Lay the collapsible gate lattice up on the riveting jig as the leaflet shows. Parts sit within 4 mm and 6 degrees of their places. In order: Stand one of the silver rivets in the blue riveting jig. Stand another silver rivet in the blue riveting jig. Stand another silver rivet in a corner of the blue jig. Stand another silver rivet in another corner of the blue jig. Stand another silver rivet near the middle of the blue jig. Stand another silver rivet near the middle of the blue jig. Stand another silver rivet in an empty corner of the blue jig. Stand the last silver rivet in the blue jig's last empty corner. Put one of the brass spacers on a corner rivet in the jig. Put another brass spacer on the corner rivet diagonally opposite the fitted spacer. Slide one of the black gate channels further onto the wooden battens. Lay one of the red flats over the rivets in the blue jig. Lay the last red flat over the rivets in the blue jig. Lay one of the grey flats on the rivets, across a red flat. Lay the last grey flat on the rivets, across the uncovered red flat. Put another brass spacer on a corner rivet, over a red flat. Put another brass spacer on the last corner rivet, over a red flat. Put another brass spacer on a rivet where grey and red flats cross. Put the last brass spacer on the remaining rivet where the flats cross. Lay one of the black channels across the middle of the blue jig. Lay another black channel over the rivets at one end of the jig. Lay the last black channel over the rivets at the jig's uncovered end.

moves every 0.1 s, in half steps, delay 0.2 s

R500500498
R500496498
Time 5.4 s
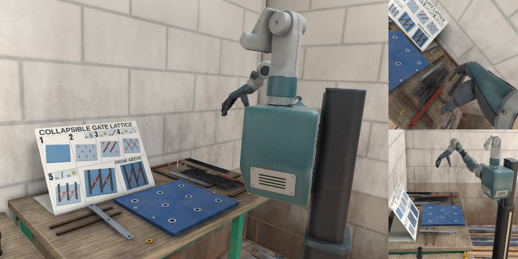C509 R545530560499600500410499544096t515488623i521606624m504606625r487607622l472604602e623542542

R500484498e502488498
R500470496e502472498
R498456496e500460500
R500448496e498456502
R500446498e498454502
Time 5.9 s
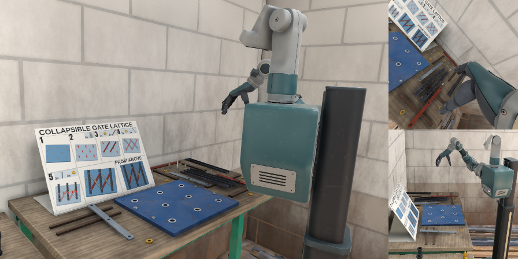C509 R545527560499600500410499544096t515488623i521606624m504606625r487607622l472604602e623539542

R500456498e502460498
R498460498e502462498
R500458498e502462498
R500458496e502462498
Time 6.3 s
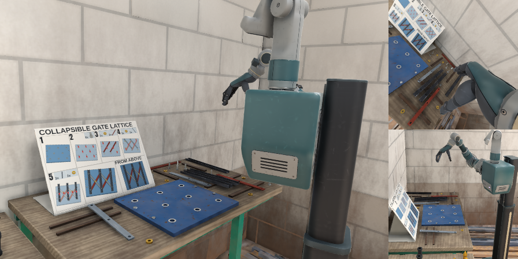C509 R545517560499600500410499544096t515488623i521606624m504606625r487607622l472604602e622530543

R500460496e502464498
R498464496e502466496
R498458498e502460496
R500452498e502456498
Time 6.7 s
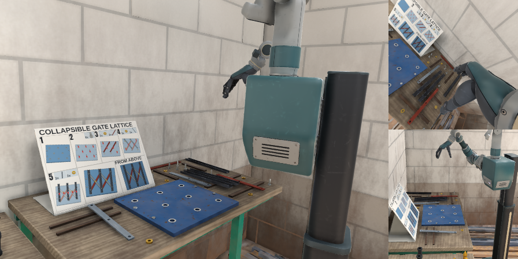C509 R545509560499600500410499544096t515488623i521606624m504606625r487607622l472604602e622522543

R500452498e502456498
R500462496e506462494
R500478496e510474490
hold
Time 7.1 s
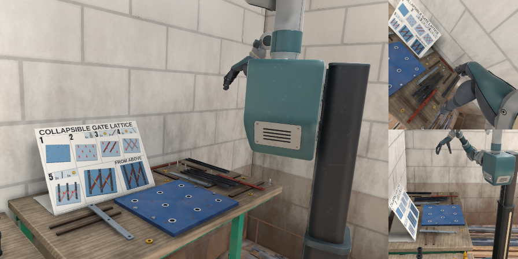C509 R545500560499600500410499544096t515488623i521606624m504606625r487607622l472604602e622513543

R500500498
hold
hold
hold
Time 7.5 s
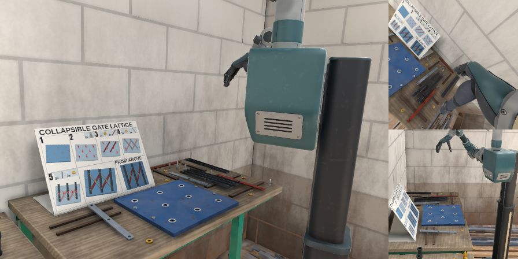C509 R545498560499600500410499544096t515488623i521606624m504606625r487607622l472604602e623509542

hold
B502495500
B504487500
B506480500
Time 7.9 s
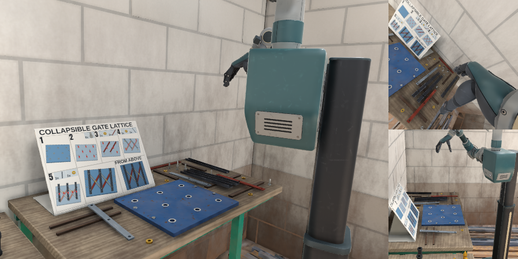C509 R545498560499600500410499544096t515488623i521606624m504606625r487607622l472604602e623509542

B505481500
hold
hold
hold
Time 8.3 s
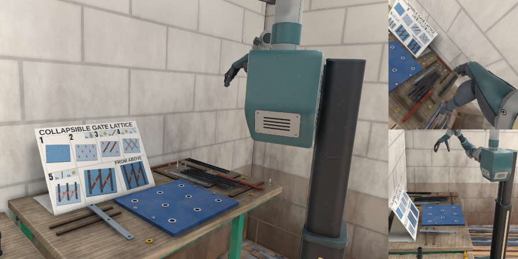C509 R546498569499600499410499544096t515488623i521606624m504606625r487607622l472604602e624509548

hold
hold
hold
hold
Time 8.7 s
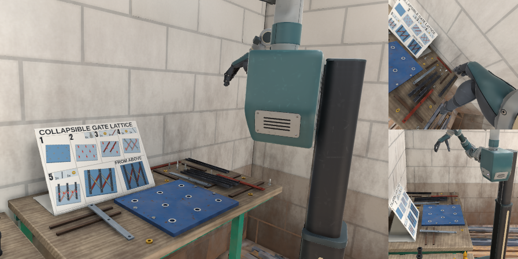C509 R546497566499600500410499544096t515488623i521606624m504606625r487607622l472604602e624509549

hold
hold
hold
R500500498i499500500m500491500r500498500
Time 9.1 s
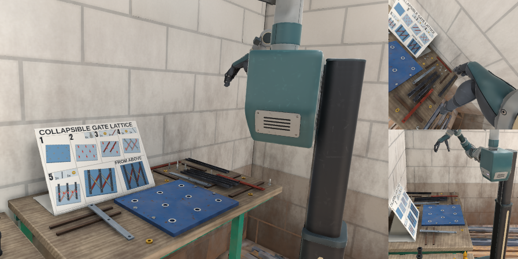C509 R546498567499600500410499544096t515488623i521606624m504606625r487607622l472604602e624509549

Ri497500500m500470494r500475500l501490505
Ri495500500m501448474r501445484l504460505
Ri495500500m502451454r502442458l507438483
Rm502472458r502464448l506450456
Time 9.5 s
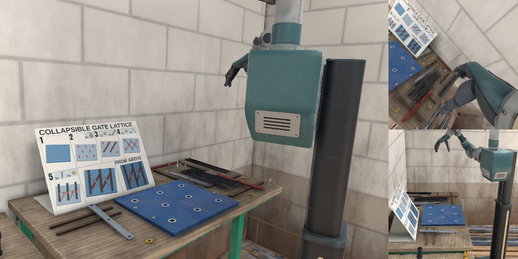C509 R546498567499600500410499544091t515488623i519606624m504583622r487589622l473597606e624509549

Rr501489468l503478457
Rl500499478
Rr501500498l500501494
Rr501500498l501500498
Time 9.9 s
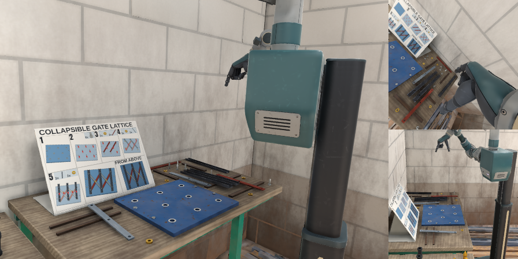C509 R546498567499600500410499544072t515488623i515605624m506544575r490540571l479538565e624509549

Rr500500498l501500498
Rr500501497l500501497
Rr500501497l500500498
Rr500500498l500500499
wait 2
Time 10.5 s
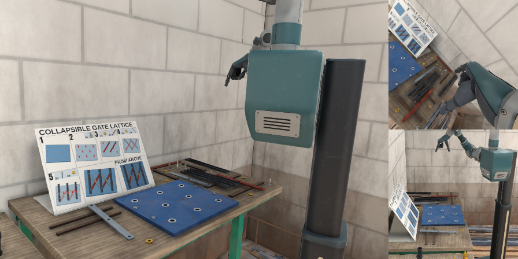C509 R546498567499600500410499544072t515488623i515605624m506543575r490540567l479539560e624509549

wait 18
R510518496500498500500t500502501i500492502
R520542497500496500500t500507502i500487502
R532564497500492500500t500512501i500484501
R538574495500490500500t500513501i500488500
R540580495500490500500i500490500
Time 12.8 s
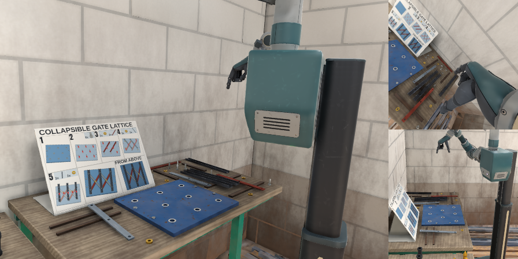C509 R548502567499600500409499542065t515490624i515597625m506543575r490540566l479539560e626512546

R540582495500492500500i500488500e540554429
R538580497500490500500t500504499i500489500e538550427
R540580497500490500500t500508499i500488500
R540580497500490500500t500509500i500488500
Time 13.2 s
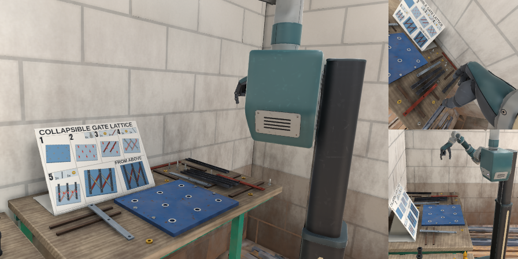C509 R555515567499600500407499537045t515504626i515583626m506543575r490540566l479539560e634524534

R538582497502492500500t500509500i500494500
R538582497502490500500t500510500i500494500
R538580497500490500500t500510500
R538580499500490500500t500511500
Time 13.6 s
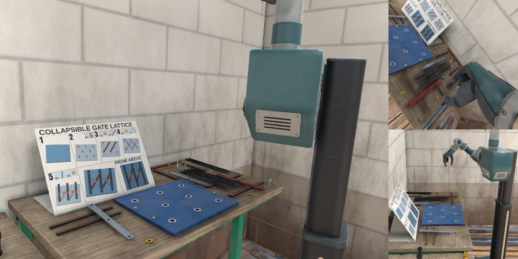C509 R565534567499600500405499531027t515513625i515567626m506543574r490540566l479539560e639533519

R538580499500492500500t500504499i500495499
R538582497500492500500t501515496i502484495m500500498r500500498l500500498
R538582499500490500500t500504500i500501500m500501500r500500499l500500499
R538580499500490500500t500507499i500497499m500500499
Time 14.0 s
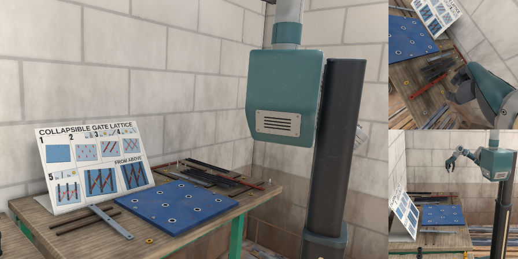C509 R573551567499600500403499524013t515525625i515563626m506543574r490540566l479539560e640541506

R538580499502490500500t499498501i498509502m500500501r500500501l500500501
R538580497502492498500i499506501
R536580497500492498500t500497501i499506501
R534580499500490500500
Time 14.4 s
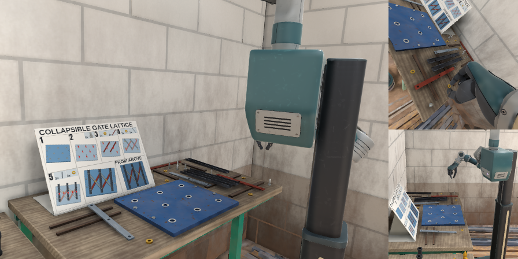C509 R582567567499600500402499518004t515532623i516558624m506544574r490540566l479539559e640545497

R532578501500490500500
R524570499
R514558498502496500500
R504548498
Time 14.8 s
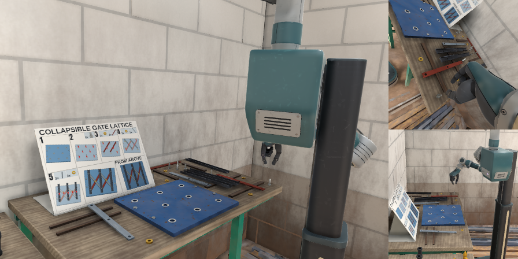C509 R590584567499600500401499512010t515529624i515564625m506544574r490540566l479539559e639548491

R500536500
R498520500
R498506500
hold
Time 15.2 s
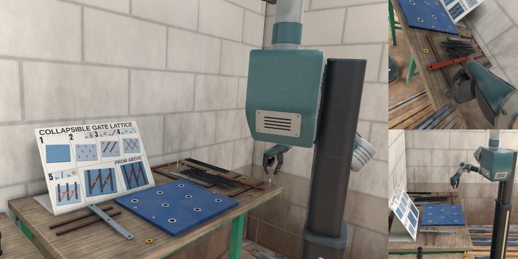C509 R592594567499600501401499510010t515529624i515564625m506544574r490540566l479539559e637551489

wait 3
R496498498
hold
hold
R496500498
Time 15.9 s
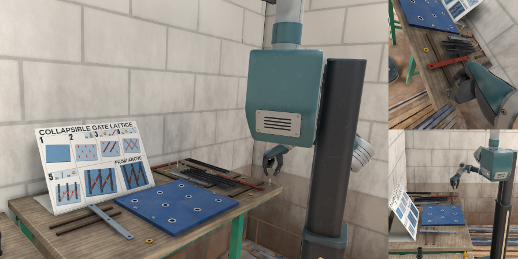C509 R592595567499600501401499510010t515529624i515564625m506544574r490540566l479539559e637551489

hold
hold
R510500504
R520502511498500498500
R516500508
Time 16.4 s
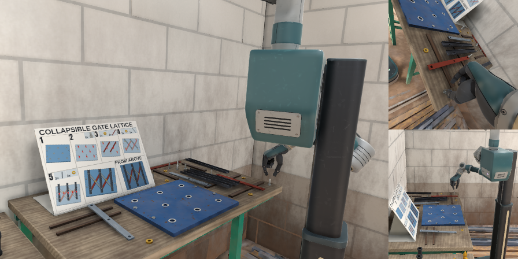C509 R592595567499600501401499510010t515529624i515564625m506544574r490540566l479539559e637551489

hold
hold
hold
R498500500
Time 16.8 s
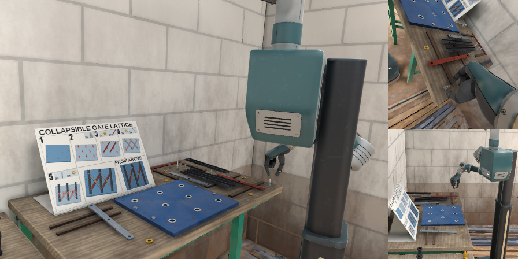C509 R594595569500600500401500510010t515529624i515564625m506544574r490540566l479539559e637550490

R498510500
R496524500
R496534500
R496534498
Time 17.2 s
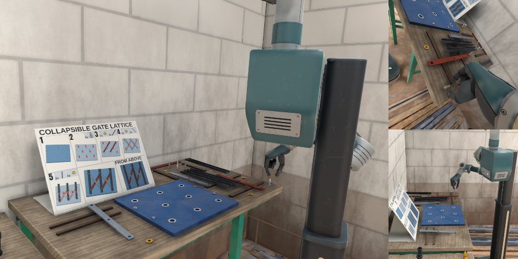C509 R594596569500600500401500510010t515529624i515564625m506544574r490540566l479539559e637550491

R498524498502500500500
hold
hold
R498498500500500500500
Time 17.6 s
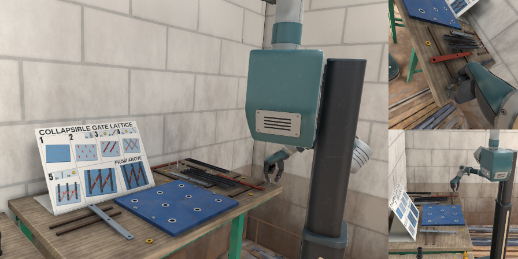C509 R594602569500600501401500510010t515529624i515564625m506544574r490540566l479539559e636552490

Rt500505500i501496500
hold
Rt500505500i501495500
R496500498t500504500i500496500
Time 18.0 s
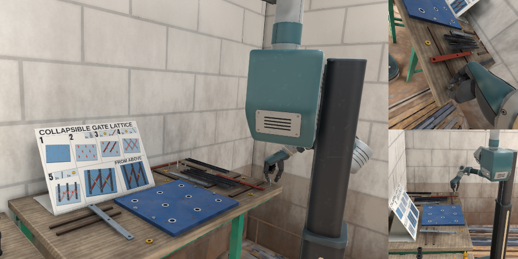C509 R594602569500600501401500510006t515531624i516562625m506544574r490540566l479539559e636552490

Rt500504500i500496500
Rt500504500i500495500
Rt500504500i501495500
Rt500504500i501495500
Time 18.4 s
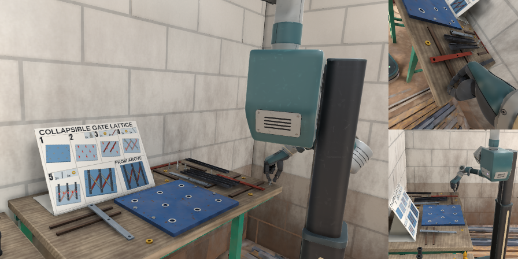C509 R594602569500600501401500510000t515537624i516557625m506544574r490540566l479539559e635552490

Rt500504500
Rt500504499i500496499
R498486498t500509497i501491497m500500497r500501498l500500498
R498464498t500507497r500500497l501500497
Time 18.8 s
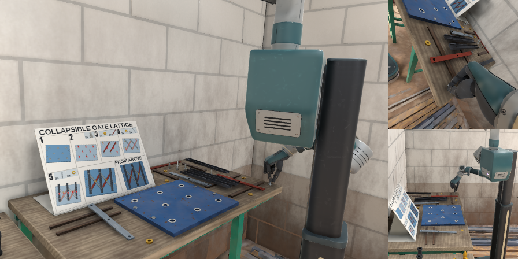C509 R594602569500600501401500510000t515540625i517553626m506544574r490540566l479539559e635552490

R482452484500494500500t500505498i501494498m500500497r500500497
R459460461500482500500m500500497r500500497l501501497
R434476438500470500500t501504499i501496499m500500497l500501498
R420488428500464500500r500501498
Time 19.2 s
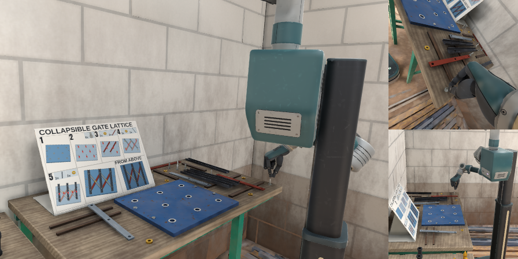C509 R592596567500600501400500508000t515541624i517552626m506544571r490540563l479539557e637551490

R416496424500462500500t500504499
R416498422500462500500
R416498422500462500500
R414498422500462502500
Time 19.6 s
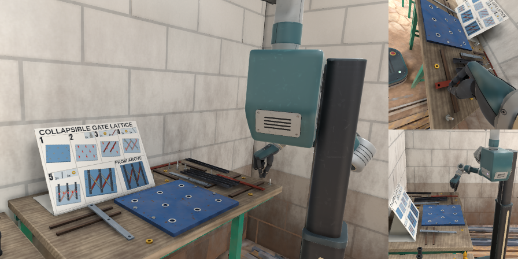C509 R577594553500600501401500483000t515540624i517552626m506544569r490541561l479540555e637551488

R414498422500462502500
R414498422498462500500
R416498422500460500500
R416498424500460500500t500504498
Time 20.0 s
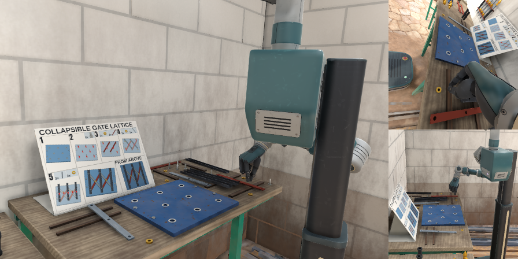C509 R562594539500600501408500460000t515540624i517552626m506544569r490541561l479540555e636552491

R416498422500462502500
R416498422500462502500e448532555
R420500424500464500500e441534552
R426500432500466500500e435532550
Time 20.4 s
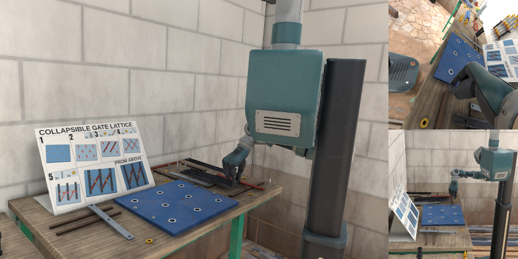C509 R542594521500600501425500434000t515540624i517551626m506544569r490541561l479540555e630556501

R443508448498474500500
R467520469498486500500i500497499
R486520486t500504499
R498512494500498502500
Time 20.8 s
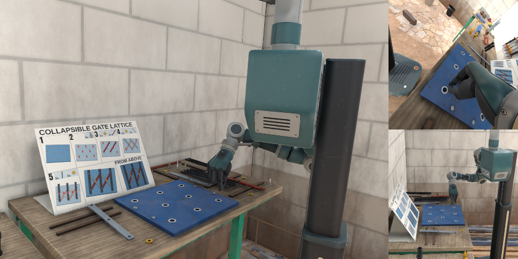C509 R529595509501600500440501420000t515540624i517551626m506544568r490541561l479540555e617562511

Ri501498499
R500500498
hold
Rt500504499i500501500m500500501r500500501l500500501
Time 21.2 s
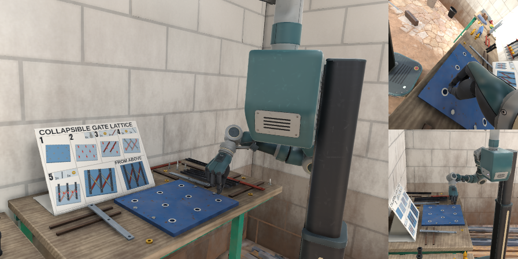C509 R528598508500600500441500419000t515539624i517550625m506544568r490541561l479540555e616563511

Rm500500502r500500502l500500502
Rt500504499m500500502
Rm500500502
Rr500500501l500499501
Rt500503498m500500501
Ri500502500
Rt500504498i500501500
Rt500506498i500500499m500500499r500500499l501501499
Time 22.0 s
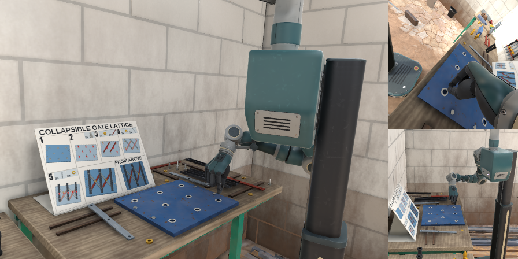C509 R528597508500600500441500419000t515538624i518550625m506544571r490541563l478539557e616563511

R500500512500506500500t500504499i500502500r499500500l501501500
R499500534500514500500t500497500i499509501m500500501r500500501l500500501
R498500562500524500500t500490500i498519502m500500503r500500502l500500502
R496500586500532500500t500488500i498519502m500500503r500500502e498500504
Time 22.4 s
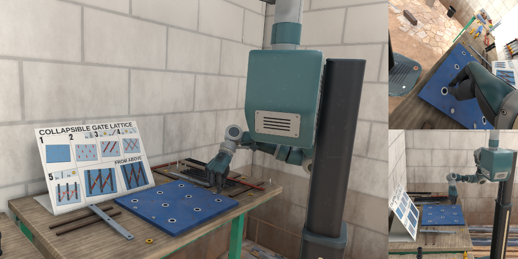C509 R528597509500600500440500420000t514538624i518549625m506544571r490541563l479540557e616563511

R495500600500536500500t500492500i499510499l500500501e492502508
R495500606500538498500r500499501e488502512
R497500608502540498500i499499499e486502516
R495498608502540500500t500501501
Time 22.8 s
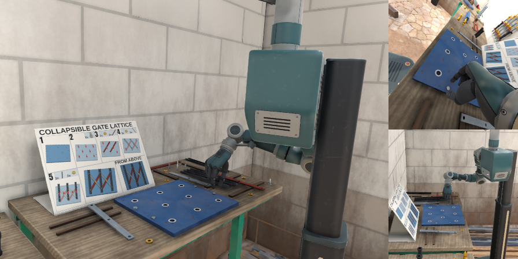C509 R528597528500600500423500436013t514527624i516567626m506544574r490541565l478540559e616563512

R495500608502540500500
R495498608500540500500
R495500608500540498500
R495498608502540498500
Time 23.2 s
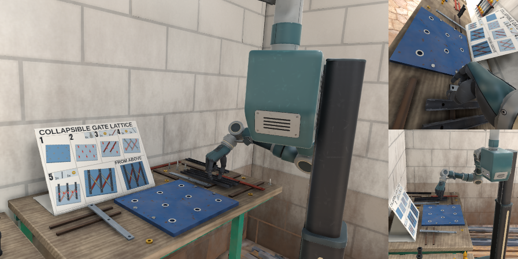C509 R527597548500600500410500456012t514528624i515566626m507544574r490540566l478539559e612563515

R497498608502540500500t500501500
R497498606502540500500
R497498604502538500500
R495498598502536500500e461496531
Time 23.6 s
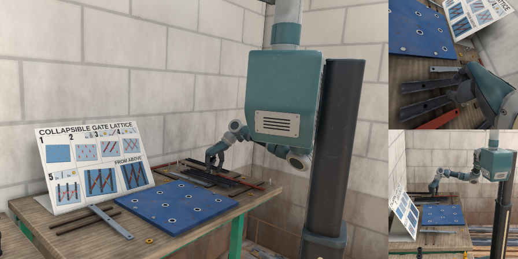C509 R527597573500600499401500487011t515529625i515566626m507544574r490540566l478539559e607562522

R496500576502528500500
R499502548502520498500
R499504522502510498500
R502502506502504500500
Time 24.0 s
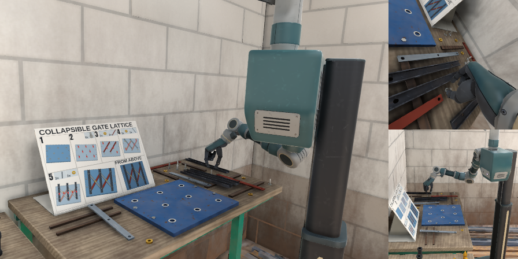C509 R526597591500600499400500509011t515529625i515566626m507544574r490540566l478539559e600562528

hold
hold
hold
hold
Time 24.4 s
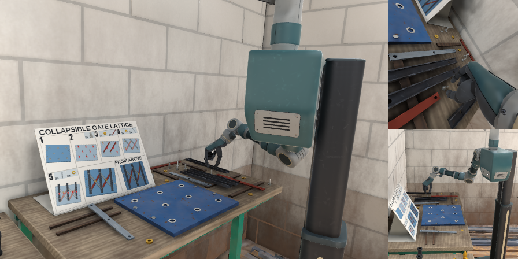C509 R526598593501600500401501513011t515529625i515566626m507544574r490540566l478539559e599561529

hold
R502498496
hold
R502498496
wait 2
R500502498
R500514498
R500528496
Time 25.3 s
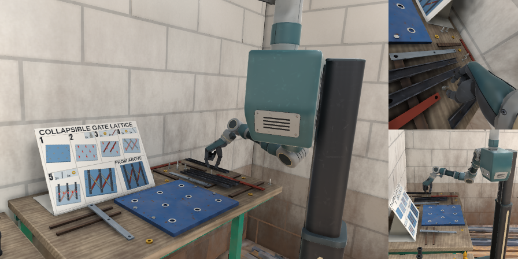C509 R527598593501600500401501512011t515529625i515566626m507544574r490540566l478539559e599561529

R500534496
R500528498
R500514498
R500504498
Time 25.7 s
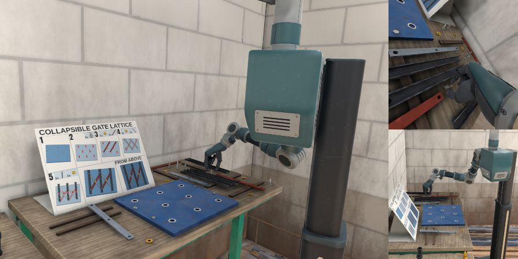C509 R526604593501600500401501512011t515529625i515566626m507544574r490540566l478539559e598562528

hold
Rt500506500i500495500
hold
Rt501506500i501495500
Rt500506500i501495500
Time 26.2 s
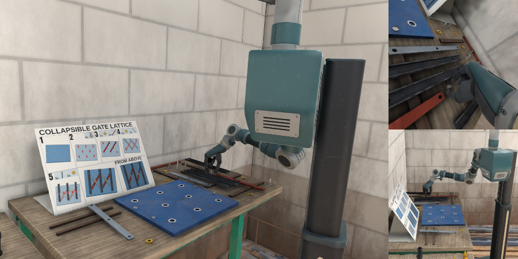C509 R526605593501600500401501512009t515530625i515565626m507544574r490540566l478539559e598563527

Rt500505500i501495500
Rt500505500i501494500
Rt500502499i500497499
Rt501506497i501493497m500500499r500500499
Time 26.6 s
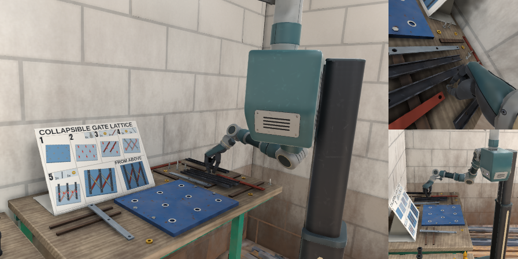C509 R526605593501600500401501512000t515538625i516559626m506544574r490540566l478539559e598563527

Rt501511496i501490496m500500497r500500497l501500498
Rt502513496i502488496
R502484496m500500497r500500497l501500497
R500462494i502488496m500500497r500500497
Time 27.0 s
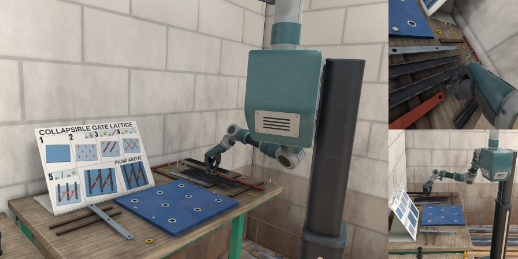C509 R526605593501600500401501512000t515539624i516557626m507544573r490540565l479539559e598563527

R497450472500494500500t501511496i502487495m500500497r500500497l500500498
R492460434500482500500m500500497r500500497l500500498
R487478402500472500500
R483490387500466500500i502489496m500500497r500501497l500501498
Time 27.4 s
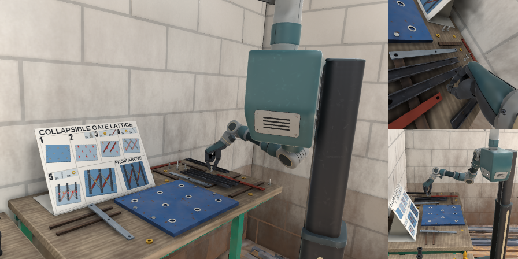C509 R526599591501600500401500511000t515539624i516557626m507544569r490540561l479540555e599562528

R483496383498466500500e517514466
R483500381498466500500t502512496m500500497l500501498
R483500381498466500500r499501499l500501498
R481500381500466500500
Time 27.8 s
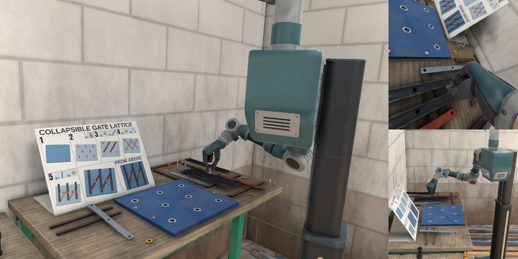C509 R523596571501600501401501490000t514539624i517556626m507544566r490540558l479540553e604563522

R481500381500466500500m500501499r500501499l500501499
R481500381500466500500e505508478
R483498383498466500500e499510480
R483498383498468500500t503512496r499502499
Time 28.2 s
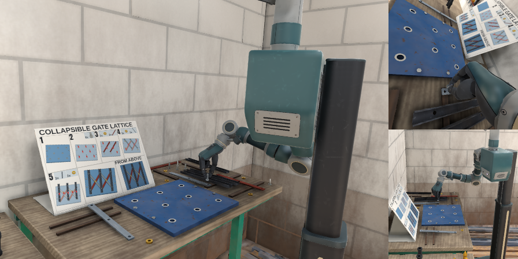C509 R519597550501600501405501470000t514539624i517556626m507544564r490541557l478541551e607565517

R483500383498468500500
R481500381500466500500
R481498383500466500500e478514487
R481498383500466500500e470518485
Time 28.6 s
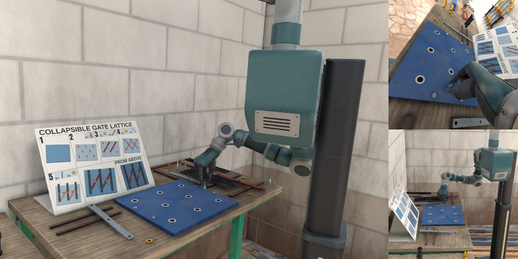C509 R515597523501600500416501446000t515539624i517556626m507545563r490543556l478542551e606567513

R481500387498468500500e466520483
R483502393498470500500e466518487
R488508418498476500500e474514485
R493518450500486500500
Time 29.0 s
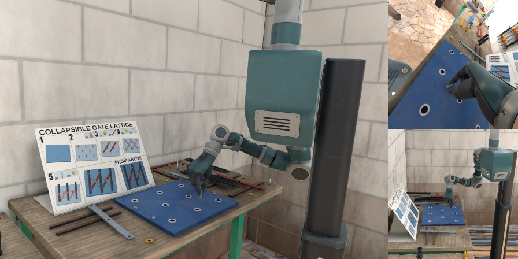C509 R511597500502600501431502428000t515539624i517556626m507545563r489543556l478542551e601570510

R497520478
R500514494
hold
hold
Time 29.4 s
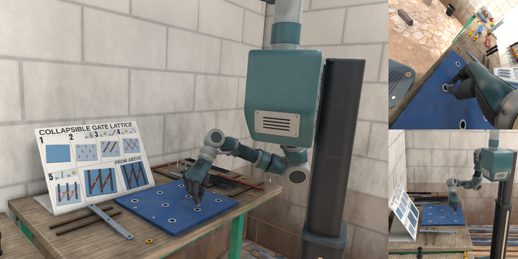C509 R509600489502600501440502420000t515539624i517556626m507545563r489543556l478542551e597573508

R500498498
R500500498500500502500
R500504498496500504500
R502508500494500504500
R502510500496500504500
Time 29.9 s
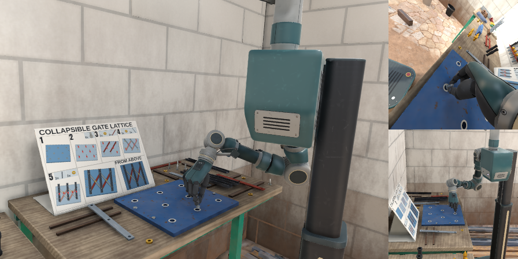C509 R509601489501600500439501420000t515539624i517556626m507545563r489543556l478542551e597573508

R500510498498500502500
R500508496
R500508496
R500506498
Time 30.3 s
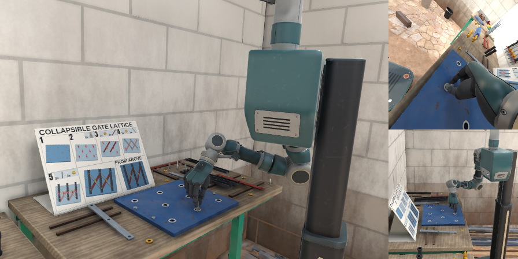C509 R509603489499600497440497420000t515539624i517556626m507545563r489543556l478542551e599572507

hold
hold
hold
Rt502506498i501494498
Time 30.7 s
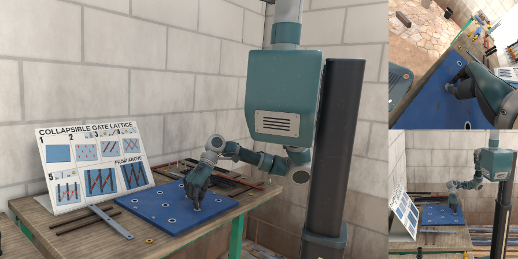C509 R509604489499600497439497420000t515539624i517556626m507545563r489543556l478542551e600572507

Rt499500500i500499500
Rt500499500i500501500
Rt500499500i500501500
Rt501498500i500502500
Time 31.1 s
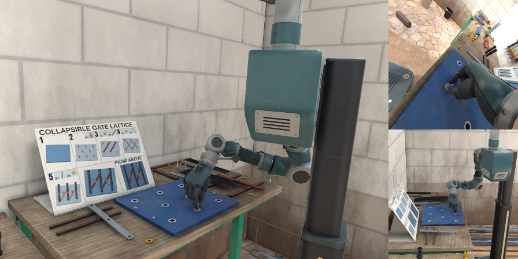C509 R509604489499600497439497420000t515538625i517558626m507545563r489543556l478542551e600572507

Rt500497500i499503500
Rt500493500i499507500m500498503r500498504l500499503
Ri499505500m500498505r500499503
Rm500499508r500498507l501498505
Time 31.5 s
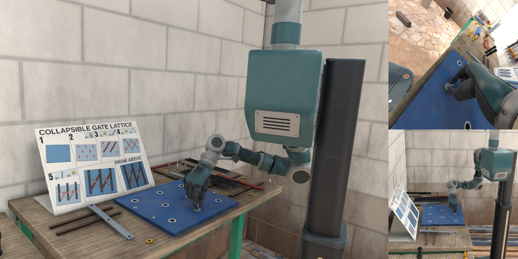C509 R509604489499600497439497420003t515535625i516560626m507545563r489543556l478542551e600572507

Rr500500504l500499503
Rm500501504r500500504l500500503
Rm500500502r500500502l500500502
R500488498m499500502r500500502
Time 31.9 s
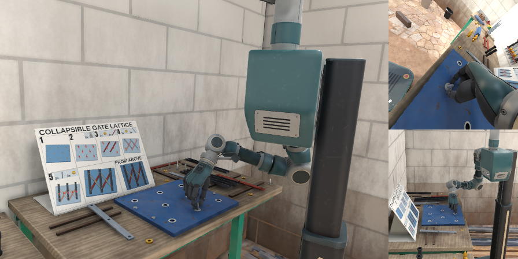C509 R509604489499600497439497420009t515530625i516565626m507543571r490541562l478540556e600572507

R500466498r500500502l501500501
R494450512498504500500m500500501l501500501
R483448538498510498500r500499501e475502521
R472462565496518496500
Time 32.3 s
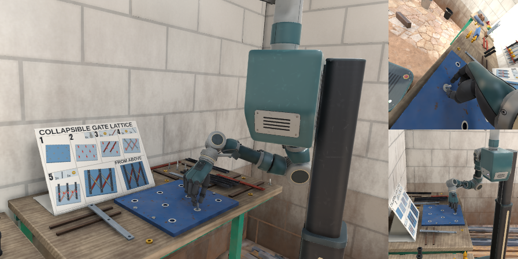C509 R509599489499600497439497421009t515530625i516565626m506543573r490541565l478540558e599572508

R462480585494524496500l500499501
R457494597494528496500
R457500603494530496500
R457500603494528494500l501500500e459496529
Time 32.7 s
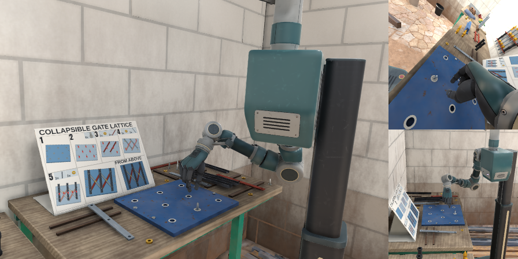C509 R503593503500600494429496429009t515530625i516565626m507543574r490540566l478539559e593572513

R457500601494528494500e455496529
R455498599494528496500e453494529
R455498599494530496500
R451498597494532494500
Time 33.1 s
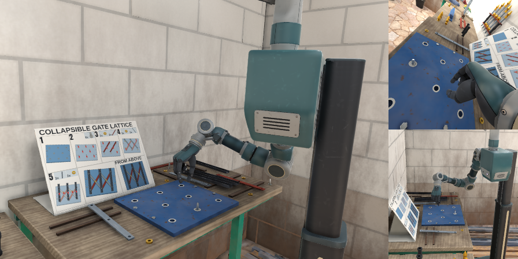C509 R494593524503599488416496445009t515530625i516565626m507543574r490540566l479539559e585571519

R445500595494532494500
R438498588496530496500
R430498582496528496500
R422498574496528496500
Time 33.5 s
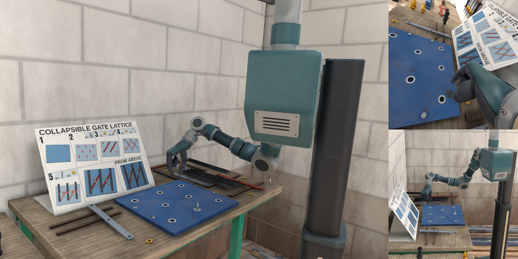C509 R484593544503598482406497465009t515530625i516565626m507543574r490540566l479539559e574568526

R414498568496528496500
R414502558496528496500
R423508548496526496500
R443518532498520496500
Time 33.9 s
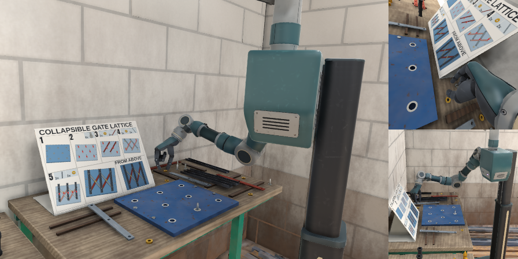C509 R468593559502597477401499484009t515530625i516565626m507543574r490540566l479539559e558563531

R470526517
R490526504
hold
hold
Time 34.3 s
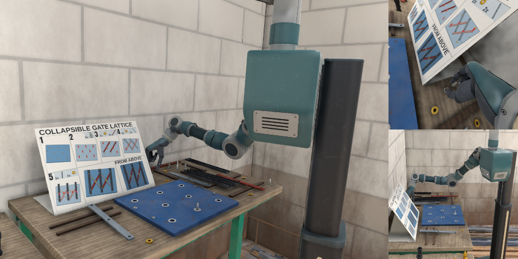C509 R458598566503597475400501495009t515530625i516565626m507543574r490540566l479539559e546558533

hold
hold
R500516494
R500532494500500502500
R500538494
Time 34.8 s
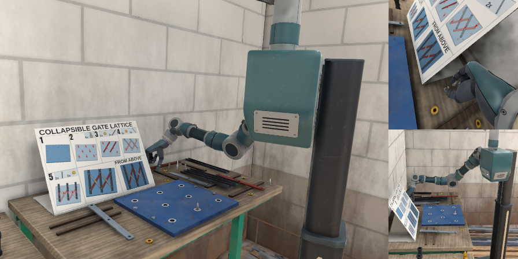C509 R458599566502597476400501495009t515530625i516565626m507543574r490540566l479539559e546558533

R502528496
R502516496500500500500
hold
hold
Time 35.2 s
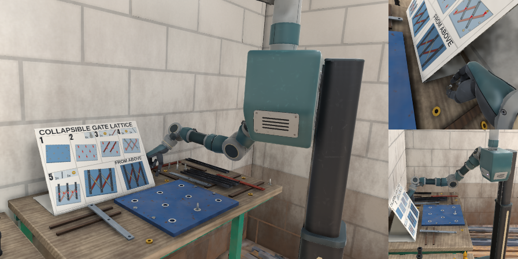C509 R458605565501597475400500495009t515530625i516565626m507543574r490540566l479539559e545559531

Rt500504500i500495500
Rt500506500i500493500
Rt500506500i500492500
Rt500505500i501492500
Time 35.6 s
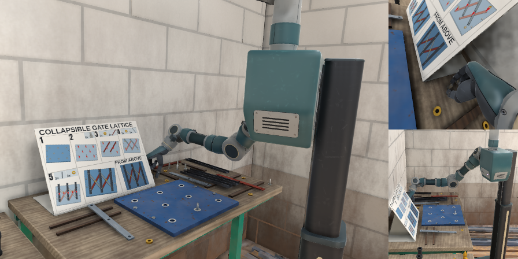C509 R458606565501597475400500495006t515532625i516562626m507543574r490540566l479539559e545559531

Rt500505500i501492499
Rt500502500i501496499
Rt500506497i501493497
Rt501511496i502489496m500500497r500500497l500500498
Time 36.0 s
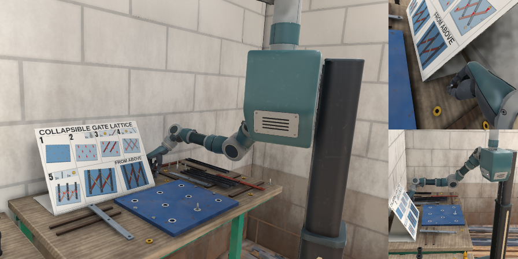C509 R458606565501597475400500495000t515536625i516555627m506543574r490540566l479539559e545559531

R502496498t501513495i502487495
R502478498m500500497r500500497l501500497
R506460494m500500497r500500497
R525454475500498500500m500500497l501501498
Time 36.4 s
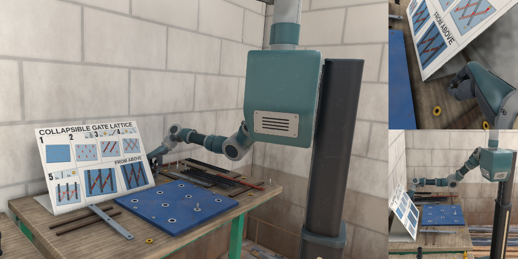C509 R458606565502597475400500495000t515537624i516554626m507543571r490540563l479539557e545559531

R547464453500494500500t502511496m500500497r500500497l500500498e546528485
R562478434500490500500
R564490422498490500500m500500497r500501497l500500498
R551498409498488498500
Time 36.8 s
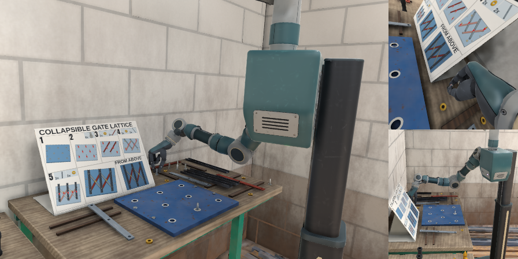C509 R462599561502597476400500493000t515537624i516554626m507543568r490540561l479540555e551562531

R531500403498488498500
R511500396500488500500i502488496m500501498r500501498l500501498
R501500394500490500500
R497502404500490500500
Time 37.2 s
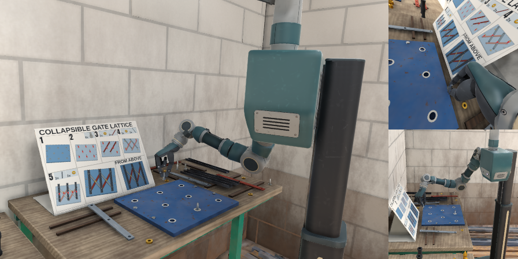C509 R473597542504597476401501485000t515536624i516554626m507543565r490541558l478540553e563568524

R494506420498490500500t502512496m500501499r500501499l500501499e497516466
R495514450
R499520474
R502516490
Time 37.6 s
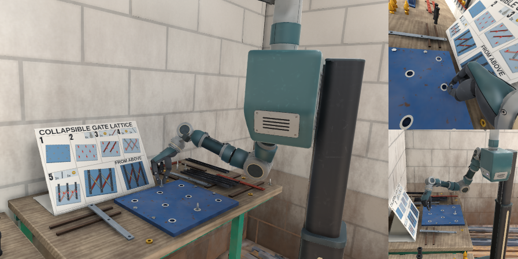C509 R472598524506597476402500478000t515537624i516554626m507545563r490542556l478541551e565572517

hold
hold
hold
R500500498502500508500
R500502496506500514500
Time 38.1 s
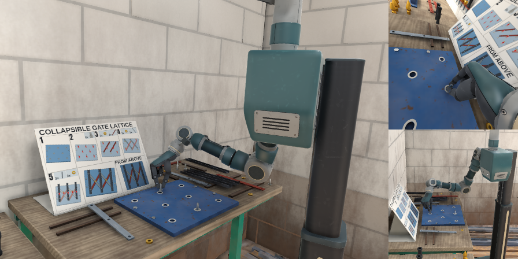C509 R472601522506597475402500478000t515537624i516554626m507545563r490542556l478542551e565574514

R502502494505500518500
R502502496504502516500
hold
R502500498502500502500
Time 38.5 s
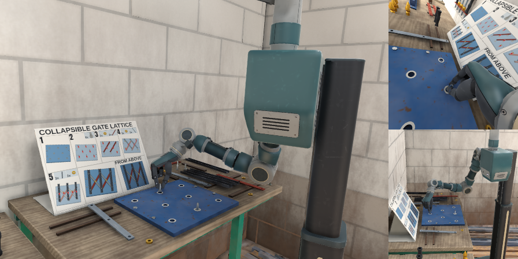C509 R471601522497598478403492478000t515537624i516554626m507545563r490542556l478542551e568575512

R500502496
R500506496
R500508498
R502506498
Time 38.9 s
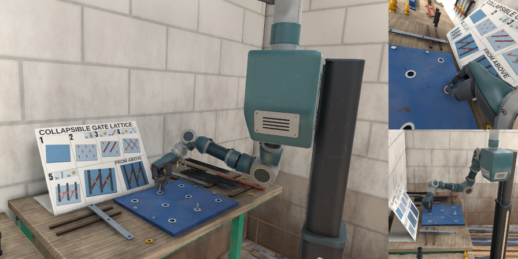C509 R471602522495598479403490478000t515537624i516554626m507545563r490542556l478542551e570575511

R502504498
hold
hold
hold
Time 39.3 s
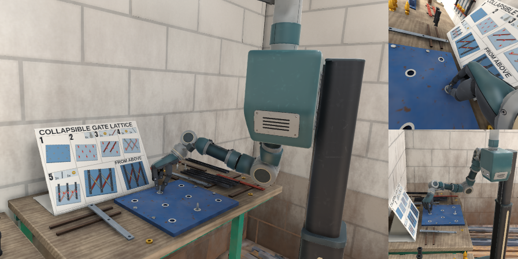C509 R471603522495598479403490478000t515537624i516554626m507545563r490542556l478542551e570575511

Rt502509498i502491497
Rt500503499i500497499
Rt500499500i500501500
Rt500499500
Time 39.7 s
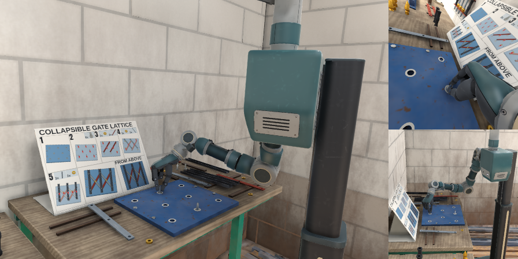C509 R471603522495598479403490478000t516536624i517554626m507545563r490542556l478542551e570575511

Rt500498500i500502500
Rt500498500i500502500
Rt500495500i499507500m500500502r500499502l500499501
Rt500494500i499508499m500501504r500497503
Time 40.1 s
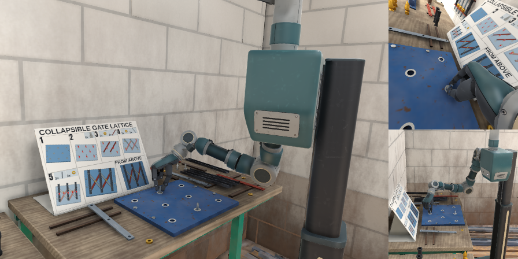C509 R471603522495598479403490478001t515534624i516556626m507545563r490542556l478542551e570575511

Rt500497500m500499505r500499505l500499504
Rm500498507r500499504l501499503
R502496498l501499506
R504480502500502500500m500499504r500501504l501499504
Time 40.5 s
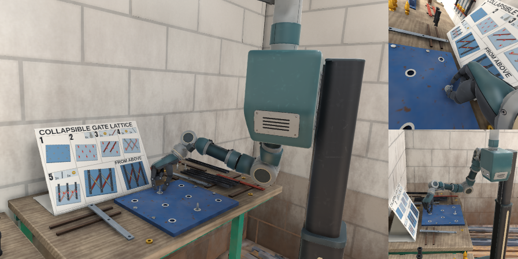C509 R471603522495598479403490478010t515529624i515564625m507545568r490540560l478540553e570575511

R508466514502504500500r500501504l500500503
R519472545504512498500m499500502l500500502
R526488575506520496500r500500502
R513498596510526494500r500499501
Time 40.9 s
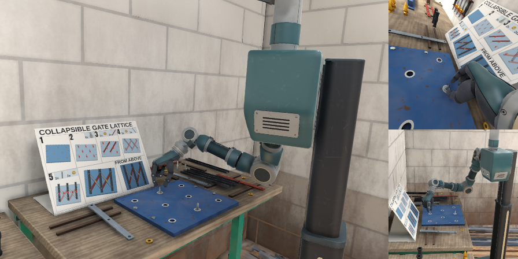C509 R472599524495598480403490480009t515529624i515565625m507543573r490541565l478539558e570575512

R489498602510528494500e475488525
R467498601512528494500
R455498597510530494500
R445498593512530494500
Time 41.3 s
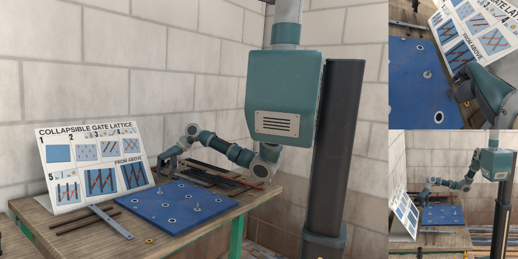C509 R474599544495599486400495497010t515529624i515565625m506543574r490540566l478539559e570573518

R436498586512532494500
R426498570512528494500
R421498552510524494500
R433498530508518496500
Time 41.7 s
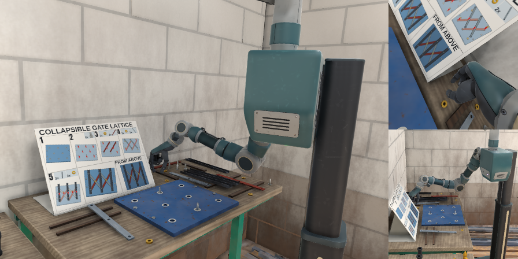C509 R462599563498600494402499518010t515529624i515565625m506543574r490540566l478539559e558568523

R452498511506512498500
R478498501
hold
R500500496502500500500
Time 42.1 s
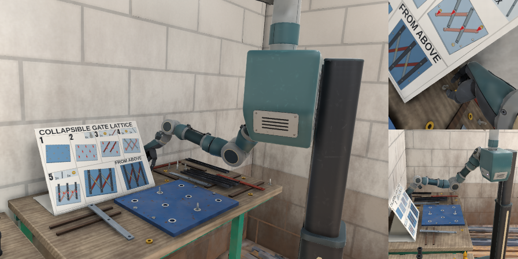C509 R450599570501600498404501529010t515529624i515565625m506543574r490540566l478539559e544563525

R500500496
hold
R500506498
R500522498
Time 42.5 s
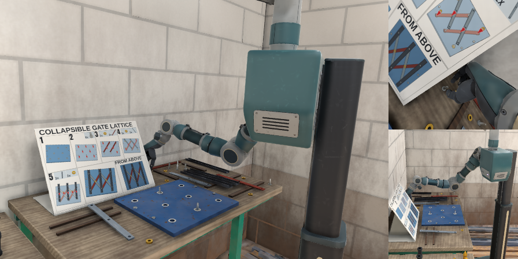C509 R450599570501600499404501529010t515529624i515565625m506543574r490540566l478539559e543563525

R500534496
R502534496
R502522498
hold
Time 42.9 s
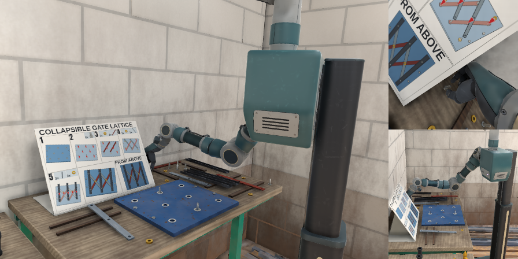C509 R450604570501600499404501529010t515529624i515565625m506543574r490540566l478539559e543563524

hold
hold
Rt500505500i500496500
hold
Rt500505500i500496500
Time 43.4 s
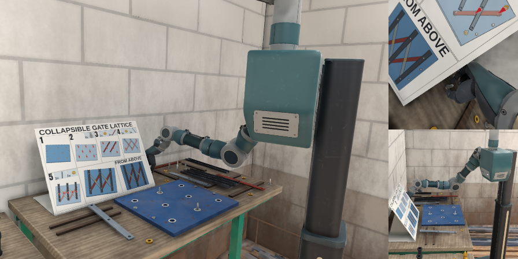C509 R450607570501600499404501529009t515529624i515565625m506543574r490540566l478539559e543563524

Rt500504500i501495500
Rt500504500
Rt500504500i501495500
Rt500505500i500495500
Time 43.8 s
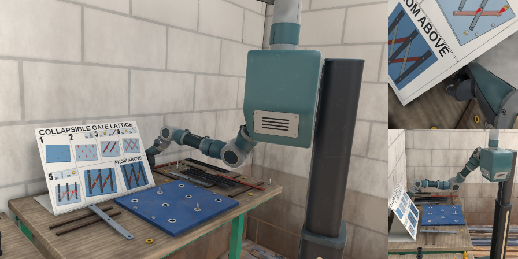C509 R450606570501600499404501529001t515535624i516560625m506543574r490540566l478539559e543563524

Rt500502499i500498499
Rt501506497i501494497m500500499r500500499l501500499
Rt501511496i502490496m501500497r500500497l501500497
R502486496t501511496
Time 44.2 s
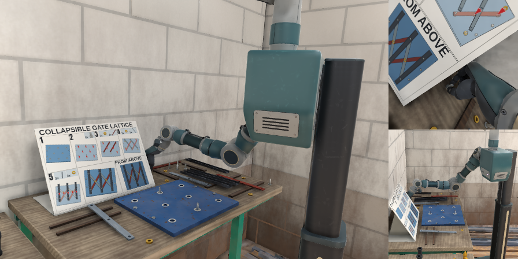C509 R450606570501600499404501529000t515537625i516557626m506543574r490540566l478539559e543563524

R504464496m500500497r500500497l501500497
R524452491500498500500i501490496m500500497r500500497
R556458484500494500500i501489496m500500497r500500497l500500498
R589476474500490500500m500500497r500500497l500500498
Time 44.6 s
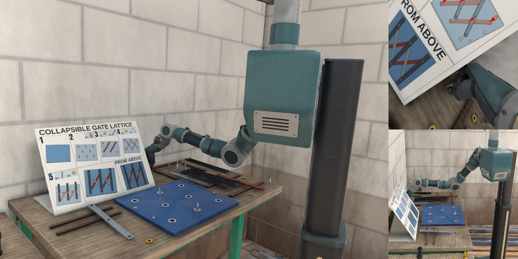C509 R450602569501600499404501529000t515539624i517557625m506543570r491540562l479539556e544563524

R605488469500486500500e594530493
R605496459500484500500m500500497r500501497l500501498e596528485
R600500447498484500500
R586502428498484498500t502510497m500500497r499501498
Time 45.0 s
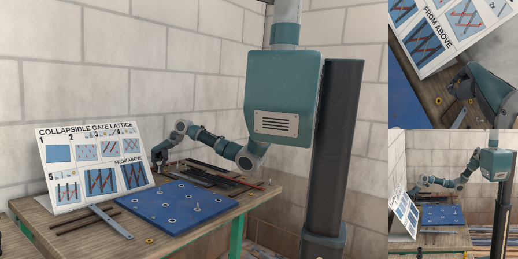C509 R468597565500600500402500522000t515538624i516556625m506544567r491540559l479539553e558568524

R566502412500484498500m500501498r499501499l500501499
R545500397500482498500
R527500389498484500500
R513500386498484500500m500501499r500502499l500501499
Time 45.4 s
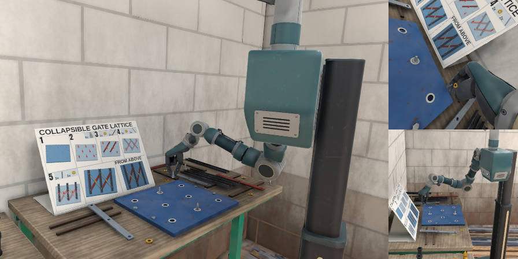C509 R482597553500600500401500512000t515538624i516556625m507544564r490541557l479541552e576572518

R503502384498484500500e511516454
R491500388500484498500e495516456
R475500389500484500500
R455498401500484500500
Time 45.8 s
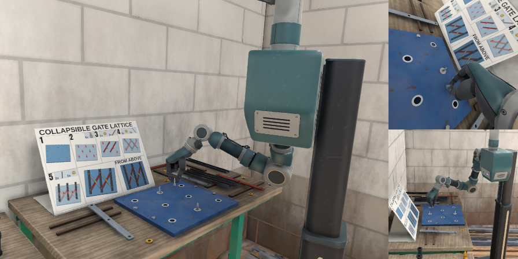C509 R485598527501600499400501499000t515538624i516556625m507545563r490543556l478542551e582575510

R432498414498484500500
R414498432498484500500
R403500445500484500500e409490517
R403500457500486500500e411480536
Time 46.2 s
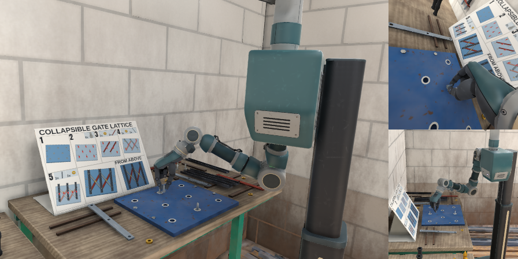C509 R474598509501600499401501488000t515538624i516556625m507545563r490543556l478542551e574578504

R409500465500488500500e419474540
R431508474500490502500e437480522
R458518483
R484522492
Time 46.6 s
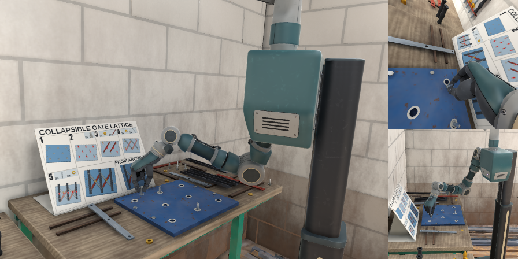C509 R455598501502600499402502479000t515538624i516556625m507545563r490543556l478542551e556574509

hold
hold
hold
hold
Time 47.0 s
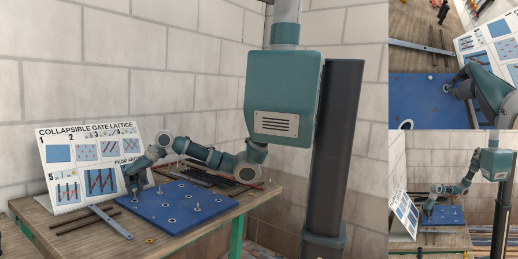C509 R451601499501600499403501477000t515538624i516556625m507545563r490543556l478542551e552573509

hold
hold
R502500498
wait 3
R502502498498500504500
R504506498498500508500
R504508498498500508500
R502506498498500506500
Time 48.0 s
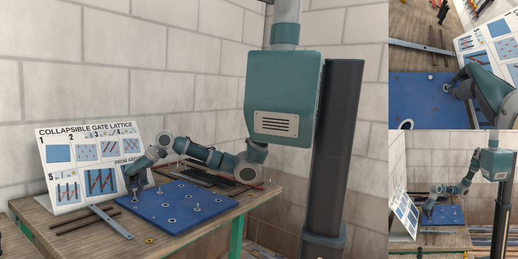C509 R452602500500600499403500478000t515538624i516556625m507545563r490543556l478542551e553574509

R500508498
R500510498
hold
hold
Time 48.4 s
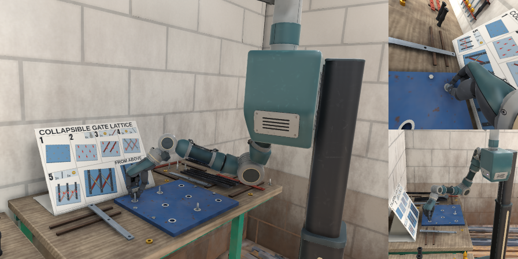C509 R452604500496600497403496478000t515538624i516556625m507545563r490543556l478542551e556574508

hold
Rt502508498i501493498
Rt500503499i500497499
Rt500499500i500501500
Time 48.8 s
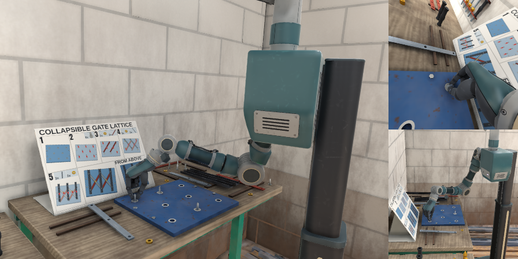C509 R452604500496600497403496478000t515538624i516556625m507545563r490543556l478542551e556574508

Rt500498500
Rt500498500i500502500
Rt500498500i500502500
Rt500495500i499505500m500500502r500499501l500499501
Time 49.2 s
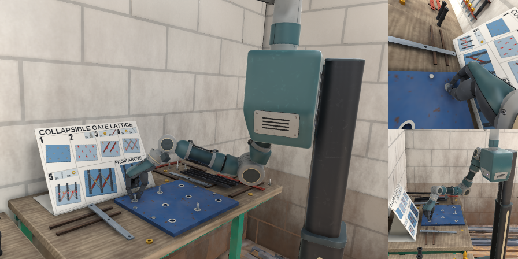C509 R452604500496600497403496478000t515536624i516558625m507545563r490543556l478542551e556574508

Rt500495500i499505500m500501504r500499502
Rt500496500m500499505r500498506l501498505
Rm500498507r500499504l501499503
R502496498t501499500i500501500r500497504l501499506
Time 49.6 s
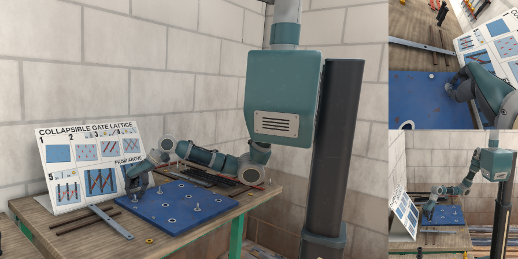C509 R452604500496600497403496478008t514531624i515563625m507546566r490542558l478541552e556574508

R502476498m500499505r500498503
R504458506500502500500r500499503l500499504
R515458536500508500500t500499500
R528474569500516498500r500501501
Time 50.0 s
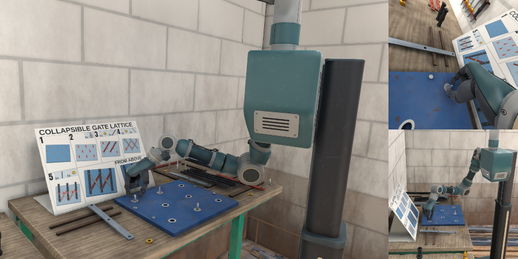C509 R452602500496600497403495478008t515530624i515564625m507543573r490539563l479539558e556574509

R539490593500522498500r500501501
R541496599500524498500m499500501r500501501
R541498603502526498500
R541498601502526498500r500500501
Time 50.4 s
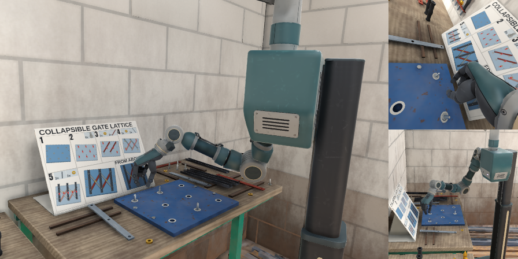C509 R458597514496600497401496489009t515529624i515564625m507543574r490540565l478539560e559573514

R539500603500524498500e533492523
R537500603500524498500
R533500605500526498500
R529498605502526498500
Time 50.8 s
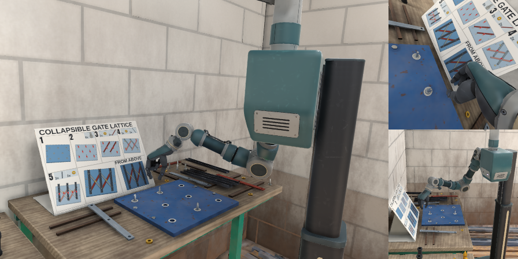C509 R466597536497600498400497506009t515529624i515564625m506543574r490540566l478539560e567571519

R523498607502524498500
R517498609502524498500
R511500610500526498500
R505500610500526500500
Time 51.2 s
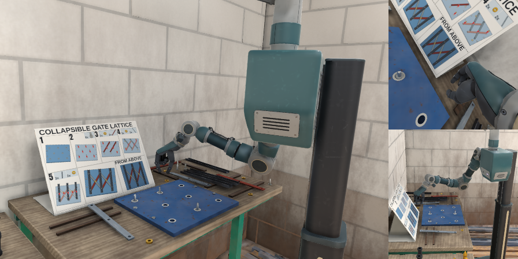C509 R472596558498600499403499524009t515529624i515564625m506543574r490540566l478539560e570569525

R501498610502526500500
R499496610502524498500
R499496610502524498500
R499498610502524498500
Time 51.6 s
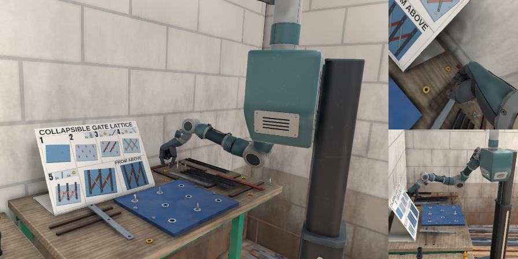C509 R473597581499600499409499541009t515529624i515564625m506543574r490540566l478539560e566564531

R499498604502524498500
R497498592502522500500
R498506564502516500500
R501514534502508500500
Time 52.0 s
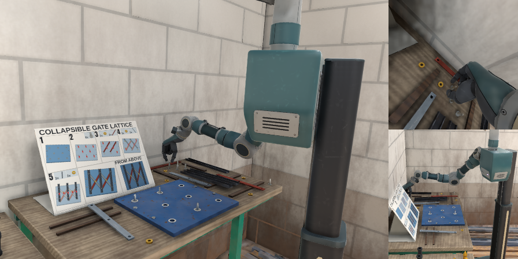C509 R473597603500600499417501555009t515529624i515564625m506543574r490540566l478539560e557557538

R502512510
R500504500
hold
hold
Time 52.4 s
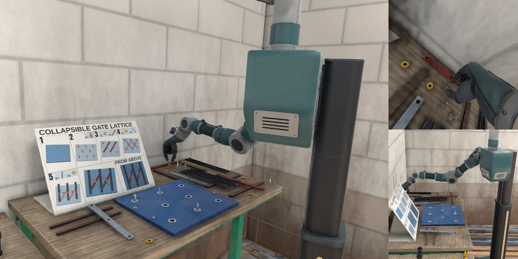C509 R473599610500600499420501560009t515529624i515564625m506543574r490540566l478539560e553554541

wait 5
R502514496500502500500
R502530496
R500536496
R500526496
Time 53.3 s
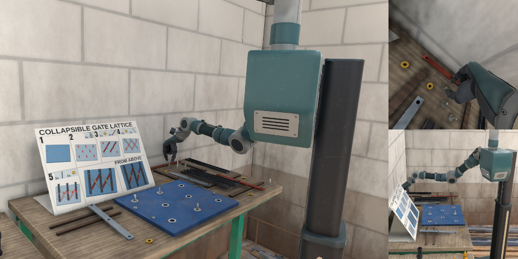C509 R473599610500600499420500560009t515529624i515564625m506543574r490540566l478539560e552554540

R500514496
hold
R502498498
Rt500502500i500497500
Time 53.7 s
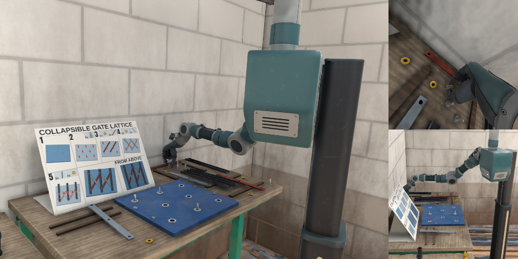C509 R473606610500600499420500560009t515529624i515564625m506543574r490540566l478539560e552555539

Rt500504500i500495500
Rt500504500i500495500
Rt500504500i501495500
Rt500504500i501495500
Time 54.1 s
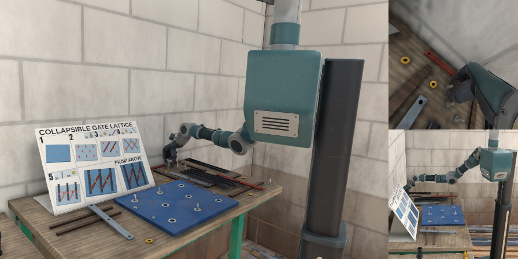C509 R473606610500600499420500560006t515531624i516562626m506543574r490540566l478539560e552555539

Rt500504500i501495500
Rt500504500i500495500
Rt500501499i500497499
Rt500505498i501493497m500500498r500501499l500500499
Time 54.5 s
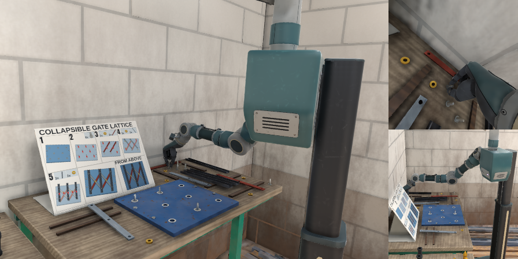C509 R473606610500600499420500560000t515536624i517557626m506543574r490540566l478539560e552554539

Rt501510496i502490495m501500497r500500497l501500497
R502494496t501512496i502490496m501500497
R502476496m500500497r500500497l501501497
R504458490500498500500m500500497r500500497l501501497
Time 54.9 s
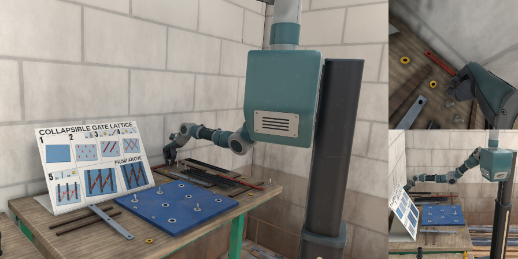C509 R473606610500600499420500560000t515536624i517555625m506543573r490540565l478539559e552554539

R509454468500488500500m500500497r500500497
R518464440500478500500t502510497m500500497r500500497l500500498
R524480417500468500500
R531492405500464500500m500500497r500501497l500500498
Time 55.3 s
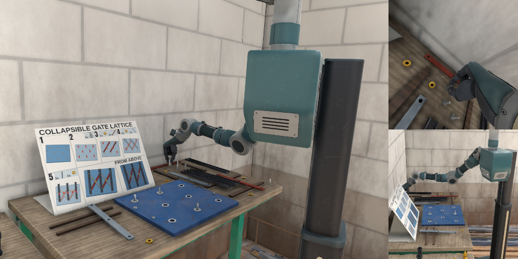C509 R473600608500600499419500558000t515537623i517555625m506543569r490540561l479540555e554555540

R531500399498462500500
R531500397498462500500m500500497l500501498e557524478
R531498397498462500500m500501498r499501499e553520477
R531498397498460500500
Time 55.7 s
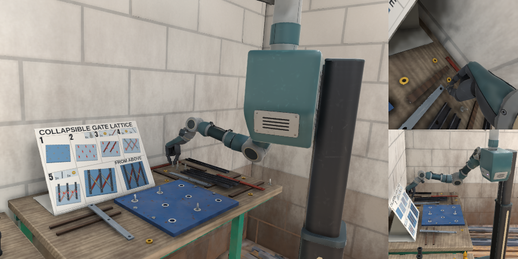C509 R478597590500600500407500538000t515537624i517555625m506543565r491541558l479540552e567561536

R531500399498460500500
R531500399500462500500t503509497m500501499r500501499l500501500
R531500399500462500500
R531500399498462500500
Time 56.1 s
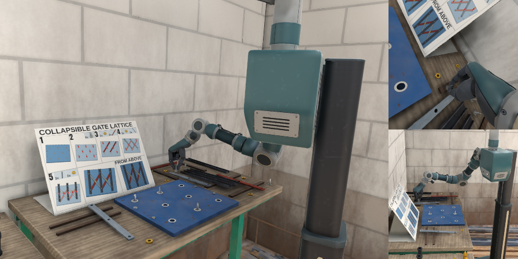C509 R484597570500600500401500512000t515537624i517555625m506544563r490542557l479541551e578564532

R527502411498464498500
R522504427498470498500
R513512452500482500500
R509520474
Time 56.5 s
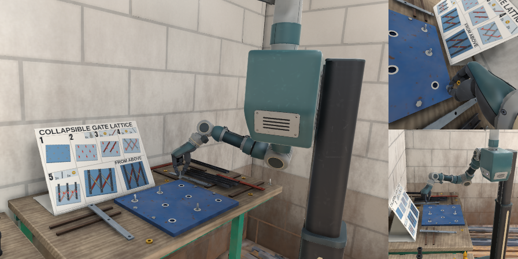C509 R490597551500600500401500486000t515537624i517555625m506545563r490542556l478542551e587565529

R502516490
R502508496498500500500
hold
hold
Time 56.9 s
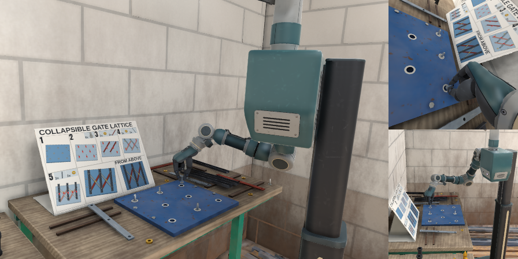C509 R492600544501600500402501478000t515537624i517555625m506545563r490542556l478542551e590565527

hold
R500502496500500506500e504506488
R502506496500500510500
R502508496500500510500
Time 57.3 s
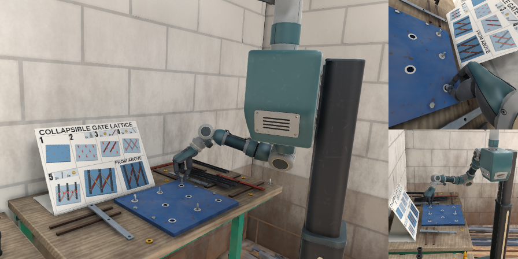C509 R492600544500600499402500478000t515537624i517555625m506545563r490542556l478542551e590565527

R502506498502500508500
R500508498
R500508498
hold
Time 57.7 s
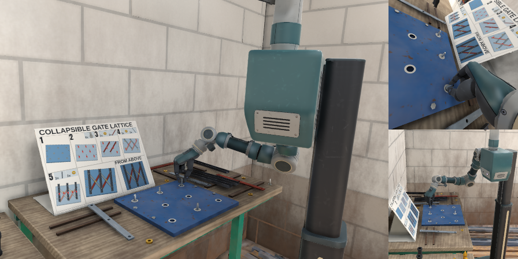C509 R492602544494600499403494478000t515537624i517555625m506545563r490542556l478542551e592567524

hold
hold
Rt502507498i500492497
R502500498t501502499i500497499
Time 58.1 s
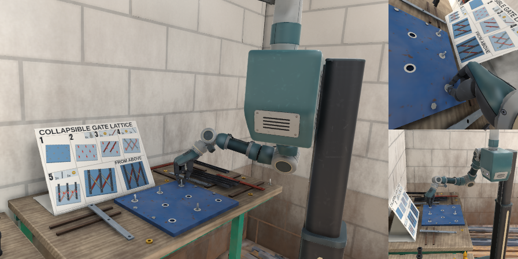C509 R491603544494600499403494478000t515537624i517555625m506545563r490542556l478542551e592567524

Rt500499500i500501500
Rt500499500i501502500
Rt500499500i500502500
Rt500498500i500502500
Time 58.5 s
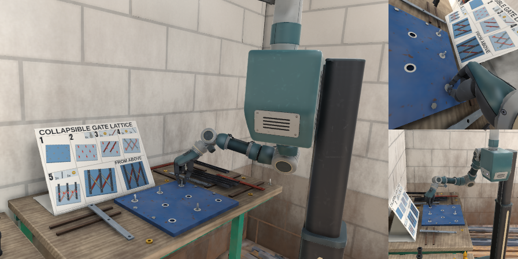C509 R492603544494600499403494478000t515535624i517556625m506545563r490542556l478542551e592567524

Rt500495500i499506500m500500502r500499501l500499501
Ri499506500r500497503l500498504
Ri499505500m500499507r500499506l500499503
Rm500497506r500499505l501499505
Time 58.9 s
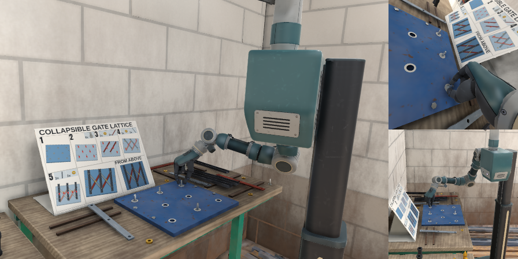C509 R492603544494600499403494478006t515532624i516561625m506545564r490541557l478541552e592567524

R500496498i499501500m500499506
R500480504500502500500m500500505r500500502l501499504
R498464516500506500500r500500502l500500502
R493470552500518498500r500500502l500500502
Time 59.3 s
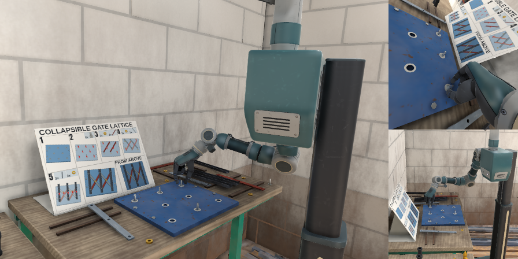C509 R492603544494600499403494478008t515530624i515564625m507543571r490540563l479539557e592567524

R486486588498528496500r500500502
R483498610498536496500
R483498614500538498500
R483498614500538498500
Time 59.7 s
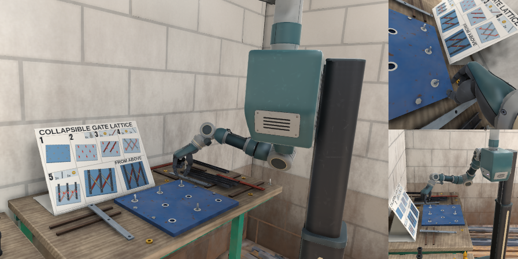C509 R490598554495600499401495488009t515530624i515564625m507543574r490540565l479539559e589565528

R483498614500536496500
R483498614502536496500
R483498612502536496500
R485498608502536496500
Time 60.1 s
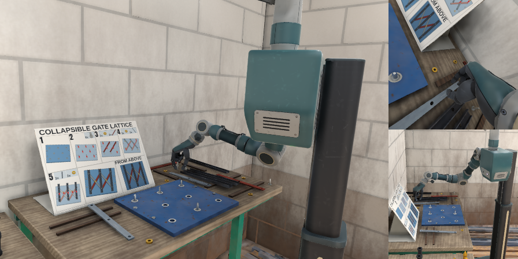C509 R486598581497600499402498517009t515530624i515564625m507543574r490540566l479539560e580563533

R485496600500534498500
R488498576502526498500
R493498550502518498500
R497498522
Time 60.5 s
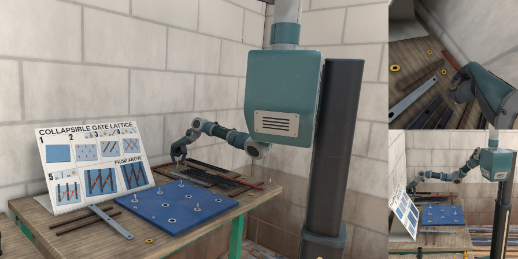C509 R484598602499600498409500541009t515530624i515564625m507543574r490540566l479539560e568558540

R500496506
hold
hold
hold
R500516496
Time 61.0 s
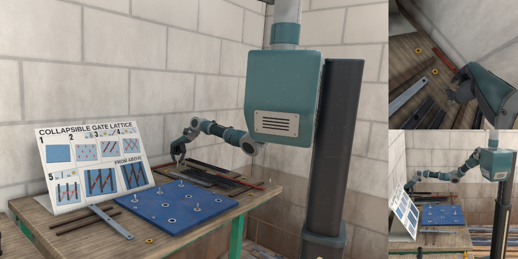C509 R483598607500600499411500545009t515530624i515564625m507543574r490540566l479539560e564555542

R500530498
R500536496
R502526498
R502516496
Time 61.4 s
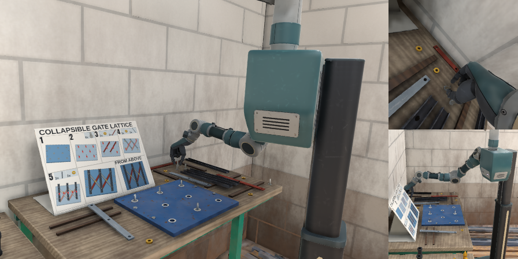C509 R483603607500600499411500545009t515530624i515564625m507543574r490540566l479539560e563556541

hold
hold
Rt500501500i500498500
Rt500503500i501496500
Ri501495500
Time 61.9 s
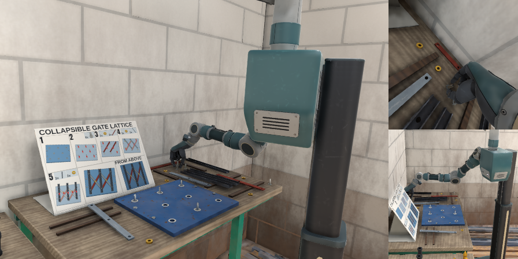C509 R483606607500600499411500545009t515530624i515564625m507543574r490540566l479539560e563556540

Rt499503500i500495500
Rt500503500i500496500
Ri500495500
Rt500503500i501495500
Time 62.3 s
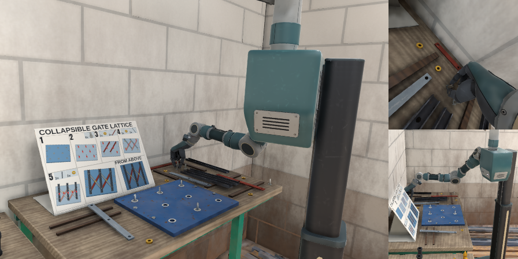C509 R483606607500600499411500545003t515533624i516559625m507543574r490540566l479539560e563556540

Rt500503501i501495500
Rt500501500i500498499
Rt501505498i501494497m500500499r500500499l500500499
Rt501509496i502490496m500500497r500500497l501500497
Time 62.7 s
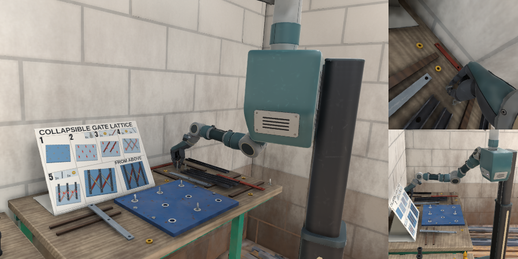C509 R483605607500600500411500545000t515535625i516555626m507543574r490540566l479539560e563556540

Rt501511496i502490496
R502494496m500500497r500500497l501501497
R502474494i501490496m500500497r500500497
R506452488m500500497l500500498
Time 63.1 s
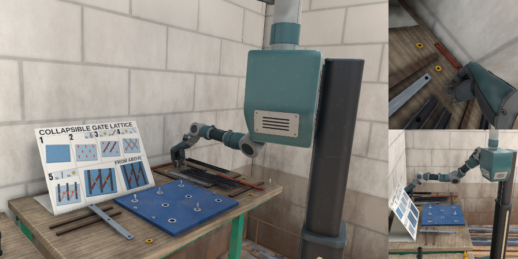C509 R483606607500600499411500545000t515536624i517554625m507544571r490540563l479539557e563556540

R519452459500492500500m500500497r500500497l500500498e534512493
R536468423500482500500e559524480
R549486397500476500500m500500497r500501497l500501498
R551492391500474500500
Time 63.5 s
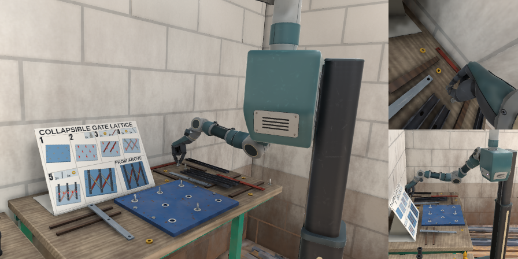C509 R484599604500600500410500544000t515536624i516554625m507544568r490540560l479540555e567557540

R549500389498474500500m500500497l500501498
R545500389498474500500
R541500385498474500500m500501498r499501499
R535500383500474500500
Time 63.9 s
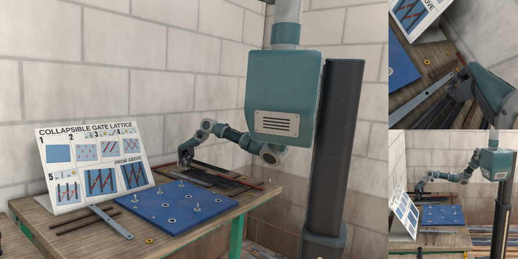C509 R495597581500600500403500526000t515536624i516554625m507544564r490541557l478541552e583562533

R525500381498474500500e549512463
R519500380498474500500r500502499l500501499e537510465
R509500380498474498500e529510467
R503500380500474500500e521508471
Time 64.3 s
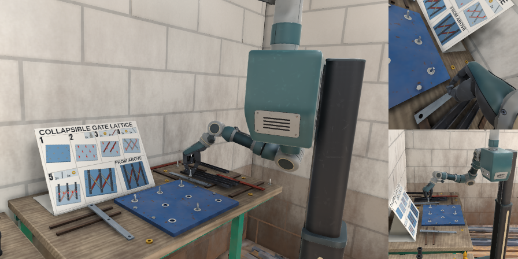C509 R501597558500600500400500508000t515536624i516554625m507545563r490542556l478541552e596565526

R499500380500474500500e513510474
R499500382498474500500e509510476
R497500388498476500500e503510476
R497502402500480500500
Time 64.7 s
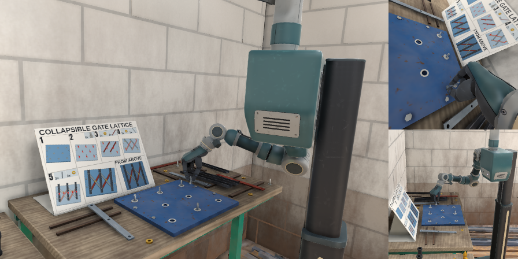C509 R501597534500600501400500490000t515536624i516554625m507545563r490543556l478542551e600567519

R498512432500486500500
R499522464
R500520488
R500508496
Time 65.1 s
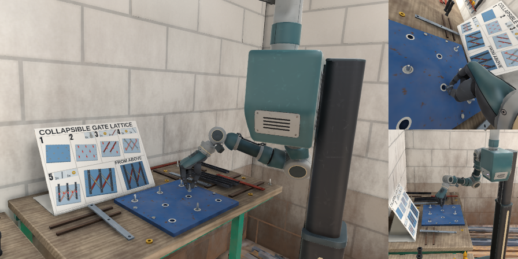C509 R500598518501600500402501478000t515536624i516554625m507545563r490543556l478542551e600569515

hold
hold
R500504496498500504500
R500510496498500506500
R500514496
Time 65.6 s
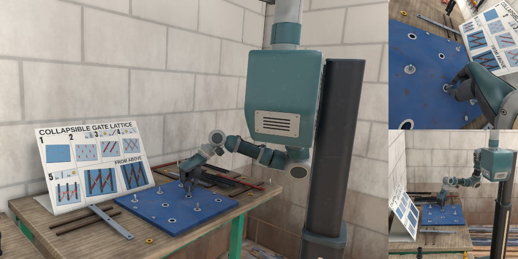C509 R500601517501600500403500478000t515536624i516554625m507545563r490543556l478542551e601569514

R500512498
R500508498
hold
hold
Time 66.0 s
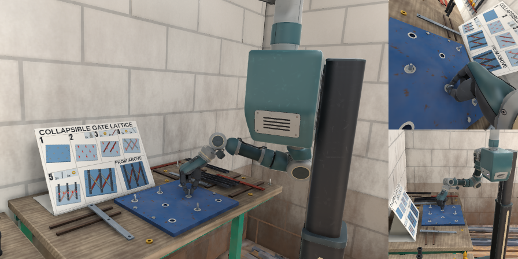C509 R500603516498600499403498478000t515536624i516554625m507545563r490543556l478542551e602569512

hold
Rt501505499i501495499
Rt500499500i500499500
Ri500501500
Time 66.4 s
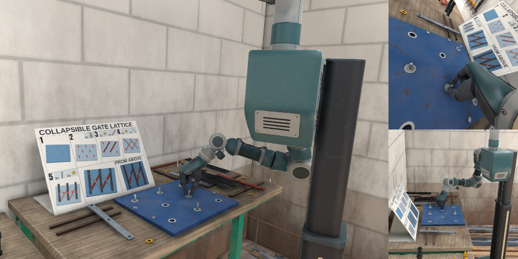C509 R500603516498600499403498478000t515536624i516554625m507545563r490543556l478542551e602569512

Rt500498500
Ri500502500
Rt500498500i499503500
Rt500495500i499507500m500499504r500498504l500498503
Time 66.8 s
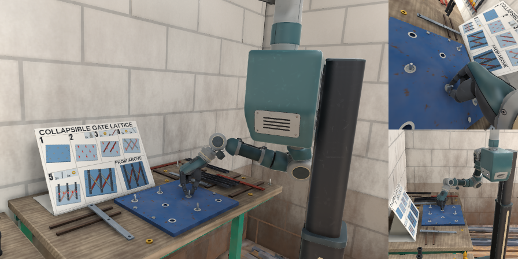C509 R500603516498600499403498478001t515534624i516555625m507545563r490543556l478542551e602569512

Rt500496500i499507500r500499504l500499503
Rt500498500m500499508r500498507l500499503
Rl501498504
R500486498i500501500m499501504r500500503
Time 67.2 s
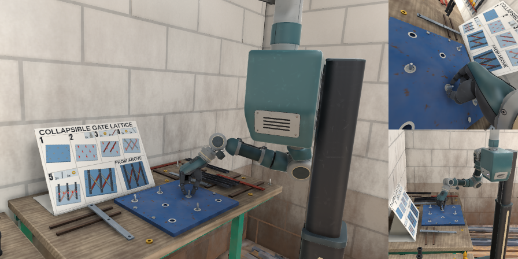C509 R500603516498600499403498478008t515529624i515562625m507544567r490542559l478541553e602569512

R500462500m499500502r500500502l501499503
R495454524500508500500m500500502r500500502
R488468564500520500500m500500502l500500502
R481488596500532500500m500500502r500500502e478502513
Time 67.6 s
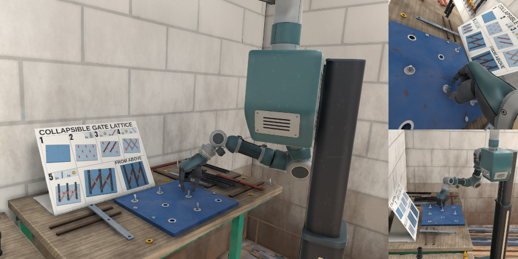C509 R500599517498600499403498478009t515529624i515564625m506544572r490541564l479539557e602569513

R481496612500538500500e472504511
R479500613500538498500e466504513
R479500613500538498500e461502521
R479500613500538500500
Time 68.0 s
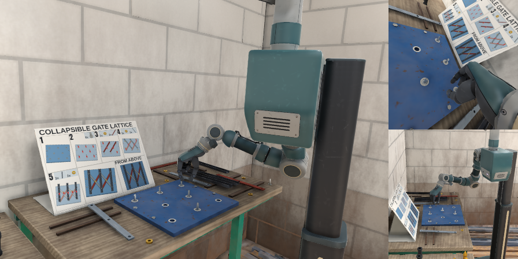C509 R497596536498600499400498500009t515529624i515564625m506543574r490541566l478539559e598569516

R481498614502540500500
R481498614502540498500
R481498614502538498500
R479498613502538498500
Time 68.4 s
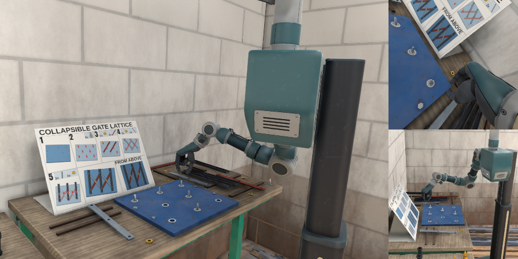C509 R493596560498600499404499527009t515529624i515564625m506543574r490541566l478539559e589569521

R479498613502538500500
R479496613502538500500
R481496616502538500500
R481496616502538498500
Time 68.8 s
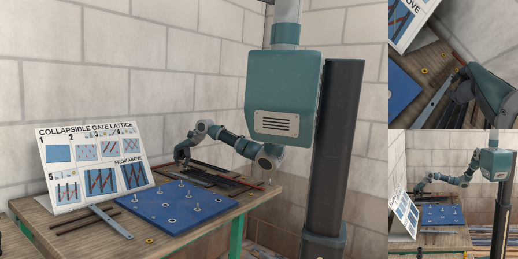C509 R489597583499600499414500551009t515530624i515564625m506543574r490541566l478539559e578567527

R481498616502540498500
R479496611502538498500
R481496606502536500500
R486500586504530500500
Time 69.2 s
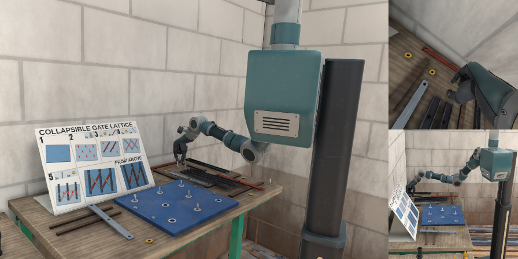C509 R485597607500600498431501572009t515530624i515564625m506543574r490541566l478539559e564562535

R490512554504518500500
R495514522504508498500
R500508504
R500500498502502500500
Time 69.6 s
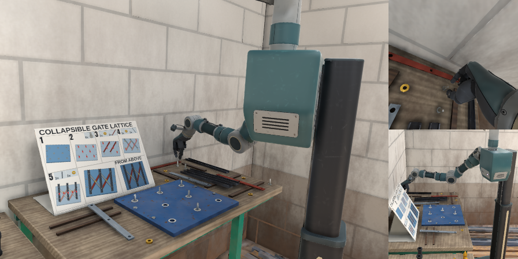C509 R483598622500600499444501583009t515530624i515564625m506543574r490541566l478539559e552553541

hold
hold
R502514498
R502530498
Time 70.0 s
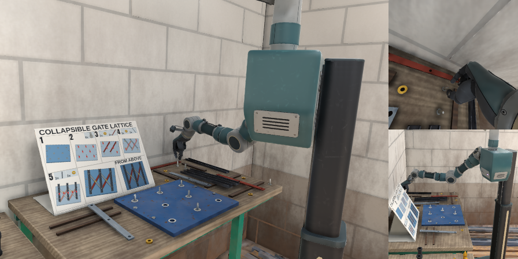C509 R482599623500600499446500584009t515530624i515564625m506543574r490541566l478539559e551553541

R502536496
R500526496
R500514496
hold
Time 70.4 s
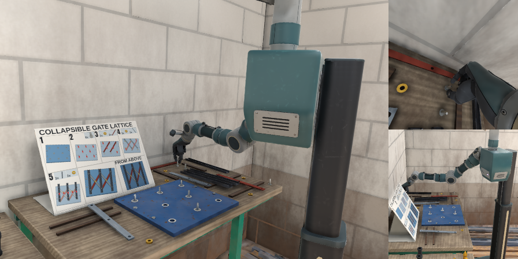C509 R482605623500600499445500584009t515530624i515564625m506543574r490541566l478539559e550553540

R502498498
Rt500501500i500497500
Rt500504500i500495500
Ri500495500
Rt500503500i500495500
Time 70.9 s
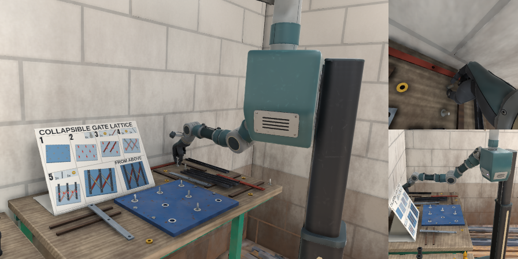C509 R482606623500600500445500584009t515530624i515564625m506543574r490541566l478539559e550553540

Rt500503500i501495500
Rt500503500i501495500
Rt500503501i501494500
Rt500499500i500498499
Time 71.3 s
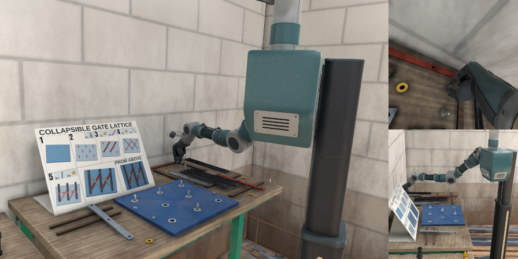C509 R483606623500600500445500584001t515534624i516557626m506543574r490541566l478539559e550553540

Rt501504499i501495498m500500499r500500499
Rt501509497i501491496m500500497r500500497l501501498
R500494496t501514495i501492496
R500474494i501494496m500500497r500500497l501501497
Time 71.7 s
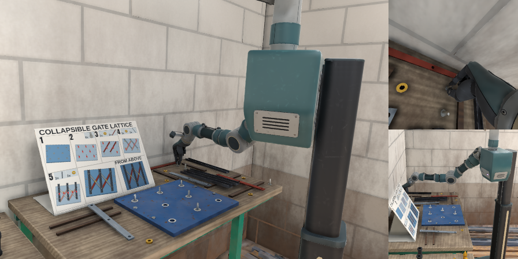C509 R483606623500600500446500584000t515533625i517552626m506543574r490541566l478539559e550553540

R500454486500498500500t502512496i501494497m500500497r500500497
R503452452500488500500t503512497i502492496m500500497r500500497l500500498
R502468416500476500500t502510497i502490496m500500497r500500497l500500498
R501486388500470500500
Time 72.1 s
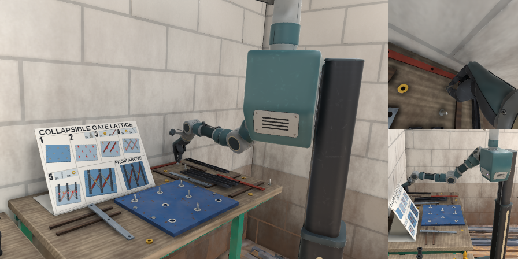C509 R482602622500600500445500584000t514536623i516554626m506543570r490541562l479540556e551553540

R499494380498468500500m500500497r500501497l500501498
R499500378498468500500
R499500378498468500500t502509497m500500497r500501497l500501498
R499502378498466500500
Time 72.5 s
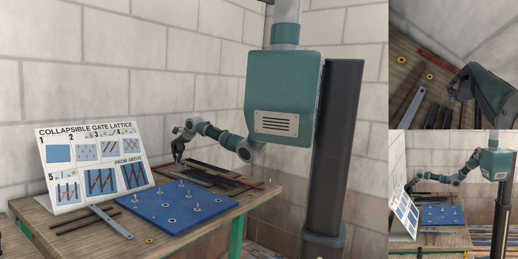C509 R482597603500600500431500572000t515536624i517554626m506544567r490541559l479540553e561562533

R499500378498466500500
R499500378498468500500m500501499r499501499l500501499
R499500378498468500500e531520465
R499500380498468500500e527518467
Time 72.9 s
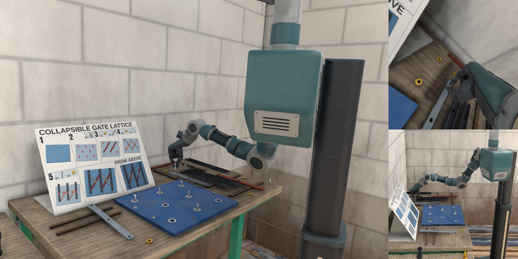C509 R482597580500600500416500555000t515536624i517554625m506544564r490542557l478541552e570568526

R499498380500468500500e525514471
R501500380500468500500e525512475
R501500382500468500500e521510475
R501500382498466500500e517510476
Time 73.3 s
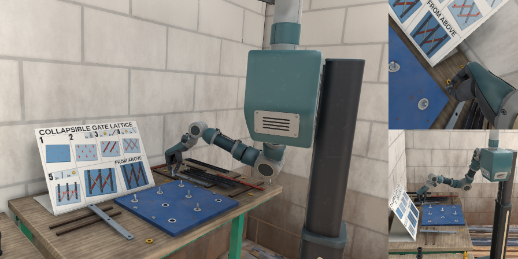C509 R481597556501600500406501535000t515536624i517554625m506545563r490542556l478542551e576572519

R499498380498468500500
R499498380498468500500
R499498382500468500500
R501498382500468500500
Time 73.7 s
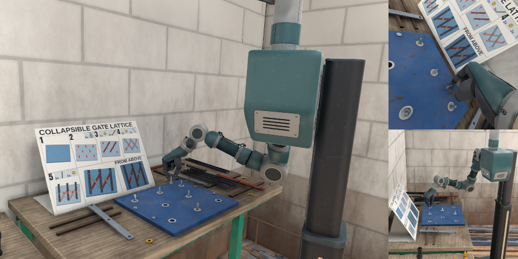C509 R481598532501600500401501513000t515536624i517554625m506545563r490542556l478542551e580574514

R501498382500468500500
R501500390498470500500
R499504404498472500500
R500514434500482500500
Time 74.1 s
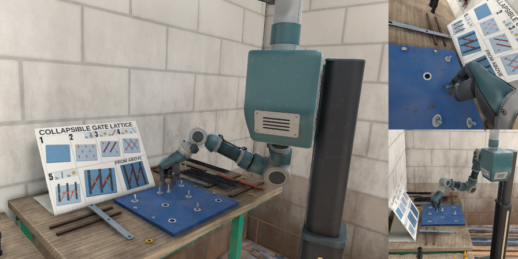C509 R480597508501600500400501491000t515536624i517554625m506545563r490542556l478542551e580575510

R501522464500492500500
R502518486
hold
R500500498
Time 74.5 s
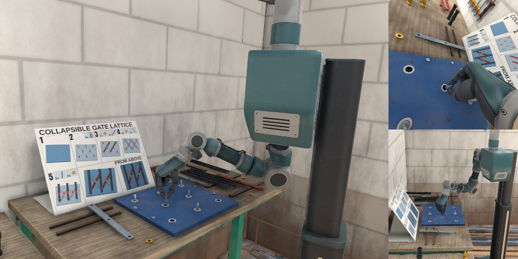C509 R480600494501600500403501477000t515536624i517554625m506545563r490542556l478542551e579577507

Rt503509497
hold
hold
hold
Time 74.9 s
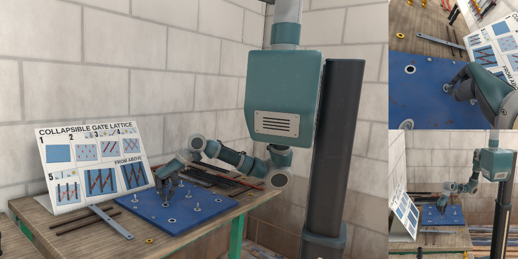C509 R480601494501600500403501477000t515536624i517554625m506545563r490542556l478542551e580577506

R500500500
hold
hold
hold
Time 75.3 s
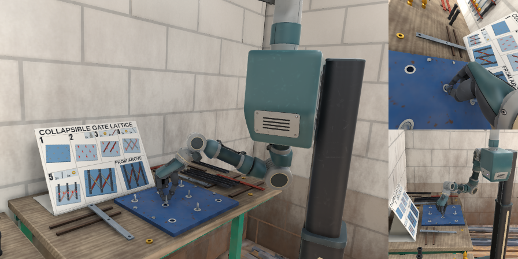C509 R480601494501600499403501477000t516536624i517554625m506545563r490542556l478542551e580577506

R502504496502500506500
R502508496502500510500e522500489
R502508496502500510500e522500489
R500506496502500508500e514500492
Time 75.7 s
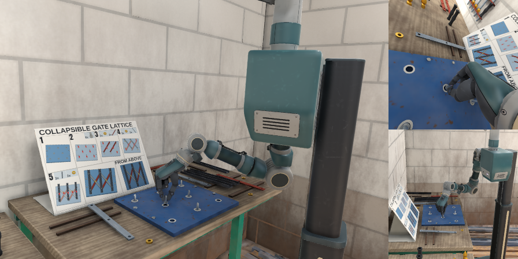C509 R480601494500600500403500477000t516536624i517554625m506545563r490542556l478542551e580577506

R500508498e508500498
R500510498e506500498
hold
hold
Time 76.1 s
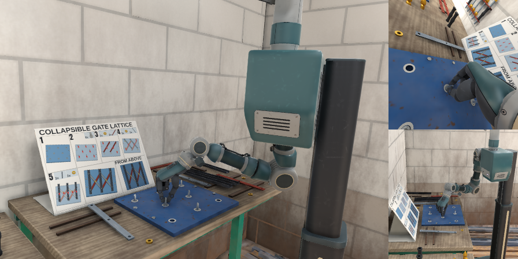C509 R480603494494600501403495477000t516536624i517554625m506545563r490542556l478542551e584577504

hold
Rt501507498i501492497
R502500498t500502499i500497499
Rt500499500i500501500
Rt500499500i500501500
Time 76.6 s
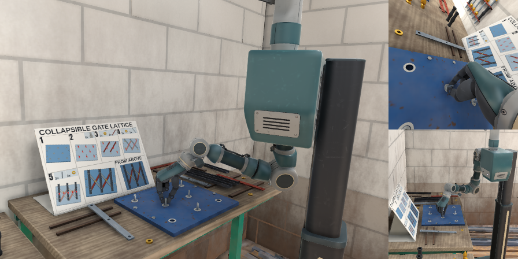C509 R480604494494600501403495477000t516536624i517554625m506545563r490542556l478542551e584577504

Rt500499500i500502500
Rt501498500i500502500
Rt500494500i499507500m500500502r500499501l500499501
Ri499508500m500499505r501497503l501498504
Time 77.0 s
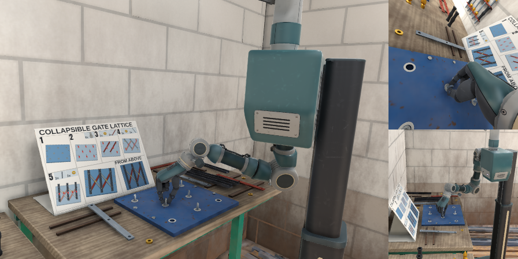C509 R480604494494600501403495477001t515534624i517556626m506545563r490542556l478542551e584577504

Rt500497501i499506500m500499503r500498506l500499503
Rm500498505l501498505
R500496498t499501500m500498504r500500503l500500503
R500474498m500499504r500500502l500500503
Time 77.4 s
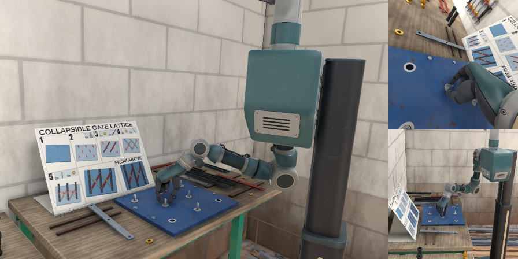C509 R480604494494600501403495477010t515529624i516564626m506544567r490540561l478541554e584577504

R502454506r500500502l500500502
R505458542500506498500m500501502r500500502
R508478582500514498500r500500502
R511492608498520498500m500501502r500500502l501500501
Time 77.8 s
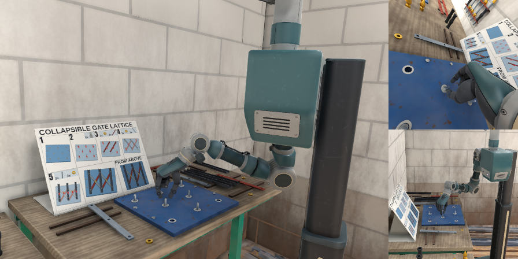C509 R480598495494600501403495478008t515530624i516564626m506542572r490540564l478540558e583577505

R513498612498520498500e517484534
R513500612500520498500e513484532
R513500612500520498500l500499501e511484534
R513498614500520498500e509484538
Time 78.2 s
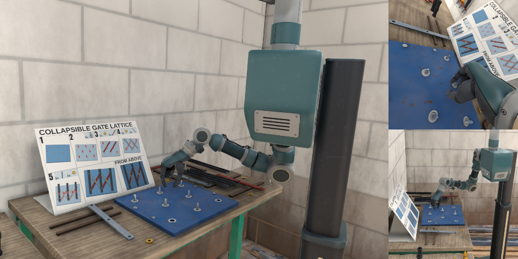C509 R482597517496600500401496490009t515530624i516564626m506543574r490540566l479540559e585574513

R513498614500520498500e505482536
R511498612500520500500e501482534
R511498612500520500500e497482534
R513500612500520498500e493482534
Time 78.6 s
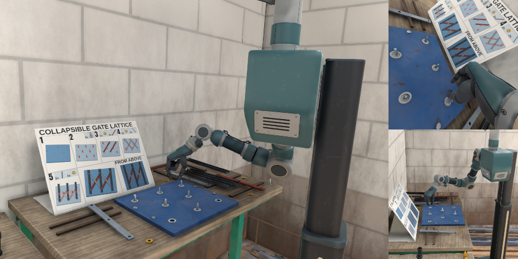C509 R485596541497600500400497505009t515530624i516564626m506543574r490540566l479539560e586570520

R513498614500520498500e487480536
R513498614500520498500e485480536
R511498614502518498500e481480535
R511498612502518498500
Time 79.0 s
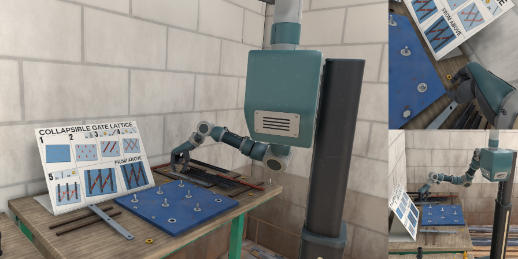C509 R488596564498600500402498518009t515530624i516564626m506543574r490540566l478539560e585567527

R511498612500520498500
R513498612500520498500
R513496612500520500500
R513496608502520500500
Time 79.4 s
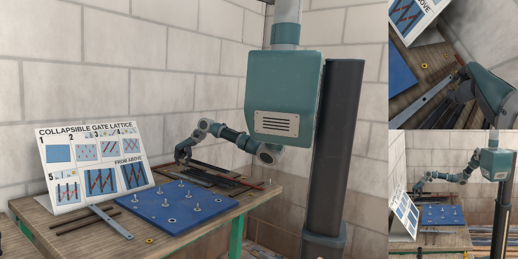C509 R490596587499600499405499531009t515530624i516564626m506543574r490540566l478539560e580562534

R511498598502518498500
R508508570502512498500
R505514540
R504512512502502500500
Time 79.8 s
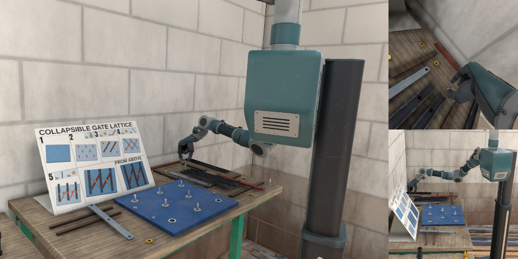C509 R493596609500600499410500543009t515530624i516564626m506543574r490540566l478539560e573556542

R500502500502502500500
hold
hold
hold
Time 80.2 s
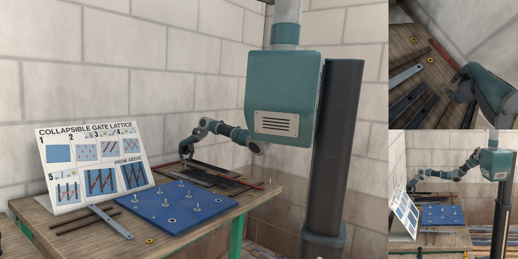C509 R493598612500600500411500545009t515530624i516564626m506543574r490540566l478539560e571555543

hold
hold
R502498496
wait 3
R502514496
R502530496
R500536496
R500526498
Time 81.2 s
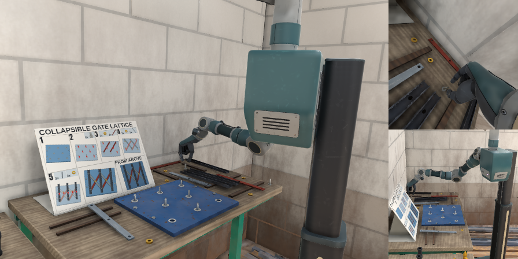C509 R493599612500600500411500545009t515530624i516564626m506543574r490540566l478539560e571555543

R500514498
hold
hold
Rt501502500i500497500
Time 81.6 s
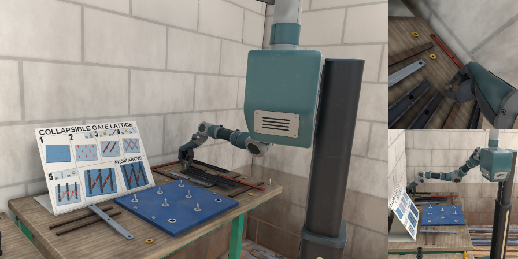C509 R493605612500600500411500545009t515530624i516564626m506543574r490540566l478539560e570556542

Rt500504500i500494500
Ri500494500
Rt500504500i501494500
Rt500504500i501494500
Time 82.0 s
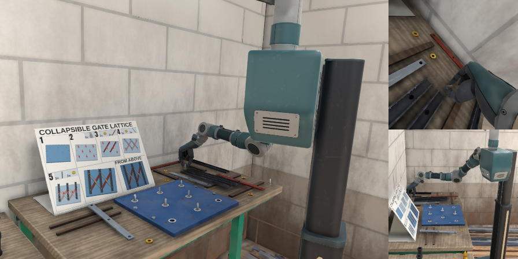C509 R493605612500600500411500545004t515532624i516560626m506543574r490540566l478539560e570556542

Ri501494499
Ri500496499
Rt501504499i501495498l500500499
Rt501509497i501492497m500500498r500501498l501500498
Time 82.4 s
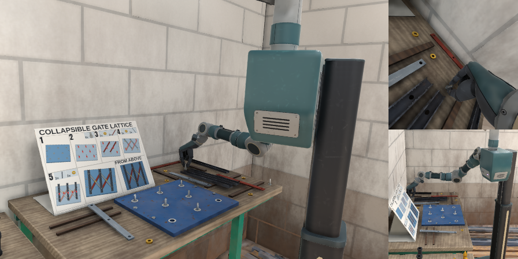C509 R493605612500600500411500545000t515535624i516555626m506543574r490540566l478539560e570556542

Rt502512496i502489496m500500497r500500497l501500497
R500494496m500500497r500500497
R500474494i502488496m500500497r500500497l501500497
R498454488t501510497m500500497r500500497
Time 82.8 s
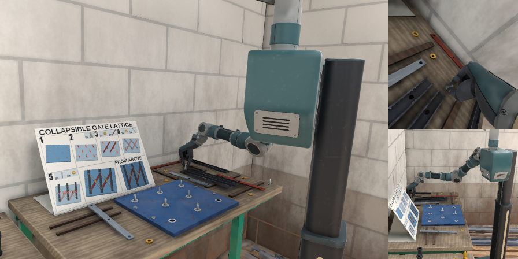C509 R493605612500600500411500545000t515536624i516554626m506543571r490540564l479539557e570556542

R489452460500494500500m500500497r500500497l501501498
R478466423500486500500m500500497r500500497l500500498
R469484399500482500500
R467492391498480500500m500500497r500501497l500500498
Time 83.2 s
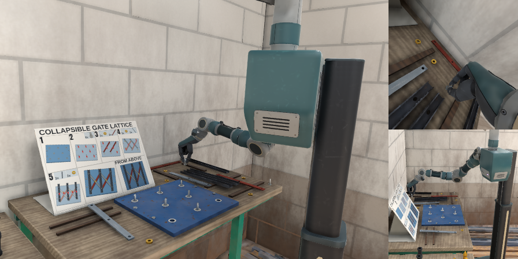C509 R492598607500600500410500543000t515536624i516554626m507543568r490540560l479539555e572556542

R469498387498480500500
R475500387500480500500e509528466
R481500385500482500500i502489496m500501498r500501499l500501499
R487498384498480500500
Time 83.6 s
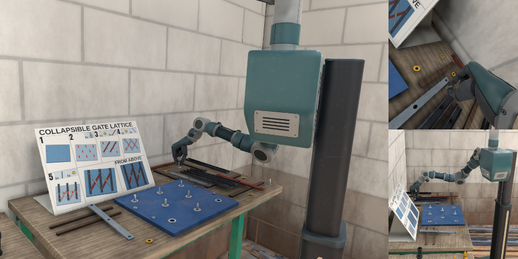C509 R485597586500600500405500530000t515536624i516554626m507543565r490541557l479539552e575560537

R495498384498480500500
R501500384500480500500m500501499r499501499l500501499
R505500384500480500500
R507500384498480500500
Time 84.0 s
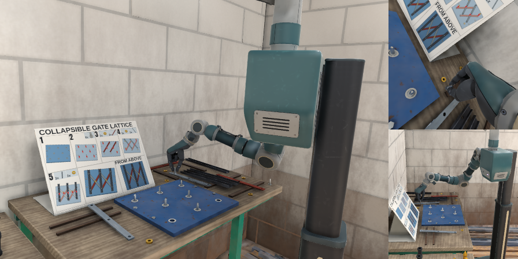C509 R482597563500600500401500517000t514536624i517554626m507544563r490541557l478540551e578566530

R509500384498480500500
R509500384500480500500t503511497r500501500l500501500e517516464
R511498386500482500500e515516462
R511498384498482500500e511516464
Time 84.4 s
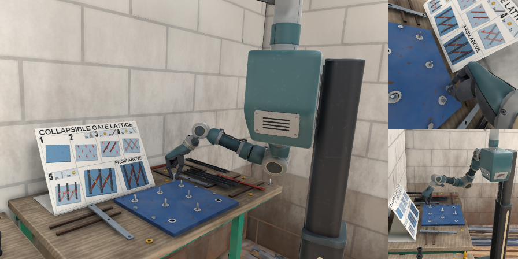C509 R483597540501600500400501503000t514536624i517554626m507545562r490542556l478541551e583569524

R511500384498480500500e509514468
R509500384500480500500e507514466
R509498386500480500500e503512466
R511500384500480500500e501514464
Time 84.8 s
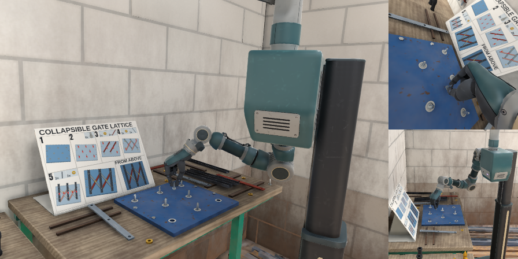C509 R485597520501600499400501491000t515536624i517554626m507545562r490543556l478542551e585572516

R511500386500480500500
R509500386500482500500
R509498386498482500500
R509500386498480500500
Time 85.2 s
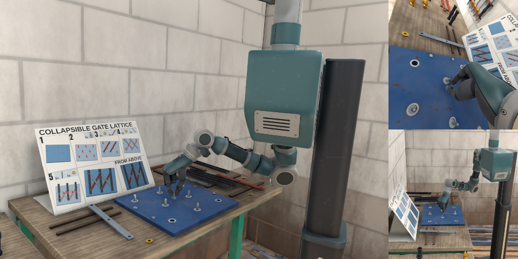C509 R487597494501600500403501476000t515536624i517554626m507545562r490543556l478542551e585575509

R509500392500480500500
R509504406500484500500
R506512436500490500500
R505522466
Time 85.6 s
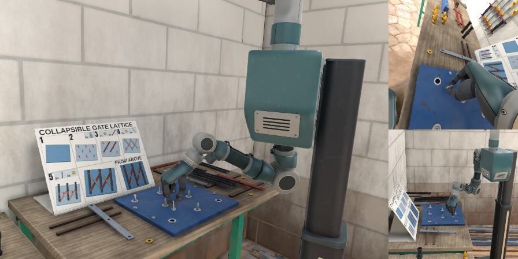C509 R488598475501600500406501465000t515536624i517554626m507545562r490543556l478542551e583578501

R502518488
hold
hold
hold
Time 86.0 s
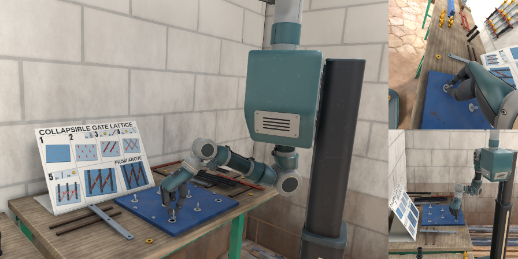C509 R489601466501600500408501461000t515536624i517554626m507545562r490543556l478542551e583578497

R500500498
hold
R500502500
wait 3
R500504498498500504500
R500506498498500508500
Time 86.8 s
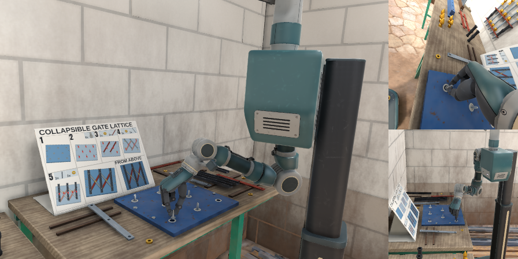C509 R489601466501600500408501461000t515536624i517554626m507545562r490543556l478542551e584578497

R500508498498500508500
R500508498
R500510498
R500510496
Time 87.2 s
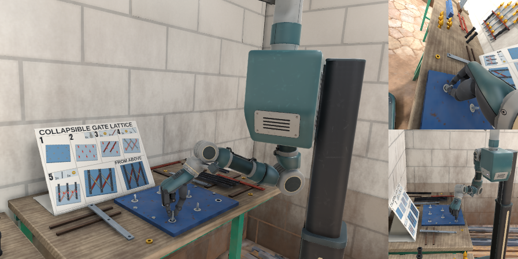C509 R489603466497600498408496461000t515536624i517554626m507545562r490543556l478542551e586578498

Re506500494
hold
hold
hold
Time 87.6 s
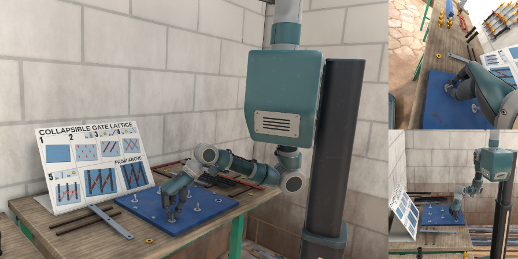C509 R489604466497600498408496461000t515536624i517554626m507545562r490543556l478542551e587578497

Rt501506498i501495498
Rt501500500i500499500
R500500498t500499500i500501500
Rt500498500i500501500
Rt500498500i500502500
Rt500497500i500503500
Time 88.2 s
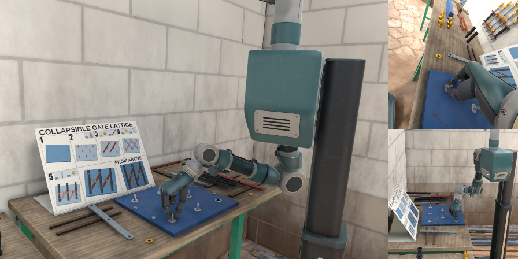C509 R489604466497600498408496461001t515535624i517555626m507545562r490543556l478542551e587578497

Rt500494500i499509499m500499504r500499504l501498502
Rt500496500l500499502
Rt500498500i499505500m500499508r500497504l500499504
Rm500500505r500499505l500499503
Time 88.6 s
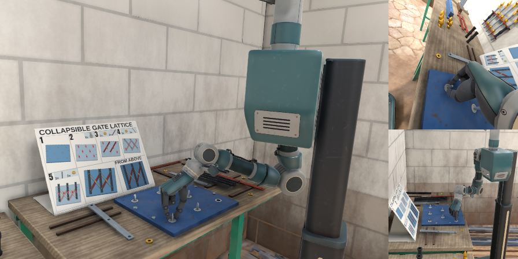C509 R488604466497600498408496461006t515531624i516559626m507545563r490542557l478542551e587578497

R502488498m500501504r500499505l501498504
R502466500m500500502r500500504l501499503
R516456514m500500502l501500504
R541468541498504500500r500500501l500500502
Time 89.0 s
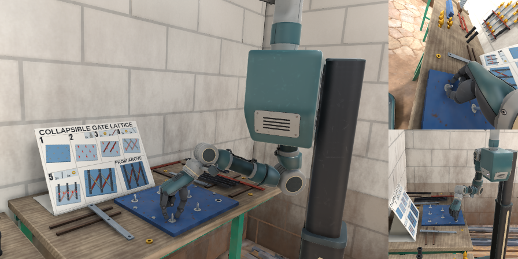C509 R489604466497600498408496461010t515529624i516564626m507544570r490540563l478540555e587578497

R566484566496506498500m499500502r500500501
R578494578494508498500e595460553
R580498578494508498500e599450551
R578502576494508496500e601438551
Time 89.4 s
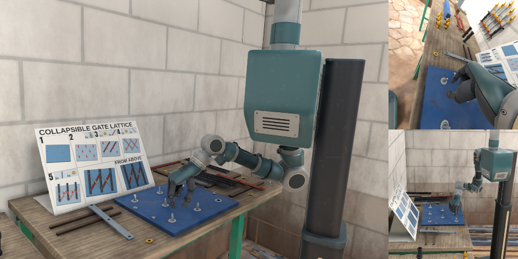C509 R496597474497600497407496463010t515529624i516564626m506544573r490540566l478539559e594575503

R578502576496506496500e599426553
R576500578496506498500e597416549
R578502580496508498500e593406545
R578500580496508496500e587400538
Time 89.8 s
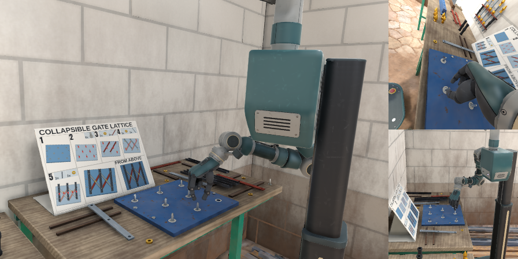C509 R512596490498600493405496468010t515529624i516564626m506544574r490540566l478539559e614563513

R578500578496508496500e579396528
R578500578496508496500e572398516
R578502578496508496500e562410500
R576502580496508498500e553448463
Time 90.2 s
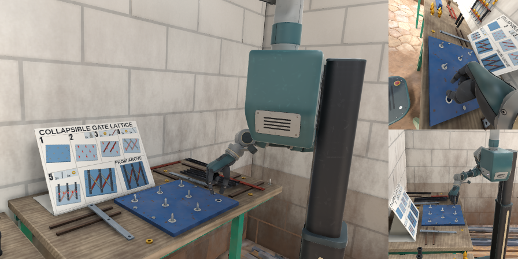C509 R526596504499600490404496472010t515529624i516564626m506544574r490540566l478539559e631544521

R574502580496508498500e542492429
R576500578496508498500e527524411
R576498578496506496500e508542416
R576500578496506496500e492552430
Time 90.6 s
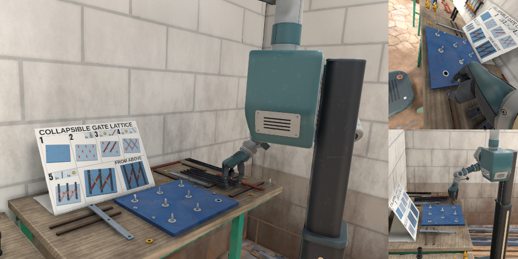C509 R543596522500599487402497478010t515529624i516564626m506544574r490540566l478539559e643532514

R574502580494506496500e481554451
R574502578494506496500e485530482
R574500580494506496500e486520502
R574500580496508496500e486516514
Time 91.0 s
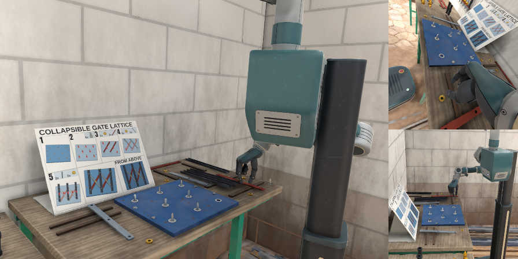C509 R560595538500599484401498483010t515529624i516564626m506544574r490540566l478539559e643541499

R574502580496508496500e487508524
R576502578496506496500
R574500578494506496500
R570500574496506496500
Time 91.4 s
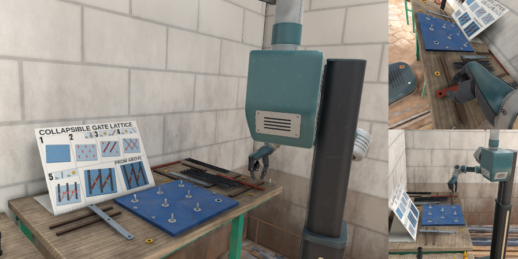C509 R576595554501598480401499489010t515529624i516564626m506544574r490540566l478539559e640544500

R554504558496506496500
R533514535
R516516514
R504510504
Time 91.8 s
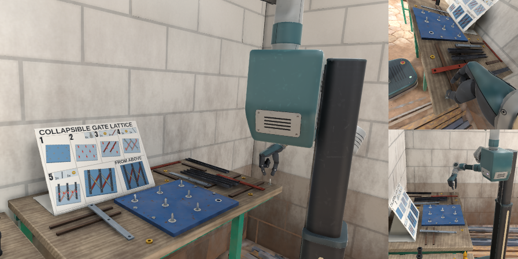C509 R590595569501597477400500493010t515529624i516564626m506544574r490540566l478539559e639541509

hold
hold
hold
hold
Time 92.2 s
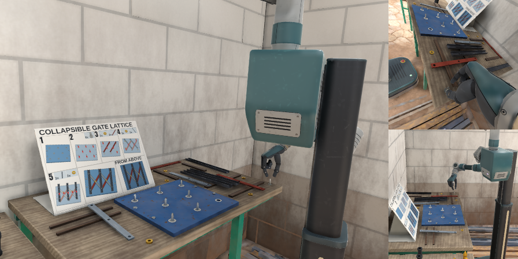C509 R592597571502597477400500494010t515529624i516564626m506544574r490540566l478539559e638541510

hold
R496498498
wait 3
R498516498
R500530498500502500500
R500536498
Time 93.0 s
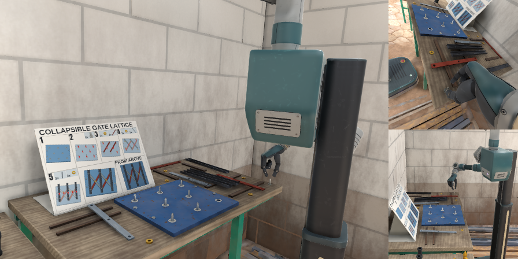C509 R592597571502597477400501494010t515529624i516564626m506544574r490540566l478539559e638541510

R498528498
R498516498
R498506498
hold
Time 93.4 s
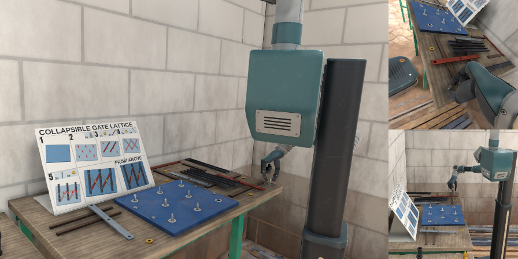C509 R592603571502597477400501495010t515529624i516564626m506544574r490540566l478539559e637544510

Rt500503500i500496500
Rt500505500i500494500
Rt500505500i500494500
Rt500505500i501494500
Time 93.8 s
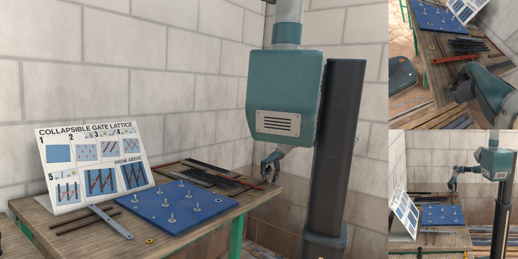C509 R592604571502597477400501495010t515529624i516564626m506544574r490540566l478539559e637544510

Rt500505500i501494500
Rt500505500i501493500
Rt500502499i500496499
Rt500506498i501492497m500499499r500500499
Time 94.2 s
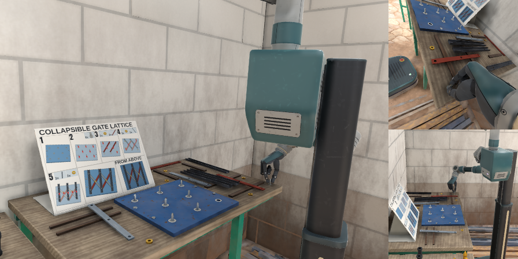C509 R592604571502597477400501495000t515535625i516556626m506544574r490540566l478539559e637544510

R498500498t501511496i502490496m501500497r500500497l501500497
Rt502515495i502492496
R498496498i501493496m500500497r500500497
R498476496t502514496m500500497r500500497l501501498
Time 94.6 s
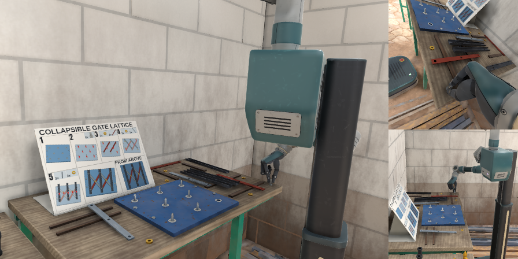C509 R592604571502597477400501495000t515534625i517551625m506544572r490540565l478539558e637544510

R492456490t502513496i501491496m500500497l501501498
R475454463500496500500i502489496m500500497r500500497l500501498
R458468435500490500500
R444482414500488500500t502510496m500500497r500501497l500500498
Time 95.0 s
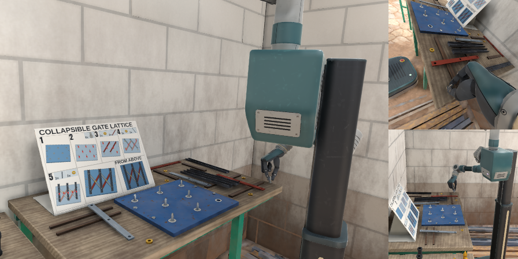C509 R592600571502597477400501494000t515537624i516555626m506544568r490540561l479540555e638543509

R441494406500488500500e511504460
R437500404498488500500m500500497r500501498l500501498
R435500406498488500500
R428498412500486502500
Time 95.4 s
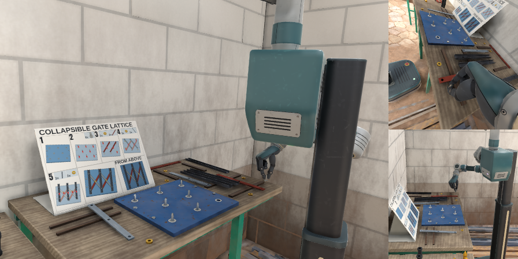C509 R582596555504597477401501487000t515537624i516554626m506544565r490541558l479540553e641543501

R422500416500486502500m500501499r500501499l500501499
R416500422500488500500
R412500426500488500500
R410498431500488500500t503511497r499501499
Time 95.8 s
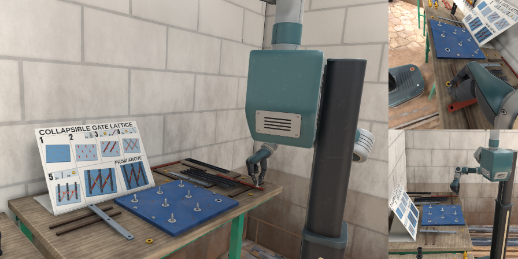C509 R568596537506597477403501478000t515537624i516554626m506544563r490541557l478542551e641545496

R406498437500488502500
R402498443498488500500
R401500445500488500500
R407502449500488500500
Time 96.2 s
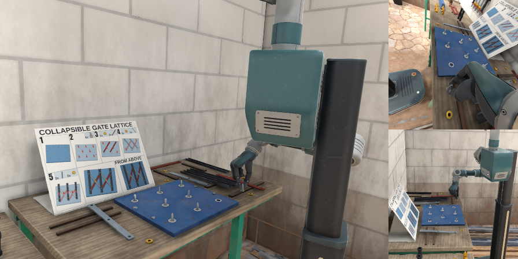C509 R550596523508597478405501470000t515537624i516554626m506545563r490542556l478542551e635550500

R419504454500490502500
R447512470500494502500
R472520483
R492518492
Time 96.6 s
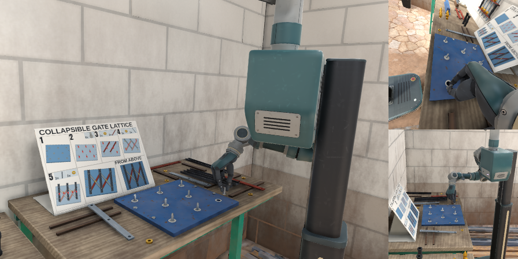C509 R531597514511597478408502462000t515537624i516554626m506545563r490542556l478542551e623558510

hold
hold
hold
R500500498500498500500
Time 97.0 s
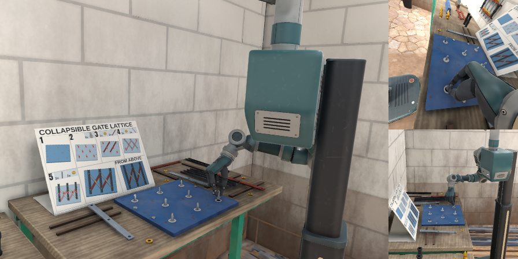C509 R528600512510597478408501461000t515537624i516554626m506545563r490542556l478542551e621560510

hold
hold
R500504500498500504500
R500508500498502508500
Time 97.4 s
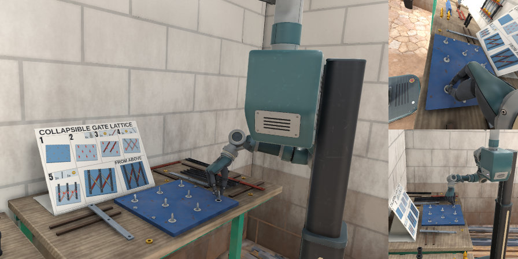C509 R528600512510597478408501460000t515537624i516554626m506545563r490542556l478542551e621560510

R502510498498502508500
R500508498
R500508498500500502500
R498508498
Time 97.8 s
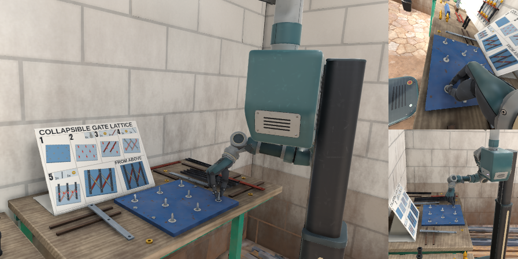C509 R528602512506597477408496461000t515537624i516554626m506545563r490542556l478542551e622560508

R500506498
hold
hold
hold
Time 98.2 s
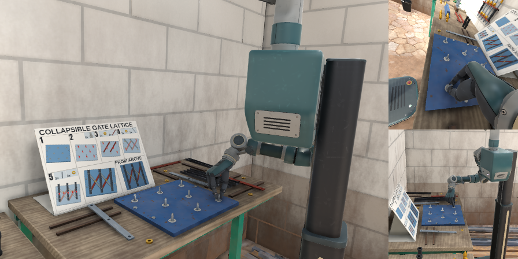C509 R528603512506597477408496461000t515537624i516554626m506545563r490542556l478542551e622560507

hold
hold
R500500498
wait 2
Rt501505499i501494498
Rt500501500i500499500
Rt500499500i500501500
Rt500499500i500502500
Rt500498500i500502500
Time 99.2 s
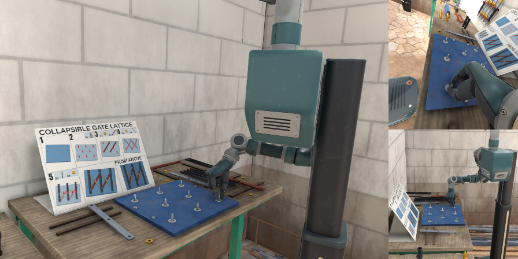C509 R528603512506597477408496461000t515536624i517554626m506545563r490542556l478542551e622560507

Rt500498500i499503500
Rt500494500i499508500m500499504r500500503l501498502
Rt500496500r500499503l500499503
Rm500499507r500498507l501498506
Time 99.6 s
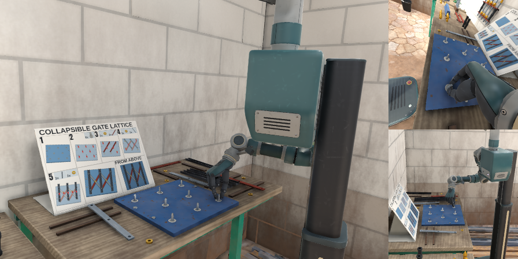C509 R528603512506597477408496461003t515533624i516557626m506545563r490542556l478542551e622560507

Rm500500505r500500504l500499504
Rm500501504r500500503
Rm500500502r500500502l500500502
R500492498m500500502r500500502
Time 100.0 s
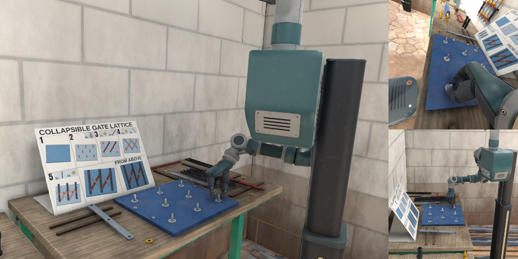C509 R528603512506597477408496461009t515530624i516565626m507544570r490541562l478540556e622560507

R500480498m500500502r500500502e500500502
R500466498r500500502l501500501e500498506
R500456498m500500502e500494510
R500456498r500499501e502492514
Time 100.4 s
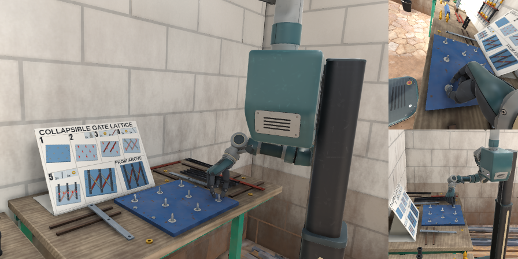C509 R528602512506597477408496461010t515529624i516565626m507544572r490541564l478540558e622560507

R500466498l500499501e500494512
R500482498
R500492498
hold
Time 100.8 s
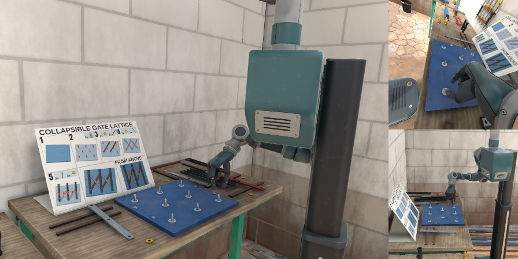C509 R528594512505597477408496461010t515529624i516565626m507544574r490540566l479539559e622559509

hold
hold
Rt504502500i499504500m500500501
Rt528514497i499521500m499502517r500499505l501500501
Rt546532485i501550492m497527544r499509535l500500514
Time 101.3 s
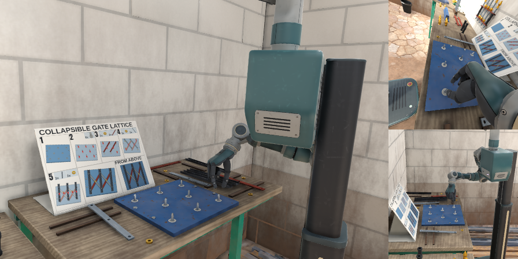C509 R529593512505597477408496461010t515529624i515565626m507544574r490540566l478539560e622559510

Rt544548469i510566476m496579543r494551553l492523540
Rt519554458i508551474m499604506r493595529l481565536
Rt495544464i508524483r494587498l479576511
Rt490524479i505508492l488555487
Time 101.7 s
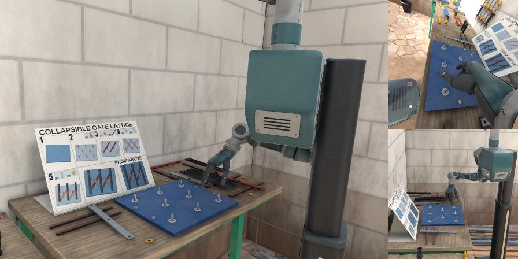C509 R529593512506597477408496461028t568569603i520626612m503598627r487570617l476549592e622559510

Rt493508495i502499501m501505495r500512491l498520488
Rt498493506i495478517m500478515r501494504
Rt493478513i491445528m499430519r502454517l502483510
Rt483465511i492422520m501402485r506414495l511442509
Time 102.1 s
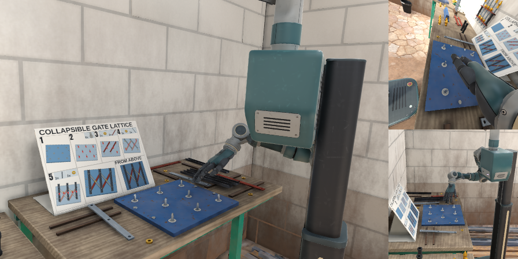C509 R528593512505597477408496461029t560601575i526640601m504651605r483638604l459617591e622559510

Rt470457500i498431505m502424456r507418457l517425479
Rt472465495i501462497m503467457r504455451l514446461
Rt481478493i501487497l509482466
Rt492491497m500498493
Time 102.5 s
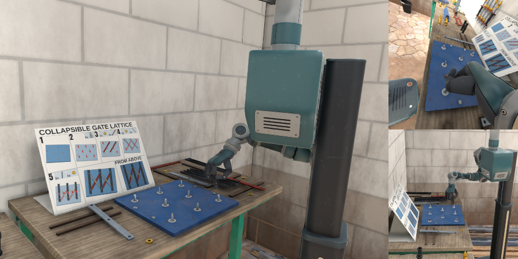C509 R529593512505597477408496461000t541568588i516562628m505550597r489550599l469556597e622559510

Ri500497499m500500496r500500494l501500494
R496500510500504500500t499499498m500500497l500500496
R489500532502510502500t499499498r500500497
R480500559506520504500t499499498
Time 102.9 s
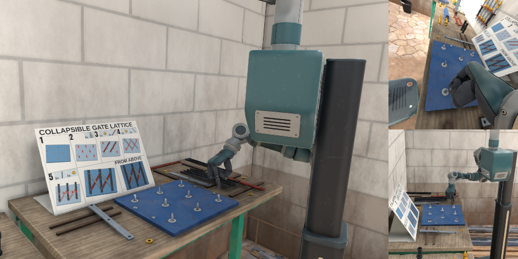C509 R529593512505597477408496461000t523545583i517549625m506543576r490540569l478538563e622559509

R472502583508530506500t499500499
R467502599510536508500
R467502605510538508500t499500500
R467500605512538508500e470518503
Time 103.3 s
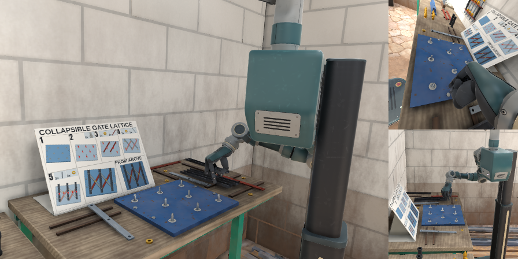C509 R524593525499598480403494476000t522544580i517548625m506543575r490540566l478538560e621560511

R465500605512538508500
R465500603512538508500
R465502603512538508500
R465502603512538510500
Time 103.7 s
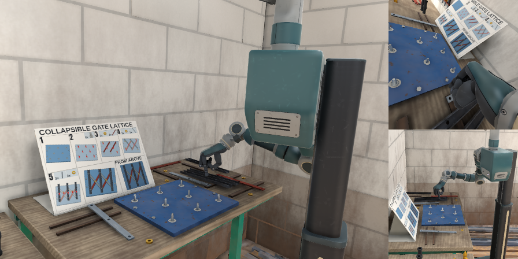C509 R517593548489599489401489501000t521544580i517548625m506543575r490540566l478538560e614563512

R465500605512538510500
R465500605512538508500
R465500605512538508500
R463500603512538508500
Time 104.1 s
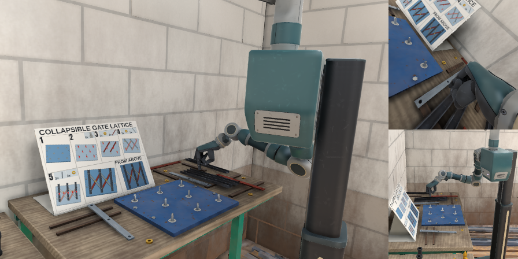C509 R511594570481598499405482526000t521544580i517548625m506543575r490540566l478538560e606567515

R463500603512538508500e428518510
R463500603512538508500
R463500603512538508500
R463498603512540508500
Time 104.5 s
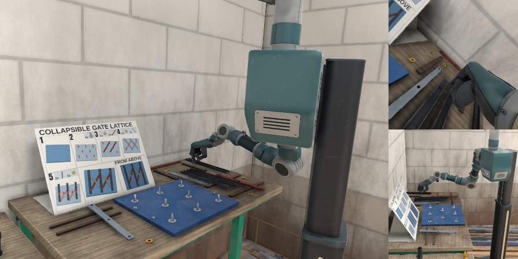C509 R504594592477597512416474548000t521544580i517548625m506543575r490540566l478538560e593570518

R463498603512540508500
R463498603512538510500
R465498605512538508500
R465496607514540508500
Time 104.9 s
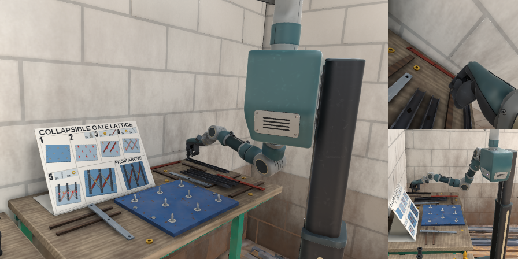C509 R497595614476594524434466567000t521544580i517548625m506543575r490540566l478538560e576571522

R463496607514540508500
R467504593512534508500
R476516571510528506500
R485528544506518502500
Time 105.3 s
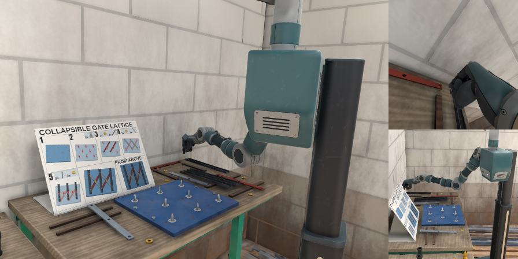C509 R490595636479590537455457579000t521544580i517548625m506543575r490540566l478538560e556565527

R491534518504508500500
R498528504
hold
hold
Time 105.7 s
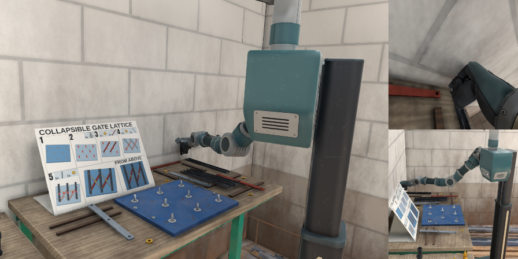C509 R487602644481589542464454581000t521544580i517548625m506543575r490540566l478538560e543558532

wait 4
R502496496
hold
hold
hold
R502510496
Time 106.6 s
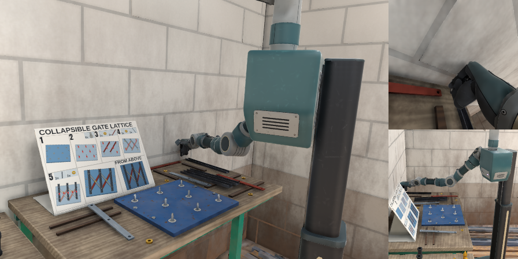C509 R487602644481589542465454581000t521544580i517548625m506543575r490540566l478538560e543557532

R502524496
R502528496
R502522496
R502518496
R502514496
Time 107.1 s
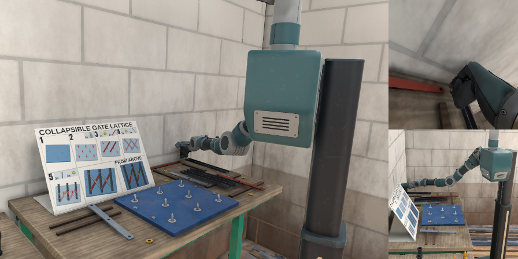C509 R487606644481589542465454581000t521544580i517548625m506543575r490540566l478538560e542557532

R502506496
R500500494
R494498486
R487496478
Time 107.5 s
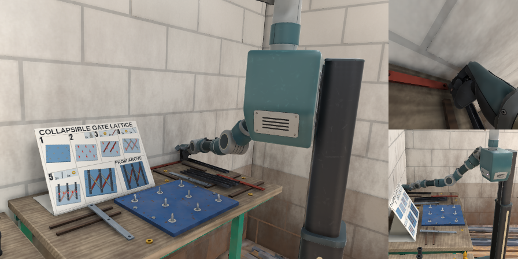C509 R487610644481589542465454581000t521544580i517548625m506543575r490540566l478538560e542556533

R483496470
R487498464
R495498462
R501498462
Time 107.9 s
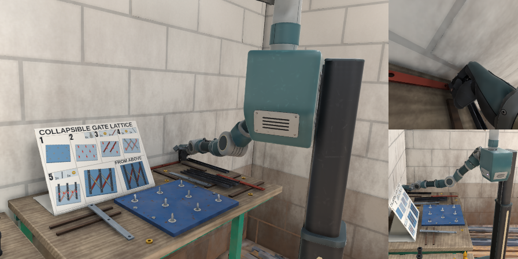C509 R485610641481589542465454581000t521544580i517548625m506543575r490540566l478538560e540558530

R505498462
R505498462
R507498462
R507500462
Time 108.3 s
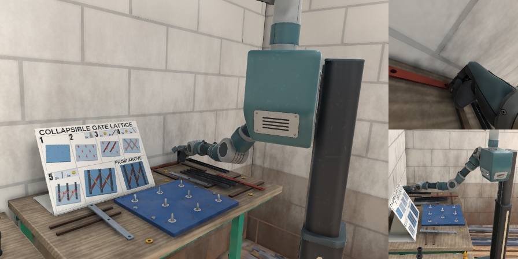C509 R484610634481589542465454581000t521544580i517549625m506543575r490540566l478538560e541563522

R507498466i500498499
R507498470
R505498480i501497499
R502498490i500501500
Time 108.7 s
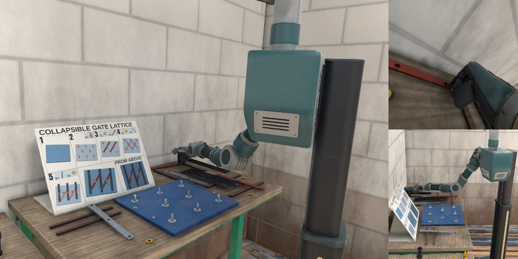C509 R486610628482589542464454581000t521544580i517549625m506543574r490540566l478538560e543568515

R500484498
R500470498
R500454498i500499500
R500450496i500499500
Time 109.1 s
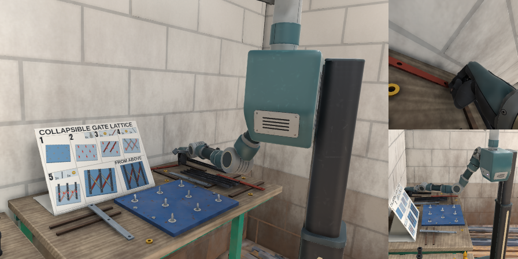C509 R486610625482589542464454581000t521544580i517548624m506543574r490540566l478538560e543569513

R502456498
R502470498
R502484498
hold
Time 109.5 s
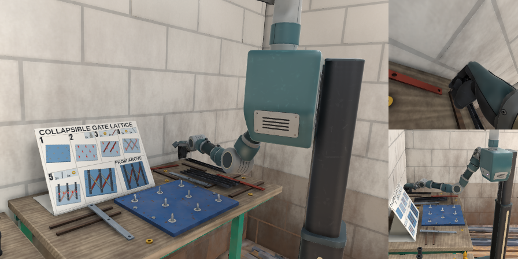C509 R486600625482589542464454581000t521544580i517548624m506543574r490540566l478538560e543569512

hold
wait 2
R500496498e490506500
Re490518500
Re492526502
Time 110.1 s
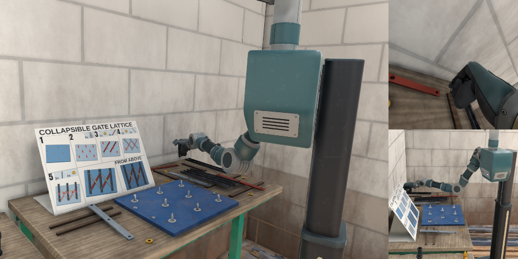C509 R486598625482589542464454581000t521544580i517548624m506543574r490540566l478538560e543569512

R502498498e498528504
Re498524504
hold
hold
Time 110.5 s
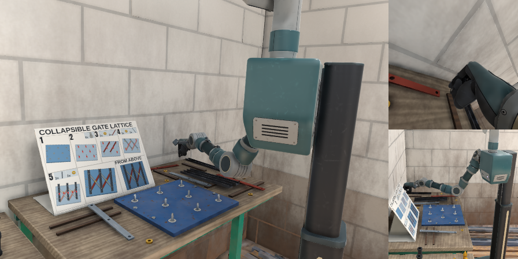C509 R486599625482589542464454581000t521544580i517548624m506543574r490540566l478538560e542574512

hold
hold
hold
Rt500500503i499504501
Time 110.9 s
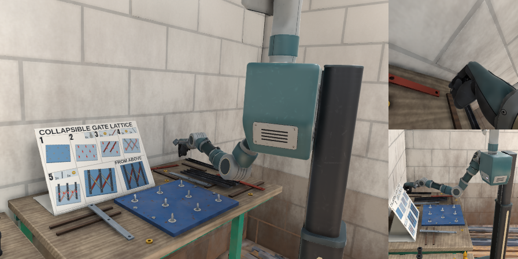C509 R486598625482589542464454581000t521544580i517548624m506543574r490540566l478538560e542575512

Rt499497520i498519504
Rt496478539i497539504
Rt495455538i499548499l501500500
Rt496452521i500537495
Rt498466504l501501500
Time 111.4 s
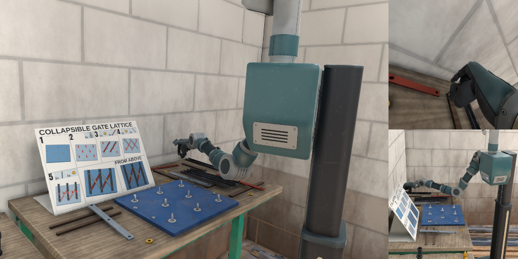C509 R486598625482589542464454581001t519540603i515568628m506543574r490540566l478538560e542575512

Rt499484498
hold
Rt500497499
hold
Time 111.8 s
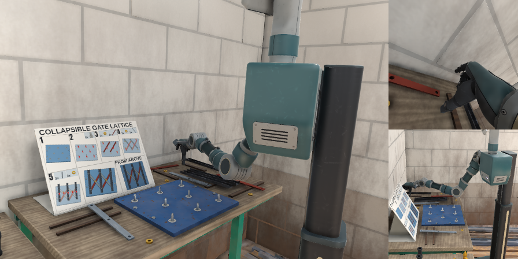C509 R486598625482589542464454581069t515490624i515605624m506543574r490540566l479539560e542575512

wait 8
R500498494t500503501i500499501e502504504
R492498486498496498500t500511502i500487502e514508510
R483498474494490496500t500515501i500482498e527508519
R471496461492484492500t500513498i500486496e539502527
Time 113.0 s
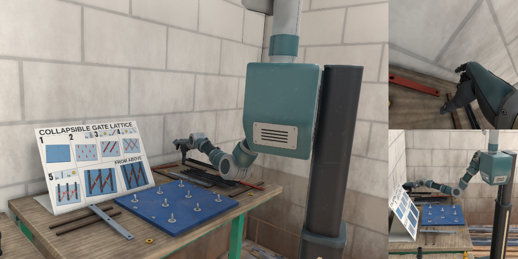C509 R486598625482589542464454581071t515488623i515605623m506543574r490540566l479539560e542576512

R465500451488478490500t500509493i500490488e533498527
R460500445486476488500t500510487i501489485e517496522
R458498443486474488500t501510485i502490488e502494516
R456496443486474488500t501511489i501490495
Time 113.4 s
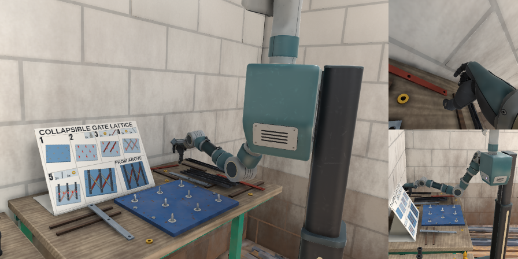C509 R481598620482591537456459580045t515504623i515586621m506543574r490540566l479539560e548577516

R458496445486474488500t501512494
R458496445486474488500t499501499i500498499m500500499r500500499l500500499
R458498445486474488500t500500499i500498500m500500499r499500500
R458498445486474488500t500501500m500501500
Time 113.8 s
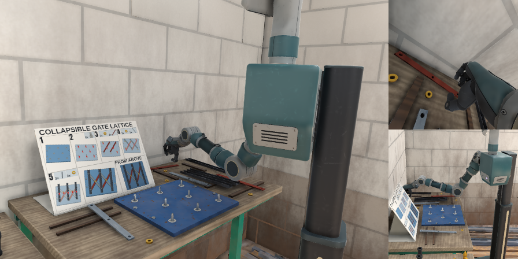C509 R472599607485596523438473573022t516520607i517571608m506543574r490540566l479539560e548576518

R458498445488476488500t501504499m500500501r500500501
R458496445488476488500l500500501
R456498445486474488500i500498499l501500500
R459500449486474488500t500503499i501496498m500500498r500500498l501500499
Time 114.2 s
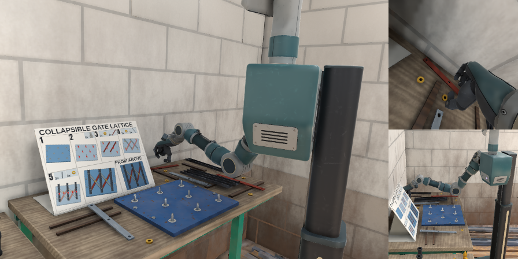C509 R463599596491599512424485563020t516522606i517569608m506544574r490540566l478539559e544573520

R463504453488478490500t500499501i500499500m500500499r500500499l501500500
R473512463490484492500t500501501i499502501
R481522473494490496500i499502501m500500501r500500501l500500501
R490528486496494498500i500501500
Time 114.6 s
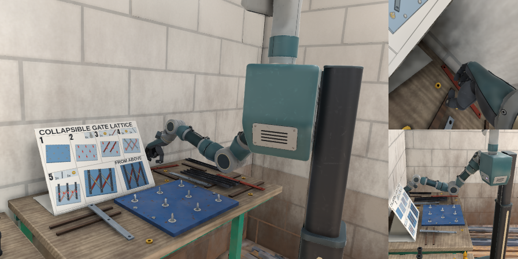C509 R454599586498600502413497550016t517524606i517567607m506544573r490540565l479539559e538569522

R496532490
R500520496
R502508496
hold
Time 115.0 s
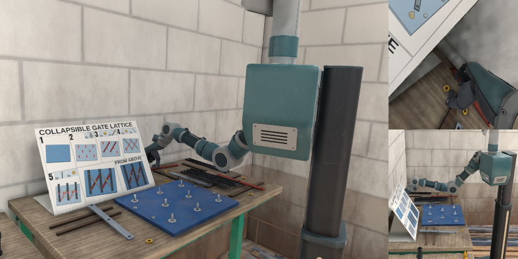C509 R452605582500600499411501545016t517525607i517569608m506543574r490540566l479539560e536568522

hold
hold
R500514498502500500500
R500530498
R502536496
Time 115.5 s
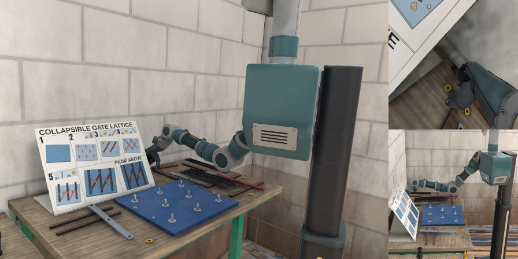C509 R452606582500600499411501545016t517525607i517569608m506543574r490540566l479539560e536569522

R502530498
R502524498
R500520498
R500512496
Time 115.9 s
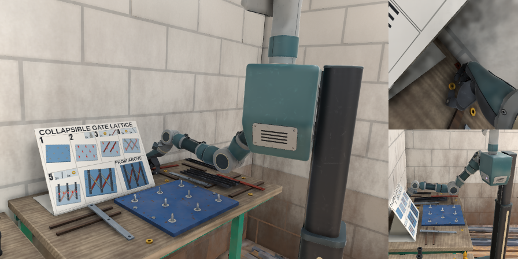C509 R452613582500600499411500545016t517525607i517569608m506543574r490540566l479539560e537569521

hold
hold
Rt501503500i500498501
Rt501505500i500496501
R502508496
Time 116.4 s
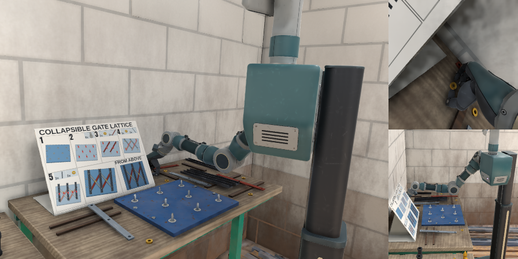C509 R452614582500600500411500546016t517525606i517568607m506543574r490540566l479539560e537569521

Ri500496501
Ri500496501
Rt500502501i500496501
Rt500502501i500496501
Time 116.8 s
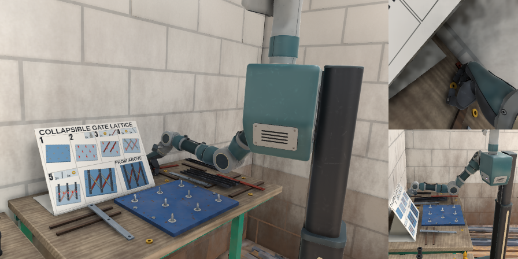C509 R451614582499600500411500546010t517529606i518565607m506543574r490540566l479539560e536569521

Rt500503501i500496501
Rt500501500i500500501
Rt500501499i500499499m500500499r500500499l500500499
Rt501503498i501496498m500500497r500500497l500500497
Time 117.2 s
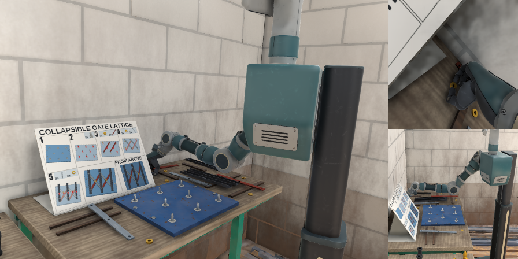C509 R451614582499600500411500546007t517531606i518561608m506543574r490540566l479539560e536569521

Rt501505498i501495498
Rt501504498m500500497r500500497l501500497
R504502496t501505498i501494498m500500497r500500497
R504494496m500500497r500500497l501501498
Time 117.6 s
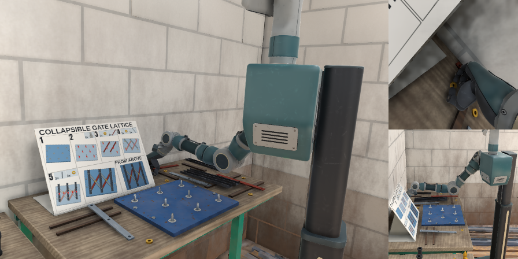C509 R451614582499600500411500546006t518532606i518561607m506544572r490540564l479539557e536569521

R502484496
R502472494t500505498m500500497r500500497l500500498
R506448490
R518434483500498500500m500500497r500501497l500500498
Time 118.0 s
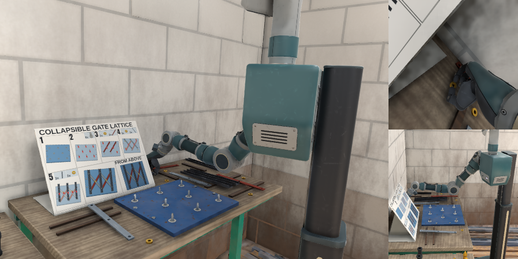C509 R452614582500600499411500545005t518532606i518561607m506544568r490540561l479540555e537569521

R543440463500490500500
R568464440500482500500m500501498l500501498
R582484424500476500500
R582494416500474498500m500501498r499501499l500501499e575542464
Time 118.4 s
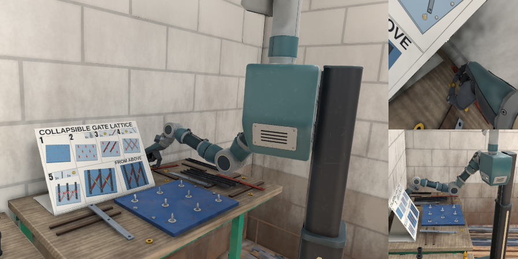C509 R455603579500600499410500543005t518532607i518561607m506544565r490540557l479540552e540571520

R571500406500474498500
R551502393498474498500
R523502387498472500500t500505497r500502499e549520475
R497502384498472500500e536510489
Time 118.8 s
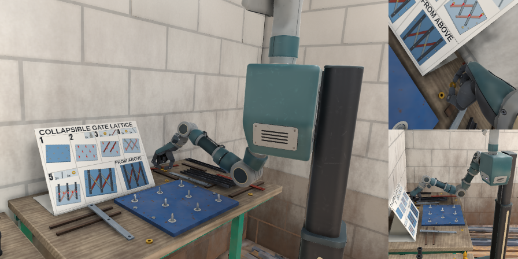C509 R471600563500600501404500528006t518532607i518561607m506545563r490541556l478541551e555580513

R477502385498472498500
R461500387498474498500e492500494
R453500389500476500500e482498499
R451500393500476502500e480494511
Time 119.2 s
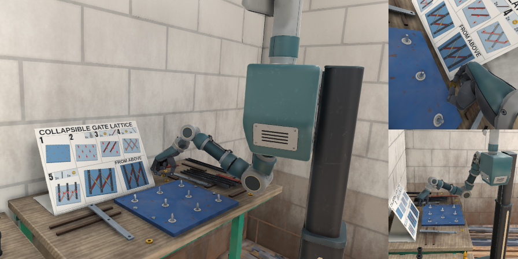C509 R471600541500600500400500509006t518532607i518561607m506545563r490543556l478541551e562583509

R451500393500476500500e474492509
R451500395498478500500e466488513
R453500397498478500500e462488509
R459502407500480500500e464488511
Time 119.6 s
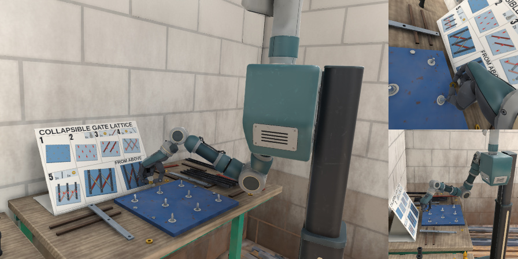C509 R461601519501600500400501492006t518532607i518561607m506545563r490543556l478541551e558582509

R470508431500486500500e476488513
R483516462500492502500e490492510
R494514484
hold
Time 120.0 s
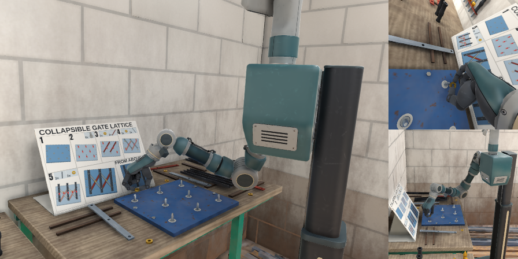C509 R452602501501600500402501479006t518532607i518561607m506545563r490543556l478541551e551580511

hold
R502500498
hold
R500500500498500496500
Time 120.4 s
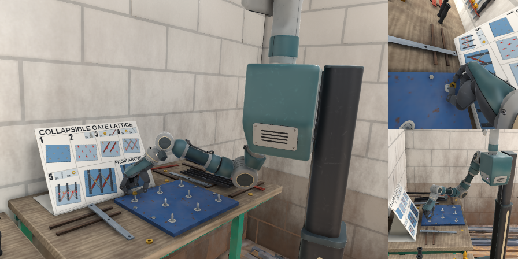C509 R451603499501600500403500478006t518532607i518561607m506545563r490543556l478541551e551580512

R500500502494500492500
R498500502492500490500
R500500502492500492500
R500498500494500494500
hold
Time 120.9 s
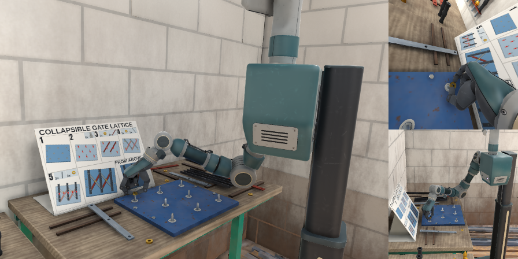C509 R452604499504600497403503477006t518532607i518561607m506545563r490543556l478541551e549579512

R500502496
R500506496
R500508496
hold
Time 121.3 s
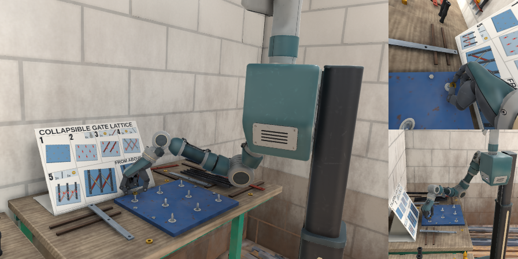C509 R451604500508599493403506477006t518532607i518561607m506545563r490543556l478541551e548578512

R502502498
hold
hold
hold
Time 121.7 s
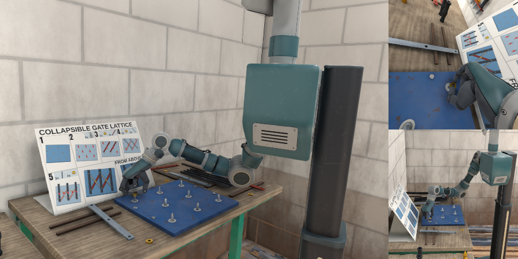C509 R451605500508599493403506477006t518532607i518561607m506545563r490543556l478541551e548578512

hold
hold
R500500498
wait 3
R500508498500500498500
R500518498500500496500
R500524496
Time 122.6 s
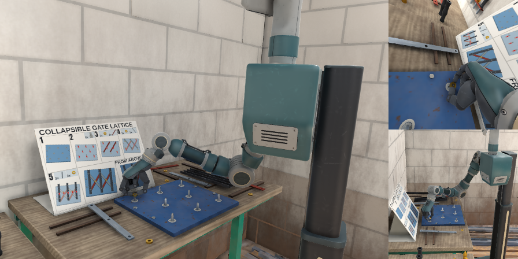C509 R451605500508599493403506477006t518532607i518561607m506545563r490543556l478541551e548578512

R500522496
R502514498
R502506498t499504498i500496499
Rt500501499i500498499
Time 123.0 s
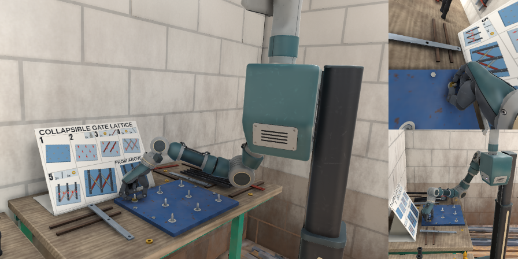C509 R451610499510599493403508477006t518532607i518561607m506545563r490543556l478541551e548579512

Rt500499500i500501500
Rt500498500
Rt500497500i500502500
Rt500497500i500503500
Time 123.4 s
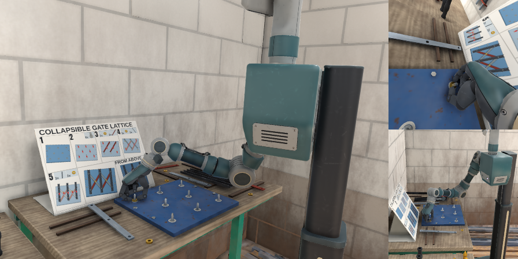C509 R451610500510599493403508477007t518531606i518562607m506545563r490543556l478541551e548579511

Rt500495500i499506500m500499502r500499501l500499501
Rm500499506r500499502l501498503
Ri499504500m500498507r500498506l501498505
Rm500499507r500499504
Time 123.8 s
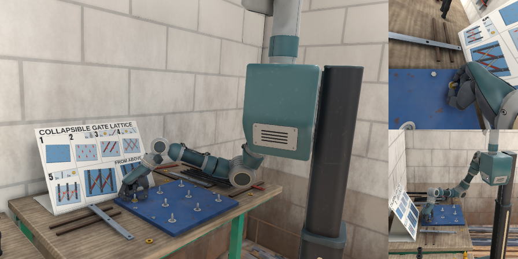C509 R451610500510599493403508477014t518526606i518566607m506544564r490542556l478541551e548579511

R500496498t499500500i499502500m500500505
R502476498m500501504r500498503l500500502
R504452500i500501501r500498503
R518436511r500499503l500500502
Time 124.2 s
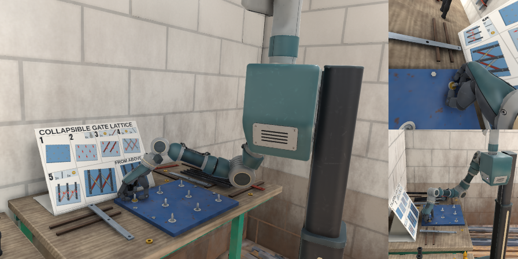C509 R451610500510599493403508477016t517525606i517569607m506543572r490541561l479539556e548579511

R533436525502498500500i500499500
R561458546r500501501l500500502
R580482562500496502500r500501501
R594500571500496502500r500501501
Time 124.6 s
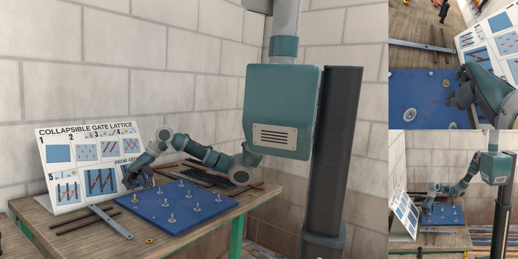C509 R456598503509599494403507477016t517525606i517569608m506544574r490539565l478539558e549577515

R594500571502496502500e595496539
R594500569502496500500e593490533
R592500569502494500500e595484533
R592500573e597476531
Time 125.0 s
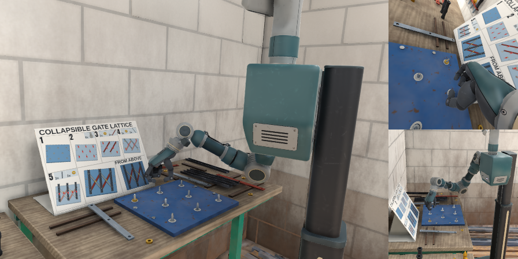C509 R474597517507600495403506474016t517525606i517569608m506544574r490540566l478539560e566577523

R594500573500496502500e597472525
R594500571500496502500e596468519
R594500571502494502500e592466515
R592500571e586466508
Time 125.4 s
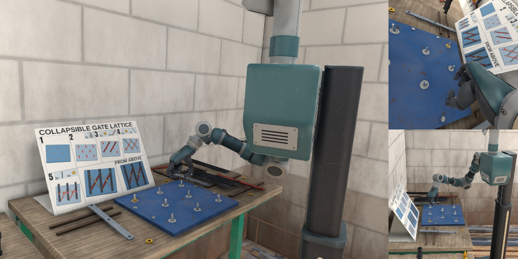C509 R491596530506600496404505472016t517525606i517569608m506544574r490540566l478539560e585573529

R592500571502496500500e580466502
R592500571502496502500e572468496
R594498571502496502500e566470492
R594500571500496502500e556472492
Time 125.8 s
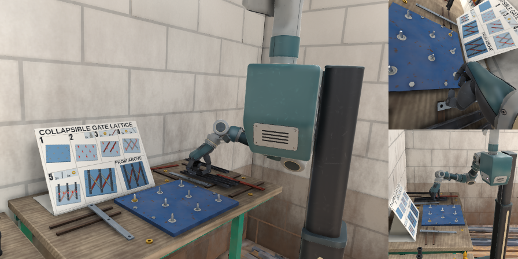C509 R512596547504600498405503468016t517525606i517569608m506544574r490540566l478539560e603566530

R594500571502496500500e546474491
R592500571502496500500e538478491
R592498571502496500500
R592500571502496502500
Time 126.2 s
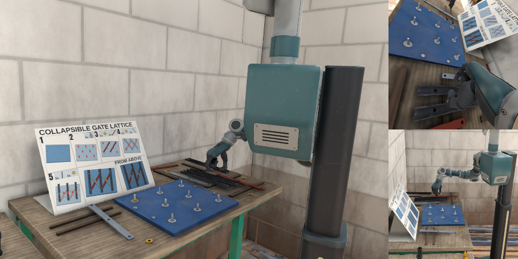C509 R528596560502600498406502466016t517525606i517569608m506544574r490540566l478539560e615561528

R592500571502494502500
R592500571
R588500570502496500500
R574516558502496500500
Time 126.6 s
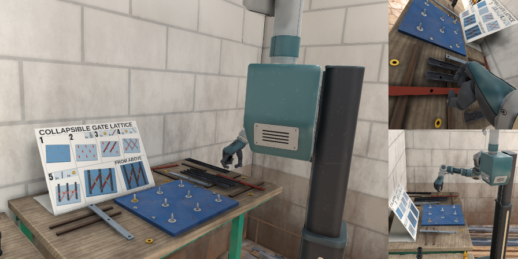C509 R547595574501600500407500463016t517525606i517569608m506544574r490540566l478539560e621557527

R557530542
R531540523
R512536508
R500524500
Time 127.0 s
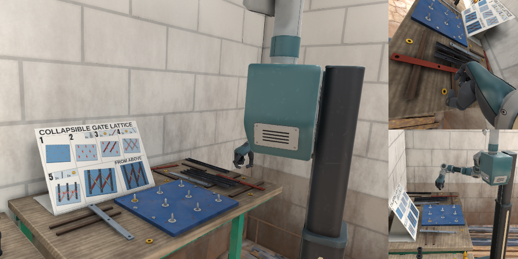C509 R564599587500600501408500461016t517525606i517569608m506544574r490540566l478539560e623554529

hold
hold
R500500498
hold
R500508498
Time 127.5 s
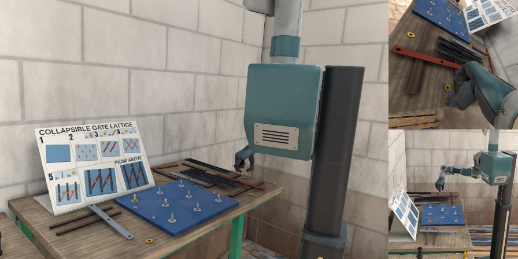C509 R564603588500600501408501461016t517525606i517569608m506544574r490540566l478539560e622555529

R500524496
R500534496
R500534498
R500528498
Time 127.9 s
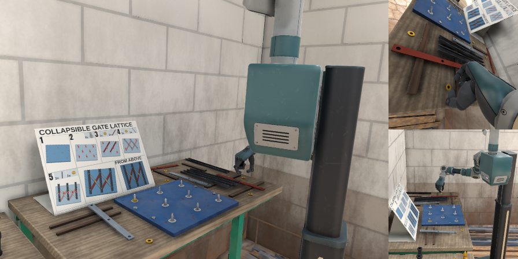C509 R565606588500600501408501461016t517525606i517569608m506544574r490540566l478539560e622555528

R500526498
R500518496
hold
R500510498t501505500i501496501
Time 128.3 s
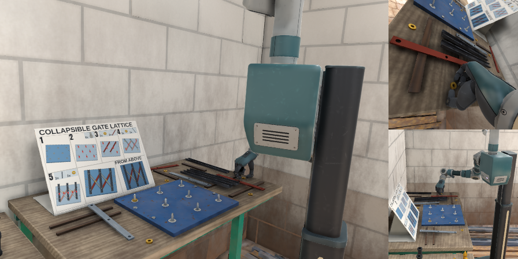C509 R565612588500600501408501461016t517525606i517568607m506544574r490540566l478539560e620557528

Ri500496501
hold
Ri500497502
Ri500497502
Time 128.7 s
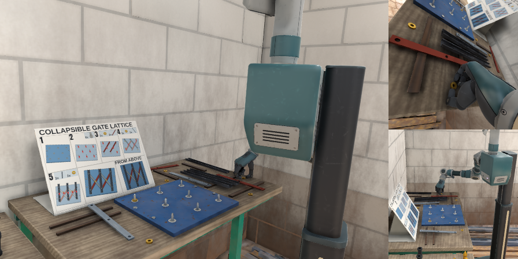C509 R564612588500600501408500461012t517528606i518566606m506544574r490540566l478539560e620557528

Rt500502501i500496501
Rt500503501i500496501
Ri500496501
Rt500503500i500496501
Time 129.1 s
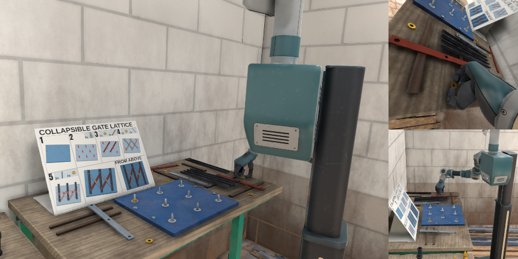C509 R564612588500600501408500461008t518530606i518564607m506544574r490540566l478539560e620557528

Rt500499500i500500501
Rt500501499i500498499m500500499r500500499l501500499
Rt501504498i501496498m500500497r500500497l501500497
R502506496
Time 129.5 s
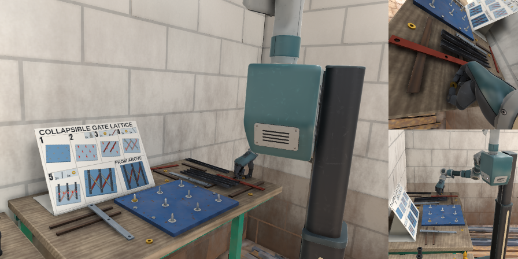C509 R564612588500600501408500461006t518532606i518562607m506544574r490540566l478539560e620557528

R502500496i501495500m500500497r500500497l501500497
R502492496t500504499m500500497r500500497
R502482496i501494499m500500497l501501498
R500462494t500506498i501494498m500500497r500500497l500500498
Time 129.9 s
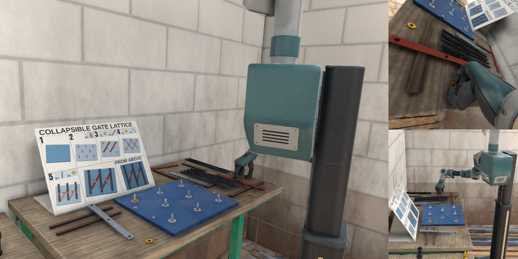C509 R564612588500600501408500461005t518532605i518562606m507544571r490540563l479539556e620557528

R496438486
R485434466500496500500i500494497m500500497r500501497l500500498
R470452433500490500500
R457476407498486500500i501494497m500500497l500501498
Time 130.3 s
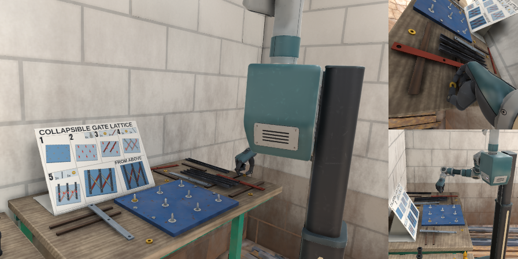C509 R564605587500600501408501461005t518532606i519561608m507544567r490540559l479539554e622555528

R451490395498486500500m500501498r499501499
R451498393500486500500
R451500391500486500500
R451500393500486502500r500501499l500501499
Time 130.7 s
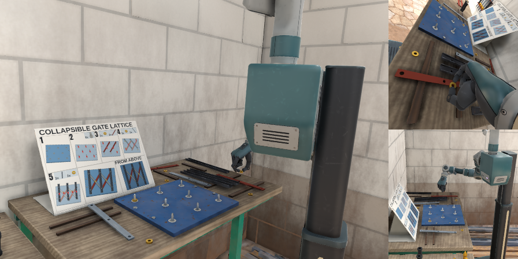C509 R557599571501600501411501454005t518532606i518561608m507544564r490541557l479540552e625557522

R451500393498486502500
R451500393498486500500
R451500393498486500500
R451500393500486500500
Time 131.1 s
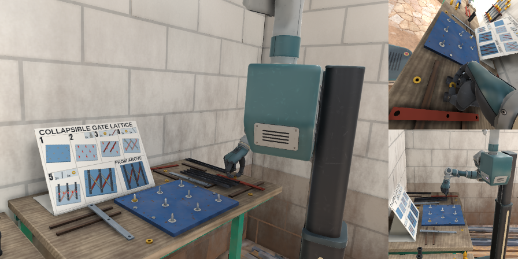C509 R547599550500600501416501445006t518532606i518561608m507545563r490542556l478541551e627560515

R451500393500488502500
R453498395500488502500
R455498399498488502500
R462504419498488500500
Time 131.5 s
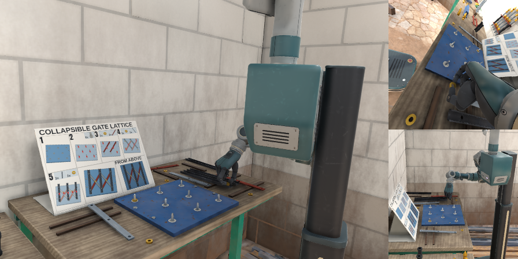C509 R537599528501600501422501437006t518532606i518561608m507545563r490542556l478541551e625563513

R475514447
R489518474500496500500
hold
hold
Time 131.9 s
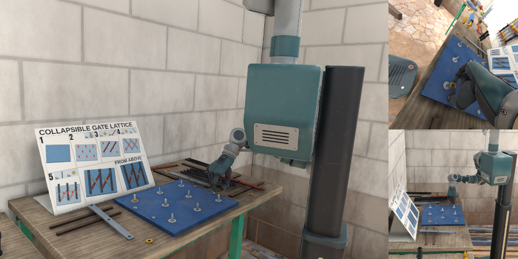C509 R529601512501600500427501432006t518532606i518561608m507545563r490542556l478541551e621566512

hold
R498500498
hold
R498500500494500494500e488506506
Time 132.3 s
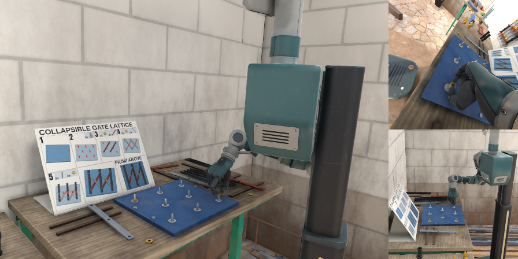C509 R529602511501600500428501431006t518532606i518561608m507545563r490542556l478541551e621567512

R498502502488500488500
R496502502488500486500
R496502502490500488500
hold
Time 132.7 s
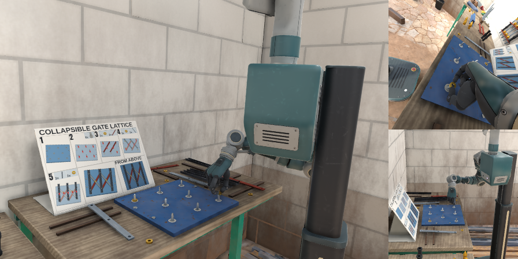C509 R529602511506600495427501431006t518532606i518561608m507545563r490542556l478541551e618568513

hold
R500504498
R500510498
hold
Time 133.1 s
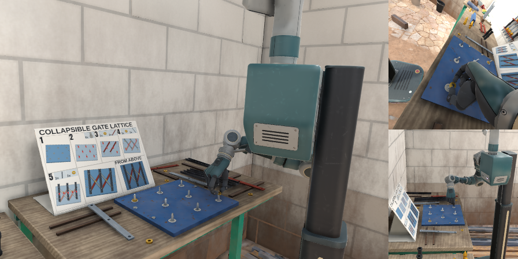C509 R528602511510599492427501431006t518532606i518561608m507545563r490542556l478541551e616568516

hold
R498500498
hold
hold
hold
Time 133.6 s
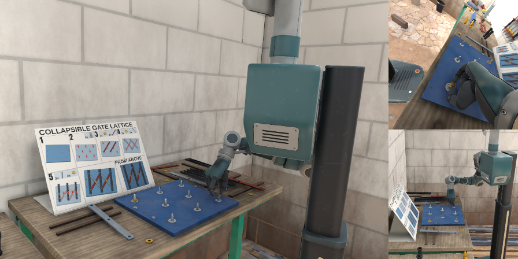C509 R528604511510599492427501431006t518532606i518561608m507545563r490542556l478541551e616569515

R500500498496500494500
R500502498492500490500
R498504500490500488500
R500506498490500488500
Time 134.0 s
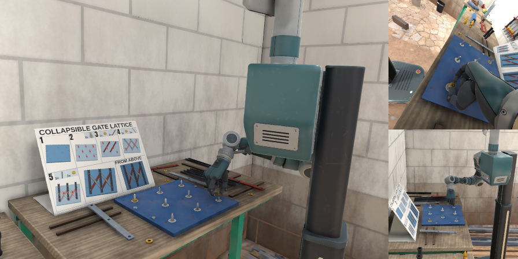C509 R528604511512599490427502431006t518532606i518561608m507545563r490542556l478541551e615569516

R500510498494500490500
R500516498
R500520498
R500520498
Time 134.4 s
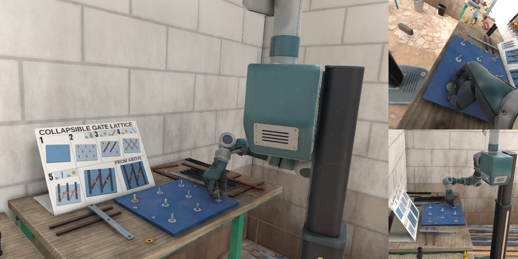C509 R529606511519597485428503431006t518532606i518561608m507545563r490542556l478541551e612569518

R500512498
Rt501505498i501495497
Rt500502499i500498499
Rt500499500i500501500
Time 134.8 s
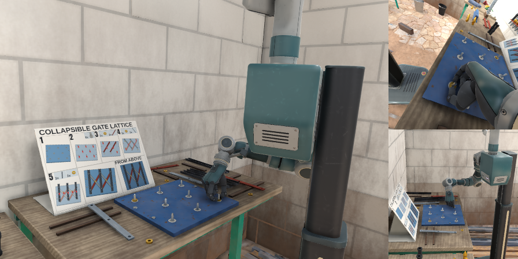C509 R529609511519597485428503431006t518532606i518561608m507545563r490542556l478541551e612570518

Rt500498500i500502500
Rt500497500i500503500
Rt499494500i499506500m500499504r500500503l500500502
Ri499506500m500499507r500499504l500499503
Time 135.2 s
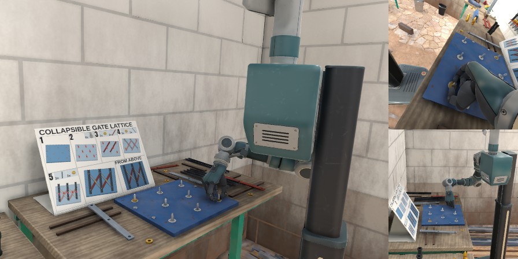C509 R529609511519597485428504431008t518531606i518562608m507545563r490542556l478541551e612570518

Ri499504500m500499507r500497504l501498506
R500496498t500498500i500502500m500500506r500499505l500499504
R500476498t500496500i500504500m500500504l500500503
R502456502r500500504l500500502
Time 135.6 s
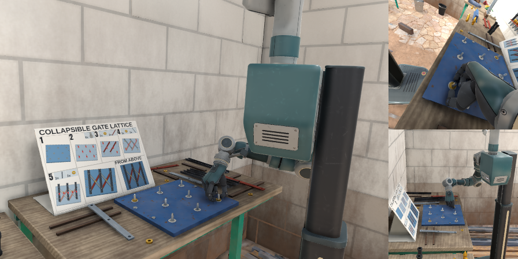C509 R529609511519597485428504431016t517525606i517569608m507543571r490540560l478540555e612570518

R503450526500500502500i499502500r500500502e499490520
R508458556502500504500m500500501r500500502l501500501e501484526
R512476586504500504500l501500501e501480530
R515490604504498504500
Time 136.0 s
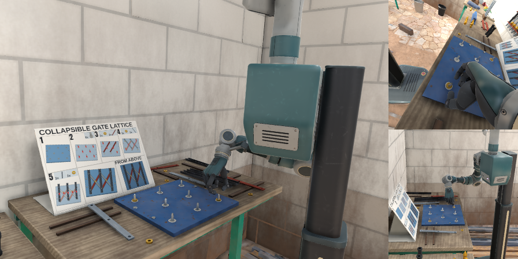C509 R529601514518597485427503431021t517521606i517572608m507543574r490540565l478540558e612568520

R515500612504498506500l500499501
R515500612506498506500
R515500612506500506500
R515498612506500506500
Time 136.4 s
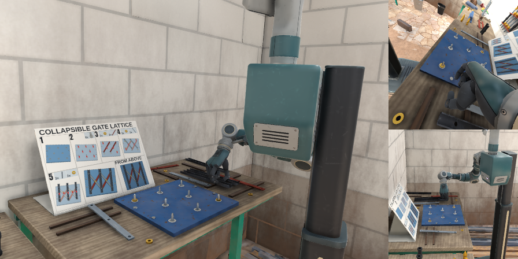C509 R532599536514598488428502431021t517521606i517572608m507543574r490541566l479539559e612564527

R515500612506498506500
R515500612508498506500
R515498612508498506500
R515498612508498506500
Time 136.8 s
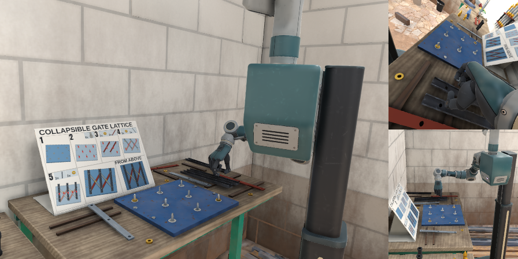C509 R535599559510599491428501430021t517521606i517572608m507543574r490540566l479539559e610559534

R515498612506498506500
R515498612506500506500
R515498612506500506500
R515500610508498506500
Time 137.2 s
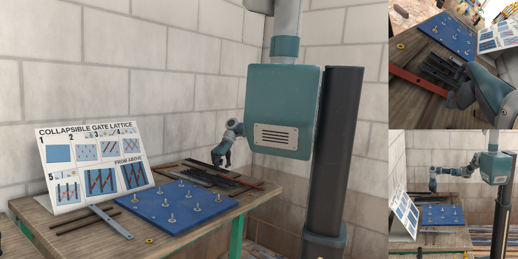C509 R538599583505600495429500430021t517521606i517572608m507543574r490540566l479539559e604554543

R513506600508498506500
R512514584
R509524550504500502500
R505528520
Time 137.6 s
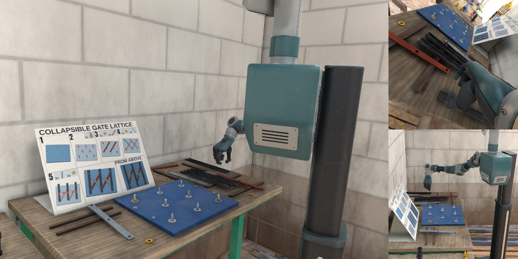C509 R540599603501600498429499429021t517521606i517572608m507543574r490540566l479539559e592547552

R502522500
hold
hold
hold
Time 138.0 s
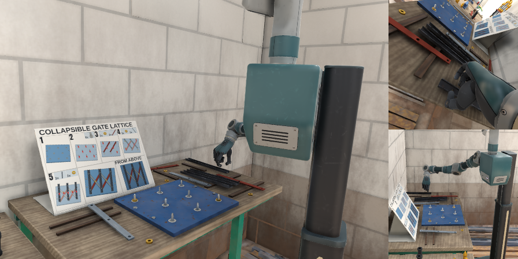C509 R541605610499600500429499429021t517521606i517572608m507543574r490540566l479539559e584544555

hold
hold
R502498494
hold
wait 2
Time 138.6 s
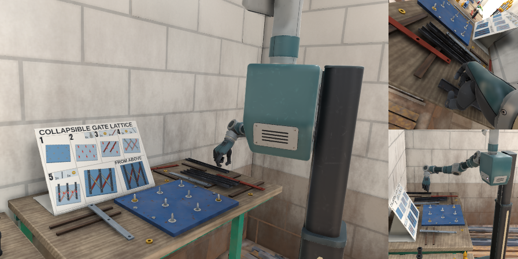C509 R541605610500600500429500429021t517521606i517572608m507543574r490540566l479539559e584545555

R502512496
R502528494
R500534494
R500528494
R500522496
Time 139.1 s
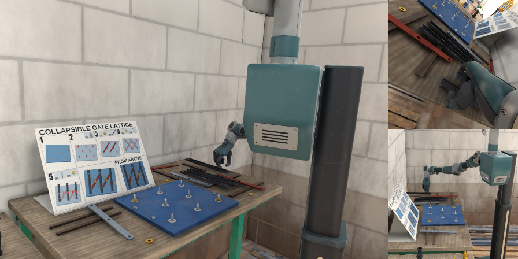C509 R542606610500600500429500429021t517521606i517572608m507543574r490540566l479539559e583545555

R502520496
R502512496
hold
Rt500505500i500496501
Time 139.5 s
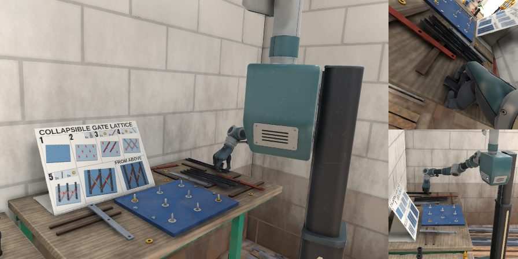C509 R542612610500600500429500429021t517521606i517572607m507543574r490540566l479539559e580546555

hold
hold
Ri500496501
Rt500502501
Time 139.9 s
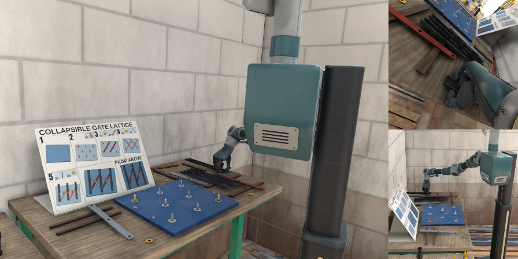C509 R542613610499600500429500429017t517524606i517569606m507543574r490540566l479539559e579546555

Rt500502501i500496501
Rt500503501i500496501
Rt501504501i500501501
Rt500501500i500499500
Rt501505498i501495498m500500498r500500498l500501498
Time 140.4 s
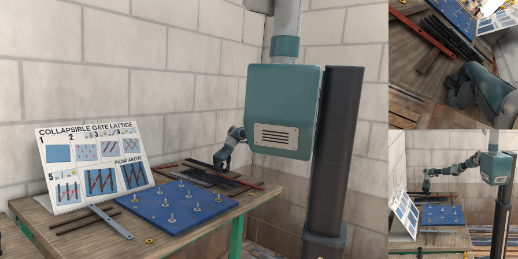C509 R542613610499600500429500429013t517526606i518566607m507543574r490540566l479539559e579546555

Rt501508497i502491497m500500497r500500497l501500497
Rt501509497i502490497m500500497r500500497l501501497
R502504492t501509497m500500497r500500497l501501497
R502500492m500500497r500500497
R502498492t500510497m500500497r500500497l500500498
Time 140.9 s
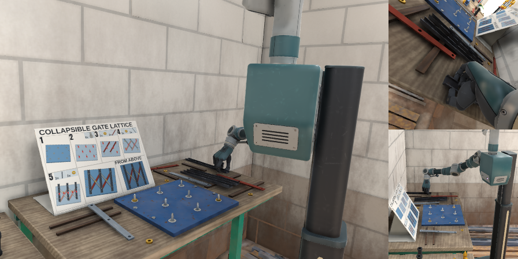C509 R542613610499600500429500429011t518528605i518565606m507544571r490540563l479540556e579546555

R502494492
R502486492i501490496m500500497r500501497l500500498
R502478492
R510474486t501511495i502488495m500500497r500501498l500501498
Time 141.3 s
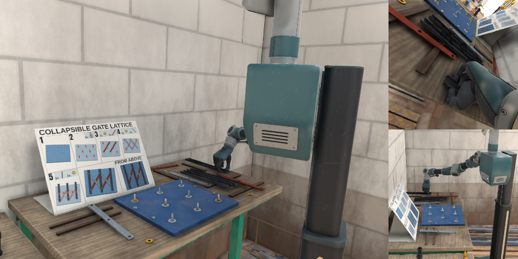C509 R542612610500600500429500429011t517528606i518565607m507544568r490540559l479540554e580546555

R523484473
R533492461m500501498r499501499l500501499
R537496455500502500500
R539496455
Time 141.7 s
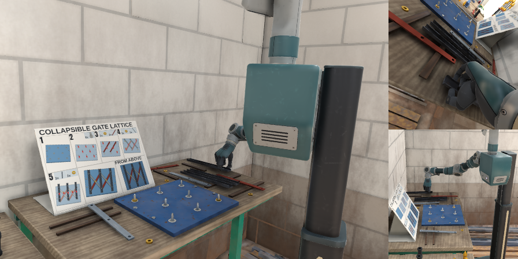C509 R544609607500600500429500429011t518528607i518565608m507544564r490542557l478541552e587547554

R539496453500502500500
R537498453500502500500
R537498453
R537498455500502500500
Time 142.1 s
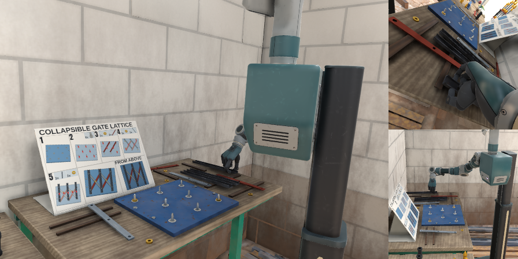C509 R552608598500600501429501430011t518528607i519565608m507545563r490542557l478541551e601549548

R539498455
R537498455
R537498455
R531500463500502500500
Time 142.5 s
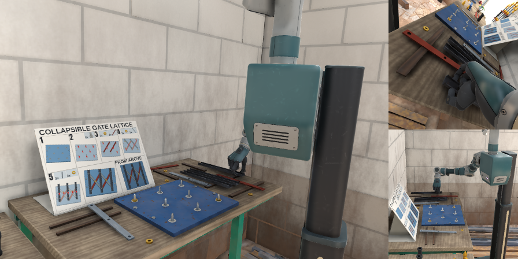C509 R559608590500600501428501431011t518528607i519565608m507545563r490542557l478541551e612551540

R521506475
R510508488
hold
Rt500506498i500494498
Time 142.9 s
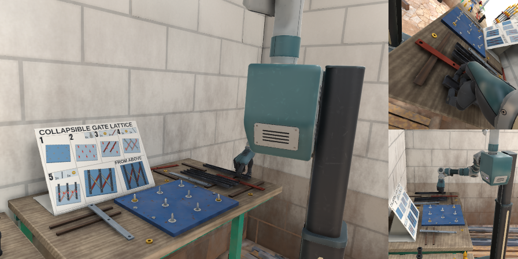C509 R564609584500600501427501431011t518528607i519565608m507545563r490542557l478541551e619552534

Rt501500500i500499500
Rt500499500i500501500
Rt500498500i500502500
Rt500497500i500502500
Rt500497500i500503500
Rt499494501i499507500m500499504r500498502l500499501
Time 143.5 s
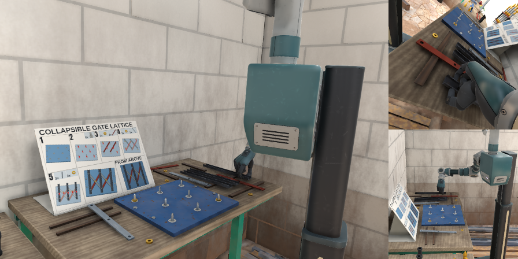C509 R565609584500600501427501431013t518527607i518566608m507545563r490542557l478541551e619552533

Rt499495500m500500506r501497504l501498505
Rm500500506r500499506
Ri499501499m500500506r500500505l500499503
R500488496m500499505l500500502
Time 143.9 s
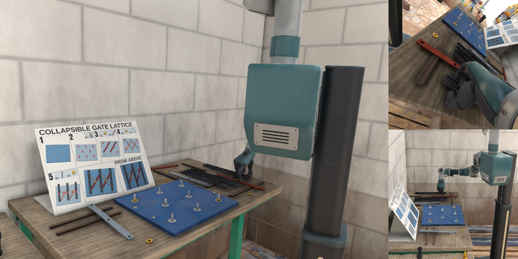C509 R565609584500600501427501431022t517521607i517573608m507544567r490540559l478540553e619553533

R500468496r500500502l500500502
R500454498r500500502
R500456498r500500502l500500502
R500470498
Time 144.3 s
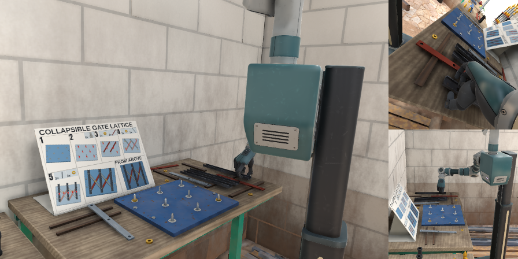C509 R565607583500600501427501431023t517520607i516574607m507543574r490540564l478539557e620552533

R500484498l501500501
hold
hold
hold
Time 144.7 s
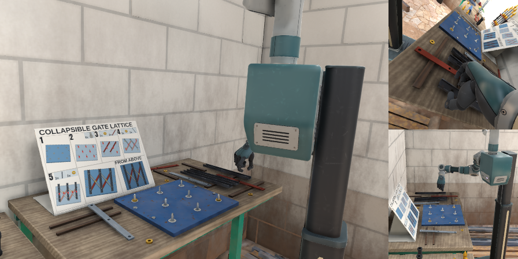C509 R564600583500600501427501431023t517520607i516574607m507543574r490540566l478539559e621550534

hold
R498500498
R498500500
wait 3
R484500504500508500500t500505499i500495500
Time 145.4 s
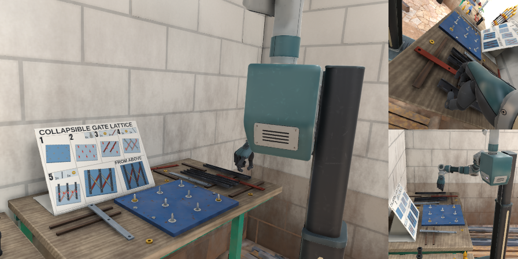C509 R564601584500600501427501431023t517520607i516574607m507543574r490540566l479539559e621550534

R466500511500518500500t500504499i500497499
R445500520500530500500t500502500i500499500
R433500526500536500500i500499500
R427500530500540500500t500504499i501494499m500500498r500500498l500500498
R425498530500542500500t500501500i500500501m499500500r500500501l500500501
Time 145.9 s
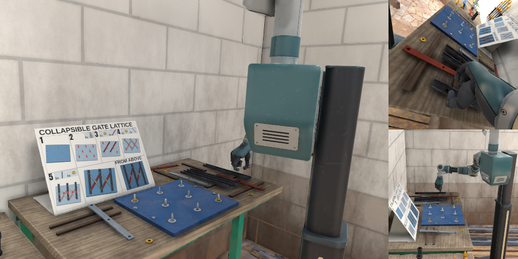C509 R558601586500600500420500440018t517523606i517571607m507543574r490540566l479539559e618551535

R425498530502542500500t500504499i500497499m500500499r500500499l500500499
R425500530502542502500t500499501i499502501m500500501r500500501l500500501
R425500530502542502500i500501500e464508515
R425500530500542500500
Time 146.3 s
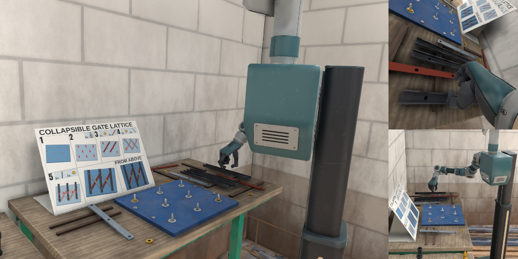C509 R544601593501600500406501465015t517526606i517568607m506543573r490540566l479539559e611554538

R425498530502542500500
R425498530502542500500
R425498528502542502500
R425498530502542502500
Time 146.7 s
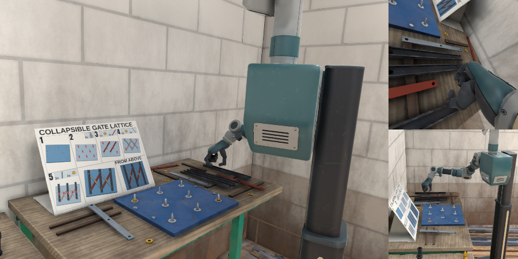C509 R529601600501600499400501494016t517525607i517569607m506543574r490540566l479539559e603556541

R425498530502542500500
R425498530500542500500
R425498528500542500500
R425498530502544500500
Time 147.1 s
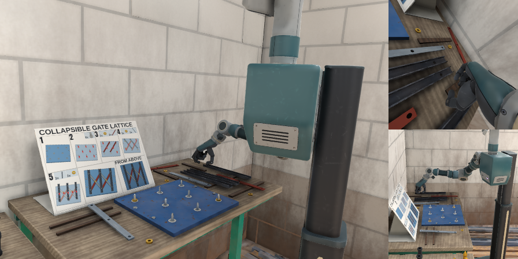C509 R513602607500600500403500523016t517525607i517569607m506543574r490540566l479539559e592558544

R425498530502544500500
R425496530502542502500
R425496530502542500500
R427496530502542500500
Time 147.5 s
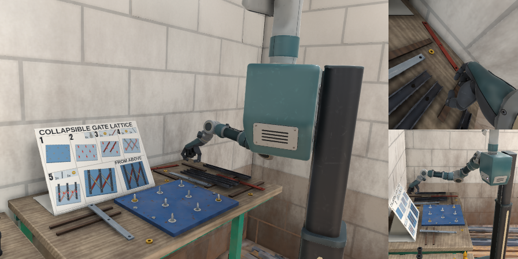C509 R498602613500600499414501551016t517525607i517569607m506543574r490540566l479539559e578559546

R429498528502540500500
R439500524502536500500
R458510515502526500500
R480518507
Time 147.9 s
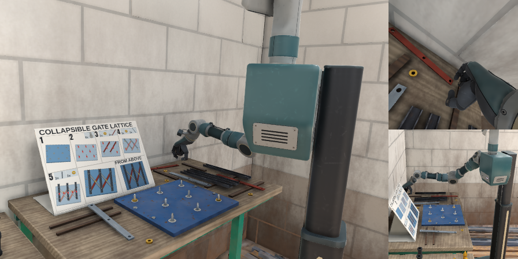C509 R483602620500600499432501573016t517525607i517569607m506543574r490540566l479539559e559558546

R496516500502504500500
hold
hold
hold
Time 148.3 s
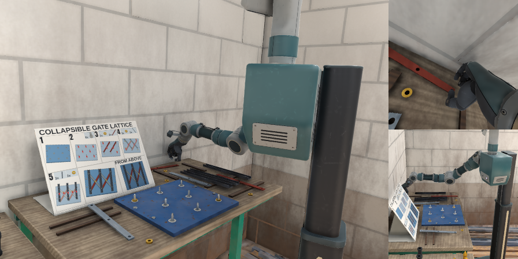C509 R477605623500600499441501581016t517525607i517569607m506543574r490540566l479539559e551556545

hold
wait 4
R502514496
R504528496
R502534496
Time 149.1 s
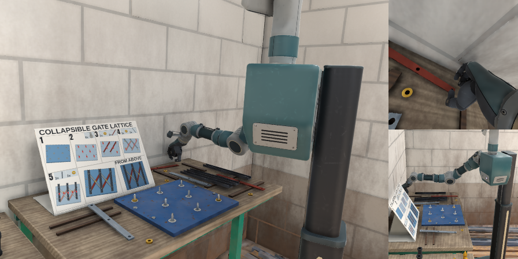C509 R477606622500600500441500581016t517525607i517569607m506543574r490540566l479539559e551556545

R502528498
R500524498
R502520496
R502512496
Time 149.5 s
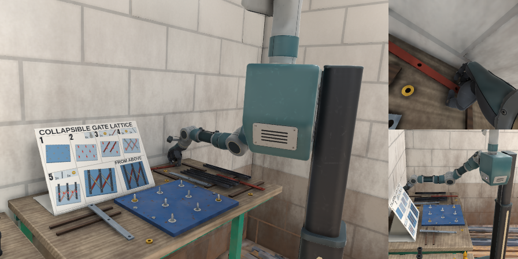C509 R478612622500600499441500581016t517525607i517569607m506543574r490540566l479539559e550556544

Ri500500501
R502508496498500500500
Rt501503500i500498501
Rt501505500i500496501
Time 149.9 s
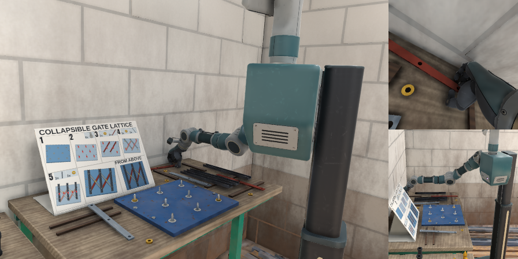C509 R478614622499600500441500581016t517525606i517569607m506543574r490540566l479539559e549556544

hold
Ri500496501
Ri500496501
Rt500502501i500496501
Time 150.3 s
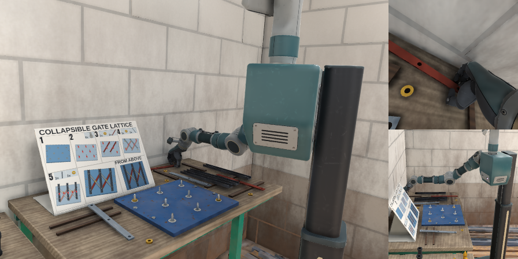C509 R478614623499600499441500581011t517528606i517566607m506543574r490540566l479539559e549556544

Rt500503501i500496501
Rt500503500i500496500
Rt500500499i500499499
Rt501504498i501495498m500500498r500501498l500500499
Rt501508496i502492496m500500497r500500497l501500497
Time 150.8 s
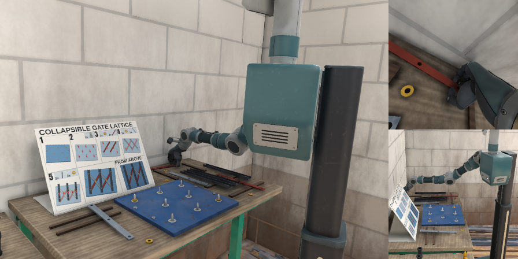C509 R478614623499600499441500581007t517531606i518562608m506543574r490540566l479539559e549556544

Rt501510496i502491496m500500497r500500497
Rt501510496i502489496m500500497r500500497l501501497
R502502494m500500497r500500497
R502498494m500500497r500500497l500500498
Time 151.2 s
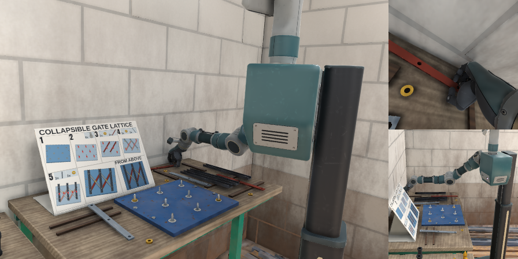C509 R478614623499600499441500581006t518531606i519562607m506543571r490540563l479539557e549556544

R502494494m500500497r500500497l500500498
R502488494
R502478494m500500497r500501497l500501498
R504470498
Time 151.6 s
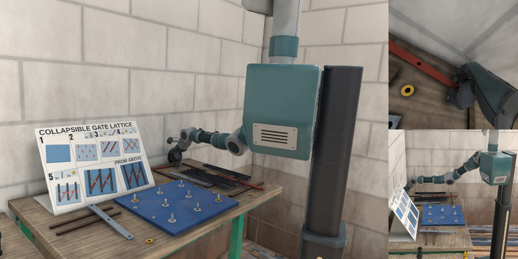C509 R478613622500600499441501581006t518531607i519561608m506543567r490540559l479540554e549556544

R516474504500502500500
R532482513500504500500m500501498r500501499l500501499
R545490519500504500500
R551494521500504500500
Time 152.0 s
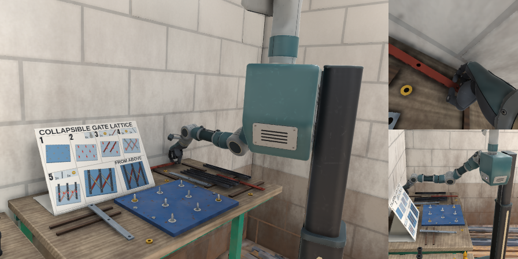C509 R479609623500600499442501581006t518531607i519561608m506543564r490541557l479541552e551556544

R553498524500504500500m500501500r499501499l500500499
R553496524500504500500
R555498524502504500500
R555496524502504500500
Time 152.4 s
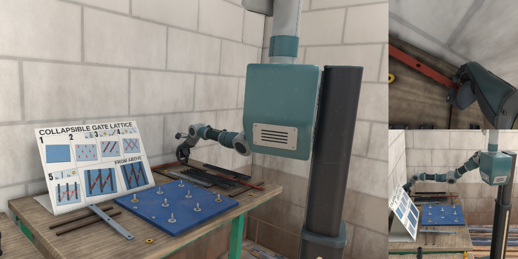C509 R489608628499600499444501583007t518531607i519561608m506545563r490542556l478542551e557557546

R555498524500504500500
R553496524500504500500
R549500521500504500500
R542500517
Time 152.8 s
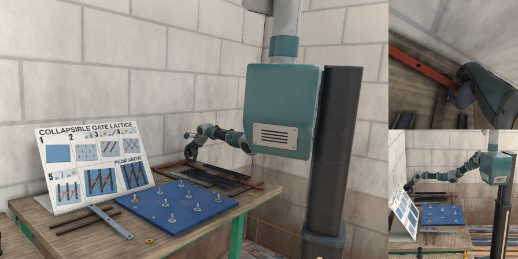C509 R500608633499600499446500584007t518531607i519561608m506545563r490542556l478542551e564556548

R526508509
R512512502
hold
R500502496t500508496i500492496
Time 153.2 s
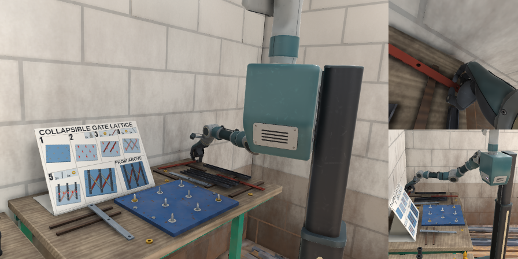C509 R507609637499600500448500585007t518531607i519561608m506545563r490542556l478542551e568555549

Rt500503499i500497499
Rt500499500i501500500
Rt501498500i501501500
Rt500497500i500502500
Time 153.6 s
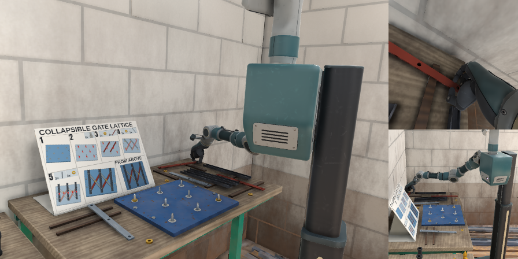C509 R507610637499600500447500585007t518531607i518561608m506545563r490542556l478542551e567556549

Rt500497500i500503500
Rt499494501i499507500m500499502r500499501l500499501
Rt499495500i499507500m500499505r501497503
Rt499497499i498505499m500498507r500499506l501498505
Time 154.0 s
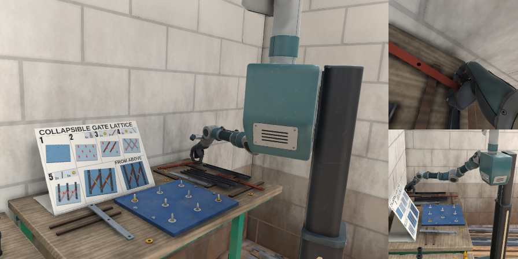C509 R507610637499600500448500585012t518527607i519564608m506545563r490542556l478542551e567556548

Rm500499507r500499505l501499504
R502494498m500500505
R502476498m500501503r500500502l500500502
R502456498m500500502r500500502
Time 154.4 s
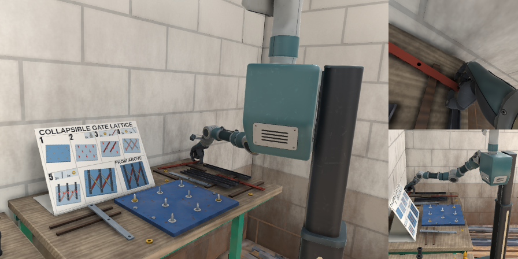C509 R507610637499600500448500585018t517523606i517570607m506543571r490540562l478540555e567556548

R502450496r500500502l500500502
R500460496m500500501r500500502
R500476496r500500502l501500502
Rr500500502
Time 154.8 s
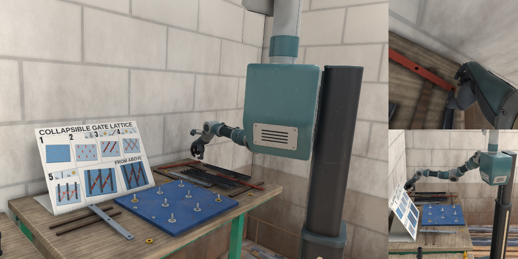C509 R507603637499600500447500585019t517523606i517571607m506543574r490540564l478540557e569555549

hold
Rl500500501
hold
Rt500500502i500501503m500500501
Rt501495509i500508511m499501512
Rt502482516i501521517m498514535
Rt499471515i505529513m499537546
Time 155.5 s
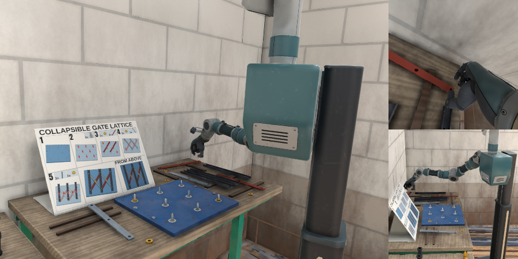C509 R507601637499600500447500585019t517523607i517571608m506543574r490540566l479539560e569554550

Rt500472507i505524504m501557535
Rt498484500i506511499m502546515
Rt498493498i503503499m501527501
hold
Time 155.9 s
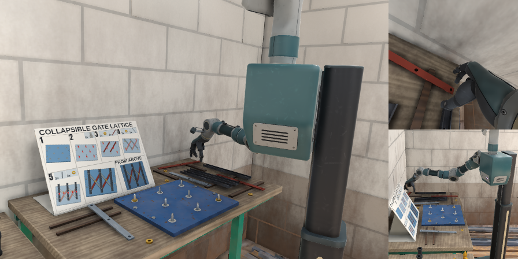C509 R507601637499600500447500585081t517495625i521602625m505579624r490540566l479539560e569554550

hold
Rm500501500
hold
hold
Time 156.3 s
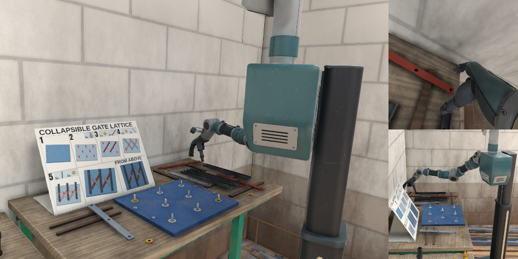C509 R507601637499600500447500585096t515488623i523605624m506606625r490540566l479539560e569554550

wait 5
R490494490t500505501i500497501m500499500
R481492481t500512501i500490501m500493500
R471492477502500498500t500516501i500485501m500488500
R471496475t499513500i500488500m500488500
R467498475t499513500i500489500m500488500
R469498475500500498500t500514500i500488500m500488500
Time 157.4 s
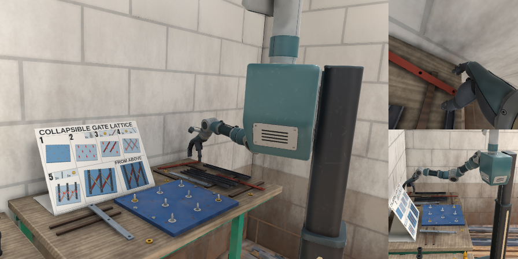C509 R504601635500600500447500585082t516499624i523595626m506599625r490540566l479539560e568555549

R469498475t500514500i500488500m500488500
R469498473502500498500t500511500i500488500m500488500
R469498473502500498500t500507500i500495500m500488500
R469496475t500501500i500495500m500495500
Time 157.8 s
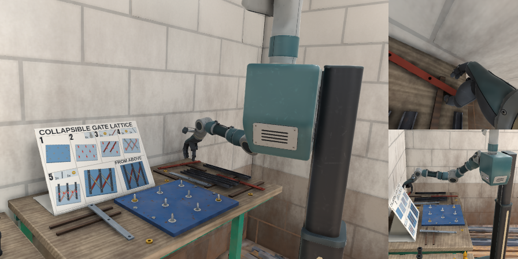C509 R497601630501600500447500585050t515516624i523579626m506583625r490540566l479539560e565556548

R469498475502500498500t500502500i500496500m500495500
R469498475i500497500m500498500
R473498477t501509498i500495499m500495498r500501498l500500498
R475496481500498498500t500501500i500498500m500499500r500500499l501500500
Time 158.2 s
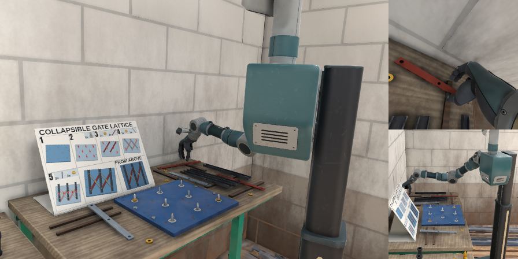C509 R491601626503600501447500585035t515522624i523571626m506573626r490540566l479539560e561557546

R486498488i500501500m500499500r500500501
Rr500500501l500500501
hold
hold
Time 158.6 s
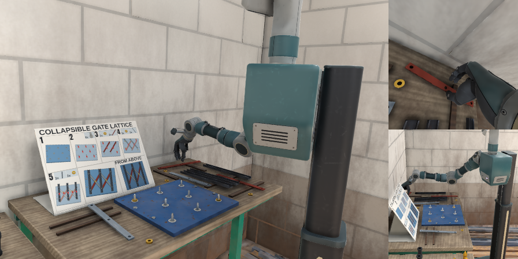C509 R486601623504600502447501585029t515525624i523568625m506570625r490540566l479539559e558558545

R500510498
R500524498
R500528496
R502524496
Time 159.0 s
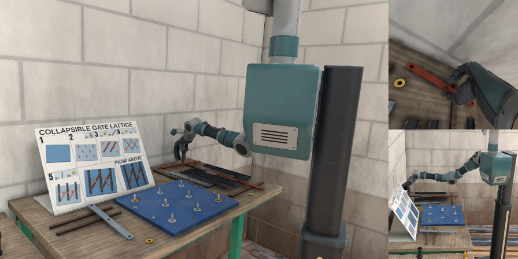C509 R486602623504600502447501585031t515524624i523570625m506570625r490540566l478539560e558558545

R500518496
R502516496
R502508498
R502502498
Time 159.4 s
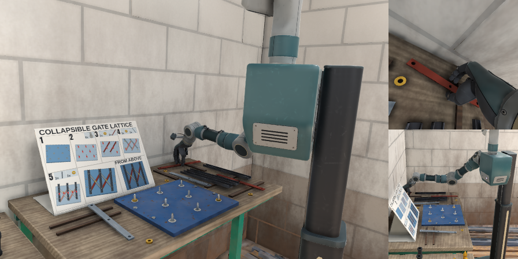C509 R486608623504600501447501585031t515524624i523570625m506570625r490540566l478539560e557559544

hold
Rt500503500i500498500m500498500
Rt500505500i500495500m500496500
Rt500505500m501496500
Rt500504500i500495500m501496500
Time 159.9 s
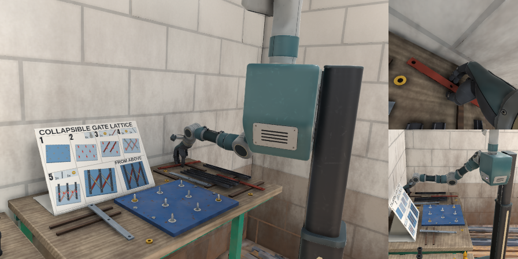C509 R486608623504600502447501585028t515526624i523569625m506569625r490540566l478539560e557559544

Rt500504500i500495500m500496500
Rt500504500i500495500m500495500
Rt500499500i500499500m500495500
Rt500503499i500498499m500499499
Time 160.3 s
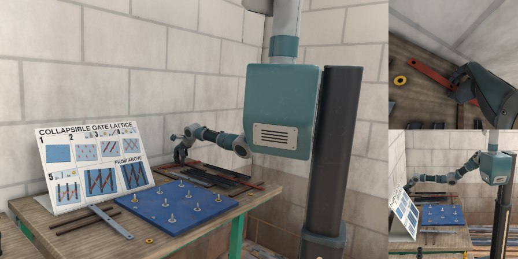C509 R486608623504600502447501585018t515530625i524563626m506564625r490540566l478539560e557559544

Rt501508498i500497499m500499499r500500498l501500499
Rt501513496i499495498m499497498r500500497l501500497
Rr500500497
R500488496i499494498m500495498r500500497l501500497
R500476496r500500497
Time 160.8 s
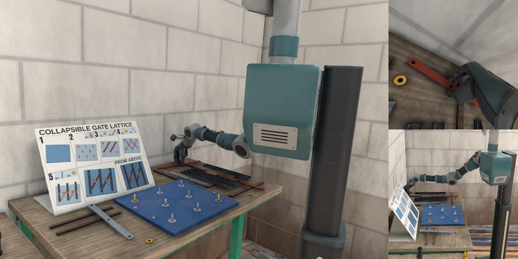C509 R486608623504600502447501585016t515532624i524562625m506563625r490540564l479539558e557559544

R500452494r500500497l500500498
R502436484r500500497l500500498
R499438452500488502500
R498458418500476502500m499495498r500501497l500501498
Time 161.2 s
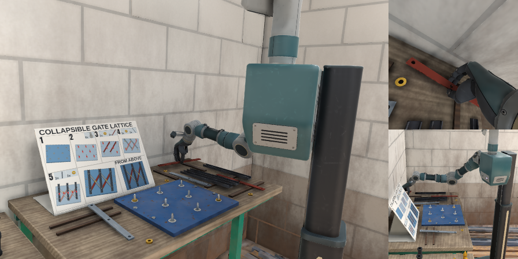C509 R486603622504600502447501585016t515532624i524562625m507563625r490540560l479540555e557558544

R499478394498468500500
R499490384498466500500
R497498380498466500500r499501499l500501499
R497500380498466500500
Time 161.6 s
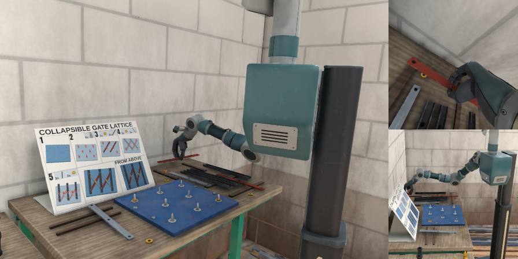C509 R485595606503600502434501575016t515532624i524562625m506563625r490541557l479540552e566562543

R497500380496466500500
R497500380496466500500r500501499l500501499
R497500380498466500500
R495498380498466500500
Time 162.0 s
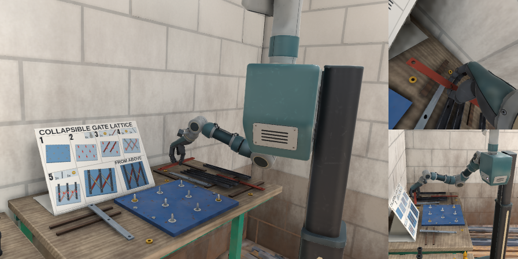C509 R484595583503600502418501558016t515532624i524562625m506563625r490542557l478541552e575567538

R495498382498464500500
R497498382498464500500
R497498382498466500500
R497498382498468500500
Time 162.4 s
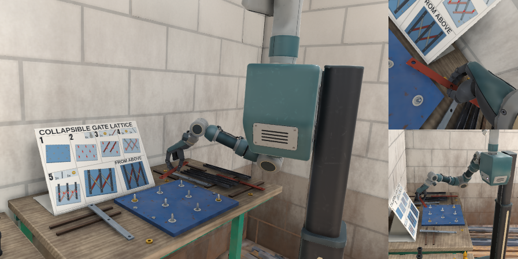C509 R483595559502600502407501536016t515532624i524562625m506563625r490542556l478542551e580570534

R497498382498466500500
R497498382498466500500
R497498384496466500500
R497498384498466500500
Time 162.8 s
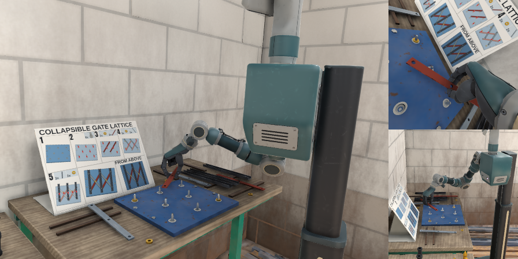C509 R482595536502600501401502513016t515532624i524562625m506563625r490542556l478542551e582572531

R497496384498466500500
R497496382498466502500
R497498388498468502500
R497500398498472500500
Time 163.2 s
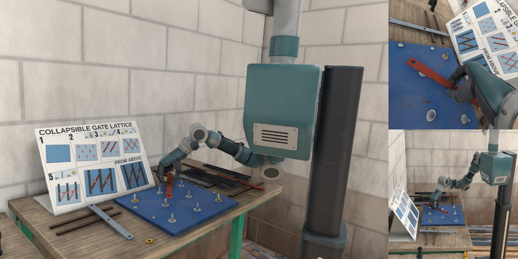C509 R481595515502600501400502493016t515532624i524562625m506563625r490542556l478542551e579574528

R498506428498480500500
R499514458498488500500
R502514484
R502506494500498500500
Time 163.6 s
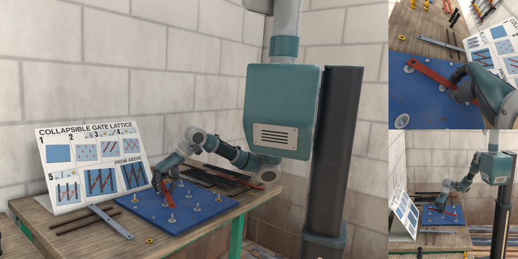C509 R480596495502600500404502473016t515532624i524562625m506563625r490542556l478542551e574577523

hold
hold
hold
hold
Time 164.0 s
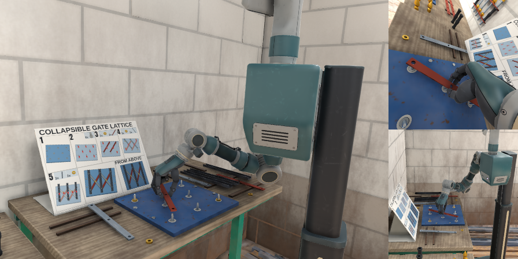C509 R480598494502600500404501471016t515532624i524562625m506563625r490542556l478542551e575578523

R500498498
hold
R500498498
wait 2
R500506498
R502512498
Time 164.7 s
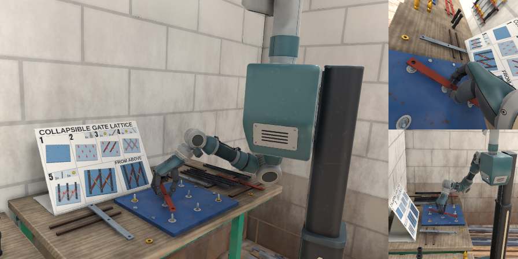C509 R480598494502600500404501471016t515532624i524562625m506563625r490542556l478542551e575578523

R502516496
R500514498
R500508498
hold
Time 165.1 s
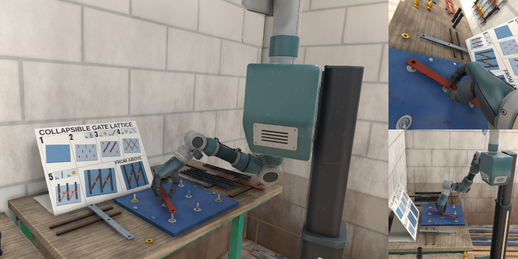C509 R480600494502600500404502471016t515532624i524562625m506563625r490542556l478542551e576578522

hold
R502504496
R502512496502500502500
R502520498
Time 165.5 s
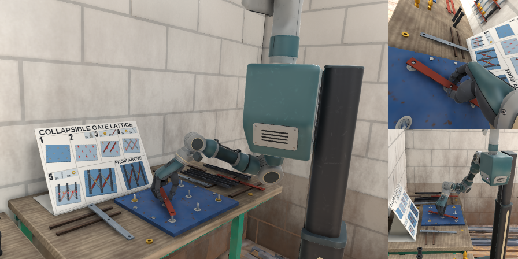C509 R480601494502600500404502471016t515532624i524562625m506563625r490542556l478542551e576578522

R500518498500502502500
R500512498
Rt501507498i499495499m500496498r500501500
Rt500503500i500498500m500499500r500501500
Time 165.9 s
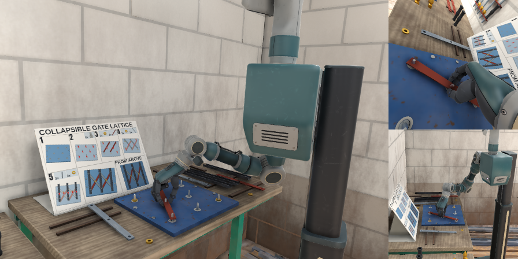C509 R480605494501600500404501471016t515532624i524562625m506563625r490542556l478542551e578578521

Rt500499500i500501500m500501500r500499500
Rt500499500i500502500m500502500r500499500
Rt500498500i500502500m500502500
Rt500497500i500503500m500503500
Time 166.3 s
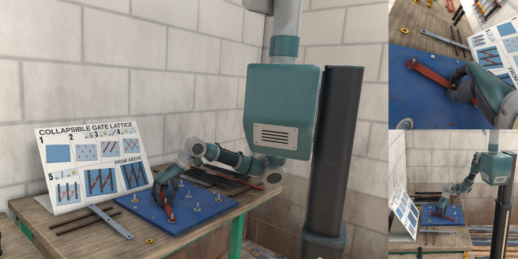C509 R480605494500600500404500472017t515531624i524563625m506563625r490543556l478542551e578578521

Rt500495500i500504500m500504500
Rt500495500i500504500
Rt500496500
hold
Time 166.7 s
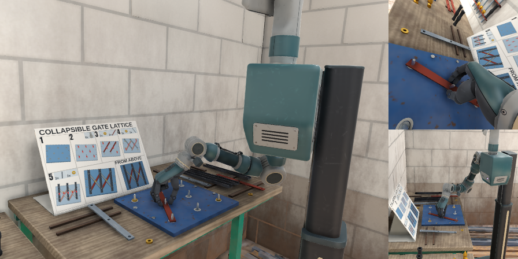C509 R480605494500600500404500472023t515528624i524566625m506567625r490542556l478542551e578578521

R500496498
R502478498t500501500
R504456500500498500500t501500500i500501500m500501500r500499502l500499501
R524446513502496500500r500499506l501497503
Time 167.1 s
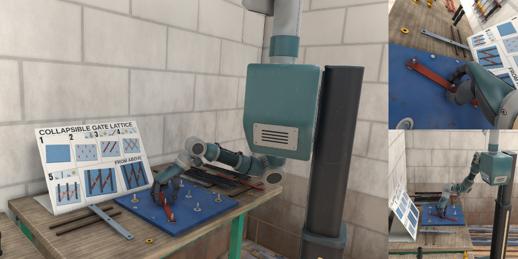C509 R480605494500600500404500472029t515525624i524568625m506568625r490542556l478542551e578578521

R545452527500492500500t500499500l501497504
R573472544500488500500l501499505e573464546
R591492555500484498500r500500502l500500504
R600502561500484498500r500500502l500499503
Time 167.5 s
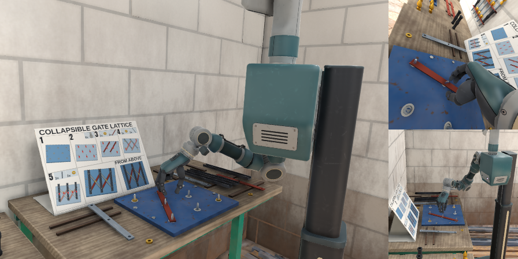C509 R484596497500600500405500469029t515525624i524569625m506569625r490541561l479539554e580575526

R598502561500484498500r500500502l500500502
R598500561500484500500r500500502l500500502e617402539
R598500561500484500500r500500502e611392529
R598500561500484500500e604392515
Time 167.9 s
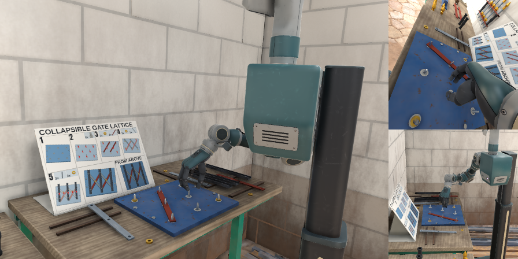C509 R503595509500600500409500459030t515524624i524569625m506569625r490541564l478539558e602562536

R596500561500484498500e592406497
R598500561500484498500l501500500e585432470
R598500561500484498500e577460450
R598500561500482498500e566496430
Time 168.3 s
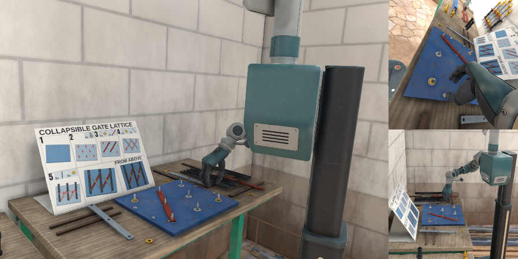C509 R525594523500600500415500448030t515524624i524569625m506569625r490541566l478539560e623542539

R596500563500482498500e548532415
R596502563500484498500e532542419
R598502561500484498500e520540431
R598502561500482498500e513524450
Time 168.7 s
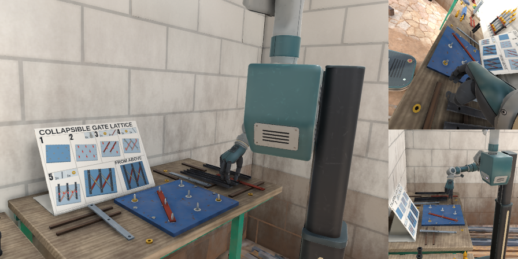C509 R544594536499600501422500438030t515524624i524569625m506569625r490541566l479539560e636539526

R596504561500482498500e503526464
R587512554500484498500e501516480
R573520544500488496500
R547528527500492496500
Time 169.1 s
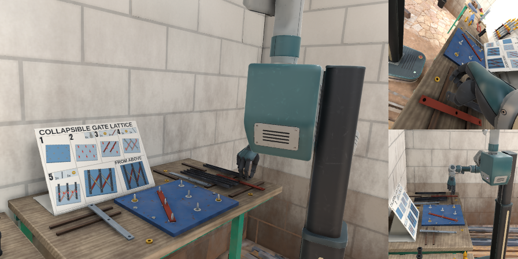C509 R562593547499600501429500430030t515524624i524569625m506569625r490541566l479539560e639545515

R522534511
R504524500
R500510498
hold
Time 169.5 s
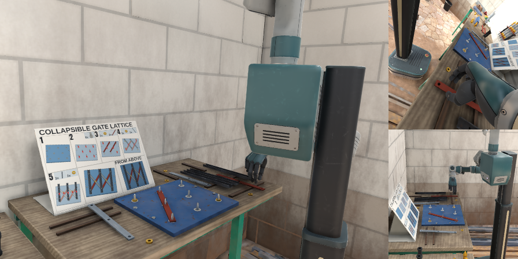C509 R573599554500600501433501426030t515524624i524569625m506569625r490541566l479539560e639546514

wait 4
R496500498
hold
hold
hold
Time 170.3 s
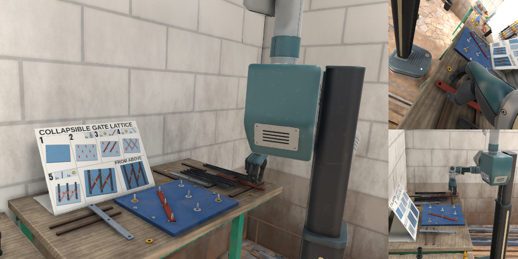C509 R573600554500600501433501426030t515524624i524569625m506569625r490541566l479539560e639546513

R498512498
R500524498
R500528498
R498522500
R498518498
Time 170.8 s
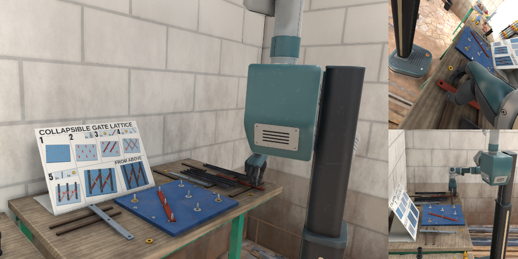C509 R573603554500600501433501426030t515524624i524569625m506569625r490541566l479539560e639547513

R498516498
hold
hold
hold
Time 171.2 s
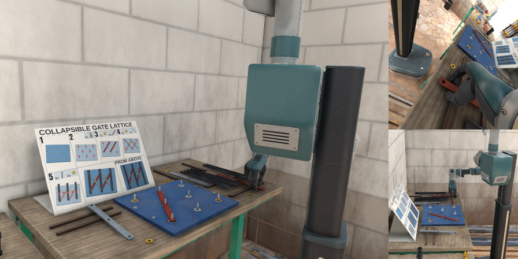C509 R573607554500600501433501426030t515524624i524569625m506569625r490541566l479539560e638548513

Rt500504500i500495500m500495500
hold
Ri500495500m500495500
Rt500503500i500495500m500495500
Ri500495500m500495500
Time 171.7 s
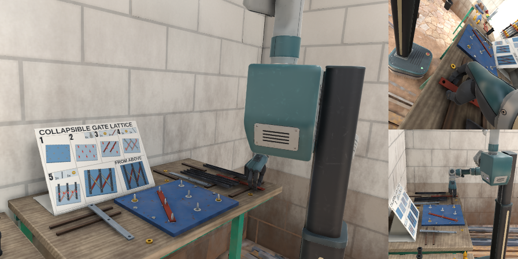C509 R573607553500600501433501426022t515527624i524565625m506565625r490541566l479539560e638548513

Rt500503500i500495500m500495500
Rt500499500i500499500m500499500
Rt500505499i499498499m500499499
Rt501510497i499497498m500497498r500500497l500500498
Rt501513497i499495498m500495498
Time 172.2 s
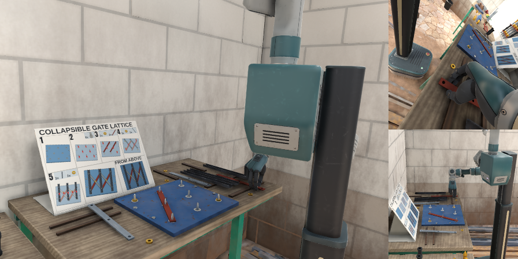C509 R573607553500600501433501426018t515528624i524561626m506561626r490541566l479539560e638548513

R504500494r500500497l501500497
R514500484t501507498i500496499m499496498r500500497
R525500477498500500500l501501497
R529500473r500500497
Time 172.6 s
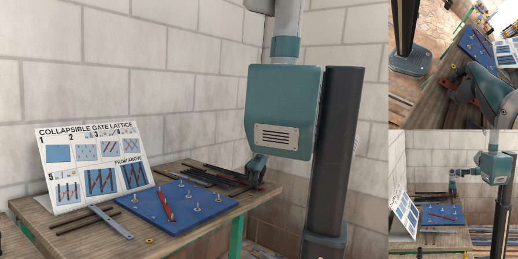C509 R573607553500600501433501426016t515530624i524561625m507561625r490541562l479539557e638548513

R527498475i499496499m500497499l500500498
R523498479r500501497l500500498e509504468
R514500484e503510476
hold
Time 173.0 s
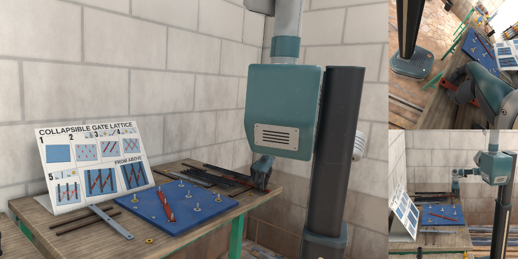C509 R579607548500600500433500426016t515529624i524561625m506561625r490541559l479540554e641547507

Rt500504499i500498499m500498499
Rt500499500i501500500m499500500r500499501l500500501
Ri500501500m500501500
Rt500499500i500502500m500502500r500500501
Rt500498500i499503500m500503500
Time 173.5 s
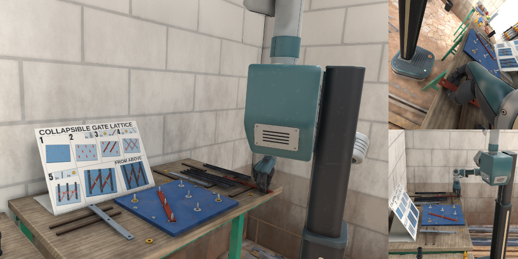C509 R581607547500600500433500426018t515528624i524561625m506562625r491541558l479540553e642548504

hold
Ri500504500m500504500r500500501l500500501
Rt500500501r500500502l500499503
R498490498l500499504
R498474498r500500502l500500504
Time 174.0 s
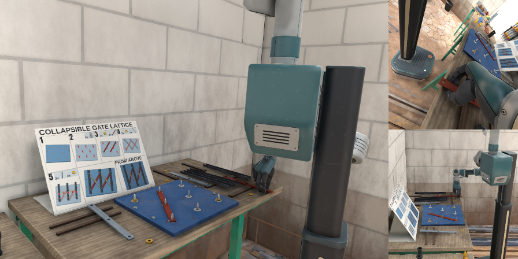C509 R580607547500600500433500426023t515526624i523565625m506565625r491541559l479540554e642548504

R498464498r499500502l500500502
R498466498l501500502
R498478498r500500502
R498488500r500500502
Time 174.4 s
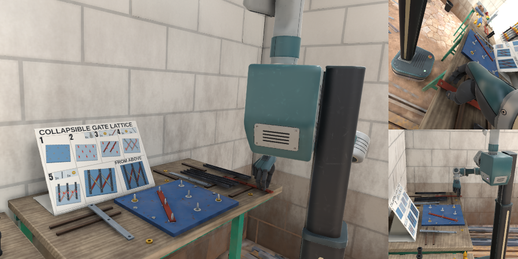C509 R580603547500600500433500426025t515526625i524567625m506567625r490541562l478539558e643547504

Rr500500502
Rr500500502
hold
R496500500t500498499i500502500m500502500r500499501
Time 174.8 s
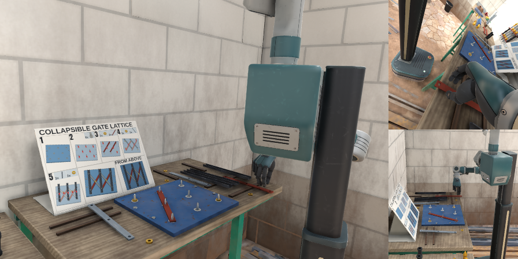C509 R580599547500600500433500426025t515527625i524567625m506567625r490541565l479539560e643546504

R486498510i500503500m500503500
R473496521t500498500
R455496537
R443498548
R441500552
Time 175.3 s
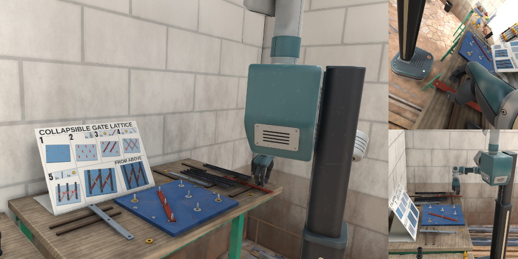C509 R578599549500600500433500426030t515525624i524569625m506570625r490540566l479539560e642547507

R447500547502500500500
R459498533
R471498521
R486498510
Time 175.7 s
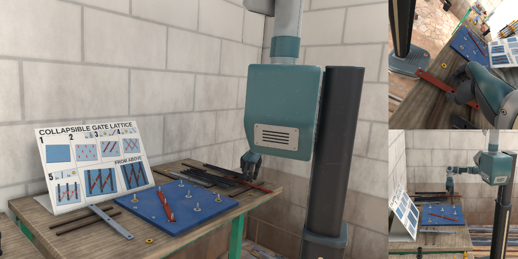C509 R567599559500600500433500426031t515524624i524570625m506570625r490540566l479539560e634548520

hold
hold
hold
hold
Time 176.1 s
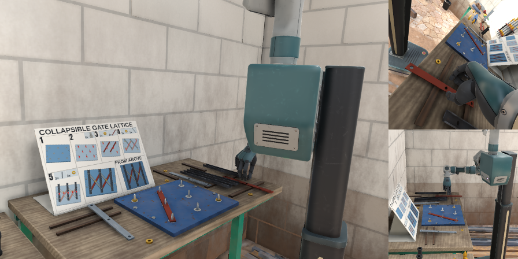C509 R563599562500600501433500426031t515524624i524570625m506570625r490540566l479539560e632548524

R500514498
R500526498
R500530498
R500524498
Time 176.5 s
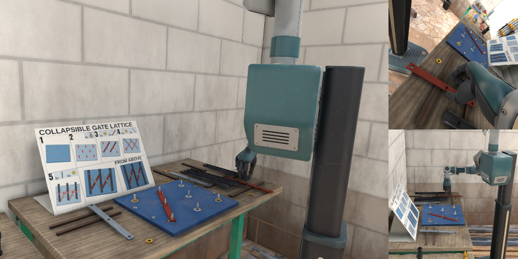C509 R563600562500600501433501426031t515524624i524570625m506570625r490540566l479539560e632549523

R498520498
R498516498
R500510498
hold
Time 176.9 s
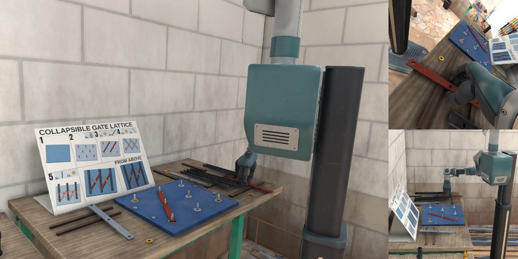C509 R564606562500600501433501426031t515524624i524570625m506570625r490540566l479539560e631550523

R500500498
Rt500504500i500498500m500498500
Rt500506500i500495500m500495500
hold
Rt500505500i500495500m500495500
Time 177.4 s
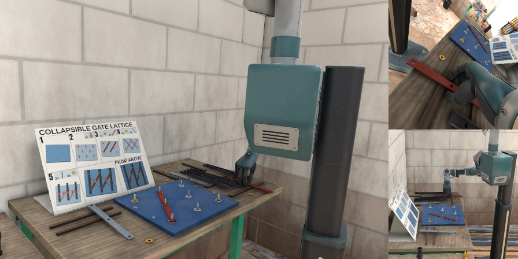C509 R564607562500600501433501426030t515524624i524570625m506570625r490540566l479539560e631551523

Rt500504500i500495500m500495500
Rt500499500i500495500m500495500
Rt500502500i500499500m500499500
Rt501508498i499499499m500499499r500500499l500500499
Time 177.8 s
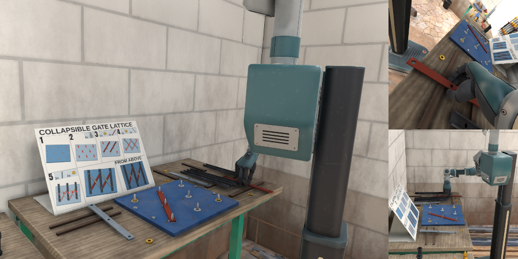C509 R564607562500600501433501426018t515531625i524564625m506564625r490540566l479539560e631551523

Rt502513496i499498498m500498498r500500497l500500497
Rt501513496i499496499m500496498l501500497
R498498498i499494499m500494498r500500497
R498490498t501510497r500500497l501501497
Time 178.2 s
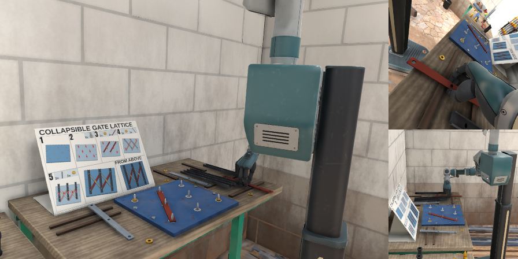C509 R564607562500600501433501426016t515533624i523564625m506564625r490540564l479539558e631551523

R498478498
R496458496r500500497l500500498
R490444492500502500500r500501497l500500498
R465444473500508500500
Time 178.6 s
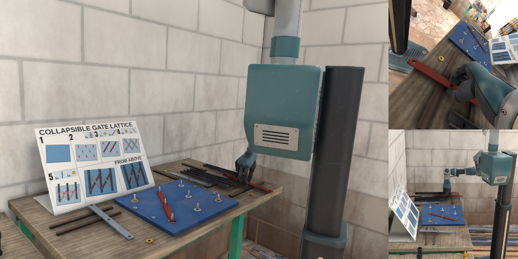C509 R564604562500600501433501426016t515532624i523563626m506563625r490540560l479540554e631550523

R439456454500516500500
R420476440500520500500t500510497r500501498l500501499e490510500
R412490436500522500500
R410498433500522500500
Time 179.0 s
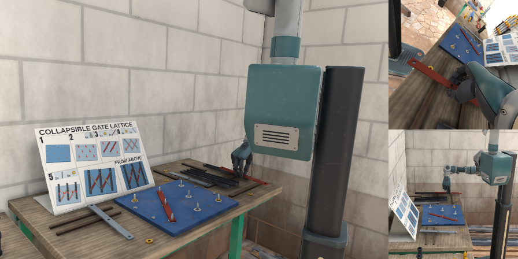C509 R555595556500600501428501431016t515532624i523563626m506563625r490541558l479540553e631550523

R408500433500522500500i500494498r499501499l500501499
R408498433500522502500
R408498433500522502500
R410498431500524502500
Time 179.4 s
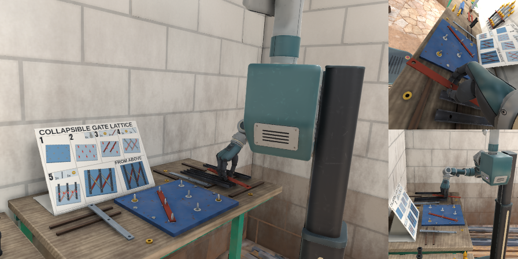C509 R537595543501600501418501442015t515532624i524563625m506563625r490542556l478541551e627553524

R410498431500524502500
R410498433500522502500
R410498433500522502500
R414498436500522500500e420556488
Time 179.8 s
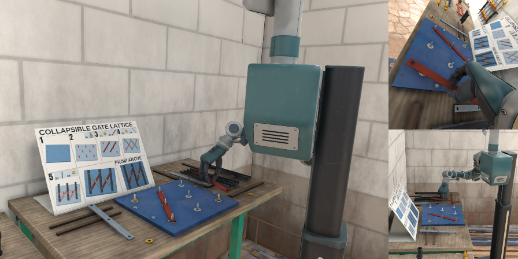C509 R519595530501600500410501456015t514532624i524562625m506563625r490542556l478541551e618559527

R422500442500520500500
R445506458500514502500
R471514475
R490512490
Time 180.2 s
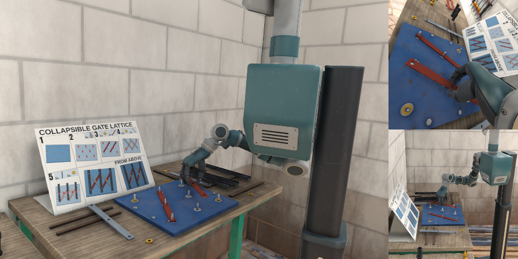C509 R502595518501600500405501469015t514532624i524562625m506563625r490542556l478541551e602570526

hold
hold
hold
hold
hold
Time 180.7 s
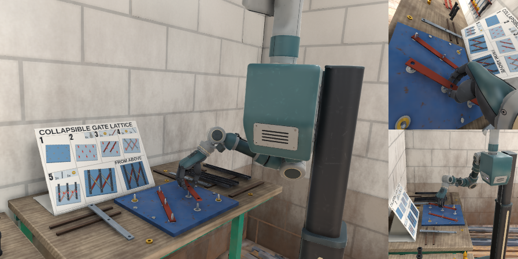C509 R500598517500600500404500471016t514532624i524562625m506563625r490542556l478541551e599573523

R504498498t502511497r500501500
hold
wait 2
R502500496500502500500
R502502496
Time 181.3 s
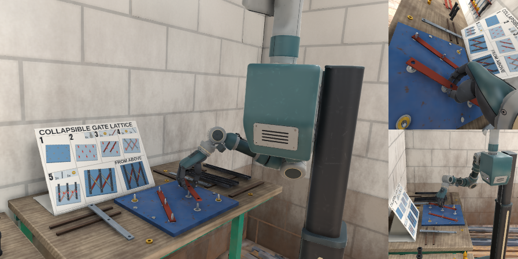C509 R500598517500600500404500471016t515532624i524562625m506563625r490543556l478542551e599572523

R502504496500502500500
R500504498500502502500
R500502498
R500502498502502502500
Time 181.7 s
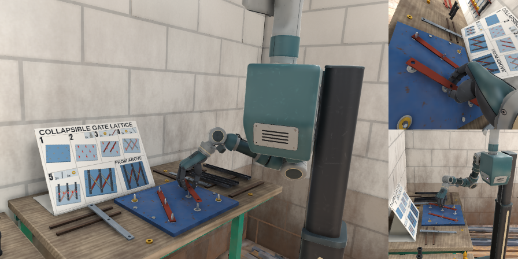C509 R500598516500600500404500472016t515532624i524562625m506563625r490543556l478542551e600573523

hold
hold
hold
hold
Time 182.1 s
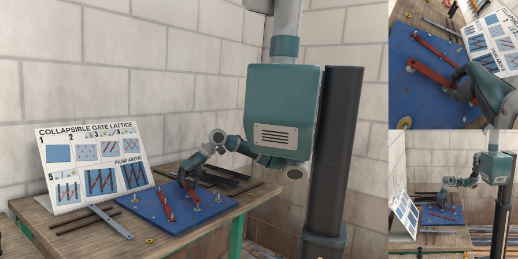C509 R500599517499600500404499473016t515532624i524562625m506563625r490543556l478542551e601573522

hold
R502498498498498500500
hold
hold
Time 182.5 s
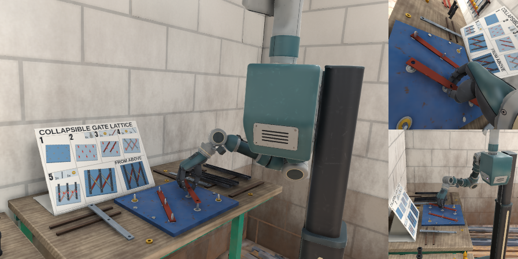C509 R500599516499600500404499473016t515532624i524562625m506563625r490543556l478542551e601573522

hold
hold
R500500496
R500506496
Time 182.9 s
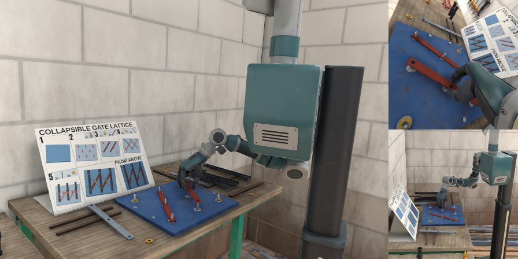C509 R500599517499600499404499472016t515532624i524562625m506563625r490543556l478542551e601573522

R500508498
R502508498
hold
hold
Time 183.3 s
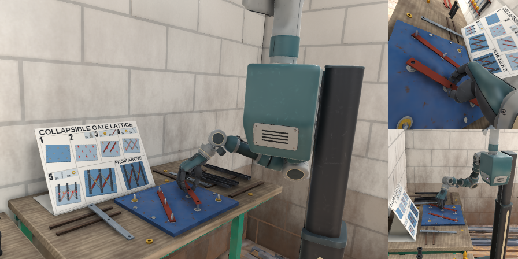C509 R500600516499600499404499472016t515532624i524562625m506563625r490543556l478542551e601573522

R500498498
hold
Rt501510497m500494497
R500502498
R500510498
R500516496
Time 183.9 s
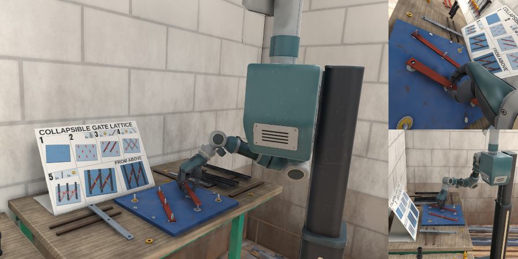C509 R500601517499600499404499472016t515532624i524562625m506563625r490543556l478542551e601573521

R502518496
R500514496
hold
R500502498t501505499i499498499m500497499
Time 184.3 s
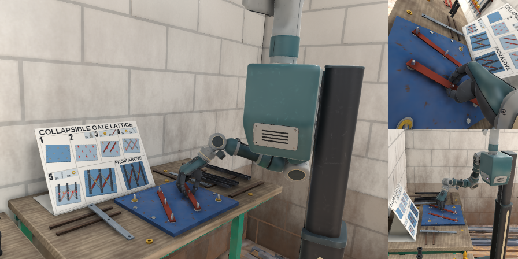C509 R500604516499600499404499472016t515531624i524562625m507562625r490543556l478542551e602573521

Rt500501500i500501500m500500501
Rt500499500m500501500
Rt500498500i500501500m500501499
Rt500497500i500502500m500502499
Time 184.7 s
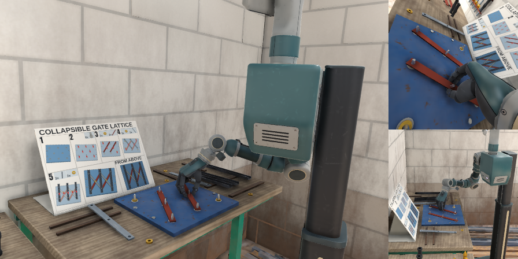C509 R500605516499600499404499472016t515531624i524563625m507563625r490543556l478542551e602573520

Rt500496500i500503500m500503500
Rt500492500i500505500m500505500r500499502l500499501
Rt500492500r500498506l501498505
Rt500492501r500500505l500499504
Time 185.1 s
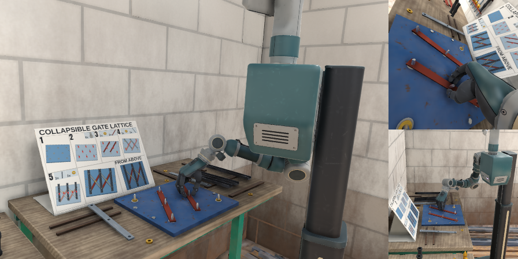C509 R500605516499600499404499472020t515530624i524565625m507565625r490543556l478542551e602573520

Rm500501501r500499503l500499502
R502488498r500500502l500500502
R502468498r500500502
R490452490502498502500t500499500r500500502
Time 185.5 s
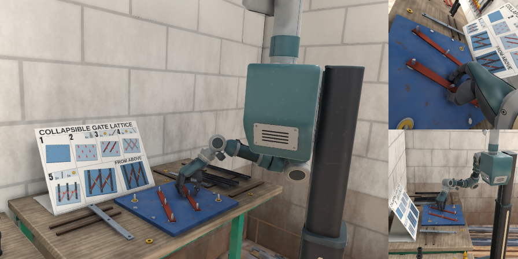C509 R500605516499600499404499472030t515524624i524569625m507569625r490542561l478540555e602573520

R475446475502494502500t500502500r500500502l501500502
R453460457502488500500r500500502e434518508
R434478440500484500500t500502500r500500502e410526497
R420494428500480500500r500499501l500500501e400528489
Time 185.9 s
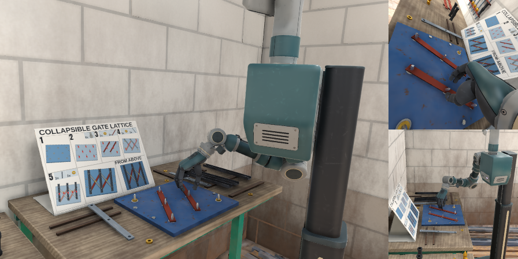C509 R498597515499600500404499471033t515521625i524569625m507569626r490541564l478540557e598573523

R418498424502480502500r500499501e398522483
R418498422502480502500
R420498422502480502500
R420498424502480500500
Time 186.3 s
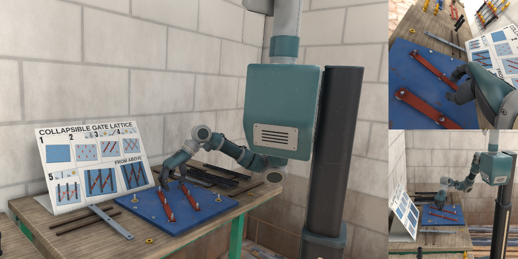C509 R483595502499600500409499459031t515523625i524569625m507569626r490540566l478539559e578578521

R420500424502480500500
R418500424502480502500
R420500424502480502500
R420498424502480502500e406474487
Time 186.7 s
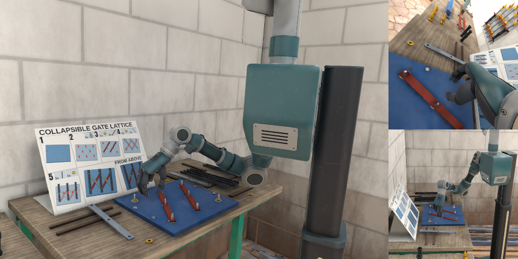C509 R467595487499600501415500447031t515523625i524569625m507569626r490540566l478539559e558579516

R420498424502480502500e404454509
R424504430502480502500e409446519
R434512438500482502500e424456500
R453522455500488500500
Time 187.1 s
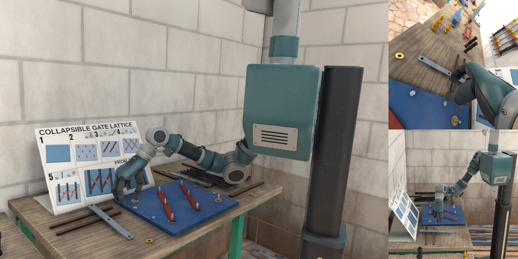C509 R450595472498600502424500435031t515523625i524569625m507569626r490540566l478539559e538574513

R477528473
R494526490
R500516496
hold
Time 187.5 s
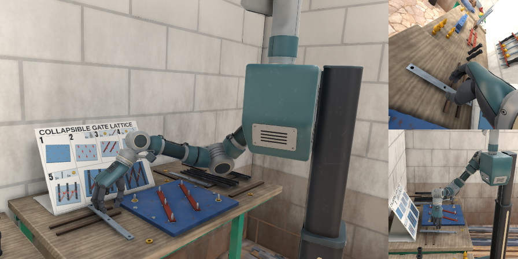C509 R439599463498600503430501428031t515523625i524569625m507569626r490540566l478539559e527568512

hold
hold
R500510498
R500524498500500502500
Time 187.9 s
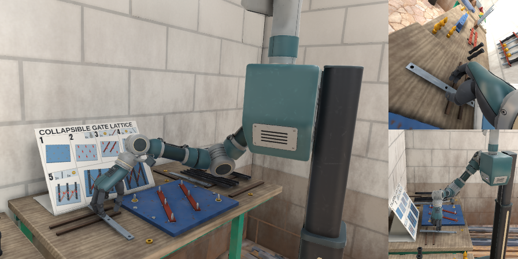C509 R439601462498600502430500429031t515523625i524569625m507569626r490540566l478539559e528569511

R500528496
R500524498
R500520498
R502518498
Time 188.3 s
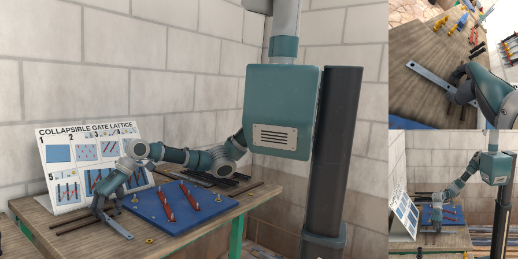C509 R439606462497600502430500429031t515523625i524569625m507569626r490540566l478539559e529570511

R502510496
hold
hold
Rt500504500i500498500m499496500
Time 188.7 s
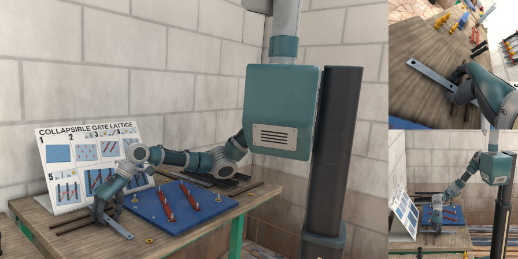C509 R439609462497600502430500429031t515523625i524569625m507569626r490540566l478539559e529571510

Rt500506500i500495500m499494500
Rm500494500
Rt500505500i500495500m500494500
Rt500505500i500495500m500494500
Rt499500500i500495500m500499500
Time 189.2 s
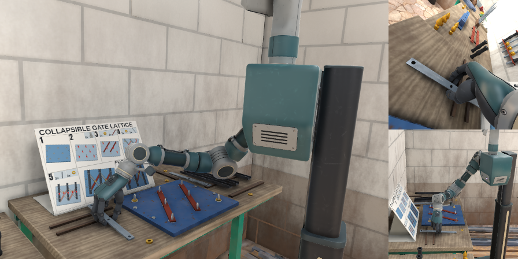C509 R439609462497600502430500429021t515528625i524565625m506564626r490540566l478539559e529571510

Ri500495500m500500499
Rt500507498i499499499m500496498
Rt501512497i499498499m500494498r500500498l501500498
Rt502515496i499497498m500493498r500500497
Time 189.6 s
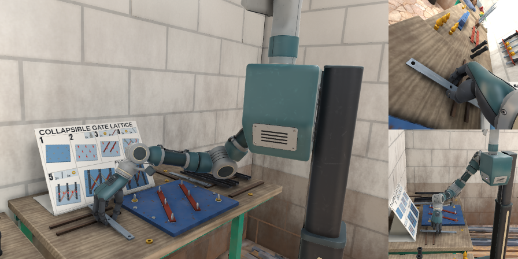C509 R439609462497600502430500429018t515528625i524561626m506562626r490540566l478539559e529571510

R500498498t501514496i499495498r500500497l501500497
R500490498r500500497
R502480498t501512497m499493497r500500497l500500498
R502460498r500500497l500500498
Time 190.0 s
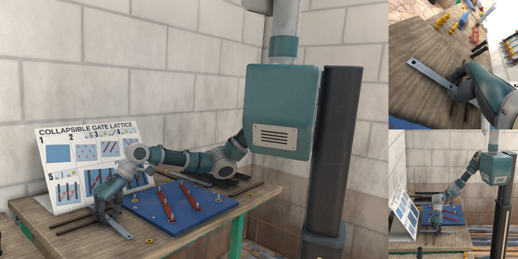C509 R439609462497600502430500429015t515531624i524561625m507561626r490540563l479540557e529571510

R508446502500498500500
R526442517500490500500r500501497l500501498
R549452535500480498500
R569470552498472496500r500501497l500501498
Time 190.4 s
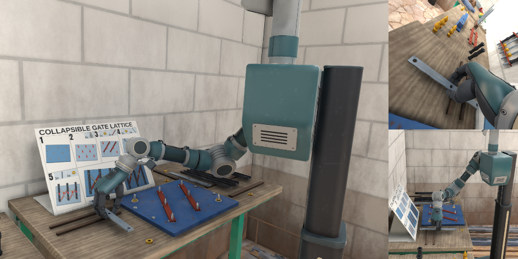C509 R439602463497600502430499428015t516531625i523561625m506561626r490540560l479540554e528569512

R580488560498468496500
R586500564498466496500
R588500564500464496500t500512497r499501499l500501499
R586500564500464496500
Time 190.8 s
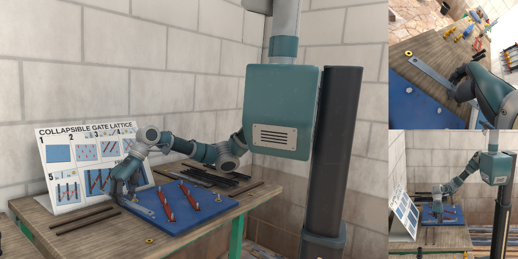C509 R451595472498600501443499418015t516530625i523561625m506561626r490541557l478541552e535568522

R586500564498466496500
R582502560498468496500m500493497r500502499
R573500554498470496500
R551510535500478496500
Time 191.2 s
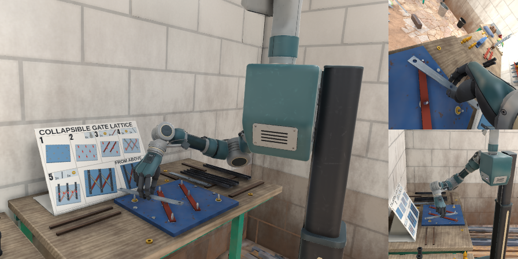C509 R466595483499600500462500408015t515530625i523561625m506561626r490542556l478542551e548565534

R525516519500488498500
R510514504
hold
R502500498
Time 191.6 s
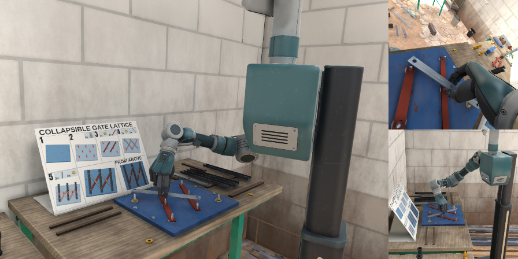C509 R479597493500600499479499402015t515530625i523561625m506561626r490543556l478542551e556563540

hold
hold
R500500498
R500502496502498502500
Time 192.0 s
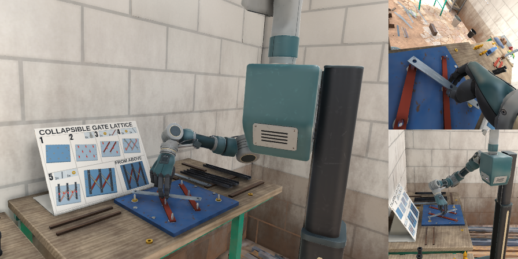C509 R480597494500600499480499402015t515530625i523561625m506561626r490543556l478542551e557563540

R500502496502496504500
R502502496502496504500
R502502496502496502500
R502502496
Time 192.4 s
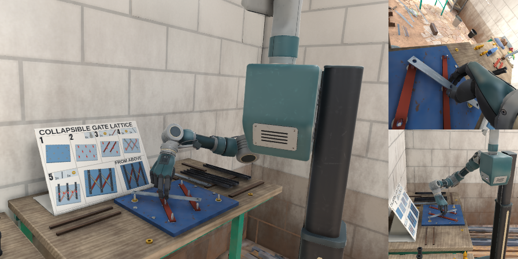C509 R479598493499600500481500402015t515530625i523561625m506561626r490543556l478542551e557563540

R500500496500498502500t500513496i500496499m499492497
hold
hold
R502502498
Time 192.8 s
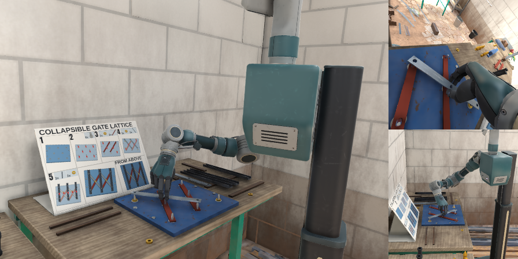C509 R480599493498600500483500401015t515530625i524561625m506561626r490543556l478542551e557563540

R502506498
R502510498
R500508498
hold
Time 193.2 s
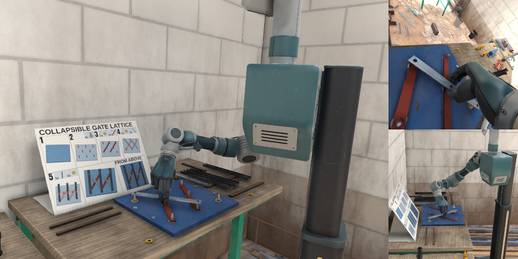C509 R480600493498600500483500401015t515531625i524562625m506561626r490543556l478542551e557564540

hold
hold
R500504498500498500500
R500510498t499512497m500492496
R500514498500498500500
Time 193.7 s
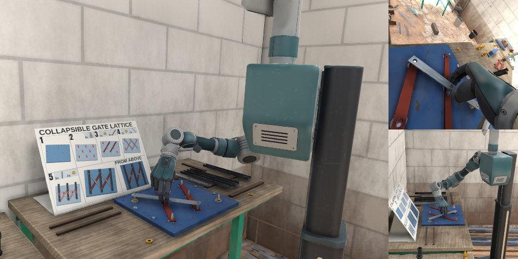C509 R480601493498600500483500401015t515531625i524562625m506561626r490543556l478542551e557564539

R502512498
R502506498
R502502498t500509497i499497499m500494497
Rt500503499i500499500m500498499
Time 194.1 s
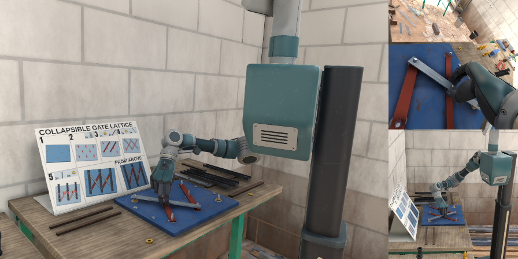C509 R480603493498600500484500401015t515530625i524562625m506560625r490543556l478542551e557564539

Rt500499500i500501500m500501500
Rt500499500i500502500m500501500
Rt500498500i500503500m500502500
Rt500497500i500503500m500503500
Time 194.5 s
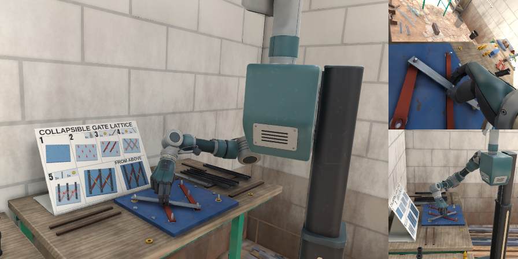C509 R480604493498600500484500401018t515529625i524562625m506562626r490543556l478542551e558564539

Rt500494500i500507500m500507500r500499501l500499501
Rt500494500i500508500r500499502l500500503
Rt500495500i500508501m500504500r500498506l500499504
Rt500499500i500506501r500499504l501497504
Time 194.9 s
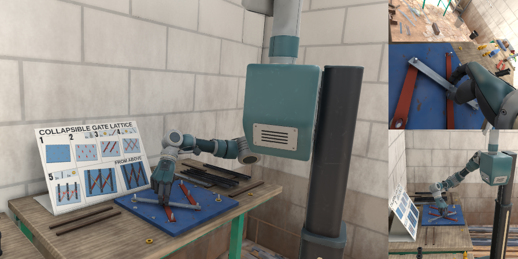C509 R480604493498600500484500401026t515525625i524567625m506567625r490543556l478541551e558564539

R500496496t500501500i500505501m500501500r500499506l501498505
R500480496m500501500r500499505
R502460502i500501500r500499503
R507452524500506500500i500497500r500500502l500500502
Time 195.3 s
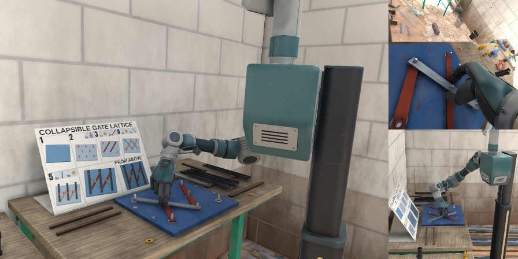C509 R480603493498600500484500401033t515523625i524573626m506569625r490541563l478539557e558564539

R513460550500512498500i500496500r500500501
R520476579500518498500
R523490595498520498500e553478530
R525498603498522498500l501500500
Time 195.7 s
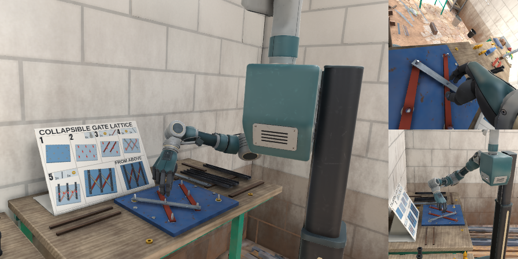C509 R481595500498600500479500402032t515523625i524571626m506570625r490540566l478539560e559561542

R525500603498524498500
R523500603500524498500
R523500603500524496500
R523500603500522496500
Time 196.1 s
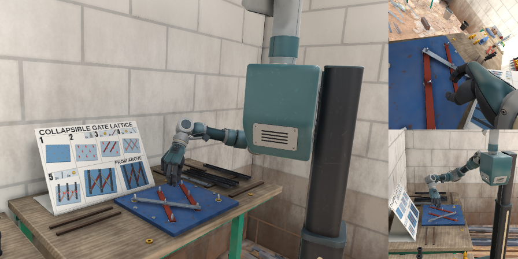C509 R486594521499600499464498407031t515523625i524570626m506570625r490540566l479539560e570556548

R525500603500522498500
R525500603500522498500
R525498603500524498500
R525498603500524498500
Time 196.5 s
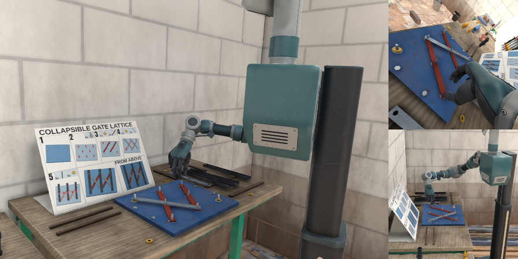C509 R491594543501600498450499414031t515523625i524570626m506570625r490540566l479539560e578551552

R523500599500522498500
R520510587500520498500
R516522566500516498500
R511530538
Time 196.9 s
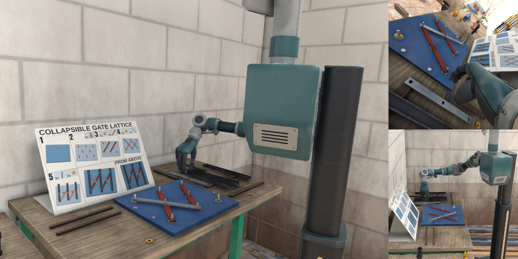C509 R497594563502600497436499423031t515523625i524570626m506570625r490540566l479539560e582546555

R504530514
R500520500502500500500
R500506498
hold
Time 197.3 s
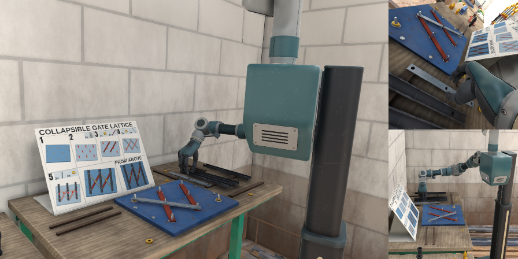C509 R498600571502600497432499426031t515523625i524570626m506570625r490540566l479539560e582547554

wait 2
R500510496
R500522496
R500528496
R500522496
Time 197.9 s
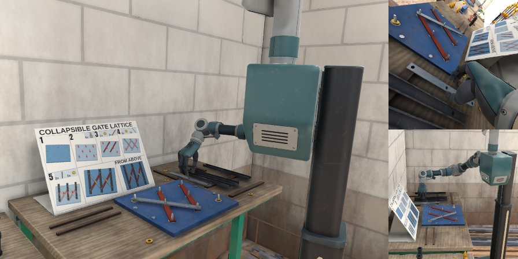C509 R498601571502600498432500427031t515523625i524570626m506570625r490540566l479539560e581547554

R500518496
R502514496
R502508498
hold
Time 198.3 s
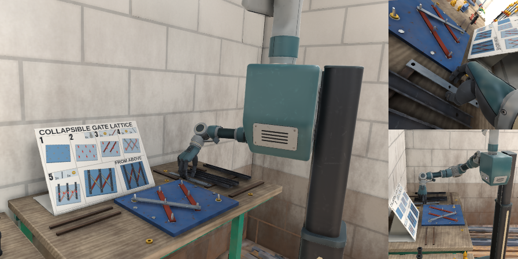C509 R498606571502600497432500427031t515523625i524570626m506570625r490540566l479539560e580549553

hold
Rt500504500i500496500m500497500
Rt500506500i500494500m500495500
Ri500494500m500495500
Rt500505500i500494500m500495500
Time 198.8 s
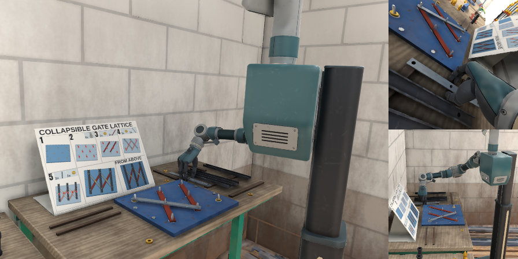C509 R498608571502600497432500427031t515524625i524570626m506570625r490540566l479539560e580550553

Rt500505500i500494500m500495500
Rt500505500m500495500
Rt500502499i500497499m500499499
Rt500507497i499495498m500498498r500500499l500500499
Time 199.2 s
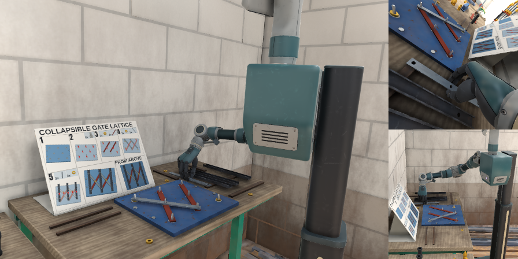C509 R498608571502600497432500427018t515530625i524563626m506563625r490540566l479539560e580550553

Rt501512496i499494498m500496498r500500497l500500497
Rt501514496i499493498m500495498
R502498494r500500497l501500497
R512498484r500500497
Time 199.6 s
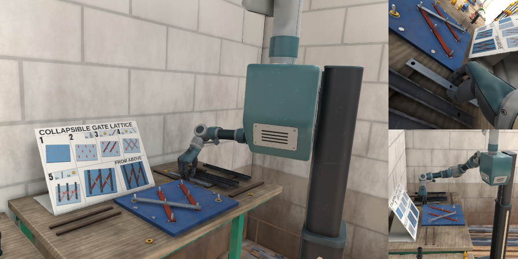C509 R498608571502600498432500427016t515530624i524561626m507562625r490540565l479539559e580550553

R527498475m499495498l501501498
R537498469r500500497l500500498
R539498467498500498500
R537498465r500501497l500500498
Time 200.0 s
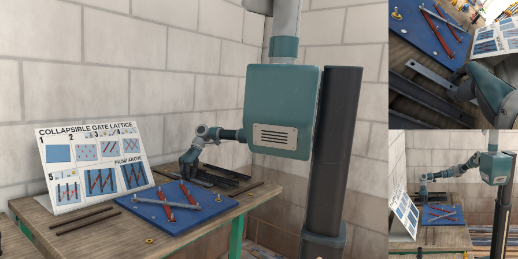C509 R500607569502600498432500427015t515531624i524561626m507562625r490540561l479539555e584549553

R535498467
R531498469
R527498475i499493497r499501498l500501499
R516500482
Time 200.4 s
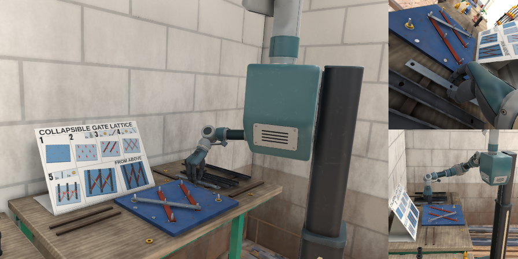C509 R508607563503600497432500426015t515531624i524561626m506562625r490541558l479540553e593547552

Rt502510498i499494499m500496499r500501499
Rt501503499i500498500m500499500r500500501
Rt500499500i500501500m500501500l500499501
Rt500499500i500502500m500501500r500499501
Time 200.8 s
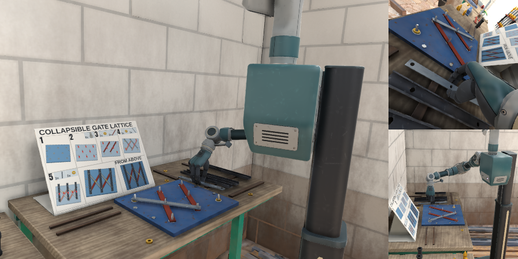C509 R511607559503600497432500426016t515531624i524561626m506562625r490542556l478541552e597545552

Rt500499500i500502500m500502500
Rt500498500i500503500m500503500
Rt500495500i500507500m500505500r500500501l501500501
Rt500496500r500499503l501500504
Rt500498500i499503500r500499506
Rm500501500l501499503
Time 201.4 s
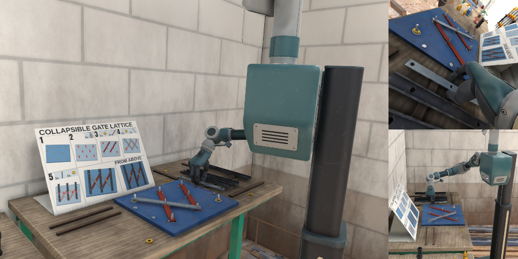C509 R511607559503600497432500426024t515527625i524566626m506566625r490541558l478540553e597545552

Rr500501503l500499502
Rr500500502l500500502
Rr500500502
Rl500500502
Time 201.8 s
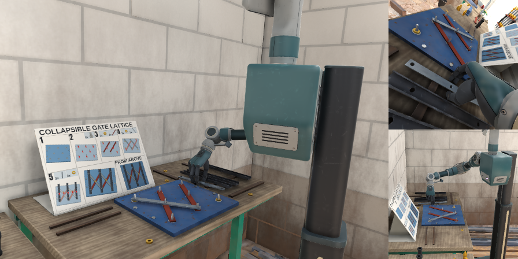C509 R511607559503600497432500426029t514525625i523569626m506569625r490540564l479539558e597545552

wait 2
R502498498500496500500
R502500500500494500500
R500500500500494500500
hold
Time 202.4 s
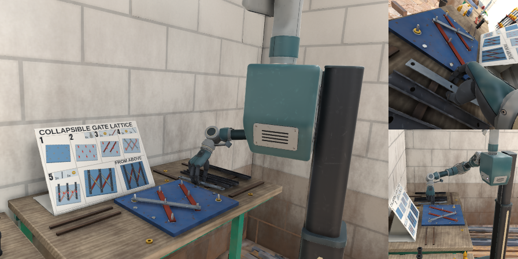C509 R511607559503600497433500426029t514525625i523569626m506569625r490540566l478539560e597545552

hold
hold
Rt501506500i500493500m500495500
hold
Rt500505500i500493500m500495500
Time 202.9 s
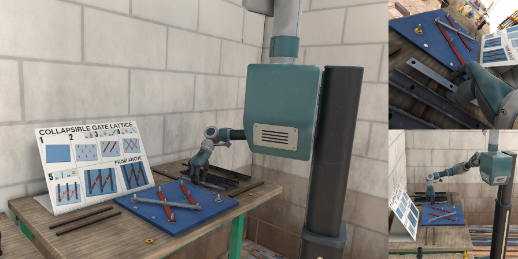C509 R511607560504600497435500424029t514525625i523569626m506568625r490540566l478539560e596546552

Rt500505500i500493499m500495500
Rt500499500i500498499m500495500
Rt500502499i500497499m500499500
Rt501508498i500496499m500499499l501500499
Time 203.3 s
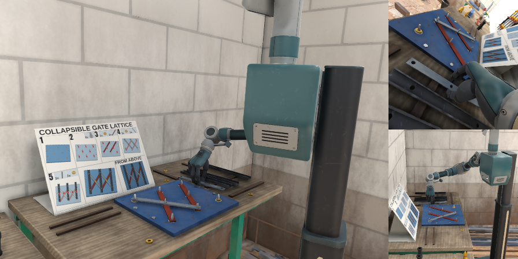C509 R511607560504600497435500424017t515530625i524562626m506563625r490540566l478539560e596546552

Rt501513497i499494499m500498498r500500497l501500497
Rt501514496i499493498m500496498
Rm500495498r500500497l501500497
R500494496r500500497l501501497
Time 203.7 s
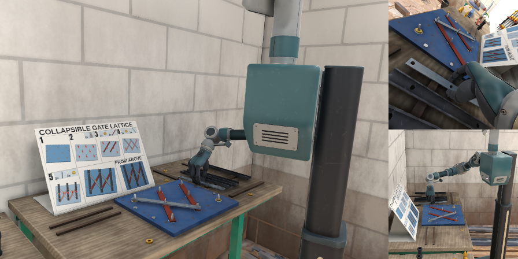C509 R511607560504600497435500424016t515531625i524561626m506562625r490540564l479539558e596546552

R500484496t501512497r500500497
R500466494r500500497l500500498
R500446492r500500497l500500498
R495438474500494502500
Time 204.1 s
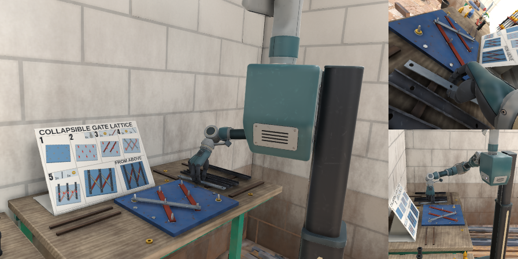C509 R511606560504600497435500424015t515531624i524561626m507562625r490540560l479540555e596545552

R488446446502482502500
R478466415502472502500t502512497r499501499l500501499
R475484397502466502500
R473494389500462502500
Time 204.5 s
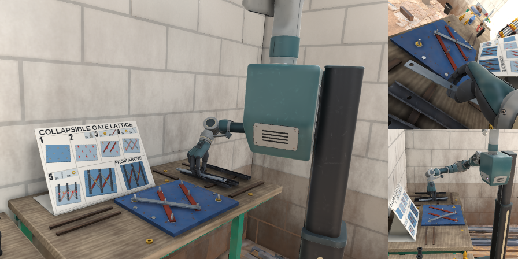C509 R509595553503600498441500419015t515531625i524561626m507562625r491540558l479540553e597541554

R473498387500462504500i498493498r500501499l500501499
R473498389502464504500
R475498395502466504500
R480502415500472502500r500502499
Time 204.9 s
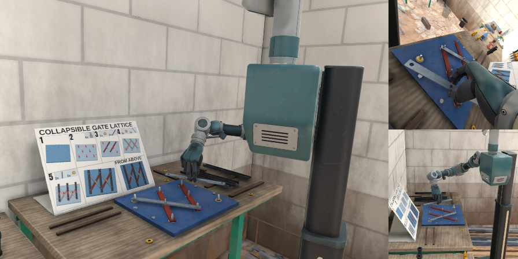C509 R503595531502600499463500407015t515531625i524561626m507562625r490541557l478541552e589548552

R487512448500484502500
R497516476500492500500
R500508490
hold
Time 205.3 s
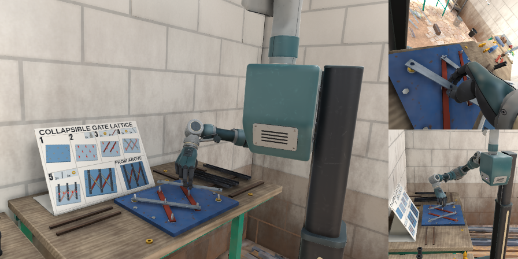C509 R499596517500600500479500402015t515531625i523561626m507562625r490543556l478541551e580555549

R500498498
hold
hold
R500500498
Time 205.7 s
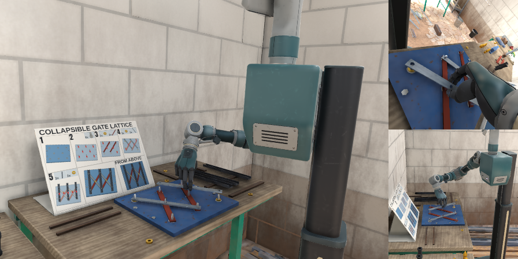C509 R499597516501600500480500402015t515531625i523561626m507562625r490543556l478541551e580555549

R500502498500502500500
R500502498500502498500
R502502498500502498500
R500502496500502498500
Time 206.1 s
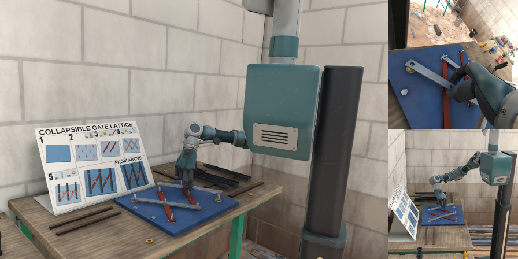C509 R499598516501600499479500402015t515531625i523561626m507562625r490543556l478541551e580555549

R500502496500502498500
hold
hold
hold
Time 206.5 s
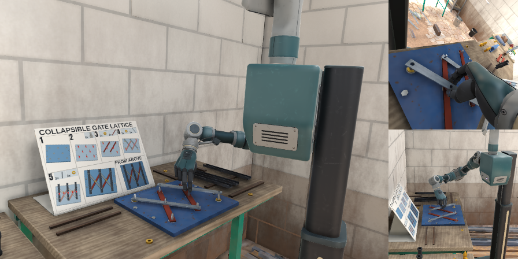C509 R499598516502600499478500402015t515531625i523561626m507562625r490543556l478541551e579556548

R502502498
R502506498
R502508498
R500506496
R500504496
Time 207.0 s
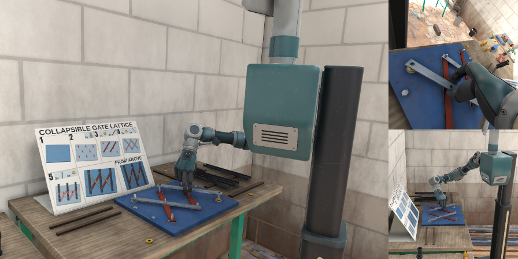C509 R500600516502600499478500402015t515531625i523561626m507562625r490543556l478541551e579556548

hold
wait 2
R500502498
R500508498500500498500
R500514498
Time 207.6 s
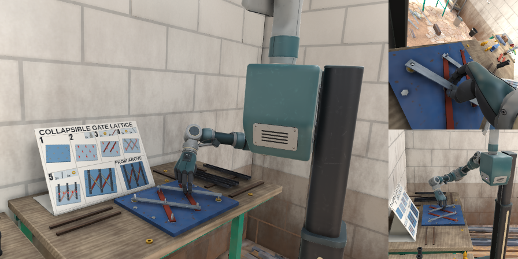C509 R499601516502600499478500402015t515531625i523561626m507562625r490543556l478541551e579556548

R500512498
R502508498
Rt502509497i500494498m499496498
Rt501503499i500498499m500499499
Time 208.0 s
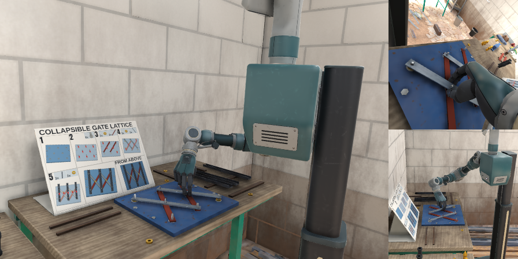C509 R499603516503600499478500402015t515531625i523561626m507562625r490543556l478541551e579557547

Rt500499500i500501500m500501500
Rt500499500i499502500m500502500
Rt500499500i500503500m500502500
Rt500498500i500503500m500503500
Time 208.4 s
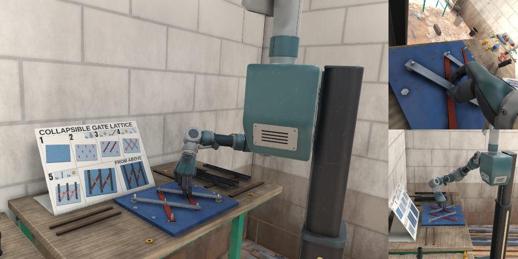C509 R499603516503600499478500402017t515529625i524561626m506562625r490543556l478541551e579557547

Rt500495500i500508500m500506500r500499501l500499501
Rt500494500i500509500r500497503l500499504
Rt500496500i500508500r500498506l500499503
Rt500499500i500505500l501499506
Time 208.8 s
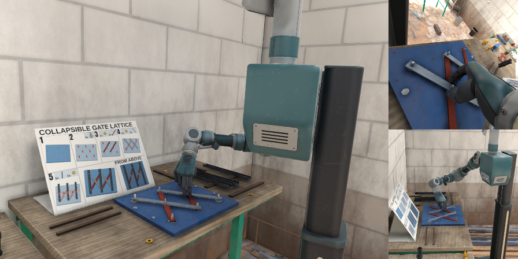C509 R500603516503600499478500402024t515527625i523565626m506566625r490542556l478541551e579557547

R500498498t500501500i500502500r500500503l501499504
R500484498r500500502l501499504
R500466498i500498500r500500502
R502450498i500497500r500500502
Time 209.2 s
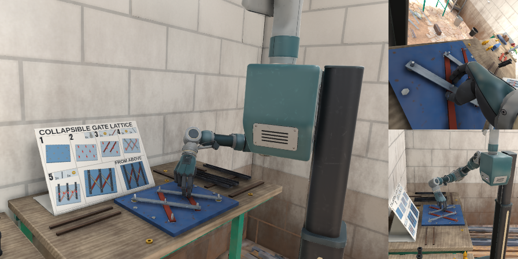C509 R500603516503600499478500402032t515524625i523573625m506569625r490540562l479539558e579557547

R502446496i500497500r500500502
R502454498r500500502
R500468498
R500484498
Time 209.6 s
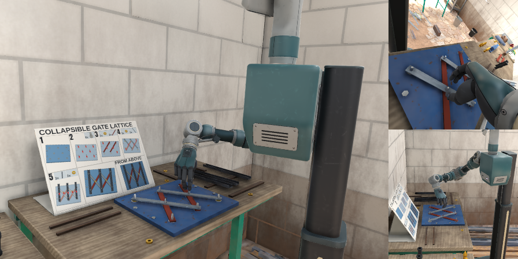C509 R500595516503600499478500402030t515524625i523570625m506569625r490540565l479539560e579555549

hold
hold
hold
Rt500496500i500505501m500496498
Rt500485502i498517502m499484487
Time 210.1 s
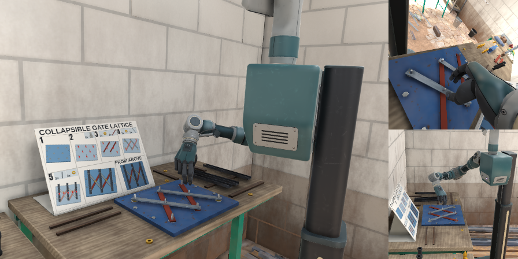C509 R499591516503600499478500402030t515524625i523570625m506569625r490540566l479539560e578554550

Rt500473500i495528500m499475467
Rt500470498i493527497m500482462
Rt500478497i494518496m501493471
Rm501499483
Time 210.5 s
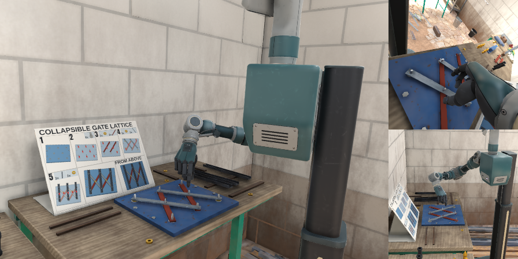C509 R499591516503600499478500402051t515504626i520593627m505547600r490540566l479539560e578554550

Rm500499491
hold
hold
hold
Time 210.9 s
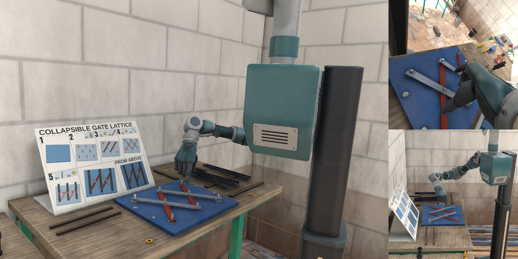C509 R499591516503600499478500402071t515488623i515605624m506544575r490540566l479539560e578554550

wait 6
R493500474500502500500t500509502i500489502
R485502448t500515501i500484500
R478504423500502502500t500515499i500484495
R474504411t500511495i500487488
R471504405500502502500t500510489i501488485
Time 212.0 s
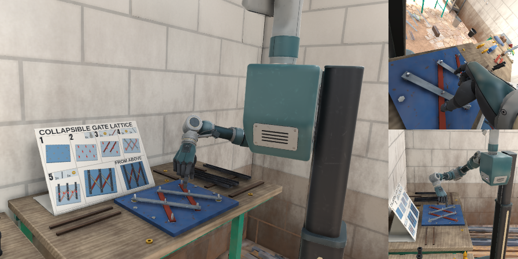C509 R498591512504600499477500403058t515496625i515594625m506543575r490540566l479539560e576555549

R471506403500504502500t501511485i501490489
R473506403t501509488i501490495
R473506403t501511493i501493499
R471506403500502502500t500506498i500499499
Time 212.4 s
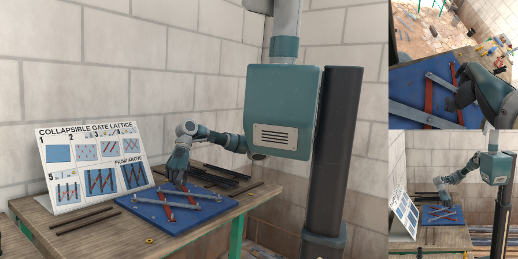C509 R492593494503600499476499403032t516513614i516576609m506543575r490540566l479539560e567562543

R471506405500504502500t500502499i501496499m500500499r500500499l500500499
R473506405i500498500r499500500l500501500
R473506405500502502500t500502499r500500501l500500501
R473506403500502502500t501504500r500500501l500500501
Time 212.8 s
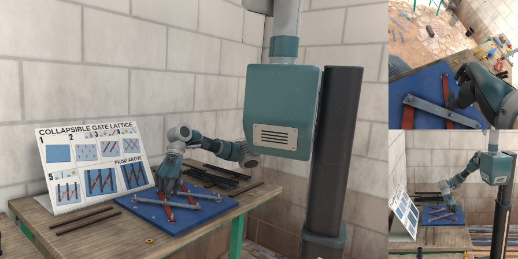C509 R486594475502600499474499403020t516521607i517571607m506543574r490540566l479539559e556569534

R471506403500504502500t500502499i500498499r500500499l500500499
R471506403t500501500i500501500m500500501r500500499l500500499
R473508407500502502500t500501500i500501500
R478520423500502502500r500500501
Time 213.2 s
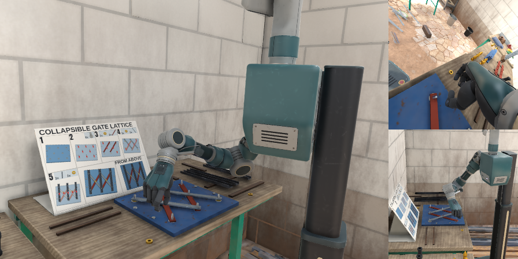C509 R480596456502600499472499404017t517524606i517568608m506543574r490540566l479539560e546573522

R484532444
R493538468
R498536484
R500524494
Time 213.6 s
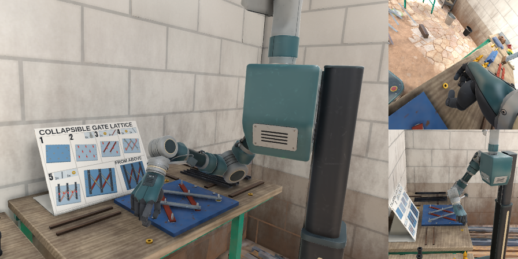C509 R475600440502600499471499404016t517525606i517569608m506543575r490540566l478539559e539575512

hold
hold
hold
R502516498
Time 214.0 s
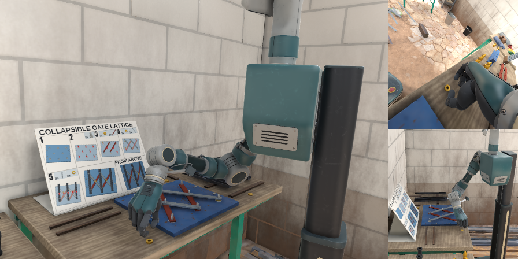C509 R474605438501600498471499404016t517525606i517569608m506543575r490540566l478539559e540576510

R502532498
R502538500502502500500
R500532498
R500528498
R500524496e508506490
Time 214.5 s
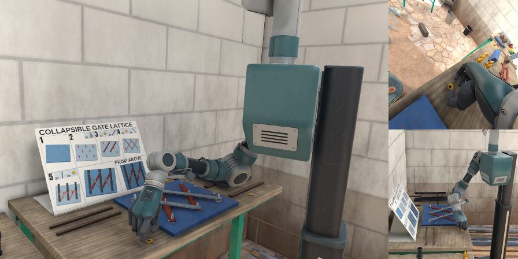C509 R474610438501600499470499404016t517525606i517569608m506543575r490540566l478539559e541577510

R500514498
hold
Rt501505500i500496501
hold
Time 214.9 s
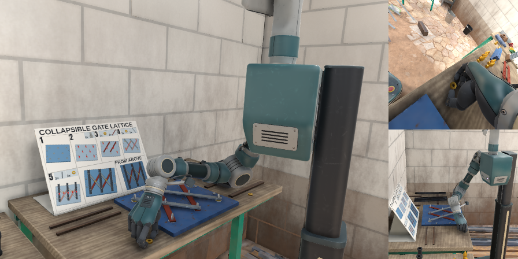C509 R474614438501600499470499405016t517525606i517569607m506543575r490540566l478539559e543578509

hold
R504508500t500502501i500496501
hold
Rt500502501i500496501
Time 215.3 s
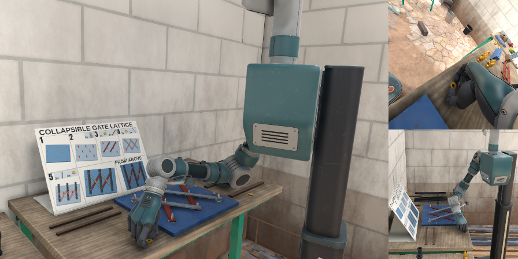C509 R474614438501600499470499405010t517529606i518566607m506543574r490540566l478539559e543578508

Rt500502500i500496501
Rt500503500i500496501
Ri500496500
Rt501500500i500499500m500500499r500500499
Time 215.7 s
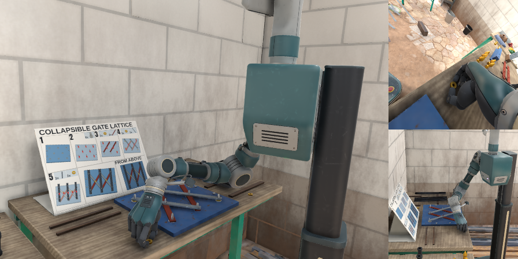C509 R474613438501600499470499405007t517531606i518563607m506543574r490540566l478539559e543578509

Rt501502499i501497499m500500497r500500498l501500498
Rt501504498i501495498r500500497
R504506502m500500497r500500497l501501497
R504500502t501505498i501494498m500500497r500500497
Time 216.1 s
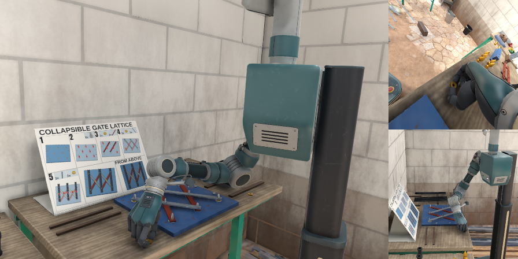C509 R474614438501600498470499405005t517532606i518562607m506543573r490540565l479539559e543578508

R502492500m500500497r500500497l500500498
R502484500t500505498m500500497r500500497l500500498
R502468500
R504450502m500500497r500501497l500501498
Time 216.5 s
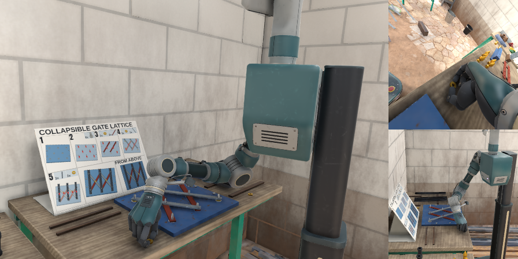C509 R474613438501600499470499405005t518532606i518561607m506543569r490540562l479540555e543578509

R510440516500504500500
R521446541500516500500m500500497r500501498l500501498
R534464565500526500500
R546484583500532500500m500501498r500501498l500501498
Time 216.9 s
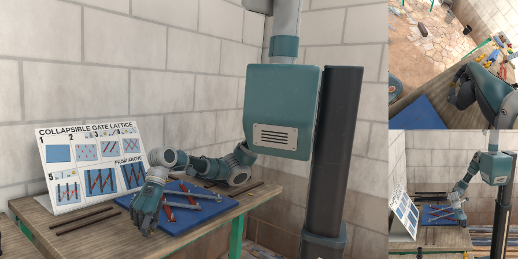C509 R475604440501600499469499405005t518532606i519561607m506543566r490541558l479541553e541576511

R548496589500534500500
R546502587500532498500
R534506567500526498500m500501499r499502499e575494534
R521516539502516500500
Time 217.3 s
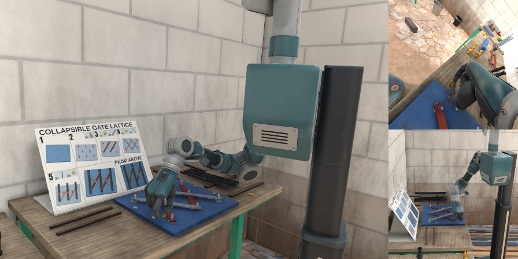C509 R483599456500600499450499413005t518532606i519561607m506544563r490541556l478542551e555576522

R510518514
hold
hold
hold
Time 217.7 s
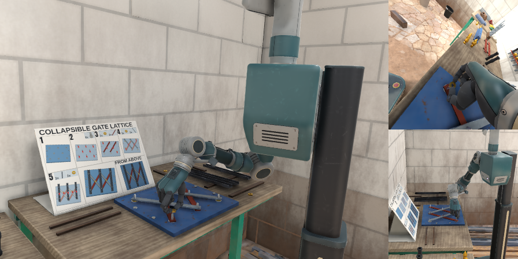C509 R488602466500600499440500420006t518532606i519561607m506545562r490543556l478542551e567575526

R500500498504500494500
R498502500506500488500
R496504500506502488500
R496504500504502490500
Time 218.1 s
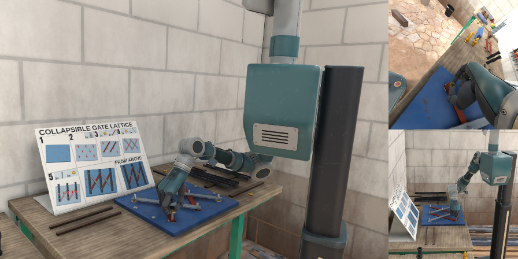C509 R488602466503600501440503420006t518532606i519561607m506545562r490543556l478542551e566575526

R500502498502500494500
hold
R502504498
R500510498
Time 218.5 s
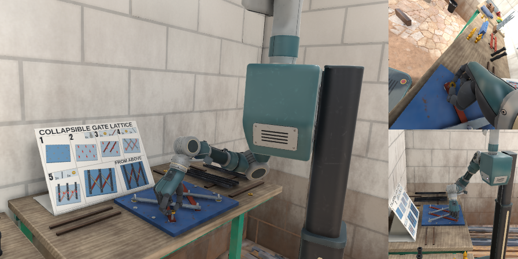C509 R488603466509600503440508420006t518532606i519561607m506545562r490543556l478542551e562575525

hold
hold
hold
R500504496504500500500
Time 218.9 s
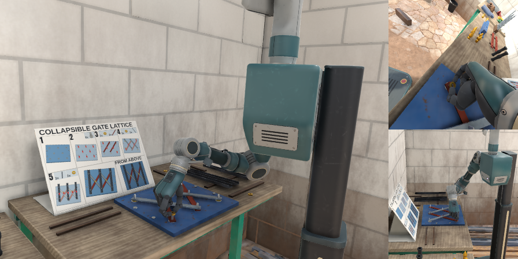C509 R488604466509600503440508420006t518532606i519561607m506545562r490543556l478542551e562575525

R500510496508500498500
R500518496508500498500
R502520498
R502514498
Rt500504498i500496499
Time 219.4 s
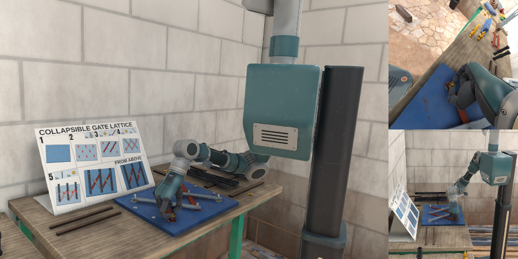C509 R488606466510599507440511421006t518532606i519561607m506545562r490543556l478542551e561576525

Rt500501499i500499499
Rt500499500i500501500
Rt500498500
Rt500497500i500502500
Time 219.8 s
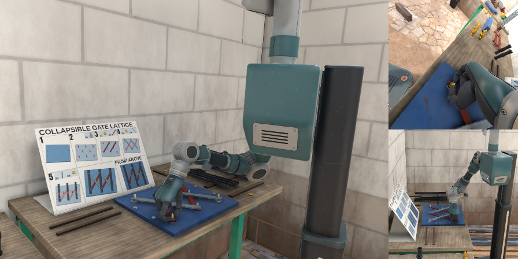C509 R488608466510599507440512421006t518532606i518561607m506545562r490543556l478542551e562576524

Rt500496500i500505500m500499502r500499502l500499501
Rt500495500i499506500m500499507r500498504l500498504
Rm500498507r501497505l501498506
Rm500499507r500499506l500500504
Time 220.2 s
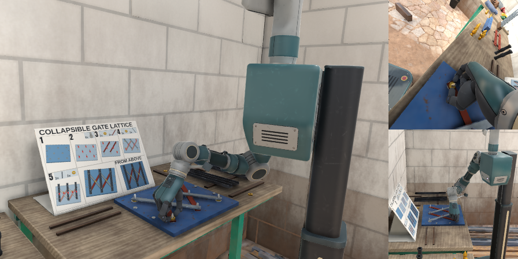C509 R488608466510599507440512421010t517529606i518564607m506545563r490543556l478542551e562576524

Rm500500505l501500502
R502496498i500501500m500501504r500500504l500500502
R502478498r500500502
R500458502m500500501r500500502l500500502
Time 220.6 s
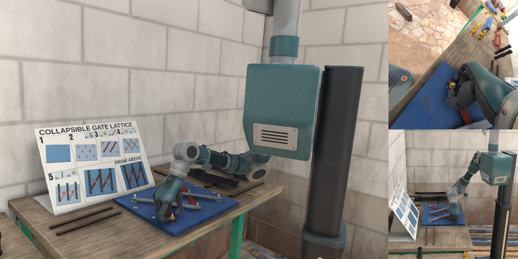C509 R488608466510599507440512421015t518525606i517568607m506543572r490541563l478540556e562576524

R497444518500506500500
R495444540500512500500
R490462570500518502500
R485484592498524504500l501499501
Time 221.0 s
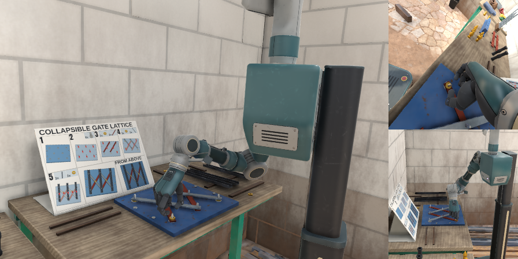C509 R488601468510599507439512421016t518525606i517569607m506544574r490540565l478540559e560575526

R485498604498528504500
R485500606500528504500
R483500606500528504500e541480529
R483502606500528504500
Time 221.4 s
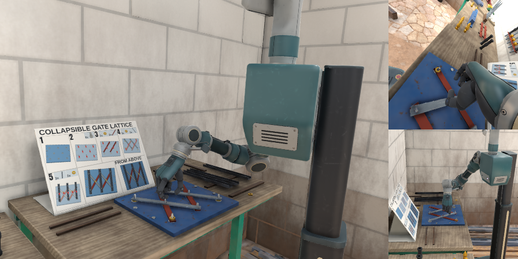C509 R485596482509599505429510430016t518525606i517569607m506543574r490540566l479539559e566570534

R485500606500528504500
R485500606500526504500
R483500606500526504500
R483500606500528504500
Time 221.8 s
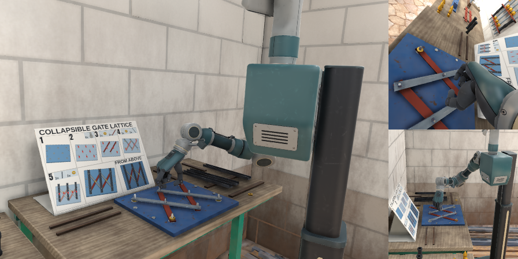C509 R482596504507600503417507445016t518525606i517569607m506543574r490540566l479539560e574566539

R483498606500528504500
R485498606500528504500
R485498604500528504500
R485498604500528504500
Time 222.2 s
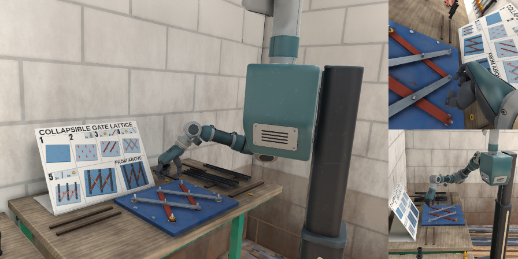C509 R479596529504600501407504464016t518525606i517569607m506543574r490540566l479539560e577562543

R483500604500528504500
R485504600500526504500
R488518580502522504500
R492532556502516502500
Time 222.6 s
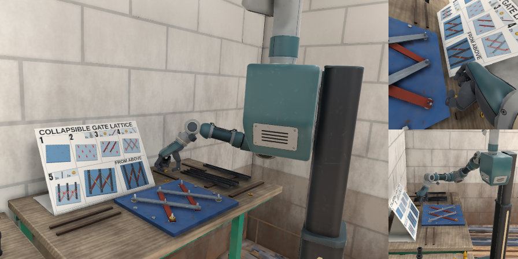C509 R476596551502600499401502483016t518525606i517569607m506543574r490540566l479539560e577559546

R495538528
R498534510
R500522498
hold
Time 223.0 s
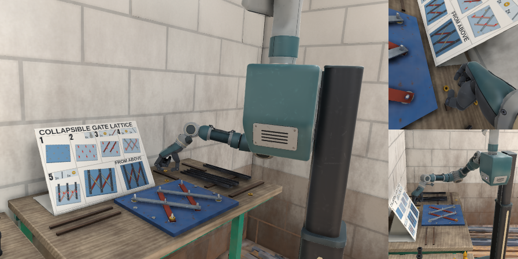C509 R474601564500600499400500495016t518525606i517569607m506543574r490540566l479539560e575559546

hold
hold
R500514498
R500530498
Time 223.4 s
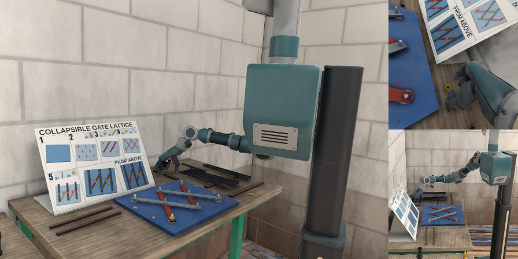C509 R474604564500600499400500495016t518525606i517569607m506543574r490540566l479539560e575560545

R502538498
R502532498
R500526496
R500522496
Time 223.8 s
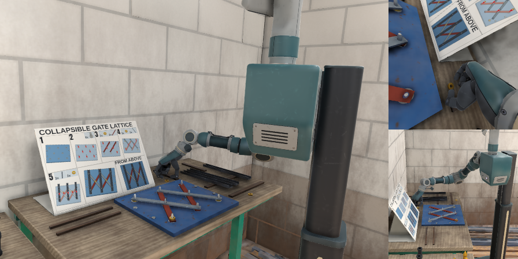C509 R474610564500600499400500495016t518525606i517569607m506543574r490540566l479539560e575562544

R500514498
hold
R502508498t499499501
Rt500504500i500496501
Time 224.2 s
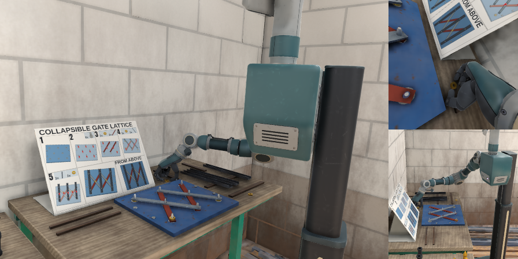C509 R474613564500600500400500495016t518525606i518569607m506543574r490540566l479539560e575563543

hold
Rt500504501i500496501
Rt500503501i500496501
Ri500496501
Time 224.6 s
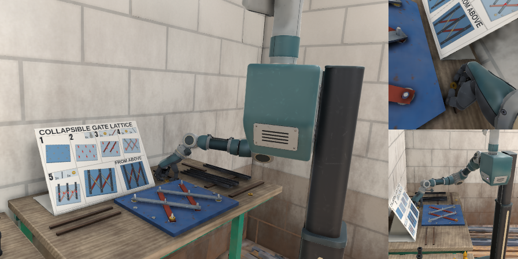C509 R473613564500600500400500495012t517528606i518566607m506543574r490540566l479539560e574563543

Rt500503500i500496501
Rt500503500i500496501
Ri500496501
Rt500499500i500500501
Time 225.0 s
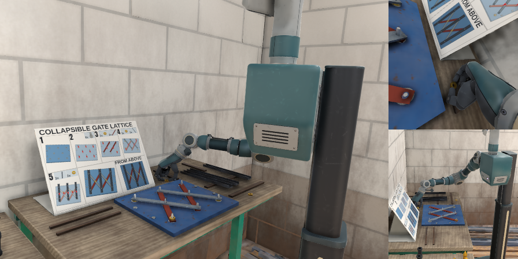C509 R473613564500600500400499495008t517530606i518563607m506543574r490540566l479539560e574563543

Rt500501499i500498499m500500499r500500499l500500499
Rt501504498i501496498m500500497r500500497l500500497
Rt501505498i501495498l501500497
R506504496i501494499m500500497r500500497
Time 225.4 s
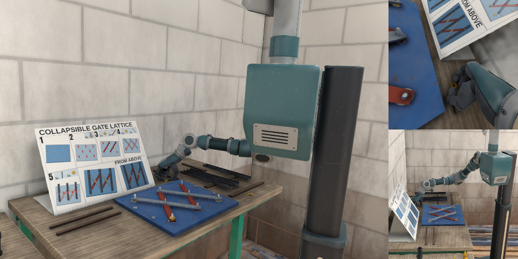C509 R473613564499600500400499495006t517531605i518561607m506543573r490540565l479539559e574563543

R506498496m500500497r500500497l501501497
R504490496t500505498m500500497
R504480496i501494498m500500497r500500497l500500498e502500500
R504460494m500500497r500501497l500500498
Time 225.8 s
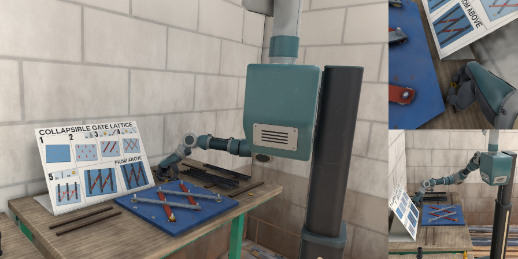C509 R474613564500600499400500495005t518532606i518561607m506543569r490540561l479540555e575563543

R508438488
R525434471500496500500t500506498i501493497m500500497r500501498l500501498
R550452443500486500500
R570476422500478500500m500501498r500501498l500501499
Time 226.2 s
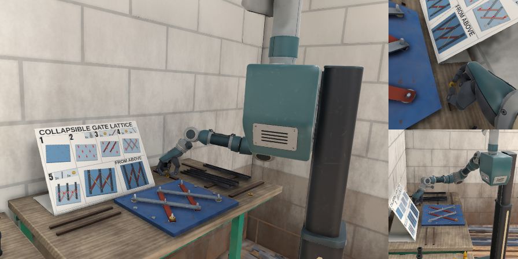C509 R474606563500600500400500495005t518532606i518561608m506543566r490541558l479540553e576561544

R574488418500478500500
R562502432500482500500
R539514455498488500500m500501499r499501499l500501499
R519518477
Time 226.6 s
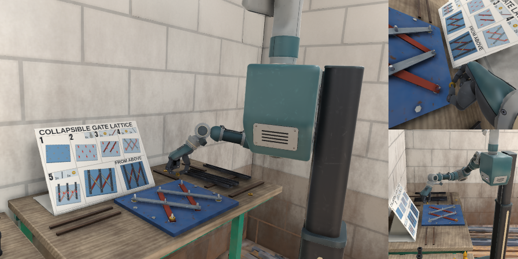C509 R488599549500600500402500481005t518532607i518561608m506544563r490542556l478541551e589558545

R506510490
hold
hold
hold
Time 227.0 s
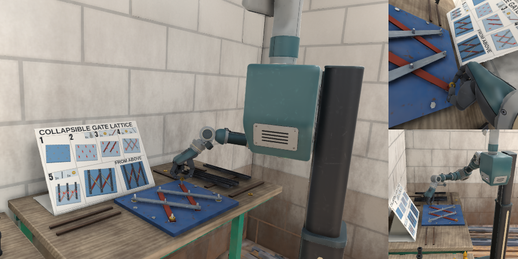C509 R491602544500600499403500478006t518532607i518561608m506545562r490543556l478542551e595557544

R500500500496500498500
R500500502490500498500
R498500502486500496500
R500500502484500496500
R500500500486500496500
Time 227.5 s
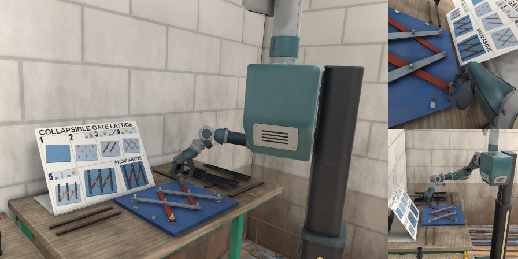C509 R491602545501600495403500478006t518532607i518561608m506545562r490543556l478542551e594557544

R500500500490500498500
hold
hold
R500504496
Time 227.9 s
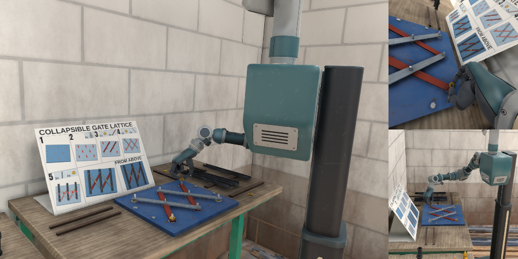C509 R491602545503599486403500478006t518532607i518561608m506545562r490543556l478542551e592557545

R500508498
R500508498
hold
hold
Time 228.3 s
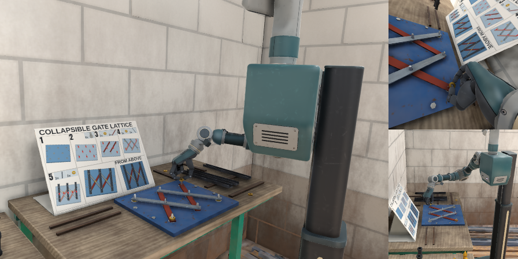C509 R491603545503599486403500478006t518532607i518560608m506545562r490543556l478542551e592558545

hold
R502502498494500498500
R502502498486500496500
R500504498482500495500
R498506498484500496500
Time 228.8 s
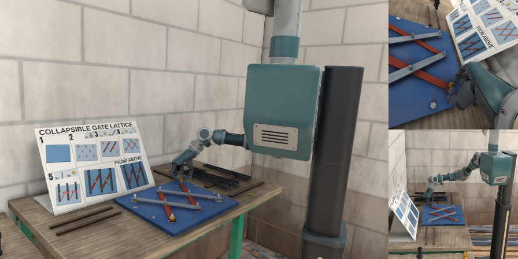C509 R491603545504599485403500478006t518532607i518560608m506545562r490543556l478542551e591558544

R500514498
R502518498
R502514496
Rt500505498i501495498
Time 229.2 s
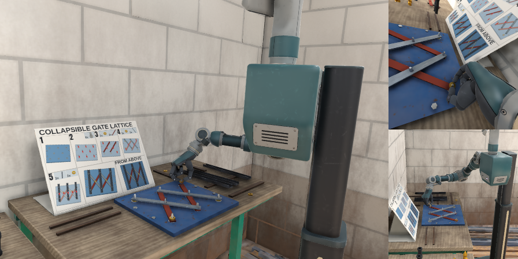C509 R491605545506597475402501478006t518532607i518560608m506545562r490543556l478542551e589559544

Rt500502499i500498499
Rt500499500i500501500
Rt500498500
Rt500497500i500503500
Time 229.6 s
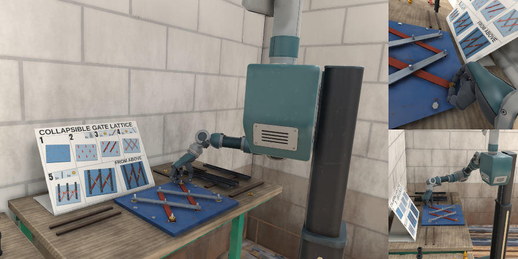C509 R491607545506597475403501478006t518532607i518561608m506545562r490543556l478542551e589560544

Rt500494500i499507500m500499504r500499504l500499503
Ri499507500m500498507r500499503
Rt499497500m500499508r500498506l501498506
Rm500500506r500499504l501499503
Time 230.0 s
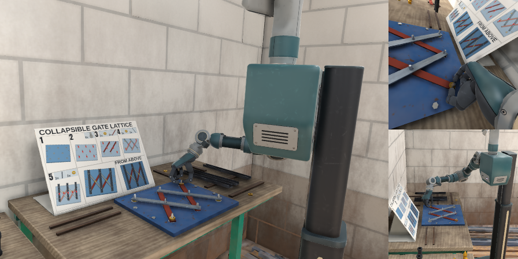C509 R491607545506597475402501478011t518528607i518564608m506545563r490542557l478542551e589560544

Rm500500505l501498503
R500494498r500500502l501499503
R500476500r500500502
R498456508500504502500r500500502
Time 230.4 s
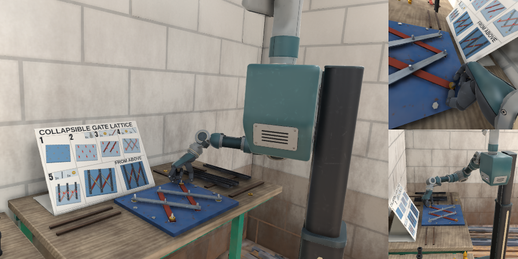C509 R491607545506597475402501478016t517525607i517569608m506544572r490541562l478539556e589560544

R483462538506516500500r500500502l500500501
R468482573510528498500
R457496597514536498500
R455500603516540498500
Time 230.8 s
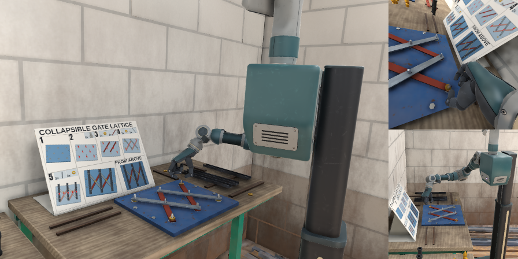C509 R490601548505597476402500482016t517525607i517569608m506543574r490540565l479539559e589558545

R455498601516540498500
R455498601516540498500
R455498603518540501500
R455498603518540501500
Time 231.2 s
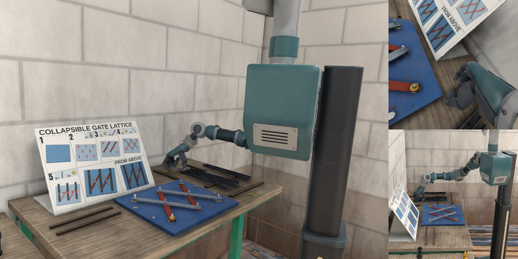C509 R482601566502599483400503505016t517525607i517569608m506543574r490540566l479539559e580557547

R455498597516538498500
R460500587516534498500
R472512559512524498500
R487520530508512500500
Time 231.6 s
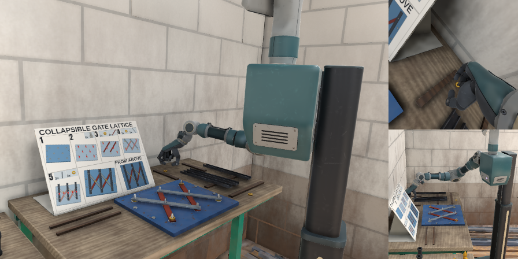C509 R472601590499600494406502535016t517525607i517569608m506543574r490540566l479539559e568556548

R498516508
hold
hold
hold
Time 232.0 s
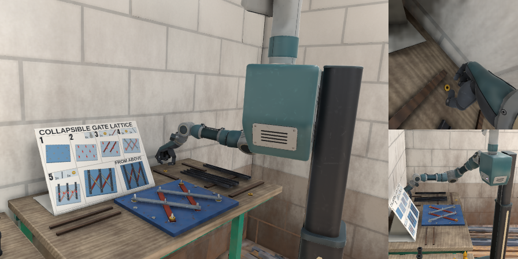C509 R469604599500600499411500545016t517525607i517569608m506543574r490540566l479539559e562556548

R500516496500502500500
R500532496
R500538496
R500530498
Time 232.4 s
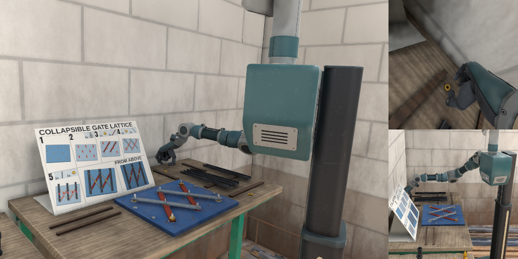C509 R469605599500600500411500545016t517525607i517569608m506543574r490540566l479539559e561556547

R500526496
R502522496
R502512498
hold
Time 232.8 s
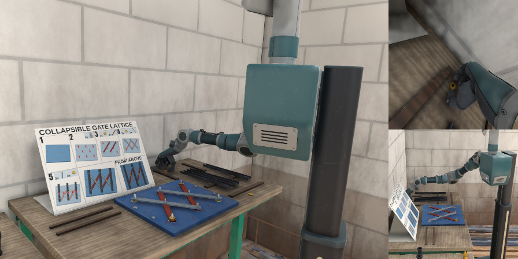C509 R469613599500600499411500546016t517525607i517569608m506543574r490540566l479539559e560558546

hold
Rt501503500i500498501
Rt501505500i501496501
hold
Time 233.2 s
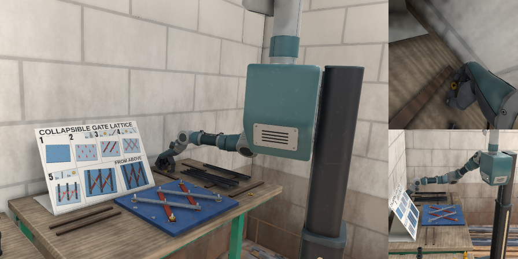C509 R468613599499600500411499546016t517525606i517568607m506543574r490540566l479539559e560558545

Ri500496501
Ri500496501
Rt500502501i500496501
Rt500503501i500496501
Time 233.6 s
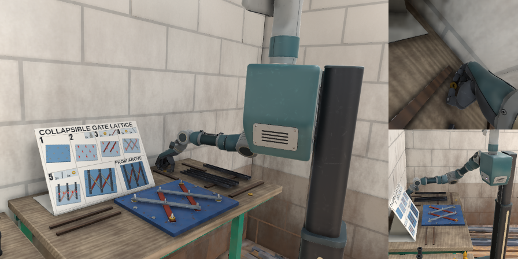C509 R468613599499600500411499546010t517529606i518564607m506543574r490540566l479539559e559558545

Rt500503500i500496500
Rt500499500i500499500
Rt500501499i500498499m500500499r500500499l500501499
Rt501504498i501496498m500500497r500500497l501500497
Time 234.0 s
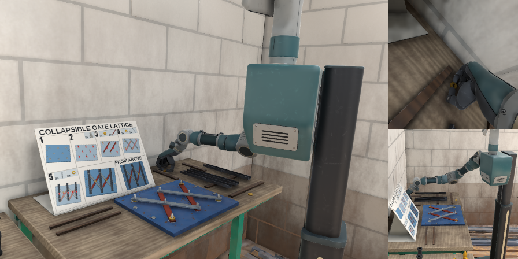C509 R468613599499600500411499546006t517531607i518561608m506543574r490540566l479539559e560558546

Rt501505498i501495498m500500497l501501497
Rt500505498i501494498m500500497r500500497
R504502494m500500497r500500497l501501498
R504494494m500500497l500500498
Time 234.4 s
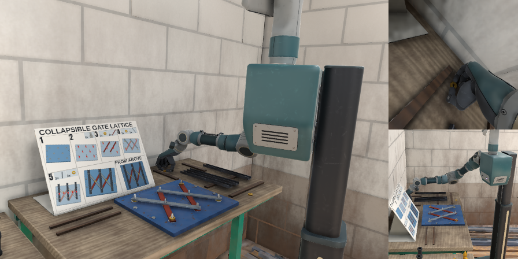C509 R468613599499600500411499546005t518532606i518561607m506543571r490540563l479539557e560558546

R504486496m500500497r500500497l500500498
R502474496
R502450492m500500497r500501497l500501498
R503434480500498500500
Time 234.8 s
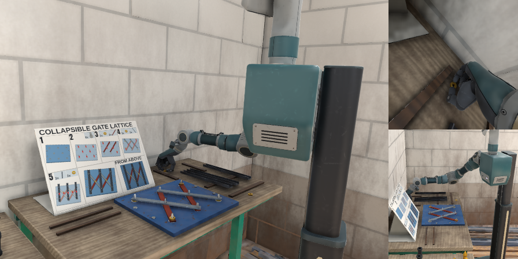C509 R469613599500600499411500546005t518532606i518561607m506543568r490540560l479540554e560558546

R507440450500490500500
R512460416500482500500t500506497i501493497m500501498r500501499l500501498
R515482392500478500500
R515492386498478500500
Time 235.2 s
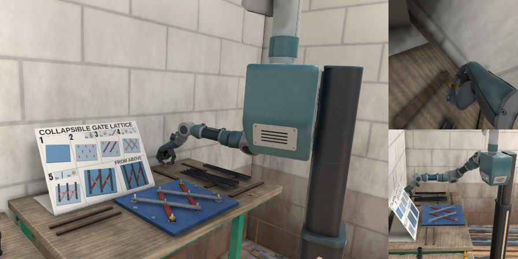C509 R469603596500600500411500545005t518532606i518561607m506543565r490541557l478541552e564556548

R513500382498478500500m500501499r499501499
R513500382498478500500
R515500382500478500500
R515500384500478500500
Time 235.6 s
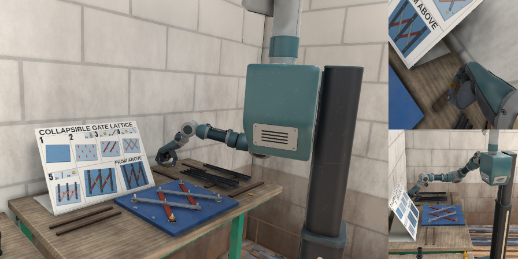C509 R471599573500600500404500530006t518532606i518561608m506545563r490542556l478542551e573559546

R513500384498478500500
R513500384498478498500
R515500384500478498500
R515498384500478500500
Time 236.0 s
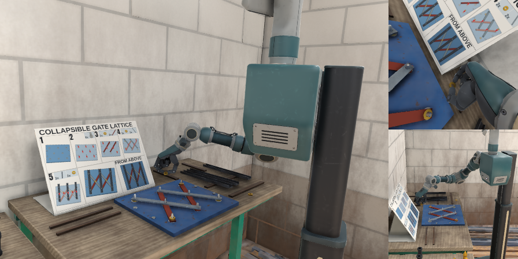C509 R474600550500600500401500515006t518532606i518561608m506545562r489543556l478542551e578562543

R515498384500478500500
R513498384498478500500
R513500384498478500500
R513500386500478500500
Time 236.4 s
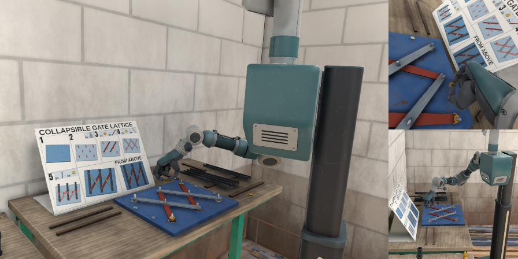C509 R476600527500600500400500499006t518532606i518561608m506545562r489543556l478542551e579566539

R513498390500478500500
R513500400500480500500
R508508428500486500500
R505516458
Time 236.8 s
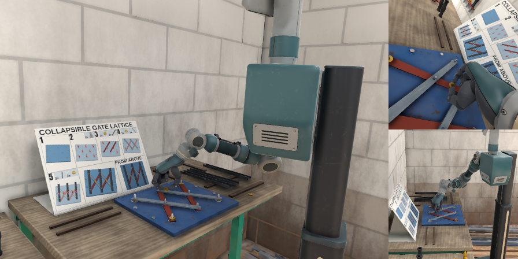C509 R479600504501600500401500484006t518532606i518561608m506545562r489543556l478542551e577571534

R502514484
hold
hold
hold
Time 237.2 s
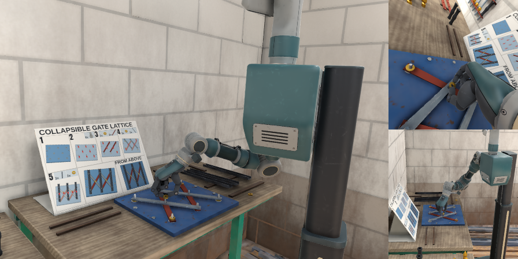C509 R480602494501600500403501478006t518532606i518561608m506545562r489543556l478542551e576573530

R500500500492498498500
R500502502484498498500
R500502504482500497500
R500502500484502498500
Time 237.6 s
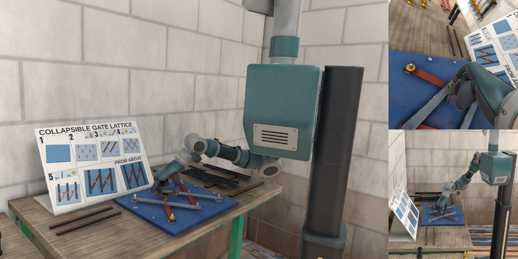C509 R480602494502600496403501477006t518532606i518561608m506545562r489543556l478542551e576573530

hold
R500502498
R500506498
R502510498
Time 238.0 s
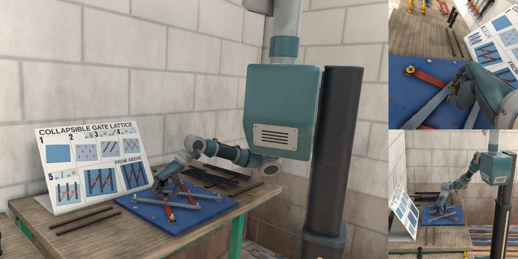C509 R479603494503599487402500478006t518532606i518561608m506545562r489543556l478542551e577572531

hold
hold
hold
R500500498494500500500
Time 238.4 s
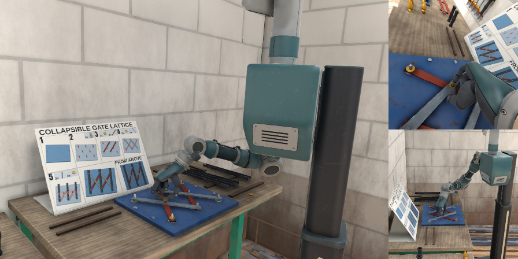C509 R480604494503599487402500478006t518532606i518561608m506545562r489543556l478542551e578573531

R500502498488500500500
R500504500484500500500
R500504500484500500500
R500508500488500500500
R500512498
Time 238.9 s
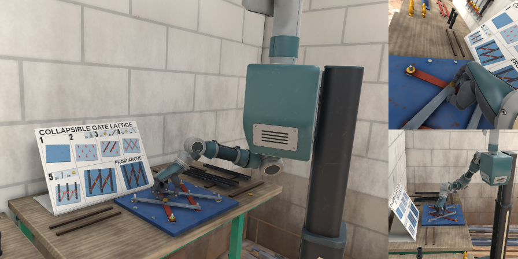C509 R480604494503598482402499478006t518532606i518561608m506545562r489543556l478542551e578572531

R500510496
Rt500504498i501495497
Rt500501499i500498499
Rt500499500i500501500
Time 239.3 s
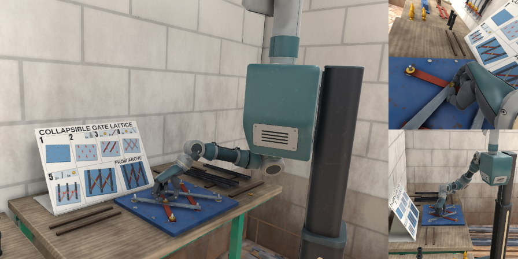C509 R479607494503597475402497478006t518532606i518561608m506545562r489543556l478542551e579572531

Rt500498500
Rt500497500i500502500
Rt499494500i499507500m500499504r500500503l500499503
Rm500498507r500499504
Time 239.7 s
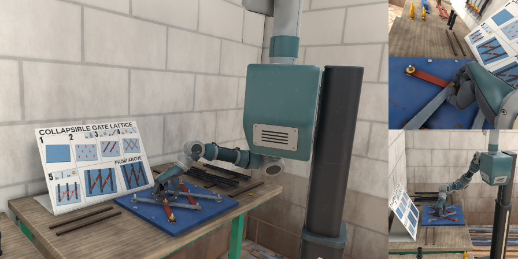C509 R479607494503597475402497478007t518531606i518561608m506545562r489543556l478542551e579572531

Rm500498507r501497505l501498506
R502498498t500499500m500500506r500498505
R502490498m500500505r500500504l500500503
R502484498r500501503l500500502
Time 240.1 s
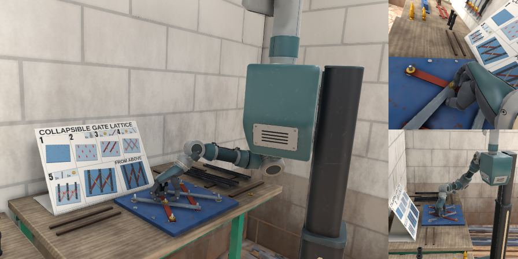C509 R479607494503597475402497478015t517525606i517568608m506543569r490541560l478540554e579572531

R500482498m500500502r500500502
R500486498r500500502l501500501
R500490498l501500501
Rr500500501
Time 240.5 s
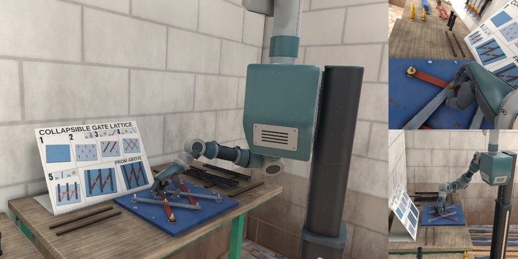C509 R480604494503597475402497478016t517525606i517568608m506543574r490541565l478539558e579572532

R500498498
hold
hold
Re503512482
R500498496e503530456
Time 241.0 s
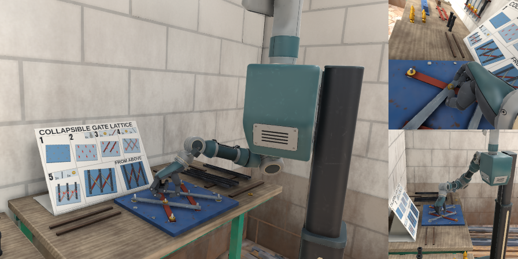C509 R479603494503597475402497478016t517525606i517568608m506543574r490541566l479539559e579571532

R500498496e502542434
Re498542426
Re494538422
R500498498e490536420
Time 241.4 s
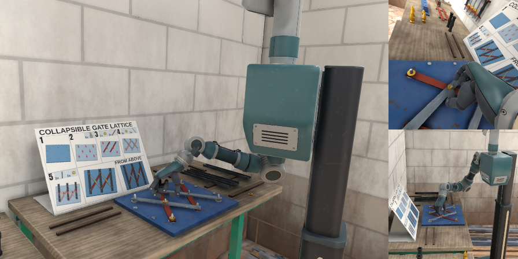C509 R479603494503597475402497478016t517525606i517568608m506543574r490541566l479539559e579576525

R498498498e486530422
Re489518448
R500500498
hold
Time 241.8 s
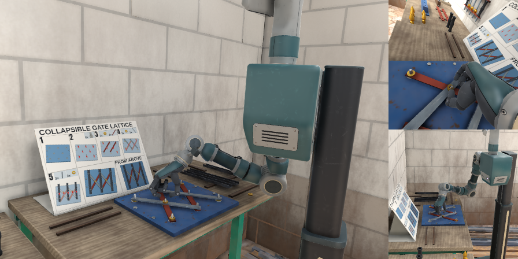C509 R479603494503597475402497478016t517525606i517568608m506543574r490541566l479539559e577584509

hold
hold
hold
R504478500i500501500
R512458504500498502500
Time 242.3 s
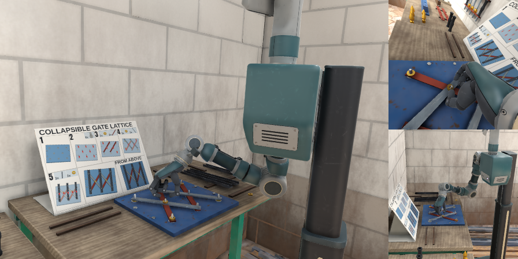C509 R479603494503597475402498478016t517525606i517568608m506543574r490541566l479539559e577584506

R541458519504490502500
R573476534506482502500e557484536
R593490545508476502500e583476538
R597496547508476504500e591470535
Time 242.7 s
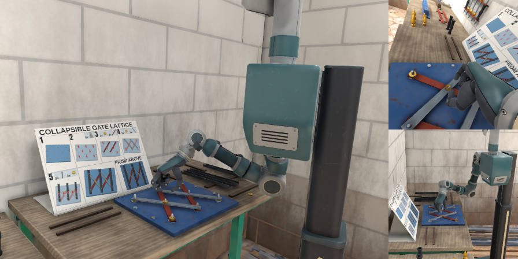C509 R481598495502597475403497477016t517525606i517569608m506543574r490541566l479539559e578583509

R599500547508476504500e595462533
R599502545506476502500e595458527
R599500547508476502500e593452523
R597500547508476502500e590448515
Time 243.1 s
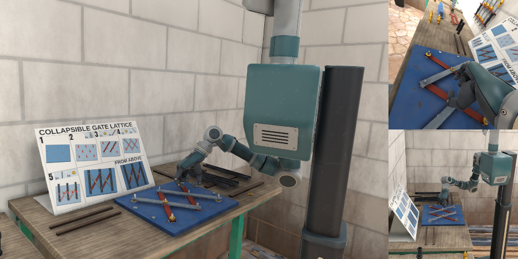C509 R502596506503598482408496460016t517525606i517569608m506543574r490541566l479539559e596578516

R599500547508476502500e586448506
R599500547508476502500e580448498
R599500547508476502500e574450490
R597500547508476502500e568452484
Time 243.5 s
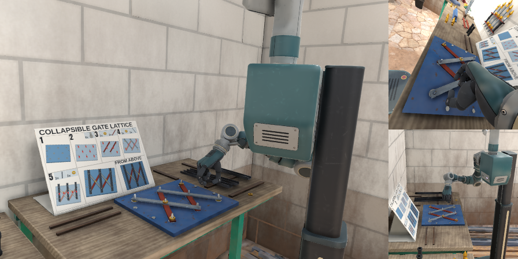C509 R522595516503599488416496445016t517525606i517569608m506543574r490541566l479539559e614568519

R597502547508476502500e561456480
R597502547508476502500e555460478
R597502547508478502500e549462475
R593506545508478502500e541466477
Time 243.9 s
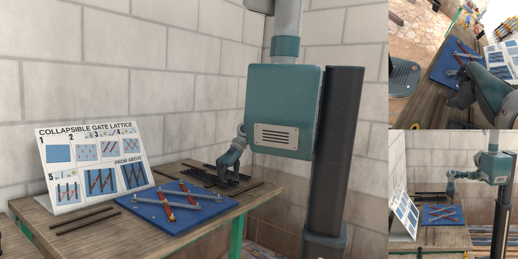C509 R539595524502600493425497433016t517525606i517569608m506543574r490541566l479539559e628558515

R575522536506482500500e527478481
R551536525504486500500
R526542515
R510538504
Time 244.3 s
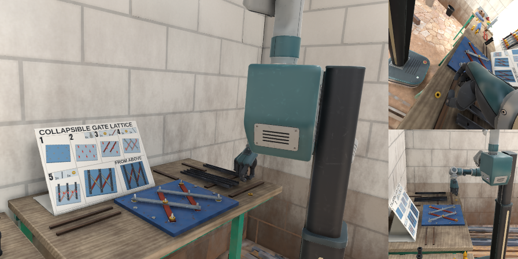C509 R560596535500600499438500422016t517525606i517569608m506543574r490541566l479539559e637552510

R500524500
hold
hold
hold
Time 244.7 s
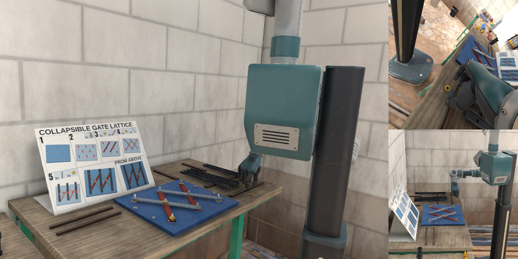C509 R564604537500600500440500420016t517525606i517569608m506543574r490541566l479539559e637552508

hold
hold
R496500498
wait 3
R500516498
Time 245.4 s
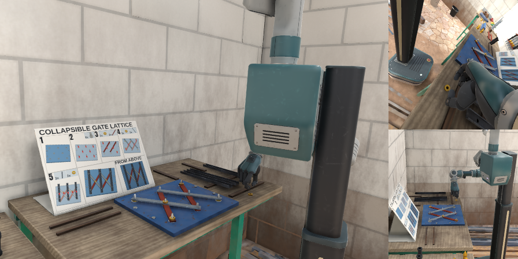C509 R563604537500600500440501420016t517525606i517569608m506543574r490541566l479539559e637552509

R500532498
R500538498
R500532500
R500528500
R500524498
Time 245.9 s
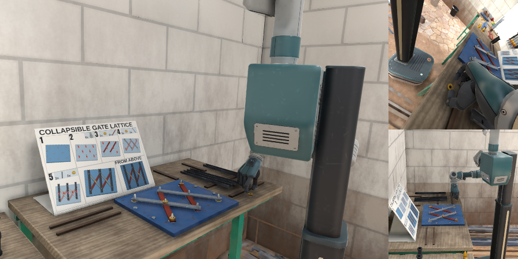C509 R564609537501600500440501420016t517525606i517569608m506543574r490541566l479539559e636553508

R498514498
Rt500503500i500498501
Rt500504500i500496501
hold
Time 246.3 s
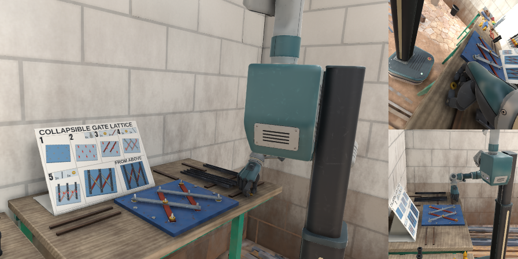C509 R564612537500600501440501420016t517525606i517569607m506543574r490541566l479539559e636554508

Ri500496501
Rt500502501
Ri500497501
Rt500503501i500497501
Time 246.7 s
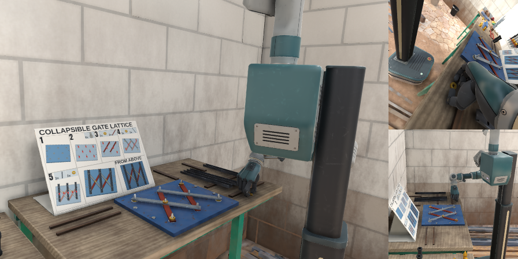C509 R563612537500600500440500420010t517529605i518565606m506543574r490541566l479539559e636554508

Ri500497501
Rt500503501i500496501
Rt500503501
hold
Rt501500500i500500501
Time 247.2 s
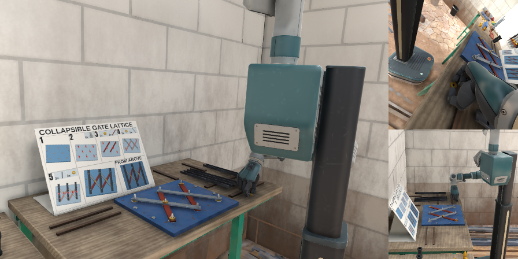C509 R563612537500600500440500420007t517531606i518563607m506543574r490541566l479539559e636554508

Rt501502499i500498499m500500498r500500498l500500499
Rt501504498i501496498m500500497r500500497l500500497
Rm500500497r500500497
R502502498t501504499i501495500m500500497r500500497l501501497
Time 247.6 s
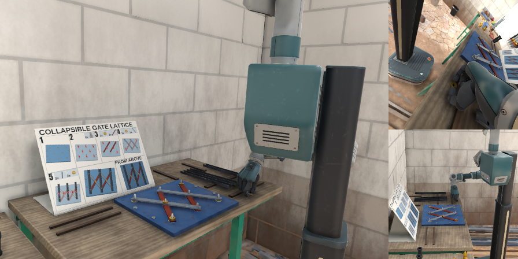C509 R563613537500600500440500420006t517532605i518562606m506543573r490541565l479539559e636555508

R502496498m500500497r500500497
R502488498m500500497r500500497l501501498
R498476498t500506498i500494498m500500497r500500497l500500498
R494456496
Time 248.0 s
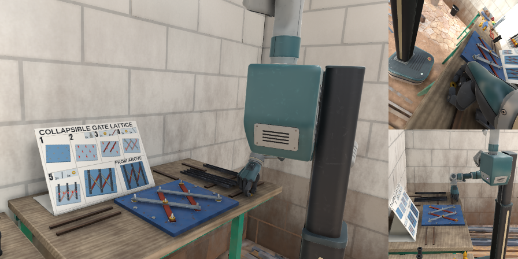C509 R564612537500600500440501420005t518532606i518561607m506543569r490541561l479540555e636554508

R484440494500502500500i501494497m500500497r500501497l500500498
R460442487500512500500
R433456478500522500500t501504498i501496498m500501497l500501498
R409478469500530500500t500503499i500498499m500501499r500501499l500501500
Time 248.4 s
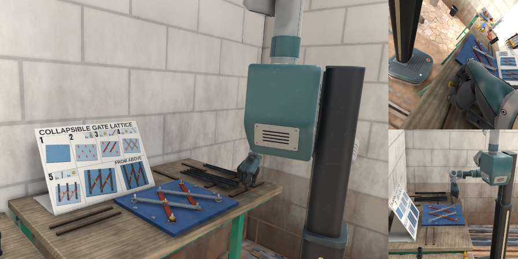C509 R562603536500600500439500421004t517533606i518561607m506544565r490541558l479540553e637553509

R397492465500532500500m500501501r500501501l500500501
R391500463500534500500i500497499m500500502
R391500463500534500500
R391500463500534500500t501504498i501496498e434552506
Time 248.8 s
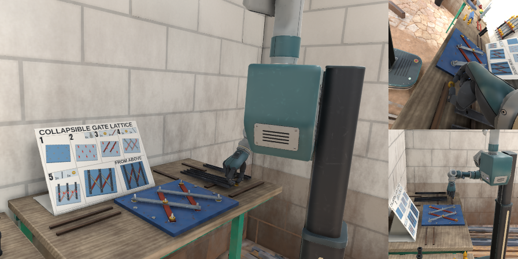C509 R544599531501600500425501434005t517533606i518561607m506545565r490542557l478541552e631558512

R393500463500534502500t501505498i501495498m500500499r499500499l500501499e426556498
R393500463500534502500m500501498r499501498e420558494
R395500463500534502500t500506497i501494497e416556490
R399498465502532502500e412550484
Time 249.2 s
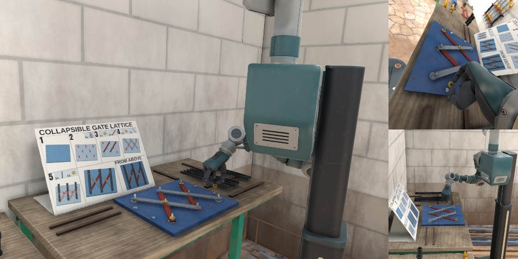C509 R522599524501600500411501454005t517533607i518561608m506544565r490542557l478541552e618568514

R409500467502530502500t500507497m500500499l501500499
R437508476500520502500t501507497
R466516487500512500500
R490514494
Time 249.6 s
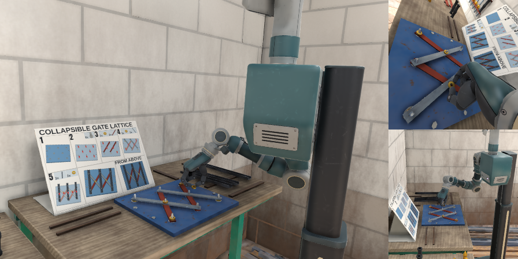C509 R502600517501600500403501474005t517533607i518561608m506545563r489543556l478542551e600578511

Rt500505498i501495498
Rt500503499i500497499m500500501r500500501l500500501
R500500498m500499502r500499502l500499502
Ri501497498m500499503
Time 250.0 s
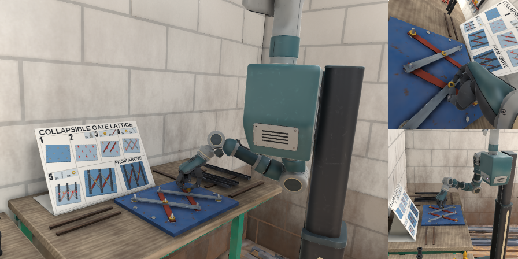C509 R500602516501600500403501477005t517533607i518561608m506545563r489543556l478542551e597580509

R500500500498500500500r500499502l501499502
R500500502492500500500
R500500504488500500500
R500500506486500498500
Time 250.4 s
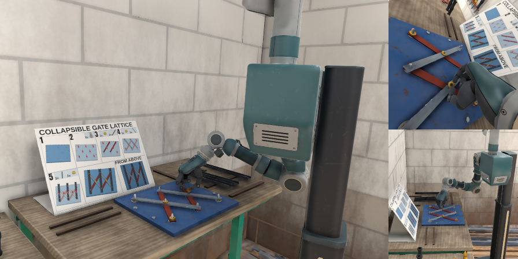C509 R500602516501600499403501477005t517533607i518560608m506544566r490542558l478541553e597580509

R500500504486500498500
R500500504488500498500
hold
hold
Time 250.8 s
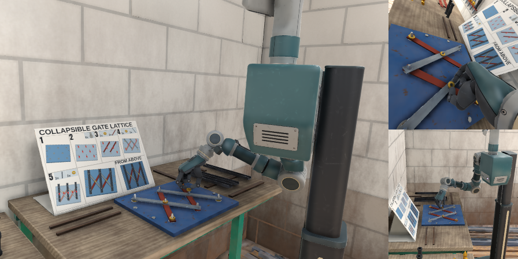C509 R500603518502599489403500477005t517532607i518560608m506544566r490542559l478540554e595580511

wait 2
R500502498
R500508498
R500510496
hold
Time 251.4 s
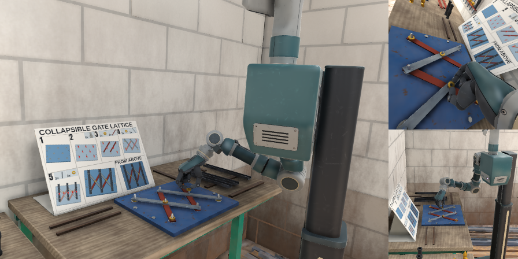C509 R500603518502599487403499477005t517532607i518560608m506544566r490542559l478540554e595580511

hold
Rt501502499i500499500m500500501
Rt500500501i499500502m500499508r500499507l500499506
Rt500502501i500497502
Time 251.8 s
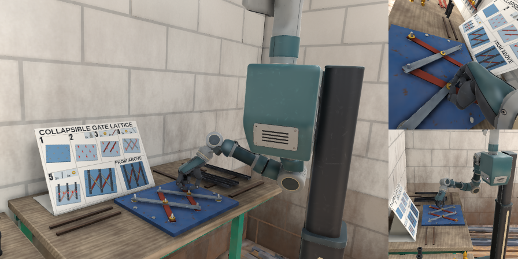C509 R500604518503599487403500477001t517535606i519558606m506544566r490542559l478540554e595580511

Rt500503501i500496501
R502498498i501495500
Rt500504500i501495500
Rt500504500
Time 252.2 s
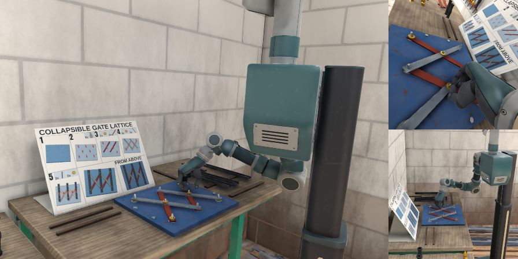C509 R500604518502599487403500477000t518538607i519555608m506543574r490541566l478539560e595580511

Rt500500499i500498499
Rt500503497i500496497m500500499r500500498l501500498
R500500498t500502498i500498498r500500499l500500499
Rt500500501i500500501m500500501r500500501l500500501
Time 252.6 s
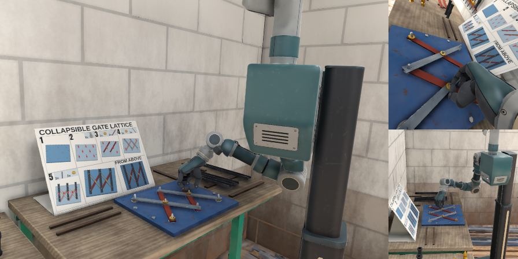C509 R500604518502599487403499477000t518539607i519553609m506543574r490541566l478539560e595580511

Rt500497501i500504501m500500501r500500501l500500501
Rt500492502i499509500
Rt500486500i499513499
Rt499488499i498512499
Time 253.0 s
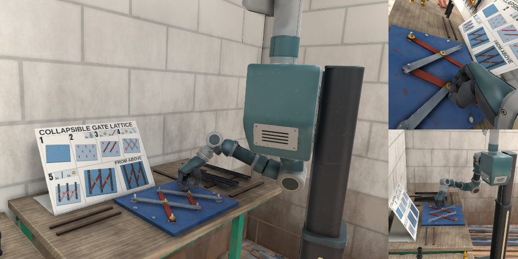C509 R500604518502599487403500477000t517538607i519555609m507543574r490541566l478539560e595580511

Rt500493499
hold
R502488498
R502468498
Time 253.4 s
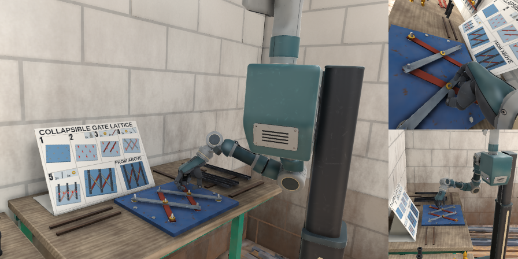C509 R500604518502599487403500477015t517526606i517568608m507543574r490541566l478539560e595580511

R502454498
R500454498
R500466496
R500482498
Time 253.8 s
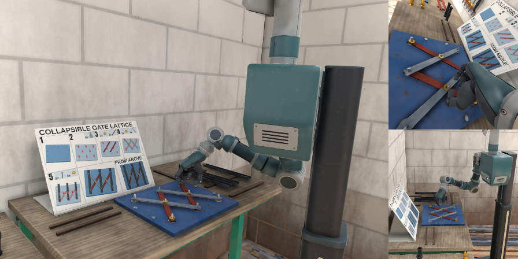C509 R500597518502599487403499477016t518525606i517569608m507543574r490541566l478539560e594579513

hold
hold
hold
Rt500500501i500501502m500500501
Rt500495508i500507510m499501510
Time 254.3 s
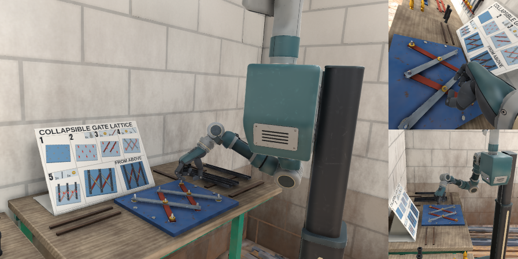C509 R500594518502599487403499477016t518525606i517569608m507543574r490541566l478539560e593579515

Rt501483516i501521516m498511531
Rt499472516i503530513m499540546
Rt500471508i506526505m500553538
Rt497480500i506514500m502543518
Ri504505499m502526502
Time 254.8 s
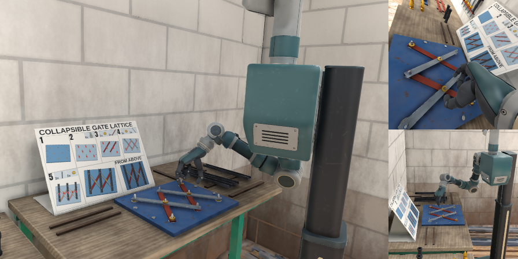C509 R500594518502599487403499477038t518514620i517585623m505548598r490541566l478539560e593579515

Rm501513499
hold
hold
hold
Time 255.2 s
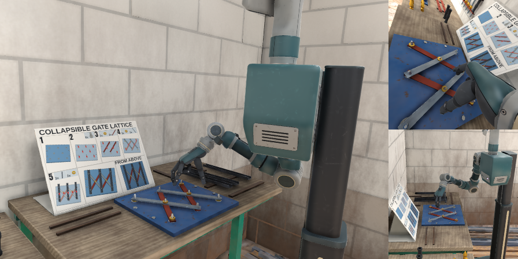C509 R500594518502599487403499477096t515488623i524604625m507603626r490541566l478539560e593579515

R511498518502496500500t500509501i500497500m500495500
R525498543502492500500t500515501i500491500m500490500
R538500573502488500500t500515501i500492500m500489500e529476531
R548500589502484502500t500512500i500494499m500489500e529472535
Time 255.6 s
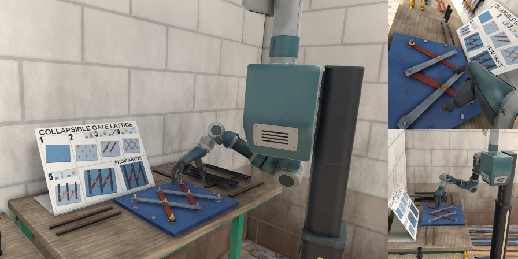C509 R501594520503599488403500476092t515494624i523599626m507603626r490541566l478539560e594579515

R551500597502482502500t500513500i500493499m500488500e529468539
R553500600504482500500t500513500i500491500m500488500e525466543
R553500600504482500500t500512500i500490500m500488500e519466543
R551498601504482500500t500503500i500489500m500488500e515466542
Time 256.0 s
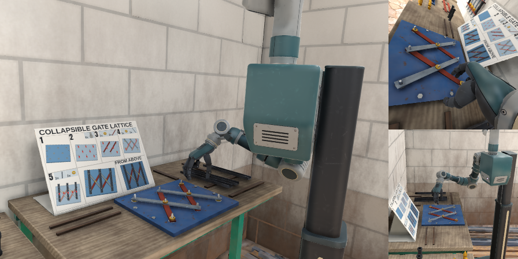C509 R510594539502599489406499465061t515511624i523588626m506587626r490541566l478539560e599573522

R551498601504482500500t500502500i500490500m500495500e509464542
R551498601504482500500t500502500i500495500m500495500
R553500600502482500500i500497500
R553500600502482500500t500503499i500497499m500496499
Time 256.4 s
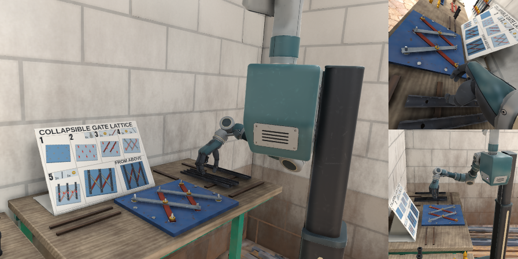C509 R521594560503600492411499454042t515518625i523575626m506576626r490541566l478539560e603566531

R553498602504482502500t500501500i500498500m500499500
R553498602504482502500
R553498600504482500500m500501500
R551500597504482500500
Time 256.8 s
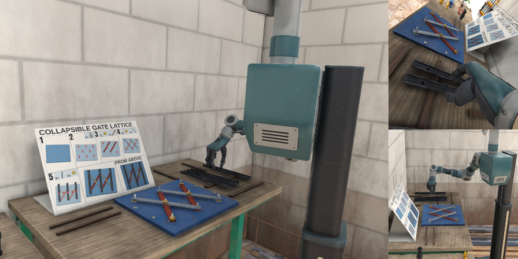C509 R530594578503600494417499444036t515521624i523572625m506572625r490541566l478539560e602558540

R546506589504484500500
R540514575504486500500
R527524547
R513528518502496500500
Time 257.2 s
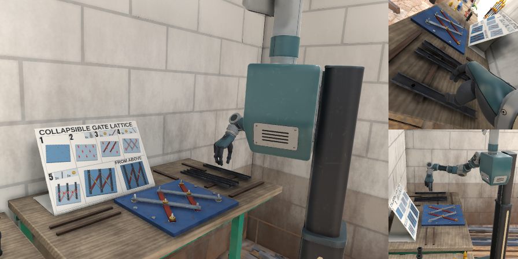C509 R542595600502600496425499434037t515521625i523572626m506573625r490541566l478539560e596549550

R504522500
hold
hold
hold
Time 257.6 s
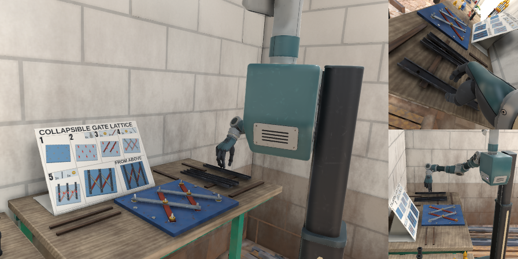C509 R544599605502600497427499432037t515521625i523572626m506573625r490541566l478539560e592547552

R500512496
R500524496502500500500
R500528496
R500522496
R500520496
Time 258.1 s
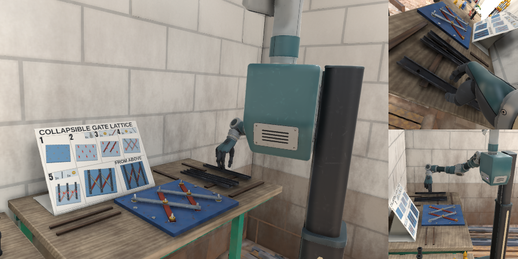C509 R544602605502600497427500432037t515521625i523572626m506573625r490541566l478539560e591547552

R500516496
R502508496
hold
R502498496
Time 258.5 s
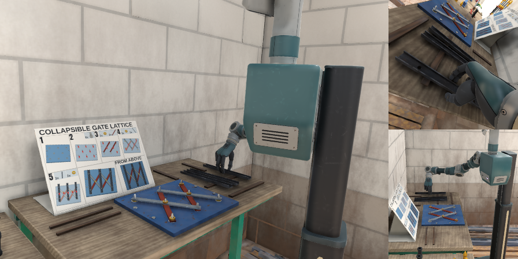C509 R544606605502600498427500432037t515521625i523572626m506573625r490541566l478539560e590549552

hold
Rt500506500i500494500m500495500
hold
Rt500505500i500493500m500495500
Rt500505500i500493500m500495500
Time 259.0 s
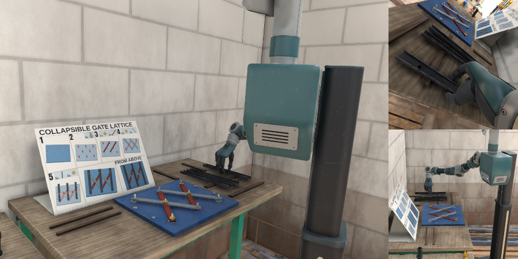C509 R544607605502600498427500432034t515522625i523571626m506572625r490541566l478539560e590549552

Rt500505500i500496500m500495500
Rt499500500i500499499m500495500
Rt500504499i500495499m500499500
Rt500509497i499493498m500498498r500500498l501500498
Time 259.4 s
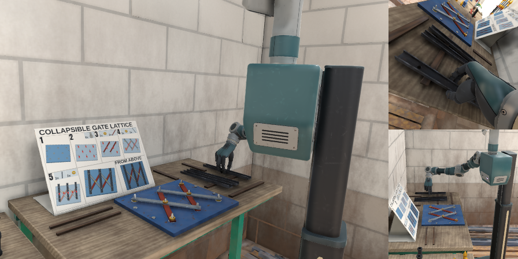C509 R544607605502600498427500432023t515527625i524565626m506565625r490541566l478539560e590549552

Rt501515496i499491498m500496498r500500497
Rt501515496m499495498r500500497l501500497
R500492496r500500497
R500484496i499491497r500500497l501500498
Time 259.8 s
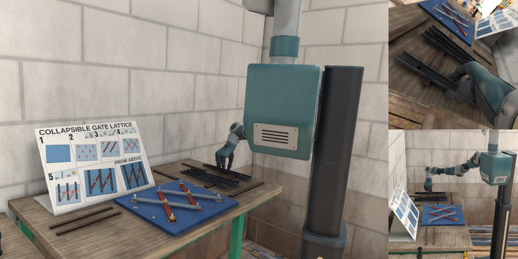C509 R544607605502600498427500432022t515527624i524564626m507565625r490541564l479539558e590549552

R500466494m500495498r500500497l501501498
R500446492
R491436474t502514496r500501497l500500498
R474444445
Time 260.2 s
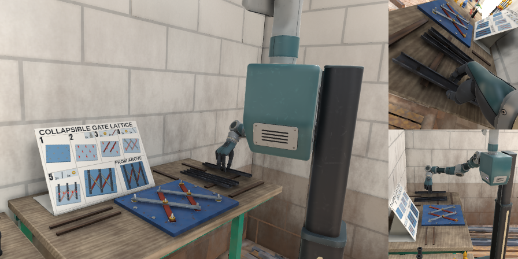C509 R544603604502600498427500432021t514528624i524563626m506565625r490540560l479540555e591548552

R460462419500498500500t503514496r500501497l500500498
R453482405
R449494399500498502500
R447498396500498502500r500501499l500501499
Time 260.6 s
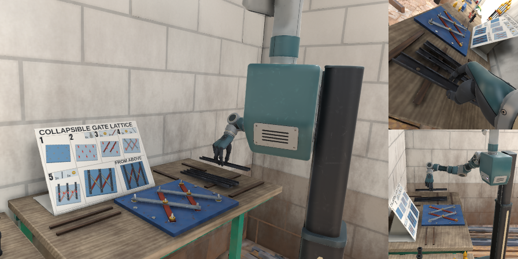C509 R538594593503600498428501431021t515528624i524563626m506565625r490541557l479540553e597550549

R447498398500498502500
R449498399
R449498399500498502500
R449498397
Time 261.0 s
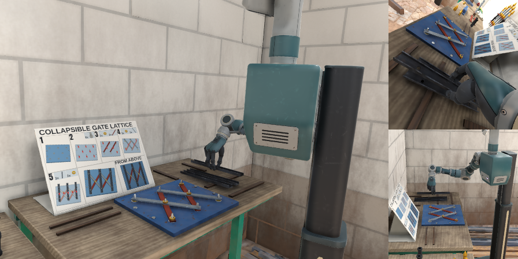C509 R527594573502600499429500430021t515528624i524563626m506565625r490542556l478541551e600557542

R447496398500498502500
R447496398500498502500
R447498398500496502500
R449498399e471532475
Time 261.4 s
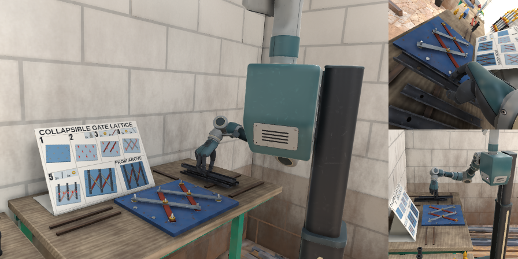C509 R516594553502600499429500429021t515528624i524563626m506564625r490542556l478541551e599563536

R449498399500498502500
R449496399500498502500
R449496399
R449496399500498502500
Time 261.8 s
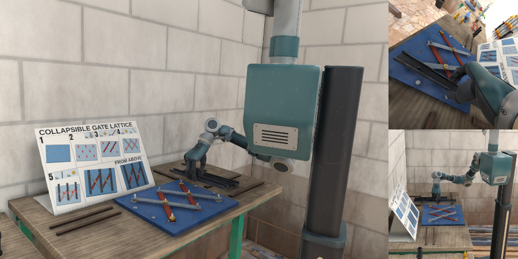C509 R506595536501600499431500428021t515528624i524563626m506564625r490542556l478541551e593569532

R449498401e451530469
R453498407500498502500e449528467
R462502425e459522471
R477510451
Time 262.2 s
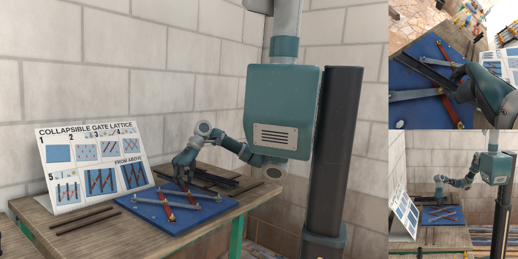C509 R494595514501600499432500427021t515528624i524563626m506564625r490542556l478541551e584574527

R491514476
R498508490
hold
hold
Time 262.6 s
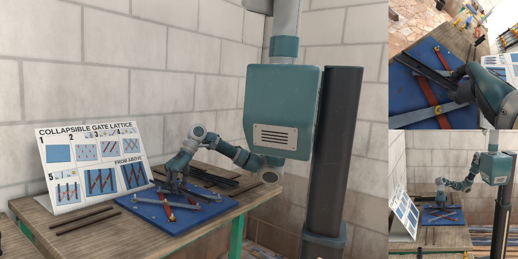C509 R490597505501600499432500427021t515528624i524563626m506565625r490542556l478541551e578578522

R500500498
R500500498502500502500
R502502498
R502502496
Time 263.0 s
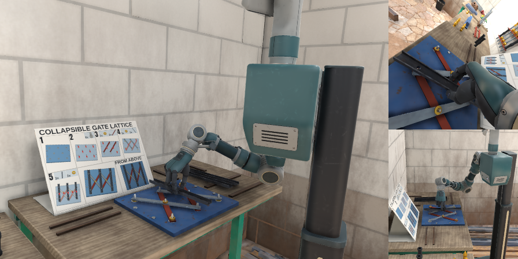C509 R490598505501600499432499427021t515528624i524563626m506565625r490542556l478541551e578578522

R502502496500502500500
R500500496
R500500498
hold
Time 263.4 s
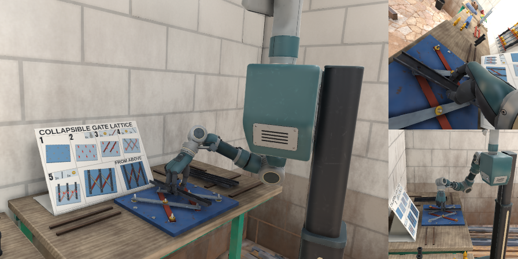C509 R490599505500600499432499427021t515528624i524563626m506565625r490542556l478541551e579578522

hold
hold
R502500498
R500504498
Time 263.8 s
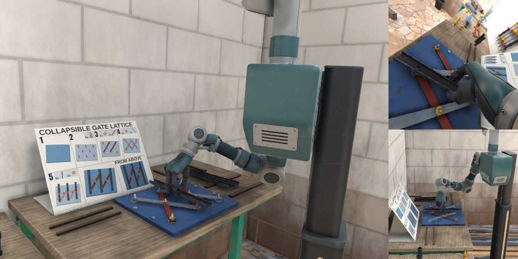C509 R490599505500600499431499427021t515528624i524563626m506564625r490542556l478541551e579578521

R500508498
R500506496
hold
hold
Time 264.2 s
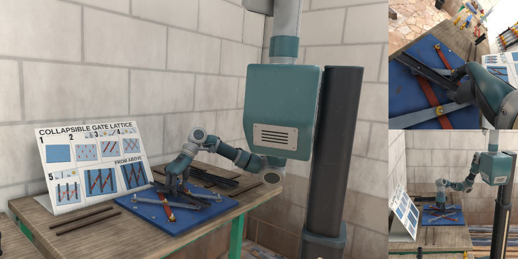C509 R490600505500600499431499427021t515528624i524564626m506564625r490542556l478541551e579578521

R500498498
hold
Rt503514497i498491498r499501499l500501499
hold
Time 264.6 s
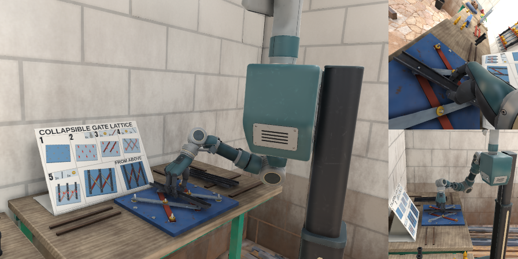C509 R490601505500600499431499427021t515528624i524564626m506564625r490542556l478541551e580578521

R502500498
R502504498
R502510498
R500512496
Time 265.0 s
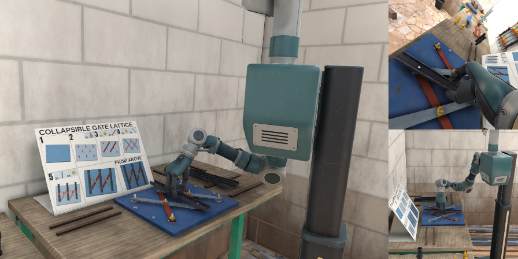C509 R490601505500600499431499427021t516528625i524564626m506564625r490543555l478542551e580578521

R500510496
hold
R502500498t501507498i499495498m500497499
Rt500501500i500501500m500500501
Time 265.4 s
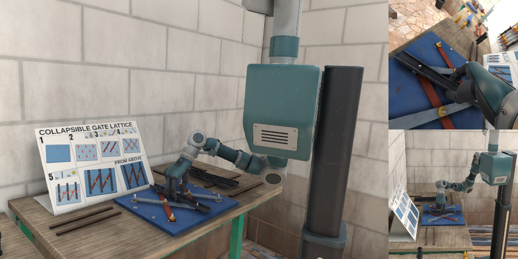C509 R490604505500600499432499427021t516528625i524564626m506564625r490543555l478542551e580579520

Rt500499500m500501500
Rt500499500i500502500m500502500
Rt500498500i500502500m500502499
Rt500497500i500503500m500503500
Rt500494500i500508500m500506500r500498504l501498503
Rt500496499i500506499l500499503
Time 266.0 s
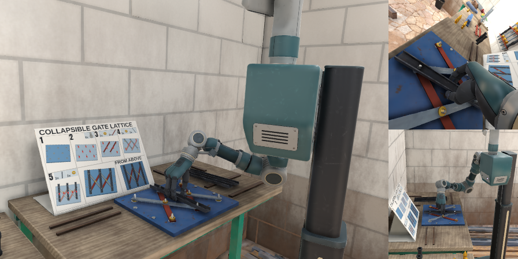C509 R490604505500600499431499427027t516525625i524567626m506567625r490543555l478542551e581579520

Rm500503500r500498507l501498506
Ri500500499l500499503
R500488498t500504500i500497500m500499500r500499506l501499505
R500468498t500508499i500495499m500497499r500500502l501500502
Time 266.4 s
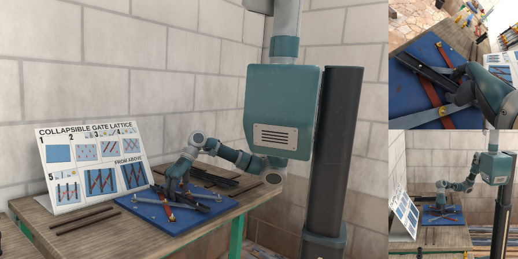C509 R490604505500600499431499427037t515521624i524573625m506572625r490540562l478540556e581579520

R508458516t499500500i499500500m500499500r500500502l501500503
R521464547t500503500i500498500m500497500l500500501e511486524
R532480577t500498501i500501501m500500501
R537492591
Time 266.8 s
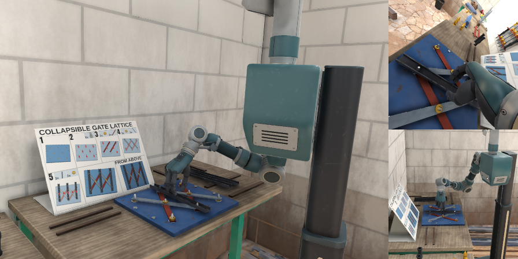C509 R491598507500600500432499427031t515525624i523570625m506571625r490540565l479539559e580578522

R537498595500500498500i500501500m500501500
R537498595498500498500e529472531
R539498595e523474529
R539498597500500498500e521474529
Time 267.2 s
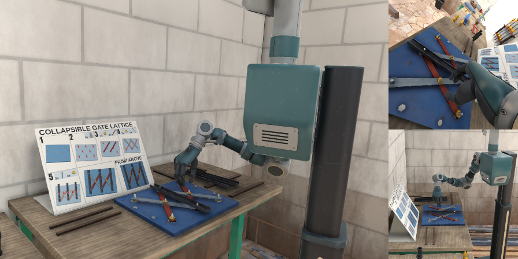C509 R498596526500600499431499427031t515524624i524570626m506570625r490540566l478539559e586573529

R539500597500500496500
R539500597
R539498595
R537498595500500498500
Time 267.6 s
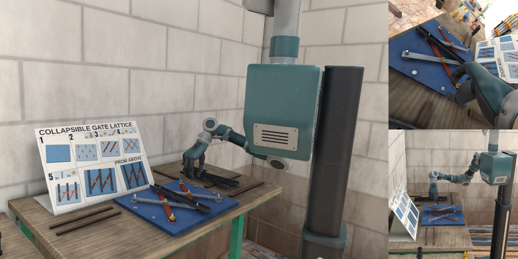C509 R506596546501600498431499427032t515524625i524570625m506570625r490540566l478539559e590567535

R535500593
R534504585500500498500
R526512563
R515522532500500498500
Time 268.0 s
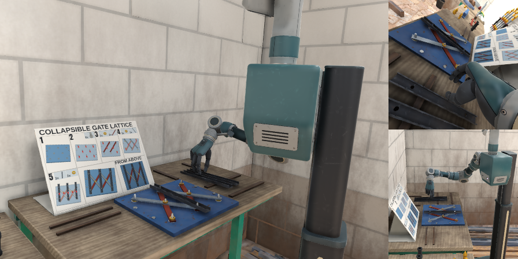C509 R514596565502600497431499427032t515524625i524570625m506570625r490540566l478539559e592561541

R506522510
R502512500
hold
hold
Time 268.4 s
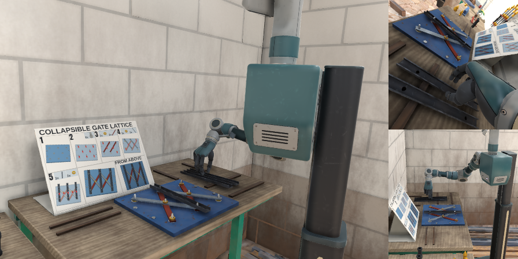C509 R516599572503600497431500427032t515524625i524570625m506570625r490540566l478539559e591559543

hold
R500512496
R500526496
R502530496
R502524496502502500500
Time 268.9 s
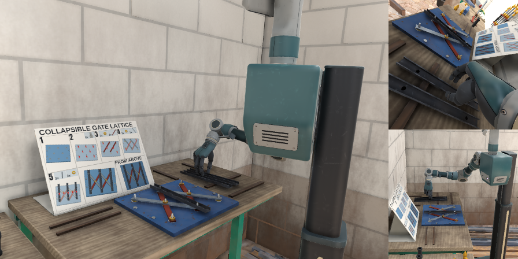C509 R516601572503600497431500427032t515524625i524570625m506570625r490540566l478539559e591560543

R500520496
R500516496
R500508498
hold
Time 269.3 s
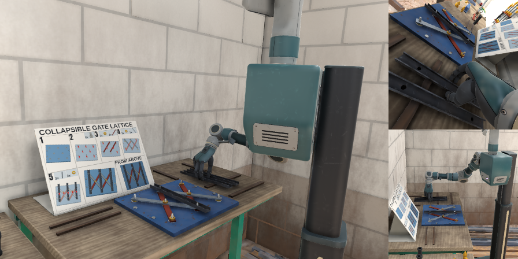C509 R517606572503600498431501428032t515524625i524570625m506570625r490540566l478539559e591561542

hold
Rt500503500i500497500m500497500
Rt500506500i500495500m500495500
Ri500495500m500495500
Rt499500500i500495500m500495500
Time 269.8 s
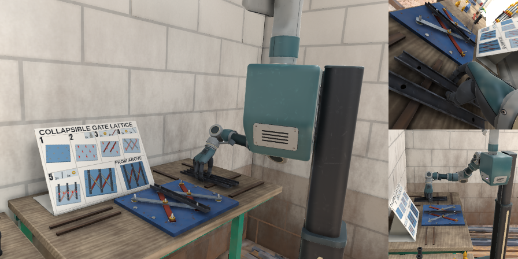C509 R517607572503600498431501428028t515525625i524569625m506569625r490540566l478539559e591561541

Rt500499500i500497500m500499500
Rt500506498i500498499m500498499
Rt501513497i499497499m500497498r500500497l501500498
Rt501516496i499496499m500495498
Ri499495498r500500497l501501497
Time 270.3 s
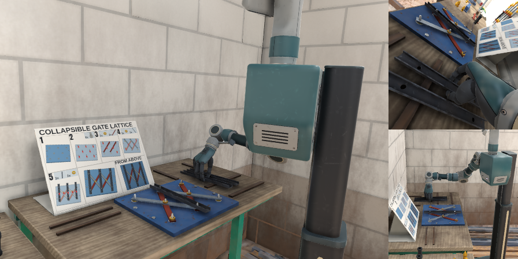C509 R517607572503600498431501428023t515527624i524565625m506565625r490540566l478539559e591561541

R500490498t501513497i499494498m499494498r500500497
R500478496l501500498
R500454494r500500497l500500498
R500440486
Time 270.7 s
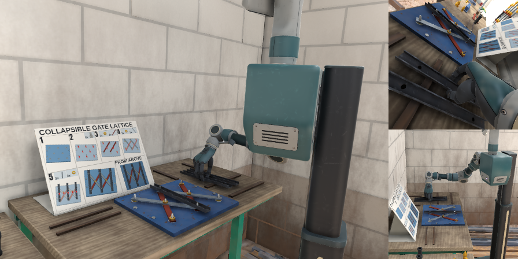C509 R517607572503600498431501428021t515529624i523565625m506566625r490540562l479540556e591561541

R495438458500498502500r500501497l500500498e510500496
R490452424
R487472398500498502500r500501498l500501498
R487488390502500502500
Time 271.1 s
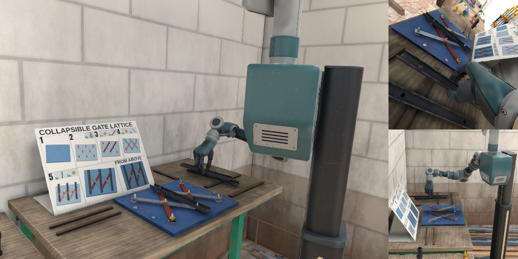C509 R516596567502600498431500427021t515529624i523565625m506565625r490540559l478540553e593560542

R487498388502498502500
R485498388r500501499l500501499
R485498392500498502500e505528462
R487500402500500502500
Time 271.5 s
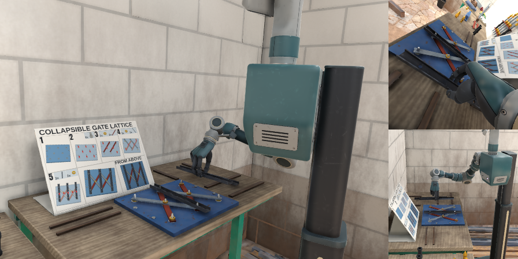C509 R513594545501600500432501427021t515529624i523565625m506565625r490541557l478541552e597565536

R492508430500500502500r500501499
R495514460
R498512484
R500504494
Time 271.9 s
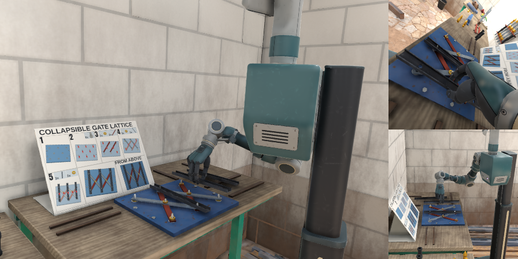C509 R510596528501600500432500426021t515529624i523565625m506565625r490542556l478542551e598569529

hold
hold
R500498498500498502500
R502500498502498502500
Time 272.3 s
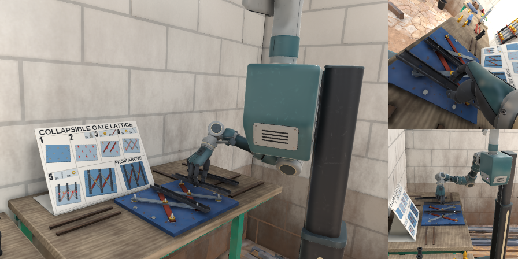C509 R510597527500600499432500427021t515529624i523565625m506565625r490542556l478542551e598570528

R502502498
R502502496
R502502496502498502500
R502502498
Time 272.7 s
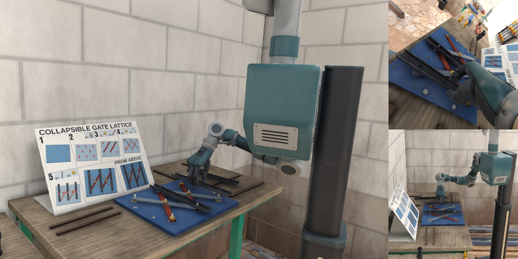C509 R510598528500600500433500426021t515529624i523565625m506565625r490542556l478542551e598570527

hold
hold
hold
R502502496
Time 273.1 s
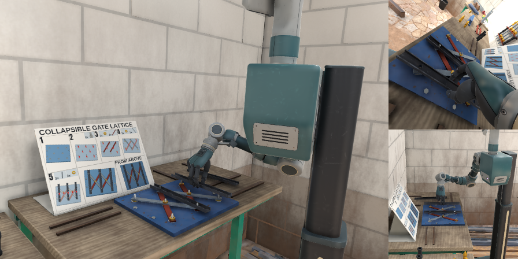C509 R510598528499600501434500425021t515529624i523565625m506565625r490542556l478542551e599570527

R502506496
R502508496
R500506498
hold
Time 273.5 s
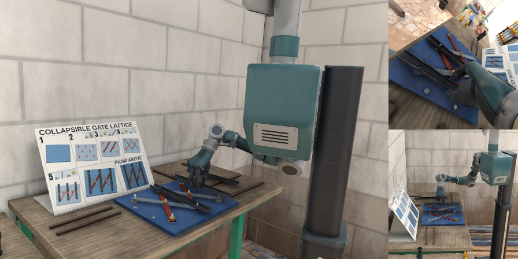C509 R510599527499600501434500425021t515529624i523565625m506565625r490542556l478542551e599570527

hold
hold
hold
R502502498502500500500t500512497
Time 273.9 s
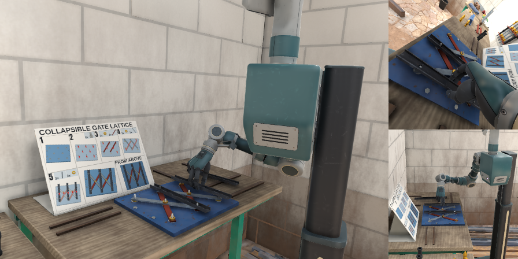C509 R510600527499600501433500425021t515529624i523565625m506565625r490542556l478542551e599571526

R502508498
R502510496
R500510496
hold
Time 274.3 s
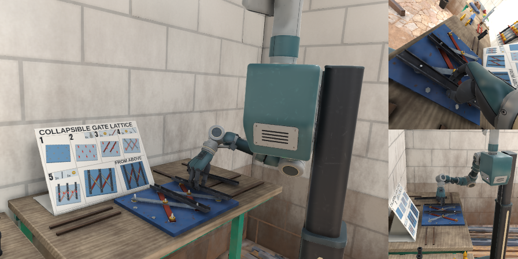C509 R510602528499600502433501425021t515529624i523565625m506565625r490542556l478542551e600571526

R500502498t500509497i500495499m500495498
Rt500503499i500498499m500498499
Rt500499500i500501500m500501500
Rt500499500i500502500m500502500
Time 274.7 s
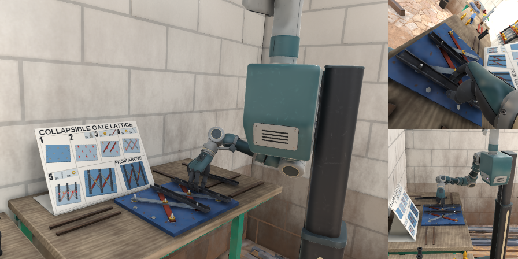C509 R510603527499600502433500425022t515528624i523565625m506565625r490542556l478542551e600571526

Rt500499500i500502500m500502500
Rt500498500i500503500m500503500
Rt500494500i500505500m500505500r500499502l500499501
Rt500495500r500497503l500500503
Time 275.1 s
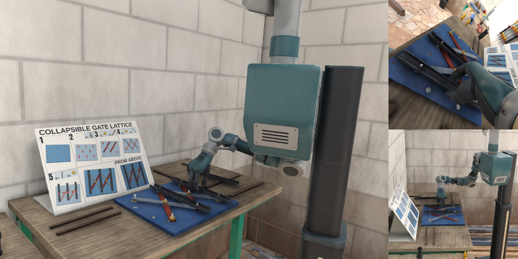C509 R510603527499600502433500425026t515526625i523568625m506568625r490542556l478542551e600571526

Rr500498506l500499504
Rl501497504
R502496498r500500503l501498504
R502476498r500500502l501499504
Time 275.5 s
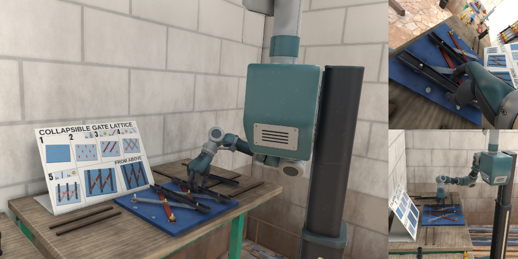C509 R510603527499600502433500425035t515522624i523572625m506572625r490540559l478541554e600571526

R504458504r500500502l500500502
R511458538r500500502l500500502e499486522
R520474575r500500502
R525488601498502498500
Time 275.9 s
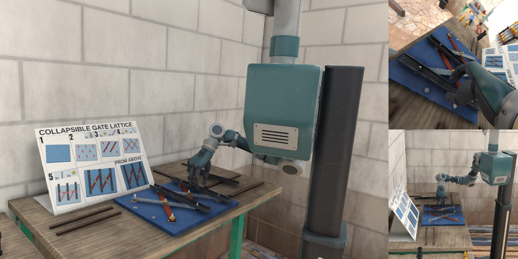C509 R511598528499600502434500425036t515521624i523572625m506572625r490540564l478539559e600570527

R529496607496502496500r500500501
R529500609
R529498607498500496500
R529498607
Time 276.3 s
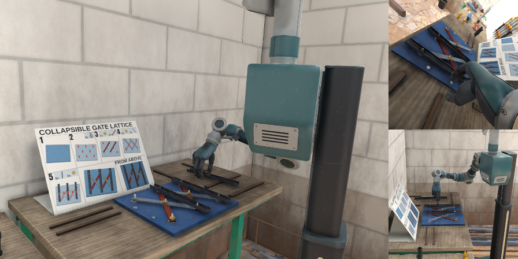C509 R516595549500600500433500426036t515521624i523572625m506572625r490540565l478539560e600565534

R529498605498500496500e477472537
R527502601
R524506589498502496500
R516518558
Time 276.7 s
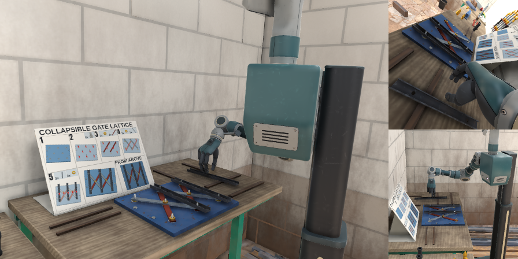C509 R522595571502600498433500426036t515521624i523572625m506572625r490540566l478539560e597559541

R509524526
R504520504
hold
R500500496
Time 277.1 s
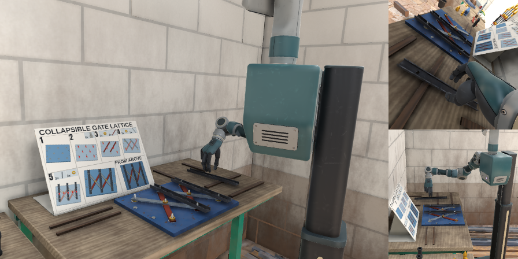C509 R525599581503600497432500427036t515521624i523572625m506572625r490540566l478539560e593556546

hold
hold
R500512498
R500524496
R500530496
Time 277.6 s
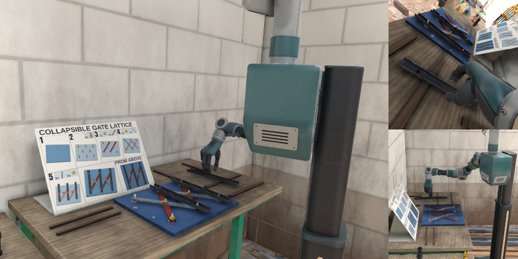C509 R525600581503600497432500427036t515521624i523572625m506572625r490540566l478539560e593556546

R502524498
R502520498
R500514498
R500508496
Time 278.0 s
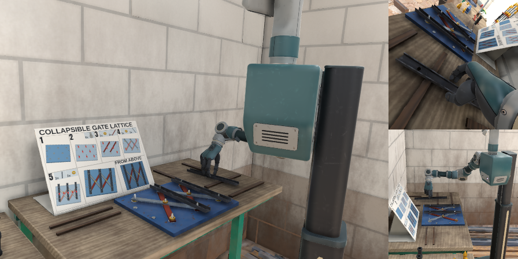C509 R525605581503600497432500427036t515521624i523572625m506572625r490540566l478539560e592557545

hold
hold
hold
Rt500506500i500496500m500495500
hold
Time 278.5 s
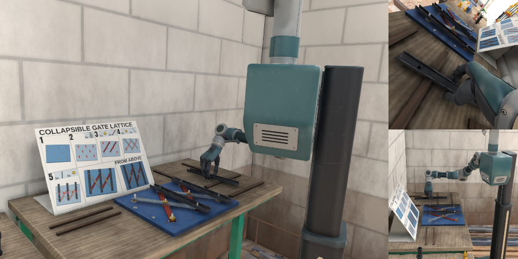C509 R525607581503600497432500427036t515521624i523572625m506572625r490540566l478539560e592558544

Rt500505500i500496500m500495500
Rt500505500i500496500m500495500
Rt500505500i500496500m500495500
Rt501500500i500496500m501500500
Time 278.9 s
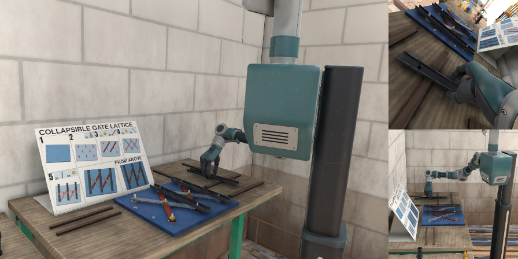C509 R525607581503600497432500427025t515527625i523568625m506567625r490540566l478539560e592558544

Rt501503499i500499500m500498499
Rt501509497i500498499m500496498r500501499l501500499
Rt501514497i499496499m500494498r500500497l501500497
Rt501514496i499495498m500493497
R500494498r500500497l501500497
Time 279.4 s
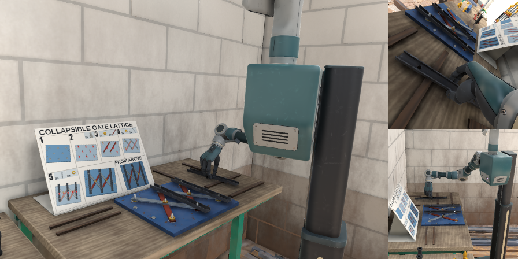C509 R525607581503600497432500427022t515528624i524566625m506566625r490540565l479539559e592558544

R500486498r500500497l501500497
R500466496r500500497
R498444492r500500497l500500498
R489436474502500502500
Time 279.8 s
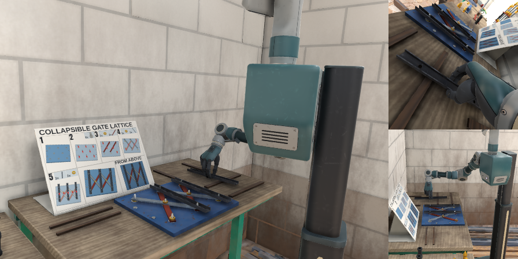C509 R525606581503600497432500427021t515529624i523566625m506565625r491540561l480539555e592558544

R475444447r499501498l500501498
R460462421
R451482407
R447494400r500501499l500501499
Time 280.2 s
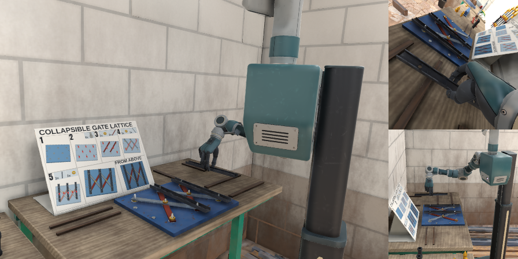C509 R521595575503600498432500427021t515529624i523566625m506565625r490540558l479540553e594557545

R447498398500500502500
R447498398
R449498399t500512497i500494499r500501499l500501499
R449498399500500502500e471532473
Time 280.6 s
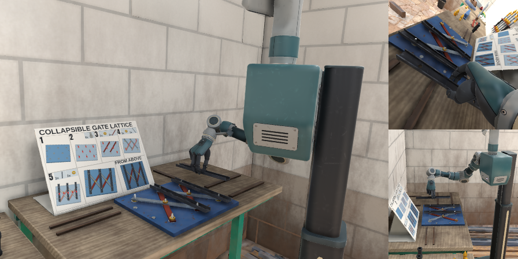C509 R510594555502600498432500427021t515529624i523566625m506565625r490541557l479541552e593562540

R447496398e465532471
R447496398e461530471
R447496400500500502500e459528473
R449498399e455528471
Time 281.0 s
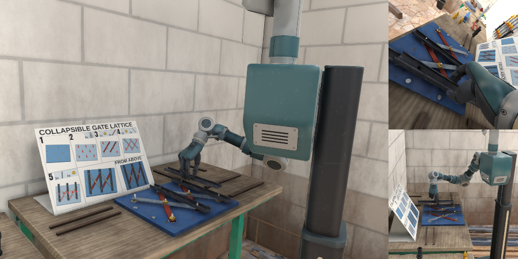C509 R499594535502600498432500427021t515529624i524565625m507565625r490542556l478542551e587568535

R449498399e451528469
R449496399500500502500e449526467
R447496400e445524464
R447496400502500502500e443520460
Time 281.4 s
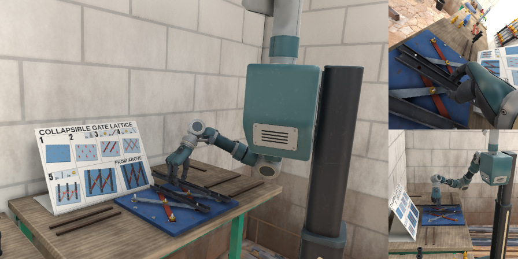C509 R490595518502600498432500426021t515529624i524565625m507565625r490542556l478542551e577574529

R449498399e441520456
R451498401
R453498407500500502500
R462502427
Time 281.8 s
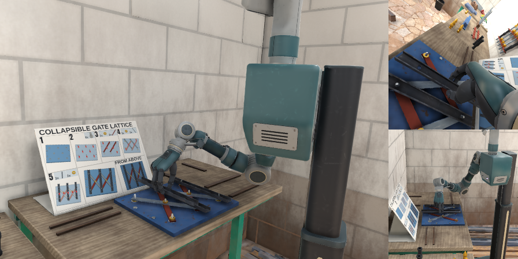C509 R477595496501600499432500427021t515529624i524565625m507565625r490542556l478542551e566578521

R477512451
R491514478
R498508492
hold
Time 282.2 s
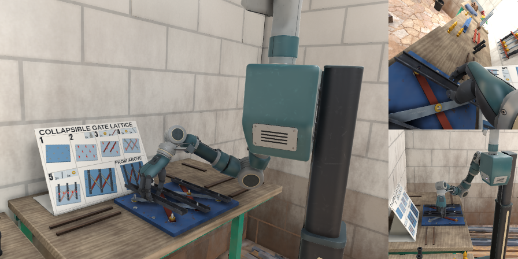C509 R470597483501600499432500427021t515529624i524565625m507565625r490542556l478542551e557580514

hold
R500498496
R500500496
R500502498498500498500
R500504498
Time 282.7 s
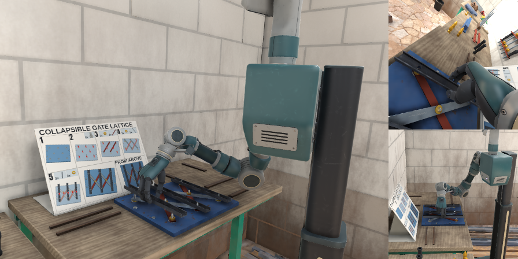C509 R470598482501600499432500427021t515529624i524565625m507565625r490542556l478542551e557581513

R500502498
R500502498500500498500t502513496m499493498r499501500
hold
hold
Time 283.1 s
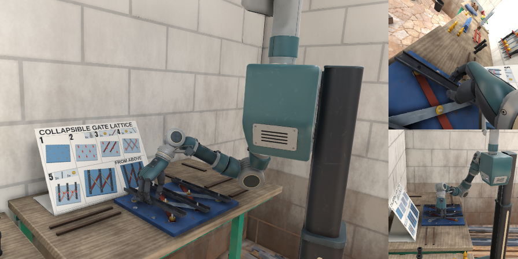C509 R470599482502600498432500427021t515529624i524565625m507565625r490542556l478542551e557581513

hold
R502500498
R502504498
R502508498
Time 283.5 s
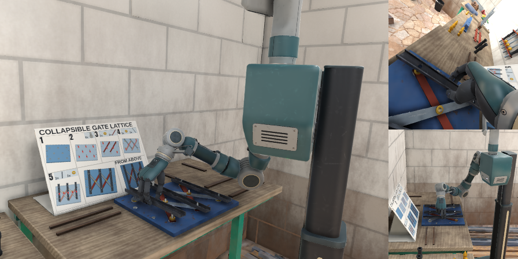C509 R470599483503600498432500427021t516529624i524566625m506565626r489543556l478542551e557581513

R502506498
R502504498
hold
Rt500512497i499494498
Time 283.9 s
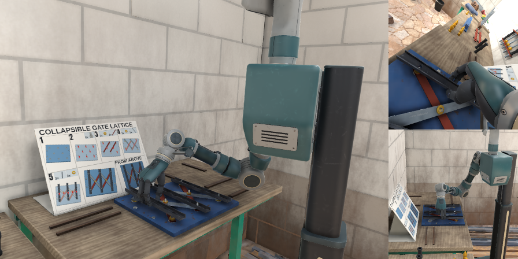C509 R470600483502600498432500427021t516529624i524566625m506565625r489543556l478542551e557581513

hold
hold
R502492498
R502482498
R500482496
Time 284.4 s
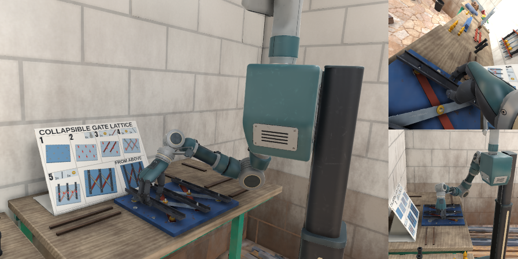C509 R470600483502600498432500427021t515529624i524565625m506565625r489543556l478542551e557581513

R500488496
hold
hold
hold
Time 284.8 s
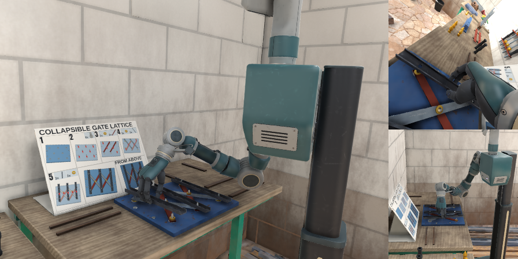C509 R470598483503600498432500427021t515529624i524565625m506565626r489543556l478542551e556580514

hold
R500500498502498502500
hold
R502502498502498504500
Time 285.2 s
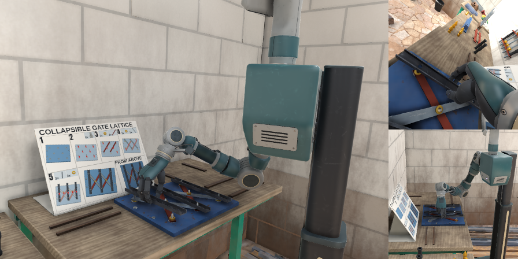C509 R470598482503600498432500427021t515529624i524565625m506565625r489543556l478542551e556580514

R502500496502498504500
R502500496
R500498498502500502500
hold
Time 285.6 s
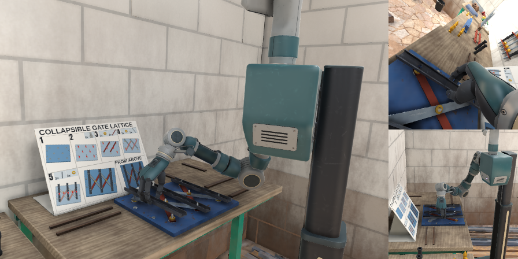C509 R470599483500600499433500426021t515529624i524565625m506565625r489543556l478542551e557580514

hold
hold
R502502496
R502506496
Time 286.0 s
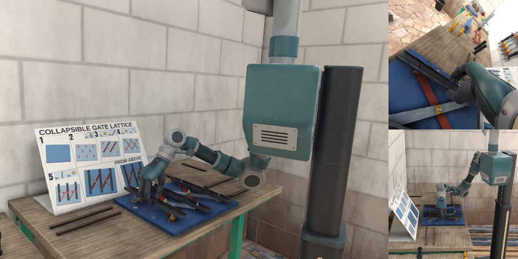C509 R470599483500600500433499426021t515529624i524565625m506565625r489543556l478542551e557580514

R502508496
R502508498
hold
hold
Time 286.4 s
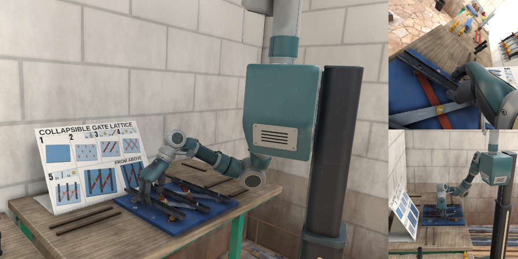C509 R470600482500600500433500426021t515529624i524565625m506565625r489543556l478542551e558581514

hold
R500502498e498502492
R498506498
R500510496
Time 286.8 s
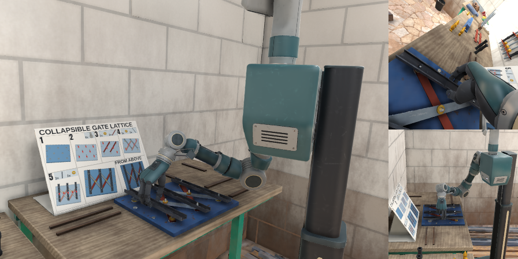C509 R470601483500600500433500426021t515529624i524565625m506565625r489543556l478542551e558581514

R500510498
hold
R500504498t500510498i499496499m500495498
Rt500503500i500499500m500498500
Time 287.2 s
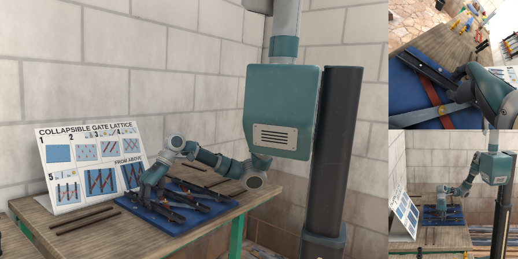C509 R470603482500600500433499426021t515529624i524565625m506565625r489543556l478542551e559581512

Rt500499500i500501500m500501500
Ri500501500m500501500
R502498498t500499500i500502500m500502500
Rt500498500i500503500m500503500
Rt500495500i500505500m500506500r500499501l500499501
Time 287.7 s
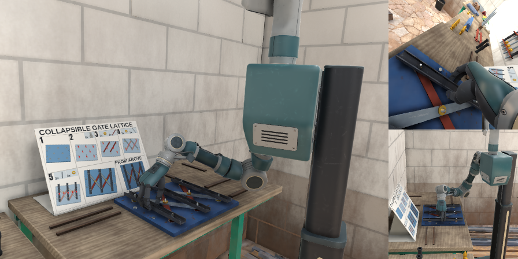C509 R470604482500600500433500426025t515527625i524567625m506566626r489543556l478542551e559581512

Rr500499504l500500503
Rl501498505
Rr500499507l500499503
R500496498t500498499i500502500m500501499l501498504
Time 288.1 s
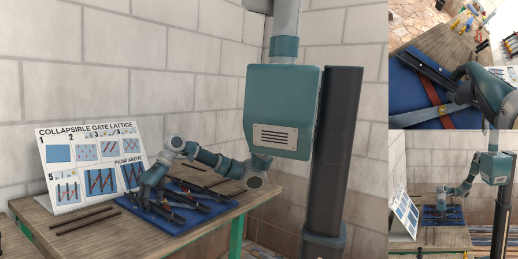C509 R470603483500600500433499426034t515523625i524571625m506572626r490542558l478541552e559581512

R500480498t500493500i500507500m500507499r500499504
R504460498t500487500i500512500m500512500l501499503
R514440506t500485500i500515500m500515500r500500501
R528428517
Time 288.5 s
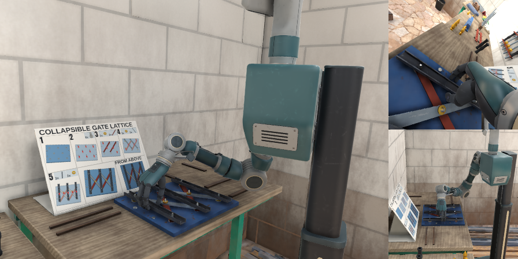C509 R470603483500600500433500426037t515521624i524573625m506573625r490541564l478539557e559581512

R547430529i500505500
R563442540
R571450546e543490533
R571452546
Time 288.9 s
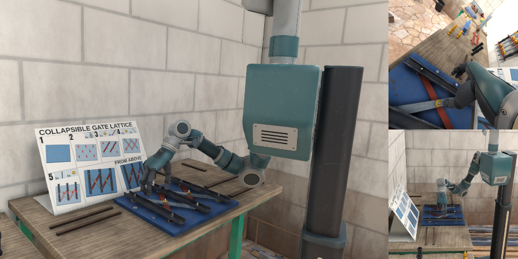C509 R475589486499600500433499426069t515505624i524589625m506589625r490540566l479539559e559579517

R565454542
R557462536e541476545
R543472527e535474545
R530480517e527476539
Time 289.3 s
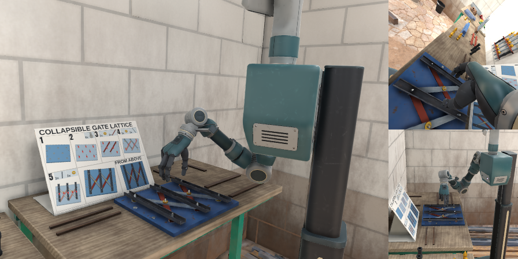C509 R489579495499600500433499426070t515505624i524589625m506590625r490540566l479539559e568577524

R514490506e513484520
R506496500
hold
hold
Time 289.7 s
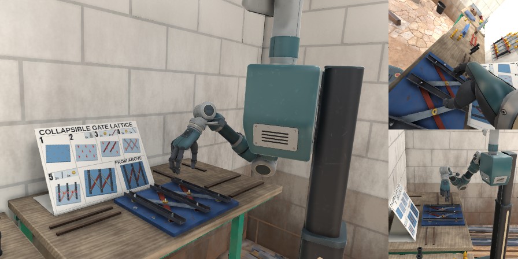C509 R495575500499600500433499425070t515505624i524589625m506590625r490540566l479539559e574573531

hold
hold
hold
hold
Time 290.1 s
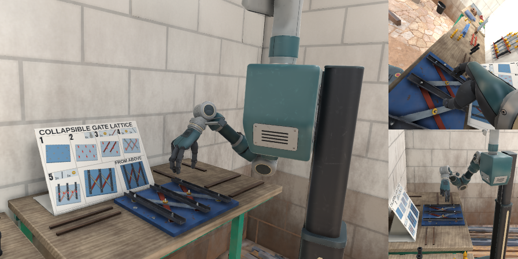C509 R495574500499600500433499425070t515505624i524589625m506590625r490540566l479539559e574572531

hold
hold
hold
hold
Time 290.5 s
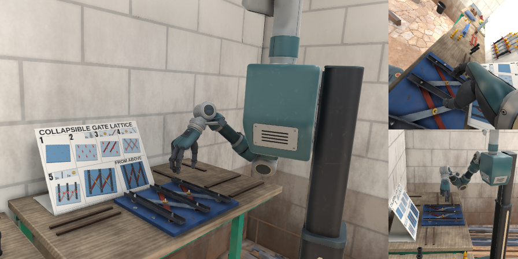C509 R495574500499600500433499425070t515505624i524589625m506590625r490540566l479539559e574572531

done
